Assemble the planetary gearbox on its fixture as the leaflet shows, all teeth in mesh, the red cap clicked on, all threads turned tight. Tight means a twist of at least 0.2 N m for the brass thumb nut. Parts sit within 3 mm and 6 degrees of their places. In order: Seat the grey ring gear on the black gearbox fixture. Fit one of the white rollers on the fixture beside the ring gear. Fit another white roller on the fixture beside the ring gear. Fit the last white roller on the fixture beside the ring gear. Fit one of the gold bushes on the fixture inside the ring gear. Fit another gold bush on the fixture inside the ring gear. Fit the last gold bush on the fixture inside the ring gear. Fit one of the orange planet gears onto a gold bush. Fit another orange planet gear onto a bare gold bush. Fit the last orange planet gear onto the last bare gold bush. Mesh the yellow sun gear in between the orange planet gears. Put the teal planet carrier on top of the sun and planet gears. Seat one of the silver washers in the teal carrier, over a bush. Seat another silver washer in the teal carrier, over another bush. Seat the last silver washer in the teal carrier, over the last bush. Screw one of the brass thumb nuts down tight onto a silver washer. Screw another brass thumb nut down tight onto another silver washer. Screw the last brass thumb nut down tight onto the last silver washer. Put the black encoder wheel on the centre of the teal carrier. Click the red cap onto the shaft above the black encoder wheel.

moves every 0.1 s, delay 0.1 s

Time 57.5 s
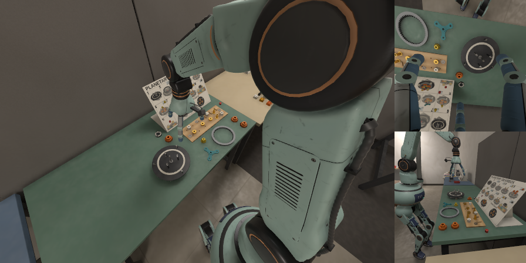C552 R487616350500600500408500460142t500418647i571541647m429541647e531513286

hold
B501498503
B504493511
B508487521
B511481531
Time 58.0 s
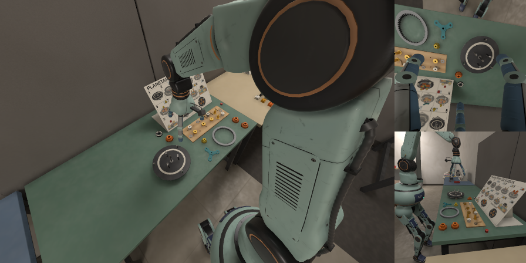C552 R487616350500600500408500460142t500418647i571541647m429541647e531513286

B514475540
B517471547
B519468551
B520467554
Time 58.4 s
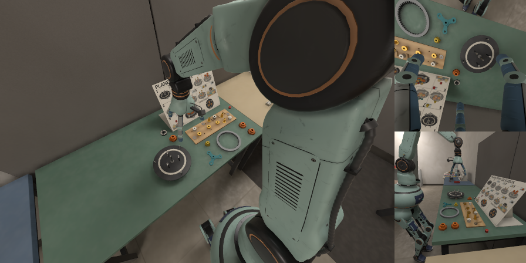C552 R487616350500600500408500460142t500418647i571541647m429541647e531513286

B520467554
B520468552
B518471547
B515475541
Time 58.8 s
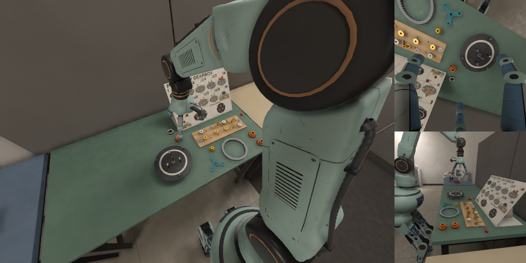C553 R487616350500600500408500460142t500418647i571541647m429541647e530513285

B512480533
B508486524
B504492513
hold
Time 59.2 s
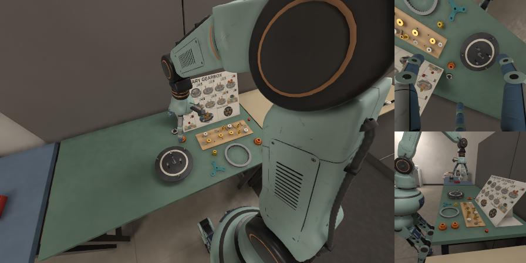C553 R487616350500600500408500460142t500418647i571541647m429541647e530513286

hold
hold
hold
hold
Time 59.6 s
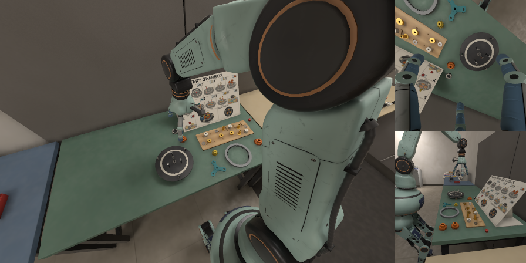C552 R487616350500600500408500460142t500418647i571541647m429541647e531513286

Rt500499499i501501499m499501499
Rt500492496i507504496m493504496
Rt500482489i516509490m484509490
Rt500476483i521512485m479512485
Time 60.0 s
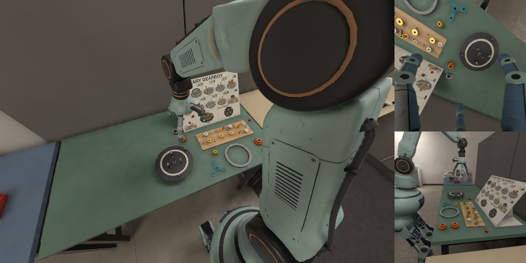C552 R487616350500600500408500460142t500410642i577545643m423545643e531513286

Rt500481484i518511485m482511485
Rt500490490
hold
hold
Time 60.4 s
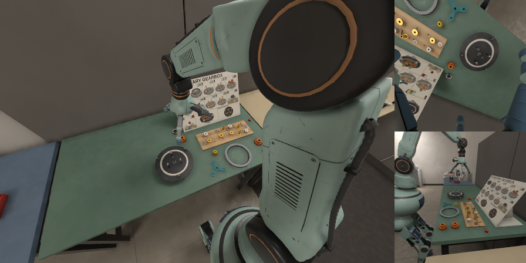C552 R487616350500600500408500460142t500392628i594554630m406554630e531513286

hold
R506503500t500512510i490494507m510494507
R515507500t500513511i489493508m511493508
R528514500t500512510i489493508m511493508
R540520499t500503502i493496504m507496504
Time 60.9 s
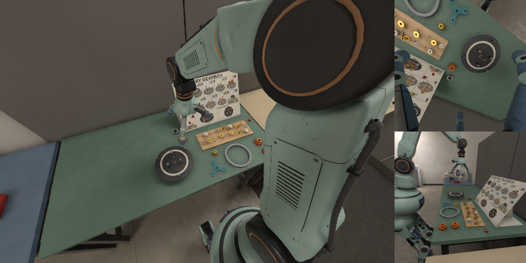C552 R494619350500600500408500460142t500404638i584548637m416548637e533513286

R550524500500499500500t500502501i498498502m502498502
R553525500t500506503i492495505m508495505
R555527499t500501501i500500501m500500501
R555527499t500505503i493496504m507496504
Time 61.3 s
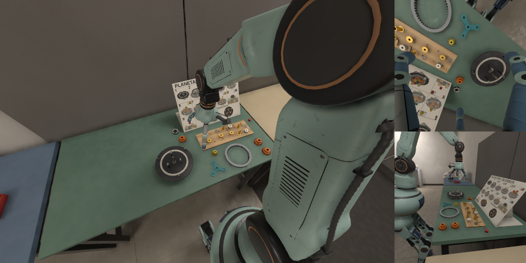C552 R516630350499600500409499459142t500409640i578545641m422545641e538512286

R556527499501499499500t500498499i503502498m497502498
R556527500t500498499i503502498m497502498
R555528500
R554531499
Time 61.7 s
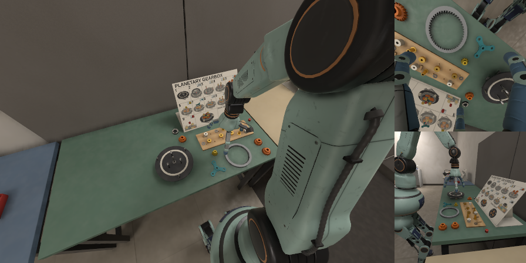C552 R541642350499600500409499458142t500407639i580546640m420546640e543514292

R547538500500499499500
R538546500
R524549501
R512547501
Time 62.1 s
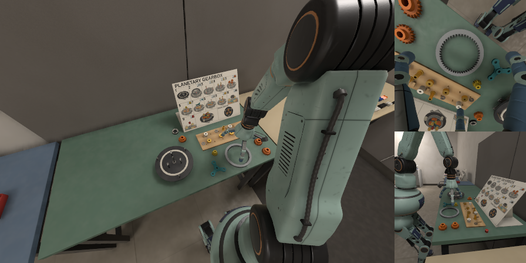C552 R557661350499600500409499458142t500406639i581547639m419547639e550522307

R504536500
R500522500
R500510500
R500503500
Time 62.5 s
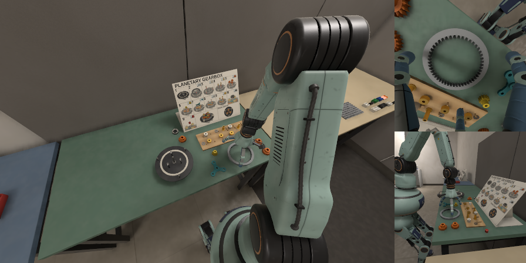C552 R558672350500600500409500458142t500406639i581547639m419547639e551529316

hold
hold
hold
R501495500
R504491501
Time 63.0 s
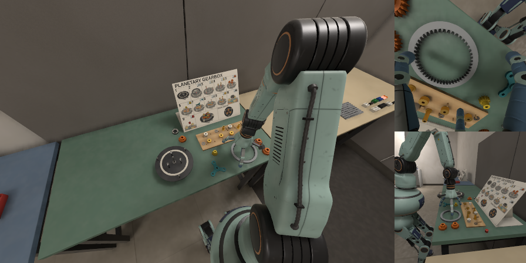C552 R558672350500600500409500458142t500406639i581547639m419547639e551529315

R513492505
R520497509
R517504507
R508509503
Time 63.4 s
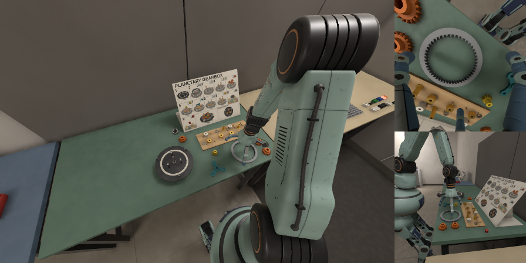C552 R564669352500600500409500458142t500406639i581547639m419547639e554529315

R503506501
R500502500
hold
hold
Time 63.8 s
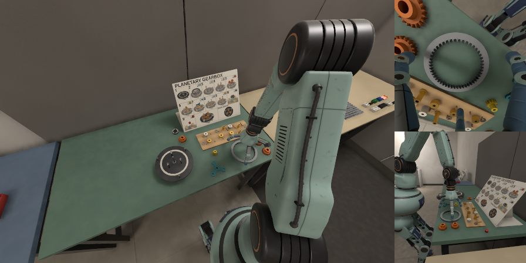C552 R565671353500600500409500458142t500406639i581547639m419547639e555530316

hold
R502493501500501500500
R503488502500502500500
R504498502500503500500
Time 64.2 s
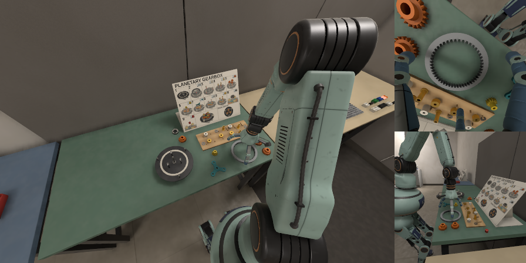C552 R566668353500600500409500459142t500406639i581547639m419547639e555528315

R504509502
R502509502
hold
R500500500
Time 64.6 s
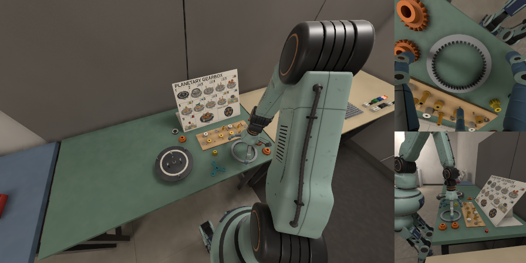C552 R567671354500600500408500461142t500406639i581547639m419547639e556530317

hold
hold
R500505500500501500500
R500509500
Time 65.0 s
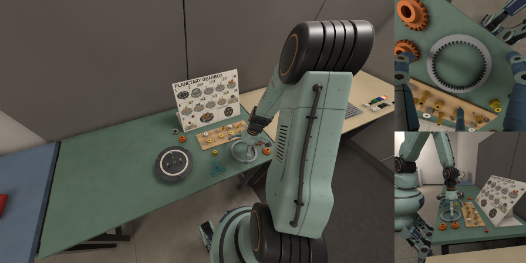C552 R567672354500600500408500461142t500406639i581547639m419547639e556531317

R500510500
R500510500
R500506500
hold
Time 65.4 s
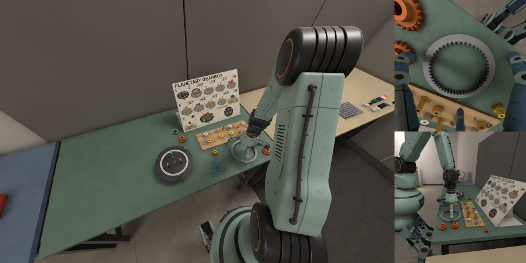C552 R567676354500600500408500461142t500406639i581547639m419547639e556533320

hold
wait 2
R500502500
R500504500
R500505500
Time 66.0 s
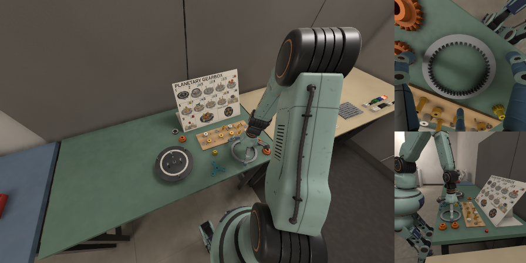C552 R567677354500600500408500461142t500406639i581547639m419547639e556534321

R500505500
R500506500
R500506500
R500500500
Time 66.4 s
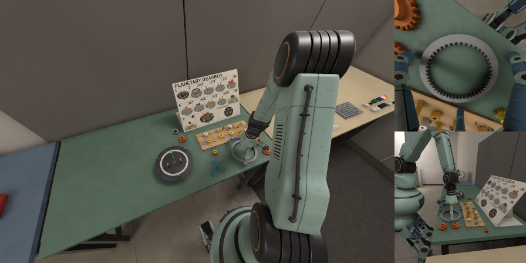C552 R567679354500600500408500461142t500405638i581547639m419547639e557535322

hold
R500499500
hold
hold
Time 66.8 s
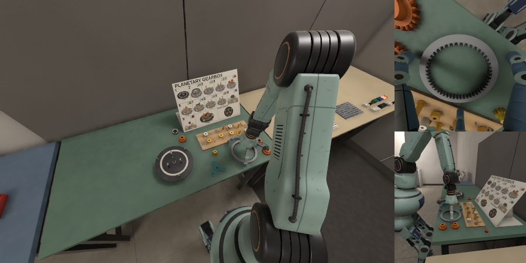C552 R567678354500600500408500461142t500406639i581547639m419547639e557535322

hold
R500496499t500505503i498499502m502499502
R500492499t500513508i490495507m510495507
R500494500t500512507i490494507m510494507
Rt500510504i489494505m511494505
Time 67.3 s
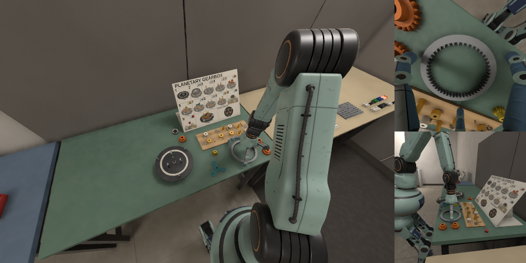C552 R567676354500600500408500461142t500414644i577544643m423544643e556534320

Rt500507501i490494502m510494502
Ri494496501m506496501
Rt500503500i497498500m503498500
Rt500498500i496497501m504498501
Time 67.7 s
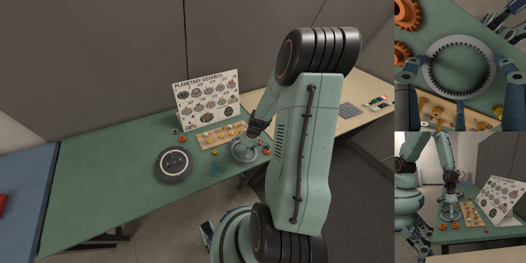C552 R567676354500600500408500461137t500422646i566538646m434538647e556534320

R500500500t500503503i488493503m512493503
Rt500510504i481489503m518490503
hold
Rt500507502i486492501m512493500
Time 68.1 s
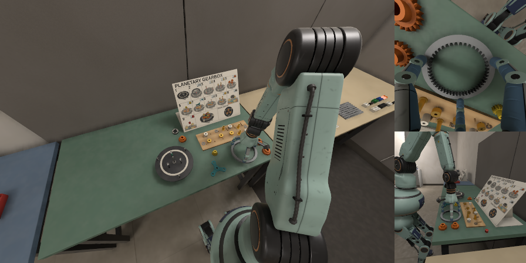C552 R567676354500600500408500461121t500425649i558533648m444532649e556533320

Rt500502500i492496500m507497500
Rt500499500i496499500m503499500
Rt500497499i499501500m500501500
Rt500492498i506505499m494505499
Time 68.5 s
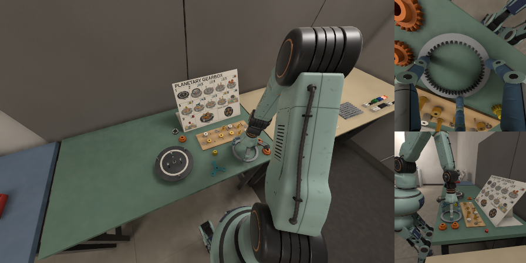C552 R567676354500600500408500461116t500427649i555530648m446530648e556533320

R500501500t500488495i518511495m482512495
R500500500t500485493i525515492m475516492
R500499500t500486492i521512492m479512492
R500498500t500491495
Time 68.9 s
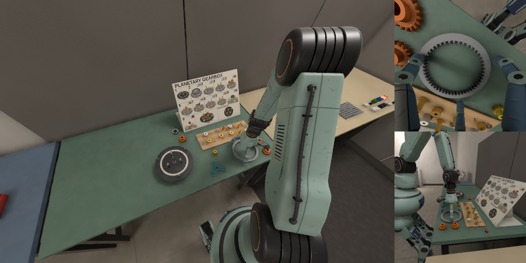C552 R567676354500600500408500461142t500411642i577544642m423545642e556533320

R500498500t500497498
R500493500t500499500
R500486500t500500499
R500475500
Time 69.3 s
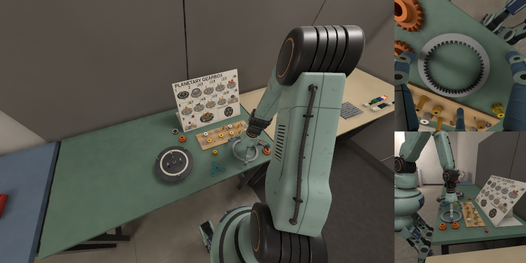C552 R567673353500600500408500461142t500407640i581547640m419547640e556531317

R500471500
R500484500t500499500
R500502500
R501507501
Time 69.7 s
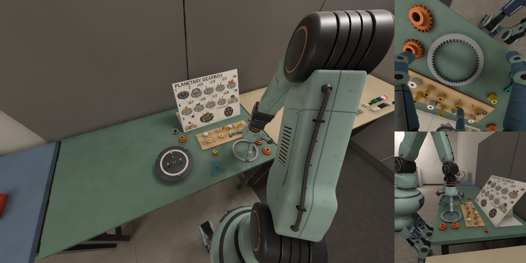C552 R567665354500600500408500461142t500406639i581547639m419547640e555527313

hold
hold
hold
hold
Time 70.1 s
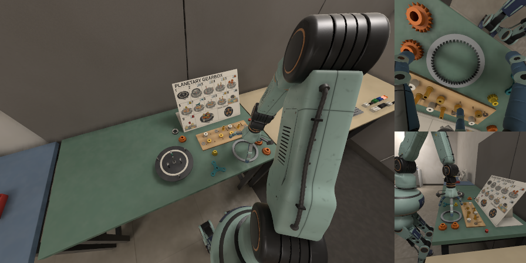C552 R567667354500600500408500461142t500406639i581547639m419547640e555527314

R501504501
R502509502
R504516504
R505521504t500507504i495497504m505497504
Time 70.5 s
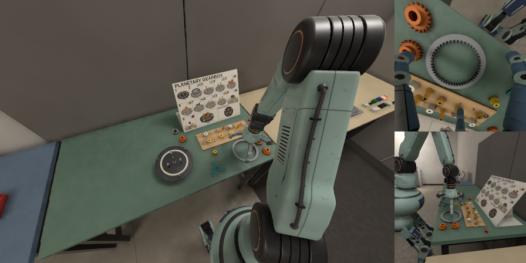C552 R568669354500600500408500461142t500406639i581547639m419547640e556530317

R503518502t500513507i489494507m511494507
R501511501
R500506500t500509504i490494504m510494504
Rt500505502i497498502m503498502
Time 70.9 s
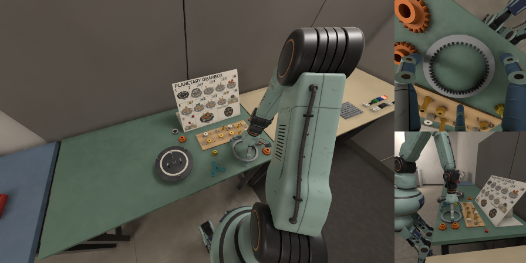C552 R569676355500600500408500461142t500418646i572541646m428541646e557534321

Rt500501500i498499501m502499501
Rt500497499i492496502m507496502
Rt500503501i484491503m515491503
Rt500511504i478488503m521488503
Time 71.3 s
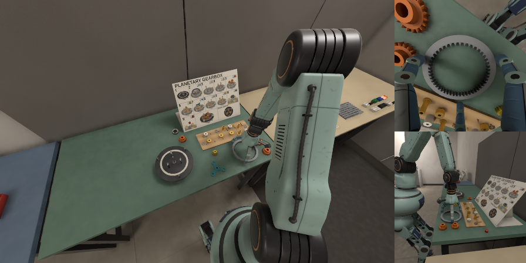C552 R569676355500600500408500461140t500418646i566538648m435538648e557534321

Rt500506502i489494501m510494501
Rt500505502i495497501m505498501
Rt500503501i494497500m506498500
Rt500501500i497498500m503499499
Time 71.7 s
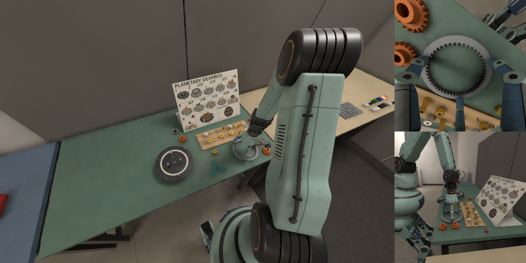C552 R569676355500600500408500461121t500426649i557532649m443532649e557534320

Rt500499499i498499499m501500499
Rt500493498i504503499m495504499
R500501500t500488495i516510495m484510495
R500500500t500486493i523514492m477514492
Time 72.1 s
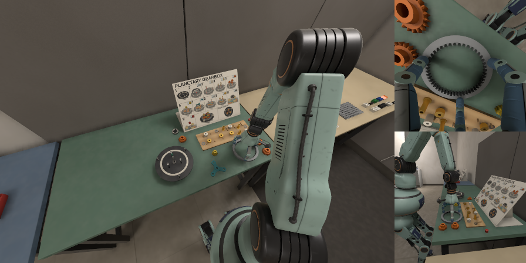C552 R569676355500600500408500461132t500420647i561535647m438535647e557534321

R500499500t500487493i521512492m480512492
Rt500493496
R500497500t500495498i504502498
R500491500t500498499
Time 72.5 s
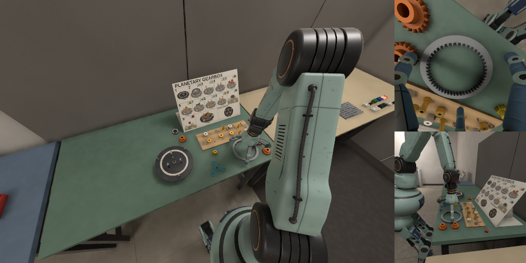C552 R569676355500600500408500461142t500408640i581547640m419547640e557534320

R500484500
R500480500
R500481500
R500488500
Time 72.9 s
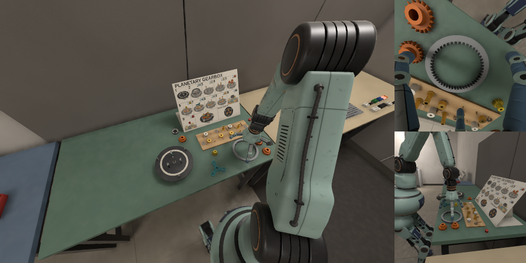C552 R569669355500600500408500461142t500406639i581547640m419547640e556529315

hold
hold
hold
R500501500500505499500
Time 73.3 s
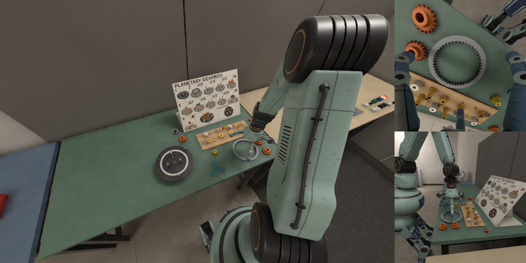C552 R569667355500600500408500461142t500406639i581547640m419547640e556528314

R500501500500512499500
R500501500500522500500
R501502501500532500500
R502503501500540500500
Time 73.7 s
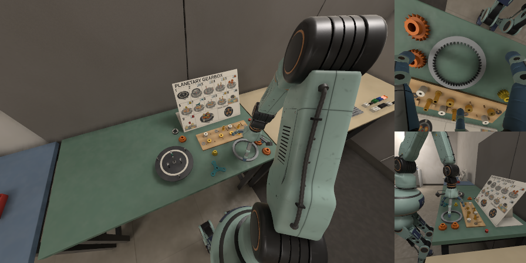C552 R569667355501600500400501493142t500406639i581547640m419547640e556528315

R502503501500544500500
R503502501500546500500
R503502502500546500500
R502503501500542500500
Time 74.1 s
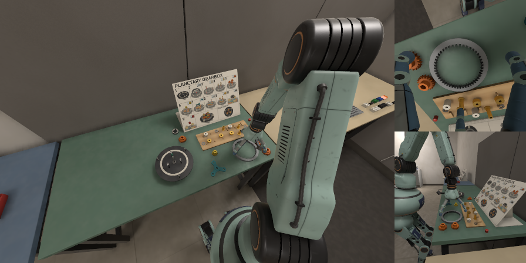C552 R570668356501600500418501558142t500406639i581547640m419547640e557529316

R501503501500537500500
R501501501501527500500
R501500500501516500500
R500500499500507500500
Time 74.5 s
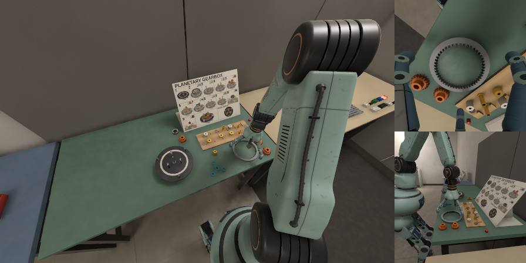C552 R571669356501600500449500586142t500406639i581547640m419547640e557530316

hold
hold
hold
hold
R501506501
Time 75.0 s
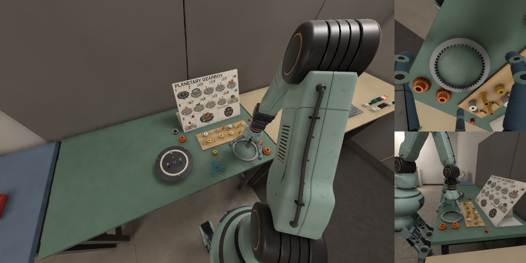C552 R571669356501600500450500587142t500406639i581547640m419547640e557530316

R501511501500500501500
R501513501
R501511500
R500507500
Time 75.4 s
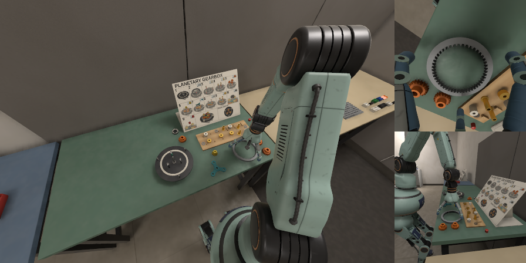C552 R571674356500600500450500587142t500406639i581547640m419547640e558533319

hold
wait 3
R500501500
R500504500
R500505500
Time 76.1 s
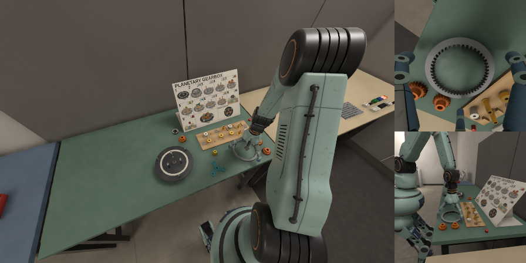C552 R571675356500600500450500587142t500406639i581547640m419547640e558534321

R500505500
R500506500
R500506500
R500506500
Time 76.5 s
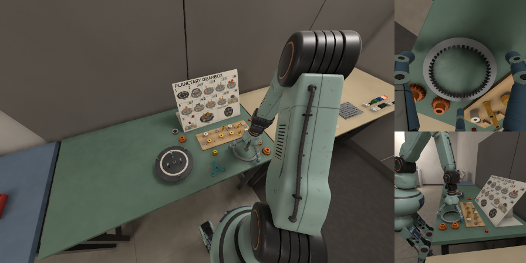C552 R571678356500600500450500587142t500406639i581547640m419547640e559536322

R500506500
R500505500
R500505500
R500506500
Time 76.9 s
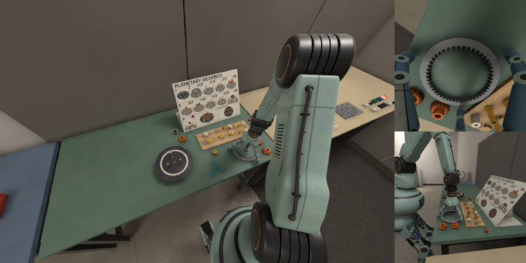C552 R571680356500600500450500587142t500406639i581547640m419547640e559538324

R500506500
R500506500
R500500500m500499500
R500499500m501499500
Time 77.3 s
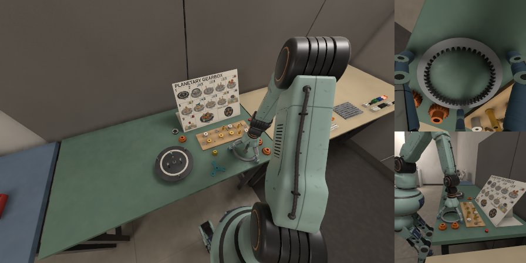C552 R571682357500600500450500587142t500405639i582547639m418548639e559538324

hold
hold
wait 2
R500496500t500507504i494497504m504498503
R500492500t500513507i489494507m509495507
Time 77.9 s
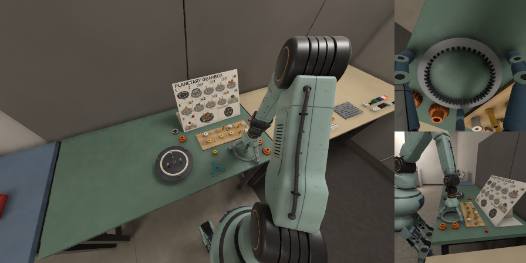C552 R571681356500600500450500587142t500406639i581547639m419547639e559538324

Rm509495507
Rt500508504i491494504m509494505
Rt500505502i492495502m510494503
Rt500503500m504498501
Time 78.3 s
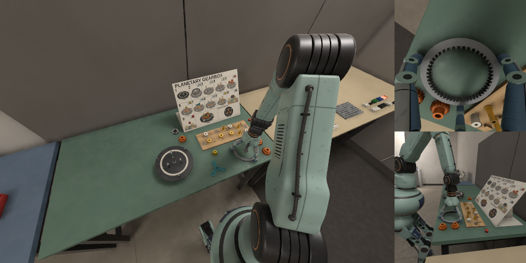C552 R571679356500600500450500587142t500419646i570540646m429541646e559537323

Rt500495498i498499501
Rt500501500i491495504m508495504
Rt500507502i484491505m517491505
Rt500511504i479488505m522488506
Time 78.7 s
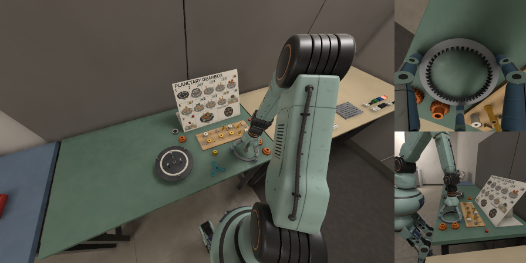C552 R571679356500600500450500587142t500418645i567538647m432538647e559537323

hold
Rt500510503
R500500500t500511503i479491504m519490504
hold
R500499500
R500492500
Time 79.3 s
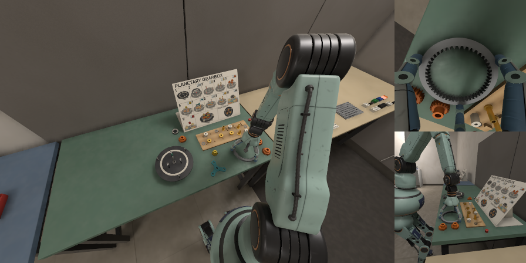C552 R571679356500600500450500587142t500418646i567537647m432538647e559537323

R500481500
R500465500
R499450499
R493442497500499500500
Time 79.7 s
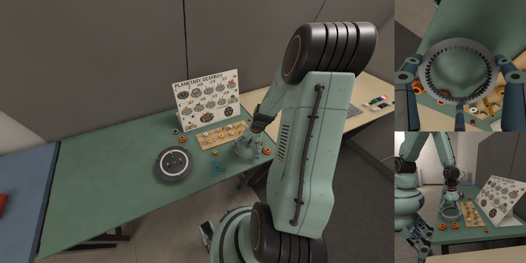C552 R570661356500600500450500587142t500418646i567537647m432538647e557527313

R484442496500498500500
R465456493499495500500
R447473489499492500500
R438488486499490500500
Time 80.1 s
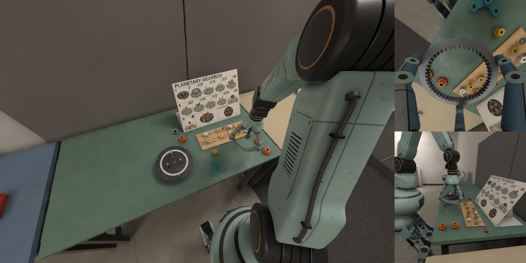C552 R556645353500600500444500583142t500418646i567537647m432538647e548516297

R436496486499490500500
R435500486500490501500
R434501485500490501500i480491504m520492504
R433501485499489501500
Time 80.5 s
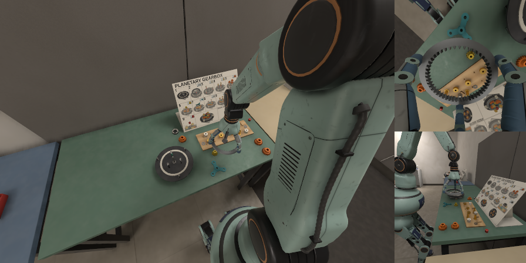C552 R529644347501600501432500573142t500418646i567537647m432538647e539514292

R434500486499489501500
R433500485500490501500
R433501485500490502500
R433501485499490502500
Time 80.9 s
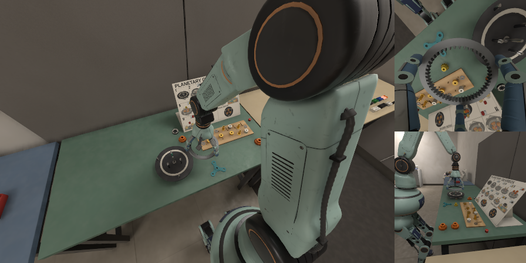C552 R500644341501600501422500562142t500418646i567537647m432538647e529516291

R435502486499490501500
R439509487500490501500
R447516488500492501500
R466519492499495501500
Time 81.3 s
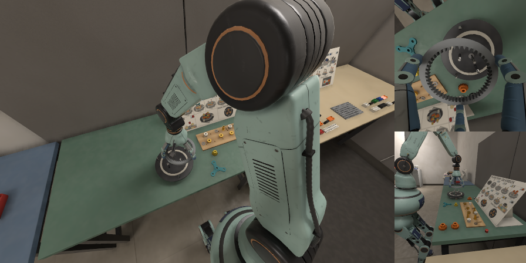C552 R475648335501600500414501551142t500418646i567537647m432538647e517521294

R485517497
R495511499500499502500
hold
hold
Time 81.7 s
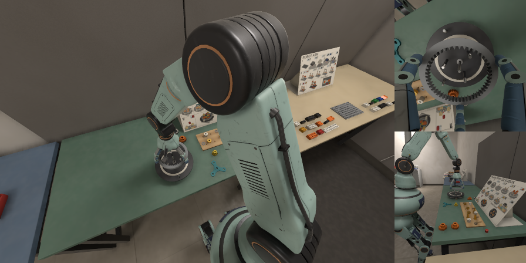C552 R471653334500600500413500549142t500418646i567537647m432538647e513524296

hold
hold
R499505497
R499510494
R500517496
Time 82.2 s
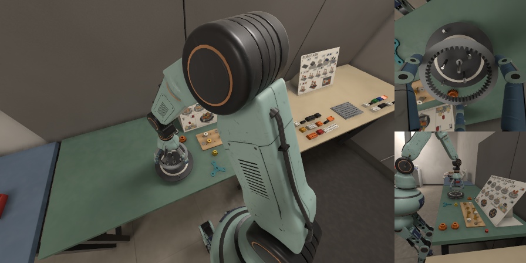C552 R470654333500600500413500549142t500418646i567537647m432538647e512524296

R500522499
R500525500
R500524500
R500519500
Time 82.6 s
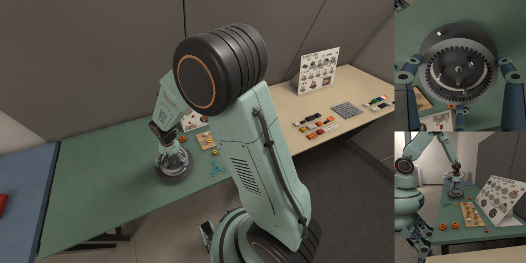C552 R470664332500600500413500549142t500418646i567537647m432538647e508530301

R500512500
R500506500
hold
hold
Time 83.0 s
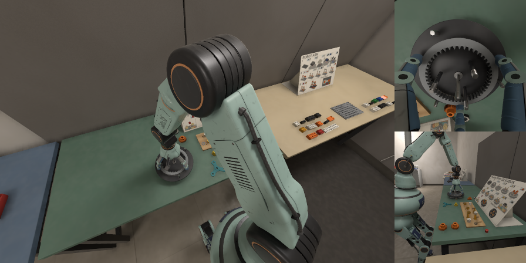C552 R470668332500600500413500549142t500418646i567537647m432538647e506532302

hold
hold
R501500500
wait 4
R500499499t500506502i490496503m510495503
Rt500501500i500500501m500500501
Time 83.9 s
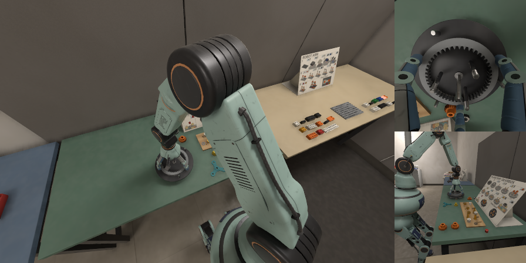C552 R471668332500600500413500549142t500418646i567538647m432538647e506532302

R500498500t500498500i502501500m498501500
Rt500496499i503502500m497502500
Rt500492496i508505496m493504496
R500498500t500495497m494504496
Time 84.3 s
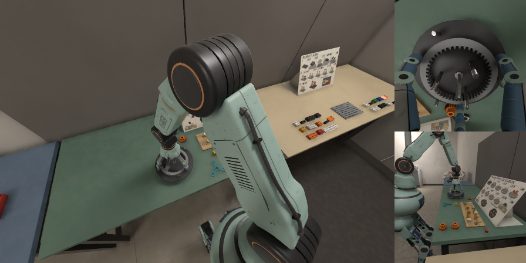C552 R471668332500600500413500549142t500413644i572540646m428541646e506531302

hold
R500498500t500501500
R500493500
R500485500t500501501m500501500
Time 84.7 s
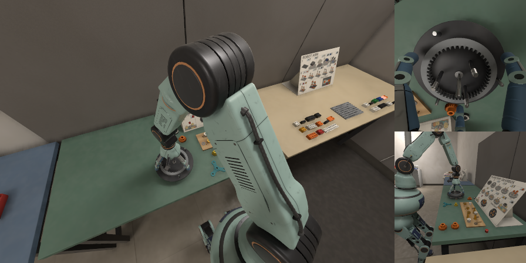C552 R471665332500600500413500549142t500411642i577544643m423544643e507530301

R501473500
R500466500
R500471499
R500480500
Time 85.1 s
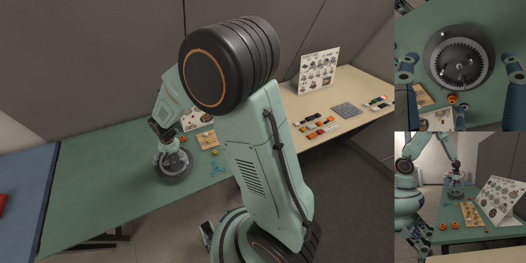C552 R471654332500600500413500549142t500412643i577544643m423544643e513524295

R500490501
hold
hold
hold
hold
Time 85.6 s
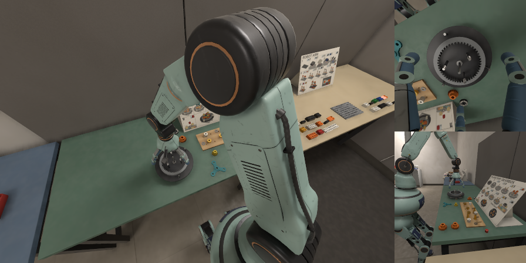C552 R471651332500600500413500549142t500412643i576544643m424544643e514523294

Rt500501500i499500500m501499500
Rt500503502i497499502m503498502
Rt500505503i495498503m504497503
Rt500505503m504498503
Ri496498502
Ri498499501m502499501
hold
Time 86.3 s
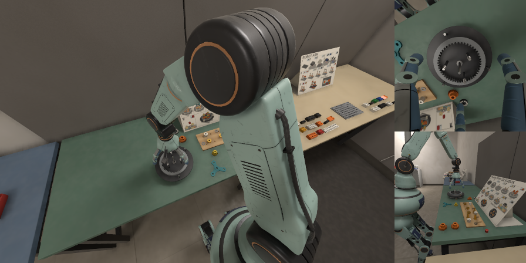C552 R471651332500600500413500549142t500418647i571541646m428541646e514523294

hold
R502493501t500506500i494497500m506497500
R506485503500501500500t500512500i489494500m511494500
R520481510500504500500t500511500i490494500m510494500
R536481518500507500500t500509500i491494500m510494500
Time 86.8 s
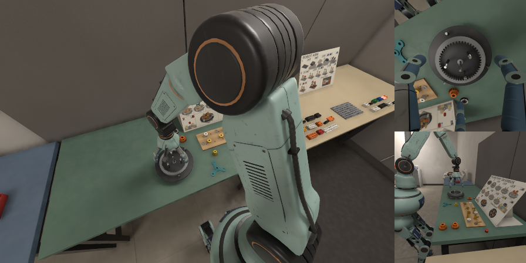C552 R473647333500600500413500550130t500427647i563537647m437537647e518520293

R548488525500510500500t500506500i490494500m510494500
R555495528500511499500t500505500i490494500m510494500
R556499529500511499500t500505500i490494500m510494500
R556500530500512499500t500507500i490494500m510494500
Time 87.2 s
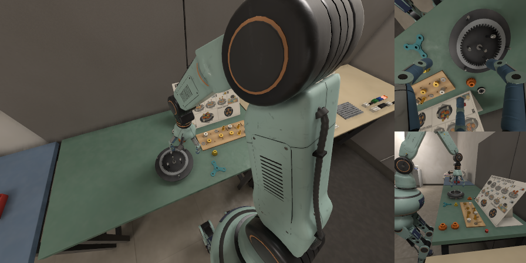C552 R497643346499600500423500564104t500436647i550529647m450529647e528517294

R557500530500512499500t500508500i490494500m510494500
R557500530500512499500t500509500i490494500m510494500
R557500530501512499500t500509500i490494500m510494500
R557500530501512499500t500509500i489494500m510494500
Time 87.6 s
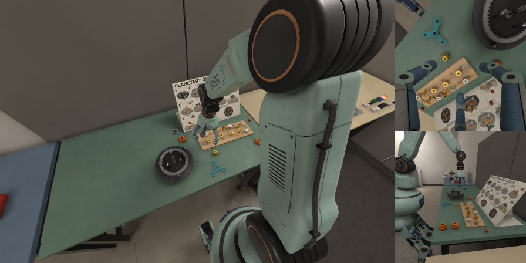C552 R519643357499600499434500575082t500445647i540523647m460523647e537518299

R558500530500512499500t500508500i489494500m511494500
R557501530500512499500t500511500i489494500m511494500
R557501530501511499500t500512500i490494500m510494500
R557500530501511499500t500512500i495497500m505497500
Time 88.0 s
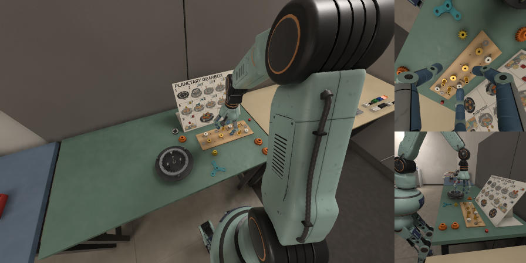C552 R544643370499600499449500586055t500457647i527516647m473516647e545522307

R557501530500512499500t500513500i496498500m504498500
R556505530500512499500t500504499i498499499m502499499
R551518527501510499500t500504498i493496497m508496497
R542532522501508499500t500505500i499500500m501499500
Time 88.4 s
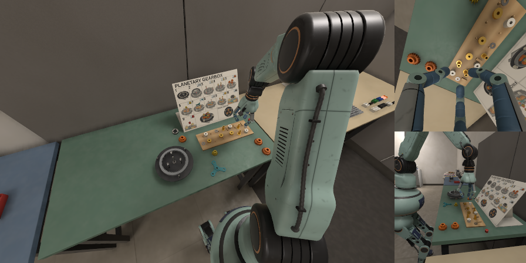C552 R568644383499600499464500593039t500469647i522513646m478513646e556530317

R525541514500505499500t500506499i496497499m504498499
R511544507500503499500t500509498i491495497m508495497
R503535502501501499500t500502501i502501501m498501501
R500523500
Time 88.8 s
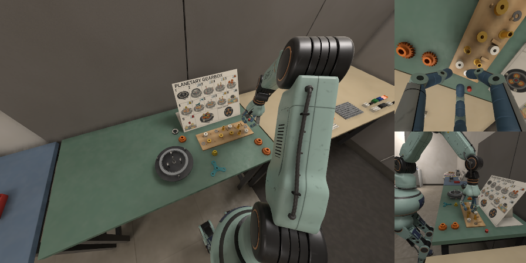C552 R578663388500600499471501596023t500477645i515509644m485509644e561541326

R499511500
Rt500499500
hold
R500500500
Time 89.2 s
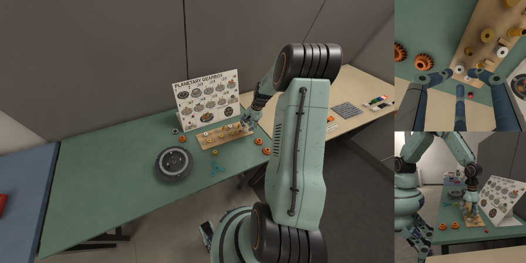C552 R578666388500600500471500596034t500475647i521512647m479512647e561543328

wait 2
R500504499
R500509499
R501515499
R501519499t500505500i495497500m504498500
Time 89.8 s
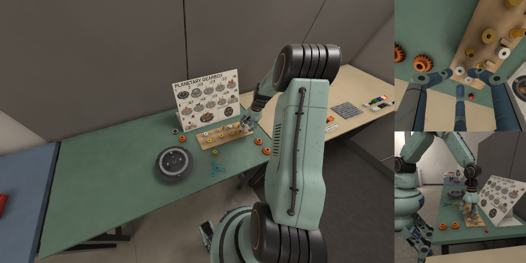C552 R578669388500600500471500596034t500475647i521512647m479512647e561545329

R501517499
R500511500t500505500i495497500m505497500
R500506499t500505500i495497500m505497500
Rt500503500i498499500m502499500
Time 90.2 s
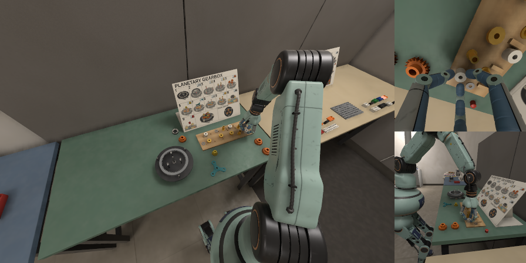C552 R578675388500600500471500596023t500480647i517510647m483510647e562548331

R500500500t500503499i495497498m504497498
Rt500506497i491495495m508495495
Rt500507497i490494495m510494495
Rt500507497i491495495m509495496
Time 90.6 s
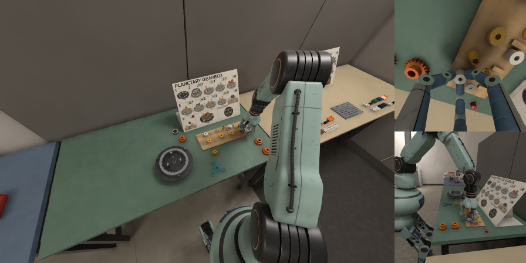C552 R578675388500600500471500596019t500482646i515508646m485509646e562548331

hold
hold
R500492500
R499481500
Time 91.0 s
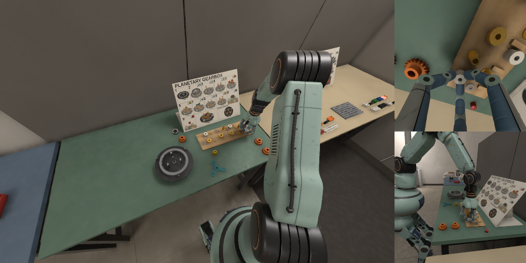C552 R578674388500600500471500596018t500483646i514508646m485508646e562547330

R496464498
R489453495
R472457488500499500500
R454469481
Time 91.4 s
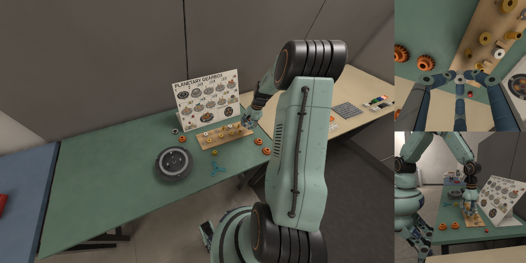C552 R574658386500600501471499596018t500483646i514508646m485508646e557535322

R443483477499498500500
R439494475499498500500
R438500475499498500500
R437501475499498501500
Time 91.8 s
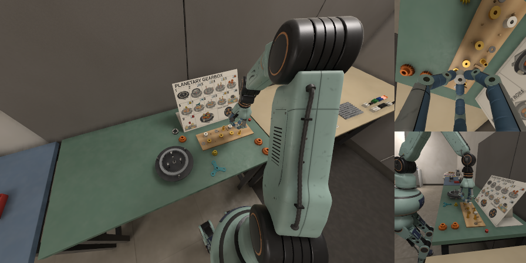C552 R550652376501600500468500595018t500483646i514508646m485508646e545527313

R438501475500498501500
R437501474500498501500
R438500475500498501500
R437500475499498501500
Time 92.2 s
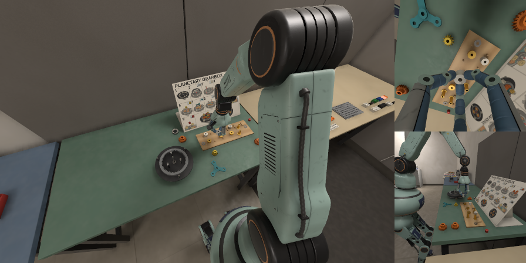C552 R523652365501600501465500594018t500483646i514508646m485508646e534524307

R437501475499498501500
R438502475499498501500i492496497
R442508477500498501500
R450515480500498501500
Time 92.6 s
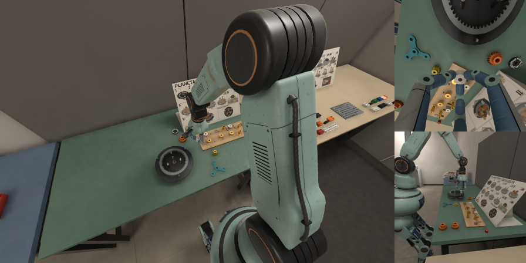C552 R496652354501600500462500593018t500483646i515508646m485508646e522525303

R468519488
R485518495
R496511499
hold
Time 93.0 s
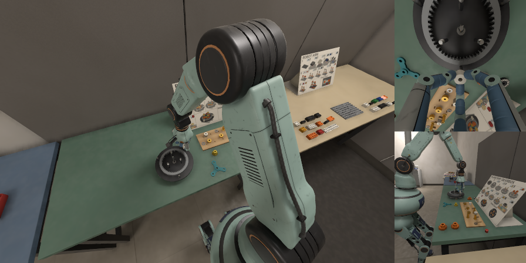C552 R484660349501600500461500592018t500483646i515508647m485509646e516529305

hold
hold
hold
R500501500
R500502500
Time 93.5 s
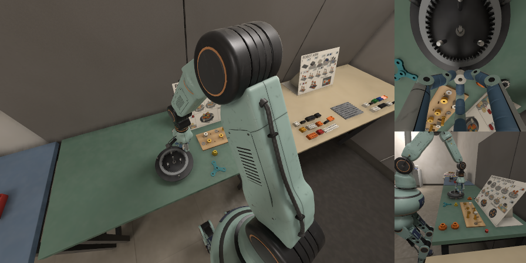C552 R484660349500600500461500592018t500483646i515508647m485509646e516529306

R501503500
R501504500
R500504500
R500504501
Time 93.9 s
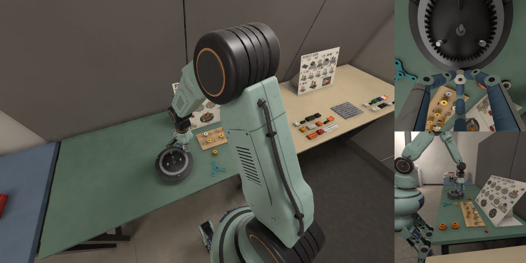C552 R484662349500600500461500592018t500483646i515508647m485509646e516529306

R500504501
R500505500
R500505500
R500505500
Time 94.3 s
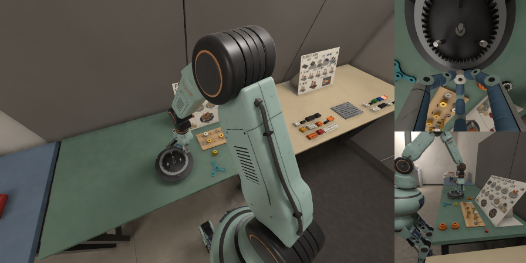C552 R484664349500600500461500592018t500483646i515508647m485509646e515531307

R500505500i491496496m508496496
R500505500
hold
hold
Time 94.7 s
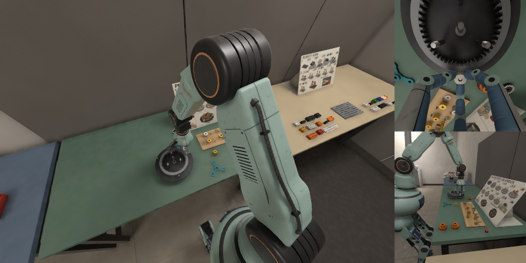C552 R484666349500600500461500592018t500483646i515508647m485509646e515532308

R500500500
hold
Rt500505498i493497497m506497497
R500499500t500502499i498499499m502499499
Rt500499500i501500500m499500500
R500499500t500497500i503502500m497501500
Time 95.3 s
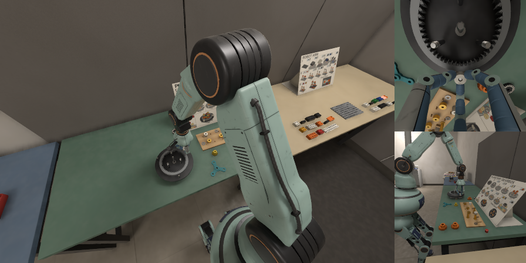C552 R484665349500600500461500592020t500482646i515509647m484509646e515532308

R500498500t500495500i504502500m496502500
hold
R500497500t500496500i505503500m497502500
R501491500t500497500m497502500
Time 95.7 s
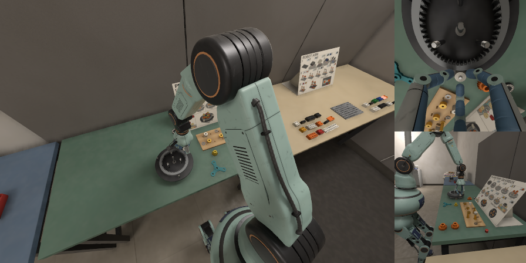C552 R484664349500600500461500592029t500477646i519511647m480511646e515531308

R503483502500501500500
R511473511500504500500
R520466522500507500500
R532474534499510500500
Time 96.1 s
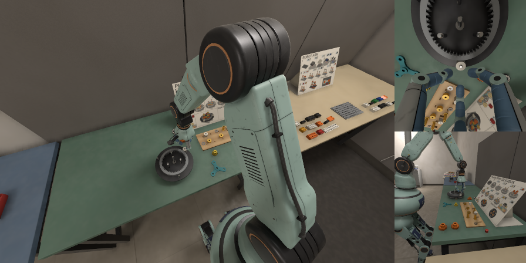C552 R489653354500600501466499594035t500475646i522513647m478512646e521526304

R541488542499513500500
R546500547500515499500
R544509545500515499500
R535523537501512499500
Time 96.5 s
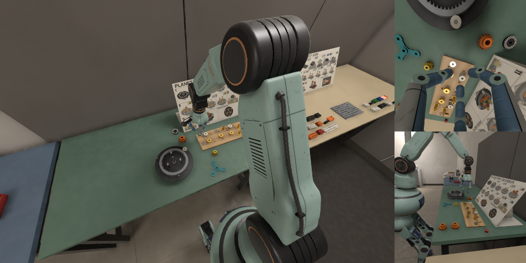C552 R508652373500600499487501599035t500475646i522513647m478513646e528530313

R524535526501508500500
R513534514501504500500
R505524505
R501512500
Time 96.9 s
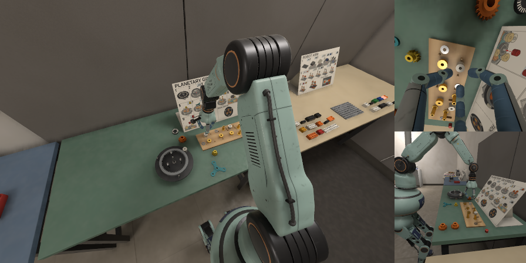C552 R515665380500600500495500600035t500475646i522513647m478513646e530539322

R499504499
hold
hold
R500500500
hold
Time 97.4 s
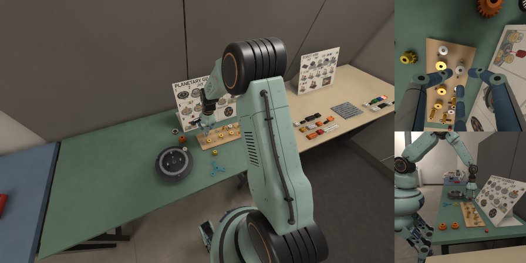C552 R514666380500600500494500600035t500475646i522513647m478513646e530539323

hold
R500509500
R500517500500501500500t500505500i495497500m505497500
R500520500t500510500m509495500
R500519499t500505500m504498500
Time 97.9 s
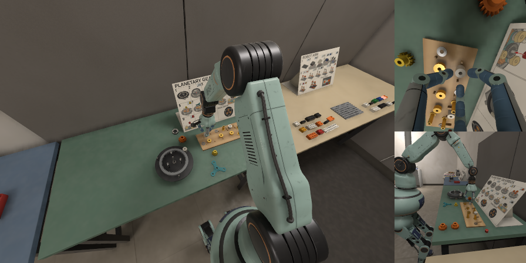C552 R515672380500600500495500600027t500480646i519511647m482510647e529543325

R500512500t500505500i495497500m505497500
R500505500t500501499i498499499m502499499
Rt500504498i495497497m506497497
Rt500507497i491495495m509495495
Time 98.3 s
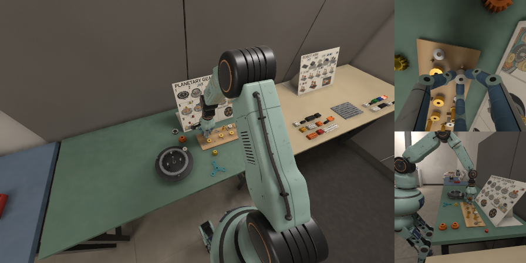C552 R514675380500600500495500600020t500483646i517509646m485509646e529544327

Rm509495495
hold
hold
R500492500
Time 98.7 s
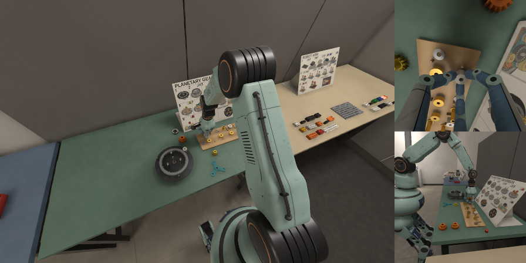C552 R515675380500600500495500600018t500484646i516509646m485508646e529544327

R500482500
R500467499
R499454498
R492446494499499500500
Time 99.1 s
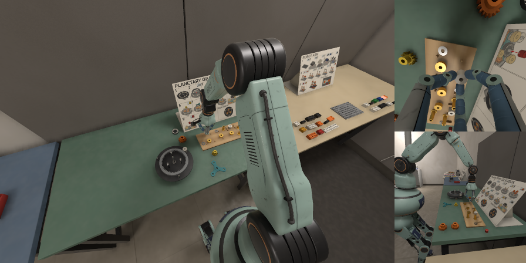C552 R514661380500600501495499600018t500484646i516509646m485508646e530536320

R483446488499497499500
R468461478500495499500
R456479469499493500500
R449491465499492500500
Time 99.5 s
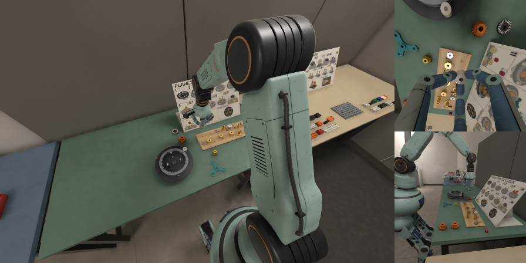C552 R501644371500600500488500599018t500484646i516509646m485508646e527526308

R448498464499492500500
R448500463499492500500
R448500463500492501500
R448500463500492501500
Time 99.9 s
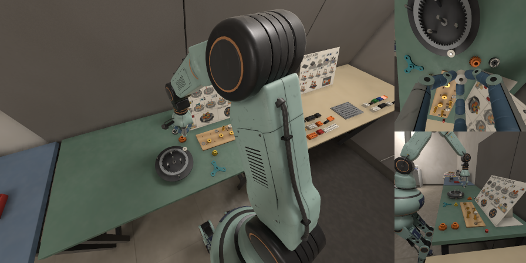C552 R476643353501600501475499597018t500484646i516509646m485508646e519524301

R448502464499492501500
R448507464499492501500
R452513466499492500500
R463526474500494500500
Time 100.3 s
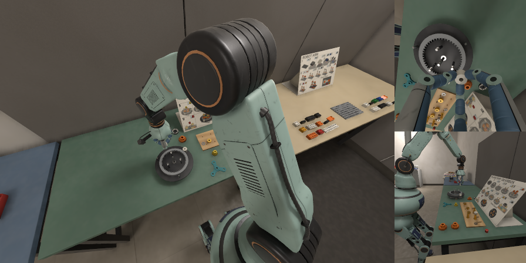C552 R457646339501600500465500594018t500484646i516509646m485508646e508527297

R475538483500496501500
R488534493
R496523498
R500510500
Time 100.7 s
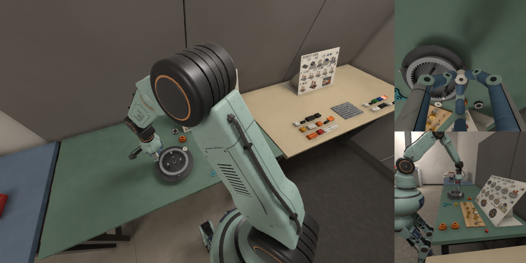C552 R450659334501600500461500592018t500484646i516509646m485508646e500534299

hold
hold
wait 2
R501501500
R501502499
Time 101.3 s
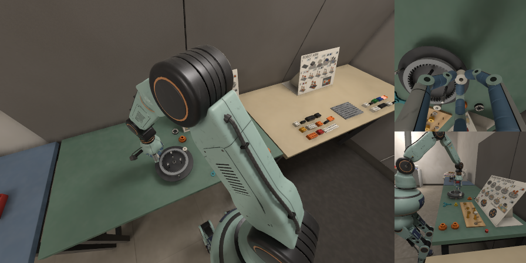C552 R450660335500600500461500592018t500484646i516509646m485508646e500535300

R500503499
R500503500
R500503501
R500504500
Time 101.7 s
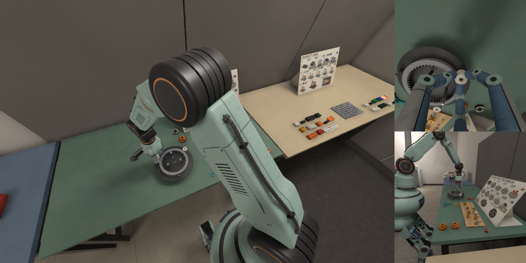C552 R450662334500600500461500592018t500484646i516509646m485508646e499535300

R499504500t500507497m508496497
R499505500
R500505500
R500505500
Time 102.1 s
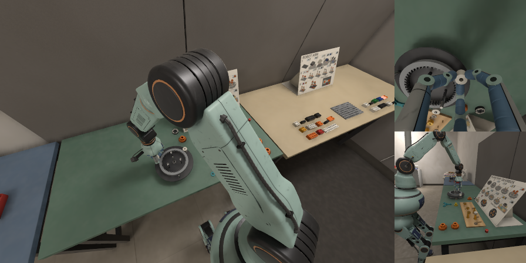C552 R450664334500600500461500592018t500484646i516509646m485509646e498536301

R500505500
R500504500
R500502500
hold
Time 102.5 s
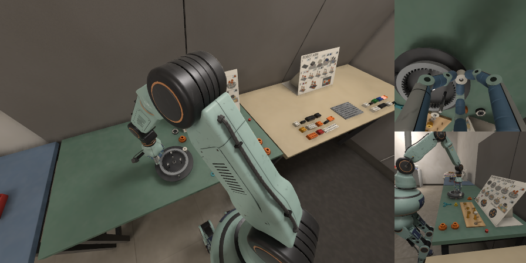C552 R450665334500600500461500592018t500484646i516509646m485509646e498537301

hold
Rt500503498i496497498m505498498
R500499500t500499500i500499500m500499500
Rt500498500i502501500m498501500
R500499500t500496500i503502500m496502500
R500499500t500496500i503503500
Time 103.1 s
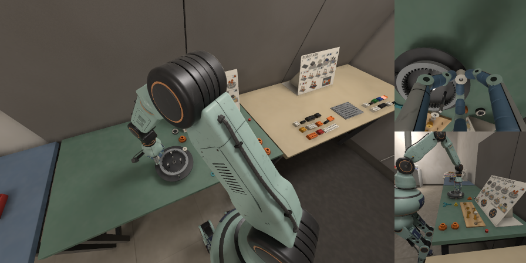C552 R450665334500600500461500592022t500482646i518510646m484509647e498537301

R500497500t500498500i501501500m498501500
R500491500t500496500i502501500m496502500
R502482501t500496500i502501500m497502500
R508468504
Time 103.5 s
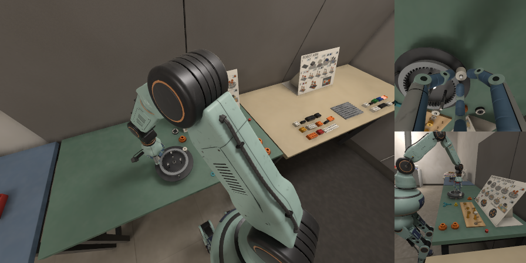C552 R450662334500600500461500592029t500478646i520512646m480511646e500535300

R516458509
R532465519499502500500
R547477528499503500500
R553490532500503499500
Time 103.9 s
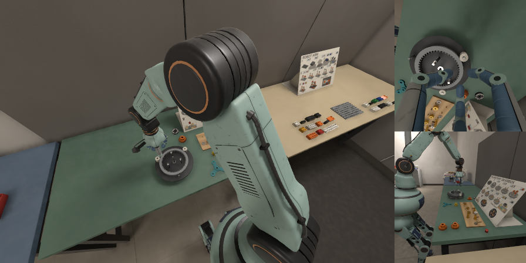C552 R461647341499600500463500593033t500475646i521512646m479512646e512526298

R556497533500503499500
R556500534500503499500
R557501534500504499500
R557500534501504499500
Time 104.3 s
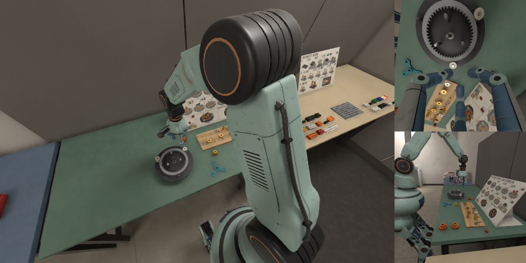C552 R485646355500600499467500595034t500475646i522512646m479512646e522524303

R556500533501503499500
R556500534500503499500
R556500534500503499500
R556501534501503499500
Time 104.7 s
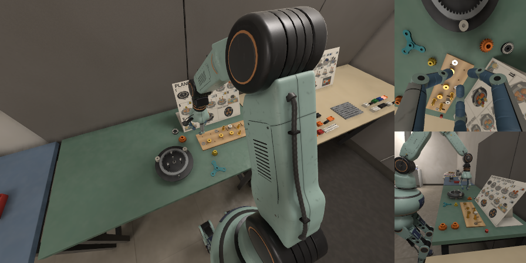C552 R510645370500600499472501596034t500475646i522512646m479512646e532526309

R556501533501504500500
R556500533500504500500
R556501533500503499500
R553510532501503499500
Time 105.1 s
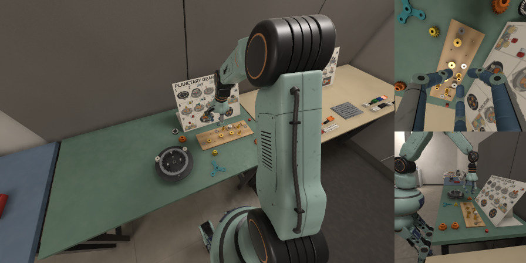C552 R534645385499600499477501597034t500475646i522512646m479512646e542531317

R549520530501503499500
R536534521
R520544512
R508539505501501499500
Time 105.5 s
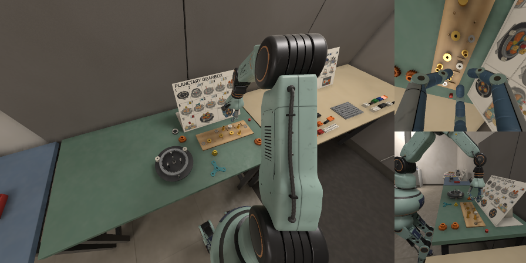C552 R552656395499600499481501598034t500475646i522512646m479512646e549542328

R501525502
R499511500
hold
hold
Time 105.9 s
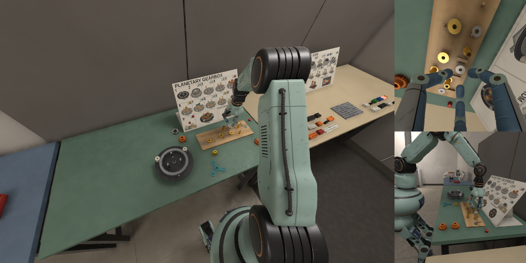C552 R554666396500600500481500598034t500475646i522512646m479512646e549546331

hold
hold
R500505500
R500509499500501500500
R499515499500502500500
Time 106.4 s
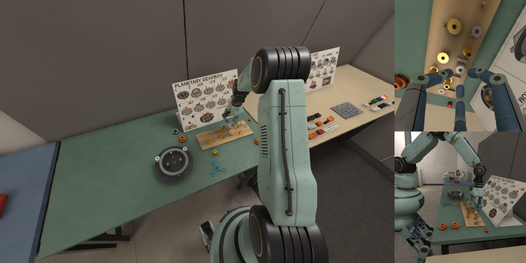C552 R554667396500600500482500598034t500475646i522512646m479512646e549547331

R499519500500503500500t500504500i496497500m504498500
R500517500t500509500i492495500
R500511500t500506501i496498500m504498500
R500506500t500504500i496498500m504497500
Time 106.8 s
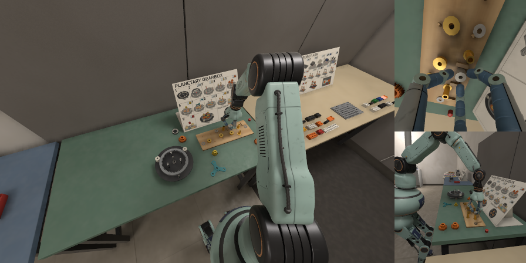C552 R553674396500600500484500599024t500481646i517510647m481511647e549551334

Rt500503500i497499500m504497500
Rt500501500i499499500m501499500
Rt500504498i495497497m505498497
Rt500507497i491495495m509495495
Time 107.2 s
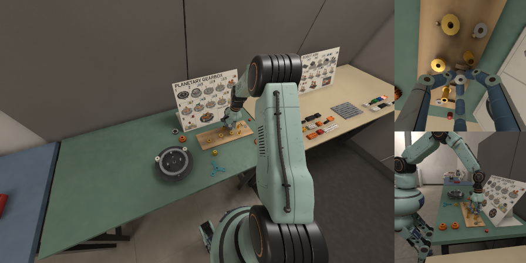C552 R553675396500600500484500599021t500483647i516509647m483510647e549551334

Ri491495495
Rt500504498i494497497m505497497
hold
hold
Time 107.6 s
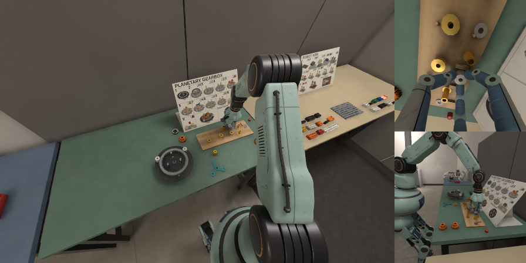C552 R553675396500600500484500599019t500484646i515509646m484509646e549551334

R500492500
R500482500
R500466500
R499453498
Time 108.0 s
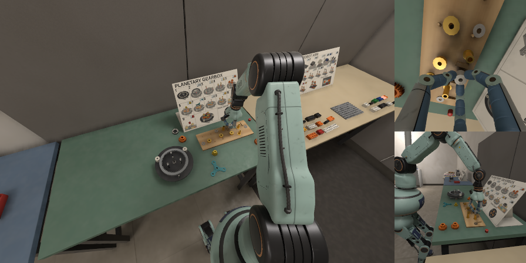C552 R553670396500600500484500599019t500483646i515509646m484509646e549546331

R491447490500499500500
R482451479499498500500t500505498i493496497m506497498
R470464467499497500500t500506497i492496496m507497497
R462482457499497500500t500507497i491495496m508496497
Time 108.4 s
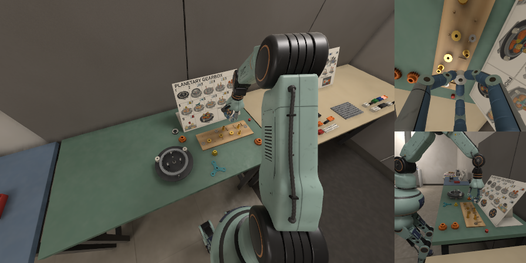C552 R548648390500600500483500598019t500484646i515509646m484509646e545531318

R458494452499496500500
R456499451499496500500
R456501451499496500500
R457501451499496501500
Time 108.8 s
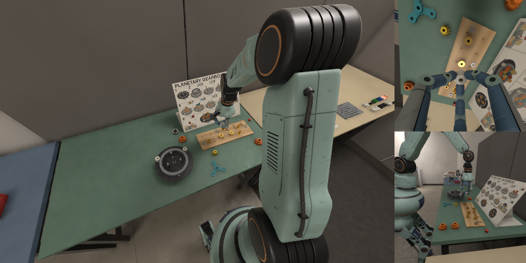C552 R530645369501600500477500597018t500484646i515509646m484509646e538522305

R457500451500496501500
R457500452500496501500
R456500451499496501500
R457501452499496500500
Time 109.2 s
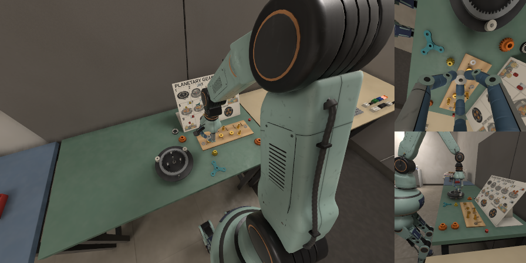C552 R511645348500600501471499596018t500484646i515509646m484509646e532516293

R457501452499496500500
R457501452499496501500
R457503452499496501500
R459509454499496501500
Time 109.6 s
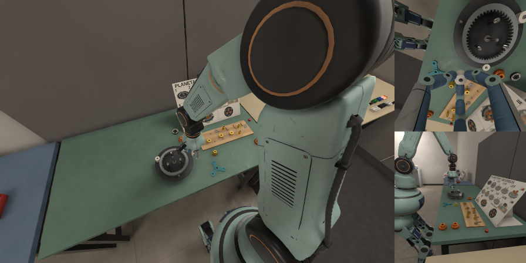C552 R493646327501600501465499594018t500484646i515509646m484509646e527514285

R466523462499497501500
R476534474499498501500
R486531486
R495522495499499501500
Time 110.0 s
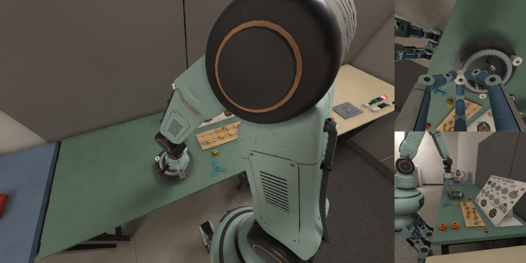C552 R480656312501600501462500592018t500484646i515509646m484509646e516519288

R499512499
Rt500504498i493495496m507497497
Rt500503499i494496497m506498498
hold
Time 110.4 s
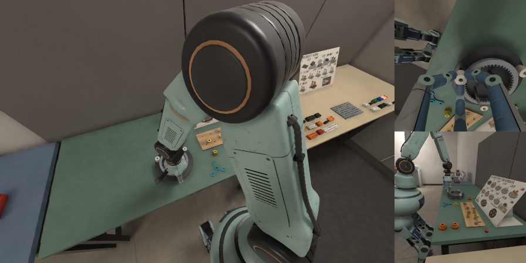C552 R480660312500600500461500592019t500484646i515509646m484509646e514520289

hold
R500501500t500504498i494497497
hold
R500502500
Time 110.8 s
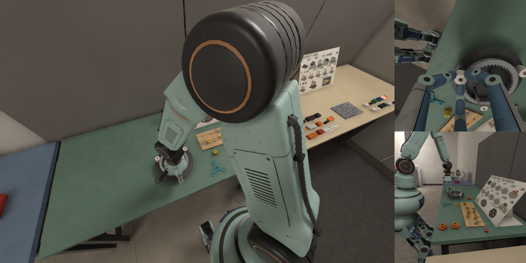C552 R480660312500600500461500592019t500483646i515508646m484509646e514520290

R500503500
R500504499
R500504499
R500504500
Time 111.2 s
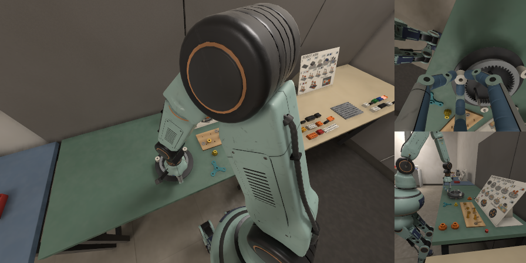C552 R480662311500600500461500592019t500484646i515509646m484510646e513521290

R500505500
R500505500
R500505500
R500505500
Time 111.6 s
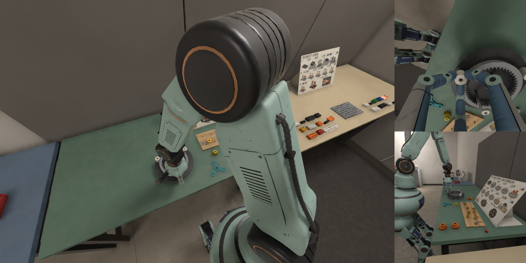C552 R480664312500600500461500592019t500484646i515509646m484510646e511523292

R500504500
R500502500
R500501500
hold
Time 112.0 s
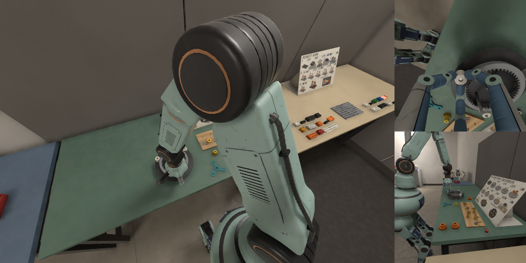C552 R480665312500600500461500592019t500484646i515509646m484510646e511523292

hold
R500499500t500503499i495498498m504498498
Rt500501499i498499499m501499499
R500499500t500499500i501501500m499501500
R500498500t500497500i503502500m497502500
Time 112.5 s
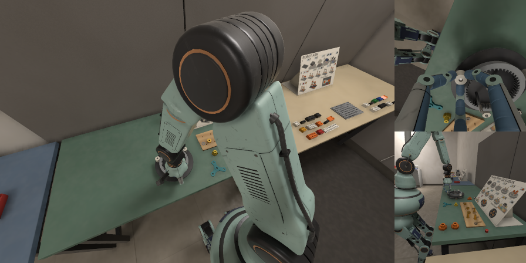C552 R480665312500600500461500592021t500483646i516509646m483510646e511523292

Rt500496500i504502500m497502500
R500498500
R500491500t500497500
R502482501t500497500
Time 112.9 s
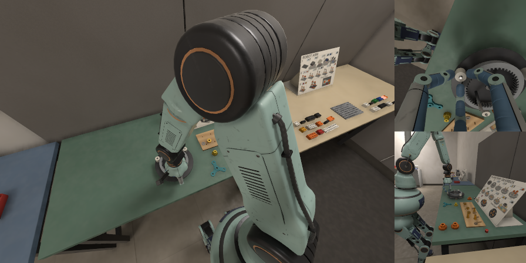C552 R480663312500600500461500592028t500479646i520511646m480512646e512522291

R510470507m499500500
R520462516t500500501m500499500
R533469527t500503500i496498499m504497499
R544484536t500503500i498499500m502499500
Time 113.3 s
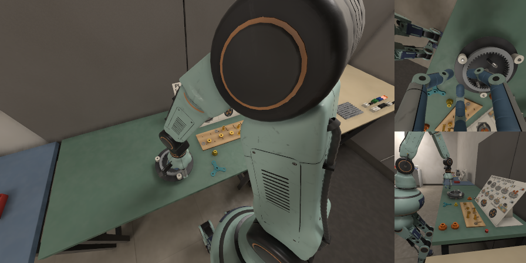C552 R490649321499600500461500592026t500479646i519510646m482510646e524515286

R549494542t500502499i496498499m503498499
R550498542t500499501i501501501m499501501
R551500542t500502499i497498499m503498499
R552501542t500506498i493496497m507496497
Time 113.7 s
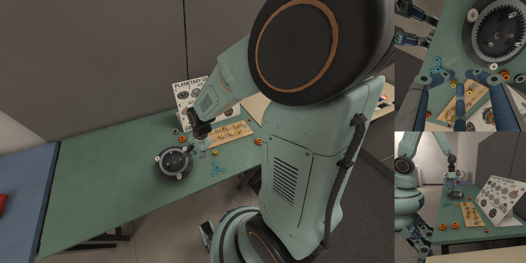C552 R512648339499600499461500592023t500480646i516509646m483509646e533515290

R551501542t500501500i498499500m502499500
R551501543t500498501i503502501m498502501
R551501542m496503502
R552501542i503502501
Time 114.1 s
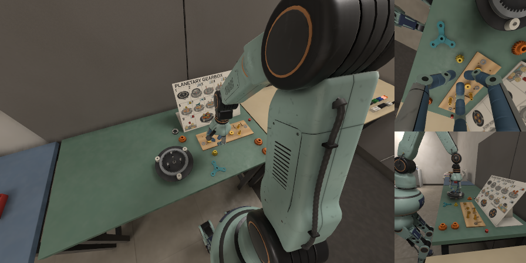C552 R532648355499600499461500592022t500480646i517510646m484510646e540518299

R552501542
R551501543
R550504542
R549510541
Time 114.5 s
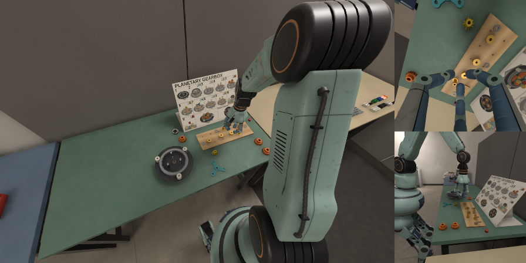C552 R554648373499600499461500592024t500480646i518510646m483510646e548525311

R540524533
R529536524
R515534513
R505524505
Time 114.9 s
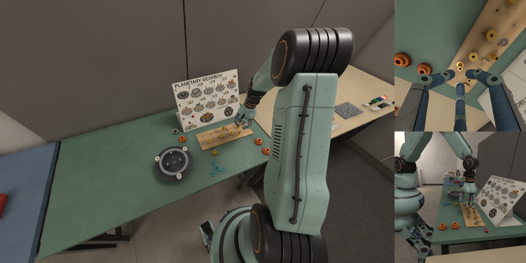C552 R567660383499600499461501592024t500480646i518510646m483510646e555536322

R501513501
hold
hold
hold
hold
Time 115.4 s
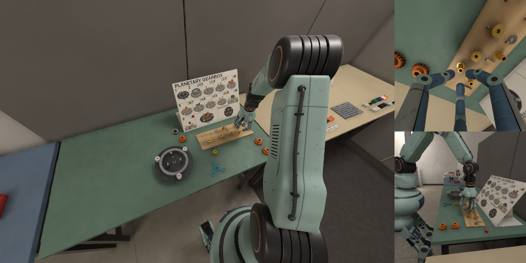C552 R567663384500600500461500592024t500480646i518510646m483510646e555538324

R500504500
R500510500
R500517500
R500521500t500505500i496497500m504497500
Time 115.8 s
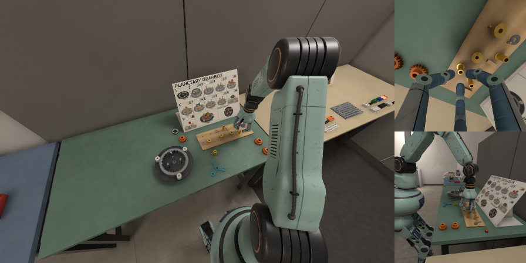C552 R567667384500600500461500592024t500480646i518510646m483510646e555540326

R500519500t500501500i499499500m501499500
R500512500t500504498i494496497m506496497
R500506500t500504500i496498500m504498500
R500502500t500503501m503498501
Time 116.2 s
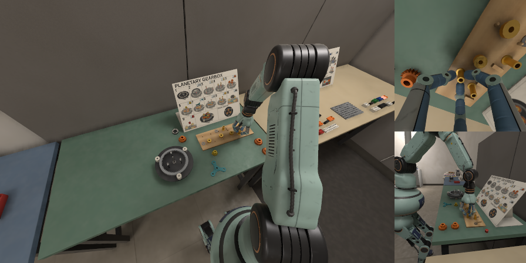C552 R567673384500600500461500592014t500484645i513507645m487507645e556544329

hold
Rt500504501i497498501m503498501
Rt500502499i497498499m503498499
Rt500505497i493496496m507496496
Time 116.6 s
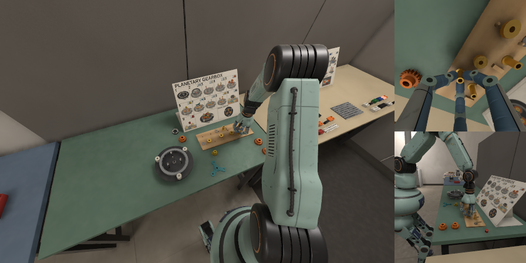C552 R567673384500600500461500592011t500486647i512507647m489506647e556544329

Rt500507495i490494493m510494493
hold
hold
Ri492495495m508496495
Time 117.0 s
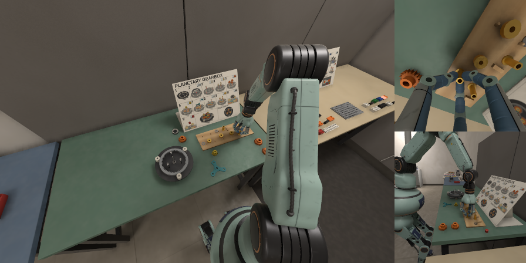C552 R567673384500600500461500592009t500487646i510506645m490505646e556544329

R500499500
R500492500
R500482500
R500465500
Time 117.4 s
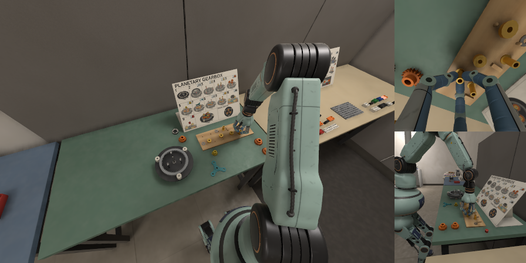C552 R567669384500600500461500592009t500487646i511506645m490506645e556541327

R498451498
R490443494500498500500
R479446487500495500500
R463462479499491500500
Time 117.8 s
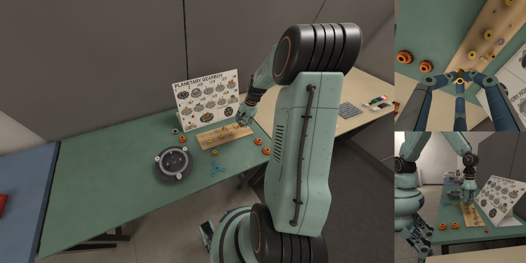C552 R562647381500600501458499591009t500487646i511506645m490506645e552528314

R450481472499489500500
R444493468499487500500
R443498467499486500500
R442500466499486501500
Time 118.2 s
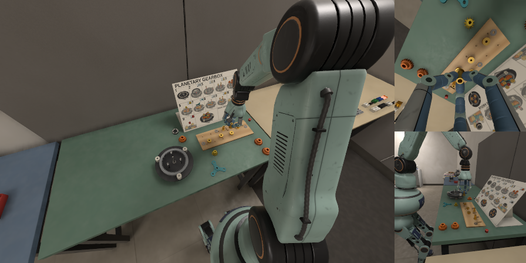C552 R539641368501600500441500581009t500487646i511506645m490506645e542520303

R443500467500487501500
R442501467499486501500
R441501466499486501500
R442501467499487501500
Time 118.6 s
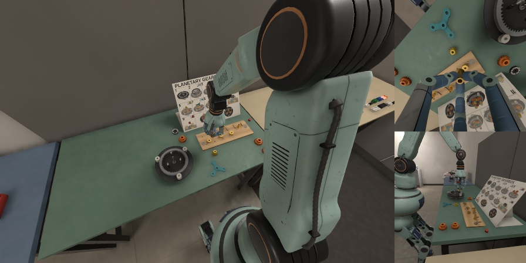C552 R515641353501600500426500567009t500487646i511506645m490506645e534517295

R442500467500487501500
R442500467500486501500
R442501467499486501500
R442502467499486501500
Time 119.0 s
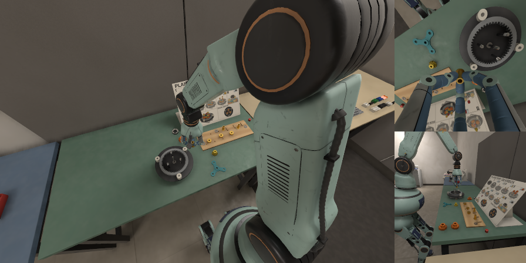C552 R490642339501600501414500551009t500487646i511506645m490506645e526516290

R443503468499487501500
R448512471499488501500
R458522476499490501500
R475524486499494501500i492494495m507495496
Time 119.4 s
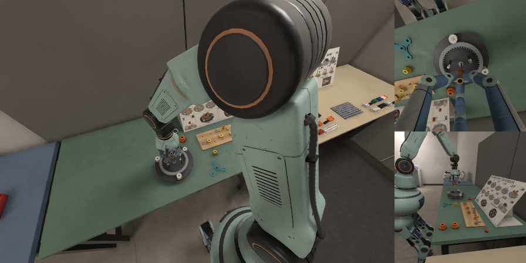C552 R468646326501600500406501535009t500487646i511506645m490506645e515520290

R490520494
R497511499
hold
hold
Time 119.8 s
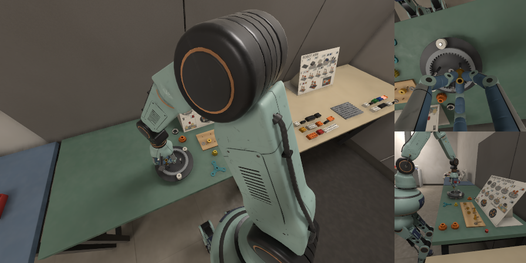C552 R465652325500600500406500533009t500487646i511506645m490505645e511523292

R500501500
hold
R500500500
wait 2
R500503500
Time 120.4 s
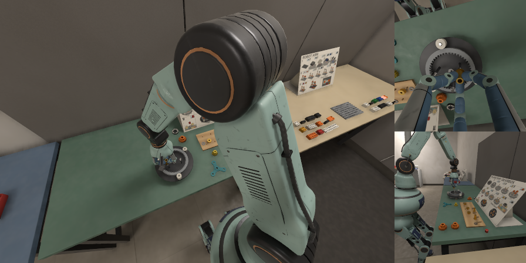C552 R465652325500600500406500533009t500487646i511506645m490505645e511523292

R501508501
R501514501
R500518500
R500521500501500500500
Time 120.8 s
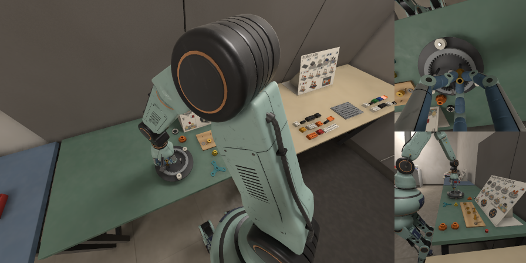C552 R465656325500600499406500533009t500487646i511506645m490505645e508525294

R500522500
R500518500
R500512500
R500505500
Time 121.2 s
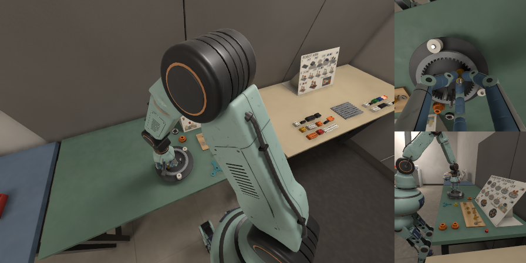C552 R465665325500600500406500533009t500487646i511506645m490505645e505529297

hold
hold
Rt500504498i496497498m504498498
R500499500t500500499i499500500m501500500
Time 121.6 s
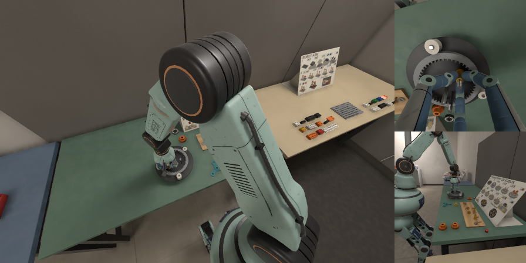C552 R465665325500600500406500533009t500487646i511506645m490505645e505530297

Rt500498500i502501500m498501500
R500498500t500497500i503501500m497501500
hold
R500497500i501501500
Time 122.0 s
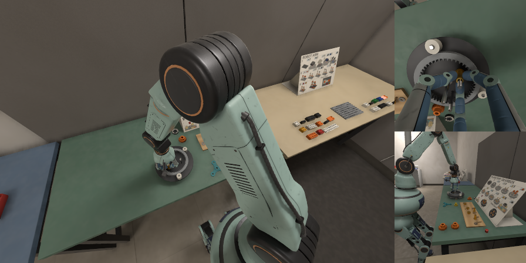C552 R465665325500600500406500533014t500484646i513507646m487506646e505529297

R500491500i502502500m498502500
R501482500t500499501i502502501m498502501
R503469501t500498501m498502501
R509460506t500497501i503502501m497502501
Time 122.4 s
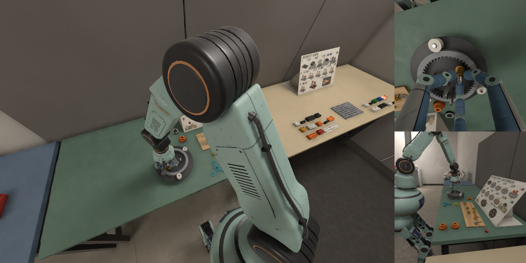C552 R466659325500600500406500533018t500483646i515508646m485508646e509525294

R526465518
R543477530499499500500
R552489537m499501500
R554497539
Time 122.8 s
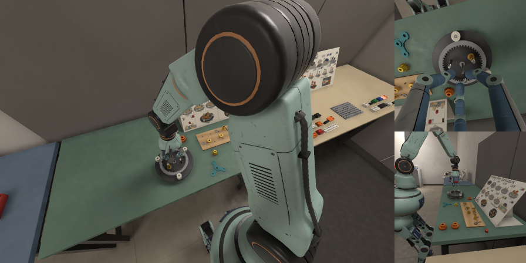C552 R479646334499600500405499532024t500480647i517510647m483510647e522519293

R556500539501499499500
R556500539
R555500539
R556501540
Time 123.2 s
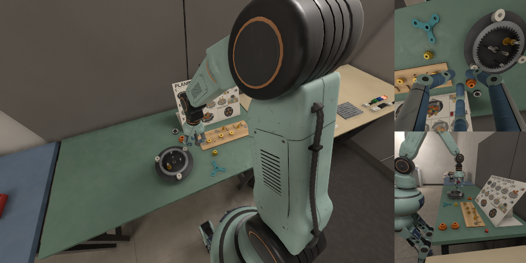C552 R506645353499600500405499531024t500480647i518510647m482510647e530519298

R557501540
R556501539
R556500540501499499500
R556501540
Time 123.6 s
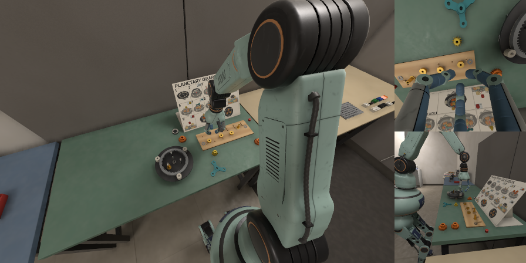C552 R527645368499600500405499531024t500480647i518510647m482510647e539523307

R556501539
R556501539
R555505539500499499500
R553513538
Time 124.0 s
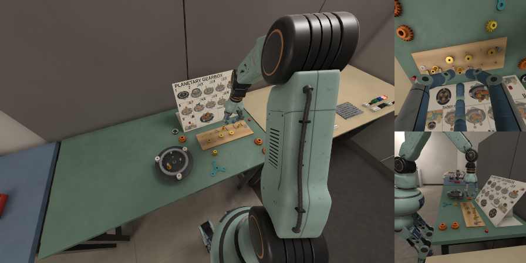C552 R554646387499600499405499530024t500480647i518510647m482510647e549531318

R541528530
R527541520
R514538510
R504525503
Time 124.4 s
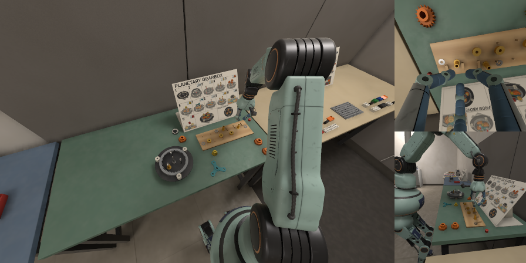C552 R567658396499600499404500530024t500480647i518510647m482510647e556544329

R500512501
R499505500
hold
hold
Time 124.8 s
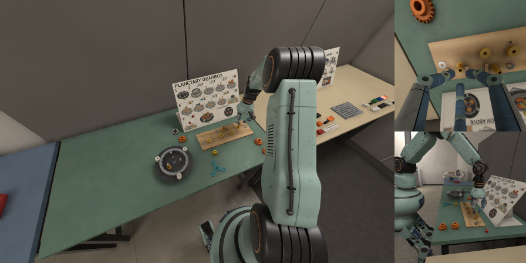C552 R567663397500600500404500530024t500480647i518510647m482510647e556545330

hold
R500504500
R500510500
R500517500
R500521501t500506500i495497500m505497500
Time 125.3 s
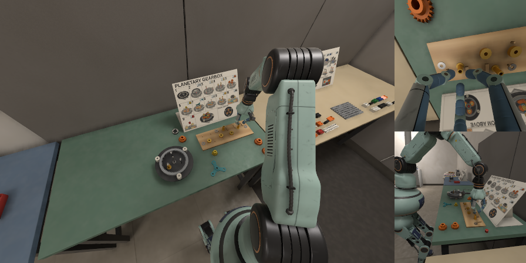C552 R567666397500600500404500530024t500480647i518510647m482510647e556547332

R500519501
R500513500t500506500i495497500m505497500
R501507500t500505500i495497500m505497500
Rt500503499i497498499m503498499
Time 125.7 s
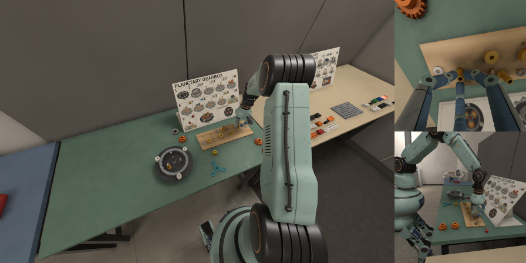C552 R567673397500600499404500530013t500486647i513507647m487507647e556551334

R500500500t500505497i493496496m507496496
Rt500508495i489494493m510494493
Rt500507496i490495494m509495495
Rt500505498i492496496m506497497
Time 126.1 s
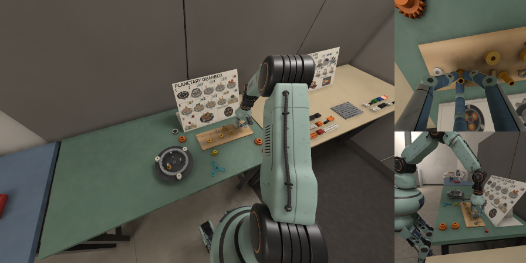C552 R567673397500600500404500530008t500488646i511507646m489505646e556551334

Rm506498497
Ri493495496
hold
hold
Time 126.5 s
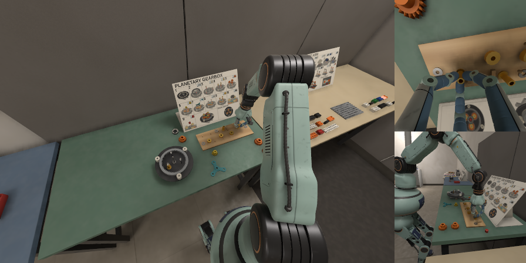C552 R567673397500600500404500530009t500488646i512507646m489506646e556551334

R500492500
R500482500
R500466500
R499452498
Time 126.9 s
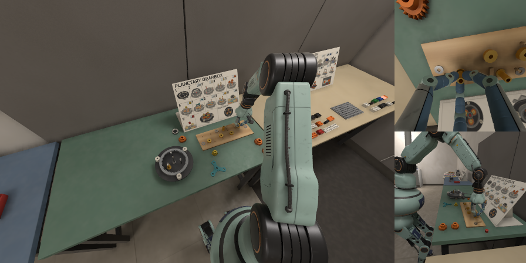C552 R567668397500600500404500530009t500488646i512506646m489506646e556546331

R491445494
R481447489t500506497i491495495m508497496
R465461481t500507496i490494494m509496495
R452478473t500508496i489494494
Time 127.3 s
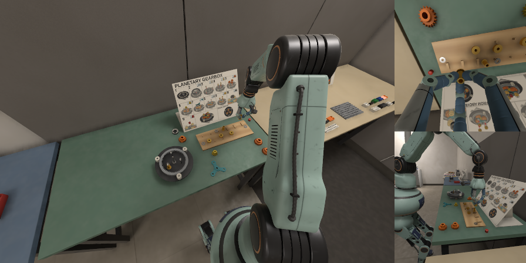C552 R562645394500600501405500530009t500488646i512506646m489506646e551533320

R445492469
R444498469
R443500469t500507497i489493494
R443501469
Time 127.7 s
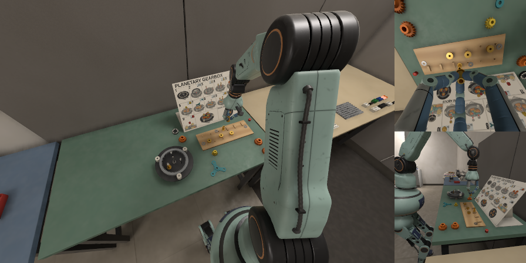C552 R538641380500600500405500530008t500489646i511507646m489506646e541525310

R443501468
R443500468
R444500469
R443501469
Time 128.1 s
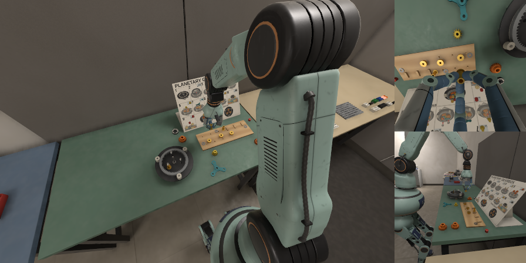C552 R513641366501600500405500530008t500489646i512506646m489506646e532521302

R442501468
R443501468
R444501469
R444503469
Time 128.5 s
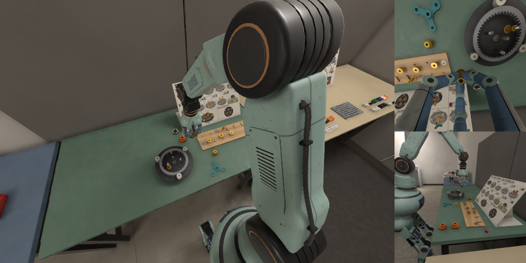C552 R488642352501600500404501530008t500489646i512506646m489506646e523521297

R450512473
R460522478
R475524487m509497496
R490519496
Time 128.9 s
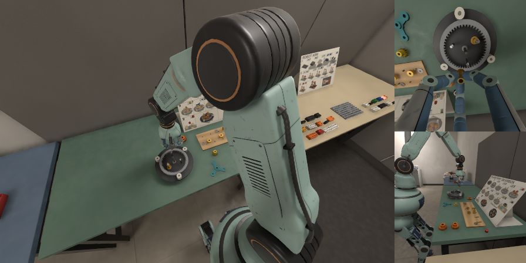C552 R469648341501600500404501530008t500489646i512506646m490506646e513525298

R498511500t500506497i490494495m508498497
Rt500504498i492495496m506499498
hold
R500500500i492495495m506498497
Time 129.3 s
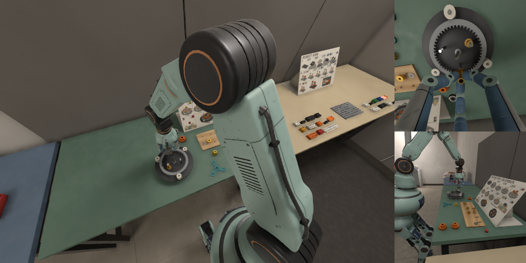C552 R468652341500600500404500530009t500489646i512507647m489507646e512526299

hold
hold
R500503500
R500508500
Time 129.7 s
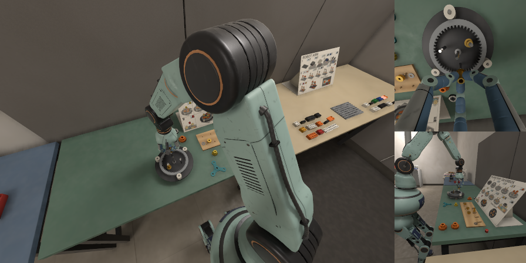C552 R468652341500600500404500530009t500488646i512506646m490507646e511527299

R501514500
R500518500
R500521500
R500522500
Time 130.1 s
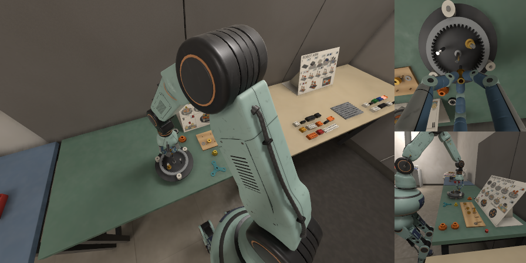C552 R468659341500600500404500530009t500488646i512506646m489507646e509530302

R500518500
R500511500
R500505500i491495496m506497497
hold
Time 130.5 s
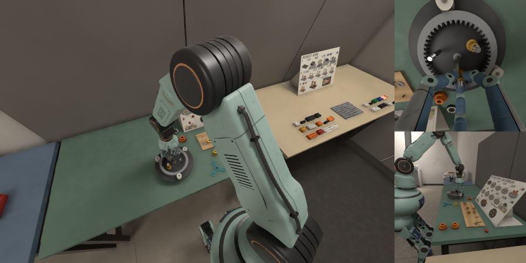C552 R468665341500600500404500530009t500488646i512506646m489507646e506533304

hold
hold
Rt500502499i496498498m503499499
R500499500t500501500i500500499m501500500
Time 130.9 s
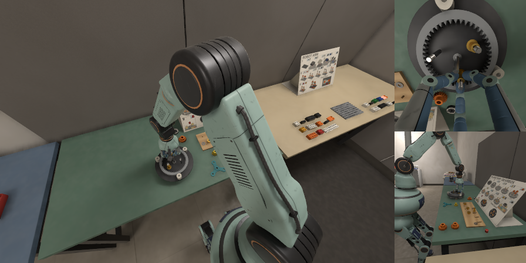C552 R468665341500600500404500530009t500488646i512506647m489506646e506533304

R500498500t500498500i502501500m498501500
Rt500496500i503502500m496502500
R500499500t500496500i503502500
R500497500t500496500
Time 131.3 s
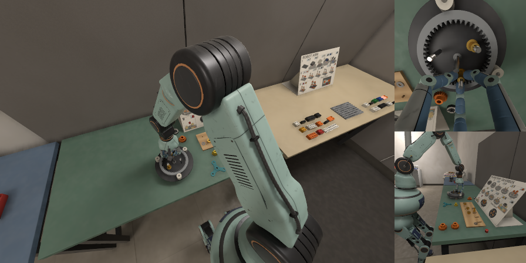C552 R468665341500600500404500530016t500485646i515508647m486508646e507533304

R500491500m498501500
R501483499t500498500
R503470501
R507461505t500498500i502501500m498501500
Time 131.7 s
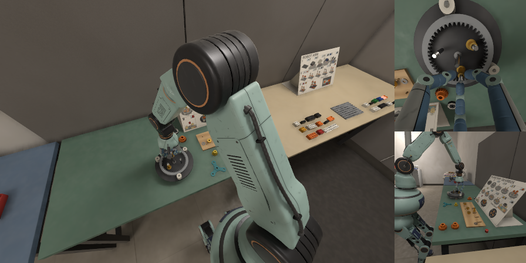C552 R468657341500600500404500530020t500482646i516509647m484509646e510529301

R524465516t500498500
R541476528
R550488535
R553496537
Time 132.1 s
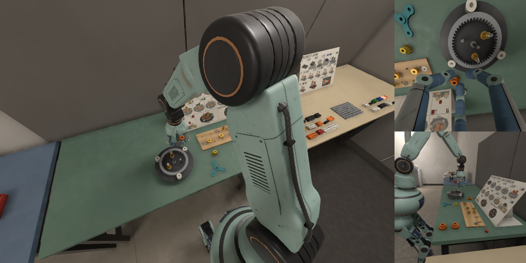C552 R484646351499600500404499530024t500480646i518510647m483510646e521523300

R554500537
R554501538
R554500538501500499500
R555500538
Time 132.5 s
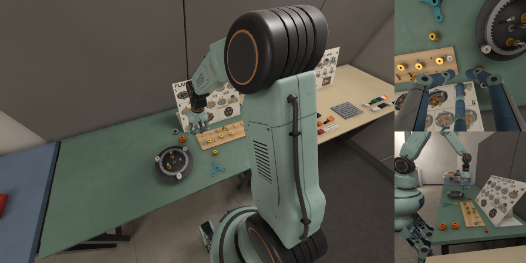C552 R507645368499600500404499529024t500480646i518510647m483510646e530525307

R553500537
R553502537
R553506537
R551513535
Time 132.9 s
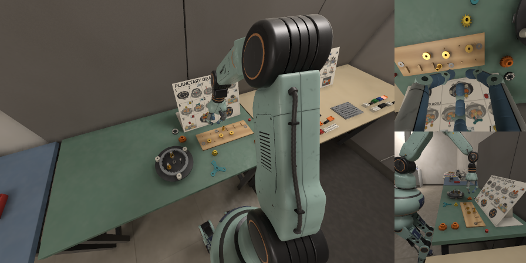C552 R531646384499600500404499529024t500480646i518510647m483510646e539530316

R538528526
R524540517
R511537509
R503524503
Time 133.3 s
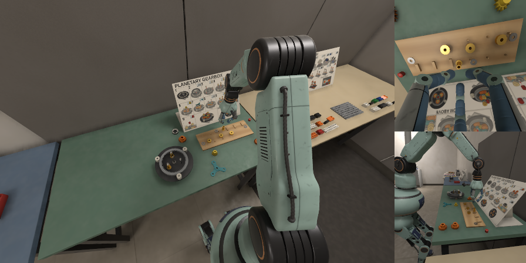C552 R543660392500600499404500529024t500480646i518510647m483510646e544541326

R500511501
hold
R499501500
hold
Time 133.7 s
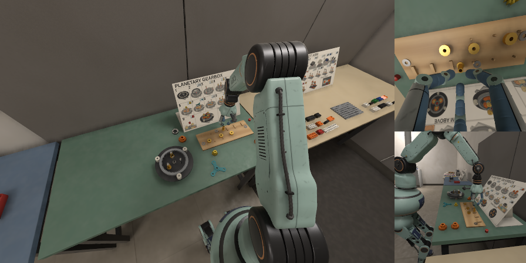C552 R543663393500600500404500529024t500480646i518510647m483510646e544542328

hold
hold
R500504500
R500509500
R500516500
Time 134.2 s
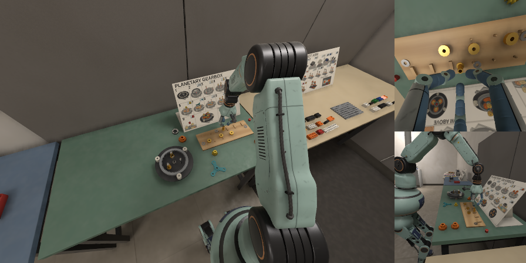C552 R543665393500600500404500530024t500480646i518510647m483510646e544543329

R499521500t500505500i496498500m504498500
R499519501
R500512501t500505500i496498500m504498500
R500506500t500505500i495497500m504498500
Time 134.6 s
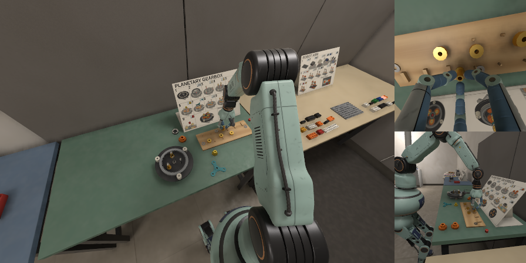C552 R543673393500600500404500530016t500485646i514508647m486508646e543548332

Rt500505500m504498500
Ri496497500m504498500
Rt500502499i496498498m504498498
Rt500505496i492495494m507496495
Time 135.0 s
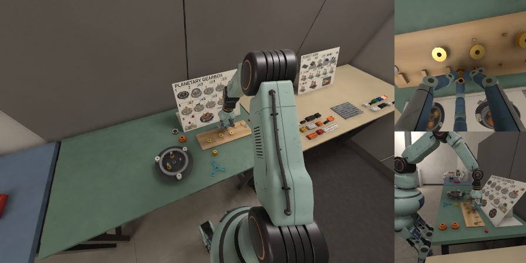C552 R543673393500600500404500530010t500488647i512507647m489507647e543548332

Rt500507495i489494493m510494493
hold
Rt500507497i490495495
Rm509496496
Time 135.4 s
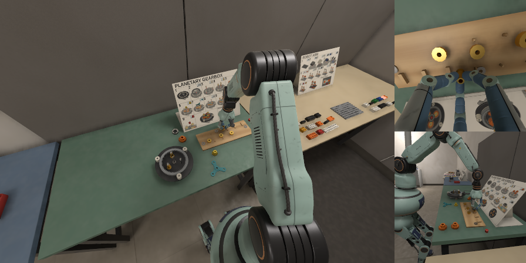C552 R543673393500600500404500530009t500488645i511506646m489506645e543548332

hold
R500499500
R500492500
R500482500
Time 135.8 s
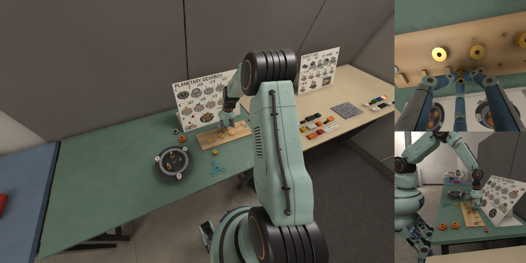C552 R542672393500600500404500529009t500488646i511507646m489506646e543547331

R500466499
R499452498
R493444492
R484446483
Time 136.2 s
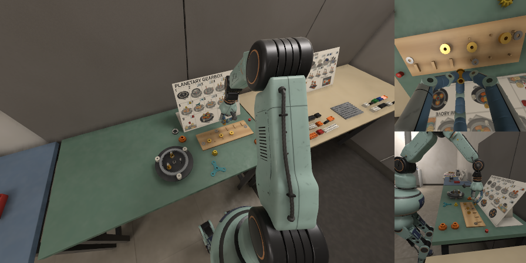C552 R541653392500600501404500530009t500488646i511507646m489506646e543536322

R470460471
R460480460
R454492455i491493494m509496495
R453498454
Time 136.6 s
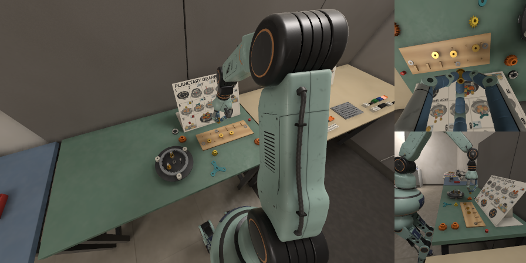C552 R523641373500600501404500530009t500488646i511506646m489506646e537524308

R453501453
R453501453
R453501453
R453501453
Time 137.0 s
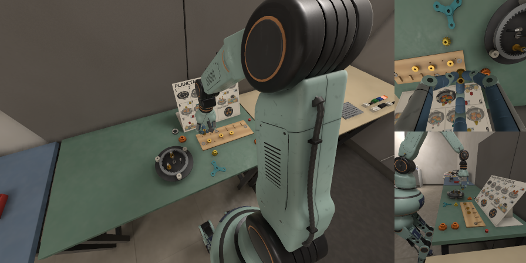C552 R505641355501600501404500530009t500488646i512506646m490506646e531518297

R453501454i490495495
R454504455
R459513459
R466522466
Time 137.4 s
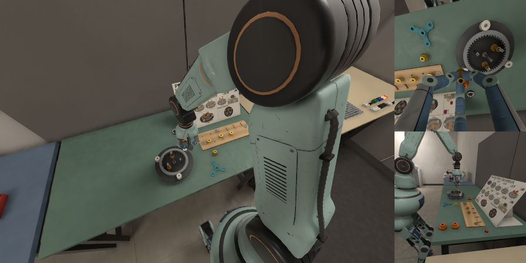C552 R486644336501600501404500530009t500488646i512506646m490506646e524517291

R479524479
R491520492
R498512498
hold
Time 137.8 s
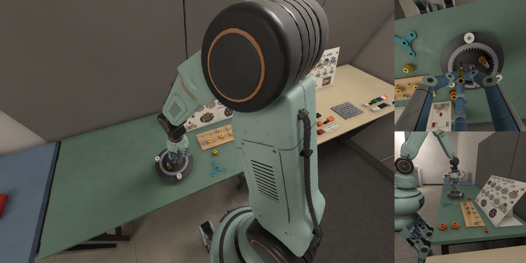C552 R481652331500600500404500529009t500488646i512506646m490506646e519520293

hold
hold
hold
R500503500
R500508500
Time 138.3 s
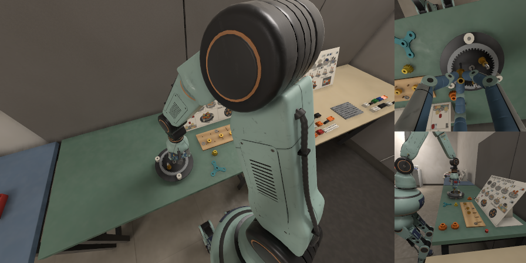C552 R481652331500600500404500530009t500488646i512506646m490506646e518520293

R500514500
R500518500
R500521500
R500522500
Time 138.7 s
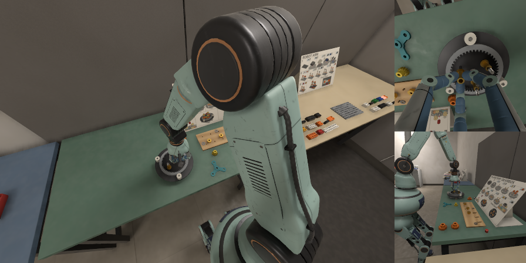C552 R481660331500600500404500529009t500488646i511506646m490506646e515524297

R500517500
R500511500
R500506500
hold
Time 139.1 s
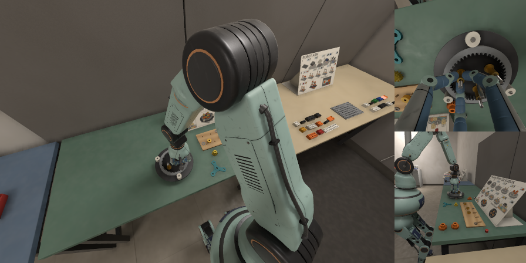C552 R481665331500600500404500529009t500488646i511506646m490506646e512527300

R500500500
hold
Rt500505498i492496496m506496497
R500499500t500502499i497499499m502499499
Rt500499500i501501500m499501500
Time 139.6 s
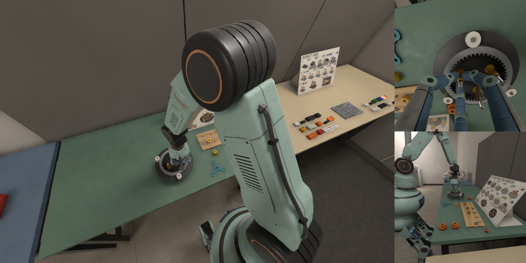C552 R481665331500600500404500529009t500488646i511506646m489506646e512527300

R500499500t500497500i503501500m498502500
R500498500t500496500i503502500m497502500
hold
R500498500t500497500i502501500
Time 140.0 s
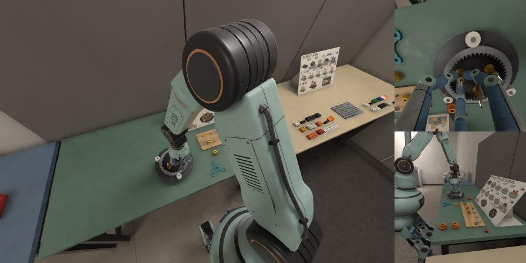C552 R481665331500600500404500529016t500485646i514508646m487508646e513527300

R500492500m498501500
R500484500t500498500i501501500
R500473502
R500465508500499500500t500493500i506504500m494503500
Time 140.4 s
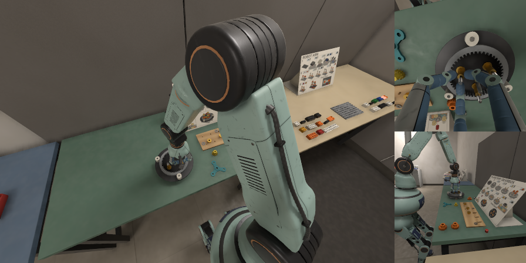C552 R481660331500600500404500529020t500482646i516509646m485509646e516523296

R499470527500496500500t500492500i507504500m493504500
R498480548499494500500
R497491560499493499500
R497499562500493499500
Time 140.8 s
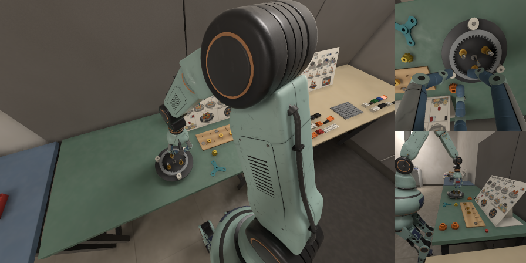C552 R480648346500600500403500523035t500474646i522513646m478513646e518524300

R497509559501493500500
R497519555501494500500
R498533540501496500500
R499541524501497500500
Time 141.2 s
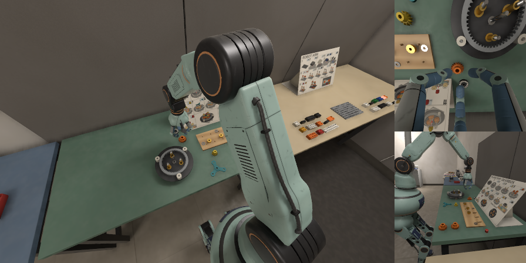C552 R479656371501600499401501513036t500474646i523513646m478513646e514538315

R499534510
R499522502
R500511499
hold
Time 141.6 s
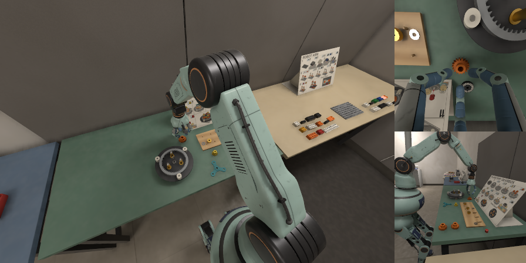C552 R479667374501600500401501512036t500474646i523513646m478513646e512544320

hold
hold
hold
R500504500
R500509500
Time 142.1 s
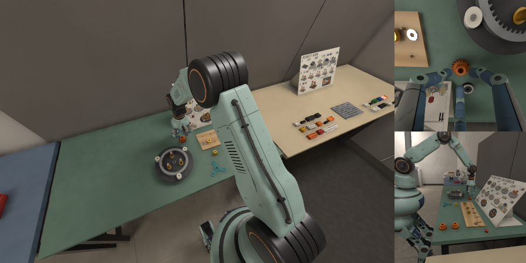C552 R479667374500600500401500512036t500474646i523513646m478513646e512545320

R499516501
R499521501t500505500i496498500m504498500
R500518500t500510500m508495500
R500511500t500506500i496498500
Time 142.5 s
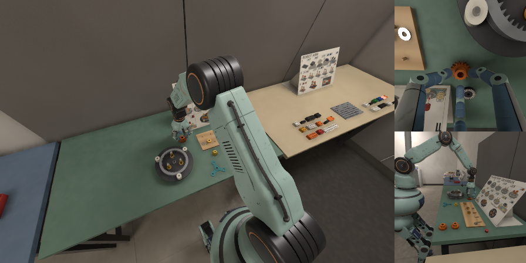C552 R479675374501600500401501512029t500478646i520512647m481511646e510549322

R500506500t500504500i496497500m503498500
Rt500502500i496497500m502499500
Rt500501500i499499500
Rt500504498i494497497m507497497
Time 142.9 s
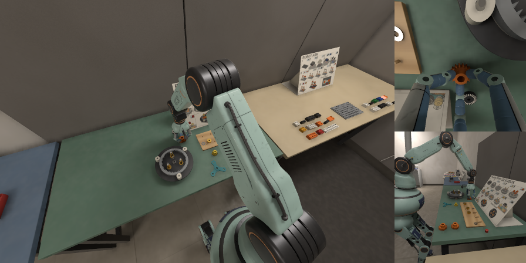C552 R478676374500600500401500512022t500482647i518510647m484509647e510550323

Rt500508496i490494494m511494494
Rt500509496i488493494m512493494
hold
Ri489494495m511495495
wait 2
R500493500
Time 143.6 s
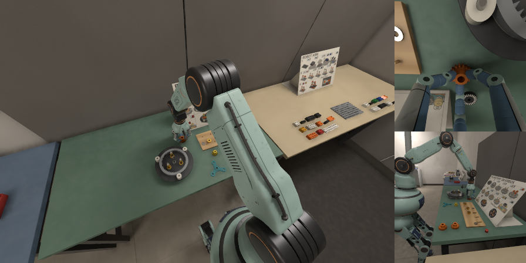C552 R479676374500600500401500512019t500483646i517510646m486508646e510550323

R500484500
R500468500
R500455498
R498446493
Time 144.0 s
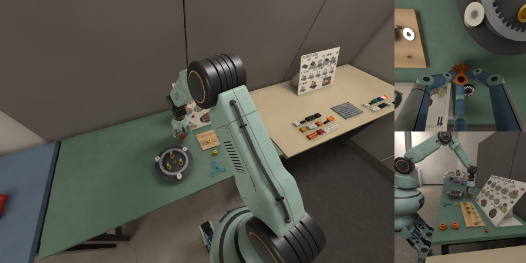C552 R479663374500600500401500512019t500483646i517510646m486508646e513542318

R496445484500501500500
R492459467
R487474452499502500500
R484488443499502500500
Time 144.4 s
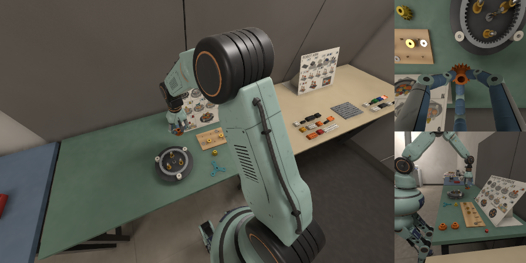C552 R475645361500600501401500514019t500483646i517510646m486508646e516528305

R484497440499502500500
R484503440499502500500
R484508442499502500500
R487520453499502500500
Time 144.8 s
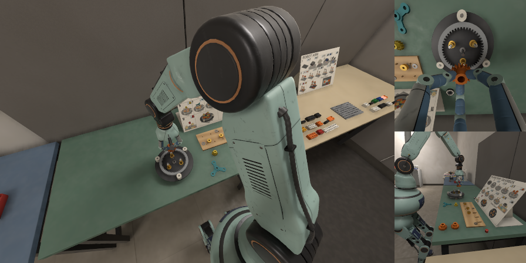C552 R468646335500600501401500517019t500483646i517510646m486508646e515522293

R491530466
R495529481
R498520493
R500510499
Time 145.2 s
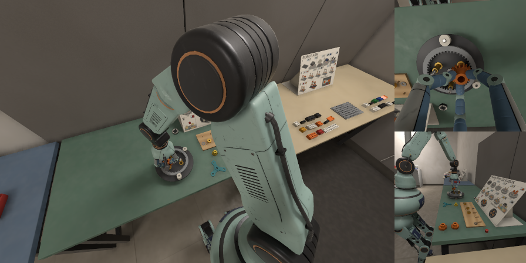C552 R466657325500600500402500518019t500483646i517510646m486508646e509525294

hold
R500500500
hold
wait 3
R500500500500501500500
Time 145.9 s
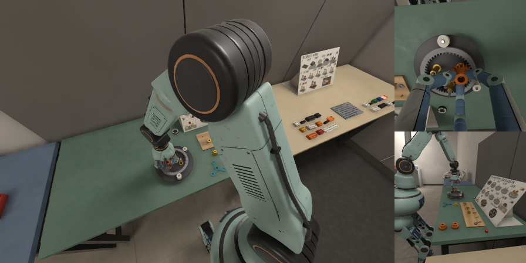C552 R466657325500600500402500518019t500483646i517510646m486508646e509525294

R500501500500503500500
R500502500500504500500
R500504500
R500505500
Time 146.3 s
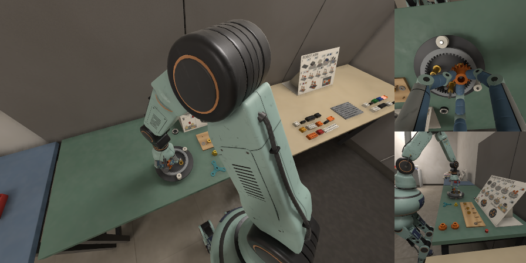C552 R466658325500600500402500522019t500483646i517510646m486508646e508526295

R500500500
hold
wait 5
R501500500
R501499500
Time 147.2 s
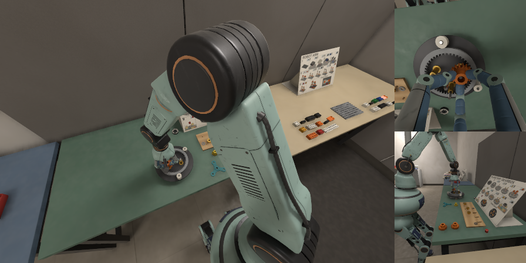C552 R466658325500600500402500522019t500483646i517510646m486508646e508526295

R500500500
R500503500
R500505500
R500505500
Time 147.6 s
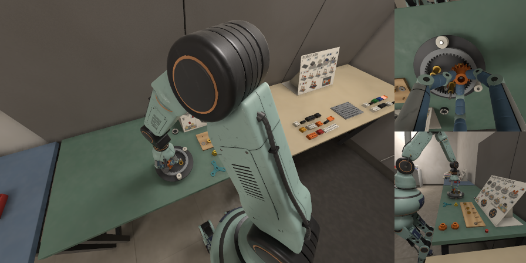C552 R466659325500600500402500522019t500483646i517510646m486508646e508526295

R500505500
R500506500
R500506500
R500505500
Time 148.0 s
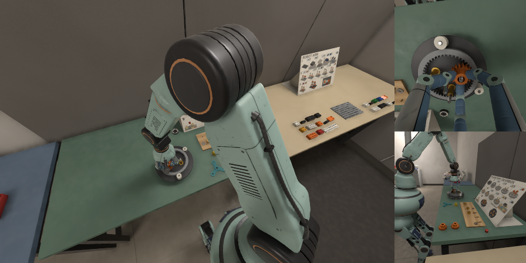C552 R466661325500600500402500522019t500483646i517510646m486508646e507527296

R500505500
R500505500
R500505500
R500505500
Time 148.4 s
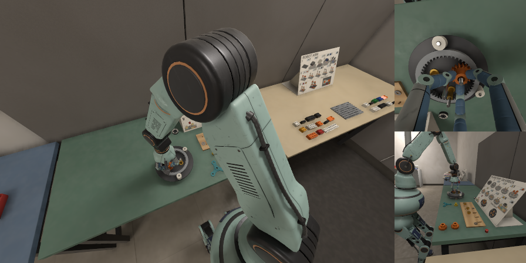C552 R466664325500600500402500522019t500483646i517510646m486508646e506529297

R500505500
hold
hold
Rt500507497i490494495m510495495
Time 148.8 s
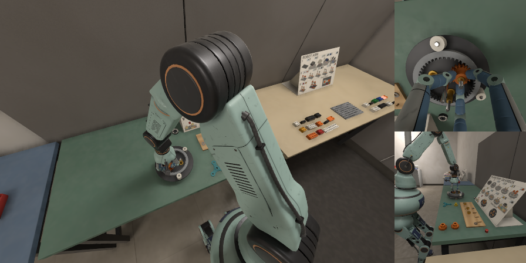C552 R466665325500600500402500522019t500483646i517510646m486508646e505529297

Rt500503499i495497498m505498498
R500499500t500499500i500501500m499500500
R500498500t500498500i502501500m498501500
Rt500496500i503502500m496502500
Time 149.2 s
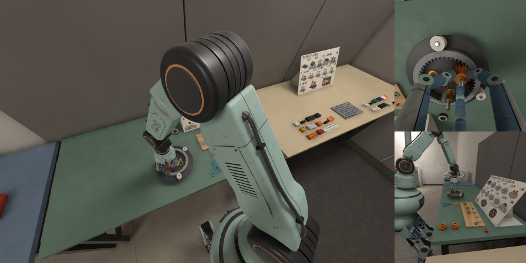C552 R466665325500600500402500522023t500482646i519511646m484509646e505529297

R500499500
R500497500t500497500m497502500
R500490500t500497500m497502500
R501482500
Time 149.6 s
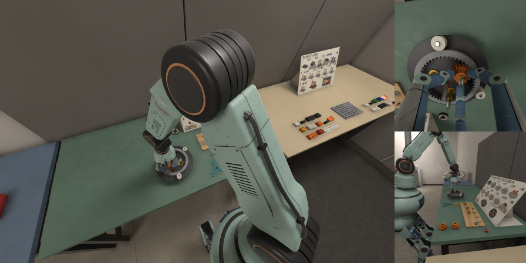C552 R466663325500600500402500522030t500478646i521512646m481511646e506528296

R504470501t500498501m498501501
R510460504t500497501i502501501m497502501
R530465510500499500500
R550478517t500498500
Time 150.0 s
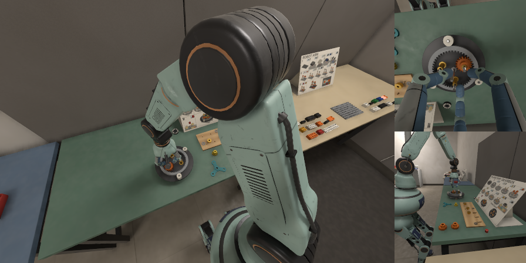C552 R472648327500600500402500521035t500475647i522513647m478513647e517520291

R560490521
R563497522
R563500522
R563501522
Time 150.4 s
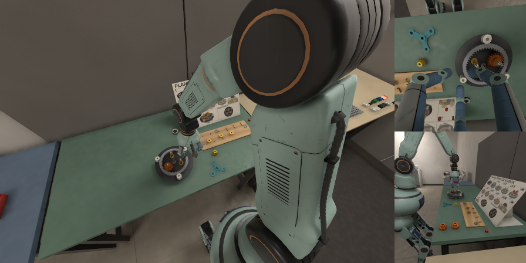C552 R502645338499600500402499521037t500474647i523513647m477513647e529515290

R565501523
R564500523
R564500522501499498500
R565501522
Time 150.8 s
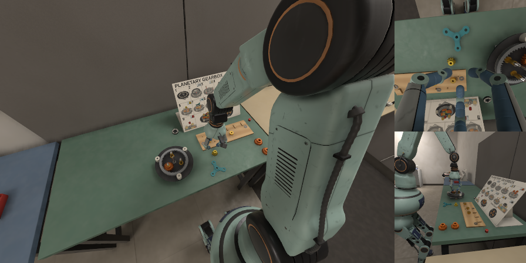C552 R530645347499600500402499520037t500474647i523513647m477513647e539515293

R564501523
R565501524
R564501523500500499500
R564500522
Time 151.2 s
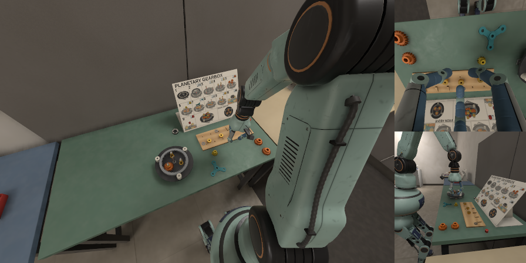C552 R554645356499600500402499520037t500474647i523513647m477513647e548517299

R565500522
R564502523
R563511522500499499500
R557522520
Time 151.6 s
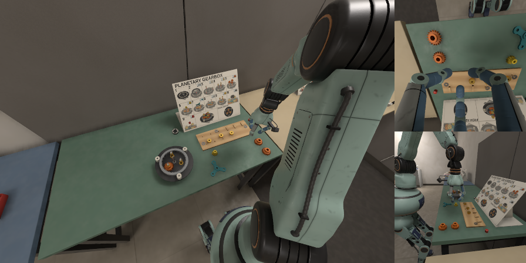C552 R581647366499600499402499520037t500474647i523513647m477513647e560523308

R541537515
R522547508
R509540503
R502526501
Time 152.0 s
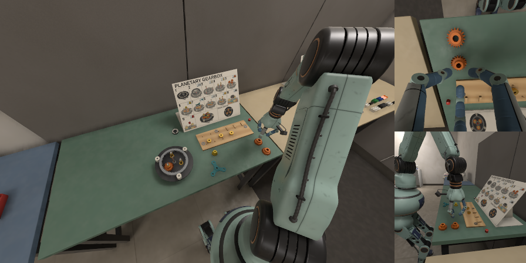C552 R593663369499600499402499519037t500474647i523513647m477513647e568535319

R500513500501500499500
hold
R500501500
hold
hold
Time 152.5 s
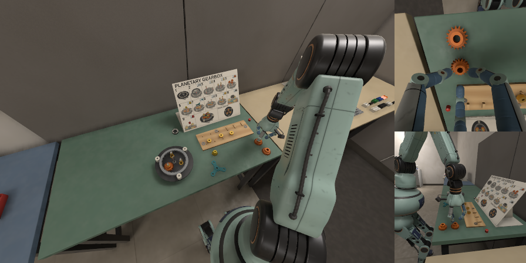C552 R593667370500600500402500519037t500474647i523513647m477513647e569536320

R500504500
R500509500
R501516500
R501521500t500505500i495497500m505497500
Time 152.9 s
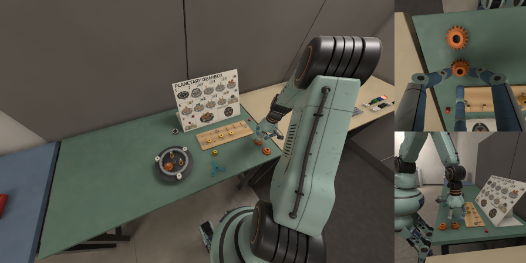C552 R594671370500600500402500519037t500474647i523513647m477513647e570539322

R501518500
R500512499t500505500i495497500m505497500
R500506499t500505500i495497500m505497500
Rt500501499i498499499m501499499
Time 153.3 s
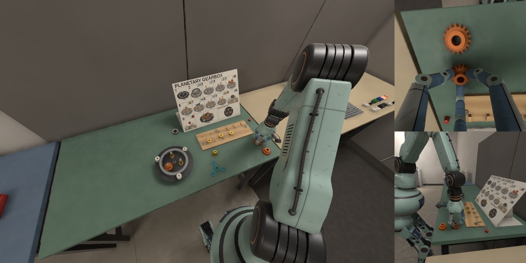C552 R594676370500600500402500519025t500480647i517510647m482510647e571542325

Rt500504498i494497497m506497497
Rt500506497i490494495m510494495
Rt500508496i488493494m512493494
R500501500
hold
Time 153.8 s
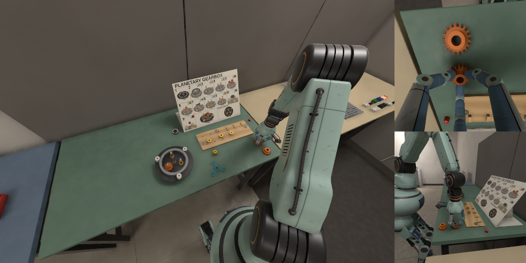C552 R594676370500600500402500519020t500482645i515508646m484508646e571542325

Rt500507497m511495495
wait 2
R500492500
R500481500
R500464500
R498449499
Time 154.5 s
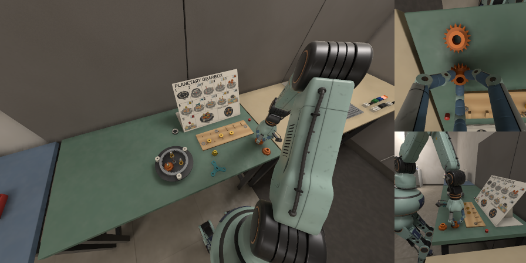C552 R594671369500600500402500519020t500482645i516508646m484509646e569537321

R491440497
R481441495
R463457492
R446476488
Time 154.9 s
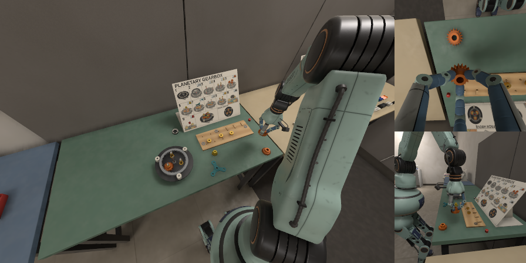C552 R588646368500600501402500519020t500482645i516508646m484509646e560523307

R437490486499499500500
R434497486
R433500486500499501500
R433501485
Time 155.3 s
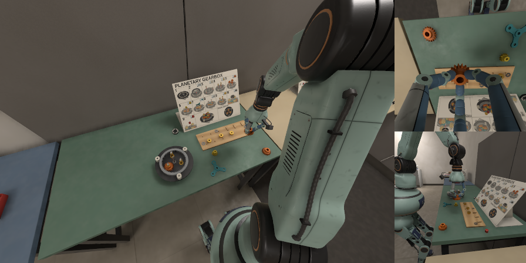C552 R561642362501600500402501518020t500482645i516508646m484509646e548518299

R433501484499499501500
R433500485
R433501486500499501500
R433501485
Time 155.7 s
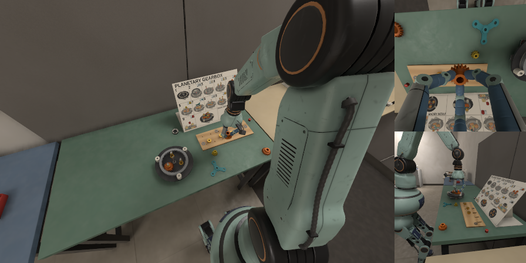C552 R528642355501600501401501517020t500482645i516508646m484509646e539516295

R433500485
R433500485499499502500
R433501485
R432501485500499501500
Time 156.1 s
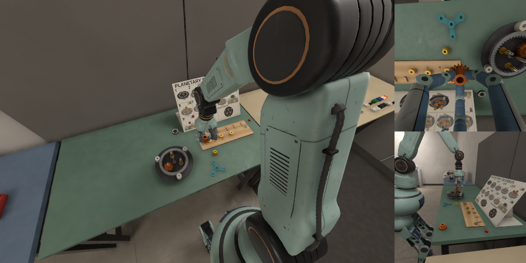C552 R503642349501600500401501516020t500482645i516508646m484509646e529517294

R432503485500499501500
R436508486
R447523489
R461536492
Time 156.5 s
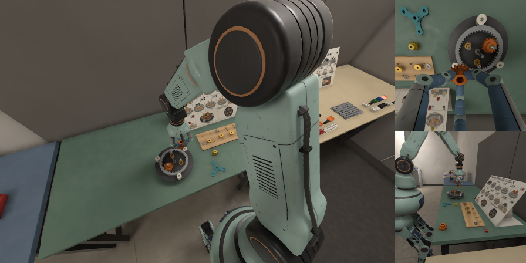C552 R476644343501600501401501515020t500482645i516508646m484509646e516523297

R478534496
R492524498
R498512500
R500504500
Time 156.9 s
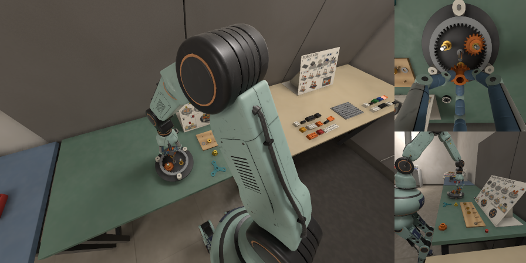C552 R468657341501600500401501515020t500482645i516508646m484509646e509529301

hold
hold
hold
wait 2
R500500500500499500500
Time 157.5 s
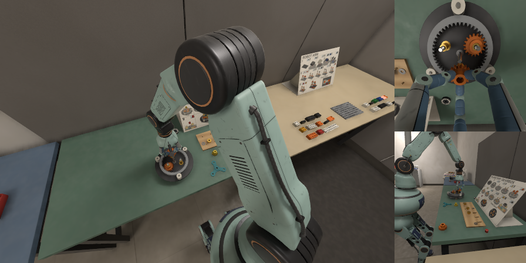C552 R468657341500600500401500515020t500482645i516508646m484509646e509529301

R499501500
R499503500500499500500
R500505500
R500505500
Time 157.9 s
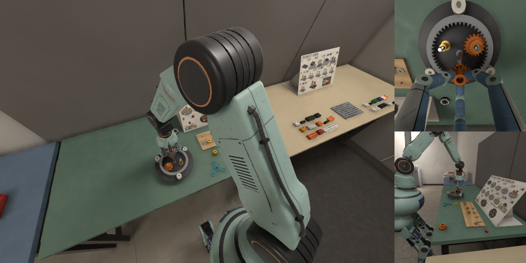C552 R467659341500600500401500513020t500482645i516508646m484509646e509530301

R500505500
R500505500
R500505500
R500505500
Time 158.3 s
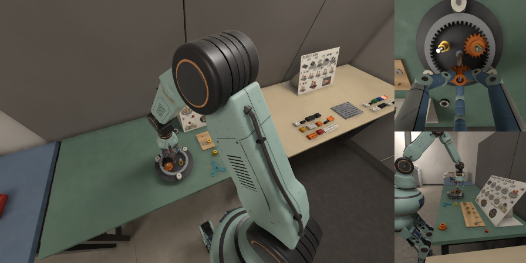C552 R467661341500600500401500514020t500482645i516508646m484509646e508531302

R500505500
R500505500
R500505500
R500505500
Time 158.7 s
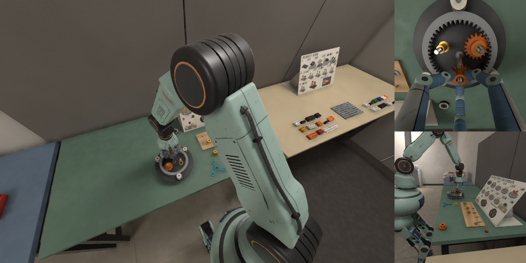C552 R467663341500600500401500514020t500482645i516508646m484509646e507532303

R500505500i488495495m510494495
R500505500
R500504500
hold
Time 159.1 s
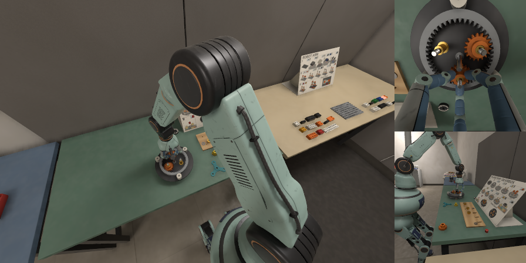C552 R467665341500600500401500514020t500482645i515509646m484508646e506533304

hold
Ri490495494
Rt500503499i495497498m505498498
R500499500t500499500i501500500m500501500
R500498500t500498500i502501500m498501500
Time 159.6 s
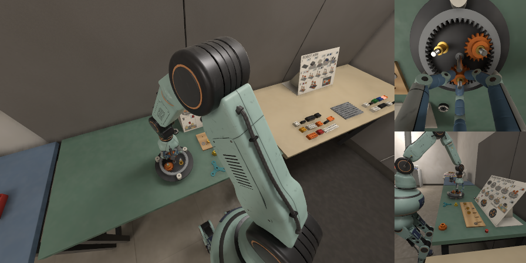C552 R467665341500600500401500514021t500481645i515509646m483508646e506533304

Rt500497500i503502500m497502500
R500499500m498501500
R500497500i503502500m498501500
R500491500t500498500m498501500
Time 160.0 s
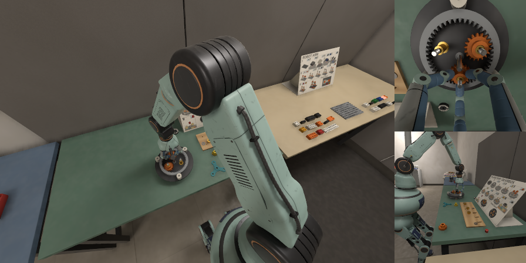C552 R467664341500600500401500514028t500478646i519511646m480510646e507533304

R501482500t500498501m498502501
R504469500t500498501i502501501
R511460501t500497501i503502501m498502501
R531466503
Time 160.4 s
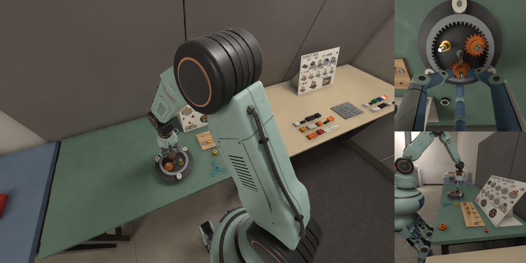C552 R469654341500600501401500514032t500476646i521512646m479512647e513526298

R552478504
R563489506
R566497506
R566500506
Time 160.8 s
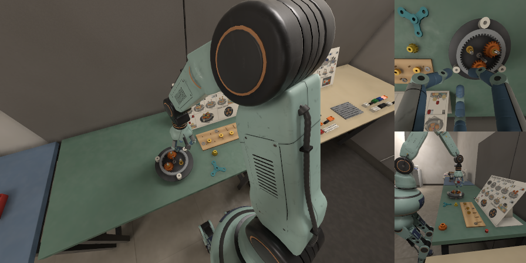C552 R491646343499600500401499513036t500474647i523513647m478513647e527518294

R566501506500501499500
R567501507
R567500506
R567500506
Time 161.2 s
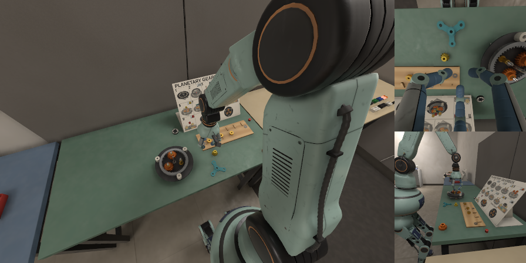C552 R520646346499600500401499514036t500474647i523513647m478513647e538515293

R566501507
R567501507
R567501506
R567500506500501498500
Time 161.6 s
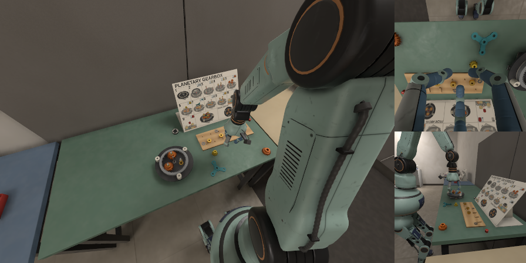C552 R549646349499600500401499514036t500474647i523513647m478513647e547515294

R567500507
R567501507
R567503506
R565511506
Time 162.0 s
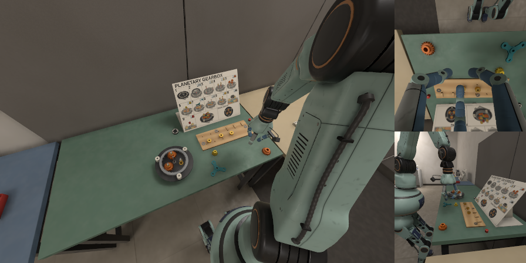C552 R578646351499600500401499515036t500474647i523513647m478513647e558518299

R559521506
R542536505
R523546503
R510541502
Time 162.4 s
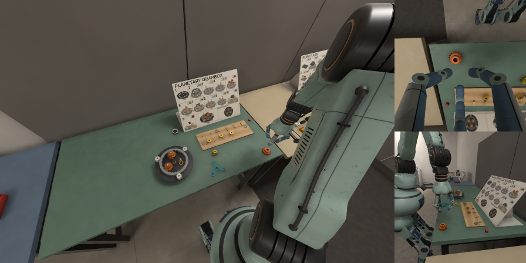C552 R599657353499600500401499515036t500474647i523513647m478513647e570527310

R503527500
R500513500
hold
hold
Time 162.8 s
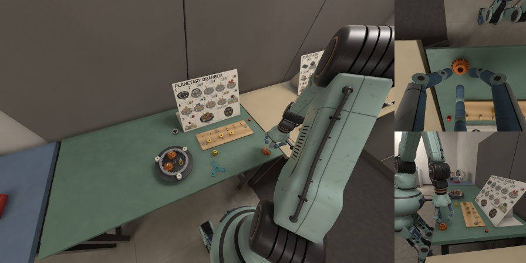C552 R601667354500600500401500515036t500474647i523513647m478513647e573531314

hold
hold
R500504500500501500500
R500509500
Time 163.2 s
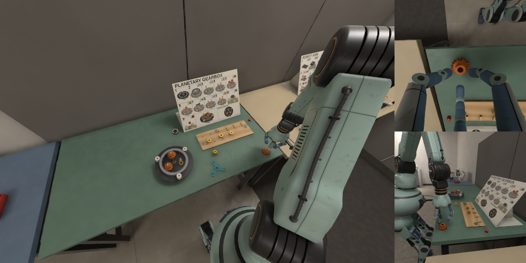C552 R601668354500600500401500516036t500474647i523513647m478513647e573532314

R500516499
R500521499t500505500i495497500m505497500
R501518500
R501511500t500505500i495497500m505497500
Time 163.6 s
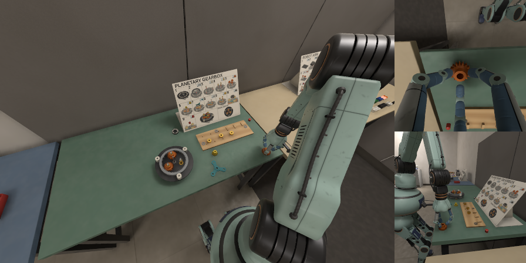C552 R601675353500600500401500516028t500478647i519511647m481510647e575536318

R500505500t500505500i495497500m505497500
R500502500t500502499i497498499m503499499
Rt500504498i493496497m506497497
Rt500506497i490495495m509495495
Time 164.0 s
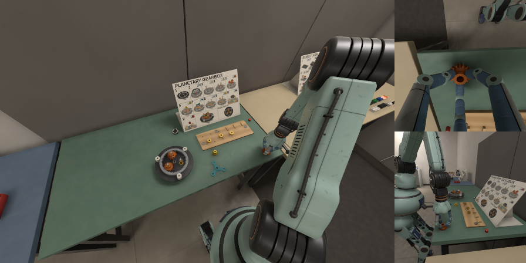C552 R601676353500600500401500516022t500481646i517509646m484509646e576537319

R500502500t500507497m509495495
Rt500508497i490494495m510494495
Rt500508497i489494495m511494495
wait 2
R500493500
R500483500
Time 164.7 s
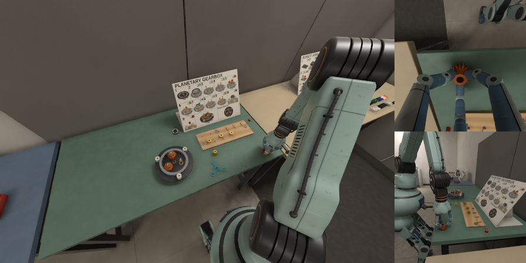C552 R601676353500600500401500516020t500482646i516509646m485508646e575536318

R500466500
R499452499
R493443498
R484442497
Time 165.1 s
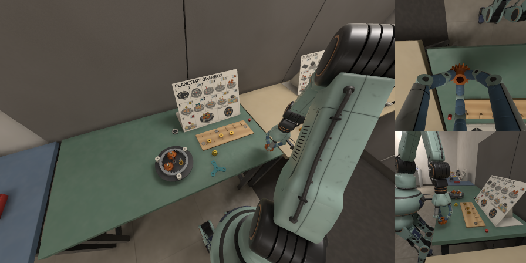C552 R600659353500600501401500516020t500482646i516509646m485508646e569525307

R467456494499499501500
R450472491
R439487490499499500500t500509496m511493495
R436496489500498500500
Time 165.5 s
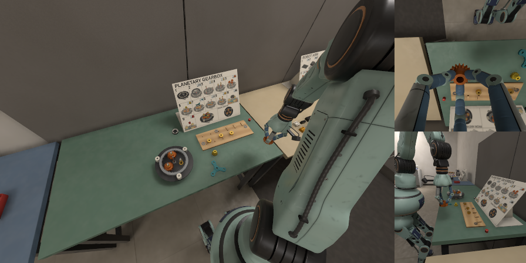C552 R581642350501600500401501515020t500482646i516509646m485508646e556516295

R435500488
R435500488
R435500488499499501500
R434501488
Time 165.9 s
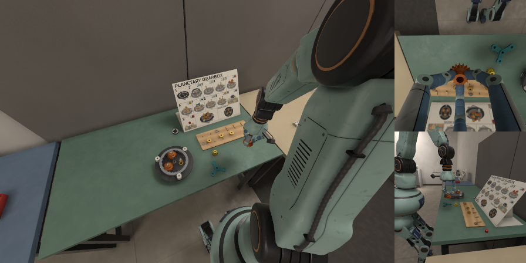C552 R556642345501600501401501514020t500482646i516509646m485508646e546512288

R434501488500499502500
R435500489500498502500
R434501488
R434501488i490493495
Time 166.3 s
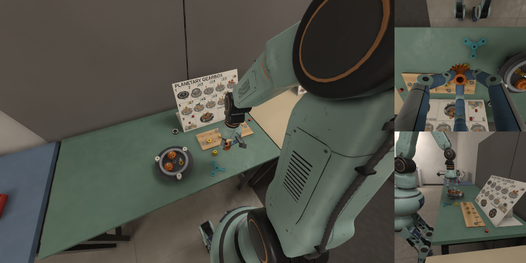C552 R528642340501600500401501511020t500482646i516509646m485508646e539512286

R435501489500499501500
R435501489
R435504488499499502500
R438510489499498502500
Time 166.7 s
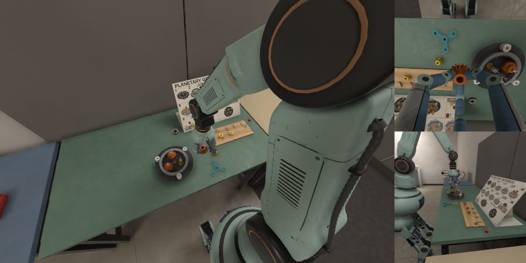C552 R497642334501600501401501510020t500482646i516509646m485508646e530514287

R450524491
R464535493m510492494
R480532497
R492523499
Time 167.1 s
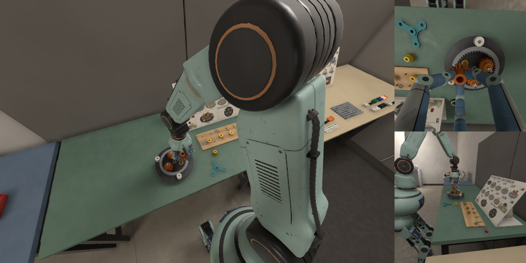C552 R482653331501600500400501509020t500482646i516509646m485508646e518521294

R498512500
Rt500508496i492494496m508494495
Rt500506497i494495497m506495496
hold
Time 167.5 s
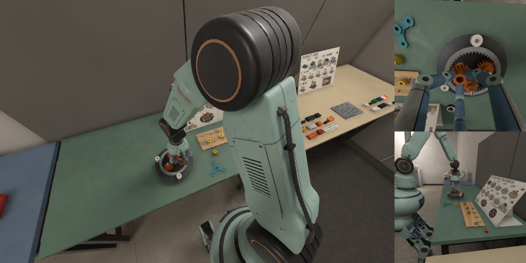C552 R480657331500600500400500509020t500482646i516508646m484508646e516523296

hold
Rm507495497
hold
hold
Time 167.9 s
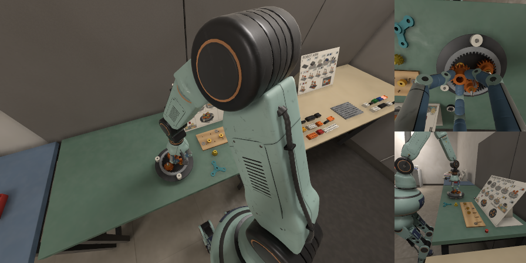C552 R480657331500600500400500509021t500481646i516508646m484508646e516523296

R500501500
R500502499
R500503499
R500504500
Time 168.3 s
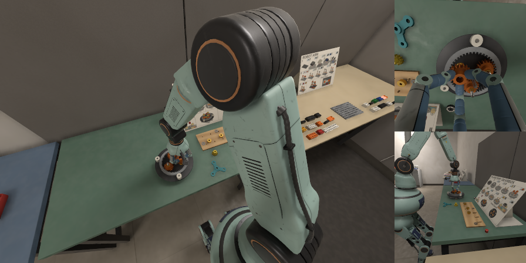C552 R480658331500600500400500509021t500481646i516508646m484508646e516523296

R500505500
R500505500
R500505500
R500505500
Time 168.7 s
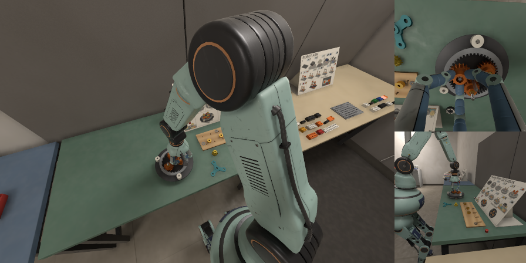C552 R480660331500600500400500509021t500481646i516508646m484508646e515524298

R500506500
R500506500
R500505500
R500504500
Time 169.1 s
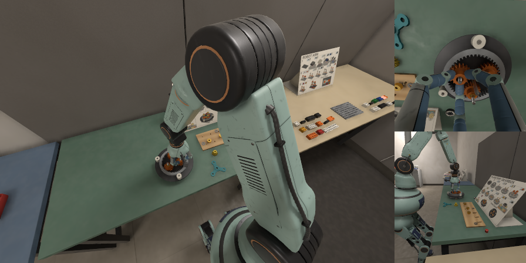C552 R480662331500600500400500509021t500481646i516508646m484508646e513526299

R500505500
R500505500
R500505500
hold
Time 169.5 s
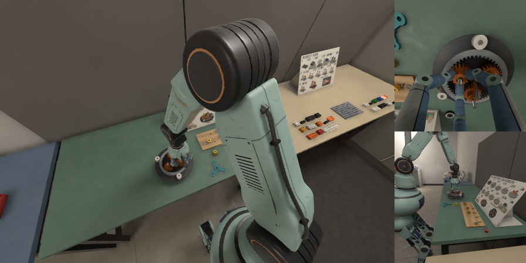C552 R480664331500600500400500509021t500481646i516508646m484508646e512527300

R500501500
hold
Rt500507497i495496498
Rm506495497
Rt500503499i498498499m503498499
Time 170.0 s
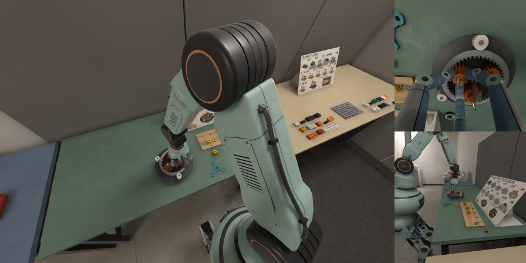C552 R480665331500600500400500509021t500481646i517508646m484508646e512527300

Rt500499500i500500499m499500500
R500499500t500497500i502501500m498501500
R500498500t500496500i503502500m496502500
hold
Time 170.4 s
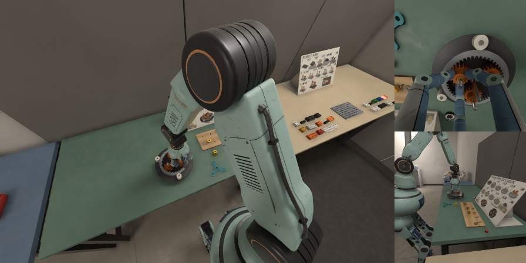C552 R480665331500600500400500509025t500479646i518509646m483509646e512527300

R501499500i502502500m497502500
R500493500t500499500i502502500m498502500
R500485500
R504474501500502500500m499502500
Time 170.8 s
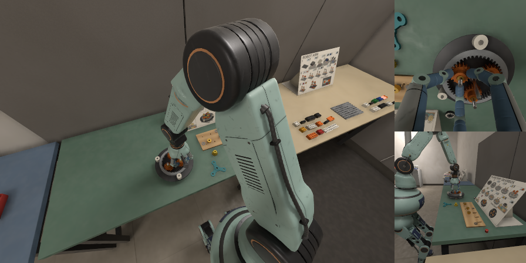C552 R480662331500600500400500509031t500476646i521511646m479511646e514525298

R509464503500506500500t500501500i499500500m501500500
R525467510500517500500t500502500i496498499m504498499
R545479519500530500500t500500501i499500500m501500500
R557490524499538500500t500502500i497498499m503498499
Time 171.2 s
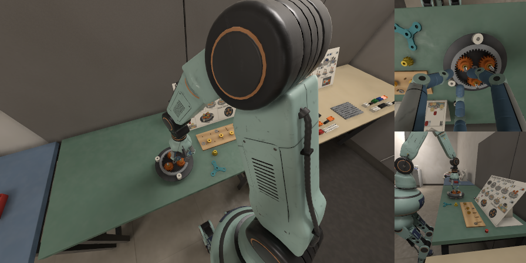C552 R488649334499600500404499527029t500477646i519511646m481511646e525517293

R561497526499542499500t500500501i501500501m499501501
R561505525500542499500
R559512524500540499500t500499500i501501501
R547526519500531499500
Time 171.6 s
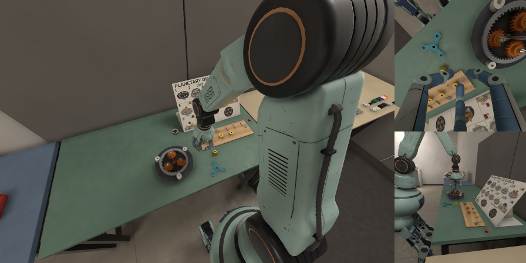C552 R514649345499600500437500578029t500477647i520511647m481511647e534517297

R531541514501521499500
R515540508501511499500
R505529503500504499500
R501516500
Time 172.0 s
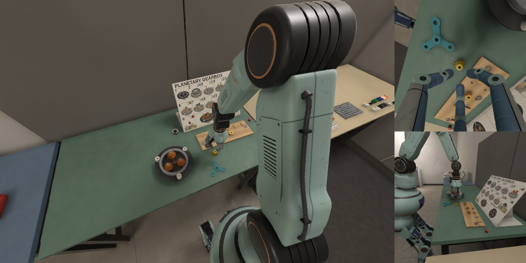C552 R526664350499600499461500592030t500477647i520511647m480512647e535525309

hold
R500501500501500500500
R500500500
hold
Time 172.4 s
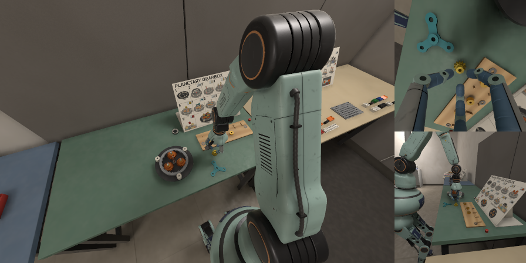C552 R526666350500600500461500592030t500477647i520511647m480512647e534526310

hold
R500504500
R500509500
R500517499
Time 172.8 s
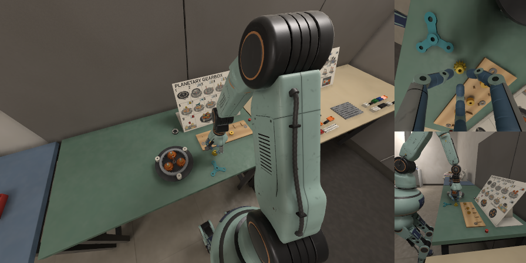C552 R526668350500600500461500592030t500477647i520511647m480512647e534527312

R500521500t500505500i495497500m505497500
R501518500
R501511500t500505500i495497500m505497500
R500506500t500505500i495497500m505497500
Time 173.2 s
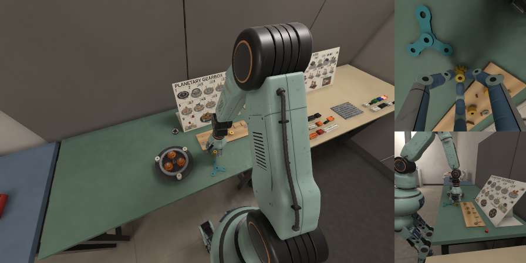C552 R526675350500600500461500592020t500482647i515509647m485509647e533532317

Rt500505500
Rt500503499i496498498m504498498
Rt500506496i492495495m507496495
Rt500509495i488493493m511493493
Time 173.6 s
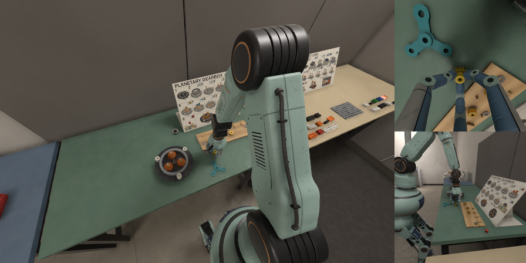C552 R526676350500600500461500592015t500483647i513508646m487507646e533532317

hold
Ri490494494
hold
hold
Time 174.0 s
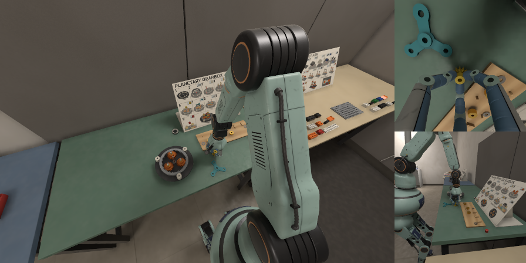C552 R526676350500600500461500592014t500483646i512507646m488507646e533533317

R500493500
R500483499
R500467499
R499453499
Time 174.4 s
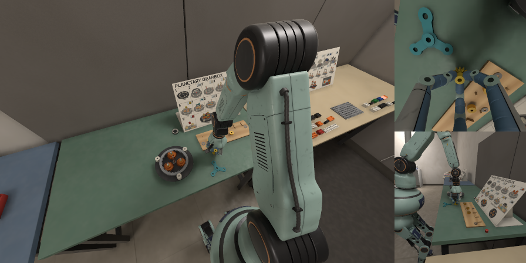C552 R526668350500600500461500592014t500484646i512507646m488506646e534527311

R493445497
R483445494
R465459489499499500500
R450475485499498500500
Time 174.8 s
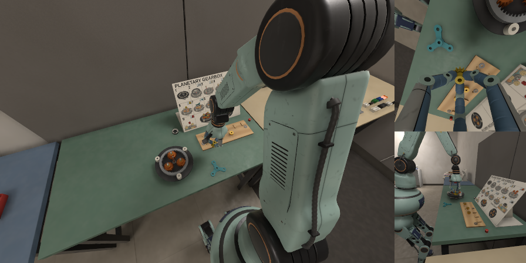C552 R518646347500600501461499592014t500484646i512507646m488506646e535516295

R441489483
R438497481499499500500t500509496i491493495m510495495
R439501481499498500500
R439502480
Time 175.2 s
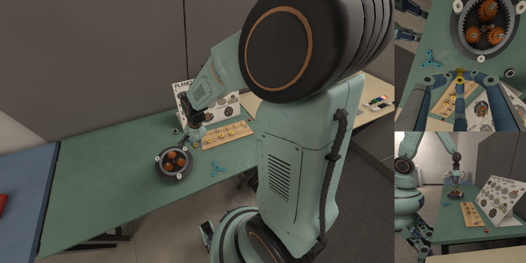C552 R493643339501600500458500591013t500484646i513507646m488507646e527516291

R443507482500499501500
R451512484500499501500
R467515490
R484515495
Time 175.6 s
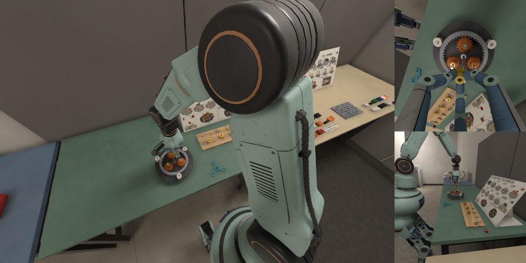C552 R472648333501600500457500590013t500484646i513507646m488507646e516521293

R494510498
hold
R500501500500499501500
hold
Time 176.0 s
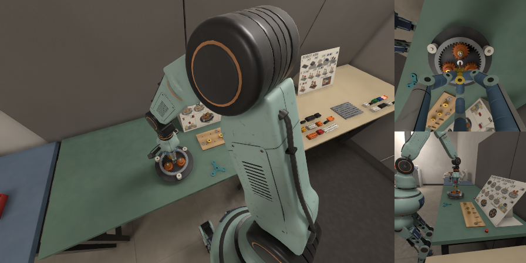C552 R471650332500600500457500590013t500484646i513507646m488507646e515522294

hold
hold
R501503500500501500500
R501506500500502500500
R500511500
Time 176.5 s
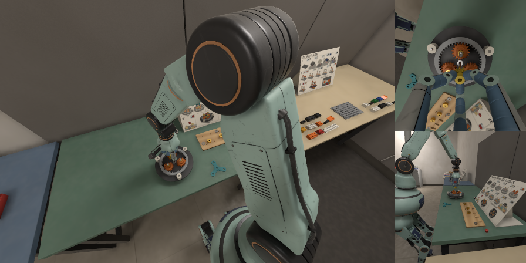C552 R471651332500600500458500591013t500484646i513507646m488507646e514523294

R500515500
R500519500
R500519500
R500515500
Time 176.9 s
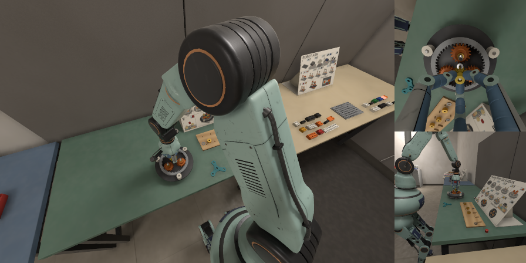C552 R471659332500600500458500591013t500484646i513507646m488507646e511526298

R500510500
R500505500t500510495m509493495
hold
hold
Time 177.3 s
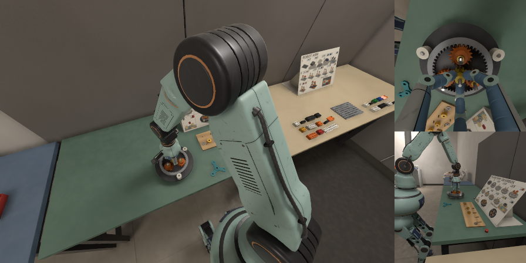C552 R471662332500600500458500591013t500484646i513507646m488507646e509528299

hold
R500501500
R500503500
R500505500
R500506500
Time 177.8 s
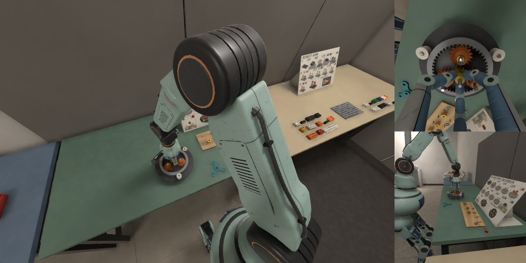C552 R471662332500600500458500591013t500484646i513507646m488507646e509528300

R500506500
R500505500
R500503500
hold
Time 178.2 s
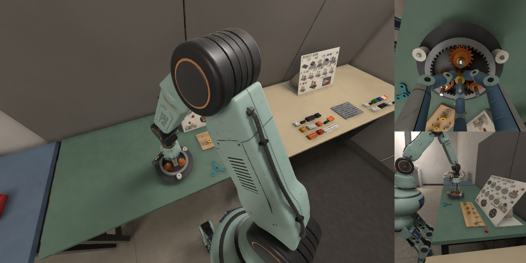C552 R471665332500600500458500591013t500484646i513507646m488507646e508530301

R500501500
hold
hold
R500499500t500505498i495497498m505497498
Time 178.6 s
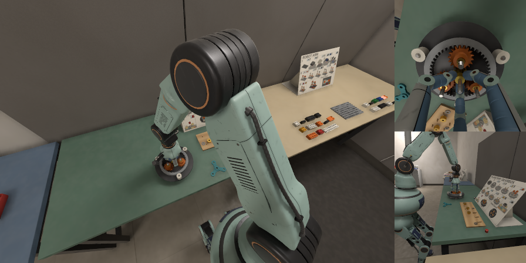C552 R471665332500600500458500591013t500484646i513507646m488507646e508530301

Rt500499500i499500500m501500500
R500499500t500498500i502501500m498501500
R500498500t500496500i504502500m496502500
hold
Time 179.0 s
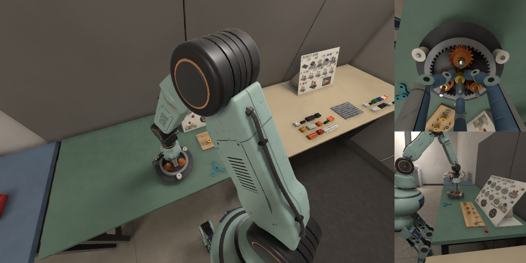C552 R471665332500600500458500591018t500482646i515508646m486508646e508529300

R500498500
R500494500i502501500m498501500
R500488500t500499500m498501500
R500479499i501501500
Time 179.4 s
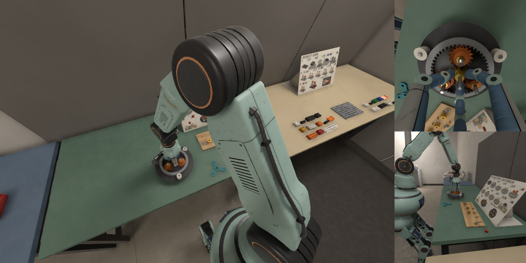C552 R471662332500600500458500591024t500480646i517510646m483509646e509528299

R500472499m499501500
R500475500
R500484500
R500493500
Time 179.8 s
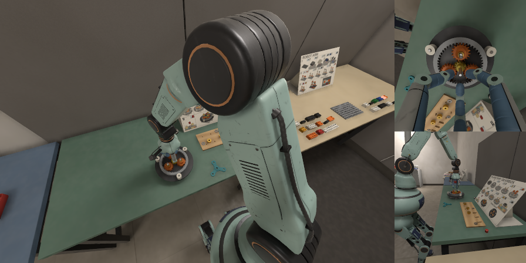C552 R471652332500600500458500591026t500479646i518510646m482510646e514523295

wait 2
Ri501501500
Rt500491503i508505503m492505503
Rt500474506i525514506m475515506
Rt500455504i541524503m461523503
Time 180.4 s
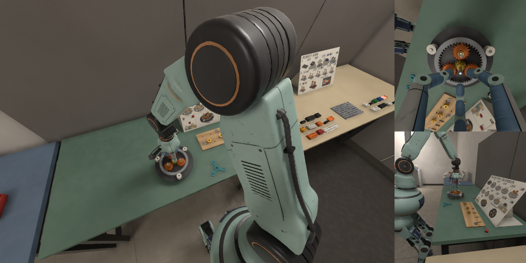C552 R471651332500600500458500591046t500469650i527515650m473515650e514523294

Rt500452498i542524498m456525497
Ri531518494m469518494
Rt500481495m483510495
Rt500491497
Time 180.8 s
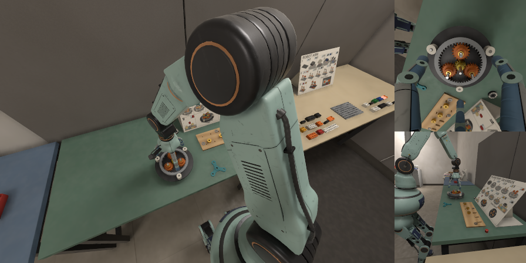C552 R471651332500600500458500591142t500419647i569540647m430540647e514523294

hold
hold
R503493500t500511500i492495500m508495500
R508486500500501500500t500514500i489494500m511494500
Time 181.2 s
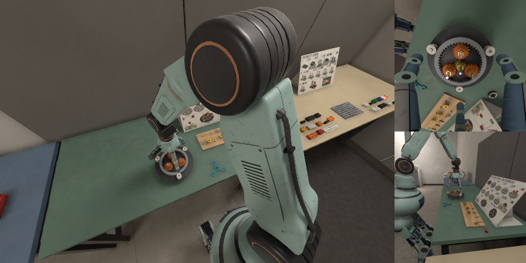C552 R472650332500600500458500591142t500419647i569540647m431540647e515522294

R525484498t500512500i490494500m510494500
R543486496t500508500i491495500m509495500
R556491495500501500500t500506500i490494500m510494500
R562497494t500505500i490494500m510494500
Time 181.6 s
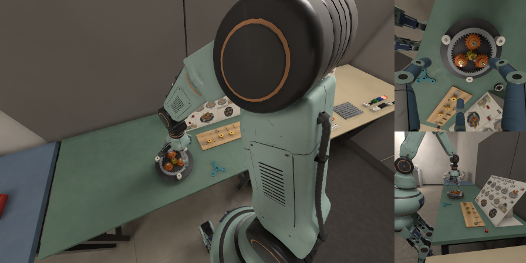C552 R488645331499600500459499591113t500434647i555532647m445532647e526515288

R563500494t500506500i490495500m510494500
R563502494500501499500t500507500i490494500m510494500
R561510494t500508500i490494500m510494500
R556521495t500508500i490494497m510494497
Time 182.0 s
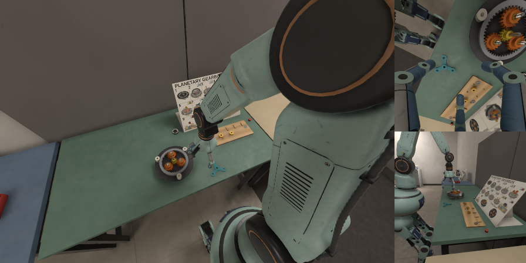C552 R515646328499600500460499592089t500442647i543525647m457525647e536511284

R540535497500501499500t500509500i490494493m510494493
R522546499t500509500i490494489m510494489
R509547500t500508500i489494489m510494489
R503540500500500499500t500511493i490495492m510495492
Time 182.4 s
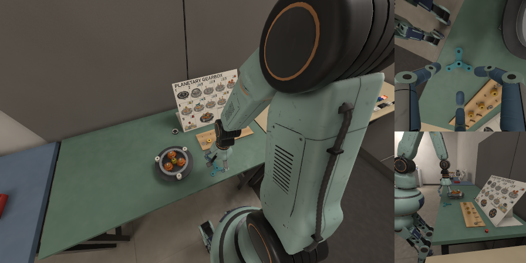C552 R527664327499600500461500592061t500453647i529517636m470517636e535519299

R501530499500500499500t500512489i497498496m503498496
R500521500t500512488i497498499m502499499
R500511500t500512492m502499500
Rt500507499i498499499m502499499
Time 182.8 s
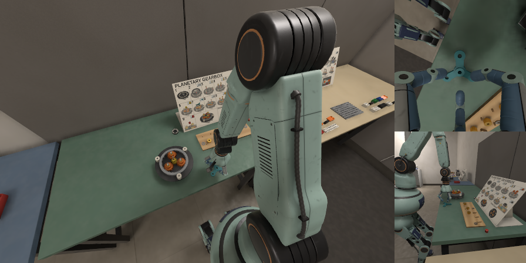C552 R527673327500600500461500592043t500468634i524514633m475514633e532525309

Rt500499504i495497498m506497498
Rt500496501i499500500m501500500
Rt500500497m500500501
Rt500503496i502501501
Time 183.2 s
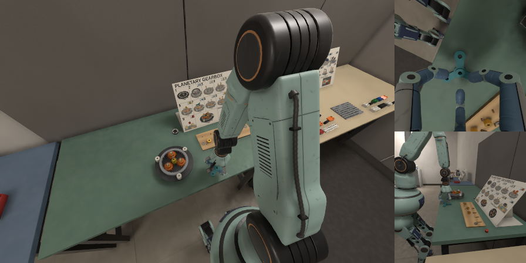C552 R527673327500600500461500592039t500468635i522513632m478513632e532526309

Rt500504497
Rt500503499i500499500
R500501500i501500500
R500509500
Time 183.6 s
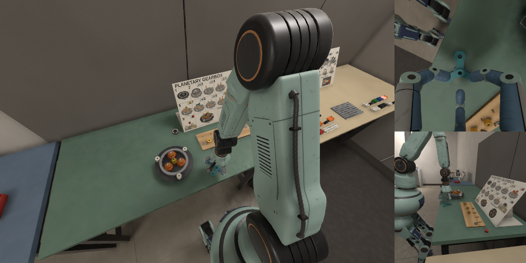C552 R527674327500600500461500592037t500473633i523513632m477513633e532526309

R501516499i500501500
R500516500
R499513500
R499512500t500501500i499499500m501499500
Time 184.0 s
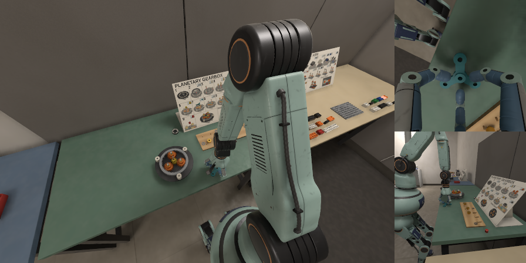C552 R527680327500600500461500592038t500473633i523514633m477513633e530531315

R500509500t500505500i492495500m504497500
Ri496497500
Rt500504500i496497500m505497500
Rt500503500i496498500m505498500
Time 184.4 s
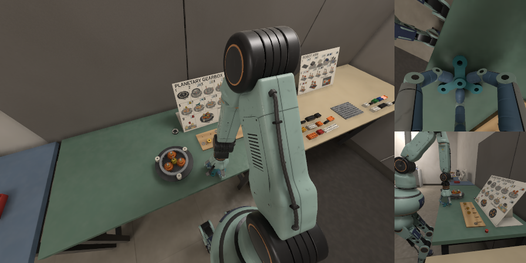C552 R527682327501600500461501592027t500478633i518510633m482510633e529533317

Rt500503500m504498500
R500500500500501501500t500501500i499500500m501500500
Rt500501498i496498497m504498497
Rt500502497i495497496m505497496
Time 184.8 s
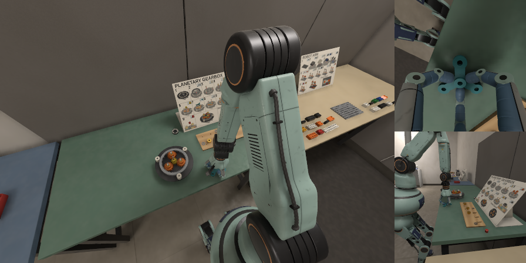C552 R527682327501600500462501592024t500479633i517510633m483510633e529533317

Rt500503498i494497497m506496497
hold
Rt500504499i494497497m506497497
Ri493497496m507496496
Rt500505498i492496495m508496495
hold
Rt500506498i491495495m509495495
Rt500506497i490494494m510494494
hold
R500497500t500507497i489494493m511493493
R500490500
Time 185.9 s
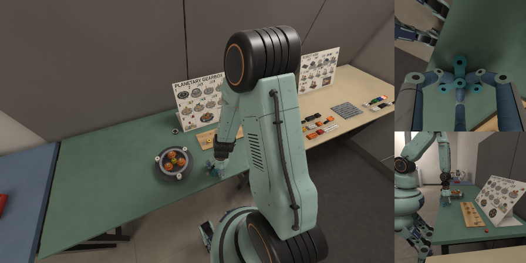C552 R527681327501600500462501593023t500479632i517509633m483509633e530532316

R500476500
R501461499
R497449499
R490444501
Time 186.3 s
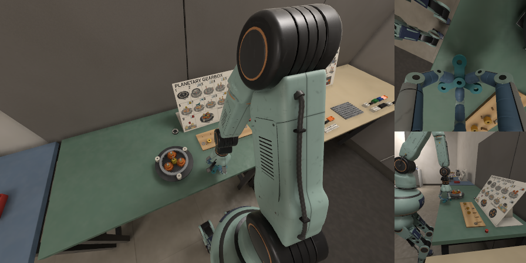C552 R527666327500600500462500593023t500479633i516509633m483509633e534520301

R475451503
R456467505
R443482506
R437493506
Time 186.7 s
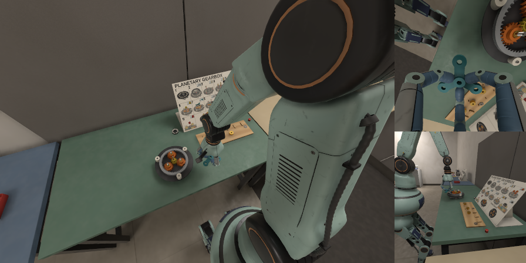C552 R507650329501600500462500593023t500479633i516509633m483509633e533514288

R435499506
R435501506
R438504506500499501500
R445509505
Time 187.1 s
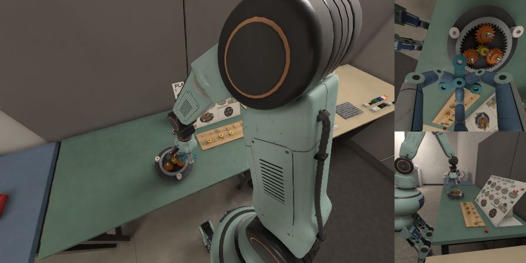C552 R483650331501600500462500592023t500479633i516509633m483509633e520519292

R458514504
R476516502
R490512500
R497506500
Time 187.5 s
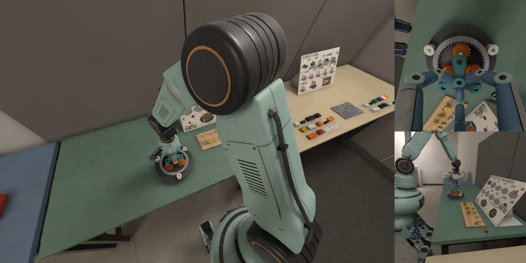C552 R471656332501600500461500592023t500479633i516509633m483509633e512525296

hold
hold
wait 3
R500501500
R500503500
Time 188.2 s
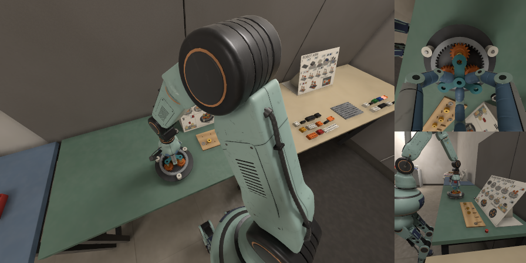C552 R471656332500600500461500592023t500479633i516509633m483509633e512525297

R500504500
R500505500
R500505500
R500506500
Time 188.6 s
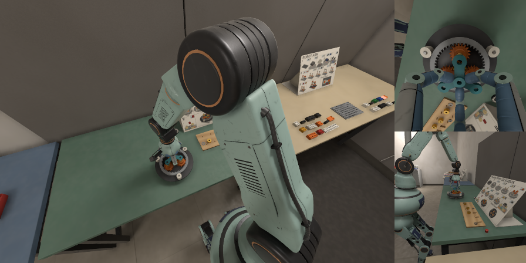C552 R471658332500600500461500592023t500479633i516509633m483509633e511526298

R500506500
R500505500
R500505500
R500505500
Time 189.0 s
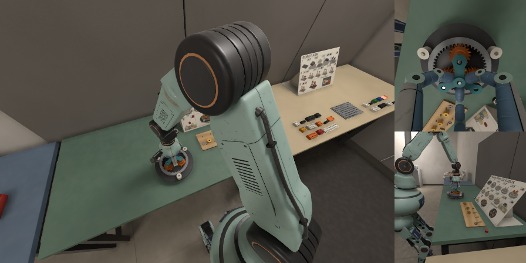C552 R471661332500600500461500592023t500479633i516509633m483509633e510527299

R500505500
R500505500
R500505500t500508495i490494494m512495493
R500505500
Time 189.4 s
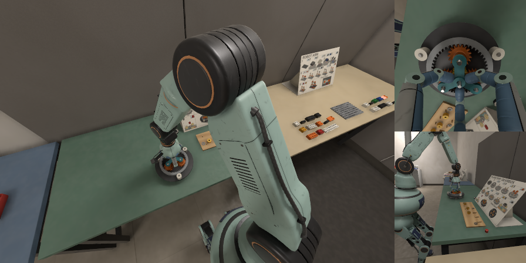C552 R471663332500600500461500592023t500479633i516509633m483509633e509529300

R500504500
hold
hold
Rt500506496i491495494m509495494
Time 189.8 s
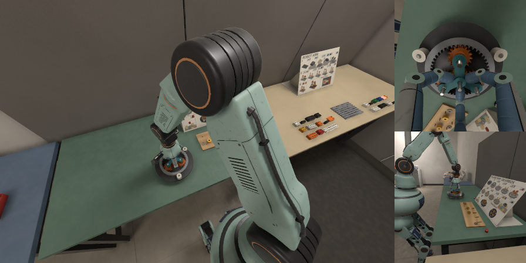C552 R471664332500600500461500592023t500479632i517509633m484509633e508529300

Rt500502499i496498498m504498498
R500499500t500499500i501500500m499500500
R500498500t500497500i503502500m497502500
Rt500495500i505503500m495503500
R500498500t500496500i505503500m494503500
R500492500t500498500m496502500
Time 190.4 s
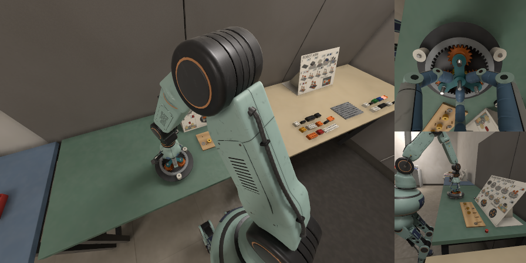C552 R471664332500600500461500592031t500475633i520511633m481511633e509529300

R502483501500499500500
R510472506500498500500
R521467513500497500500t500502500i498500499m501500499
R536475522500495500500t500505499i495498498m505498498
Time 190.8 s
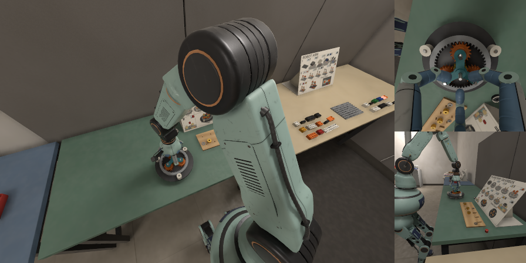C552 R474654334500600500459499591035t500474633i522512633m478512633e516523296

R549488529499492500500t500503500i497499500m503499500
R554496533499491499500t500502499i497498498m504498498
R555499534500492499500t500498500i500500501m499500500
R555500533501492499500t500501499i497498498m503498498
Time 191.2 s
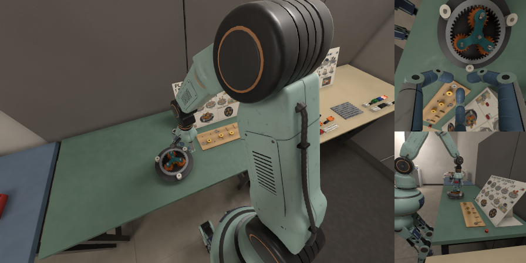C552 R495649347499600499449500586027t500478632i518511632m482511632e526521299

R556500533501491499500t500499501i501500501m499500501
R554500533501491499500t500502500i498499499m502499500
R554501534500492499500t500500501i502501501m499501501
R555501534500492499500m499501501
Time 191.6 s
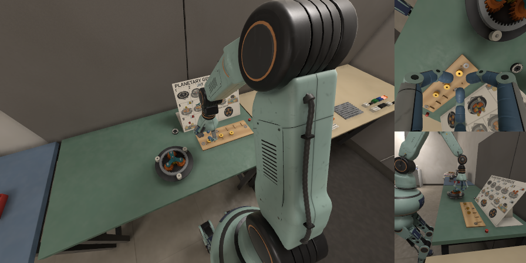C552 R519649361499600500438500579026t500478632i518510632m482510632e535523306

R555500533501491499500
R556500533501491499500
R555501534500492499500
R555501534500492499500
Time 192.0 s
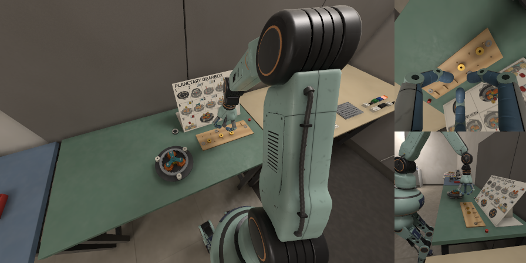C552 R543649376499600500429500570028t500478633i519511632m481511632e545527314

R555501534501491499500
R555502534501491499500
R553507532501492499500
R546522528501494499500
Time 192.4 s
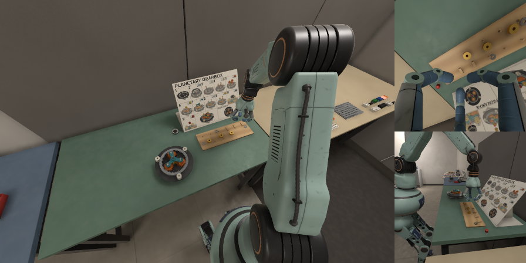C552 R567650391499600499420500560028t500478633i519511632m481511632e556537323

R536537522501495499500
R521545514
R508544506501499500500
R501533501
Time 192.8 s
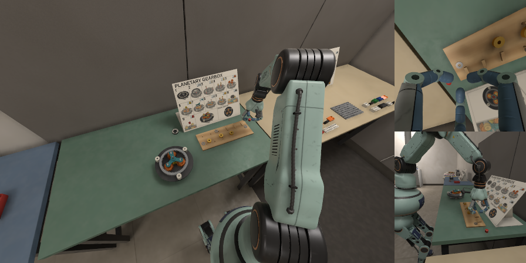C552 R580665399499600499417500555028t500478633i519511632m481511633e563551333

R499522499500500499500
R499511500
hold
R500501500
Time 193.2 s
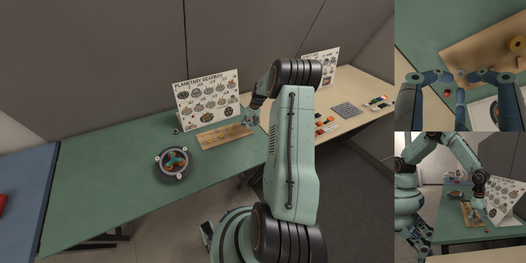C552 R580673399500600499416500555028t500478633i519511632m481511633e563554335

hold
hold
hold
R499507500
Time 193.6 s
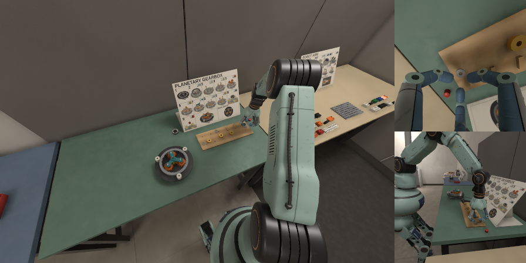C552 R580674399500600500416500555028t500478633i519511632m481511633e563554335

R499515500
R500518500
R500516500t500505500i495497500m504497500
R500511500i491495500
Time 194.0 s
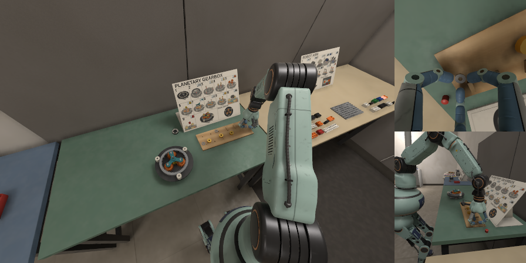C552 R580681399500600499416500555023t500480632i517510632m483510632e564559337

Rt500505500i496498500m504497500
Rt500504500i496498500m504498500
Rt500501500i497499500m502499500
Rt500500499i497498498m502499498
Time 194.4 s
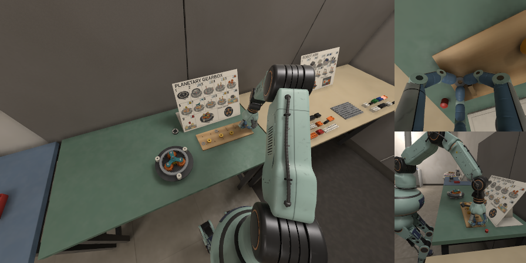C552 R580681399500600500416500555016t500483632i513507632m485508632e564559337

Rt500501498i495497497m504498497
hold
Ri496498498
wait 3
R500494499
R500484499
R500467500
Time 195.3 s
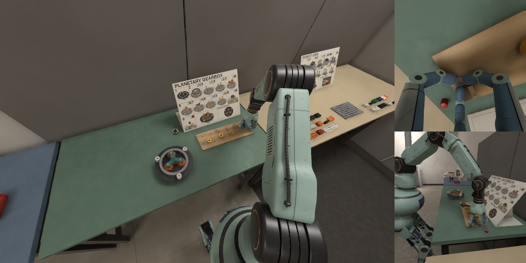C552 R580678398500600500416500555016t500483631i513507632m485508632e563557336

R499452499
R492442494500499500500
R482443488500498500500
R465459477500496500500
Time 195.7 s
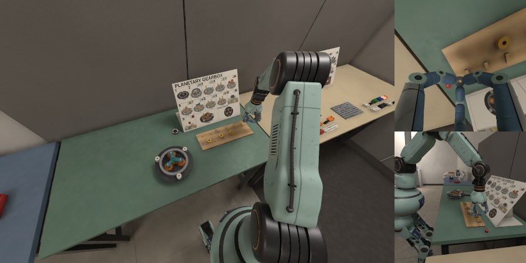C552 R578658397500600501416500554016t500483631i512507632m485508632e559541327

R450478468499495501500
R444491465499495501500
R442497464499495500500
R441500462499494500500
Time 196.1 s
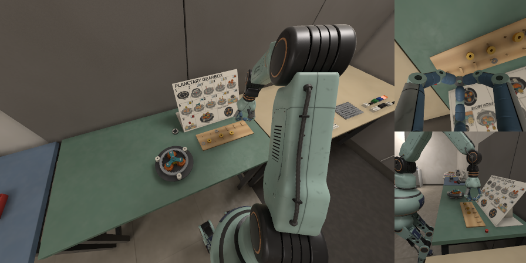C552 R553649381500600501412500547016t500483632i512507632m485508632e548529315

R442501462499494500500
R443501463499495501500
R442500463499494501500
R442500463499494501500
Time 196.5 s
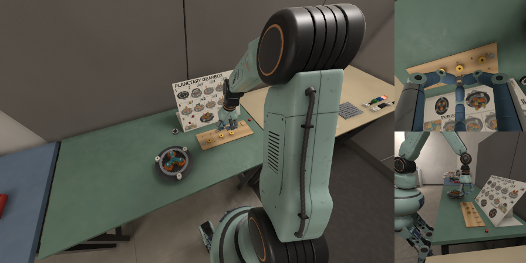C552 R531649367501600501409500541016t500483632i512507632m485508632e537522306

R442501463499495501500
R442501463499495501500
R442500464500494501500
R441500463500494501500
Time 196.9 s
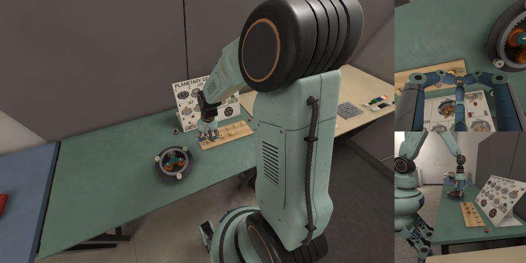C552 R506649351501600500406500533016t500483632i512507632m485508632e528520298

R441500463499494501500
R441501463499494501500
R442503463499495501500
R449512467499495501500
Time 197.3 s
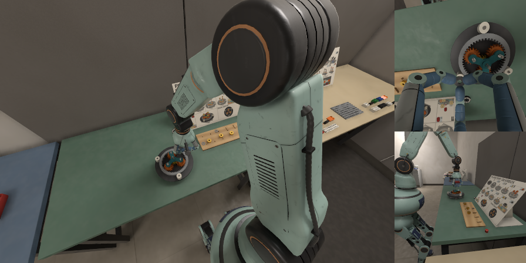C552 R481649334501600501403500524016t500483632i512507632m485508632e518520293

R456522473499496501500
R473525484
R488521494500499501500
R497512498
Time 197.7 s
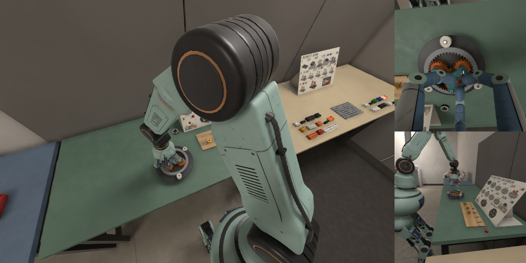C552 R466658324501600500402501520016t500483632i512507632m485508632e508526294

hold
hold
hold
hold
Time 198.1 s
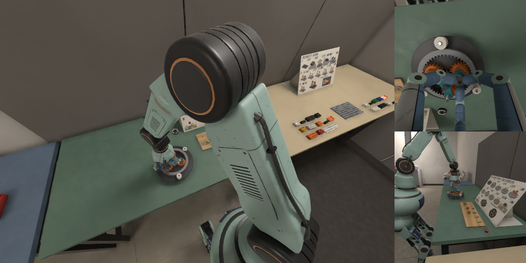C552 R465660324500600500402500519016t500483632i512507632m485508632e507526295

R500503501t500501500i496498497
R500506501
R500507500
R500506500
R500506500m503498499
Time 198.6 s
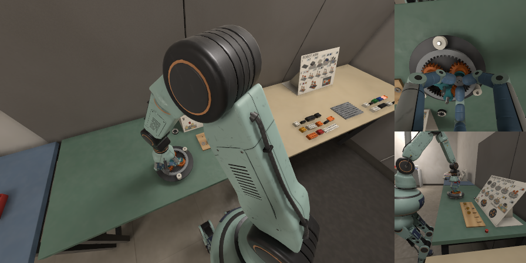C552 R465662324500600500402500519016t500482632i512506631m486508632e506528296

R500506500
hold
Rm503498498
Ri497498498
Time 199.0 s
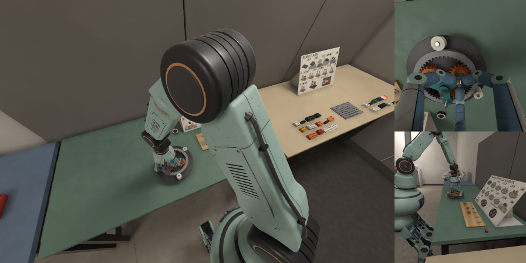C552 R465664324500600500402500519016t500482632i512506631m485508632e505528296

hold
Ri498498498m502498498
Rt500501500i499499500m501499500
R500500500t500499500i501501500m499501500
R500499500t500497500i503502500m497502500
hold
R500499500i504502500
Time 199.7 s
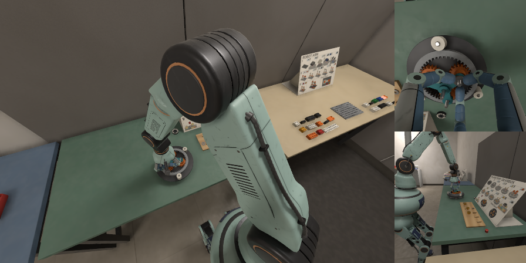C552 R465663324500600500402500519021t500480632i514508631m483509632e506528296

R500497500i503502501
R500490500m500501501
R502482501t500499501i503502501m498501501
R511473510500497500500
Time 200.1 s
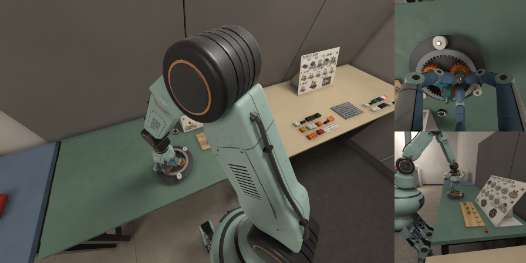C552 R466659325500600500402500519025t500479632i517510632m482510633e508526294

R522468521499493500500
R535476534499490500500t500499500
R544489543500488499500
R547497547501486499500
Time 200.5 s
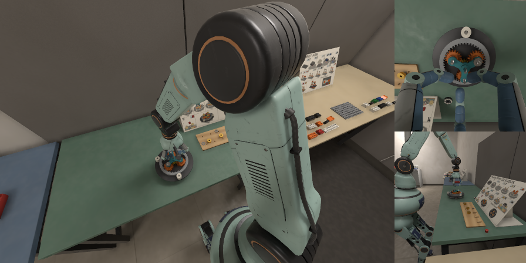C552 R479649338499600500400499505028t500478633i519511633m481511633e519521296

R547500547501486499500
R548501547500486499500
R550501548500486499500
R550501548501486500500
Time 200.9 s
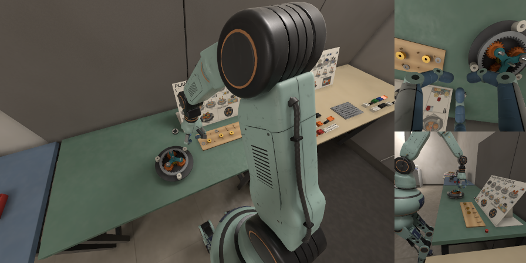C552 R500649359500600499401499484028t500478633i519511633m481511633e527524304

R549501548501486500500
R548501547501486499500
R547505547501487499500
R543519542501488499500
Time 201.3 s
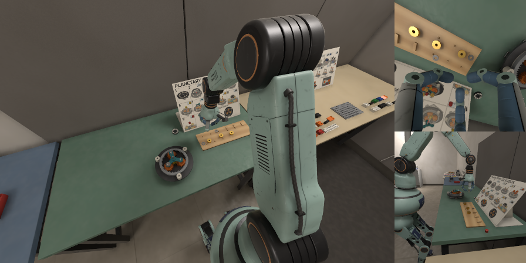C552 R521650379499600499407499464028t500478633i519511633m481511633e535530315

R536535535501490499500
R521544522501494499500
R508546509
R502537502
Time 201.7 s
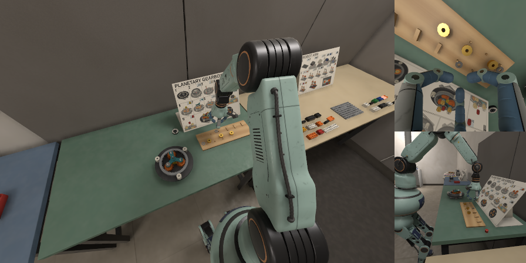C552 R531667389500600499411499455028t500478633i519511633m481511633e538543328

R500524500
R499512500
hold
R500501500
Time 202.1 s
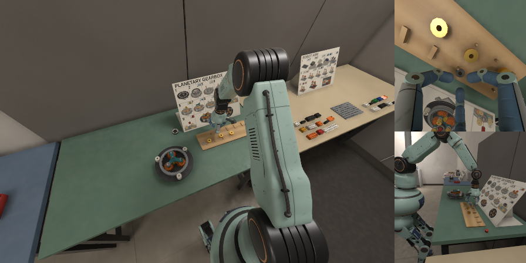C552 R531673389500600500411500455028t500478633i519511633m481511633e538547330

hold
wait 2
R499507501500498500500
R499515501500497500500
R499519501500497500500
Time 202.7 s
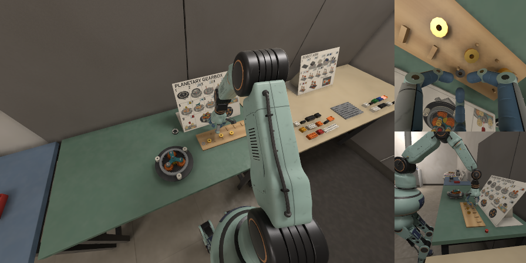C552 R531677390500600500412500453028t500478633i519511633m481511633e537549332

R499517501t500505500i496498500m505498500
R499510500
R500503500t500505500i496498500m505498500
Rt500504500i496498500m504498500
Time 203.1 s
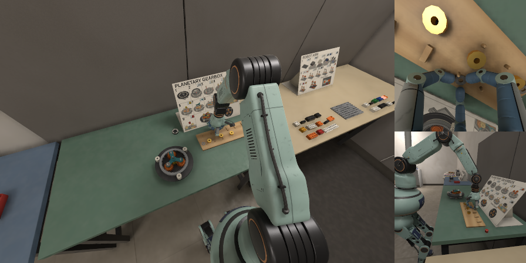C552 R531681390500600500412500452020t500482632i516509632m485509632e537552334

Ri498499500m504497500
Rt500499499i499499499m501499499
Rt500501498i496497497m503498497
hold
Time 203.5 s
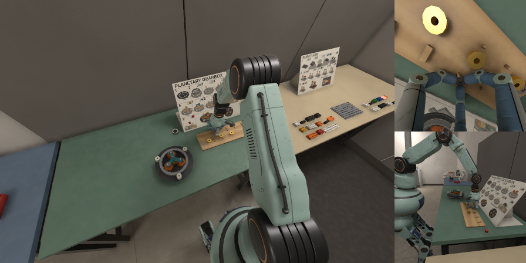C552 R531681390500600500412500452016t500483632i514508632m487507632e537552334

Rt500503499m504498498
hold
hold
Ri496497498
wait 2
R500495499
R500487499
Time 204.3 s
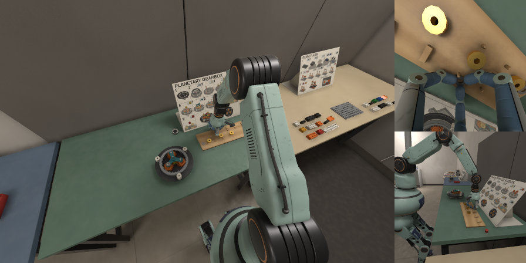C552 R531681390500600500412500452016t500483632i514508632m487507632e537551333

R500473500
R500459499
R496448496500501500500
R489445492500503500500
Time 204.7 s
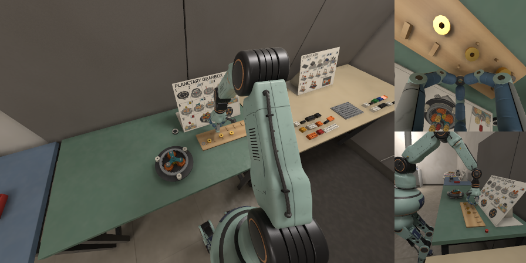C552 R531667389500600500412500452016t500483632i514508632m487507632e538541326

R475455481499506500500
R462471471499510500500
R454486465499512500500
R450495463499513500500
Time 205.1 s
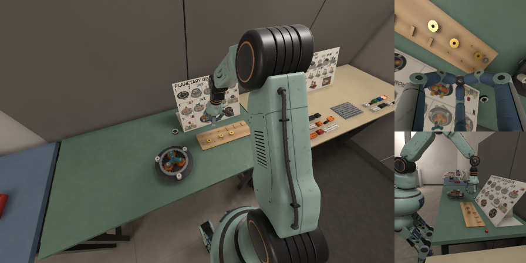C552 R518650380500600501407500462016t500483632i514508632m487507632e532529314

R449500462499513500500
R450501462500513501500
R450500461500514501500
R450500462499514501500
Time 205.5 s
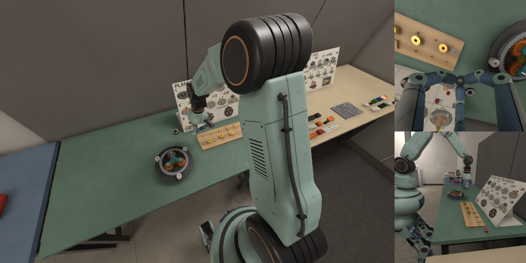C552 R496649363500600501402500482016t500483632i514508632m487507632e523526305

R450501462499513501500
R450504462499513500500
R456513468499512500500
R465522474499509501500
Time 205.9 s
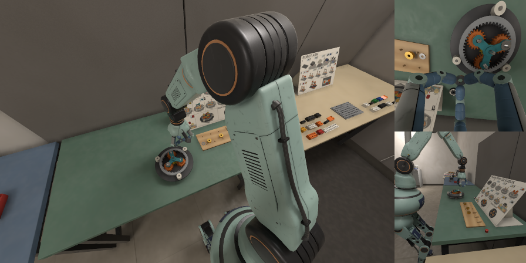C552 R475651347501600500400501502016t500483632i514508632m487507632e514526301

R479523485500505501500
R492518494500502501500
R499510499
hold
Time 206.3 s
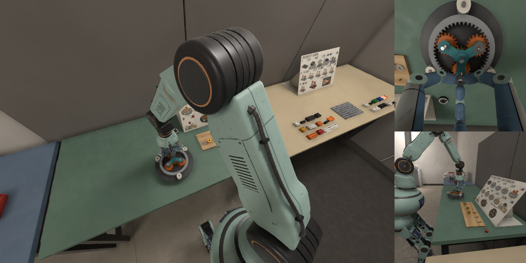C552 R468659341500600500400500509016t500483632i514508632m487507632e509530302

hold
R500500500t500503498i496496498m503498499
hold
hold
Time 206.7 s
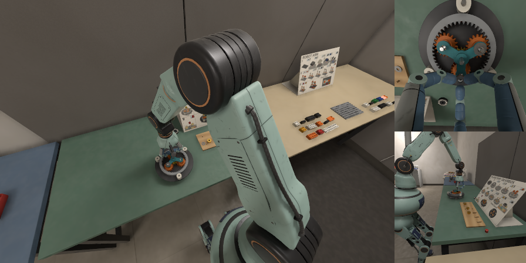C552 R468659341500600500400500509016t500483632i514508632m487507632e509530302

R499503500
R499506501
R499507501
R500507500
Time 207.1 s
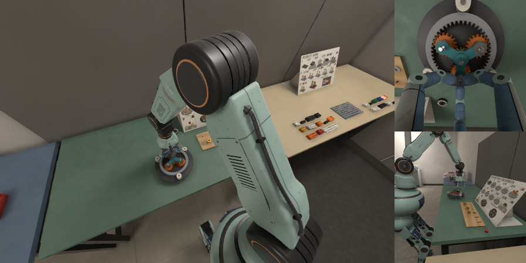C552 R467661341500600500400500508016t500483632i514507633m487507633e508531303

R500506500
R500506500
hold
hold
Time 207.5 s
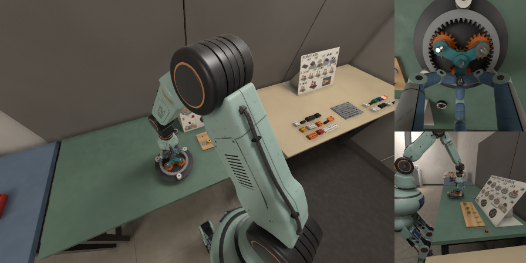C552 R467664341500600500400500508016t500483632i514507632m487507633e507532304

Rt500503498i497498498m502499498
R500500500t500501499i499499499m501500499
R500499500t500499500i501500500m499501500
Rt500496500i503502500m497502500
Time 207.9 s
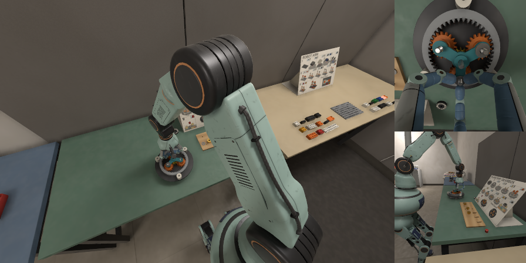C552 R467663341500600500400500508016t500483632i514507632m487507632e507532304

R500499500i504502500m496502500
R500497500i503502500m496502500
R500491500m497502500
R502484501500502500500t500499500i502502500m497502500
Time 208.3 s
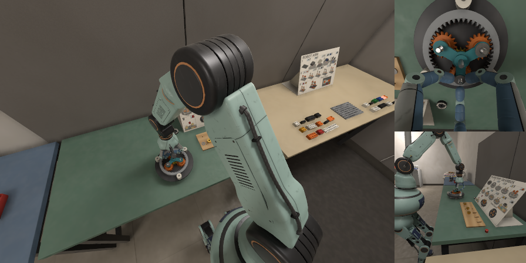C552 R467662341500600500400500508024t500479632i518509632m483509632e508531303

R513476508500509500500
R528472515500516500500
R542480523500525500500
R552492529499531500500
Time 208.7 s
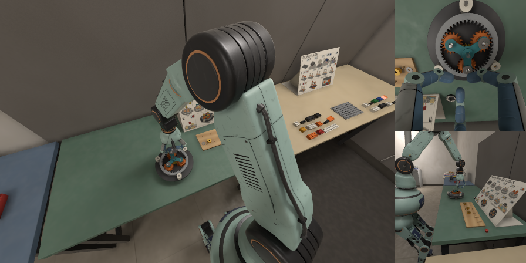C552 R476652346499600500403499526028t500479632i519511632m481511632e517525301

R556499532500533500500
R555502531500534499500
R552514529500532499500
R545528526500527499500
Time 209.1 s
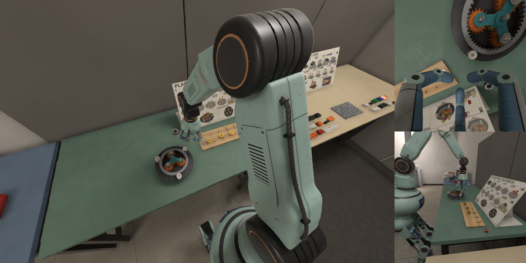C552 R502654361499600500432500573028t500479632i519511632m481511632e526526308

R529539517500517499500
R514544508501509499500
R504536502
R500523500
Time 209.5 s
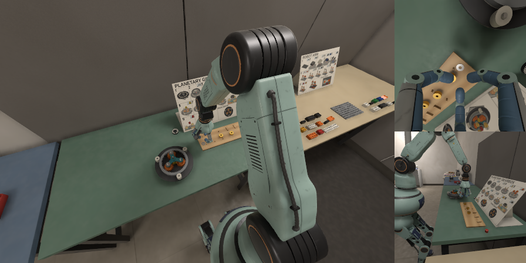C552 R511669365500600499446501584028t500478632i519511632m481511632e527536318

R500511500
hold
hold
hold
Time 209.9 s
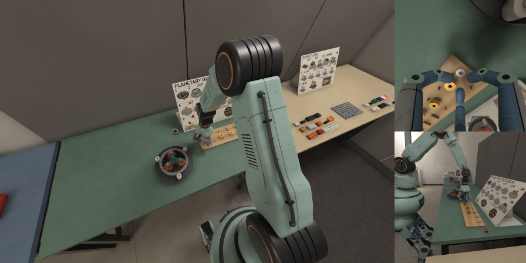C552 R511673366500600500446500584028t500478632i519511632m481511632e526537320

hold
R499509500500501500500
R498517500500503500500
R497519500
R498517501500502500500t500506500i495497500m504498500
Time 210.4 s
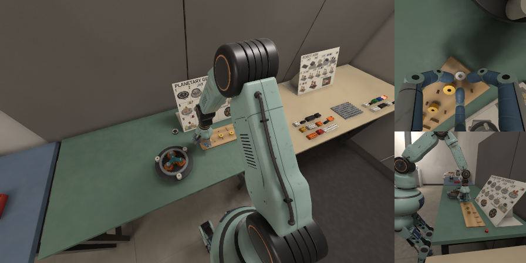C552 R510678365500600500448500585028t500478632i519511632m481511632e525541323

R500511500i491495500
Ri496498500m504498500
Rt500503501i496498501m504498501
R500502500t500498500i500500501m500500501
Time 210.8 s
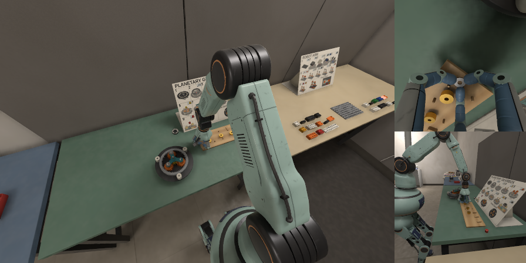C552 R510681366500600500449500586016t500484632i513508632m485509632e524543324

Rt500500499i497498498m502498498
Rt500501498i496498497m504498497
Rt500502499m504498498
hold
Ri496498499
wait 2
R500496499
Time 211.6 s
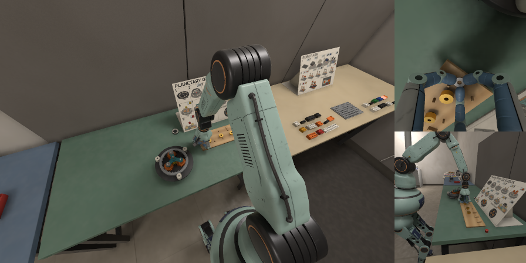C552 R510681366500600500449500586016t500484631i513507632m485508632e524543324

R500487499
R500470500
R499455499500499500500
R494447492500494500500
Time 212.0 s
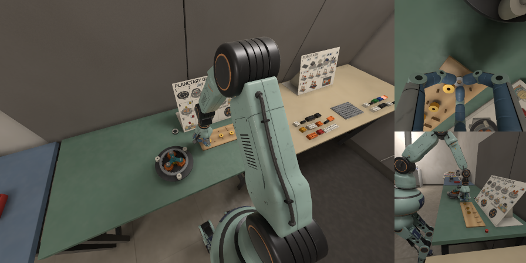C552 R509666365500600501447500585016t500483632i512507632m485508632e526535318

R486447482499488500500
R474460468499479500500
R464479457499471500500
R458492451499467500500
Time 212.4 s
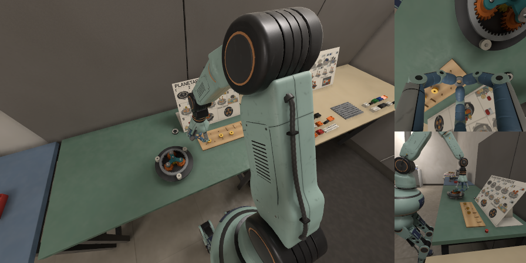C552 R499652353500600500426500567016t500483632i512507632m485508632e526523302

R457500450499466500500
R461509454499468500500
R468516461500473500500
R479519475499483501500
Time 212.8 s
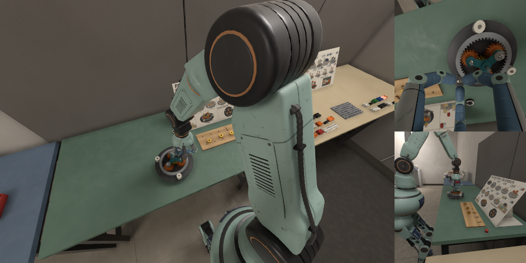C552 R482656332501600501403501523016t500483632i512507632m485508632e518522296

R491517489499492501500
R498510497
R500504499
hold
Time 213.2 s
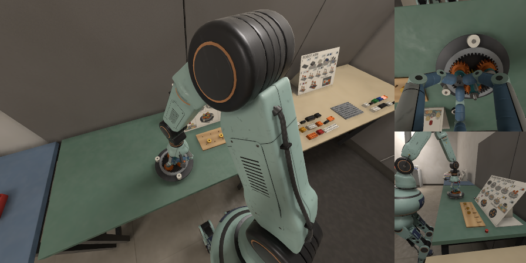C552 R480659330500600500402500519016t500483632i512507632m485508632e515524297

hold
hold
R499503501
R499506501
R499507501
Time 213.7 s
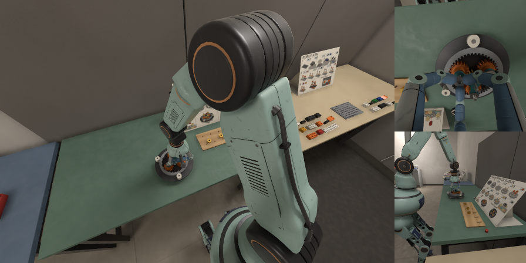C552 R480660330500600500402500519016t500483632i512507632m485508632e514524298

R500507500
R500507500
R500505500
R500503500
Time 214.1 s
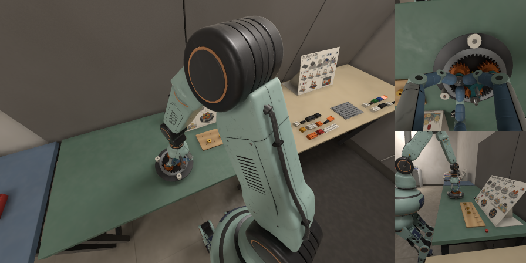C552 R480663330500600500402500519016t500483632i512507632m485508632e513526299

hold
hold
Rt500501500i498499499m502499499
R500500500t500500501i500499500m501500500
Rt500498500i502501500m498501500
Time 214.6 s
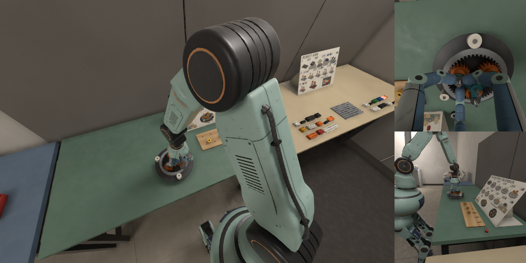C552 R480664330500600500402500519016t500483632i512507632m485508632e513526299

R500499500t500496500i503502500m497502500
hold
R500498500t500498500i504503500m499501500
R500494500
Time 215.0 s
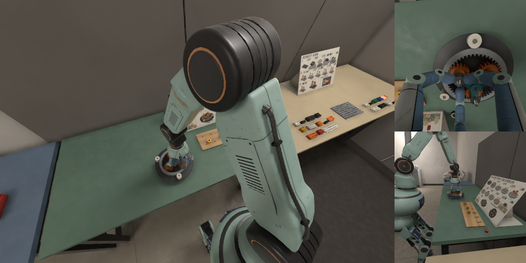C552 R480663330500600500402500519022t500480632i515508632m482510632e513526299

R500488500
R500481500
R500476500i501500501
R500479500
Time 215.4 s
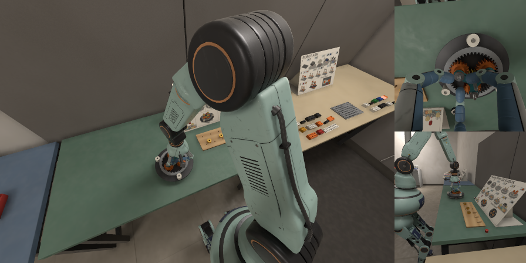C552 R480657330500600500402500519024t500480632i517510632m483510632e517522295

R500485500
R500493500
hold
R500500500
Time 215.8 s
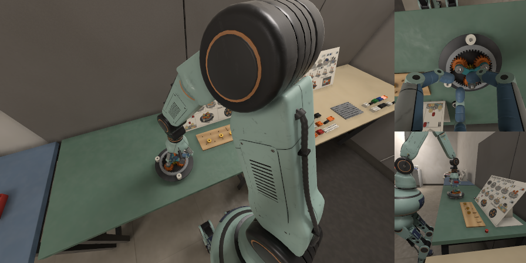C552 R480651330500600500402500519025t500480632i518510633m483510632e519520293

hold
Rt500500501m499500501
Rt500493507i506504506m493504507
Rt500477514i522513514m477513515
Rt500454515i538522515m462522515
Rt500450507i544526507m456526507
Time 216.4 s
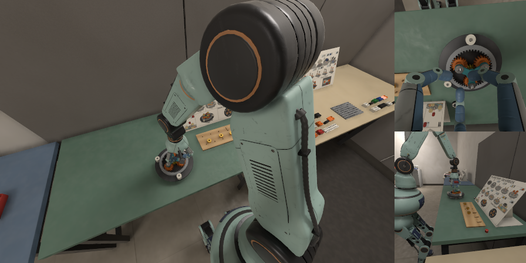C552 R480651330500600500402500519055t500465643i531518644m469518644e519520293

Rt500463500i530518500m470517500
Rt500481497i518511497m482510497
Rm493504498
hold
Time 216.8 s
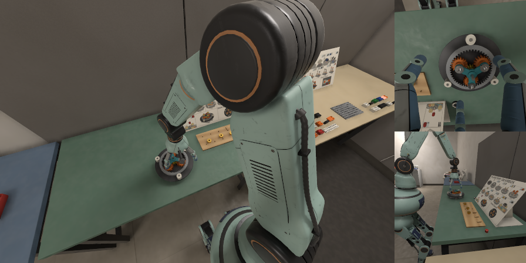C552 R480651330500600500402500519142t500418647i570541647m430540647e519520293

Ri501500500
R501498501t500510501i492495500m508496500
R503491503500498500500t500514500i489494500m510494500
R510486510500493500500i490495500m510495500
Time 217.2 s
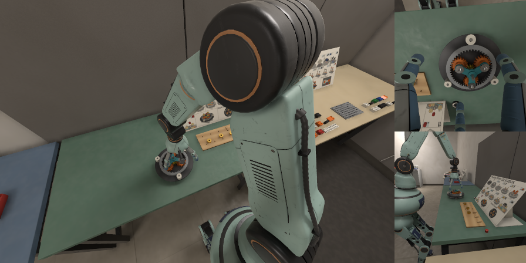C552 R480651331500600500402500519137t500423647i566538647m434538647e520519292

R523485523500484500500t500507499i491495499m509495499
R535487534500476500500t500505500i491494500m509495500
R543493542500471500500t500505500i491494500m509494500
R546498545500469499500t500505500i490494500m510494500
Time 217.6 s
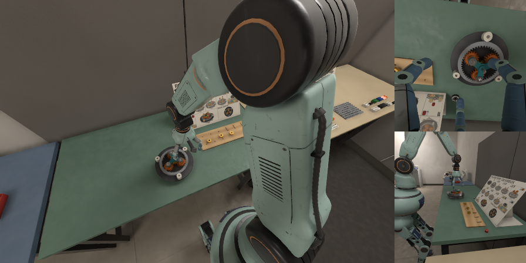C552 R494644345499600500401499486108t500435647i553530647m447530647e527518294

R547501546501468499500t500507500i490494500m510494500
R545506545501468499500t500508500i490494500m510494500
R542519541501471499500t500509500i490494500m510494500
R534533533501476499500t500508500i490494500m510494500
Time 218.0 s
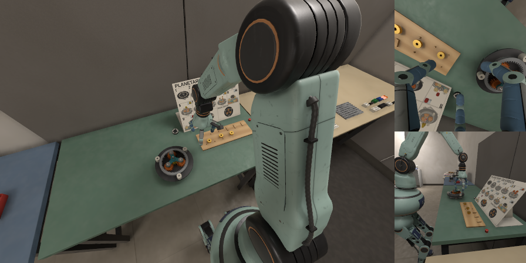C552 R514648364499600499418499442084t500445647i541523647m459523647e532523306

R520543520501486499500t500508500i489494500m511494500
R509544509501494499500t500508500i489494500m511494500
R502533502t500511500i489494500m511494500
R500520500t500512500i495497500m505497500
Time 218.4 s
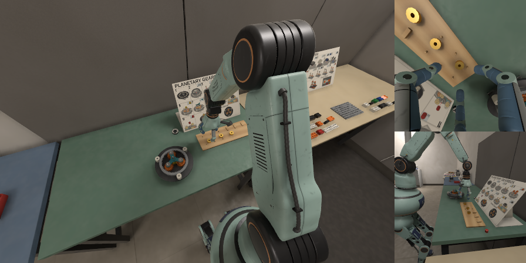C552 R519664369500600499427500432061t500454647i530517647m470517647e532533317

R500509499t500512500i495497500m505497500
Rt500513500i496498500
Rt500502499i496498499m504498499
Rt500504498i491495497m508495497
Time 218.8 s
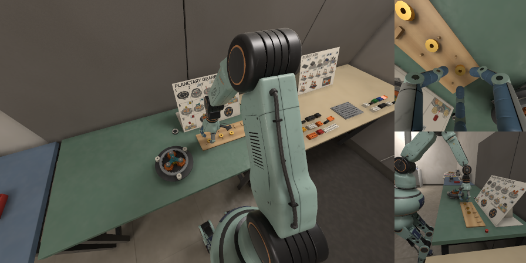C552 R519667369500600500427500432041t500469647i523513647m476514647e531534319

Rt500501500i499499500m501499500
Rt500506500i497498499m503498499
Rt500506500i497498499m504498499
Rt500501501i503502501m497502501
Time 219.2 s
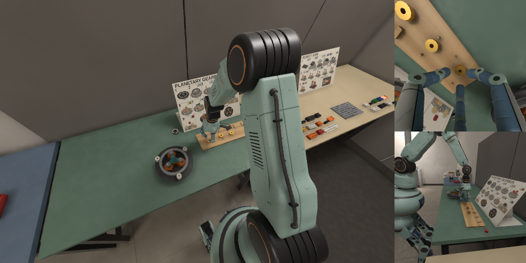C552 R519667369500600500427500432033t500472646i520511646m480511646e531534319

R500502500t500500501
R500505501
R499510501
R499517501
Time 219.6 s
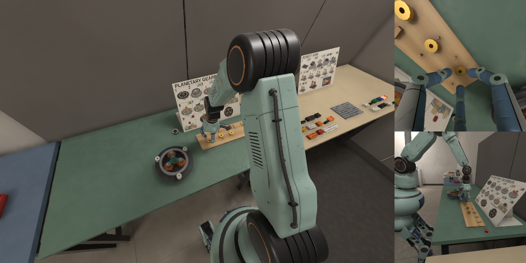C552 R519669369500600500427500432037t500473647i523513647m477513647e531536320

R500520501t500506500i496498500m504498500
R500516500
R500509500t500506500i495497500m505497500
R500504499t500506500i495497500m505497500
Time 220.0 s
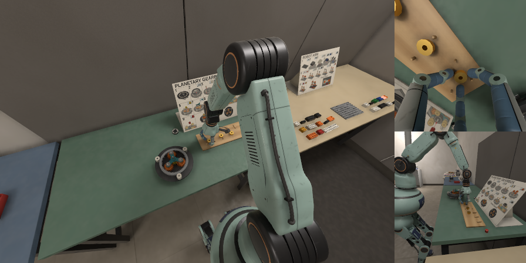C552 R519676369500600500427500432029t500478647i520511647m480512647e530540323

Ri496497500m505497500
R500500500t500503498i497498498m503498498
Rt500505497i493496496m507496496
Rt500506497
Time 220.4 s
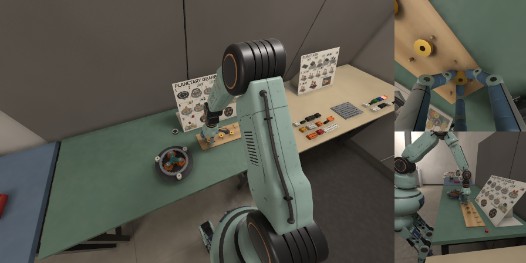C552 R519676369500600500427500432022t500482646i517510646m483510646e530540324

Rt500507497i492495496m508495496
Ri492495496m509495496
hold
hold
R500493500i491496496
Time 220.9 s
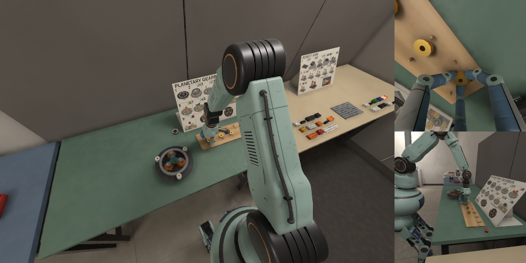C552 R519676369500600500427500432021t500482646i517509646m484510646e530540324

R500484500
R500469500
R499457499500499501500
R494449493499493500500
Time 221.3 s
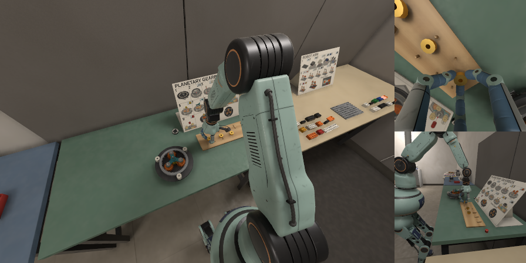C552 R519664369500600501427500432021t500482646i516509646m483509646e532532317

R486448486499486500500t500508496i490494495m511494494
R474462474500475500500t500509495i488493494m512493493
R463478463500464500500t500509496
R457490458499458500500i488494494
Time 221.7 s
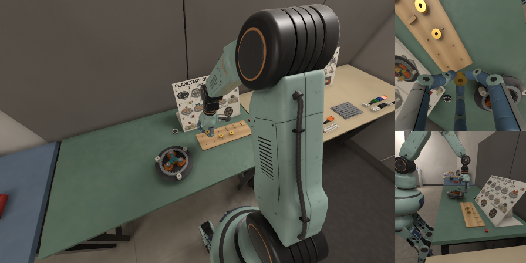C552 R511648361500600501449501414021t500483646i516509646m484509646e530521302

R457498458499458500500
R456501456499456500500
R457503457499458500500
R462510462499463500500
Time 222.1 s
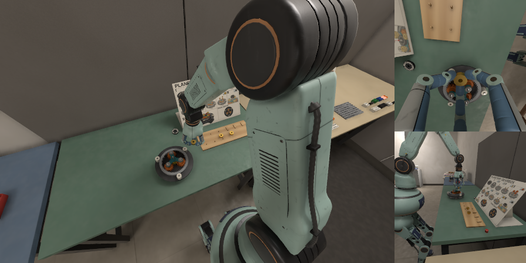C552 R490647340501600500519500402021t500482646i516509646m484509645e524518294

R469518469500469501500
R480520481500480501500
R491517493499491501500
R498510499
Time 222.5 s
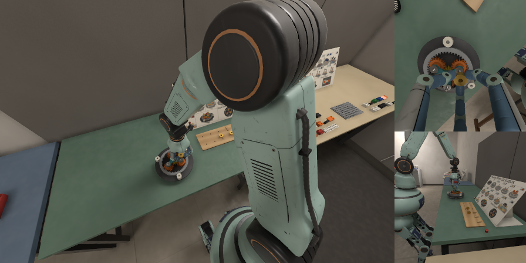C552 R481653331501600500548500412021t500483646i516509646m484509645e518521294

hold
hold
hold
hold
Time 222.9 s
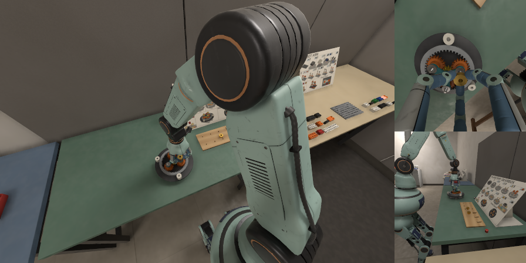C552 R481655331500600500548500413021t500483646i516509646m484509645e517522295

R500503500
R500506500
R500507500
R500506500
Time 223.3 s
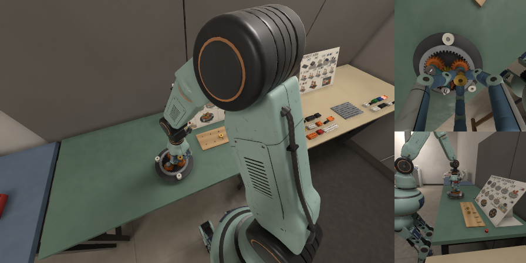C552 R481657331500600500548500412021t500482646i516509646m484509645e516522296

R500504500
hold
hold
R500500499500525500500
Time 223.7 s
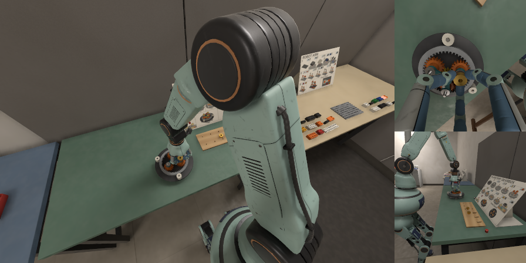C552 R481658331500600500548500412021t500482646i516509646m484509645e516523296

R500500499500550500500
R500500499500558500500
R500500499500559500500
R500500499500559500500
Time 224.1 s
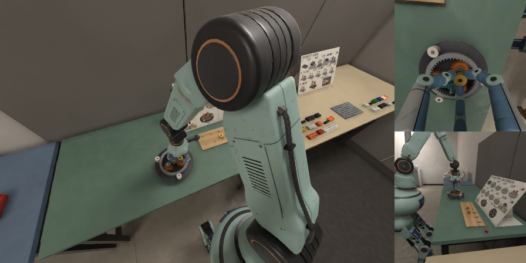C552 R481658331500600500470500405021t500482646i516508646m484509645e516523296

R500500499500559500500
R500500499499560500500
R500500500499559500500i488496495m511492495
R500500500500558500500
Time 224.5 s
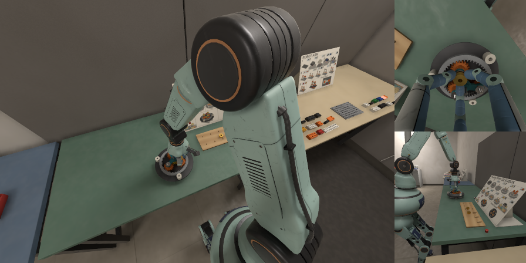C552 R481658331500600500407500463021t500482646i516509646m484509645e516523296

R500500500500560500500
R500500500500560500500
R500500500500559500500
R500500500500558500500
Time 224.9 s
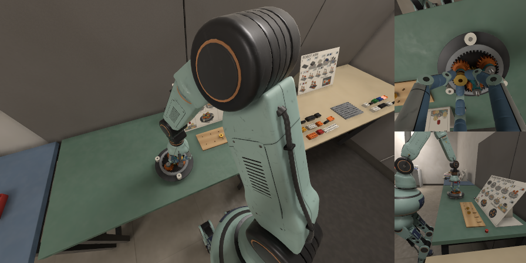C552 R481658331500600500419500559021t500483646i516509646m484509646e516523296

R500500500500559501500
R500500500500559501500
R500500500500559500500
R500500500499559500500
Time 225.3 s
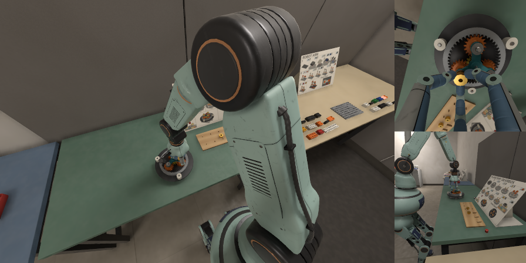C552 R480658331500600500484500599021t500483646i517509646m484510646e516523296

R501500500499559500500i487496494m511491494
R501499500500559500500
R501499500500559500500
R501500500500559500500
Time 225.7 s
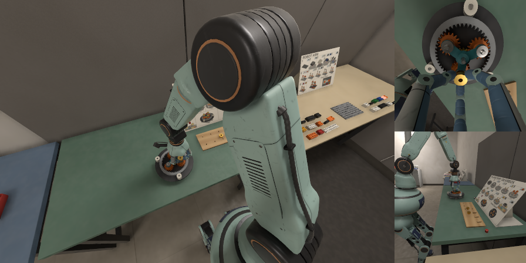C552 R481658331500600500575501567021t500482646i516509646m484509646e516523296

R501499500500559500500
R501499499500558500500
R501499499500558500500
R501499499500559500500
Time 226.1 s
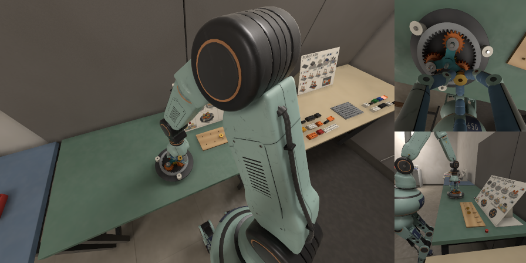C552 R481658331499600500600501496021t500482646i516509646m484509646e516523296

R501499499500556500500
R501499499500535500500
hold
hold
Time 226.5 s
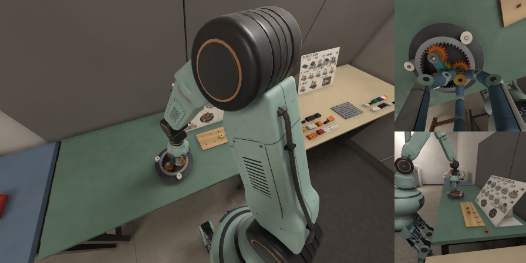C552 R481658331499600500584501445021t500482646i516509646m484509646e516523296

hold
R500495499500496499500t500505498i494498497m506496497
R500491499500489499500t500501500i499500500m501500500
R500490499500471500500t500498500i502501500m498501500
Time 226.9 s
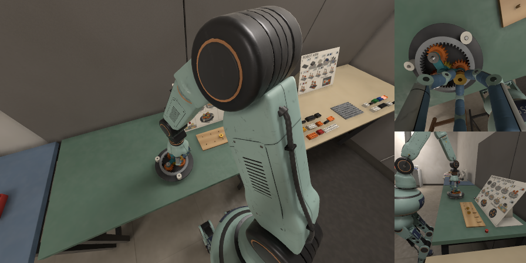C552 R481656331500600500587500451022t500481647i517509646m483509646e517522295

R501492499500454500500
R501497500500447500500
R500500500500444500500t500498500m499501500
R499500500500444500500i501501500
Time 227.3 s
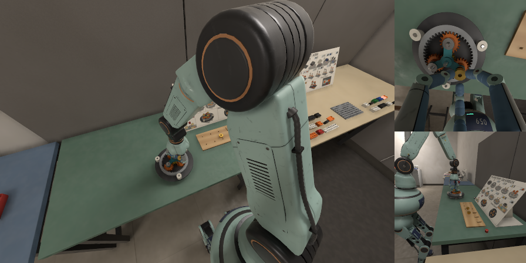C552 R481654331500600500594500534026t500479647i518510646m482510646e518521294

R500500500500445500500m500501500
R500500500500445500500
R500500500500445500500
R500500500500445500500
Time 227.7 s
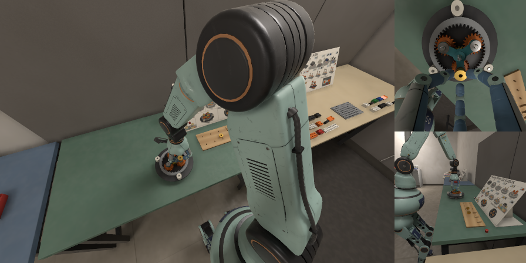C552 R481654331500600500548500588027t500478647i519510646m482510646e518521294

R500500500500444499500
R500500500500444499500
R500500500500445500500
R500500500500446500500
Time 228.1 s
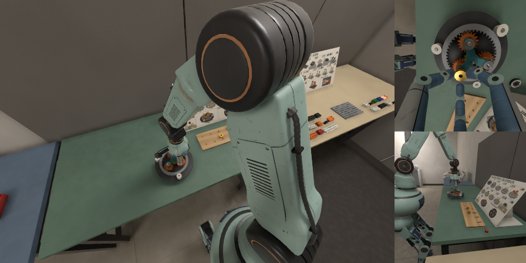C552 R481654331500600500457500590027t500478647i519510646m482510646e518521294

R500500500500445500500
R500500500500445500500
R500500500500445500500
R500500500500445499500
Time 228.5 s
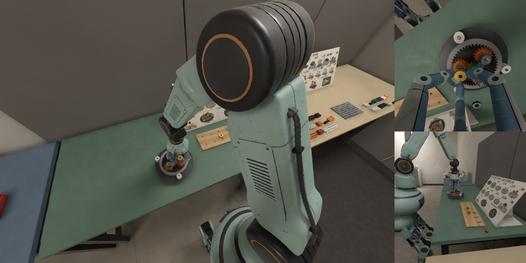C552 R481654331500600500408500539027t500478647i519510646m482510646e518521294

R500500500500444499500
R500500500500445500500
R500500500500446500500
R500500500500445500500
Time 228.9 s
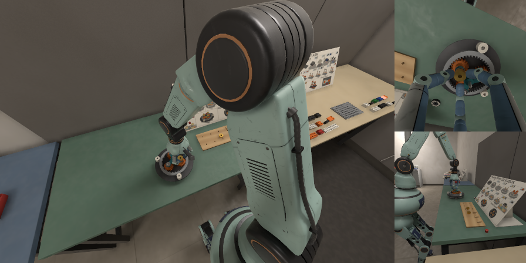C552 R481654331500600500409500458027t500478647i519510646m482510646e518521294

R500500500500445500500
R500500500500445500500
R500501500500446500500
R500503500500445500500
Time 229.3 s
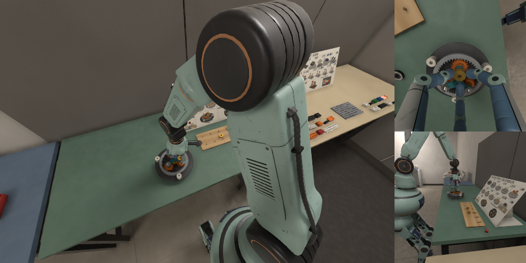C552 R481654330500600500470500405027t500478647i519510646m482510646e517521295

R500504500500445500500
R500506501501445500500
R500507501501448500500
R500504500500469500500
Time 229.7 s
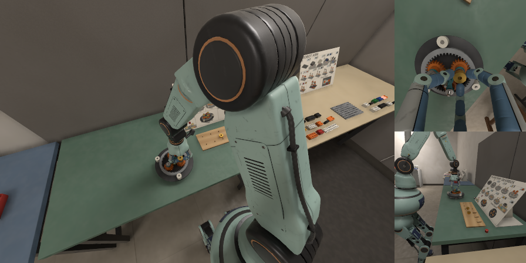C552 R481657331500600500549500413027t500478647i519511646m482510646e516522296

R500501499500489500500
hold
R500500500
R500500500500504500500t500505500i497498500m504498500
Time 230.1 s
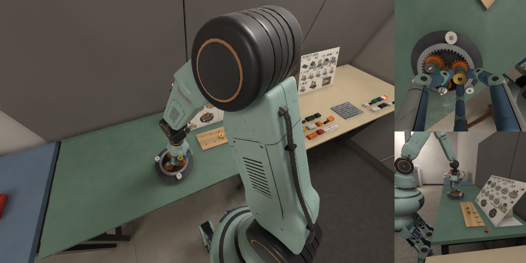C552 R481657331500600500556500417027t500478647i519510646m482510646e516523296

R500500500500524500500
R500500500500544500500t500501500i497498501
R501500500500553500500t500503499i498500500m502499499
R501500500500555500500t500507496i493497496m507495496
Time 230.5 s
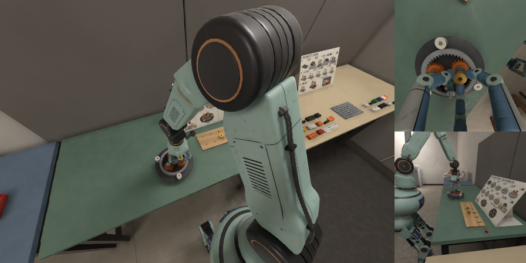C552 R481657331500600500506500400024t500479647i517509647m484510647e516523296

R500500500500556500500t500512494i488494493m512492493
R500500500500556500500t500512495i487494493m513490493
R500500500500556501500
R500500500500556501500t500510496i488495494m512490493
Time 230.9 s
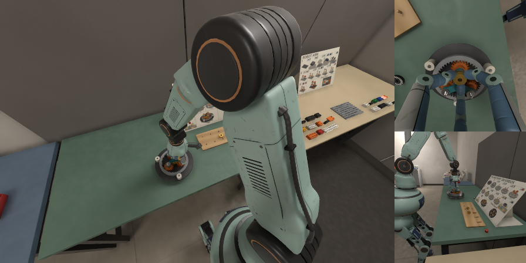C552 R481657331500600500422500437020t500482646i516508646m484510646e516523296

R500500500500556500500
R500500500499555500500
R500500500499556500500
R500500500500555500500
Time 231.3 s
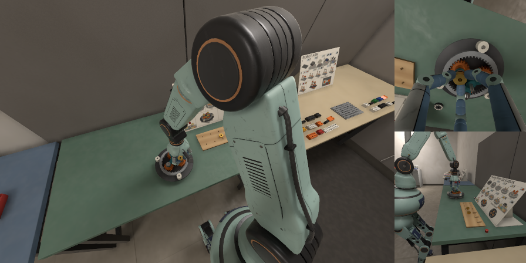C552 R481657331500600500400500506020t500482646i516508646m484510646e516523296

R500500500500555500500
R501500500500556500500
R501500500500556500500
R501500500500556500500i487495494m511488493
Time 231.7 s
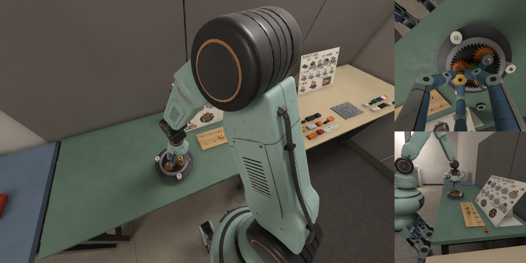C552 R481657331500600500438500578020t500482646i516508646m485511646e516523296

R501500500500555500500
R501500500500556500500
R501500500500556500500
R501500500500556500500
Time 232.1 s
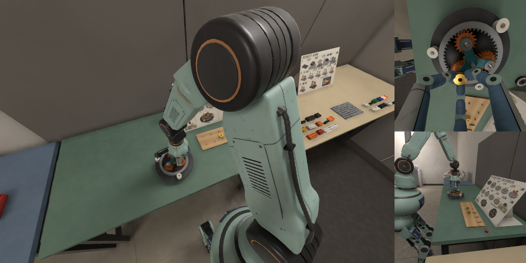C552 R481657331500600500526500597020t500482646i516508646m484510646e516523296

R501500499500556500500
R501500499500556500500
R501500499500556500500i487496494
R501500499500555500500
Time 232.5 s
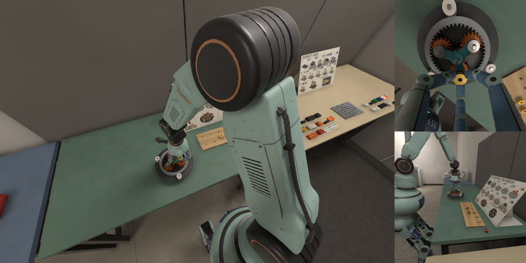C552 R480658331500600500584500554020t500482646i516509646m484510646e516523296

R501500499500555500500
R501500499500556500500
R501500499500556500500
R501500499500551500500
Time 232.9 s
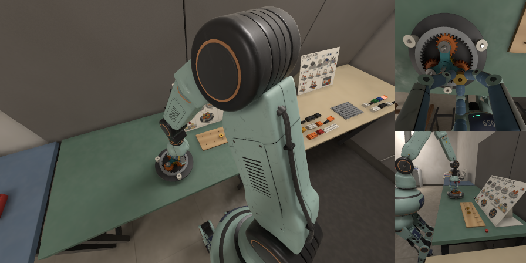C552 R481658331500600500596500473020t500482646i516509646m484510646e516523296

R500500499500532500500
hold
hold
R500500499500500500500
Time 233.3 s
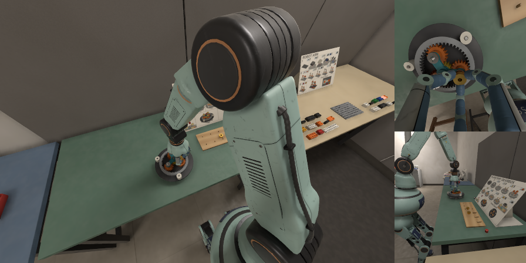C552 R481658331500600500585500447020t500482646i516509646m484509646e516523296

hold
R500499499500499500500t500507497i490497496m509491495
R500496499500495500500t500503499i497499499m503497499
R500493499500488500500t500499500i501501500m499501500
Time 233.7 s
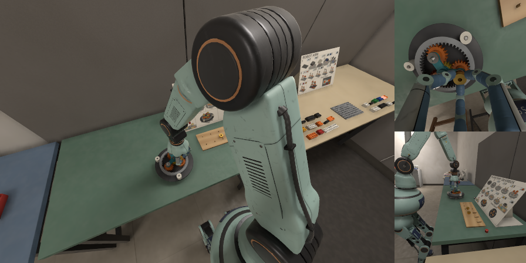C552 R481657331500600500586500448021t500481647i516509646m484509647e516523296

R500492499500470500500t500498500i502501500m498501500
R500494499500451500500
R500497500500442500500m499501500
R500499500500441500500t500499500
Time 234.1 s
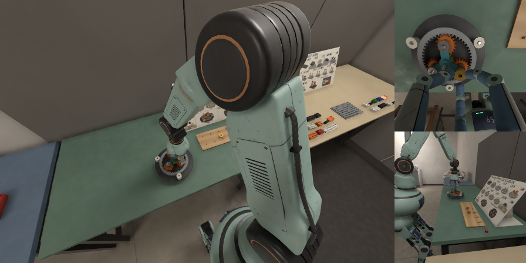C552 R481655331500600500600500509025t500479647i518510646m482510647e517521295

R500500500500441500500i501501500m499500500
R500500500500441500500m499500500
R500500500500441500500
R500500500500440500500
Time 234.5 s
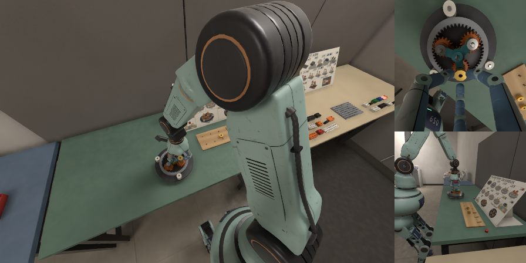C552 R481655331500600500555500584027t500479647i518511646m481511647e517521295

R500501500500441500500
R500500500500441500500
R500500500500442500500
R500500500500441500500
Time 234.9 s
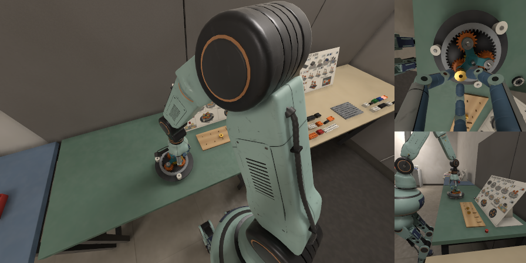C552 R481655331500600500459500591027t500479647i518511646m481511647e517521295

R500500500500441500500
R500500500500441500500
R500500500500442500500
R500500500500441500500
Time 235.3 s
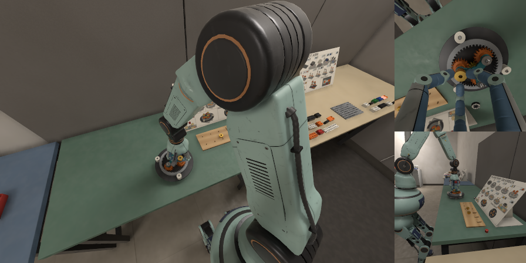C552 R481655331500600500407500536027t500479647i518511646m481511647e517521295

R500500500500441500500
R500500500500441500500
R500500500500441500500
R500500500501441500500
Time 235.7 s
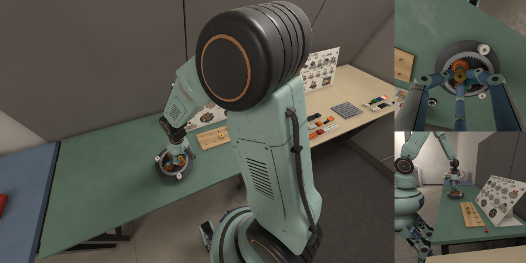C552 R481655331500600499413500450027t500479647i518511646m481511647e517521295

R500500500501441500500
R500501500500441500500
R500502500500440500500
R500504500500441500500
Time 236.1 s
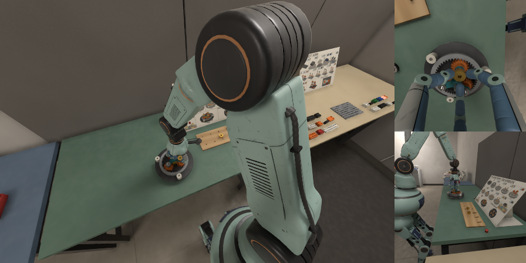C552 R481655331500600500486500401027t500479647i518511646m481511647e517522295

R500506500500442500500
R500507500501445500500
R500504500501465500500
R500501500500488500500
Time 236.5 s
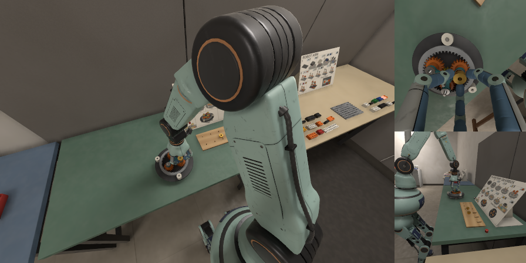C552 R481658331500600500555500417027t500478647i518511646m481511647e516523296

hold
hold
R500500500500524500500t500505500i497498501m504498500
R500500500500547500500
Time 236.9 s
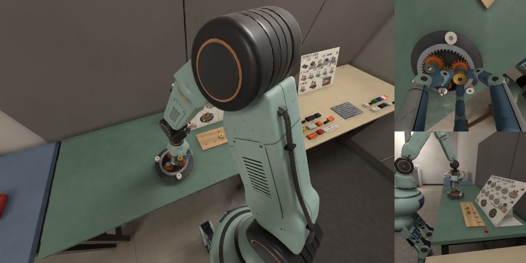C552 R481657331500600500544500410026t500479647i518510646m482510647e516523296

R500500500500554500500t500501500i496498500m504498500
R500500499500556500500t500504498i496498498m504498498
R500500500500556500500t500508496i490496495m509494495
R500500500500556500500t500511495i489495494m511491493
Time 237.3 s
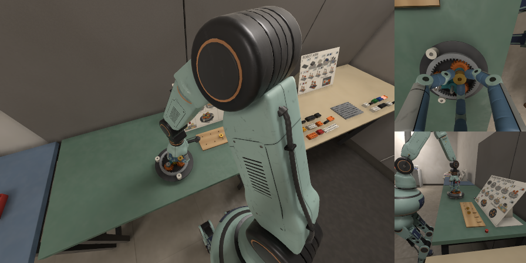C552 R481658331500600500464500407022t500481647i516509646m485511647e516523296

R500500500500556500500t500511495i489494494m511490493
R500500500500556500500
R501500500499555500500t500509496i491495495m507490495
R501499500499555500500t500510496i490494495m509489494
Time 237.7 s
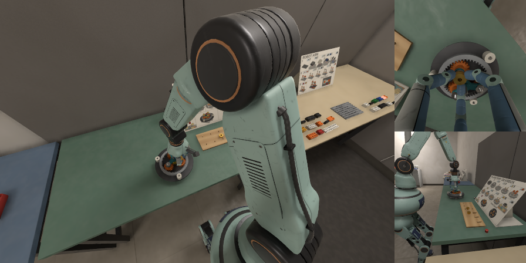C552 R481658331500600500403500475020t500481646i515509646m485511646e516523296

R501499500500555500500t500510495i490493494m510489493
R501499500500556500500
R501499500500556500500
R501499500500556500500
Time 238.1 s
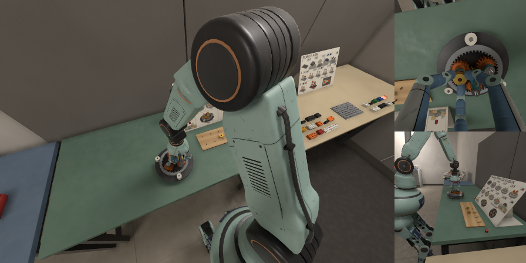C552 R481658331500600500411500546020t500482646i515509646m485510646e516523296

R501499500500556500500
R501499499500556500500
R501499499500556500500m510488493
R501499499500556500500
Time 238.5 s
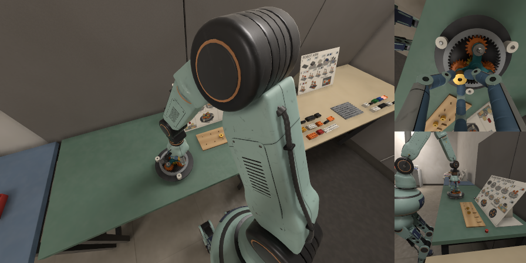C552 R480658331500600500475500597020t500482646i516509646m485511646e516523296

R501499499500556500500
R501499499500555500500
R501499499500556500500i489494494m509487493
R500499499500556500500
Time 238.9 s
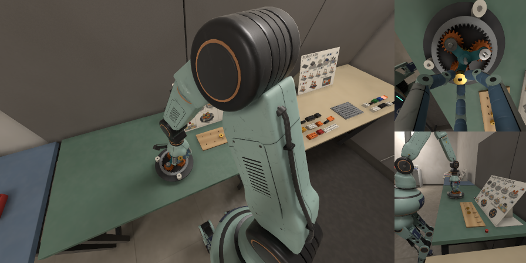C552 R481658331500600500556500583020t500481646i515509646m485510646e516523296

R500499499500556500500
R500499499500555500500
R500499499500555500500
R500498499500556500500
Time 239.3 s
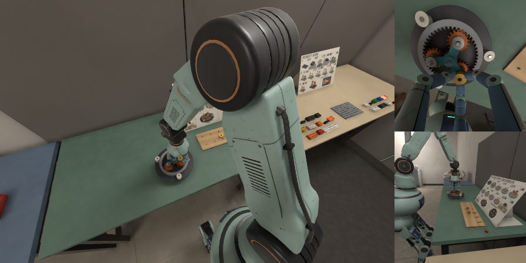C552 R481658331500600500599500514020t500481646i515509646m484509646e516523296

R500498499500555501500
R500499499500552501500
R499499499500532500500
R499498499500512499500
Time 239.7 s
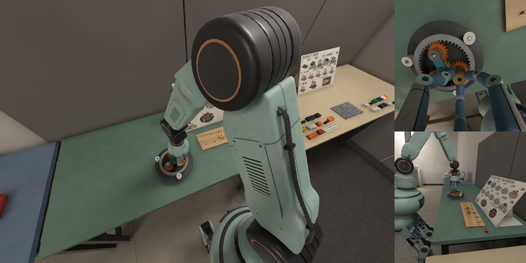C552 R481658331500600500585500447020t500481646i515509645m484509646e516523296

hold
Rt500511495i491494495
Rt500509496i493495496m508492495
R499496500500495501500t500503499i498498499m502497499
R499493500500488501500t500499500i501501500m499500500
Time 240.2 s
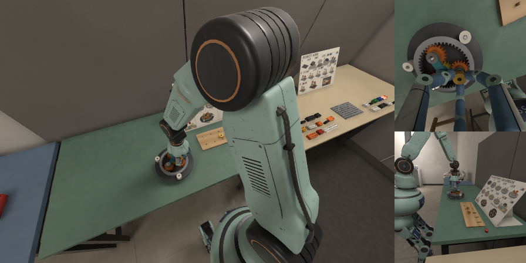C552 R481658331500600500585500447021t500481646i515509646m484509646e516523296

R499492500500471500500t500498500m499501500
R500494500500454500500
R500497500500447500500t500499500i501500500m499501500
R500499500500445500500i502500500m498501500
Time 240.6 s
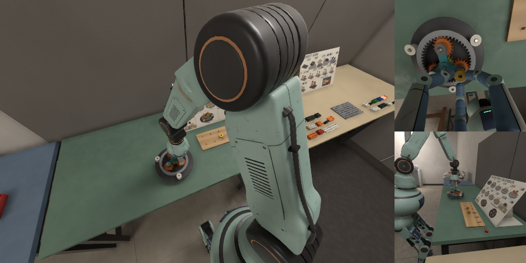C552 R481655331500600500600500505024t500479646i516510646m483510646e517522295

R500500500500445500500i502501501
R500500500500445500500i502501501
R500500500500444500500
R500500500500445500500t500499500
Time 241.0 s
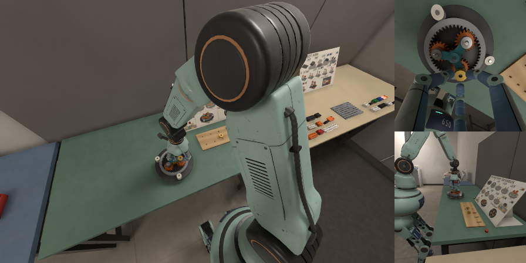C552 R481655331500600500571500570026t500479646i518511646m482511646e517522295

R500500500500445500500
R500500500500445500500
R500500500500445500500
R500500500500446500500
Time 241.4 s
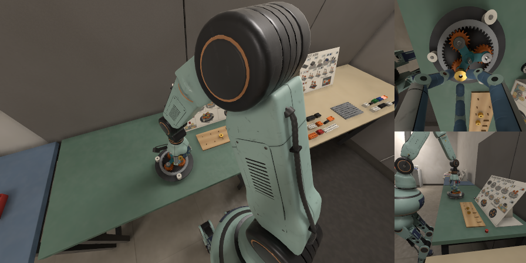C552 R481655331500600500496500600027t500478646i518511646m482511646e517521295

R500500500500445500500
R500500500500445500500
R500500500500445500500
R500500500500445500500
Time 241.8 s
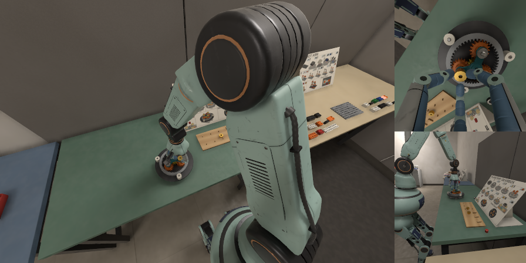C552 R481655331500600500417500555027t500478646i518511646m482511646e517521295

R500500500500446500500
R500500500500445500500
R500500500500445500500
R500500500501445500500
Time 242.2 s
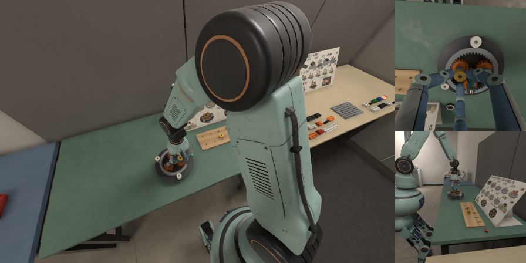C552 R481655331500600500401500486027t500478646i518511646m482511646e517521295

R500500500501445500500
R500500500500445499500
R500500500500446499500
R500501500500445500500
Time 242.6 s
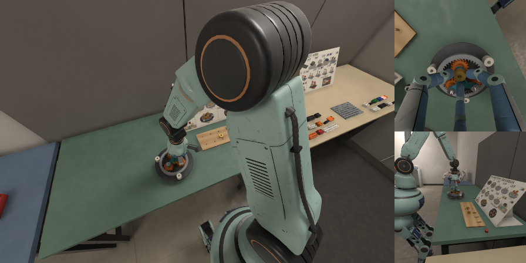C552 R481655331500600500443500418027t500478646i518511646m482511646e517522295

R500502500500445500500
R500504500500445500500
R500505500500445500500
R500505500500449500500
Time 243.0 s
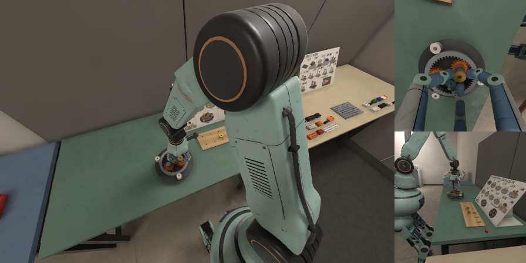C552 R481657331500600500533500406027t500478646i518511646m482511646e516522296

R500504500500468500500
hold
hold
R500500500500500500500
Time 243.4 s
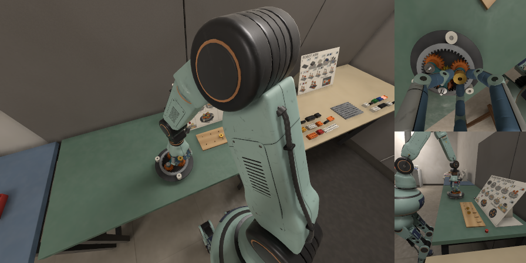C552 R481658331500600500558500418027t500478646i518511646m482511646e516523296

hold
R500500500500504500500t500505500i496497500m503498500
R500500500500523500500
R500500500500544500500t500499500m503498500
R501500500500554500500t500502499i496499498m502499499
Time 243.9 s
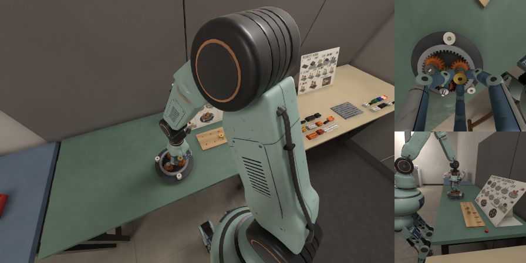C552 R481658331500600500537500407023t500480647i518509647m483510646e516523296

R500500500500556500500t500507497i490497495m507496496
R499500500500556500500t500511495i487493492m512492493
R500500500500556500500t500511495m512491493
R500499500500555500500i489493494
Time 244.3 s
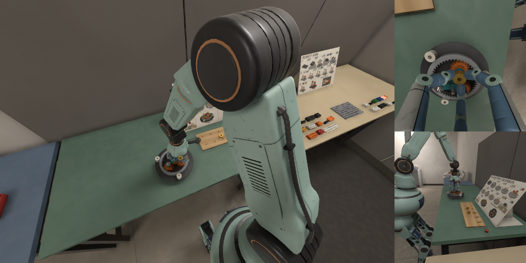C552 R481658330500600500447500415020t500481646i515508645m485511646e516523296

R500499500500556500500
R500500501500556500500t500508497i491495496m507490496
R501499500500556500500t500507497i492495496m506491496
R501499500500555500500t500508496i490494495m507490495
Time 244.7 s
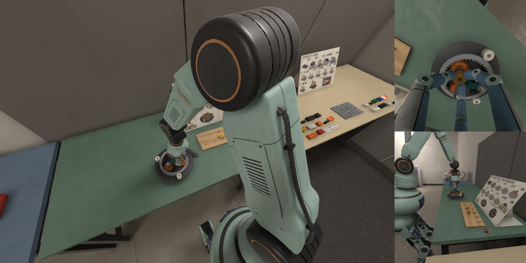C552 R481658331500600500401500484021t500481646i515509646m485511646e516523296

R501500500500555500500t500509496i489493494m510490494
R501499500500557500500t500510496m510489493
R501499500500557500500
R501499500500556500500
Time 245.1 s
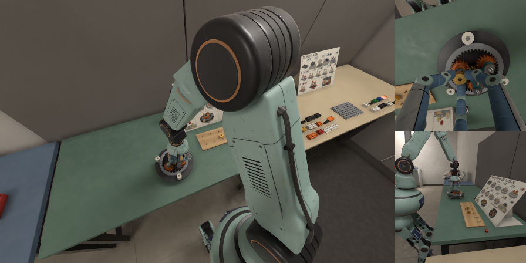C552 R481658331500600500416500554020t500481646i515509646m485511646e516523296

R501499500500556500500
R501499499500555500500
R501499499500555501500
R501500499499556500500
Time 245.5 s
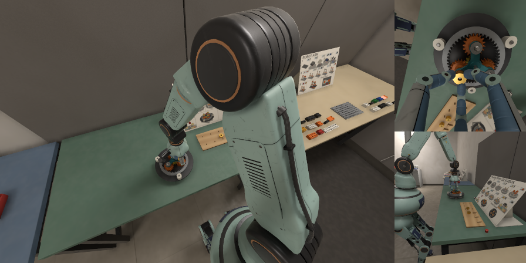C552 R480658331500600500494500600020t500481646i515508646m485511646e516523296

R501499499499556500500
R501499499500556500500
R501499499500556500500
R501499498500555500500
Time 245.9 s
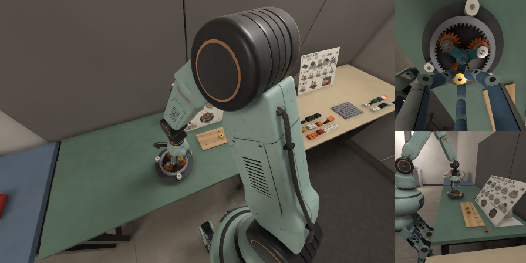C552 R481658331500600500563500578020t500481646i515508646m485511646e516523296

R500499498500556500500
R500499499500556500500
R500499499500556500500t500510495m508488494
R500499499500556500500
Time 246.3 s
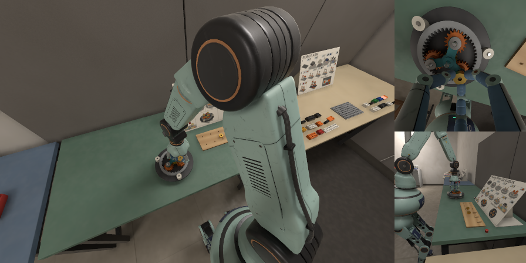C552 R481658331500600500600500505020t500481646i515508646m485511646e516523296

R500499499500552500500
R499499499500533500500
hold
hold
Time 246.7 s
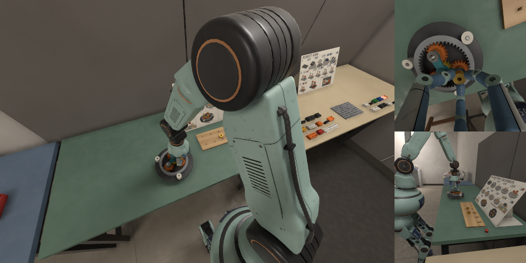C552 R481658331500600500585500447020t500481646i515508646m485510646e516523296

hold
R499496500500496500500t500506498i495497498m505495498
R499494500500489500500t500499500i499500500m501500500
R499493499500471500500t500498500i501501500m499501500
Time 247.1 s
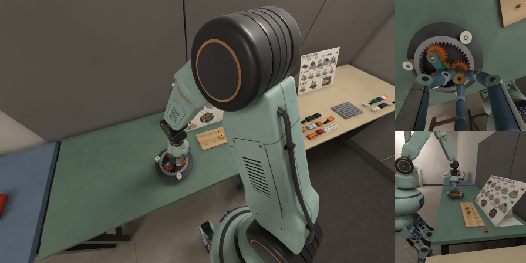C552 R481657331500600500587500451021t500480646i515509646m484510646e516522296

R500494499500453500500
R500497500500445500500t500499500
R500499501500443500500i503501500m498500500
R500500500500443500500
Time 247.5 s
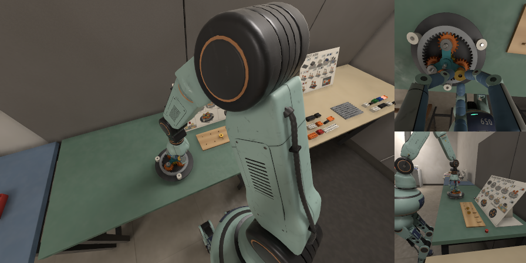C552 R481655331500600500598500518023t500479646i516509646m484511646e517522295

R500500500500444500500m498500500
R500500500500444500500
R500500500500443500500m499500501
R500500500500444500500
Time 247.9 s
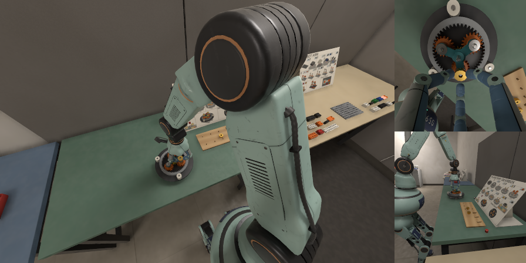C552 R481655331500600500542500591026t500479646i518510646m482511646e517522295

R500500500500443500500t500499500
R500500500500443500500
R500500500500443499500
R500500500500444499500
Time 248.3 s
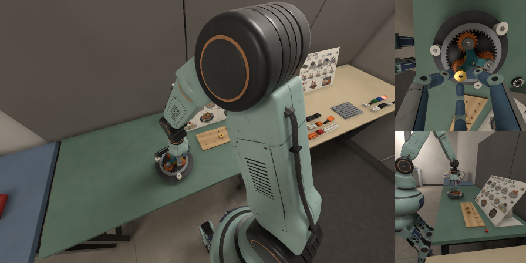C552 R481655331500600500469500595027t500478646i518510646m481511647e517522295

R500500500500444500500
R500500500500444500500
R500500500500444500500
R500500500500444500500
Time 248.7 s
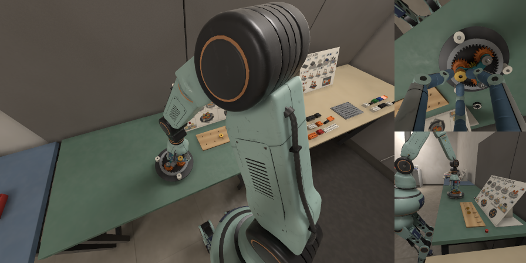C552 R481655331500600500408500539027t500478646i518510646m481511647e517522295

R500500500500444500500
R500500500500444500500
R500501500500444500500
R500502500500444500500
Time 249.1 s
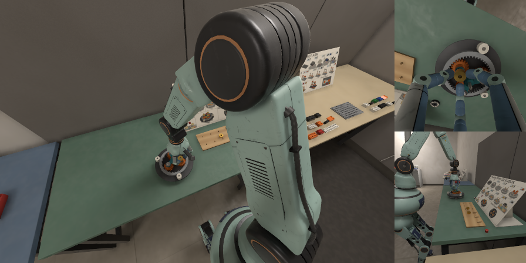C552 R481655331500600500410500457027t500478646i518510646m481511647e517522295

R500503500500443500500
R500504501501444500500
R500505501501447500500
R500504500500468500500
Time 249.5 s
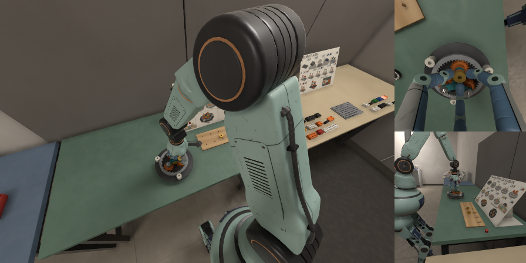C552 R481657331500600500473500404027t500478646i518510646m481511647e516523296

R500502499500488500500
hold
hold
R500500500500525500500t500504501i497498501m504498500
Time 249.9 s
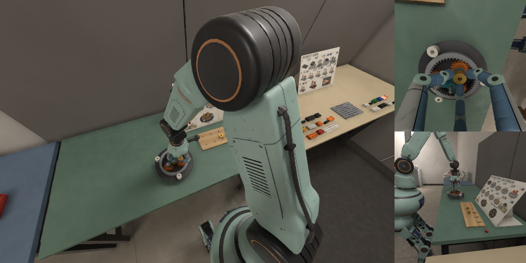C552 R481658331500600500492500400027t500478646i518510646m481511647e516523296

R500500500500549500500
R500500500500556500500t500505500i496498500
R500500500500557500500t500503498i496498497m505496497
R500500500499558500500t500507496i492496495m507491495
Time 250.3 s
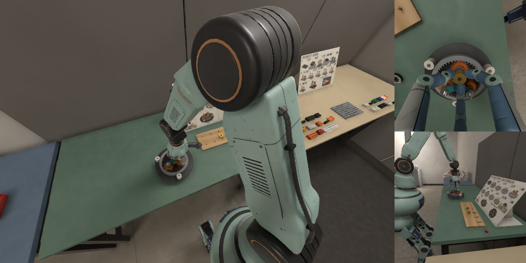C552 R481657331500600500432500427022t500480648i516509647m486513647e516523296

R500500501499558500500m506490495
R501499501500558500500t500509496i492495496m509489494
R501499500500557500500t500510495i490494494m511488492
R501499500500557500500i489494494m511487492
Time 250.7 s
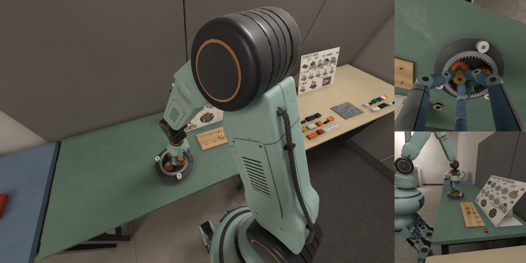C552 R481658331500600500400500506021t500481646i515509646m485511647e516523296

R501499500500557500500
R501499500500557500500
R501499500500557500500
R501499499500557500500
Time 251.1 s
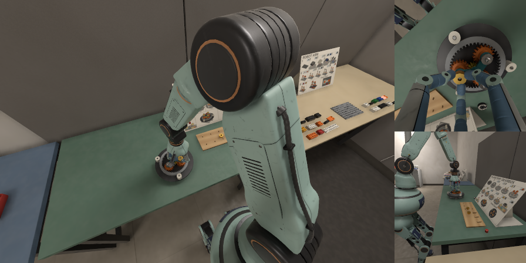C552 R481658331500600500440500580020t500481646i515509645m485511646e516523296

R501499499500557500500m510486493
R501500499499557500500
R501499499499558500500
R501499499500558500500
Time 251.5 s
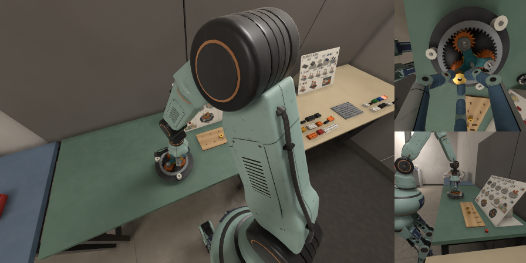C552 R481658331500600500521500598020t500481646i515509645m485511646e516523296

R501499498500558500500
R501498498500558500500
R500499499500558500500i490495495m509485492
R500499498500557500500
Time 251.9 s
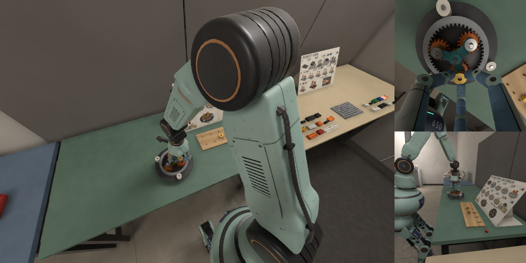C552 R481658331500600500593500537021t500480646i516508645m486511646e516523296

R500498499500557500500
R499499500500557500500i487498495m508486493
R500499500500554500500t500509497i487502496m507492496
R500500500500534500500t500509496i485504495m508488494
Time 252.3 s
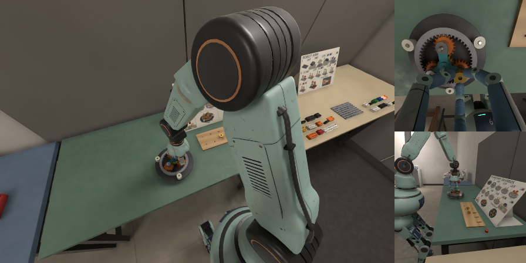C552 R481658331500600500593500464020t500481646i518503645m485509646e516523296

R500501500500485500500i484505495m508485493
Rm508483492
Rt500510496i488499496m508485493
Ri492495496m509487493
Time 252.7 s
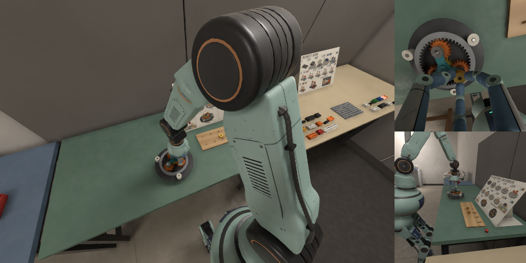C552 R481657331500600500595500468019t500481646i512510644m484508646e516523296

Rt500509496i495495498m509488494
R499501499500498500500t500505498i498498499m505494497
R499498499500492500500t500501500i499500500m501499500
R499496499500480500500t500498500i501501500m498501500
R500496500500462500500t500496500i503502500m496502500
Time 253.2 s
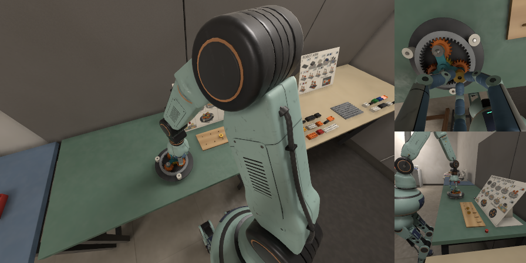C552 R481657331500600500597500476019t500481646i512511645m484507646e517522295

R500497500500448500500
R500498500500442500500t500497500i504501500m496503500
R500500500500441500500i505501501
R500500500500441500500t500499500i505500501
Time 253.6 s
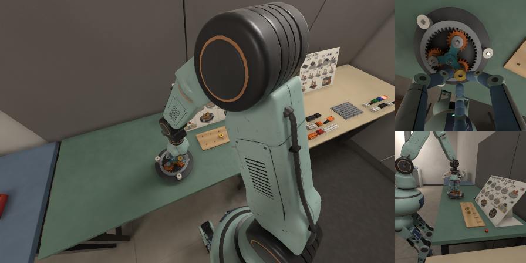C552 R481655330500600500586500550028t500477646i516512645m480510646e517522295

R500501501500442500500m499501501
R500503500500442500500t500499501i502500501
R500505500500451500500m500501501
R500508500500474500500i501500501
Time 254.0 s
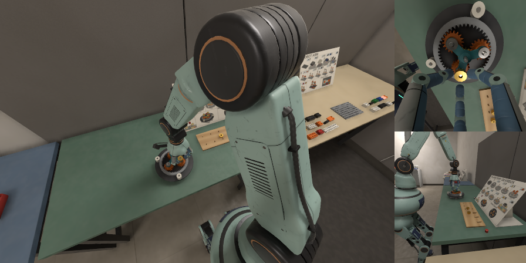C552 R481656331500600500518500598032t500476647i520512646m479512647e516522296

R500509500t500506500i493495500m509496500
R500506500500499500500i491495500m505497500
Rt500506500i495497500m505497500
Ri500500499m501499499
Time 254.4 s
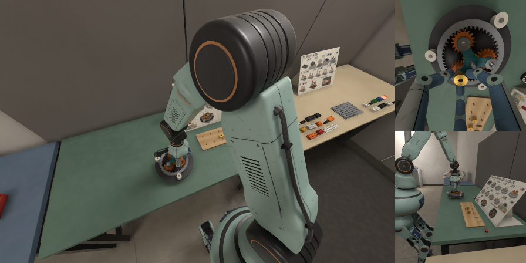C552 R481659331500600500504500600023t500480647i517510647m483510647e515523297

Rt500506497i492496496m509495496
Rt500511495i485491492m515491492
Rt500511495i484491492m515491492
Rt500510495
Rm515492492
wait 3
R500500500500514500500
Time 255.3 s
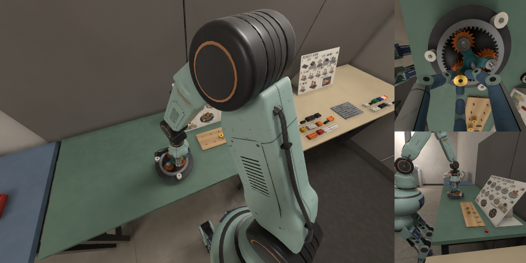C552 R481659331500600500504500600020t500482646i516509647m484509647e515524297

R500500500500528500500
R500500500500533500500i484494492
R500500500500534500500i482497493m513490493
R500500500500534500500t500511495i479498491m513487491
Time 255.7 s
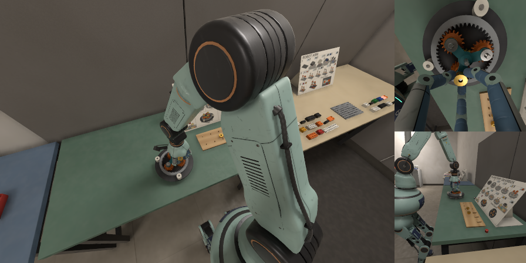C552 R481659331500600500548500588021t500483646i519505646m487513646e515524297

R501500500500534500500t500512494i477498489m513483490
R501500500500534500500t500514493i475498488m513480489
R500500500500533500500i475497488m511479490
R500500500500524500500
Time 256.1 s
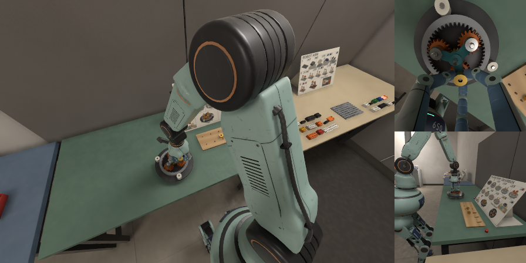C552 R481659331500600500584500554020t500482646i517507646m489513646e515524297

R500500500500516500500m511479490
R500500500500513500500
R500500500500512500500
R500500500500511500500t501515493i477496489m511478490
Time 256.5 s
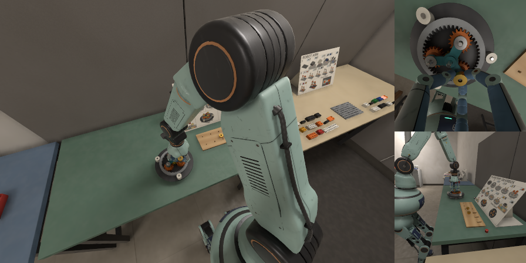C552 R481659331500600500594500535020t500482646i516508646m488513646e515524297

R500500500500510500500t501515493m510477489
R500500500500507500500
R500500500500500500500
Rt501515493m509476489
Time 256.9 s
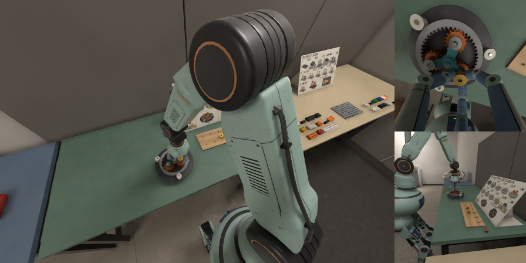C552 R481659331500600500596500528020t500481646i516508646m488512646e515524297

hold
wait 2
R500500500500500500500t501515493i480494490m511479489
R500500500500496500500t500507497i490498496m507492496
R499499500500493500500t500499500i501500500m499500500
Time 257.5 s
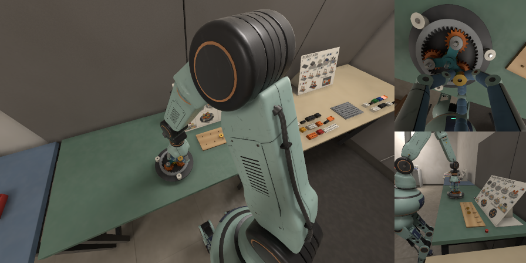C552 R481659331500600500595500530020t500481647i515509646m488512646e515524297

R499498500500491500500t500498500i502501500m498501500
R500498500500490500500t500496500i503502500m496501500
R500498500500490500500t500494500i505503500m493502500
R500498500500490500500t500496500m493501500
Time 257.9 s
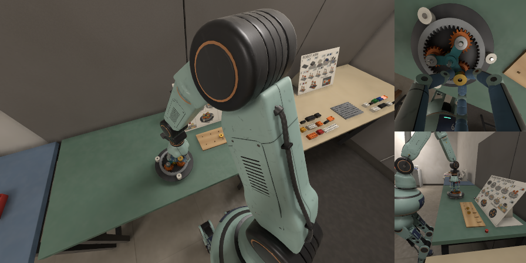C552 R481659331500600500590500544026t500478647i518510647m485513647e516523297

R500492500500494500500m495500500
R502484501500496500500t500499500i502502500m496499500
R512474507500491500500
R524470516500483499500
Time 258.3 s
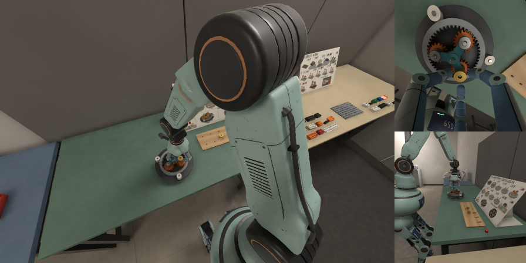C552 R482654331499600500585500553035t500474647i522513647m478513647e520520293

R537478526500474499500i501500500
R547490534500466500500
R552497537500462500500
R553499537500461499500
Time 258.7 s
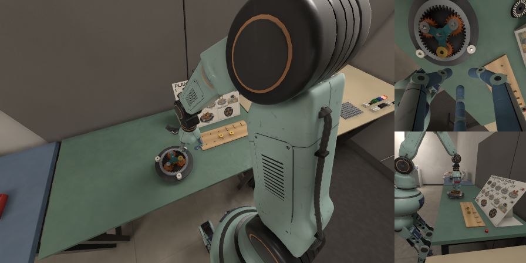C552 R499646343499600500556501583037t500474647i523513647m477513647e529517295

R553500537501461499500
R552500537501462499500
R553501537500462499500
R553501537500462499500
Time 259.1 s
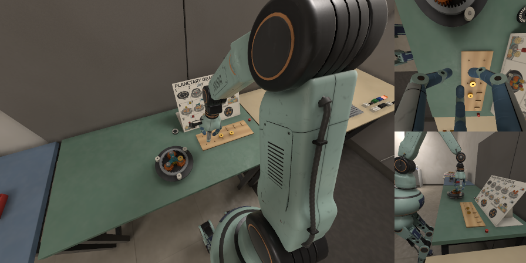C552 R524645362499600499494501600037t500474647i523513647m477513647e537520302

R553501537501461499500
R552503537501461499500
R549513535501464499500
R544526531501468499500
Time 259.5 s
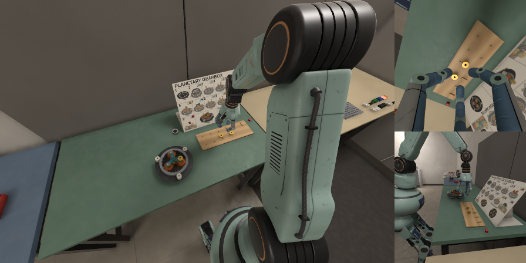C552 R544646376499600500446500584037t500474647i523513647m477513647e546527313

R529539521501479499500
R514546511501489499500
R504538504
R500524501
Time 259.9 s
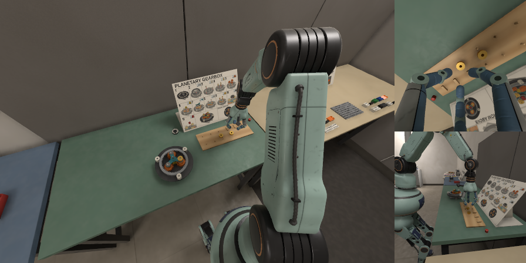C552 R555663383499600499425500566037t500474647i523513647m477513647e550538324

R499511500
R500504499
hold
hold
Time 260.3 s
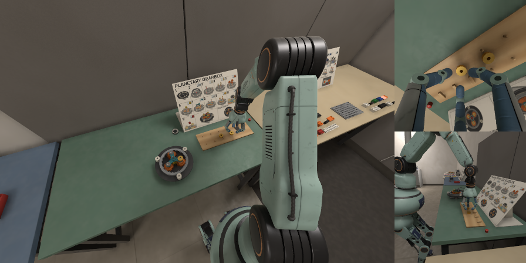C552 R555667383500600500425500567037t500474647i523513647m477513647e550539325

hold
R499504501
R499509501500499500500
R499516501
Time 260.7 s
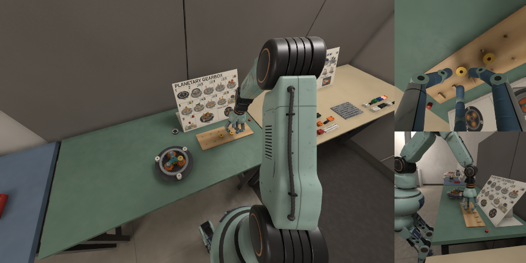C552 R555669383500600500425500566037t500474647i523513647m477513647e549540326

R499520502500500500500t500505500i495497500m504497500
R500518501
R500512500t500505500i495497500m504497500
R500505500t500505500i495497500m505498500
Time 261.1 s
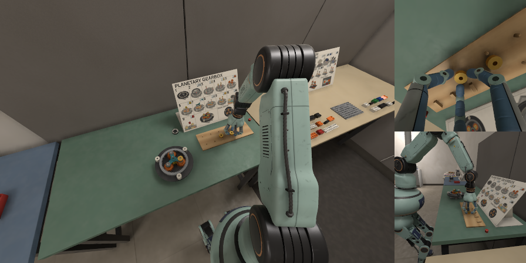C552 R555676384500600500425500566026t500479647i518510647m481510647e550545330

R500502500t500505500i496498500m505498500
Rt500503499i496498498m504498498
Rt500505497i492495496m507496496
Rt500508495i488493493m511493493
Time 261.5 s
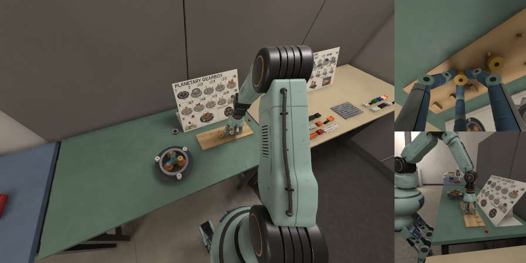C552 R555677384500600500425500566022t500481646i517509647m483510646e550545330

Rt500509496i488493494m512493494
Rt500509496i487493493
hold
hold
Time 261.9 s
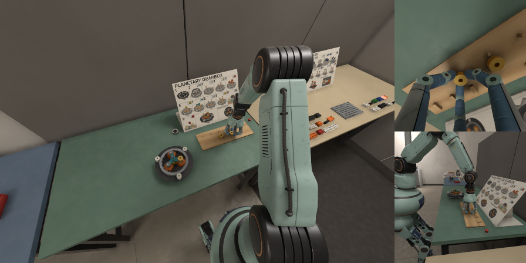C552 R555677384500600500425500566021t500482646i516509646m484509646e550545330

R500492500
R500481499
R500464499
R498450499500498500500
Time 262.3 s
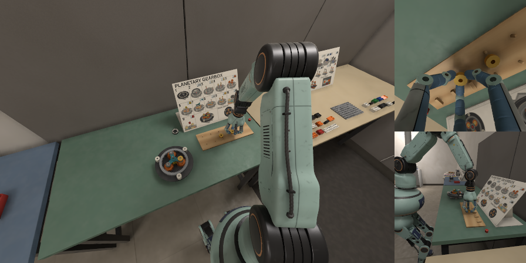C552 R555668383500600500425500566021t500482646i516509646m483509646e549540326

R490443496500491500500
R479445490499481500500
R464462482499467500500
R451480476500455500500
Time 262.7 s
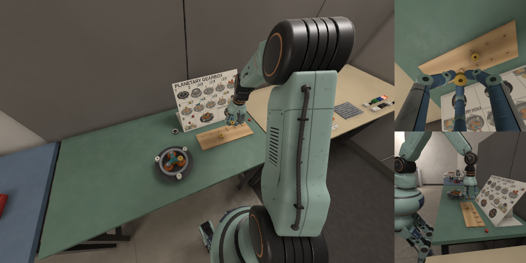C552 R546647379500600501409500542021t500482646i516509646m483509646e545527313

R445493473499450500500
R444498473499449500500
R444500474500449500500t500509496m513494494
R445501473500449500500
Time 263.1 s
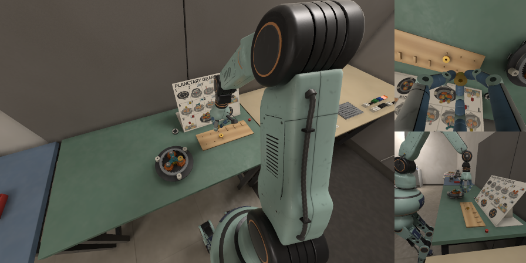C552 R522645367500600501406501467021t500482646i516509646m483509646e535522305

R445500473499449500500
R445500474499449501500
R446500473499450501500
R446500473500450501500
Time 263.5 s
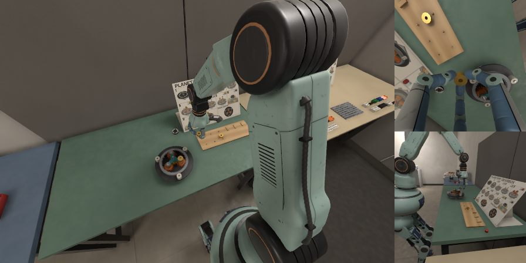C552 R498645355501600500456500410021t500482646i516509646m484509646e527521300

R445501474500449501500
R446503474499450501500
R451512476499455500500
R459521481500463501500
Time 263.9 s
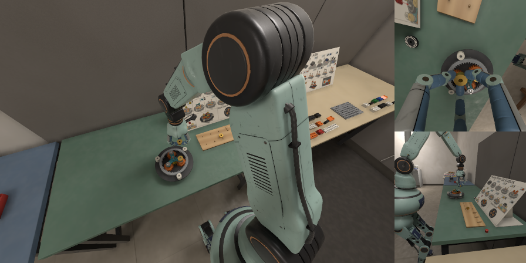C552 R475647344501600500528500404021t500482646i516509646m484509646e516523298

R475523489500478501500
R491519496500491501500
R498511500
hold
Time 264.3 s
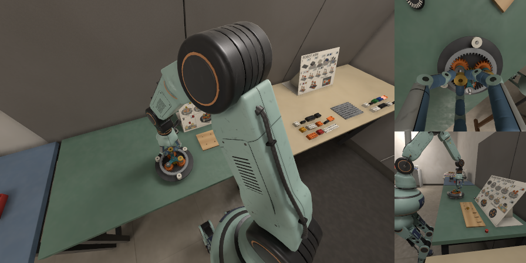C552 R468655341500600500548500412021t500482646i516509646m484509646e510528300

hold
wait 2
R500503500
R499506500
R499507500
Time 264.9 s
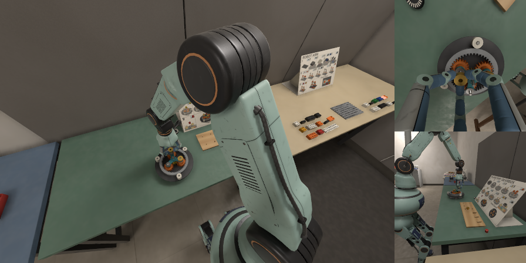C552 R468656341500600500548500412021t500482646i516509646m484509646e510528301

R499506500
R500503500
hold
hold
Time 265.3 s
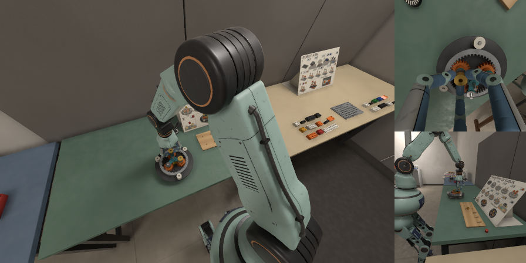C552 R468658341500600500548500412021t500482646i516509646m484509646e509529301

R500500500500524500500
R501500500500549500500
R501500499499557500500
R501500499499558500500
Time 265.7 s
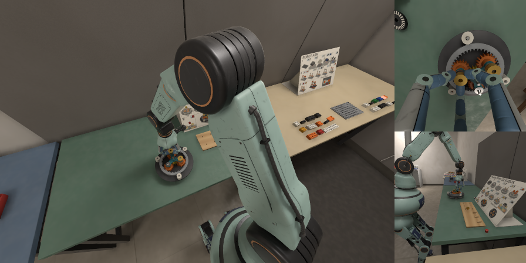C552 R468658341500600500493500400021t500482646i516508646m484510646e510529301

R500500500500559500500
R500500500500559500500
R500500500500559500500i486496494m511492494
R500500500500559500500
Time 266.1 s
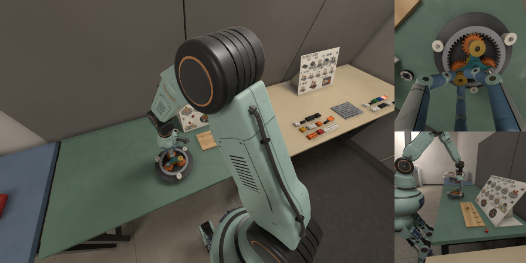C552 R468658341500600500418500443020t500483646i517506646m485511646e509529301

R500500500500559500500i485498494m510490494
R500500500500559500500
R500500501500558500500
R500500501500558500500
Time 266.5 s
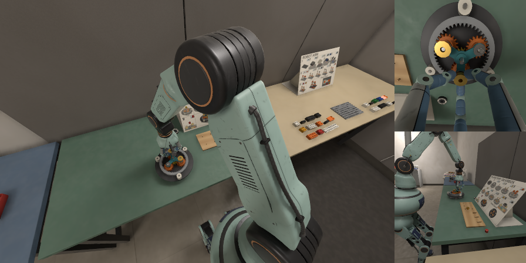C552 R468658341500600500404500527020t500482646i516507646m484510646e509529301

R500499501500559500500
R500499501500559500500
R500499501500559501500i485498494m510489494
R500499501500559501500
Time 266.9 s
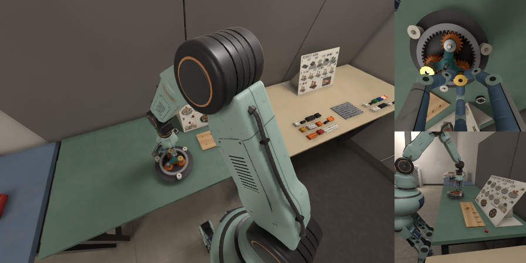C552 R468658340500600500460500592020t500482646i516507646m484510646e509529301

R501499501500559500500
R501499501500559500500
R501499501500558500500
R502499500500559500500
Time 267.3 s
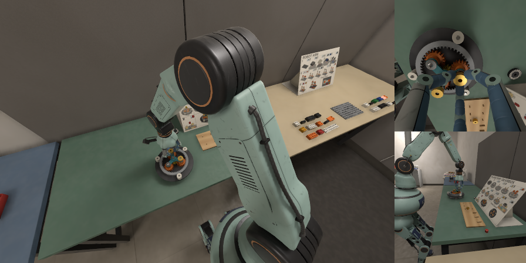C552 R468658341500600500546500589020t500482646i515508646m483509646e509529301

R502499500500559500500
R502499500500559500500
R501499500500558500500
R501499499500559500500
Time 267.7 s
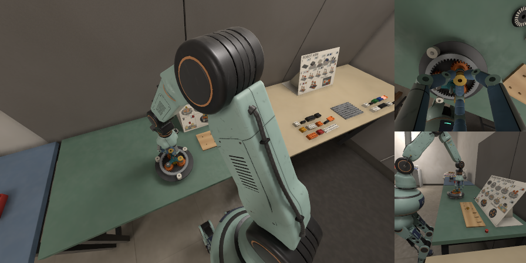C552 R468658341500600500598500520020t500482646i515508646m483508646e509529301

R501499499500559500500
R501499499500554500500
R501499499500535500500
Ri487498494m513491493
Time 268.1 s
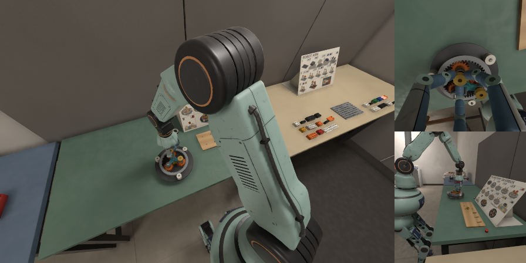C552 R468658341500600500586500449020t500482646i515508646m483508646e510529301

R500499499500502500500
hold
R500498499500499500500t500507497i491498496m510494495
R500495499500496500500t500502499i497500499m503498499
R500491499500489500500t500499500i501501500m499500500
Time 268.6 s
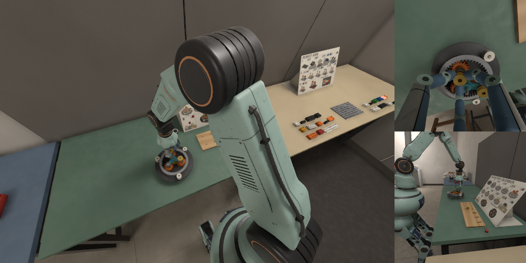C552 R468658341500600500586500448021t500481646i515508646m483509646e510529301

R500490499500469500500t500498500i501501500m498501500
R500493499500451500500
R500498500500443500500i503501500m499501500
R500500501500442500500m500501500
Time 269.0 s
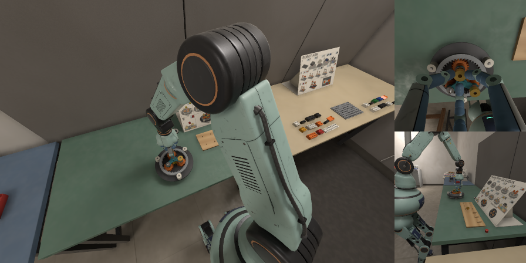C552 R468654341500600500600500499024t500479646i516509646m481509647e511527300

R500500500500440500500t500499500
R500500500500440500500m500501500
R500500500500441500500m500501500
R500500500500440500500
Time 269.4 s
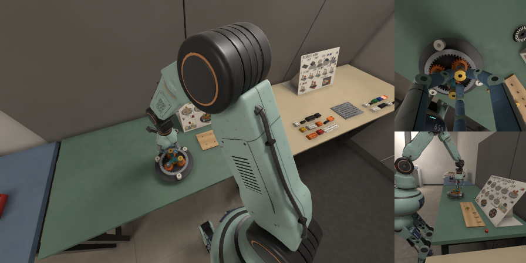C552 R468654341500600500563500577027t500478646i518510646m481510647e511528300

R500500500500441500500
R500500500500442500500i500501500
R500500500500441500500
R500500500500441500500
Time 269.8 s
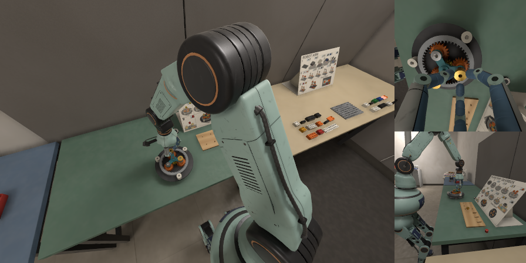C552 R468654341500600500479500598027t500478646i518511646m481511647e511527300

R500500500500440500500
R500500500500440500500
R500500500500441500500
R500500500500441500500
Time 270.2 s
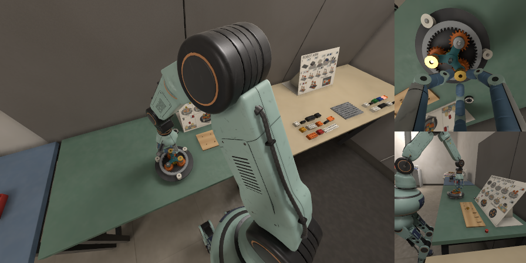C552 R468654341500600500411500545027t500478646i518511646m481511647e511527300

R500500500500441500500
R500500500500441500500
R500500500500440500500
R500500500501441500500
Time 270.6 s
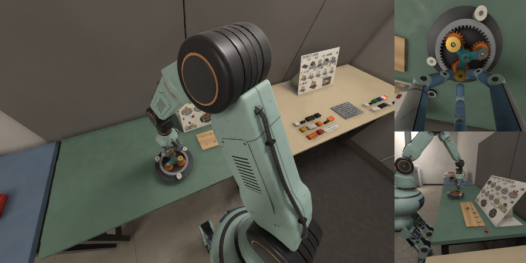C552 R468654341500600499414500449027t500478646i518511646m481511647e511528300

R500500500501441500500
R500500500500441500500
R500502500500441500500
R500504500500441500500
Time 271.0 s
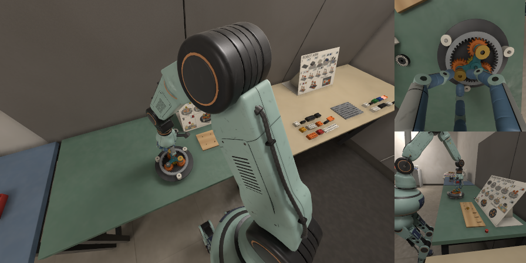C552 R468655341500600500475500403027t500478646i518511646m481511647e511528300

R500506500500441500500
R500507500500445500500
R500505500500466500500
hold
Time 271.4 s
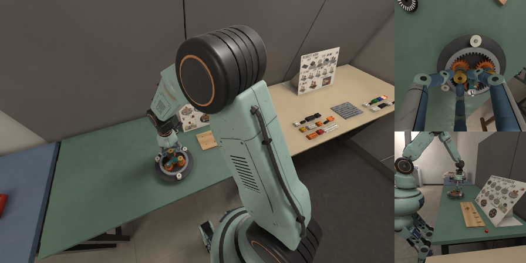C552 R468657341500600499554499416027t500478646i518511646m481511647e510529301

R500500500501498500500
hold
hold
R500500500500524500500t500504500i497498500m504498500
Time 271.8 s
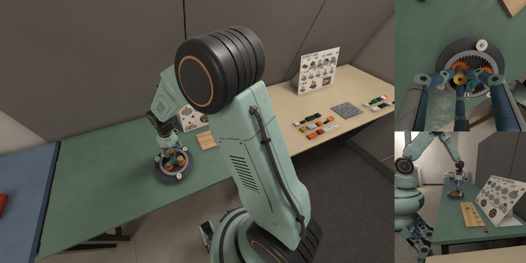C552 R468657341500600500558500418027t500478646i518511646m481511647e509529301

R500500500500547500500
R500500500500555500500t500504500i497498500m504498500
R501500500500556500500t500502499i498499499m503498498
R500500500500555500500t500505497i492496496m508494495
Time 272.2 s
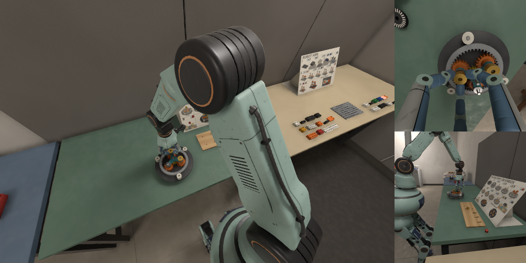C552 R468657341500600500496500400023t500481647i517509647m483511647e510529301

R500500500500556500500t500509495i487494493m513491492
R500500501500555500500t500510495i486494493
R500499501500555501500t500509496i487495494m512490493
R500499501500556501500t500507497i488496495m510490494
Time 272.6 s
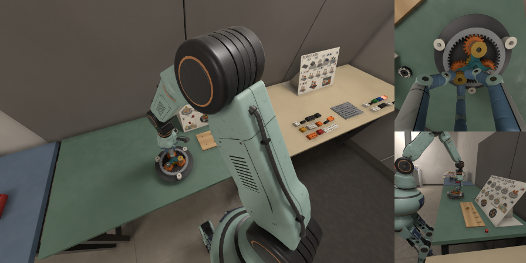C552 R468658341500600500423500436021t500482645i516509646m485511646e510529301

R500499501500556500500t500508497i487495494m511490494
R500499501500555500500
R500499501500555500500m511490493
R501499501500556500500
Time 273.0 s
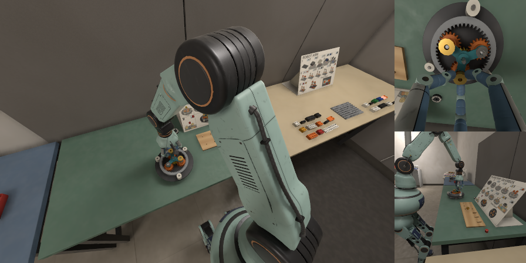C552 R468657341500600500401500515021t500482646i516509646m485510646e510529301

R501500501500556500500
R501500501500556500500
R501499500500556500500
R501499500500556500500t500509496i486496494m510489494
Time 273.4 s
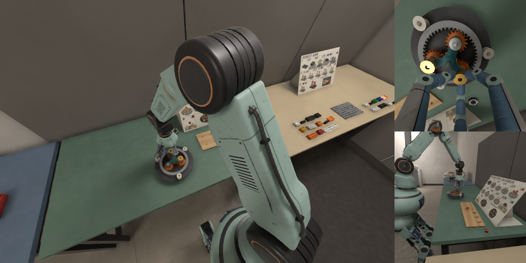C552 R468658341500600500455500589021t500482646i516509646m485510646e509529301

R501499500500555500500
R501499500500556500500
R501500500500556500500
R501500500500555500500
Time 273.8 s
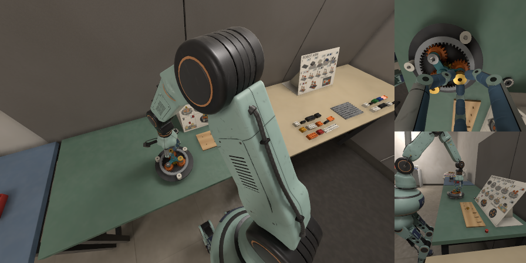C552 R468658341500600500526500597021t500482646i515509646m484509646e509529301

R501499500500555500500
R501499499500556500500
R501500499500556500500
R501500499500556500500
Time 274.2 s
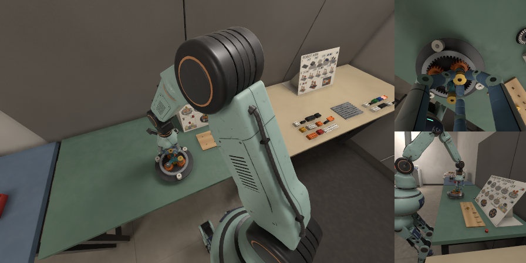C552 R468658341500600500589500545021t500482646i515509646m484509646e509529301

R501499499500555500500
R500499499500556500500
R500500499500551500500
R500500499500532500500
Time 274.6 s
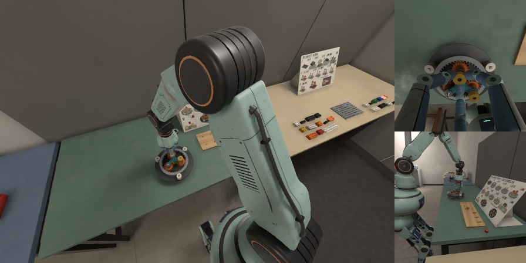C552 R468658341500600500594500465021t500482646i515509646m484509646e510529301

hold
hold
hold
R499496500500496500500t500505498i494497497m506495497
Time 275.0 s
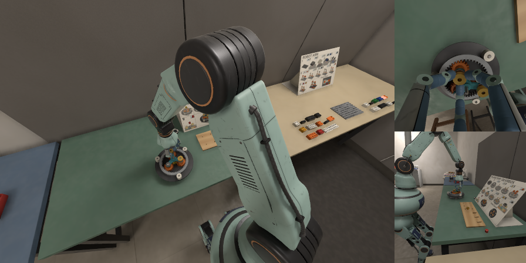C552 R468658341500600500585500448021t500482646i515509646m483509646e510529301

R499493500500489500500t500501500i499500500m501500500
R500492499500470500500t500498500i502501500m499501500
R500492499500451500500
R500497500500442500500m498501500
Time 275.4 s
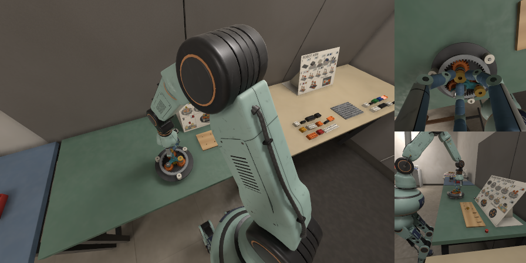C552 R468655341500600500598500478022t500481646i516510646m483509647e510528300

R500500501500442500500t500499500i502500500
R500500500500441500500m499501500
R500500500500441500500t500499501i501500501
R500500500500441500500i501501501
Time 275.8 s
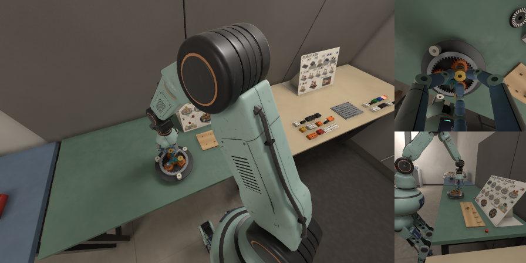C552 R468655341500600500579500562026t500479646i518510646m481510647e511528300

R500500500500442500500t500499500
R500500500500440500500
R500500500500440500500
R500500500500440500500
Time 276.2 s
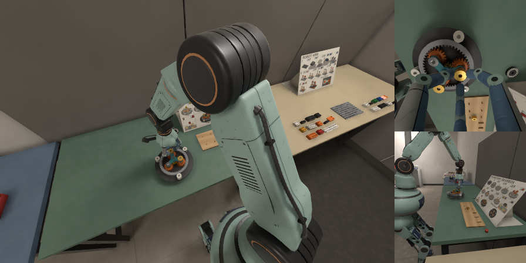C552 R468655341500600500501500600027t500478646i518511647m481511647e511528300

R500500500500441500500
R500500500500441500500
R500500500500441500500
R500500500500441500500
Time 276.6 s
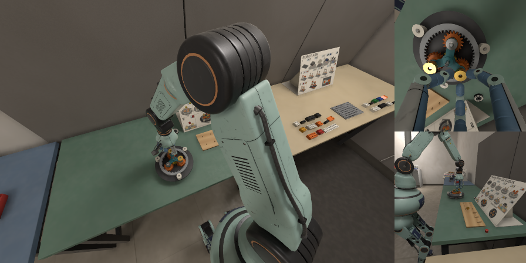C552 R468655341500600500423500564027t500478646i518511647m481511647e511528300

R500500500500441500500
R500500500500440500500
R500500500500442500500
R500500500500441500500
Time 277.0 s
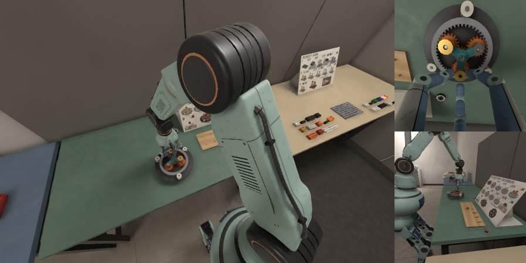C552 R468655341500600500402500480027t500478646i518511647m481511647e511528300

R500500500500440500500
R500500500501442500500
R500501500501441500500
R500502500500441500500
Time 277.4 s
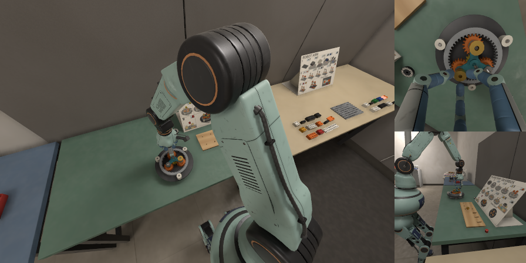C552 R468655341500600500454500411027t500478646i518511647m481511647e511528300

R500504500500441500500
R500506500500441500500
R500507500500445500500
R500504500500465500500
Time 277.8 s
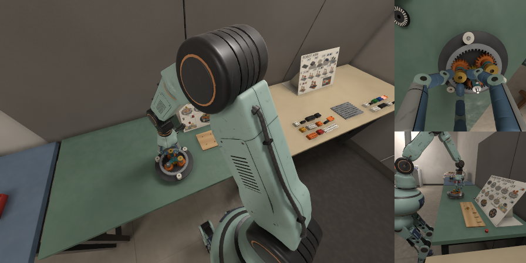C552 R468657341500600500539500408027t500478646i518511647m481511647e510529301

hold
R500500500
hold
R500500500500504500500t500504500i496497500m504498500
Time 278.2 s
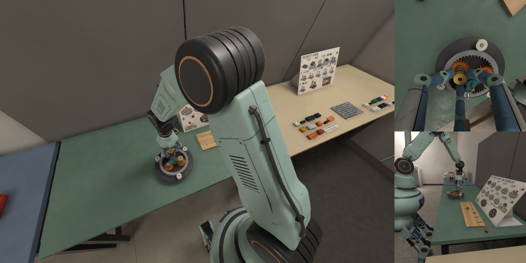C552 R468658341500600500557500418027t500478646i518511647m481511647e509529301

R500500500500523500500
R500500500500544500500t500504500m504498500
R500500500500554500500t500502499i496498498m504497498
R500500500500555500500t500506497i490497495m508494495
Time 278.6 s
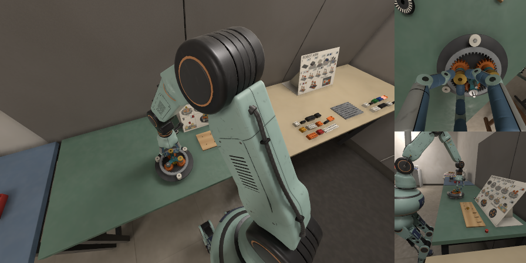C552 R468658341500600500517500401023t500481647i517508647m483511647e509529301

R500500500500556500500t500509495i485494492m513491492
R500500500500556500500
R500499500500555500500i486495493m513491493
R500499501500556500500i486496493
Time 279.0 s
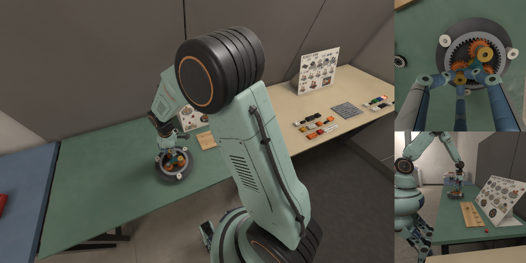C552 R468658341500600500438500422020t500482646i516506646m485510646e510529301

R500500501500556500500i485498493m512489492
R500499501500556500500
R500499501500556500500
R500499501500555500500
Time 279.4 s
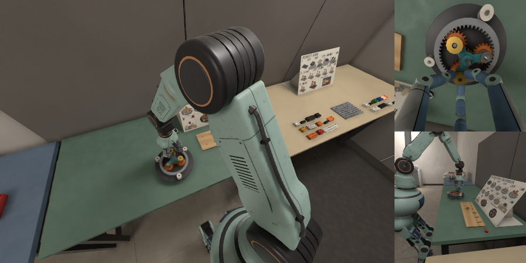C552 R468658341500600500400500495020t500482645i516508646m484510646e509529301

R500499501500555500500
R501499501500555500500
R501499501500556500500i485497493m512490493
R501499501500556500500
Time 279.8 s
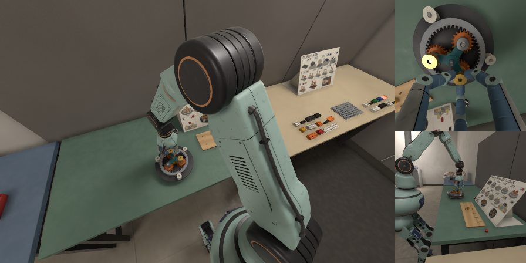C552 R468658341500600500429500571020t500482645i516508646m484510646e509529301

R501499501500555500500
R501499501500556500500
R501499500500556500500i484498493
R502499500500556500500
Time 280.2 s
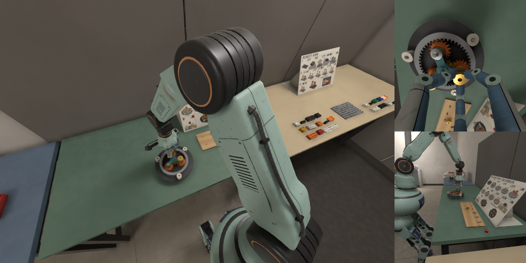C552 R468658341500600500506500600020t500482646i516508646m484509646e509529301

R502498500500555500500
R501498500500556500500
R501499500500556500500
R501499499500555500500
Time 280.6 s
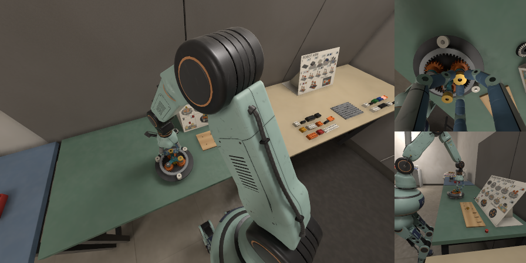C552 R468658341500600500578500562020t500482646i515509646m483509646e509529301

R501498499500555500500
R501498499500555500500
R501499499500556500500
R500499499500552500500
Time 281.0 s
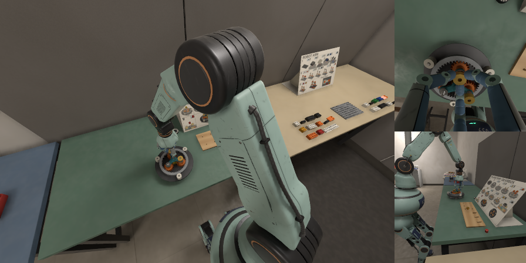C552 R468658341500600500599500484020t500482646i515508646m484510646e509529301

R500499499500533500500
R500498499500511500500
hold
hold
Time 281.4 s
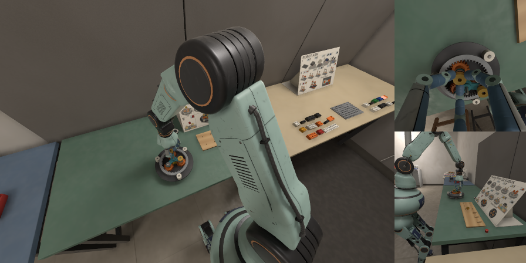C552 R468658341500600500585500447020t500482646i515509646m483509646e510529301

R500496499500496500500t500504498i493499497m507495496
R500493499500489500500t500499500i499500500m501500500
R499492499500470500500t500498500i502501500m499501500
R500493499500451500500t500499500
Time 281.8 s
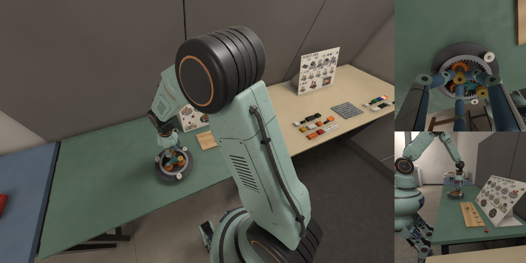C552 R468656341500600500591500458022t500481646i515510646m482509647e510528300

R500497500500442500500t500499500i503501500m498501500
R500499500500441500500i503501500m499501500
R500500500500441500500t500499501m499501500
R500500500500441500500
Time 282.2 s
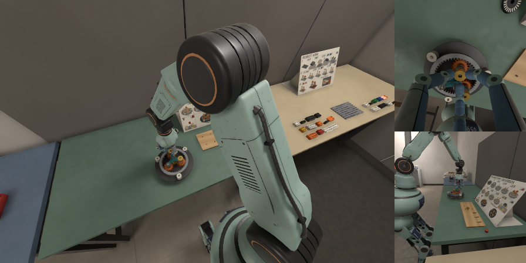C552 R468655341500600500591500542025t500480646i518510646m481510647e510528300

R500500500500441500500m500501500
R500500500500441500500
R500500500500440500500
R500500500500441500500
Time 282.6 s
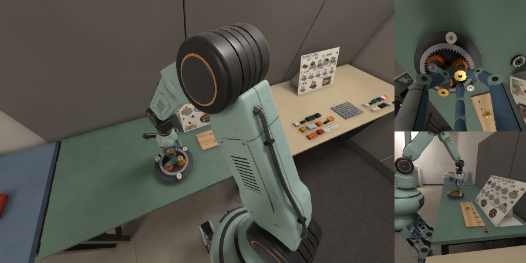C552 R468655341500600500524500597027t500479647i518511646m481511647e510528300

R500500500500441500500
R500500501500441500500
R500500501500442500500
R500500500500441500500
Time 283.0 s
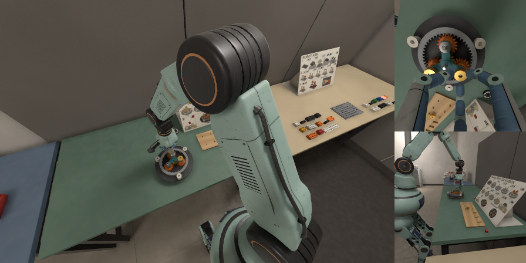C552 R468655341500600500440500580027t500479647i518511646m481511647e510528300

R500500500500441500500
R500500500500441500500
R500500500500441500500
R500500500500440500500
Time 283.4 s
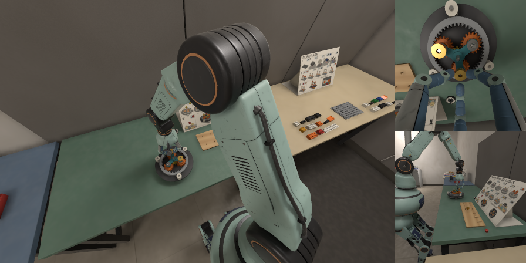C552 R468655341500600500400500503027t500479647i518511646m481511647e511528300

R500500500500441500500
R500500500500442500500
R500500500501441500500
R500501500501441500500
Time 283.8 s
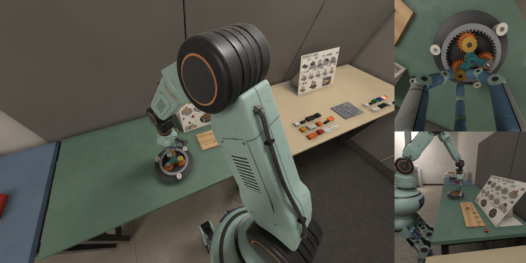C552 R468655341500600500435499424027t500479647i518511646m481511647e511528300

R500502499500440500500
R500504500500441499500
R500505500500442500500
R500506500500445500500
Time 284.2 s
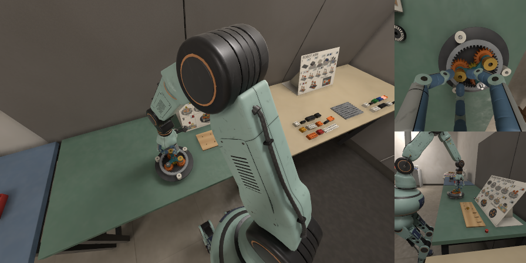C552 R468656341500600500518500402027t500479647i518511646m481511647e510529301

R500504500500465500500
hold
hold
hold
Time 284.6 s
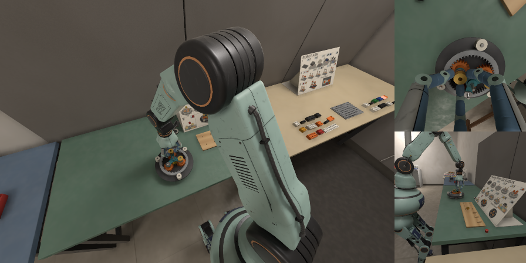C552 R468658341500600500557499418027t500479647i518511646m481511647e509529301

R501500500500523500500t500505500i497498501m504497500
R500500500500546500500
R500500500500555500500t500501500i496498500
R500500500500555500500t500504498i496498498m505497498
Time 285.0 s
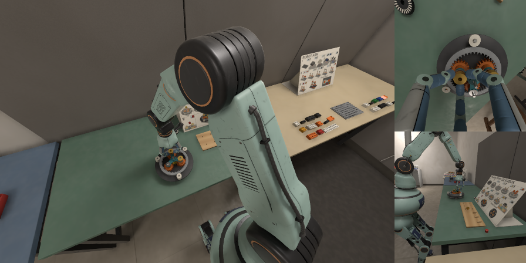C552 R468658341500600500516500401023t500481647i518509647m483510647e509529301

R500500500500556500500t500507496i490496495m509494495
R500500500500556500500t500510495i488495493m512492493
R500500500500556500500i487495493m512492492
R500499500500555500500t500509496m513491493
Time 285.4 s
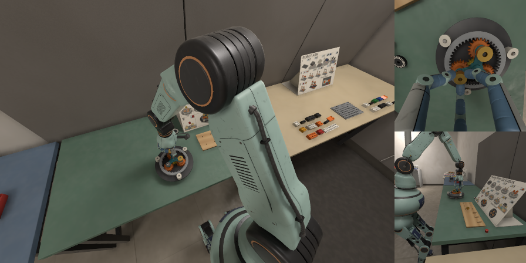C552 R468658341500600500437500422020t500482646i517507646m484510647e510529301

R500500500500555500500i487498494m512490492
R500499501500556500500i486497494
R500499501500556500500
R500499501500556500500
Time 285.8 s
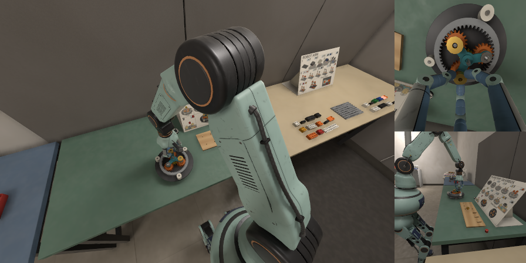C552 R468658341500600500400500495020t500482646i516508646m484510646e509529301

R500499501500556500500
R500499501500555500500
R500499501500556500500
R501499501500556500500
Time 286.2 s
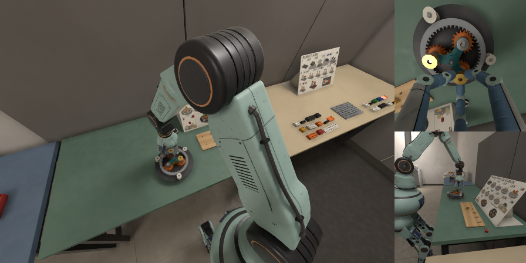C552 R468658341500600500429500571020t500482646i516508646m484510646e509529301

R501499501500555500500i486498494
R501499501500556500500
R501499501500555500500
R501499501500555500500
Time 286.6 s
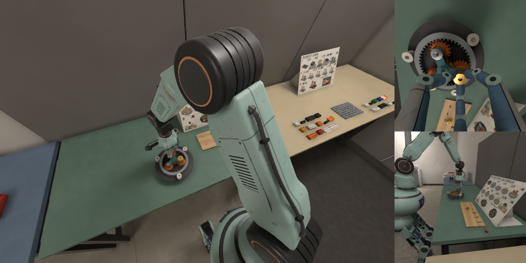C552 R468658341500600500516500599020t500482646i516508646m484509646e509529301

R501499500500556500500
R501498500500556500500
R501498500500556500500
R501499500500556500500
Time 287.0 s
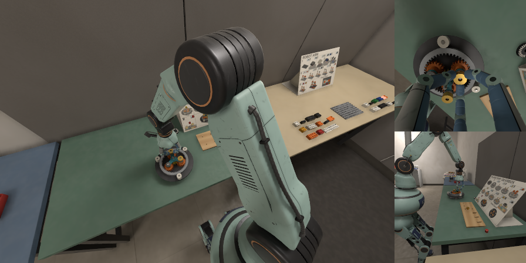C552 R468658341500600500584500554020t500482646i516508646m484509646e509529301

R501499500500555500500
R501498500500555500500
R501498499500555499500
R501499499500553499500
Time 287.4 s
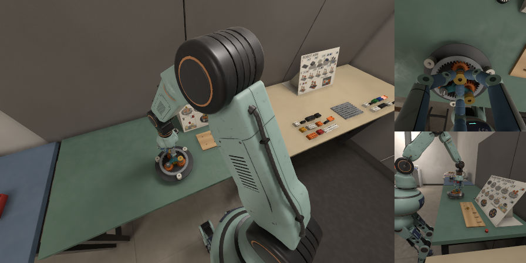C552 R468658341500600500596500474021t500482646i516508646m484509646e509529301

R500499499500532500500i486499494
R500498499500512500500
R500499499500502500500
R500499499
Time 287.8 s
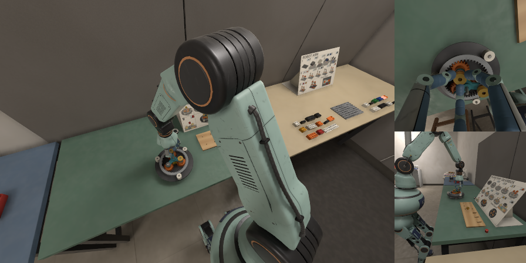C552 R468658341500600500584500446021t500482646i515509646m483509646e509529301

R500498499t500507497i490498496m510493495
R500496499500495500500t500502499i497499499m504498499
R500494499500488500500t500499500i501501500m499501500
R500493499500470500500t500498500i502501500m499501500
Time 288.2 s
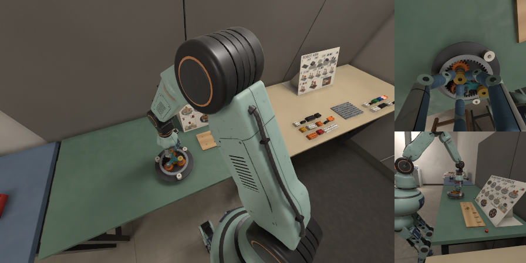C552 R468657341500600500587500451022t500481646i516510646m482509647e510529301

R500494499500453500500
R500498500500445500500
R500500500500443500500t500499500i501500500m499501500
R500500500500442500500t500499500i501500500
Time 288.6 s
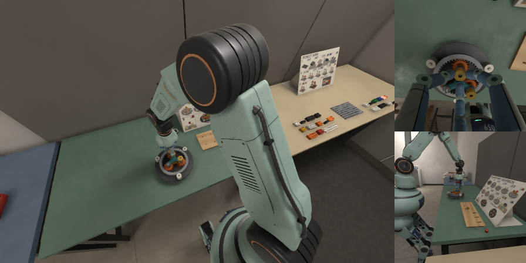C552 R468655341500600500598500518025t500480646i517510646m482510647e510528300

R500500500500442500500
R500500501500443500500t500499500i501501500
R500500501500443500500
R500500500500443500500
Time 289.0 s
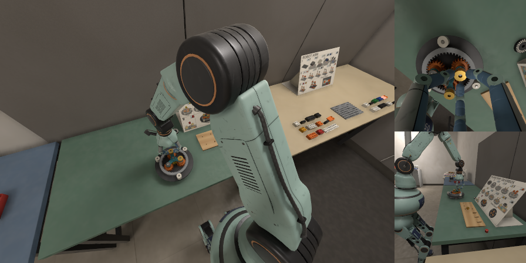C552 R468655341500600500540500592027t500478646i518511646m481511647e510528300

R500500500500443500500
R500500500500443500500
R500500500500443500500
R500500500500443500500
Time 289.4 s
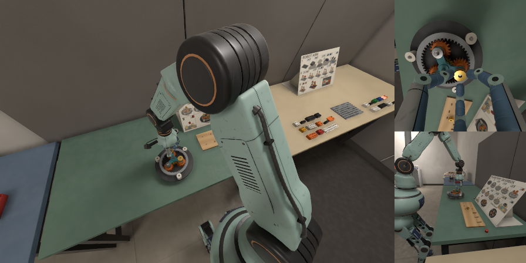C552 R468655341500600500466500594027t500478646i518511646m481511647e510528300

R500500500500443500500
R500500500500443500500
R500500500500443499500
R500500500500443499500
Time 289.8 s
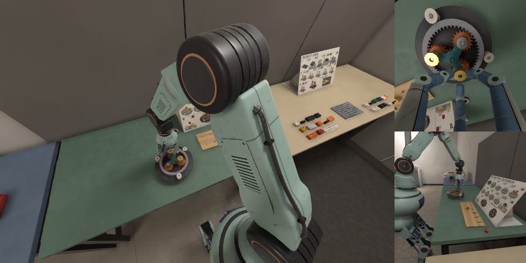C552 R468655341500600500407500536027t500478646i518511646m481511647e510528300

R500500500500443500500
R500500500500443500500
R500500500500443500500
R500502500500443500500
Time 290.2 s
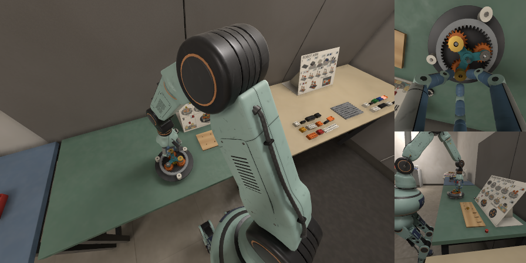C552 R468655341500600500412500453027t500478646i518511646m481511647e510528300

R500504500500443500500
R500505500500443500500
R500505500500447500500
R500503500500466500500
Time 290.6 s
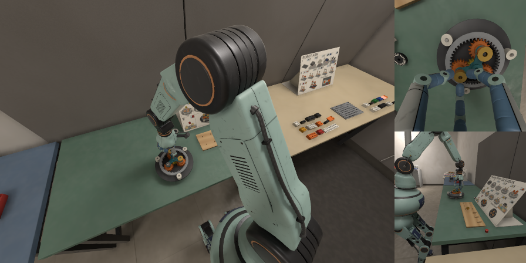C552 R468657341500600500478500403027t500478646i518511646m481511647e509529301

hold
hold
R500500500500500500500
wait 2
R500500500500524500500t500504500i497497500m504498500
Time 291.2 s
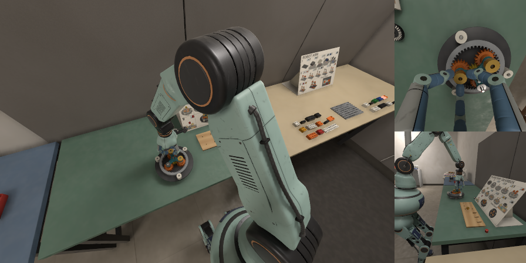C552 R468658341500600500498500400027t500478646i518511646m481511647e509529301

R500500500500549500500
R500500500500557500500t500504500i497498500m504498500
R501500500500557500500t500502499i497499499m503498498
R500500500500558500500t500506497i491498496m508494495
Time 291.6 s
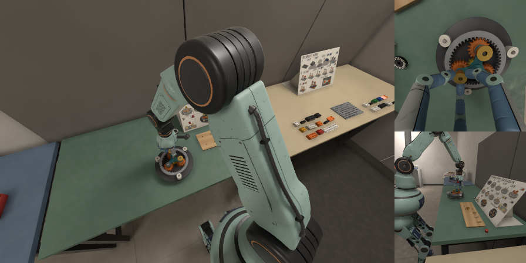C552 R468657341500600500435500424023t500481647i518507647m483511647e510529301

R499500500500558500500t500509495i486497493m513490492
R500500500500558500500i485497493
R500499500500559500500
R500499501500558500500
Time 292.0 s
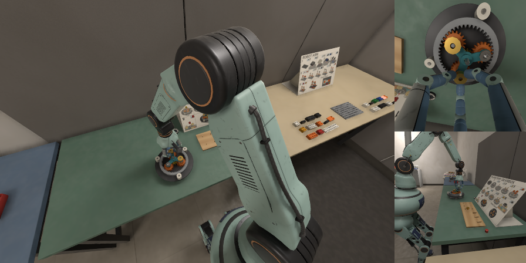C552 R468658341500600500400500501020t500483645i516508646m484510646e509529301

R500499501500558500500t500507497
R500499501500558500500
R500499501500557500500
R500499501500558500500
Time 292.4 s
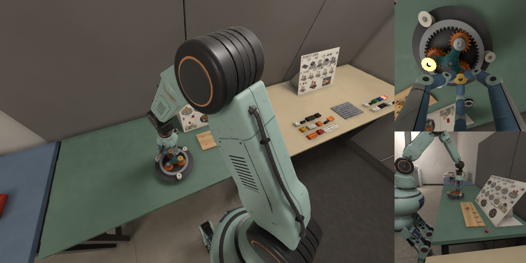C552 R468658340500600500437500578020t500483645i516508646m484510646e509529301

R501499501500558500500i485498494m513491493
R501499501500557500500
R501499501500558500500
R501499501500558500500
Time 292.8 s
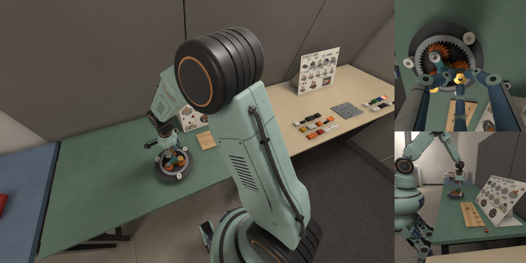C552 R468658341500600500518500598020t500482646i516508646m484509646e509529301

R501499500500558500500i485499494
R501499500500558500500
R502499500500558500500
R502499500500558500500i484501494m512489493
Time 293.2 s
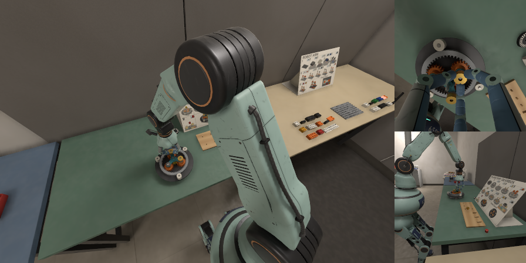C552 R468658341500600500587501549021t500482646i517507646m484511646e510529301

R501499500500558499500
R500499500500559499500i487498494m507487494
R500501500500485500500
Ri491496495m504488495
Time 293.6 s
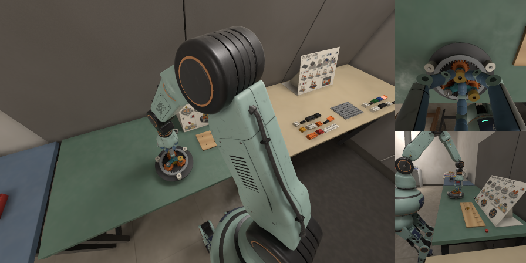C552 R468657341500600500597500477016t500483645i510512644m487508645e510529301

Rt500503499i499492498m506498498
Ri499491498m508499497
Rt500503499i498491497m510499496
R500503499500497500500i497492497m509498496
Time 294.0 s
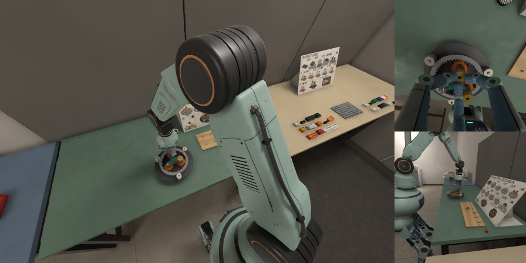C552 R468657341500600500600500509014t500486644i509512644m485504644e510529301

R499501499500492500500t500499500i502494499m505501498
R499499499500482500500t500493502i508498502m497505501
R499498500500463500500t500490503i510502503m493507502
R500498500500447500500i511503503m492507503
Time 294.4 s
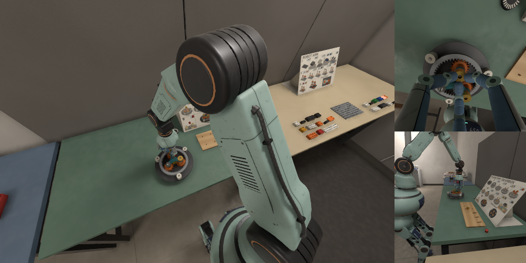C552 R468656341499600500596501529018t500482645i513510645m485507645e510528300

R500498500500442500500i507502502m495504502
R500500500500442500500i503500500
R500502500500441500500
R500505500500448500500
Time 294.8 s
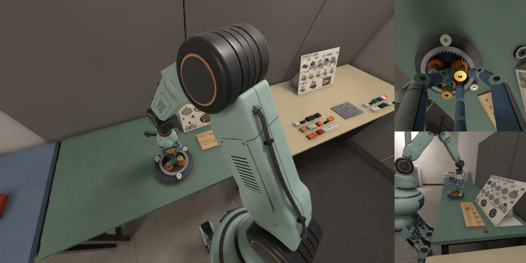C552 R468656341500600500529500596033t500476647i521512647m479512647e510528301

R500508500500471500500
R500509500t500506500i493496500m505497500
R500506500i491495501
Rt500506500i496498500m505497500
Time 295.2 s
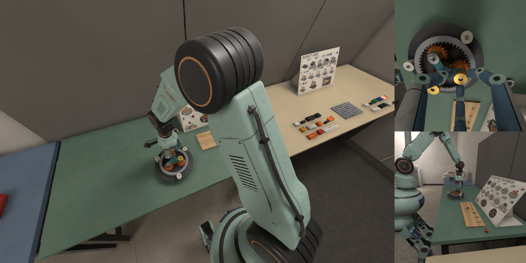C552 R468659341500600499503501600027t500479647i518511647m481511647e509530302

Rt500501500i500500499m505497500
Rt500503498i495497497m503498498
R500501500t500509496i487492494m510494495
Rt500513494i483490492m514492492
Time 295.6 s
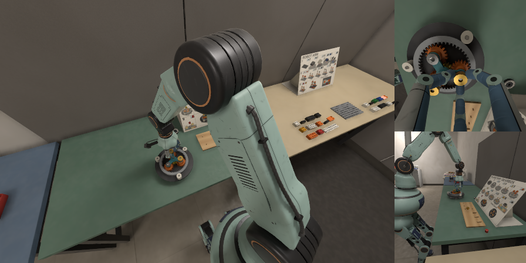C552 R468659341500600500504500600022t500481647i516509647m484509647e509530302

Rt500512495
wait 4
R500500500500514500500
R500500500500528500500
R500500500500533500500
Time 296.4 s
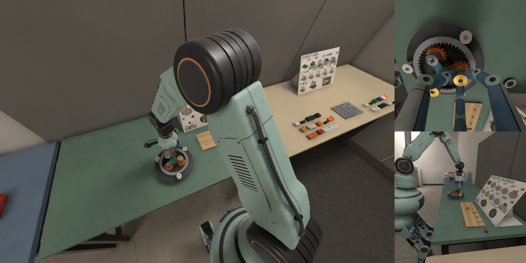C552 R468659341499600500524500597020t500482646i517507647m485511647e509530302

R501501500500534500500
R501500500500534500500i482497493m511488493
R501500500500534499500t500512495i479499492m511485492
R500500500500533499500t500514494i476501490m511482491
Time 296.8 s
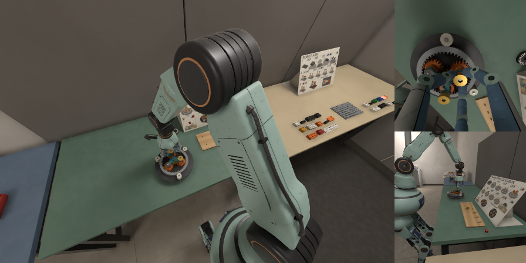C552 R468659341499600500564500577020t500482646i518502646m488514646e509530302

R501500500500532500500t500515492i473502488m511479489
R501500500500525500500i473503488m510477489
R502500498499516500500t501515492i475505489m509474488
R502500497500512500500t501516492i478501490
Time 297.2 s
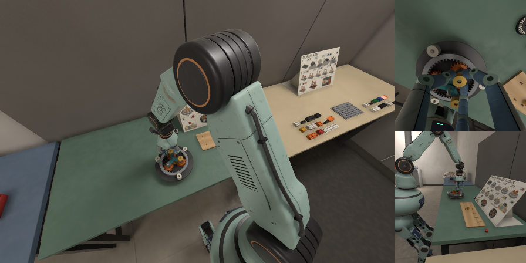C553 R467660341500600500589500545018t500482646i514504645m490516646e509530302

R501500497500512500500i478502491m508473489
R501500497500512500500
R501500497499511499500t501516492i478504491
R500500499500496500500
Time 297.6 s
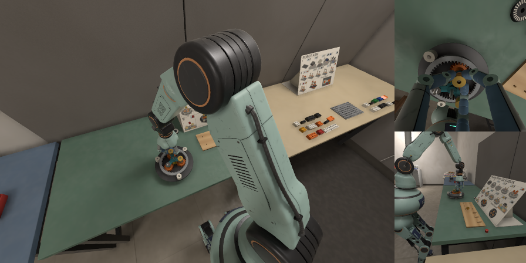C552 R468660341499600500596501530018t500482646i514504645m491516645e509530302

hold
hold
hold
hold
R500499498500496499500t501510496i490498496m507484494
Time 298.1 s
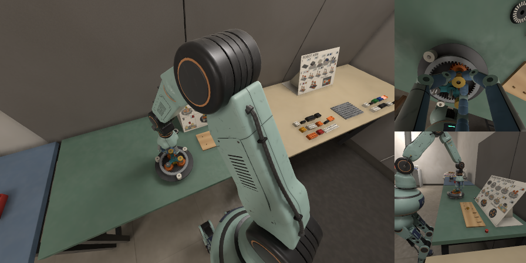C552 R468660342499600500594501535017t500482646i512505645m489515646e509530302

R500499498500492499500t500502499i498500499m501497499
R500498498499490500500t500498500i501501500m499501500
R500498498499489500500t500496500i503502500m497502500
R500498499500488500500t500494500i507505500m494501500
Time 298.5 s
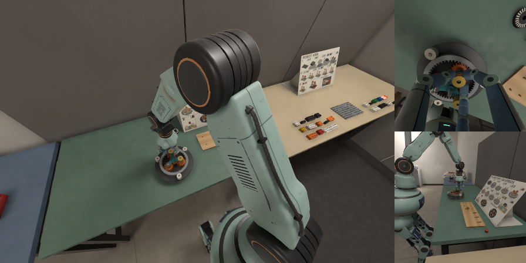C552 R468659341500600500589501545022t500480647i515506646m488517646e509530302

R500497499500489500500t500494500i507506500m492500500
R500492500500494500500t500497500m493497501
R502484501500496500500t500498500i504504501m494497501
R510474505500489500500i502502500m496497500
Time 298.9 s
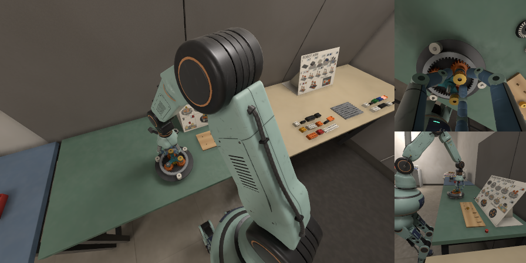C552 R468656341500600500583500556034t500474647i522512646m481516646e511528300

R520469510500478500500
R531477516500465500500
R539490521500456499500m499500500
R542497523500452499500
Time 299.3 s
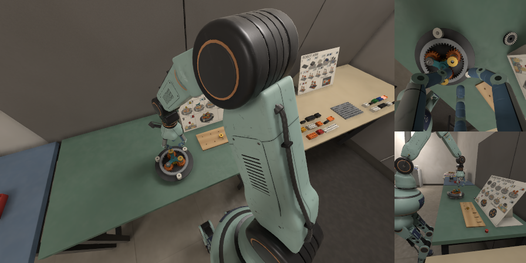C552 R478646347499600500554500584037t500473647i523513646m478513646e519523299

R542500523500452500500
R542500522501452500500
R543500522501451499500
R543500522500452499500
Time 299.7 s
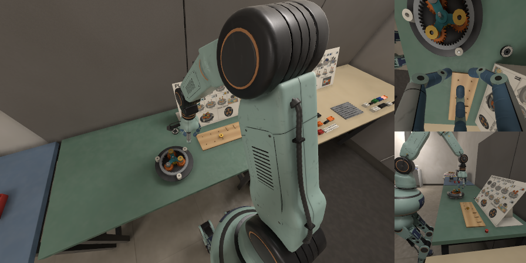C552 R497646357499600500484500599037t500473647i523513646m477514646e527522302

R542501522500452499500
R542500522501452499500
R542500523501451499500
R543500523500451499500
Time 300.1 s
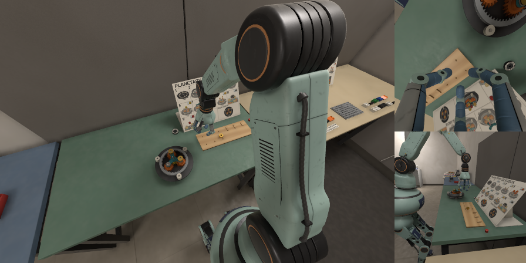C552 R515646366499600500422499563037t500473647i523513646m477514646e534523306

R542503522500452499500
R540515521501453500500
R535528519501458500500
R524539513501472499500
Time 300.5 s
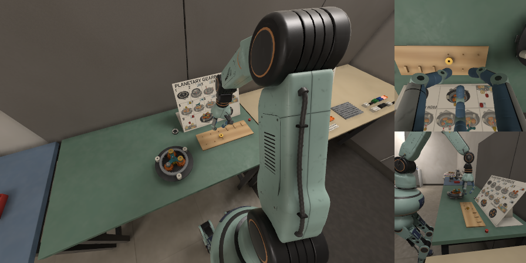C552 R533650376499600500400499498037t500473647i523513646m477514646e540529315

R511544506501486499500
R503535501
R500522500
R499510500
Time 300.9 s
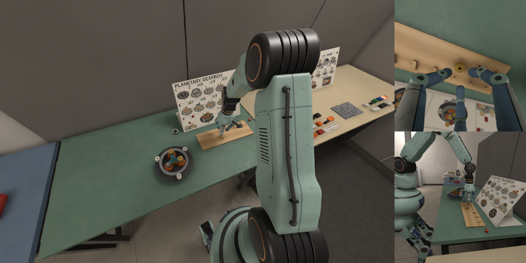C552 R538666378499600500402499478037t500473647i523513646m477514646e541537323

hold
hold
R500500500
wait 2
R500509500
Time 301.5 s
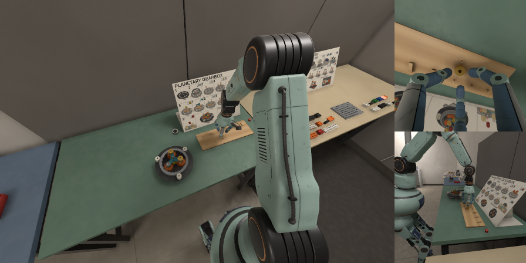C552 R538667379500600500402500478037t500473647i523513646m477514646e541537323

R500518501t500505500i495498500m504497500
R500520501i491495500m508495500
R500519501t500505500i496498500m504498500
R500512501t500505500i496498500m504498500
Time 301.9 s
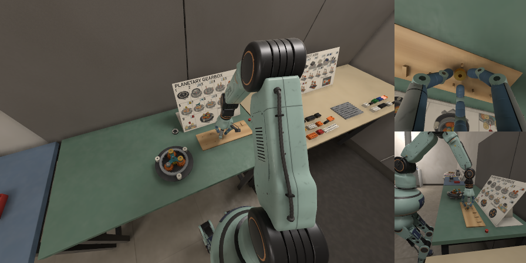C552 R538674379500600500402500478027t500478647i518510647m482511647e541542327

R500505500t500501500i499499500m501500500
Rt500504498i494497498m505496498
Rt500507496i489494495m510494495
Rt500511495i486492493m514492493
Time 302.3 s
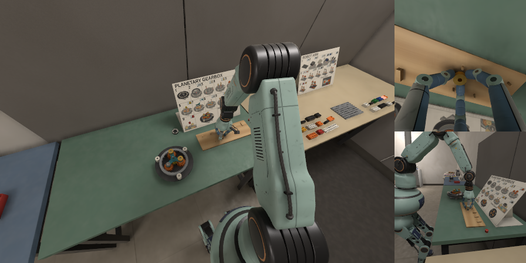C552 R538677379500600500402500478022t500480646i516510646m483510646e541543328

Rt500510496i488492493
Rm512493494
hold
hold
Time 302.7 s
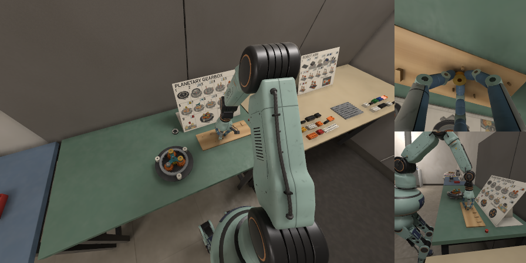C552 R538677379500600500402500478020t500481646i515509646m485509646e541543328

R500491500
R500480500
R500464500
R499450498499498500500
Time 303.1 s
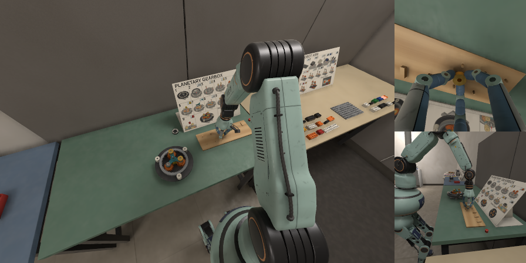C552 R538671379500600500402500479020t500481646i515509646m485509646e541538324

R490442492499492500500
R479446484500484500500
R465463473500472500500
R453481465499463500500
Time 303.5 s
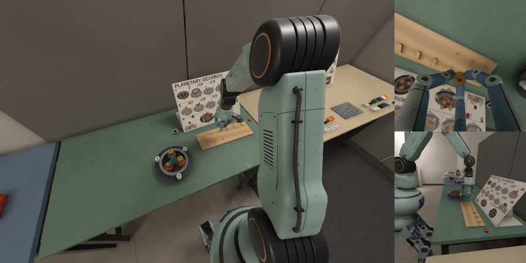C552 R531648374500600501408500461020t500481646i515509646m485509646e538524308

R448494461499459499500
R446499460500457500500
R446500459499457500500
R446500459499457500500i490492494m511493494
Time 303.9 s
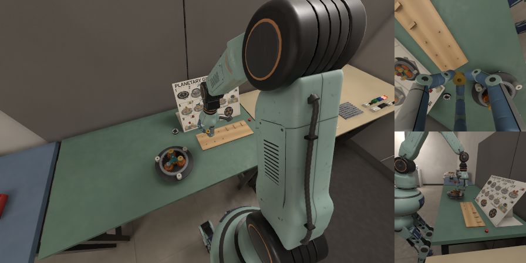C552 R509645357500600501448501415020t500481646i515509646m485509646e530519299

R447500460499458501500
R446500460499458501500
R446501460499458501500
R447503460499458501500
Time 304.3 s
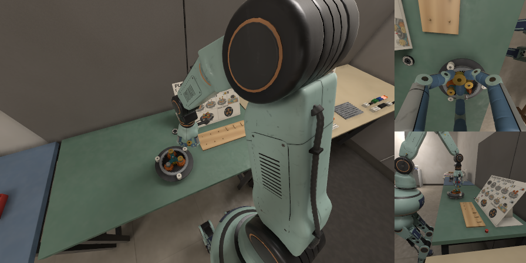C552 R486645339501600500509500400020t500480646i515508646m485509646e522518292

R452512464499463501500
R460522471500469501500
R475524483500481501500
R490520493499492501500
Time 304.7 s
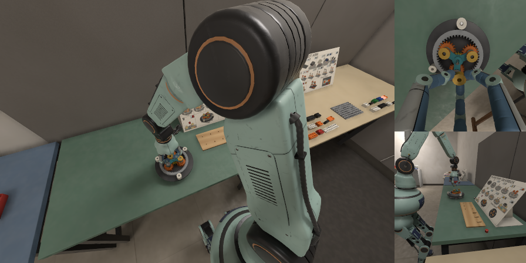C552 R467651325501600501557500418020t500480646i515508646m485509646e512522292

R498512498499498501500
hold
hold
hold
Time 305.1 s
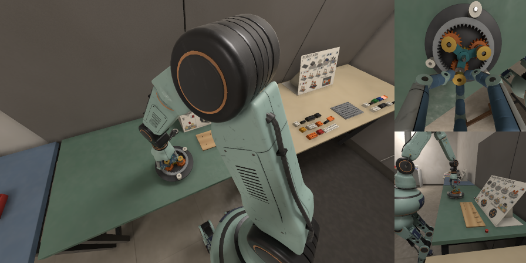C552 R466655324500600500560500420020t500480646i515508646m485509646e510524293

hold
R500503500
R500506500
R500507500
R500506500
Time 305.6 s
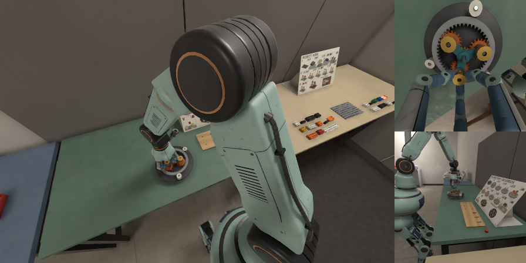C552 R466657324500600500560500420020t500480646i515508646m485509646e509525294

hold
R500501500i489492494m510492494
hold
hold
R499500500500524500500
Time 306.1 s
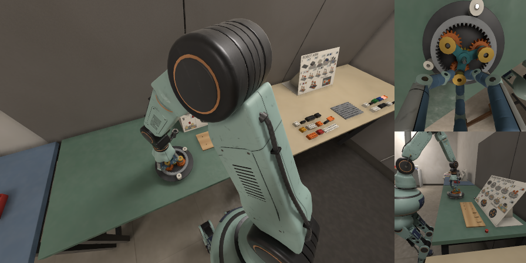C552 R466658324500600500560500420020t500480646i515508646m485508646e509525294

R499500501500549500500
R499500501500558500500
R499500501500558500500
R500500501500559500500
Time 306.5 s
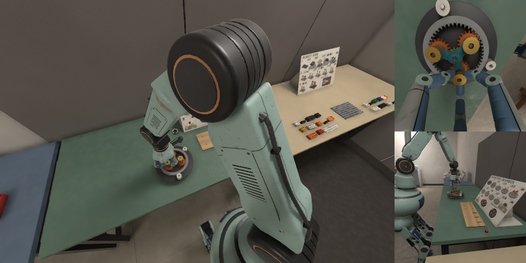C552 R466658324500600500495500400020t500480646i515508646m485509646e509525294

R500500501500559500500
R500500501499559500500
R501500501499558500500
R501500500500559500500
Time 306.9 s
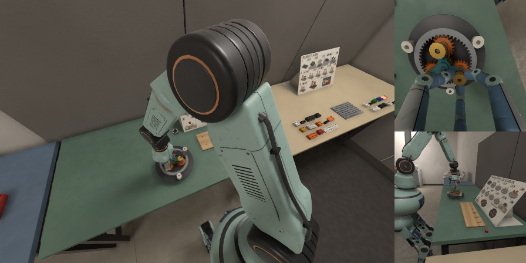C552 R465658324500600500419500441020t500481646i515508646m485509646e508525294

R501500500500559500500
R501500500500559500500
R501500500500558500500
R501500499500558500500
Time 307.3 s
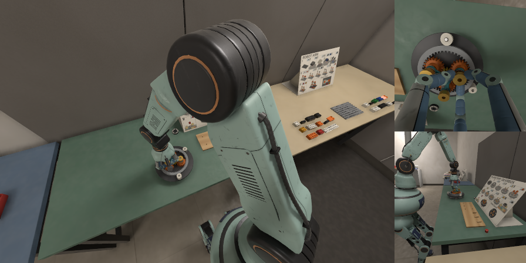C552 R465658325500600500403500525020t500481646i515508646m485509646e508525294

R501500499500559500500
R501499499500559500500m510490494
R501499499500559501500
R501500499500559501500
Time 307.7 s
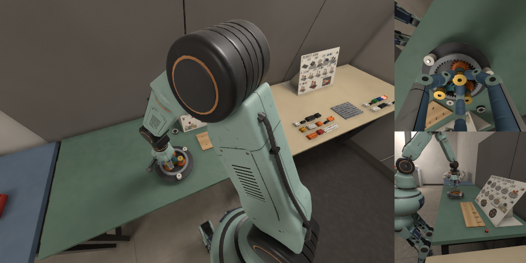C552 R465658325500600501468499595020t500481646i515508646m486510646e509525294

R501500498499559500500
R500499498499559500500
R500499498500559500500
R500499498500559500500
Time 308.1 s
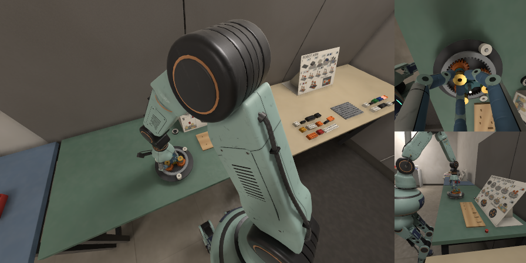C552 R466658324500600500554500584020t500481646i515509646m485509646e508525294

R499499499500558501500
R499499499500559501500
R499499499500559500500
R499499499500559500500
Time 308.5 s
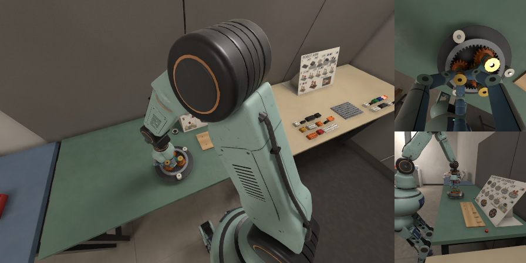C552 R466658324500600500597500523020t500481646i516509646m485509646e508525294

R499499499500555500500
R499499500500535500500t500510495i487494493m508488494
hold
R499499500
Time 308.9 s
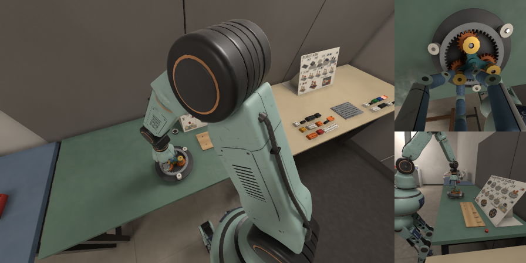C552 R466658324500600500592500461020t500481646i516508646m485509646e508525294

hold
Rt500508497i491494495m507493496
R499495500500496500500t500503499i497498499m502498499
R499491500500489500500t500499500i501501500m499501500
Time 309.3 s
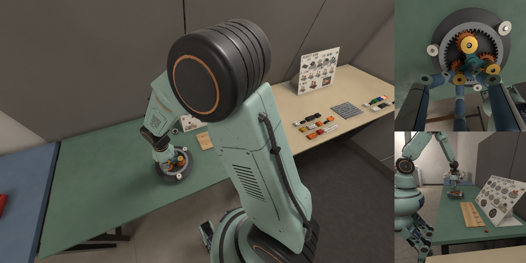C552 R466658324500600500592500461021t500480646i515508646m484508646e509525294

R499490500500471501500t500499500i501501500m499501500
R499493500500454500500
R500498500500447500500i502500500m499501500
R500500500500445500500i502501500m498501500
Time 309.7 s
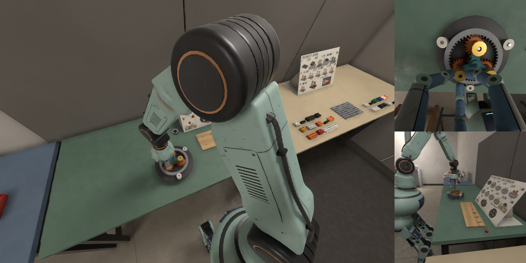C552 R465654324500600500599500511023t500479646i516510646m483509646e510524293

R500500500500445500500
R500500500500445500500t500499500i501501500
R500500500500446500500
R500500500500445500500
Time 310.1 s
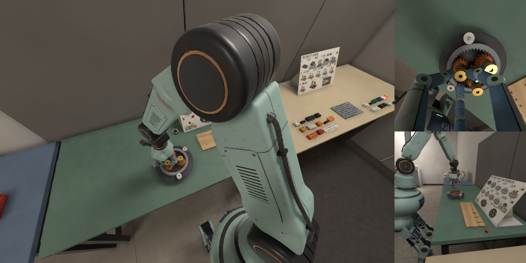C552 R465654324500600500559500581026t500479646i518510646m482510646e510524293

R500500500500445500500
R500500500500446500500
R500500500500446500500
R500500500500445500500
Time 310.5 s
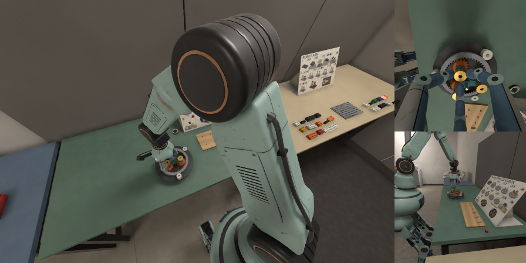C552 R465654324500600500481500598027t500478646i518511646m481510646e510524293

R500500500500444500500
R500500500500446500500
R500500500500445500500
R500500500500445500500
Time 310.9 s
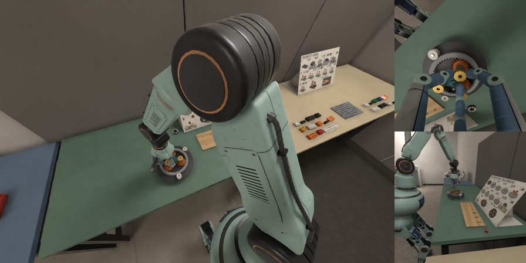C552 R466654324500600500414500552027t500478646i518511646m481510646e510524293

R500500500501445500500
R500500500501445500500
R500500500500444499500
R500500500500445499500
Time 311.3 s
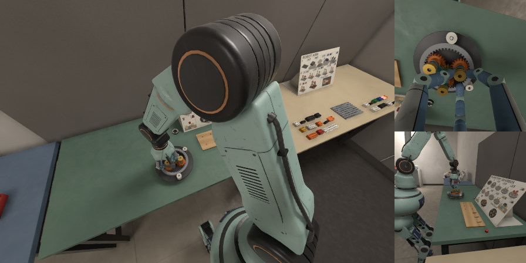C552 R466654324500600500408500462027t500478646i518511646m481510646e510524293

R500500500500445500500
R500500500500445500500
R500500500500445500500
R500500500500445500500
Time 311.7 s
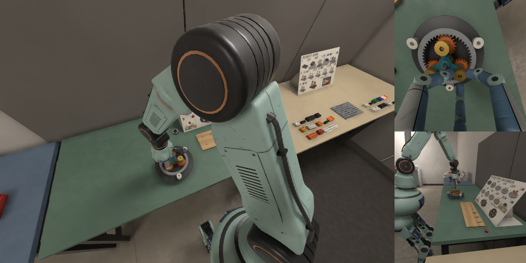C552 R466654324500600500457500410027t500478646i518511646m481510646e510524293

R500502500500446500500
R500504500500445500500
R500506500500446500500
R500507500500449500500
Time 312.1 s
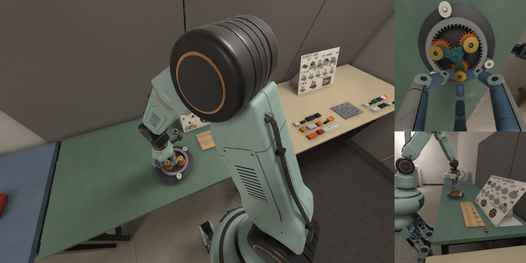C552 R466656324500600500538500407027t500478646i518511646m481510646e509525293

R500505500500468500500
R500501500500489501500
hold
hold
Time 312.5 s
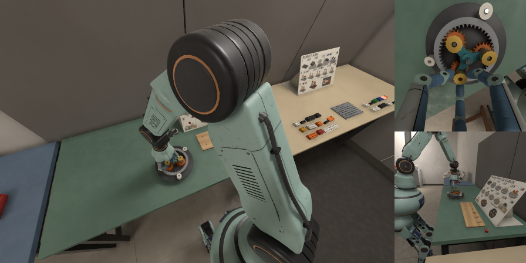C552 R466657324500600500570500429027t500478646i519511646m481510646e509525294

R500500500500523500500t500505500i496498500m504498500
R500501500500547500500
R500501500500555500500i499499500
R500500500500555500500t500503498i495498497m503498498
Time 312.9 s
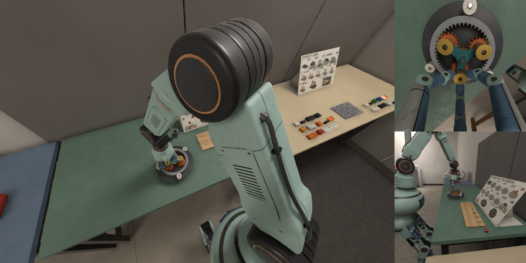C552 R466657324500600500532500405023t500481647i517510647m484510647e509525294

R500500500500556500500t500507496i490495495m508494495
R500500500500556500500t500510495i486493493m512491493
R500500500500556500500
R500500500499556500500i488493494
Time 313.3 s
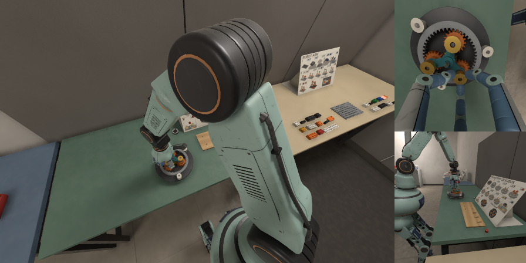C552 R466657324500600500450500413021t500481646i516509646m485510646e509525294

R500499500499555500500i489493494m510492494
R501499500500555500500
R501500500500556500500
R500500500500557500500
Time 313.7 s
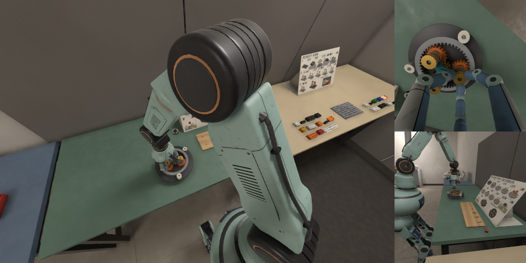C552 R466658325500600500401500490021t500481646i515509646m485510646e509525294

R500499499500556500500
R501499499500555500500
R501500499499555500500
R500500499499556500500
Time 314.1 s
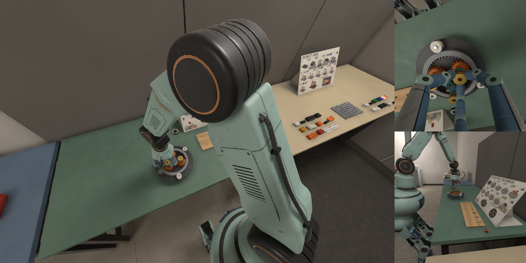C552 R466658324500600500419500559021t500482646i515510646m484510646e509525294

R500499499500556500500m511491493
R500499499500556500500
R500500499500556501500m510490494
R500500499500556501500
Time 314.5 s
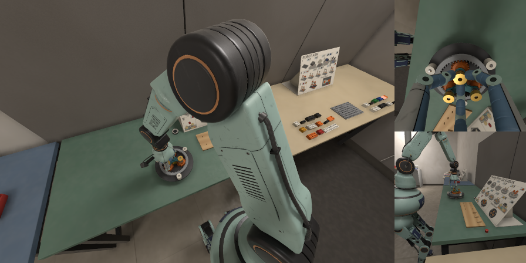C552 R466658324500600500490500600020t500482646i515510646m484510646e509525294

R500499499500556500500
R500499499500556500500
R500500499500556500500
R500500499500556500500
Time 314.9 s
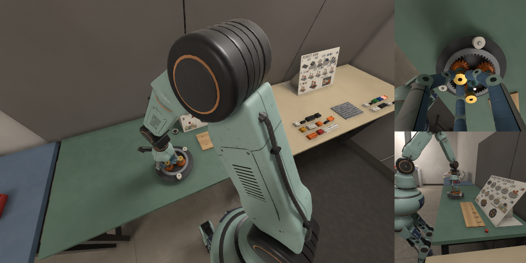C552 R466658324500600500575500566020t500482646i515510646m485509646e509525294

R499499499500556500500
R499499499500556500500
R499500500500557500500
R499500500500552500500
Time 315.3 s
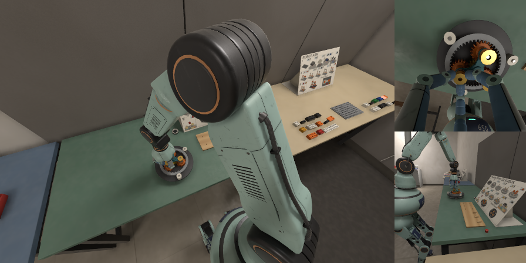C552 R466658324500600500600500498020t500482646i516509646m485510646e508525294

R500500500500532500500
R500499500500512500500t500508496i491493495m508491495
Ri492494496m507492496
Rt500507497i494495497m505493497
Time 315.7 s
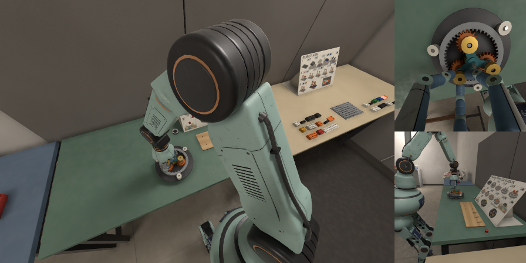C552 R466658324500600500592500460021t500481646i516509646m484509646e508525294

R499499500t500505498i495496498m504495498
R499496500500496500500t500502499i498499499m502498499
R499493500500489500500t500499500i501500500m499500500
R500493500500472501500t500499500m499501500
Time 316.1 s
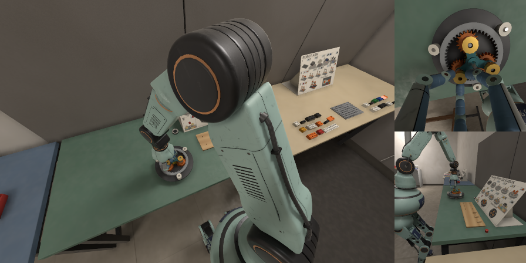C552 R466656324500600500594500467023t500481646i517510647m483509646e509525293

R500494500500455500500i500499499
R500498500500447500500t500499500i501500500
R500500500500444500500t500499500i501501500m499501500
R501500500500445500500t500499500
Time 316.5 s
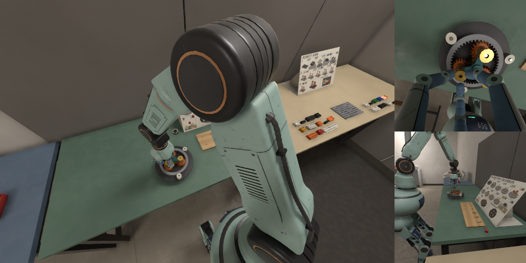C552 R465655324500600500592500540024t500479646i517510646m483510646e510524293

R500500500500445500500i501501500m499501500
R500500500500444500500
R500500500500445500500m499500500
R500500500500445500500
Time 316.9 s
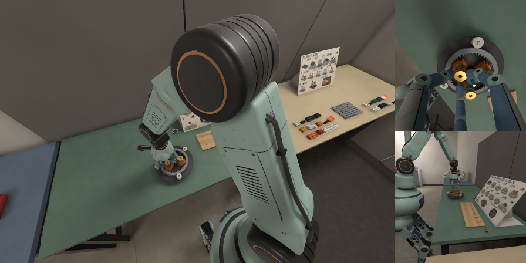C552 R466655324500600500532500595026t500479646i518511646m482511646e510524293

R500500500500445500500
R500500500500445500500
R500500500500445500500
R500500500500446500500
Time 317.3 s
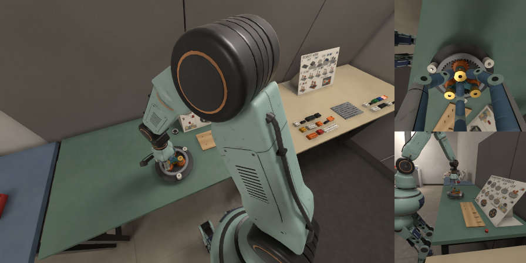C552 R466655324500600500452500588026t500479646i518511646m481511646e510524293

R500500500500445500500
R500500500500444500500
R500500500501445500500
R500500500501445500500
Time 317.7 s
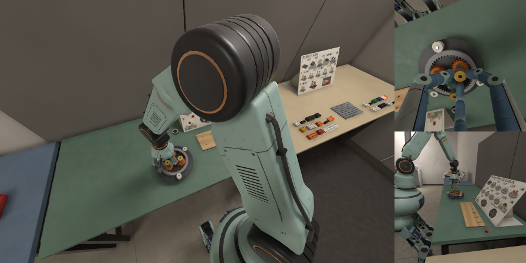C552 R466655324499600500403499523026t500479646i518511646m481511646e510524293

R500500500500444499500
R500500500500445499500
R500500500500445500500
R500500500500446500500
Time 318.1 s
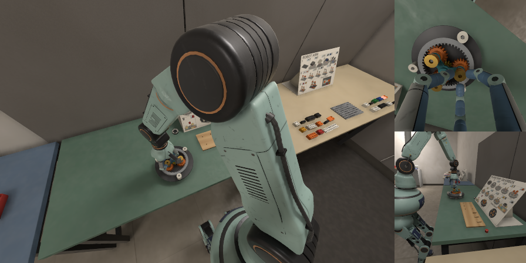C552 R466655324500600500418500443026t500479646i518511646m481511646e510524293

R500500500500445500500
R500500500500445500500
R500500500500445500500
R500502500500446500500
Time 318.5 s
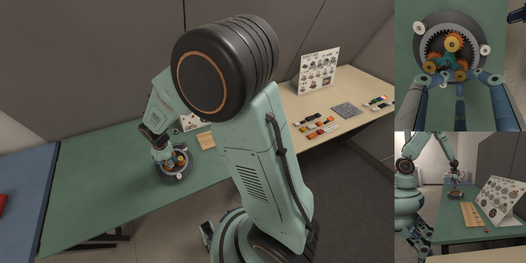C552 R466655324500600500487500401026t500479646i518511646m481511646e510524293

R500505500500445500500
R500506500500445500500
R500506500500449500500
R500504500500468500500
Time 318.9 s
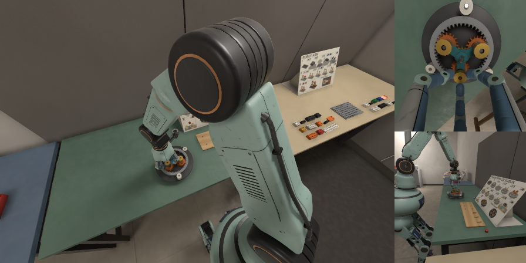C552 R466657324500600500563499422027t500479646i518511646m481511646e509525294

R500502500500489501500
hold
hold
R500499500500524500500t500504500i497498500m504498500
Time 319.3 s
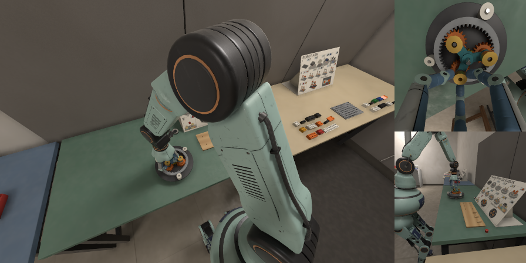C552 R466658324500600500570500429027t500479646i518511646m481511646e509525294

R500500500500547500500
R500500500500555500500t500504500i501500500
R500500500500556500500t500502499i496498498m503498498
R500500500500556499500t500506496i491495495m508493495
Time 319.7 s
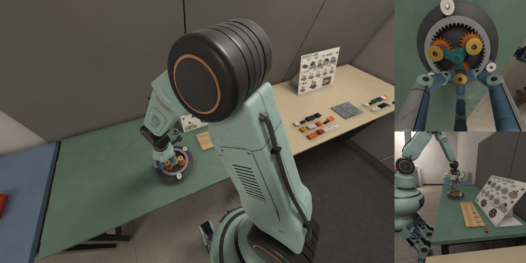C552 R465658325499600500501500400023t500481647i518510646m484511647e509525294

R500500500500556499500t500510495i487493494m512491493
R500500500500556500500m511491493
R500499500500556501500i489494495m510491494
R501499500500556500500i490494495
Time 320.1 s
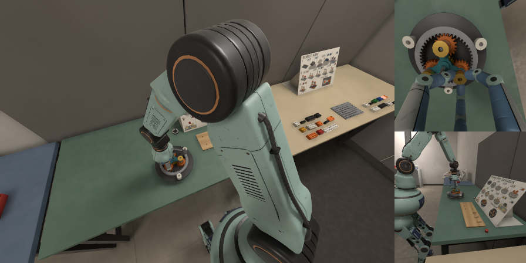C552 R465658324500600500426500432021t500481646i516509645m485510646e509525294

R501499500500557500500
R500499500500556500500
R501499500500556500500
R501499499500555500500
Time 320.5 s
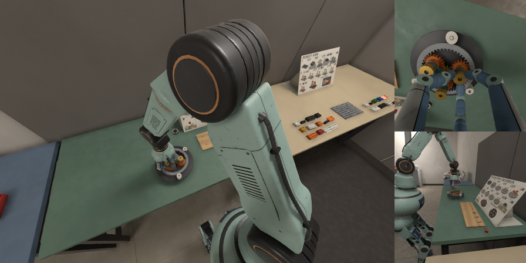C552 R466658325500600500400500510021t500481646i516509645m485510646e508525294

R500499499500557501500
R500499499500556501500
R501499499499555500500m510490493
R500499499499556500500
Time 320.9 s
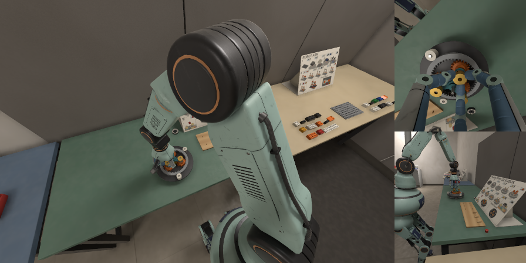C552 R466658324500600500442500581021t500482646i515509645m484510646e508525294

R500499499500556500500
R501499499500556500500
R500499499500556500500
R500499499500556500500i491493495m509489494
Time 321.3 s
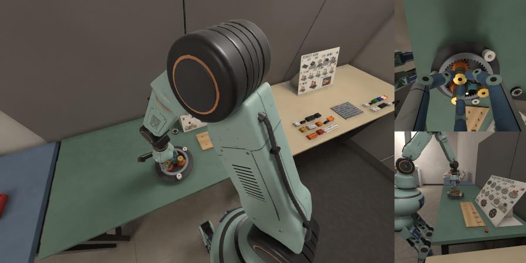C552 R466658324500600500522500598021t500481646i515509645m485510645e508525294

R500499499500556501500
R500499499500556501500
R499499499500555500500
R499499499500557500500
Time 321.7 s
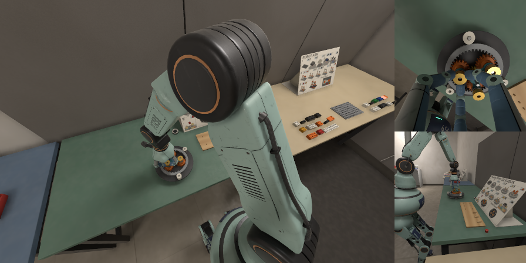C552 R466658324500600500587500549021t500481646i516509645m485509645e508525294

R499499499500556500500
R499499499500556500500
R499499500500553500500
R499500500500533500500t500510495i490497495m508488494
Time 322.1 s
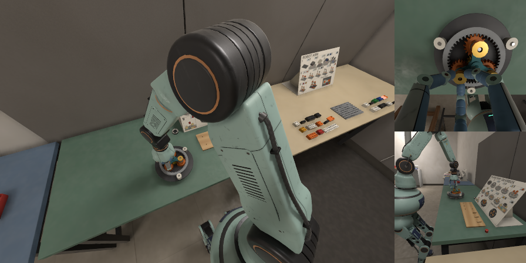C552 R466658324500600500595500469021t500481646i516508646m485509645e508525294

R499499500500511500500
hold
Rt500511495i492493495
Rt500508496i494495497m507493496
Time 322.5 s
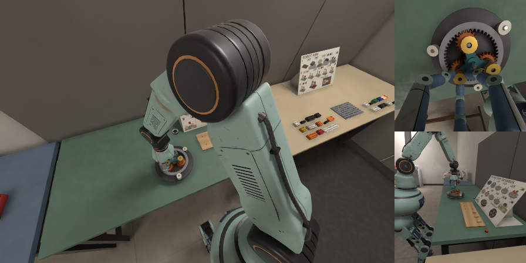C552 R466658324500600500591500459021t500481646i516509645m485509645e508525294

R499496500500496501500t500503499i498498499m502497499
R499493500500489501500t500499500i501501500m499500500
R500492500500471500500t500499500m499500500
R500494500500454500500
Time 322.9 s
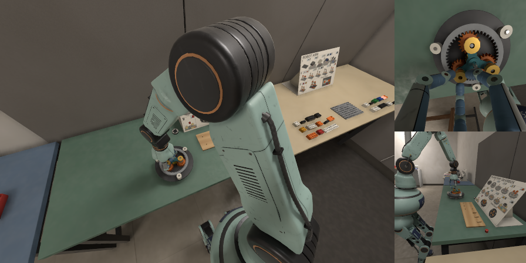C552 R465656324500600500598500480022t500481646i517510646m484509646e510524293

R500498500500447500500t500499500m499501500
R500500500500446500500t500499500i501500500m498502500
R500500500500445500500i502501501m498502501
R500500500500444500500t500499501
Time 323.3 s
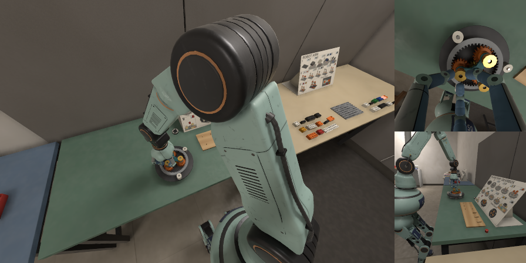C552 R465655324500600500582500558025t500479646i517510646m482510646e510524293

R500500500500445500500
R500500500500444500500t500499500
R500500500500445500500
R500500500500445500500
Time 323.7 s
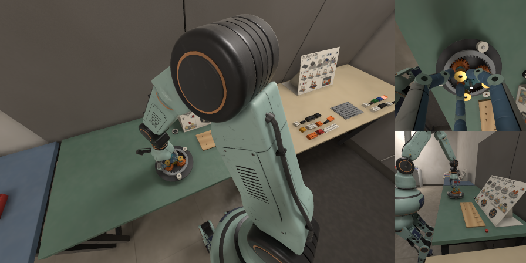C552 R465655324500600500512500599027t500478646i518511646m481511647e510524293

R500500500500445500500
R500500500500445500500
R500501500500444500500
R500501500501445500500
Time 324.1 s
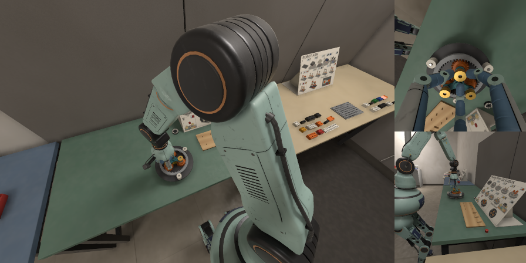C552 R465655324500600500434500576027t500478646i518511646m481511647e510524293

R500500500501445500500
R500499500500445500500
R500500500500444499500
R500500500500445499500
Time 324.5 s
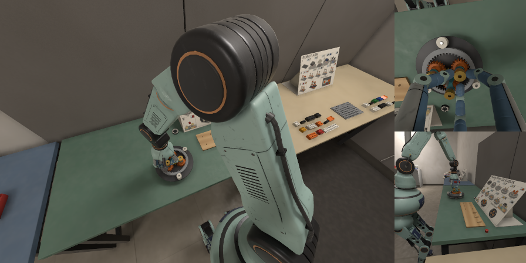C552 R465655324500600500400500502027t500478646i518511646m481511647e510524293

R500500500500445500500
R500500500500444500500
R501500500500445500500
R500500500500444500500
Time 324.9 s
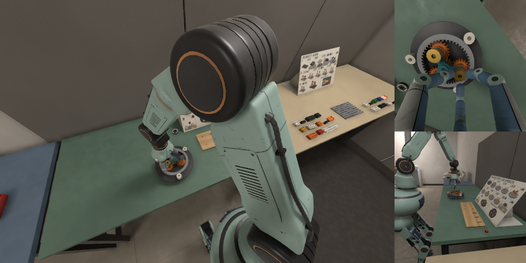C552 R466655324500600500439500421027t500478646i518511646m481511647e510524293

R500500500500445500500
R500500500500445500500
R500502500500445500500
R500504500500445500500
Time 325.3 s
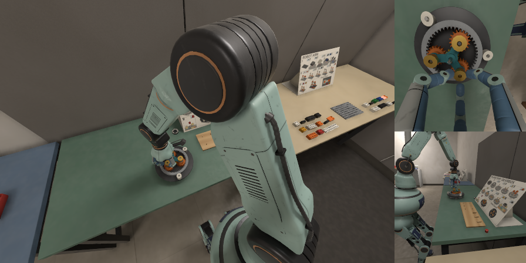C552 R466655324500600500507500400027t500478646i518511646m481511647e510524293

R500506500501444500500
R500506500501449500500
R500504500500468500500
hold
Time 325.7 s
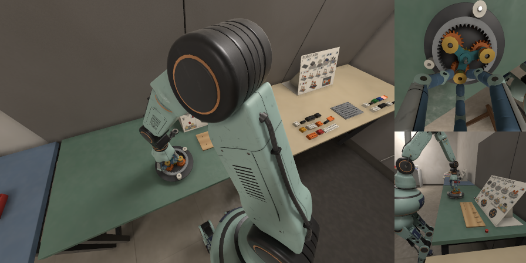C552 R466658324500600500569500428027t500478646i518511646m481511647e508525294

hold
hold
R500499500500523500500t500504500i496498500m504497500
R500500500500546500500
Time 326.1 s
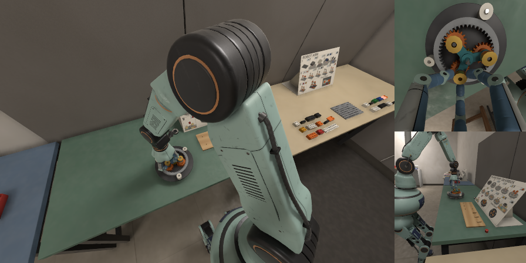C552 R466658324500600500560500420026t500479646i518511647m482511647e509525294

R500500500500555500500t500505500i496498500
R500500500500556500500t500502499i496498498m504498498
R500500500500556500500t500506497i492495496m508494495
R500500500500556500500t500510495i487493493m513491492
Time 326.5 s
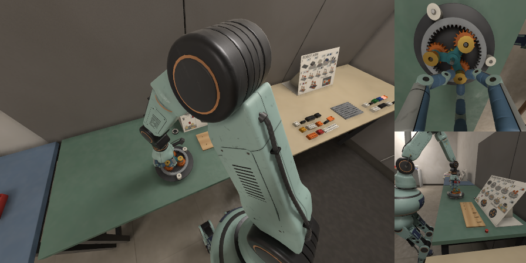C552 R466658324500600500481500402022t500481647i516509647m484510647e509525294

R500500500500555500500
R500499500500556500500m512491493
R500499500500556500500
R500499500500555500500
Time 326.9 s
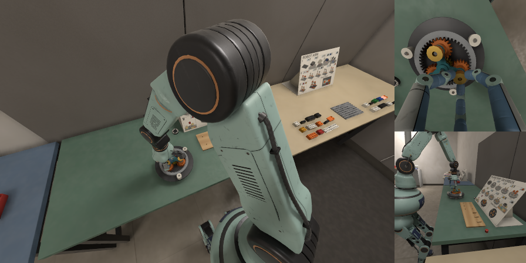C552 R465658324500600500409500458020t500481646i515509646m485510646e508525294

R501499500500555500500m511491493
R501499500500556500500
R501499499500556501500
R501499499500556501500
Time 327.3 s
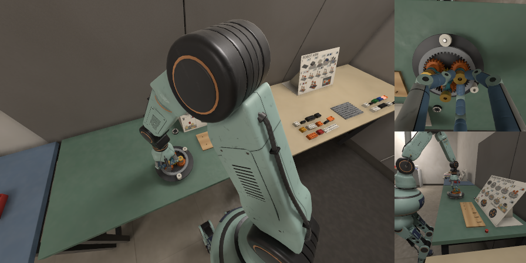C552 R466658324500600500404500530020t500481646i515509646m485510646e509525294

R501499500500556500500
R500499500499555500500
R500499499500556500500
R500499499500556500500m511490493
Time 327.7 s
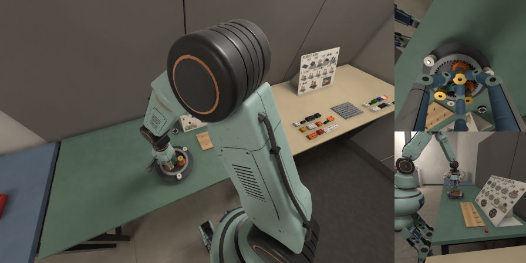C552 R465658325500600500459500591020t500481646i515509646m486511646e508525294

R500499499500556500500
R500499499500555501500m509488494
R500499499500556501500
R500499499500556500500
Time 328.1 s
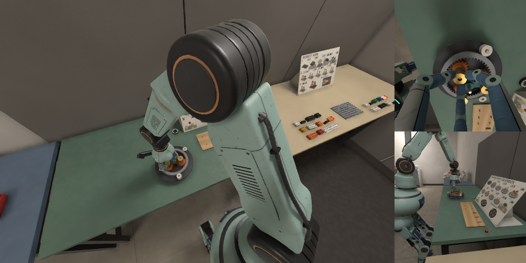C552 R466658325500600500540500591020t500482646i515510646m485510646e508525294

R500499499499556500500
R500499499500555500500
R500499499500555500500i489492493
R499499499500556500500
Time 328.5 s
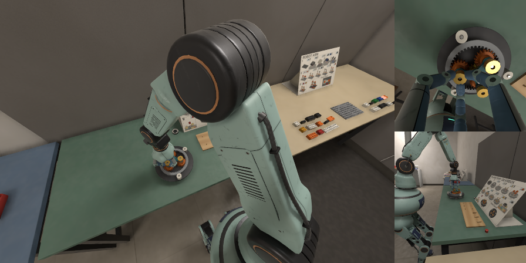C552 R466658324500600500595500531020t500481646i515510646m485510646e508525294

R499499499500556500500
R499499499500551500500
R499499500500532501500i487496493m509487493
R499499500500512501500
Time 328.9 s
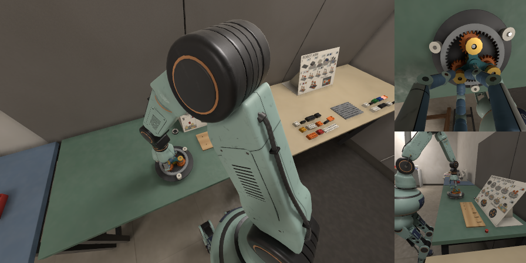C552 R466658324500600500593500463020t500481646i516509646m485510646e508525294

hold
Rt500510495i489493494m509488494
R499498500500499500500t500508497i492495496m507492496
R499496500500495500500t500503499i497498499m502497499
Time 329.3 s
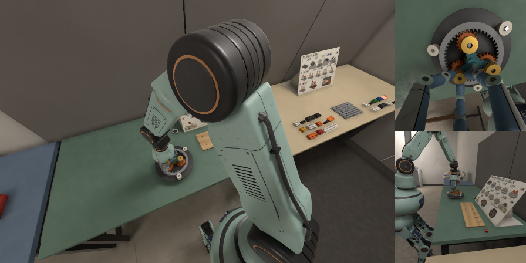C552 R466658324500600500592500461021t500481646i515509646m485509646e508525294

R499494500500489500500t500499500i501501500m499501500
R499493500500471500500t500498500i502501500
R499495500500453500500
R500498500500445500500t500499500m498501500
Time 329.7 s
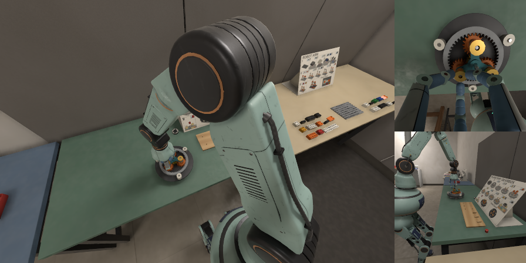C552 R465656324500600500600500502024t500479647i517510646m484510646e509524293

R500499500500443500500i501500500
R501500500500444500500i501500500m498501500
R500500500500443500500t500499500
R500500500500444500500
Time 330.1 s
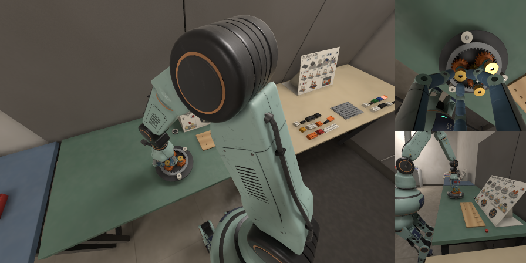C552 R466655324500600500564500577026t500479646i518511646m482511646e510524293

R500500500500444500500i501500500
R500500500500444500500
R500500500500444500500
R500500500500443500500
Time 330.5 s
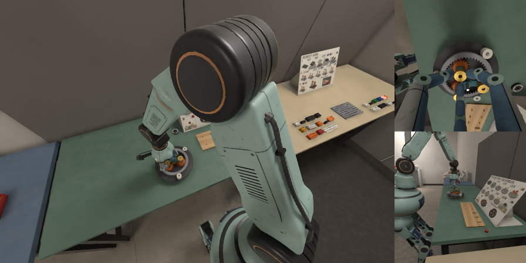C552 R465655324500600500485500599027t500478647i519511646m482511646e510524293

R500500500500444500500
R500500500500444500500
R500500500500444500500
R500500500500444500500
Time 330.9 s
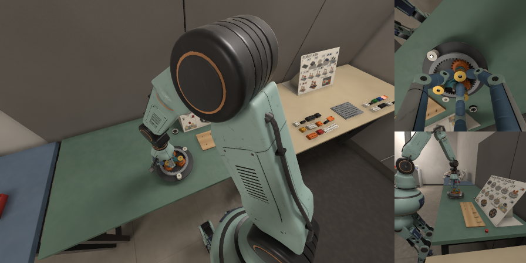C552 R465655324500600500416500554027t500478647i519511646m482511646e510524293

R500500500500443500500
R500500500500444499500
R500501500500445499500
R500501500500445500500
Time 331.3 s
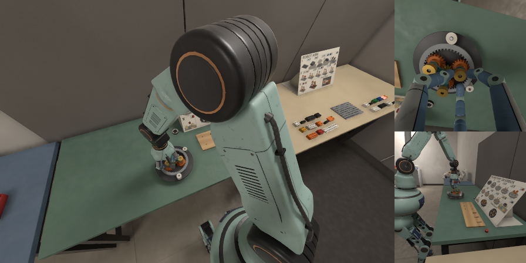C552 R466655324500600500404500472027t500478647i519511646m482511646e510524293

R500500500500443500500
R500501500500444500500
R500503500500443500500
R500505500500443500500
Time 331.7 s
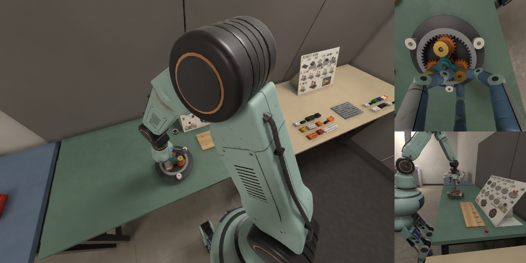C552 R466656324500600500458500409027t500478647i519511646m482511646e509525293

R500505500500448500500
R500503500500468501500
R500501500500488501500
hold
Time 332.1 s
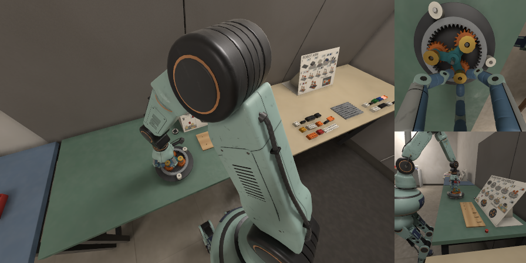C552 R466658324500600499507499400027t500478647i519511646m482511646e509525294

hold
R500500500500525500500t500505500i496498500m503498500
R500500500500549500500
R500500500500557500500t500501500m503498500
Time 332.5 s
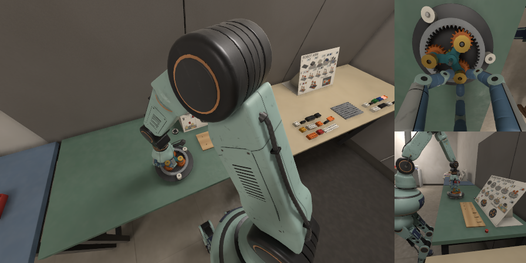C552 R466658324500600500472500404024t500480647i517510647m483510646e509525294

R500500500500557500500t500502498i497499498m503498498
R500500500500557500500t500507497i492496496m507494496
R500500500500557500500t500511495i488494493m512491493
R500500500500558500500
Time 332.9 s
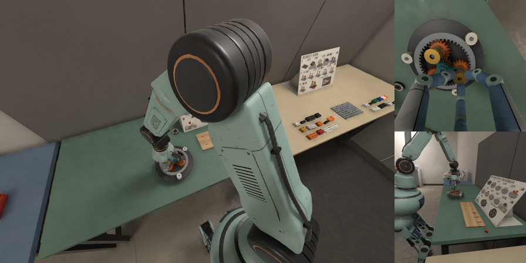C552 R466658324500600500409500459021t500481646i515509646m484511646e509525294

R500499500499558500500m511491493
R500499500499557500500
R501499500500557500500m511490494
R501499500500557500500
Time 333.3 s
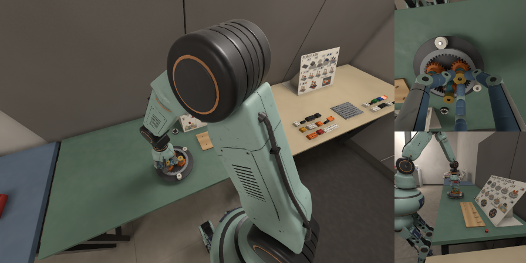C552 R466658324500600500410500543020t500481646i515509645m485510646e509525294

R501499499500557500500
R501499499500557500500
R500499499500557500500
R500499499500557500500
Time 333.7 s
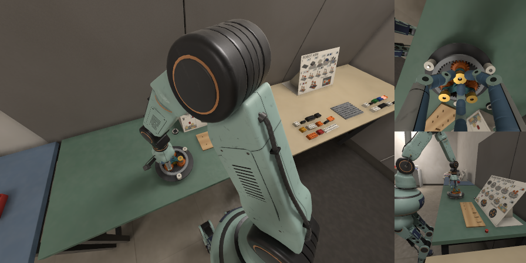C552 R466658324500600500474500597020t500481646i515509645m486511646e508525294

R500500499500555501500i490493495m509488493
R500499499500542501500
R500499499499528500500
R500499499499521500500
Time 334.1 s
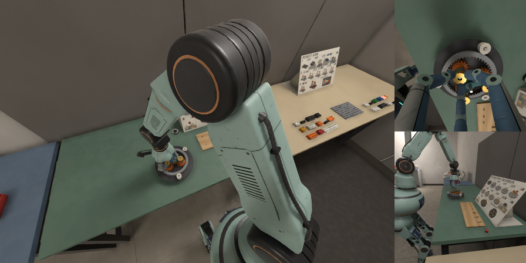C552 R466658325500600500536500593021t500481646i516509646m485511646e508525294

R500499499500519500500
R500499499500519500500
R499499499500522500500i488495495m508487494
R499499499500535500500
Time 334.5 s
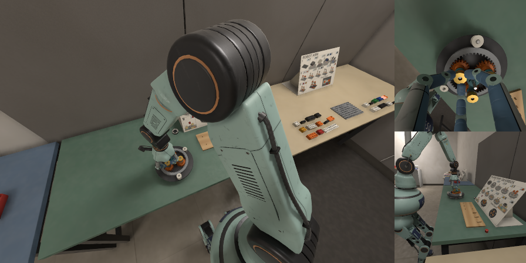C552 R466658324500600500563500578021t500481646i516508646m486511646e508525294

R499499499500546500500
R499499500501540501500
R500500500500528500500t500507497i487498494m508493495
R500500500500521500500t500507497i486500494m509490494
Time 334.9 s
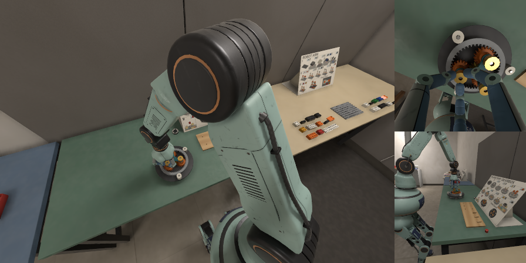C552 R465657324500600500596500529020t500483645i518504646m485510646e509525294

R500501500500519500500t500508497i484502494m509489494
R500500500500499500500m509487493
Ri484504495
hold
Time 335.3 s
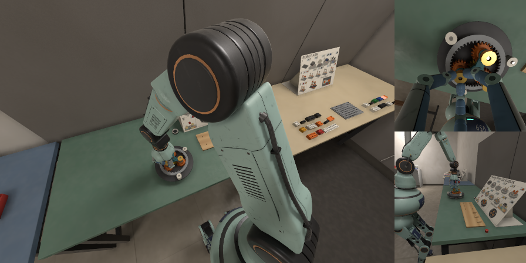C552 R465657325500600500597500526019t500483645i516505645m484509646e509525294

Rt500503499i491505498m506491496
Rt500501499i494505498m505493496
Ri496501499m505494497
R500500499500496500500t500501500i497501500m502497499
R500498499500490500500t500501500i500499500m500501500
R501496499500476500500t500498500i502501500m498502500
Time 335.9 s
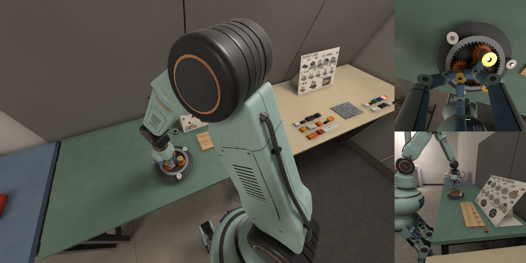C552 R465657324500600500594500533020t500482646i517507646m484509646e509525294

R501496499500460500500t500496500i503502500m496503500
R500498500500451500500t500495500i504503500
R500500500500450500500i503503501
R500501500500449500500t500497501i502503501m498501501
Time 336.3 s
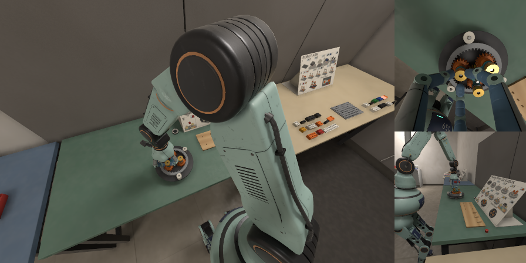C552 R466656324500600500561500579028t500478646i519509646m480511646e510524293

R500503500500450500500
R500507500500464499500
R500509500500484500500t500502500i498500500m502499500
R499507500500497500500t500505500i496498500m509495500
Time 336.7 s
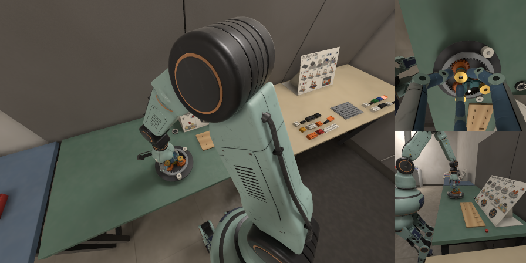C552 R466658324500600500505500600032t500476647i521511646m479512647e508525294

R500504500t500505500i496498500m506496500
Rt500505500i496498500m505497500
Rt500505500i499500500m500500499
Rt500502499i497499499m504498498
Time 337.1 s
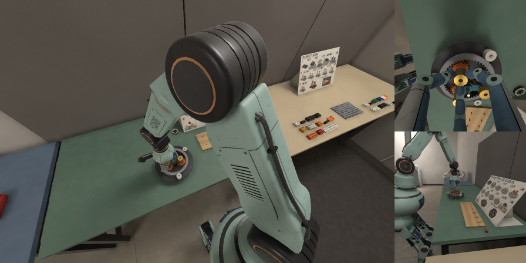C552 R466659324500600500505500600023t500482647i518510647m483510647e508526295

Rt500507496i490495495m512493494
Rt500512494i483490491m519489490
Rt500512494i483490491
Rt500511495i484491492m517491491
Rt500509496i486493493m515493493
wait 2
R500500500500514500500
R500500500500528500500
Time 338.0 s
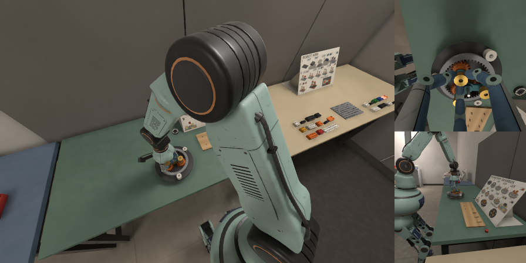C552 R466659324500600500513500599020t500483646i517509646m485509647e508526295

R499500500500533500500
R499500501500534500500t500511495i482494492m514489492
R500500501500534500500t500509495i484498493m511487492
R500500500500534500500t500509496i484501494
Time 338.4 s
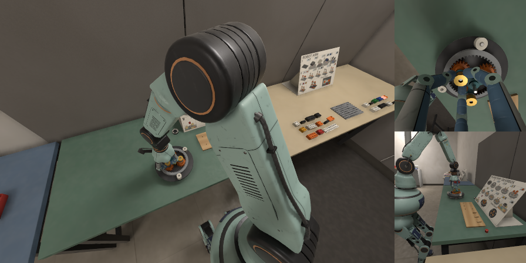C552 R466659324500600500559500581020t500483646i518503646m487513647e508526295

R501500500500534500500t500511495i481503493m511483491
R501500500500534500500t500512495i479503492m512480490
R501500499500534500500t500514493i477502490m514479488
R501500499500532500500i477503490m514478488
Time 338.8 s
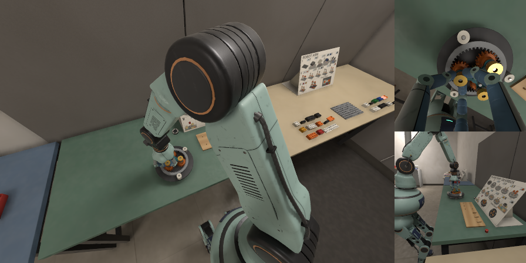C552 R466659324500600500591500541019t500483646i518503645m488513646e508526295

R501500499500520500500i476504490m513478488
Ri476505490m512477488
hold
Ri476506490m512475488
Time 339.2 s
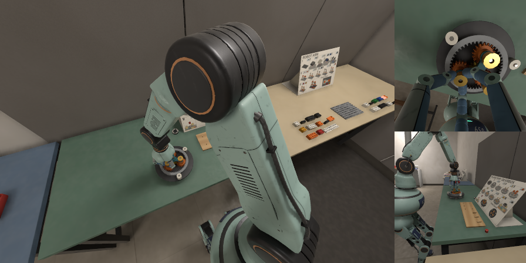C552 R465659324500600500597500525019t500483646i517503645m487513646e508526295

R501500499500499500500t500510495i482501493m512483491
R501499499500495500500t500504499i494500498m504494498
R501499499500487500500t500499500i501500500m500501500
R501499499500471500500t500497500i503502500m497502500
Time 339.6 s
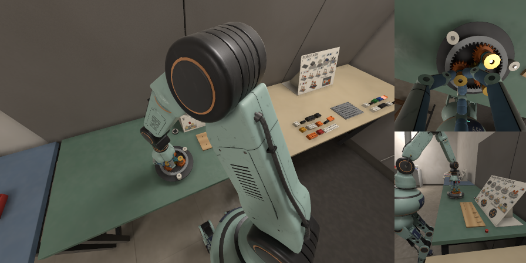C552 R466659324500600500594500534021t500482646i519503646m486513647e508526295

R501499499500456500500t500495500i504503500m496503500
R500500500500450500500t500495500i503506500m493501500
R500500500500449500500t500496500i502507500m495499500
R500500500500448500500t500498500i500505501
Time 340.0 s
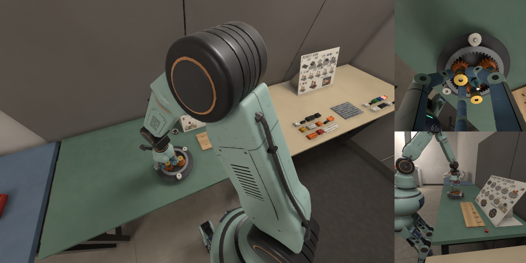C552 R466659324500600500540500592033t500476646i522510646m480514647e508526295

R500500500500452500500t500506500i494500501m504495500
R500500500500470500500t500511500i490496500
Rt500505500i495498500
Rt500500499i499500500m505496500
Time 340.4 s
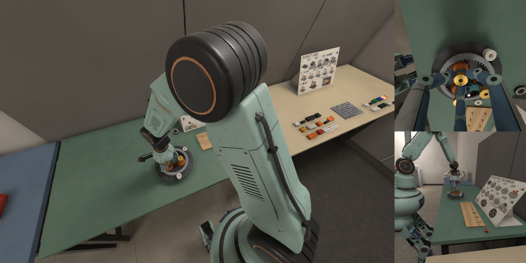C552 R466659324500600500504500600024t500481647i518510648m483510648e508526294

Rt500504498i494497497m505496497
Rt500511495i487492493m512493493
Rt500513495i484491492m514492492
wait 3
R500500500
hold
hold
R500500500500514500500
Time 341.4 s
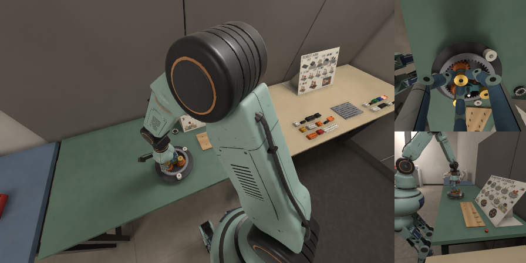C552 R466659324500600500505500600020t500483646i516509647m484509647e508526295

R500500500500528500500
R500500501500534500500
R500500501500534500500
R500500500500534500500i483496492m511488492
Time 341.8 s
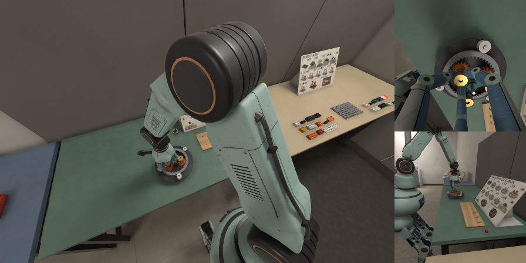C552 R466659324500600500555500584020t500483646i518503646m488514646e508526295

R500500500500533500500t500512494i480498491m511485491
R500500500500533500500t500514493i477500490m512481490
R501500500500532500500t500515493i475502490m511478490
R501500500500525500500i475503490m510477490
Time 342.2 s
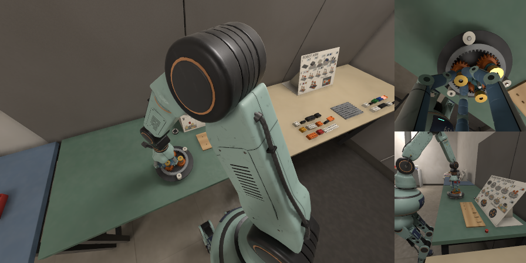C552 R465659324500600500584500554020t500483646i518501646m489515646e508526295

R500500500500497500500i474505490m509476490
Rt501515493i474506489m509474489
hold
hold
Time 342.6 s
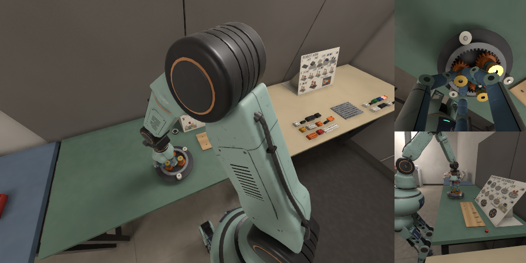C552 R465659324500600500582500557019t500483646i517503646m487514646e508526295

Rt501515493i474506489m510474488
Rt501513494i479500491m513481490
R501500499500498500500t500505498i491501497m504491497
R501499499500493500500t500499500i501500500m499500500
R501499499500490500500t500497500i502502500m497501500
R500498500500490500500t500495500i503503500m496502500
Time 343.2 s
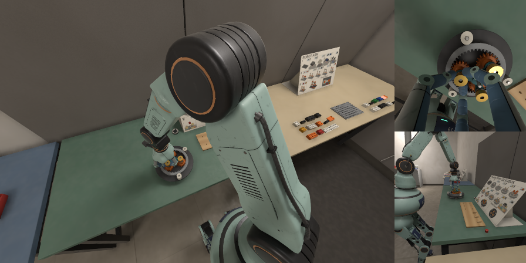C552 R465659324500600500578500563023t500482647i519503646m487515646e508526295

R500498500500490500500t500494500i504506500m493501500
R500498500500490500500i502508500m494499500
R500492500500493500500m495497500
R500484502t500496500i502505500m495499500
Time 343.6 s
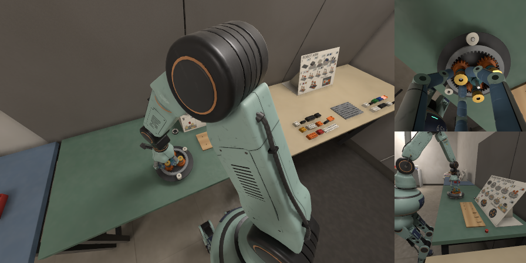C552 R466658324500600500568500574033t500476647i522510646m480515646e509525294

R500476515500501500500t500490500i507506500m491503500
R501472532500503500500
R501479550500504500500
R501490562500504500500
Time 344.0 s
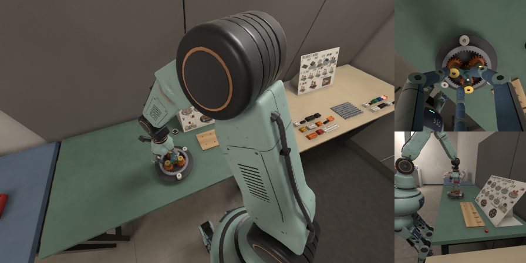C552 R466647337500600500570500572050t500466647i529516646m472517646e512524296

R501498567500505500500i501501500
R502500568501505500500
R502501567501505500500
R502503567501505500500
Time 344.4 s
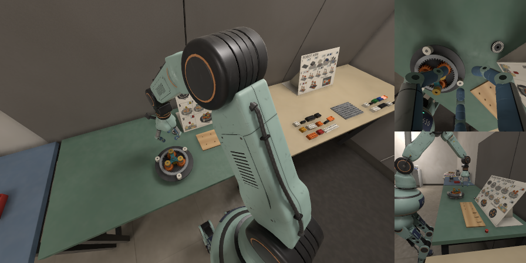C552 R466647362500600499574501567052t500466647i529517646m471518646e511535310

R501516561501505500500
R501531552501504500500
R500542534
R500546516501501500500
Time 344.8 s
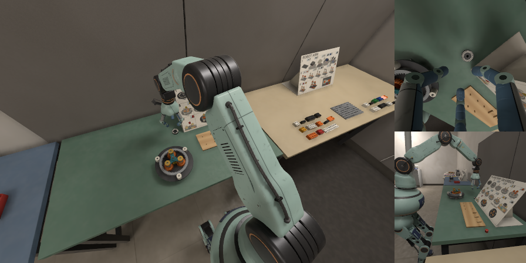C552 R467656387500600499578501562052t500466647i530517646m471518646e508554324

R500538504
R500528500
R499514499
R499505500
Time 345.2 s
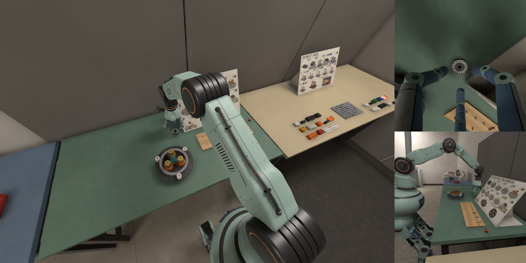C552 R467670389500600499579501562052t500466647i529517646m471518646e506561328

hold
hold
hold
R500504499
R499509499
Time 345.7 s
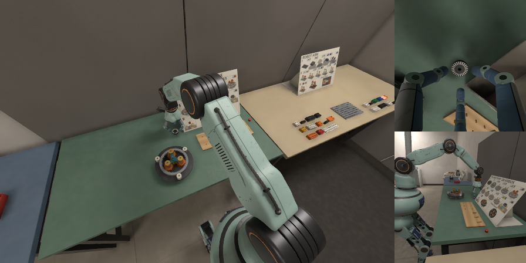C552 R467671390500600500578500562052t500466647i529517646m471518646e506561328

R499516500
R498520501
R499517501
R500511500t500505500i495498500m504497500
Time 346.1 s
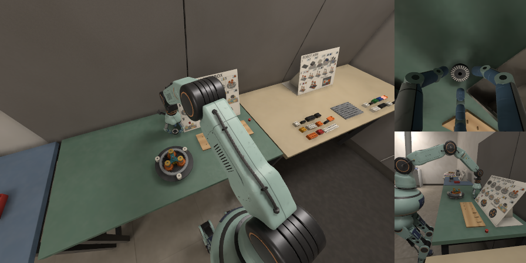C552 R466678389500600499578500562052t500466647i529517646m471518646e505566329

R500505499i492495500m508495500
Rt500505500i496498500m504497500
Rt500505500i496498500m504498500
Rt500505500i497498500m503498500
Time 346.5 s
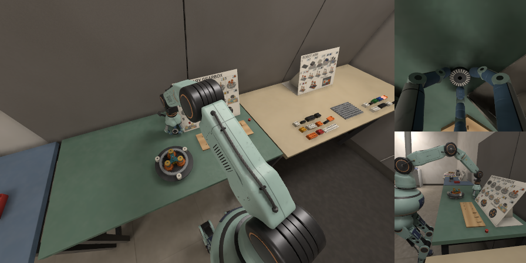C552 R466679389500600500578500562041t500471647i524514646m476514646e504567329

Rt500502499
Rt500505498i493496498m507496498
R500503500
hold
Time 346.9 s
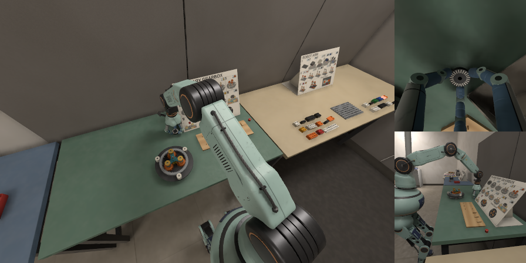C552 R466679389500600500578500562036t500473646i522513646m478513646e504567329

R500502500500500500500
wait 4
R500495499
R500485499
R500467500
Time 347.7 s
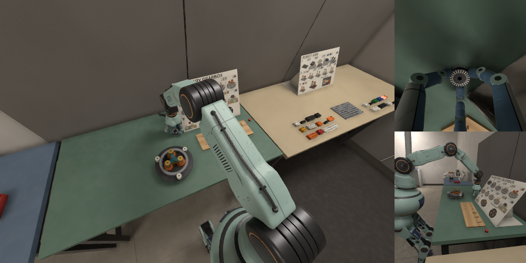C552 R466678389500600500578500562036t500473646i522513646m478513646e505565328

R500452499500499500500
R501443493500495500500
R502444483500490500500
R503456465500479500500
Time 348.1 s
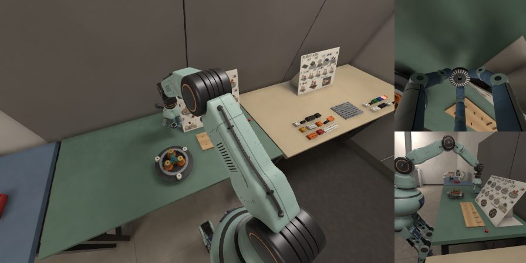C552 R466654386499600501573500568036t500473646i522513646m478513646e509549321

R504474448499468499500
R505488439499462499500
R505497436499459499500
R506500435499459499500
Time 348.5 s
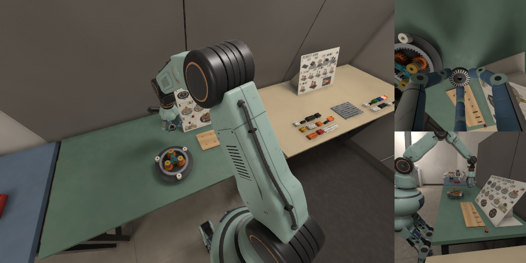C552 R469647361500600501528499596036t500473646i522513646m478513646e512531307

R506502437499460500500i494496498m505496498
R505506441499463500500
R504511450499468499500
R503515467499479499500
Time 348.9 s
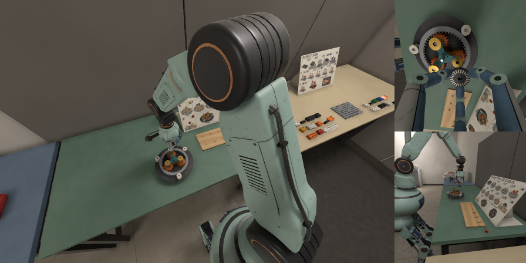C552 R471648339500600501479499598036t500473646i522513646m478512646e515523295

R501515485499490500500
R500510495
hold
hold
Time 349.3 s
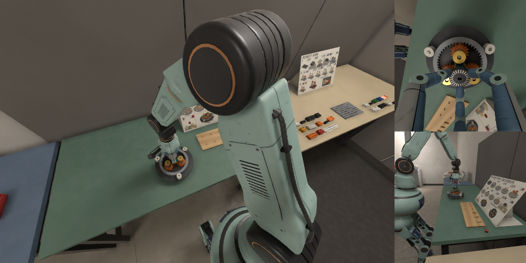C552 R471653332500600500465500594036t500473646i522513646m478512646e513523295

hold
R500500500
hold
Ri495495498m506497498
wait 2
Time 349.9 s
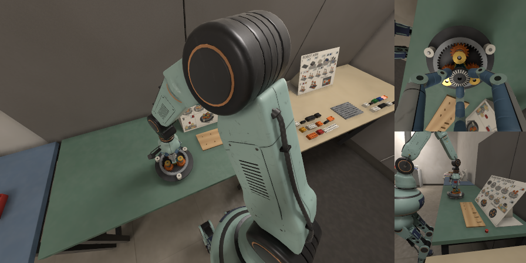C552 R471653332500600500465500594036t500473646i522512646m478513646e513523295

R500503500
R500506501
R500509501
R500510500
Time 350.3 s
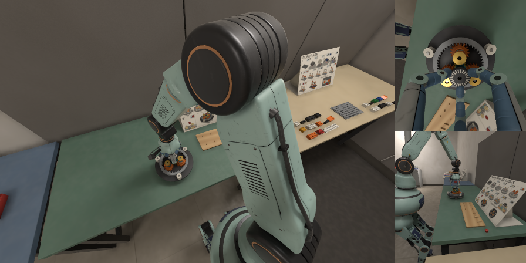C552 R471655332500600500465500594036t500473646i523512646m478513646e512525296

R500509500
R500507500
hold
hold
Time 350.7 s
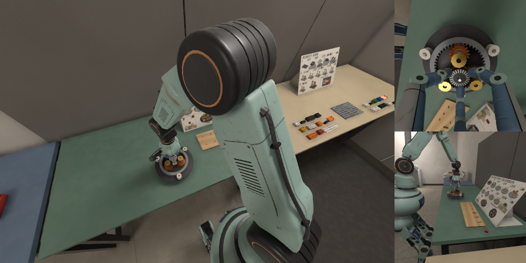C552 R471659332500600500465500594036t500473646i523512646m478513646e511526298

hold
Rt500502500i497498499m502498499
R500499500t500499500i499500500m501500500
Rt500498500i502501500m498501500
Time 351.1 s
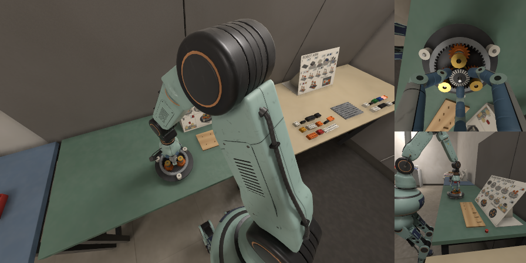C552 R471658332500600500465500594037t500472647i523512646m478513646e511526298

R500499500t500496500i504502500m496502500
R500498500t500496500m496502500
R500497500t500498500i504502500m496502500
R500491500t500499500i502502500
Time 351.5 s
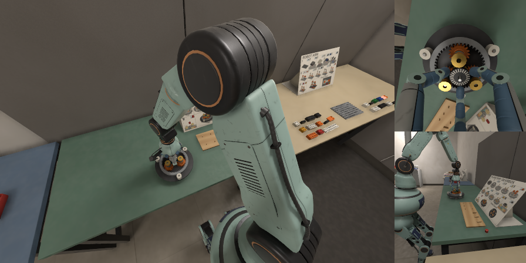C552 R471658332500600500465500594045t500468647i527514647m474515646e511526297

R502484501m498501500
R513476508t500499500i501501500
R526472517t500505500i496498500m504498500
R540479527t500505500m508495500
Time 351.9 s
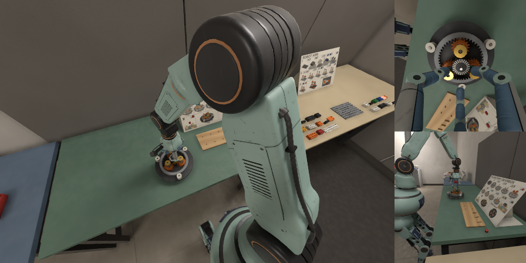C552 R477648336500600500465500594047t500469647i527515647m473516646e518521294

R549491533t500505500i496498500m504498500
R552498536t500505500i496498500m504498500
R553500536t500505500i496498500m503498500
R554500536t500502500i498499500m500499500
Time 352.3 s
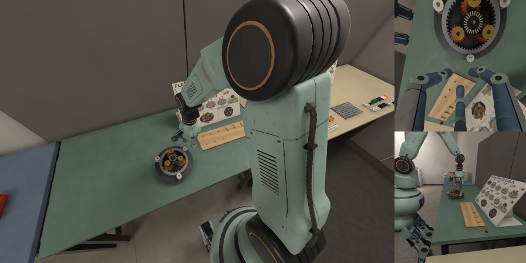C552 R499645351499600500465500594033t500476647i522513647m479512646e528520298

R553500536t500503499i495497499m505497499
R553501536t500501500i498499500m501499500
R553501537t500503499i496498499m504498499
R554501536t500499500i500501500m500501500
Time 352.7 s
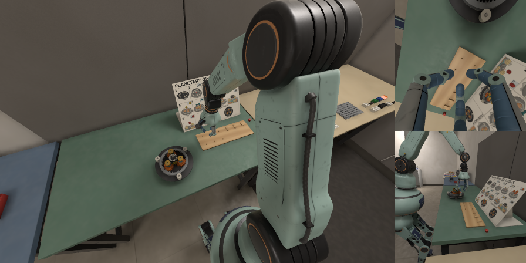C552 R522645367499600499465500594027t500478646i519511646m482510646e536522306

R554500537t500499501i500500501m499501501
R553500536t500499501
R553501536
R553501537
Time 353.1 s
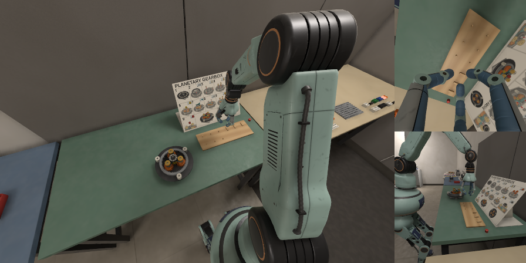C552 R548645385499600499465500594029t500478647i519511647m481511647e545528315

R554501537
R554500537
R553500536501499499500
R553502536
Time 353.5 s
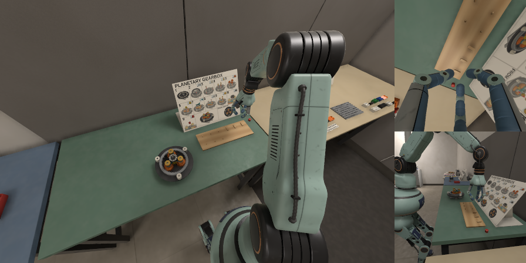C552 R569645399499600499465500594029t500478647i519511647m481511647e556539325

R551506535
R546519532
R538534526
R523543516
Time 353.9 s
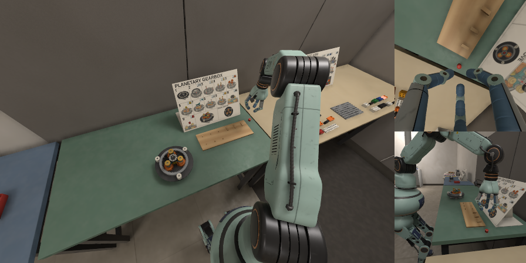C552 R588653412499600499465501593029t500478647i519511647m481511647e567557335

R510544507
R501535502
R499522501
R499511500
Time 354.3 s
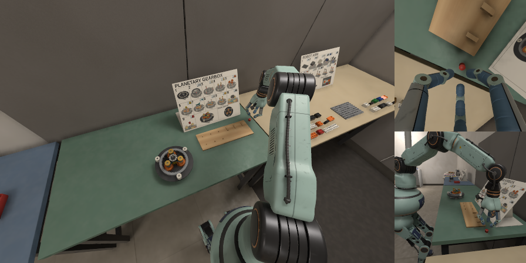C552 R591668414500600500465500594029t500478647i519511647m481511647e569567339

R499504500
hold
hold
hold
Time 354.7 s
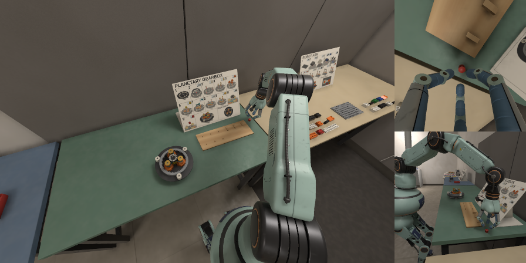C552 R591669414500600500465500594029t500478647i519511647m481511647e569567339

R500504500
R499509501
R498517501
R498522501t500505500i494497500m505497500
R499518501
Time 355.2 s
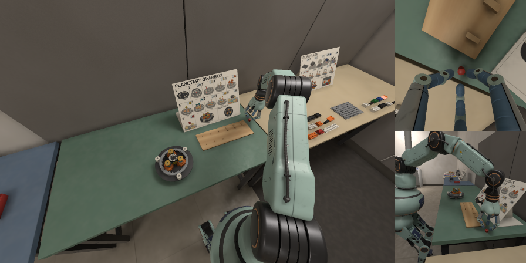C552 R590674414500600500465500594028t500478647i519511647m481511647e569571341

R500512500t500505500m505497500
R500506500t500505500i495497500m505497500
Rt500502499i496498498m503498498
R500501500t500508496i489493494m510494494
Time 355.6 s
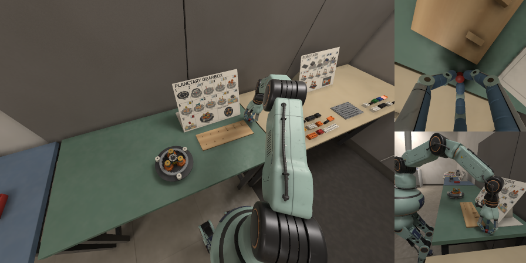C552 R590679415500600500465500594016t500484647i513508648m486508647e569573342

Rt500514493i482489488m517490489
Rt500516491i480488486m520489487
Rt500517491i478488485m521488486
hold
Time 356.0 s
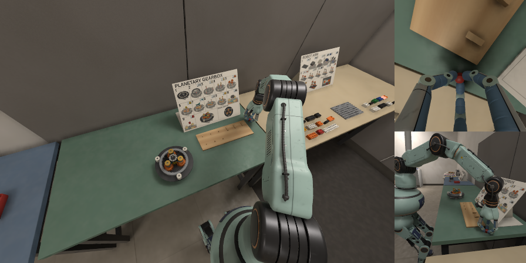C552 R590679415500600500465500594012t500485646i511506646m488507646e569573342

Rt500517491i478487485m522487486
Rm522487485
hold
R500499500
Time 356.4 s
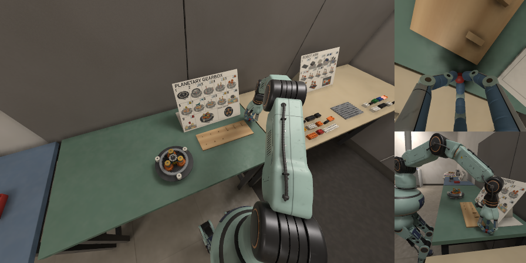C552 R590679415500600500465500594012t500485646i511506646m488507646e569573342

R500492500
R500482500
R500465500
R499450499
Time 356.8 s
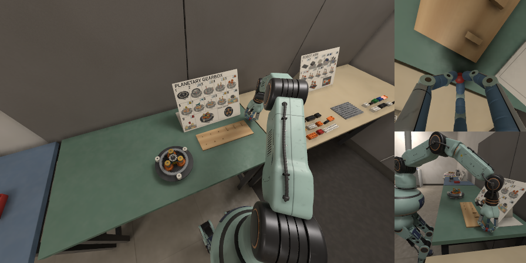C552 R590674415500600500465500594012t500485646i511506646m488507646e569568340

R495441496
R487441490
R470455480
R456473470
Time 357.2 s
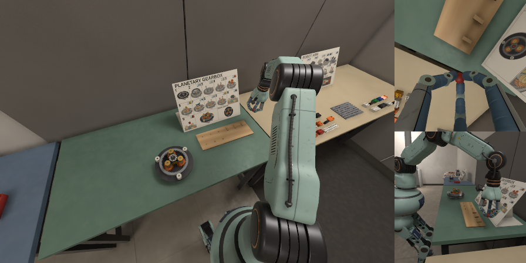C552 R586649412500600501465499594012t500485646i511506646m488507646e564550332

R448487465
R446496464
R445500463
R445501462
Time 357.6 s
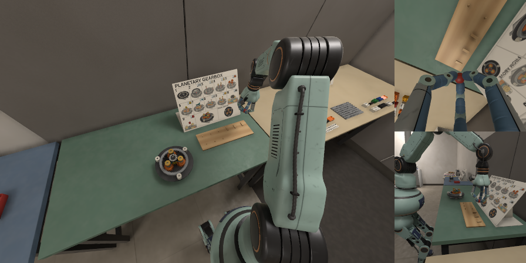C552 R564644396500600501465499594012t500485646i511506646m488507646e552534321

R445501462t500518490m521486486
R444500462
R445500463
R446500463
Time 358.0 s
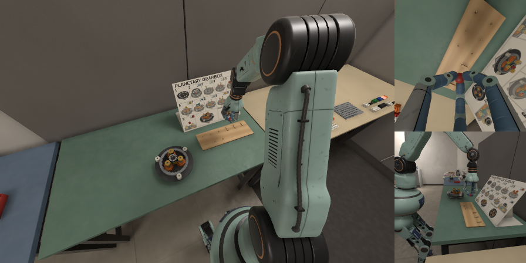C552 R540644380501600501465499594012t500485646i511506646m488507646e541525311

R446500463
R445500463
R445501463
R444500463499500501500
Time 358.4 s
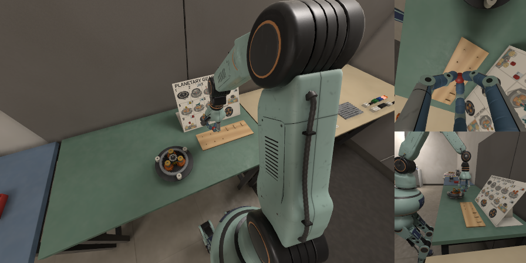C552 R516644363501600501465499594012t500485646i511506646m488507646e532521302

R446500464
R446500463
R445501463
R445502464
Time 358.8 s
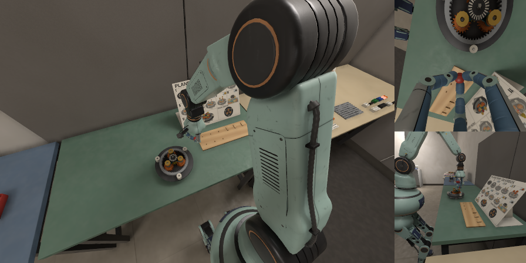C552 R492644347501600501465500594012t500485646i511506646m488507646e524519295

R450508467
R457515471
R472518482
R486517493
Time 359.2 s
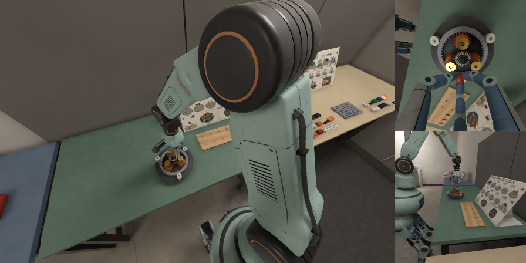C552 R472650333501600500465500594012t500485646i511506646m488507646e515522294

R496511499
hold
hold
hold
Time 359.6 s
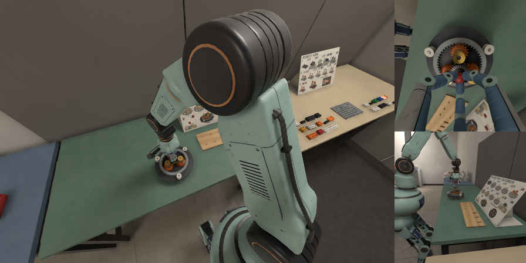C552 R471652332500600500465500594012t500485646i511506646m488507646e513523295

R500500500
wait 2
R500503500
R500506500
R500508500
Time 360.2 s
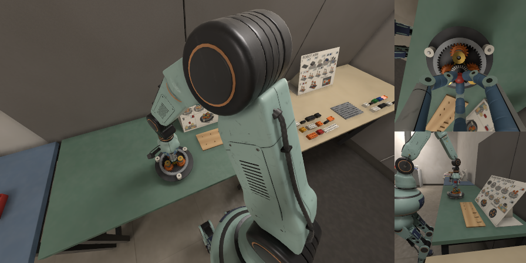C552 R471653332500600500465500594012t500485646i511506646m488507646e513524295

R500507500
R500507500
R500506500
R500506500
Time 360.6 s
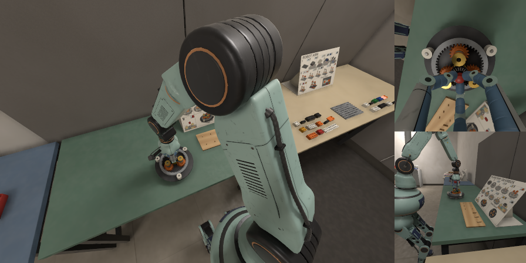C552 R471656332500600500465500594012t500486646i511506646m488507646e512525297

R500507500
R500506500
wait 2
R500502500
R500498500
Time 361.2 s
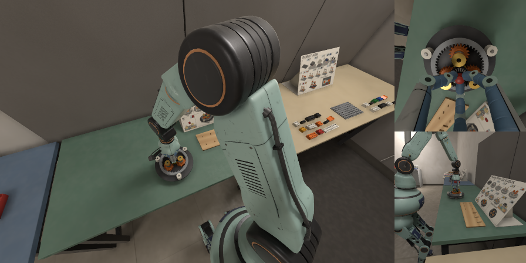C552 R471656332500600500465500594011t500486645i511506646m487507646e512525297

hold
R500499500
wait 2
R500498500t500509496i489493494m511493494
Rt500501500i499500500m501500500
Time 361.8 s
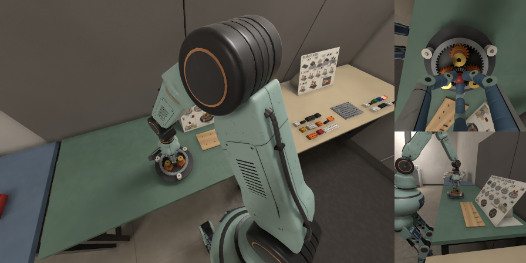C552 R471656332500600500465500594012t500485646i511507646m487507646e512525296

R500498500t500498500i502501500m498501500
R500497500t500496499i503502499m497502499
Rt500494499i507504499m495503499
R500499500t500493500i507504500m495503500
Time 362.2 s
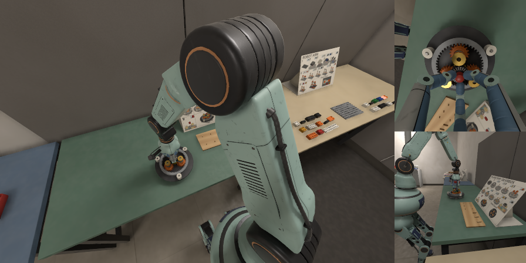C552 R471655332500600500465500594020t500481645i515509646m484509646e512524296

R500499500t500496501
R500497500t500494501i507504501m494504501
R500492500t500490501i509505501m490505501
R501484499i508504500
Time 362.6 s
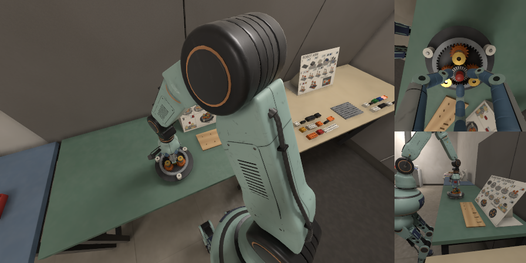C552 R471653332500600500465500594038t500473647i523514647m477513647e513523295

R503470497i505503500
R505458495
R507452493
R508453493
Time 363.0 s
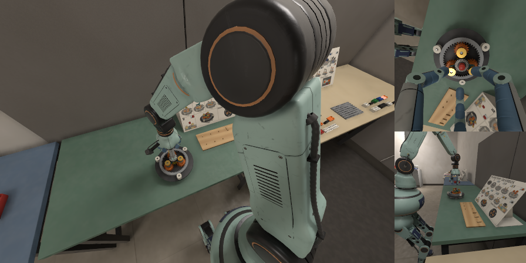C552 R473634330500600500465499594050t500467647i528516647m471516647e522516286

R506466494
R504479497
R501491499
R500497500
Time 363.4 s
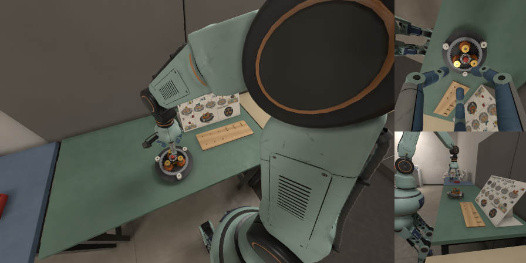C552 R475626329500600500465500594050t500467647i528516647m471516647e528512281

hold
hold
hold
hold
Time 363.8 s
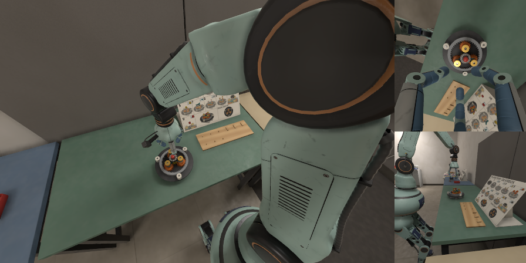C552 R475626329500600500465500594050t500467647i528516647m471516647e528512281

hold
hold
hold
hold
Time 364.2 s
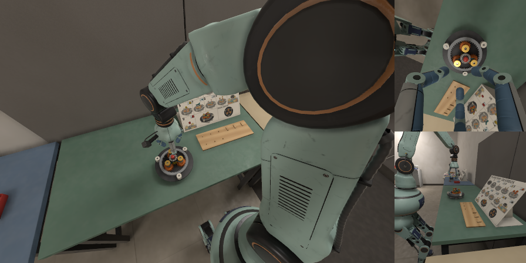C552 R475626329500600500465500594050t500467647i528516647m471516647e528512281

done
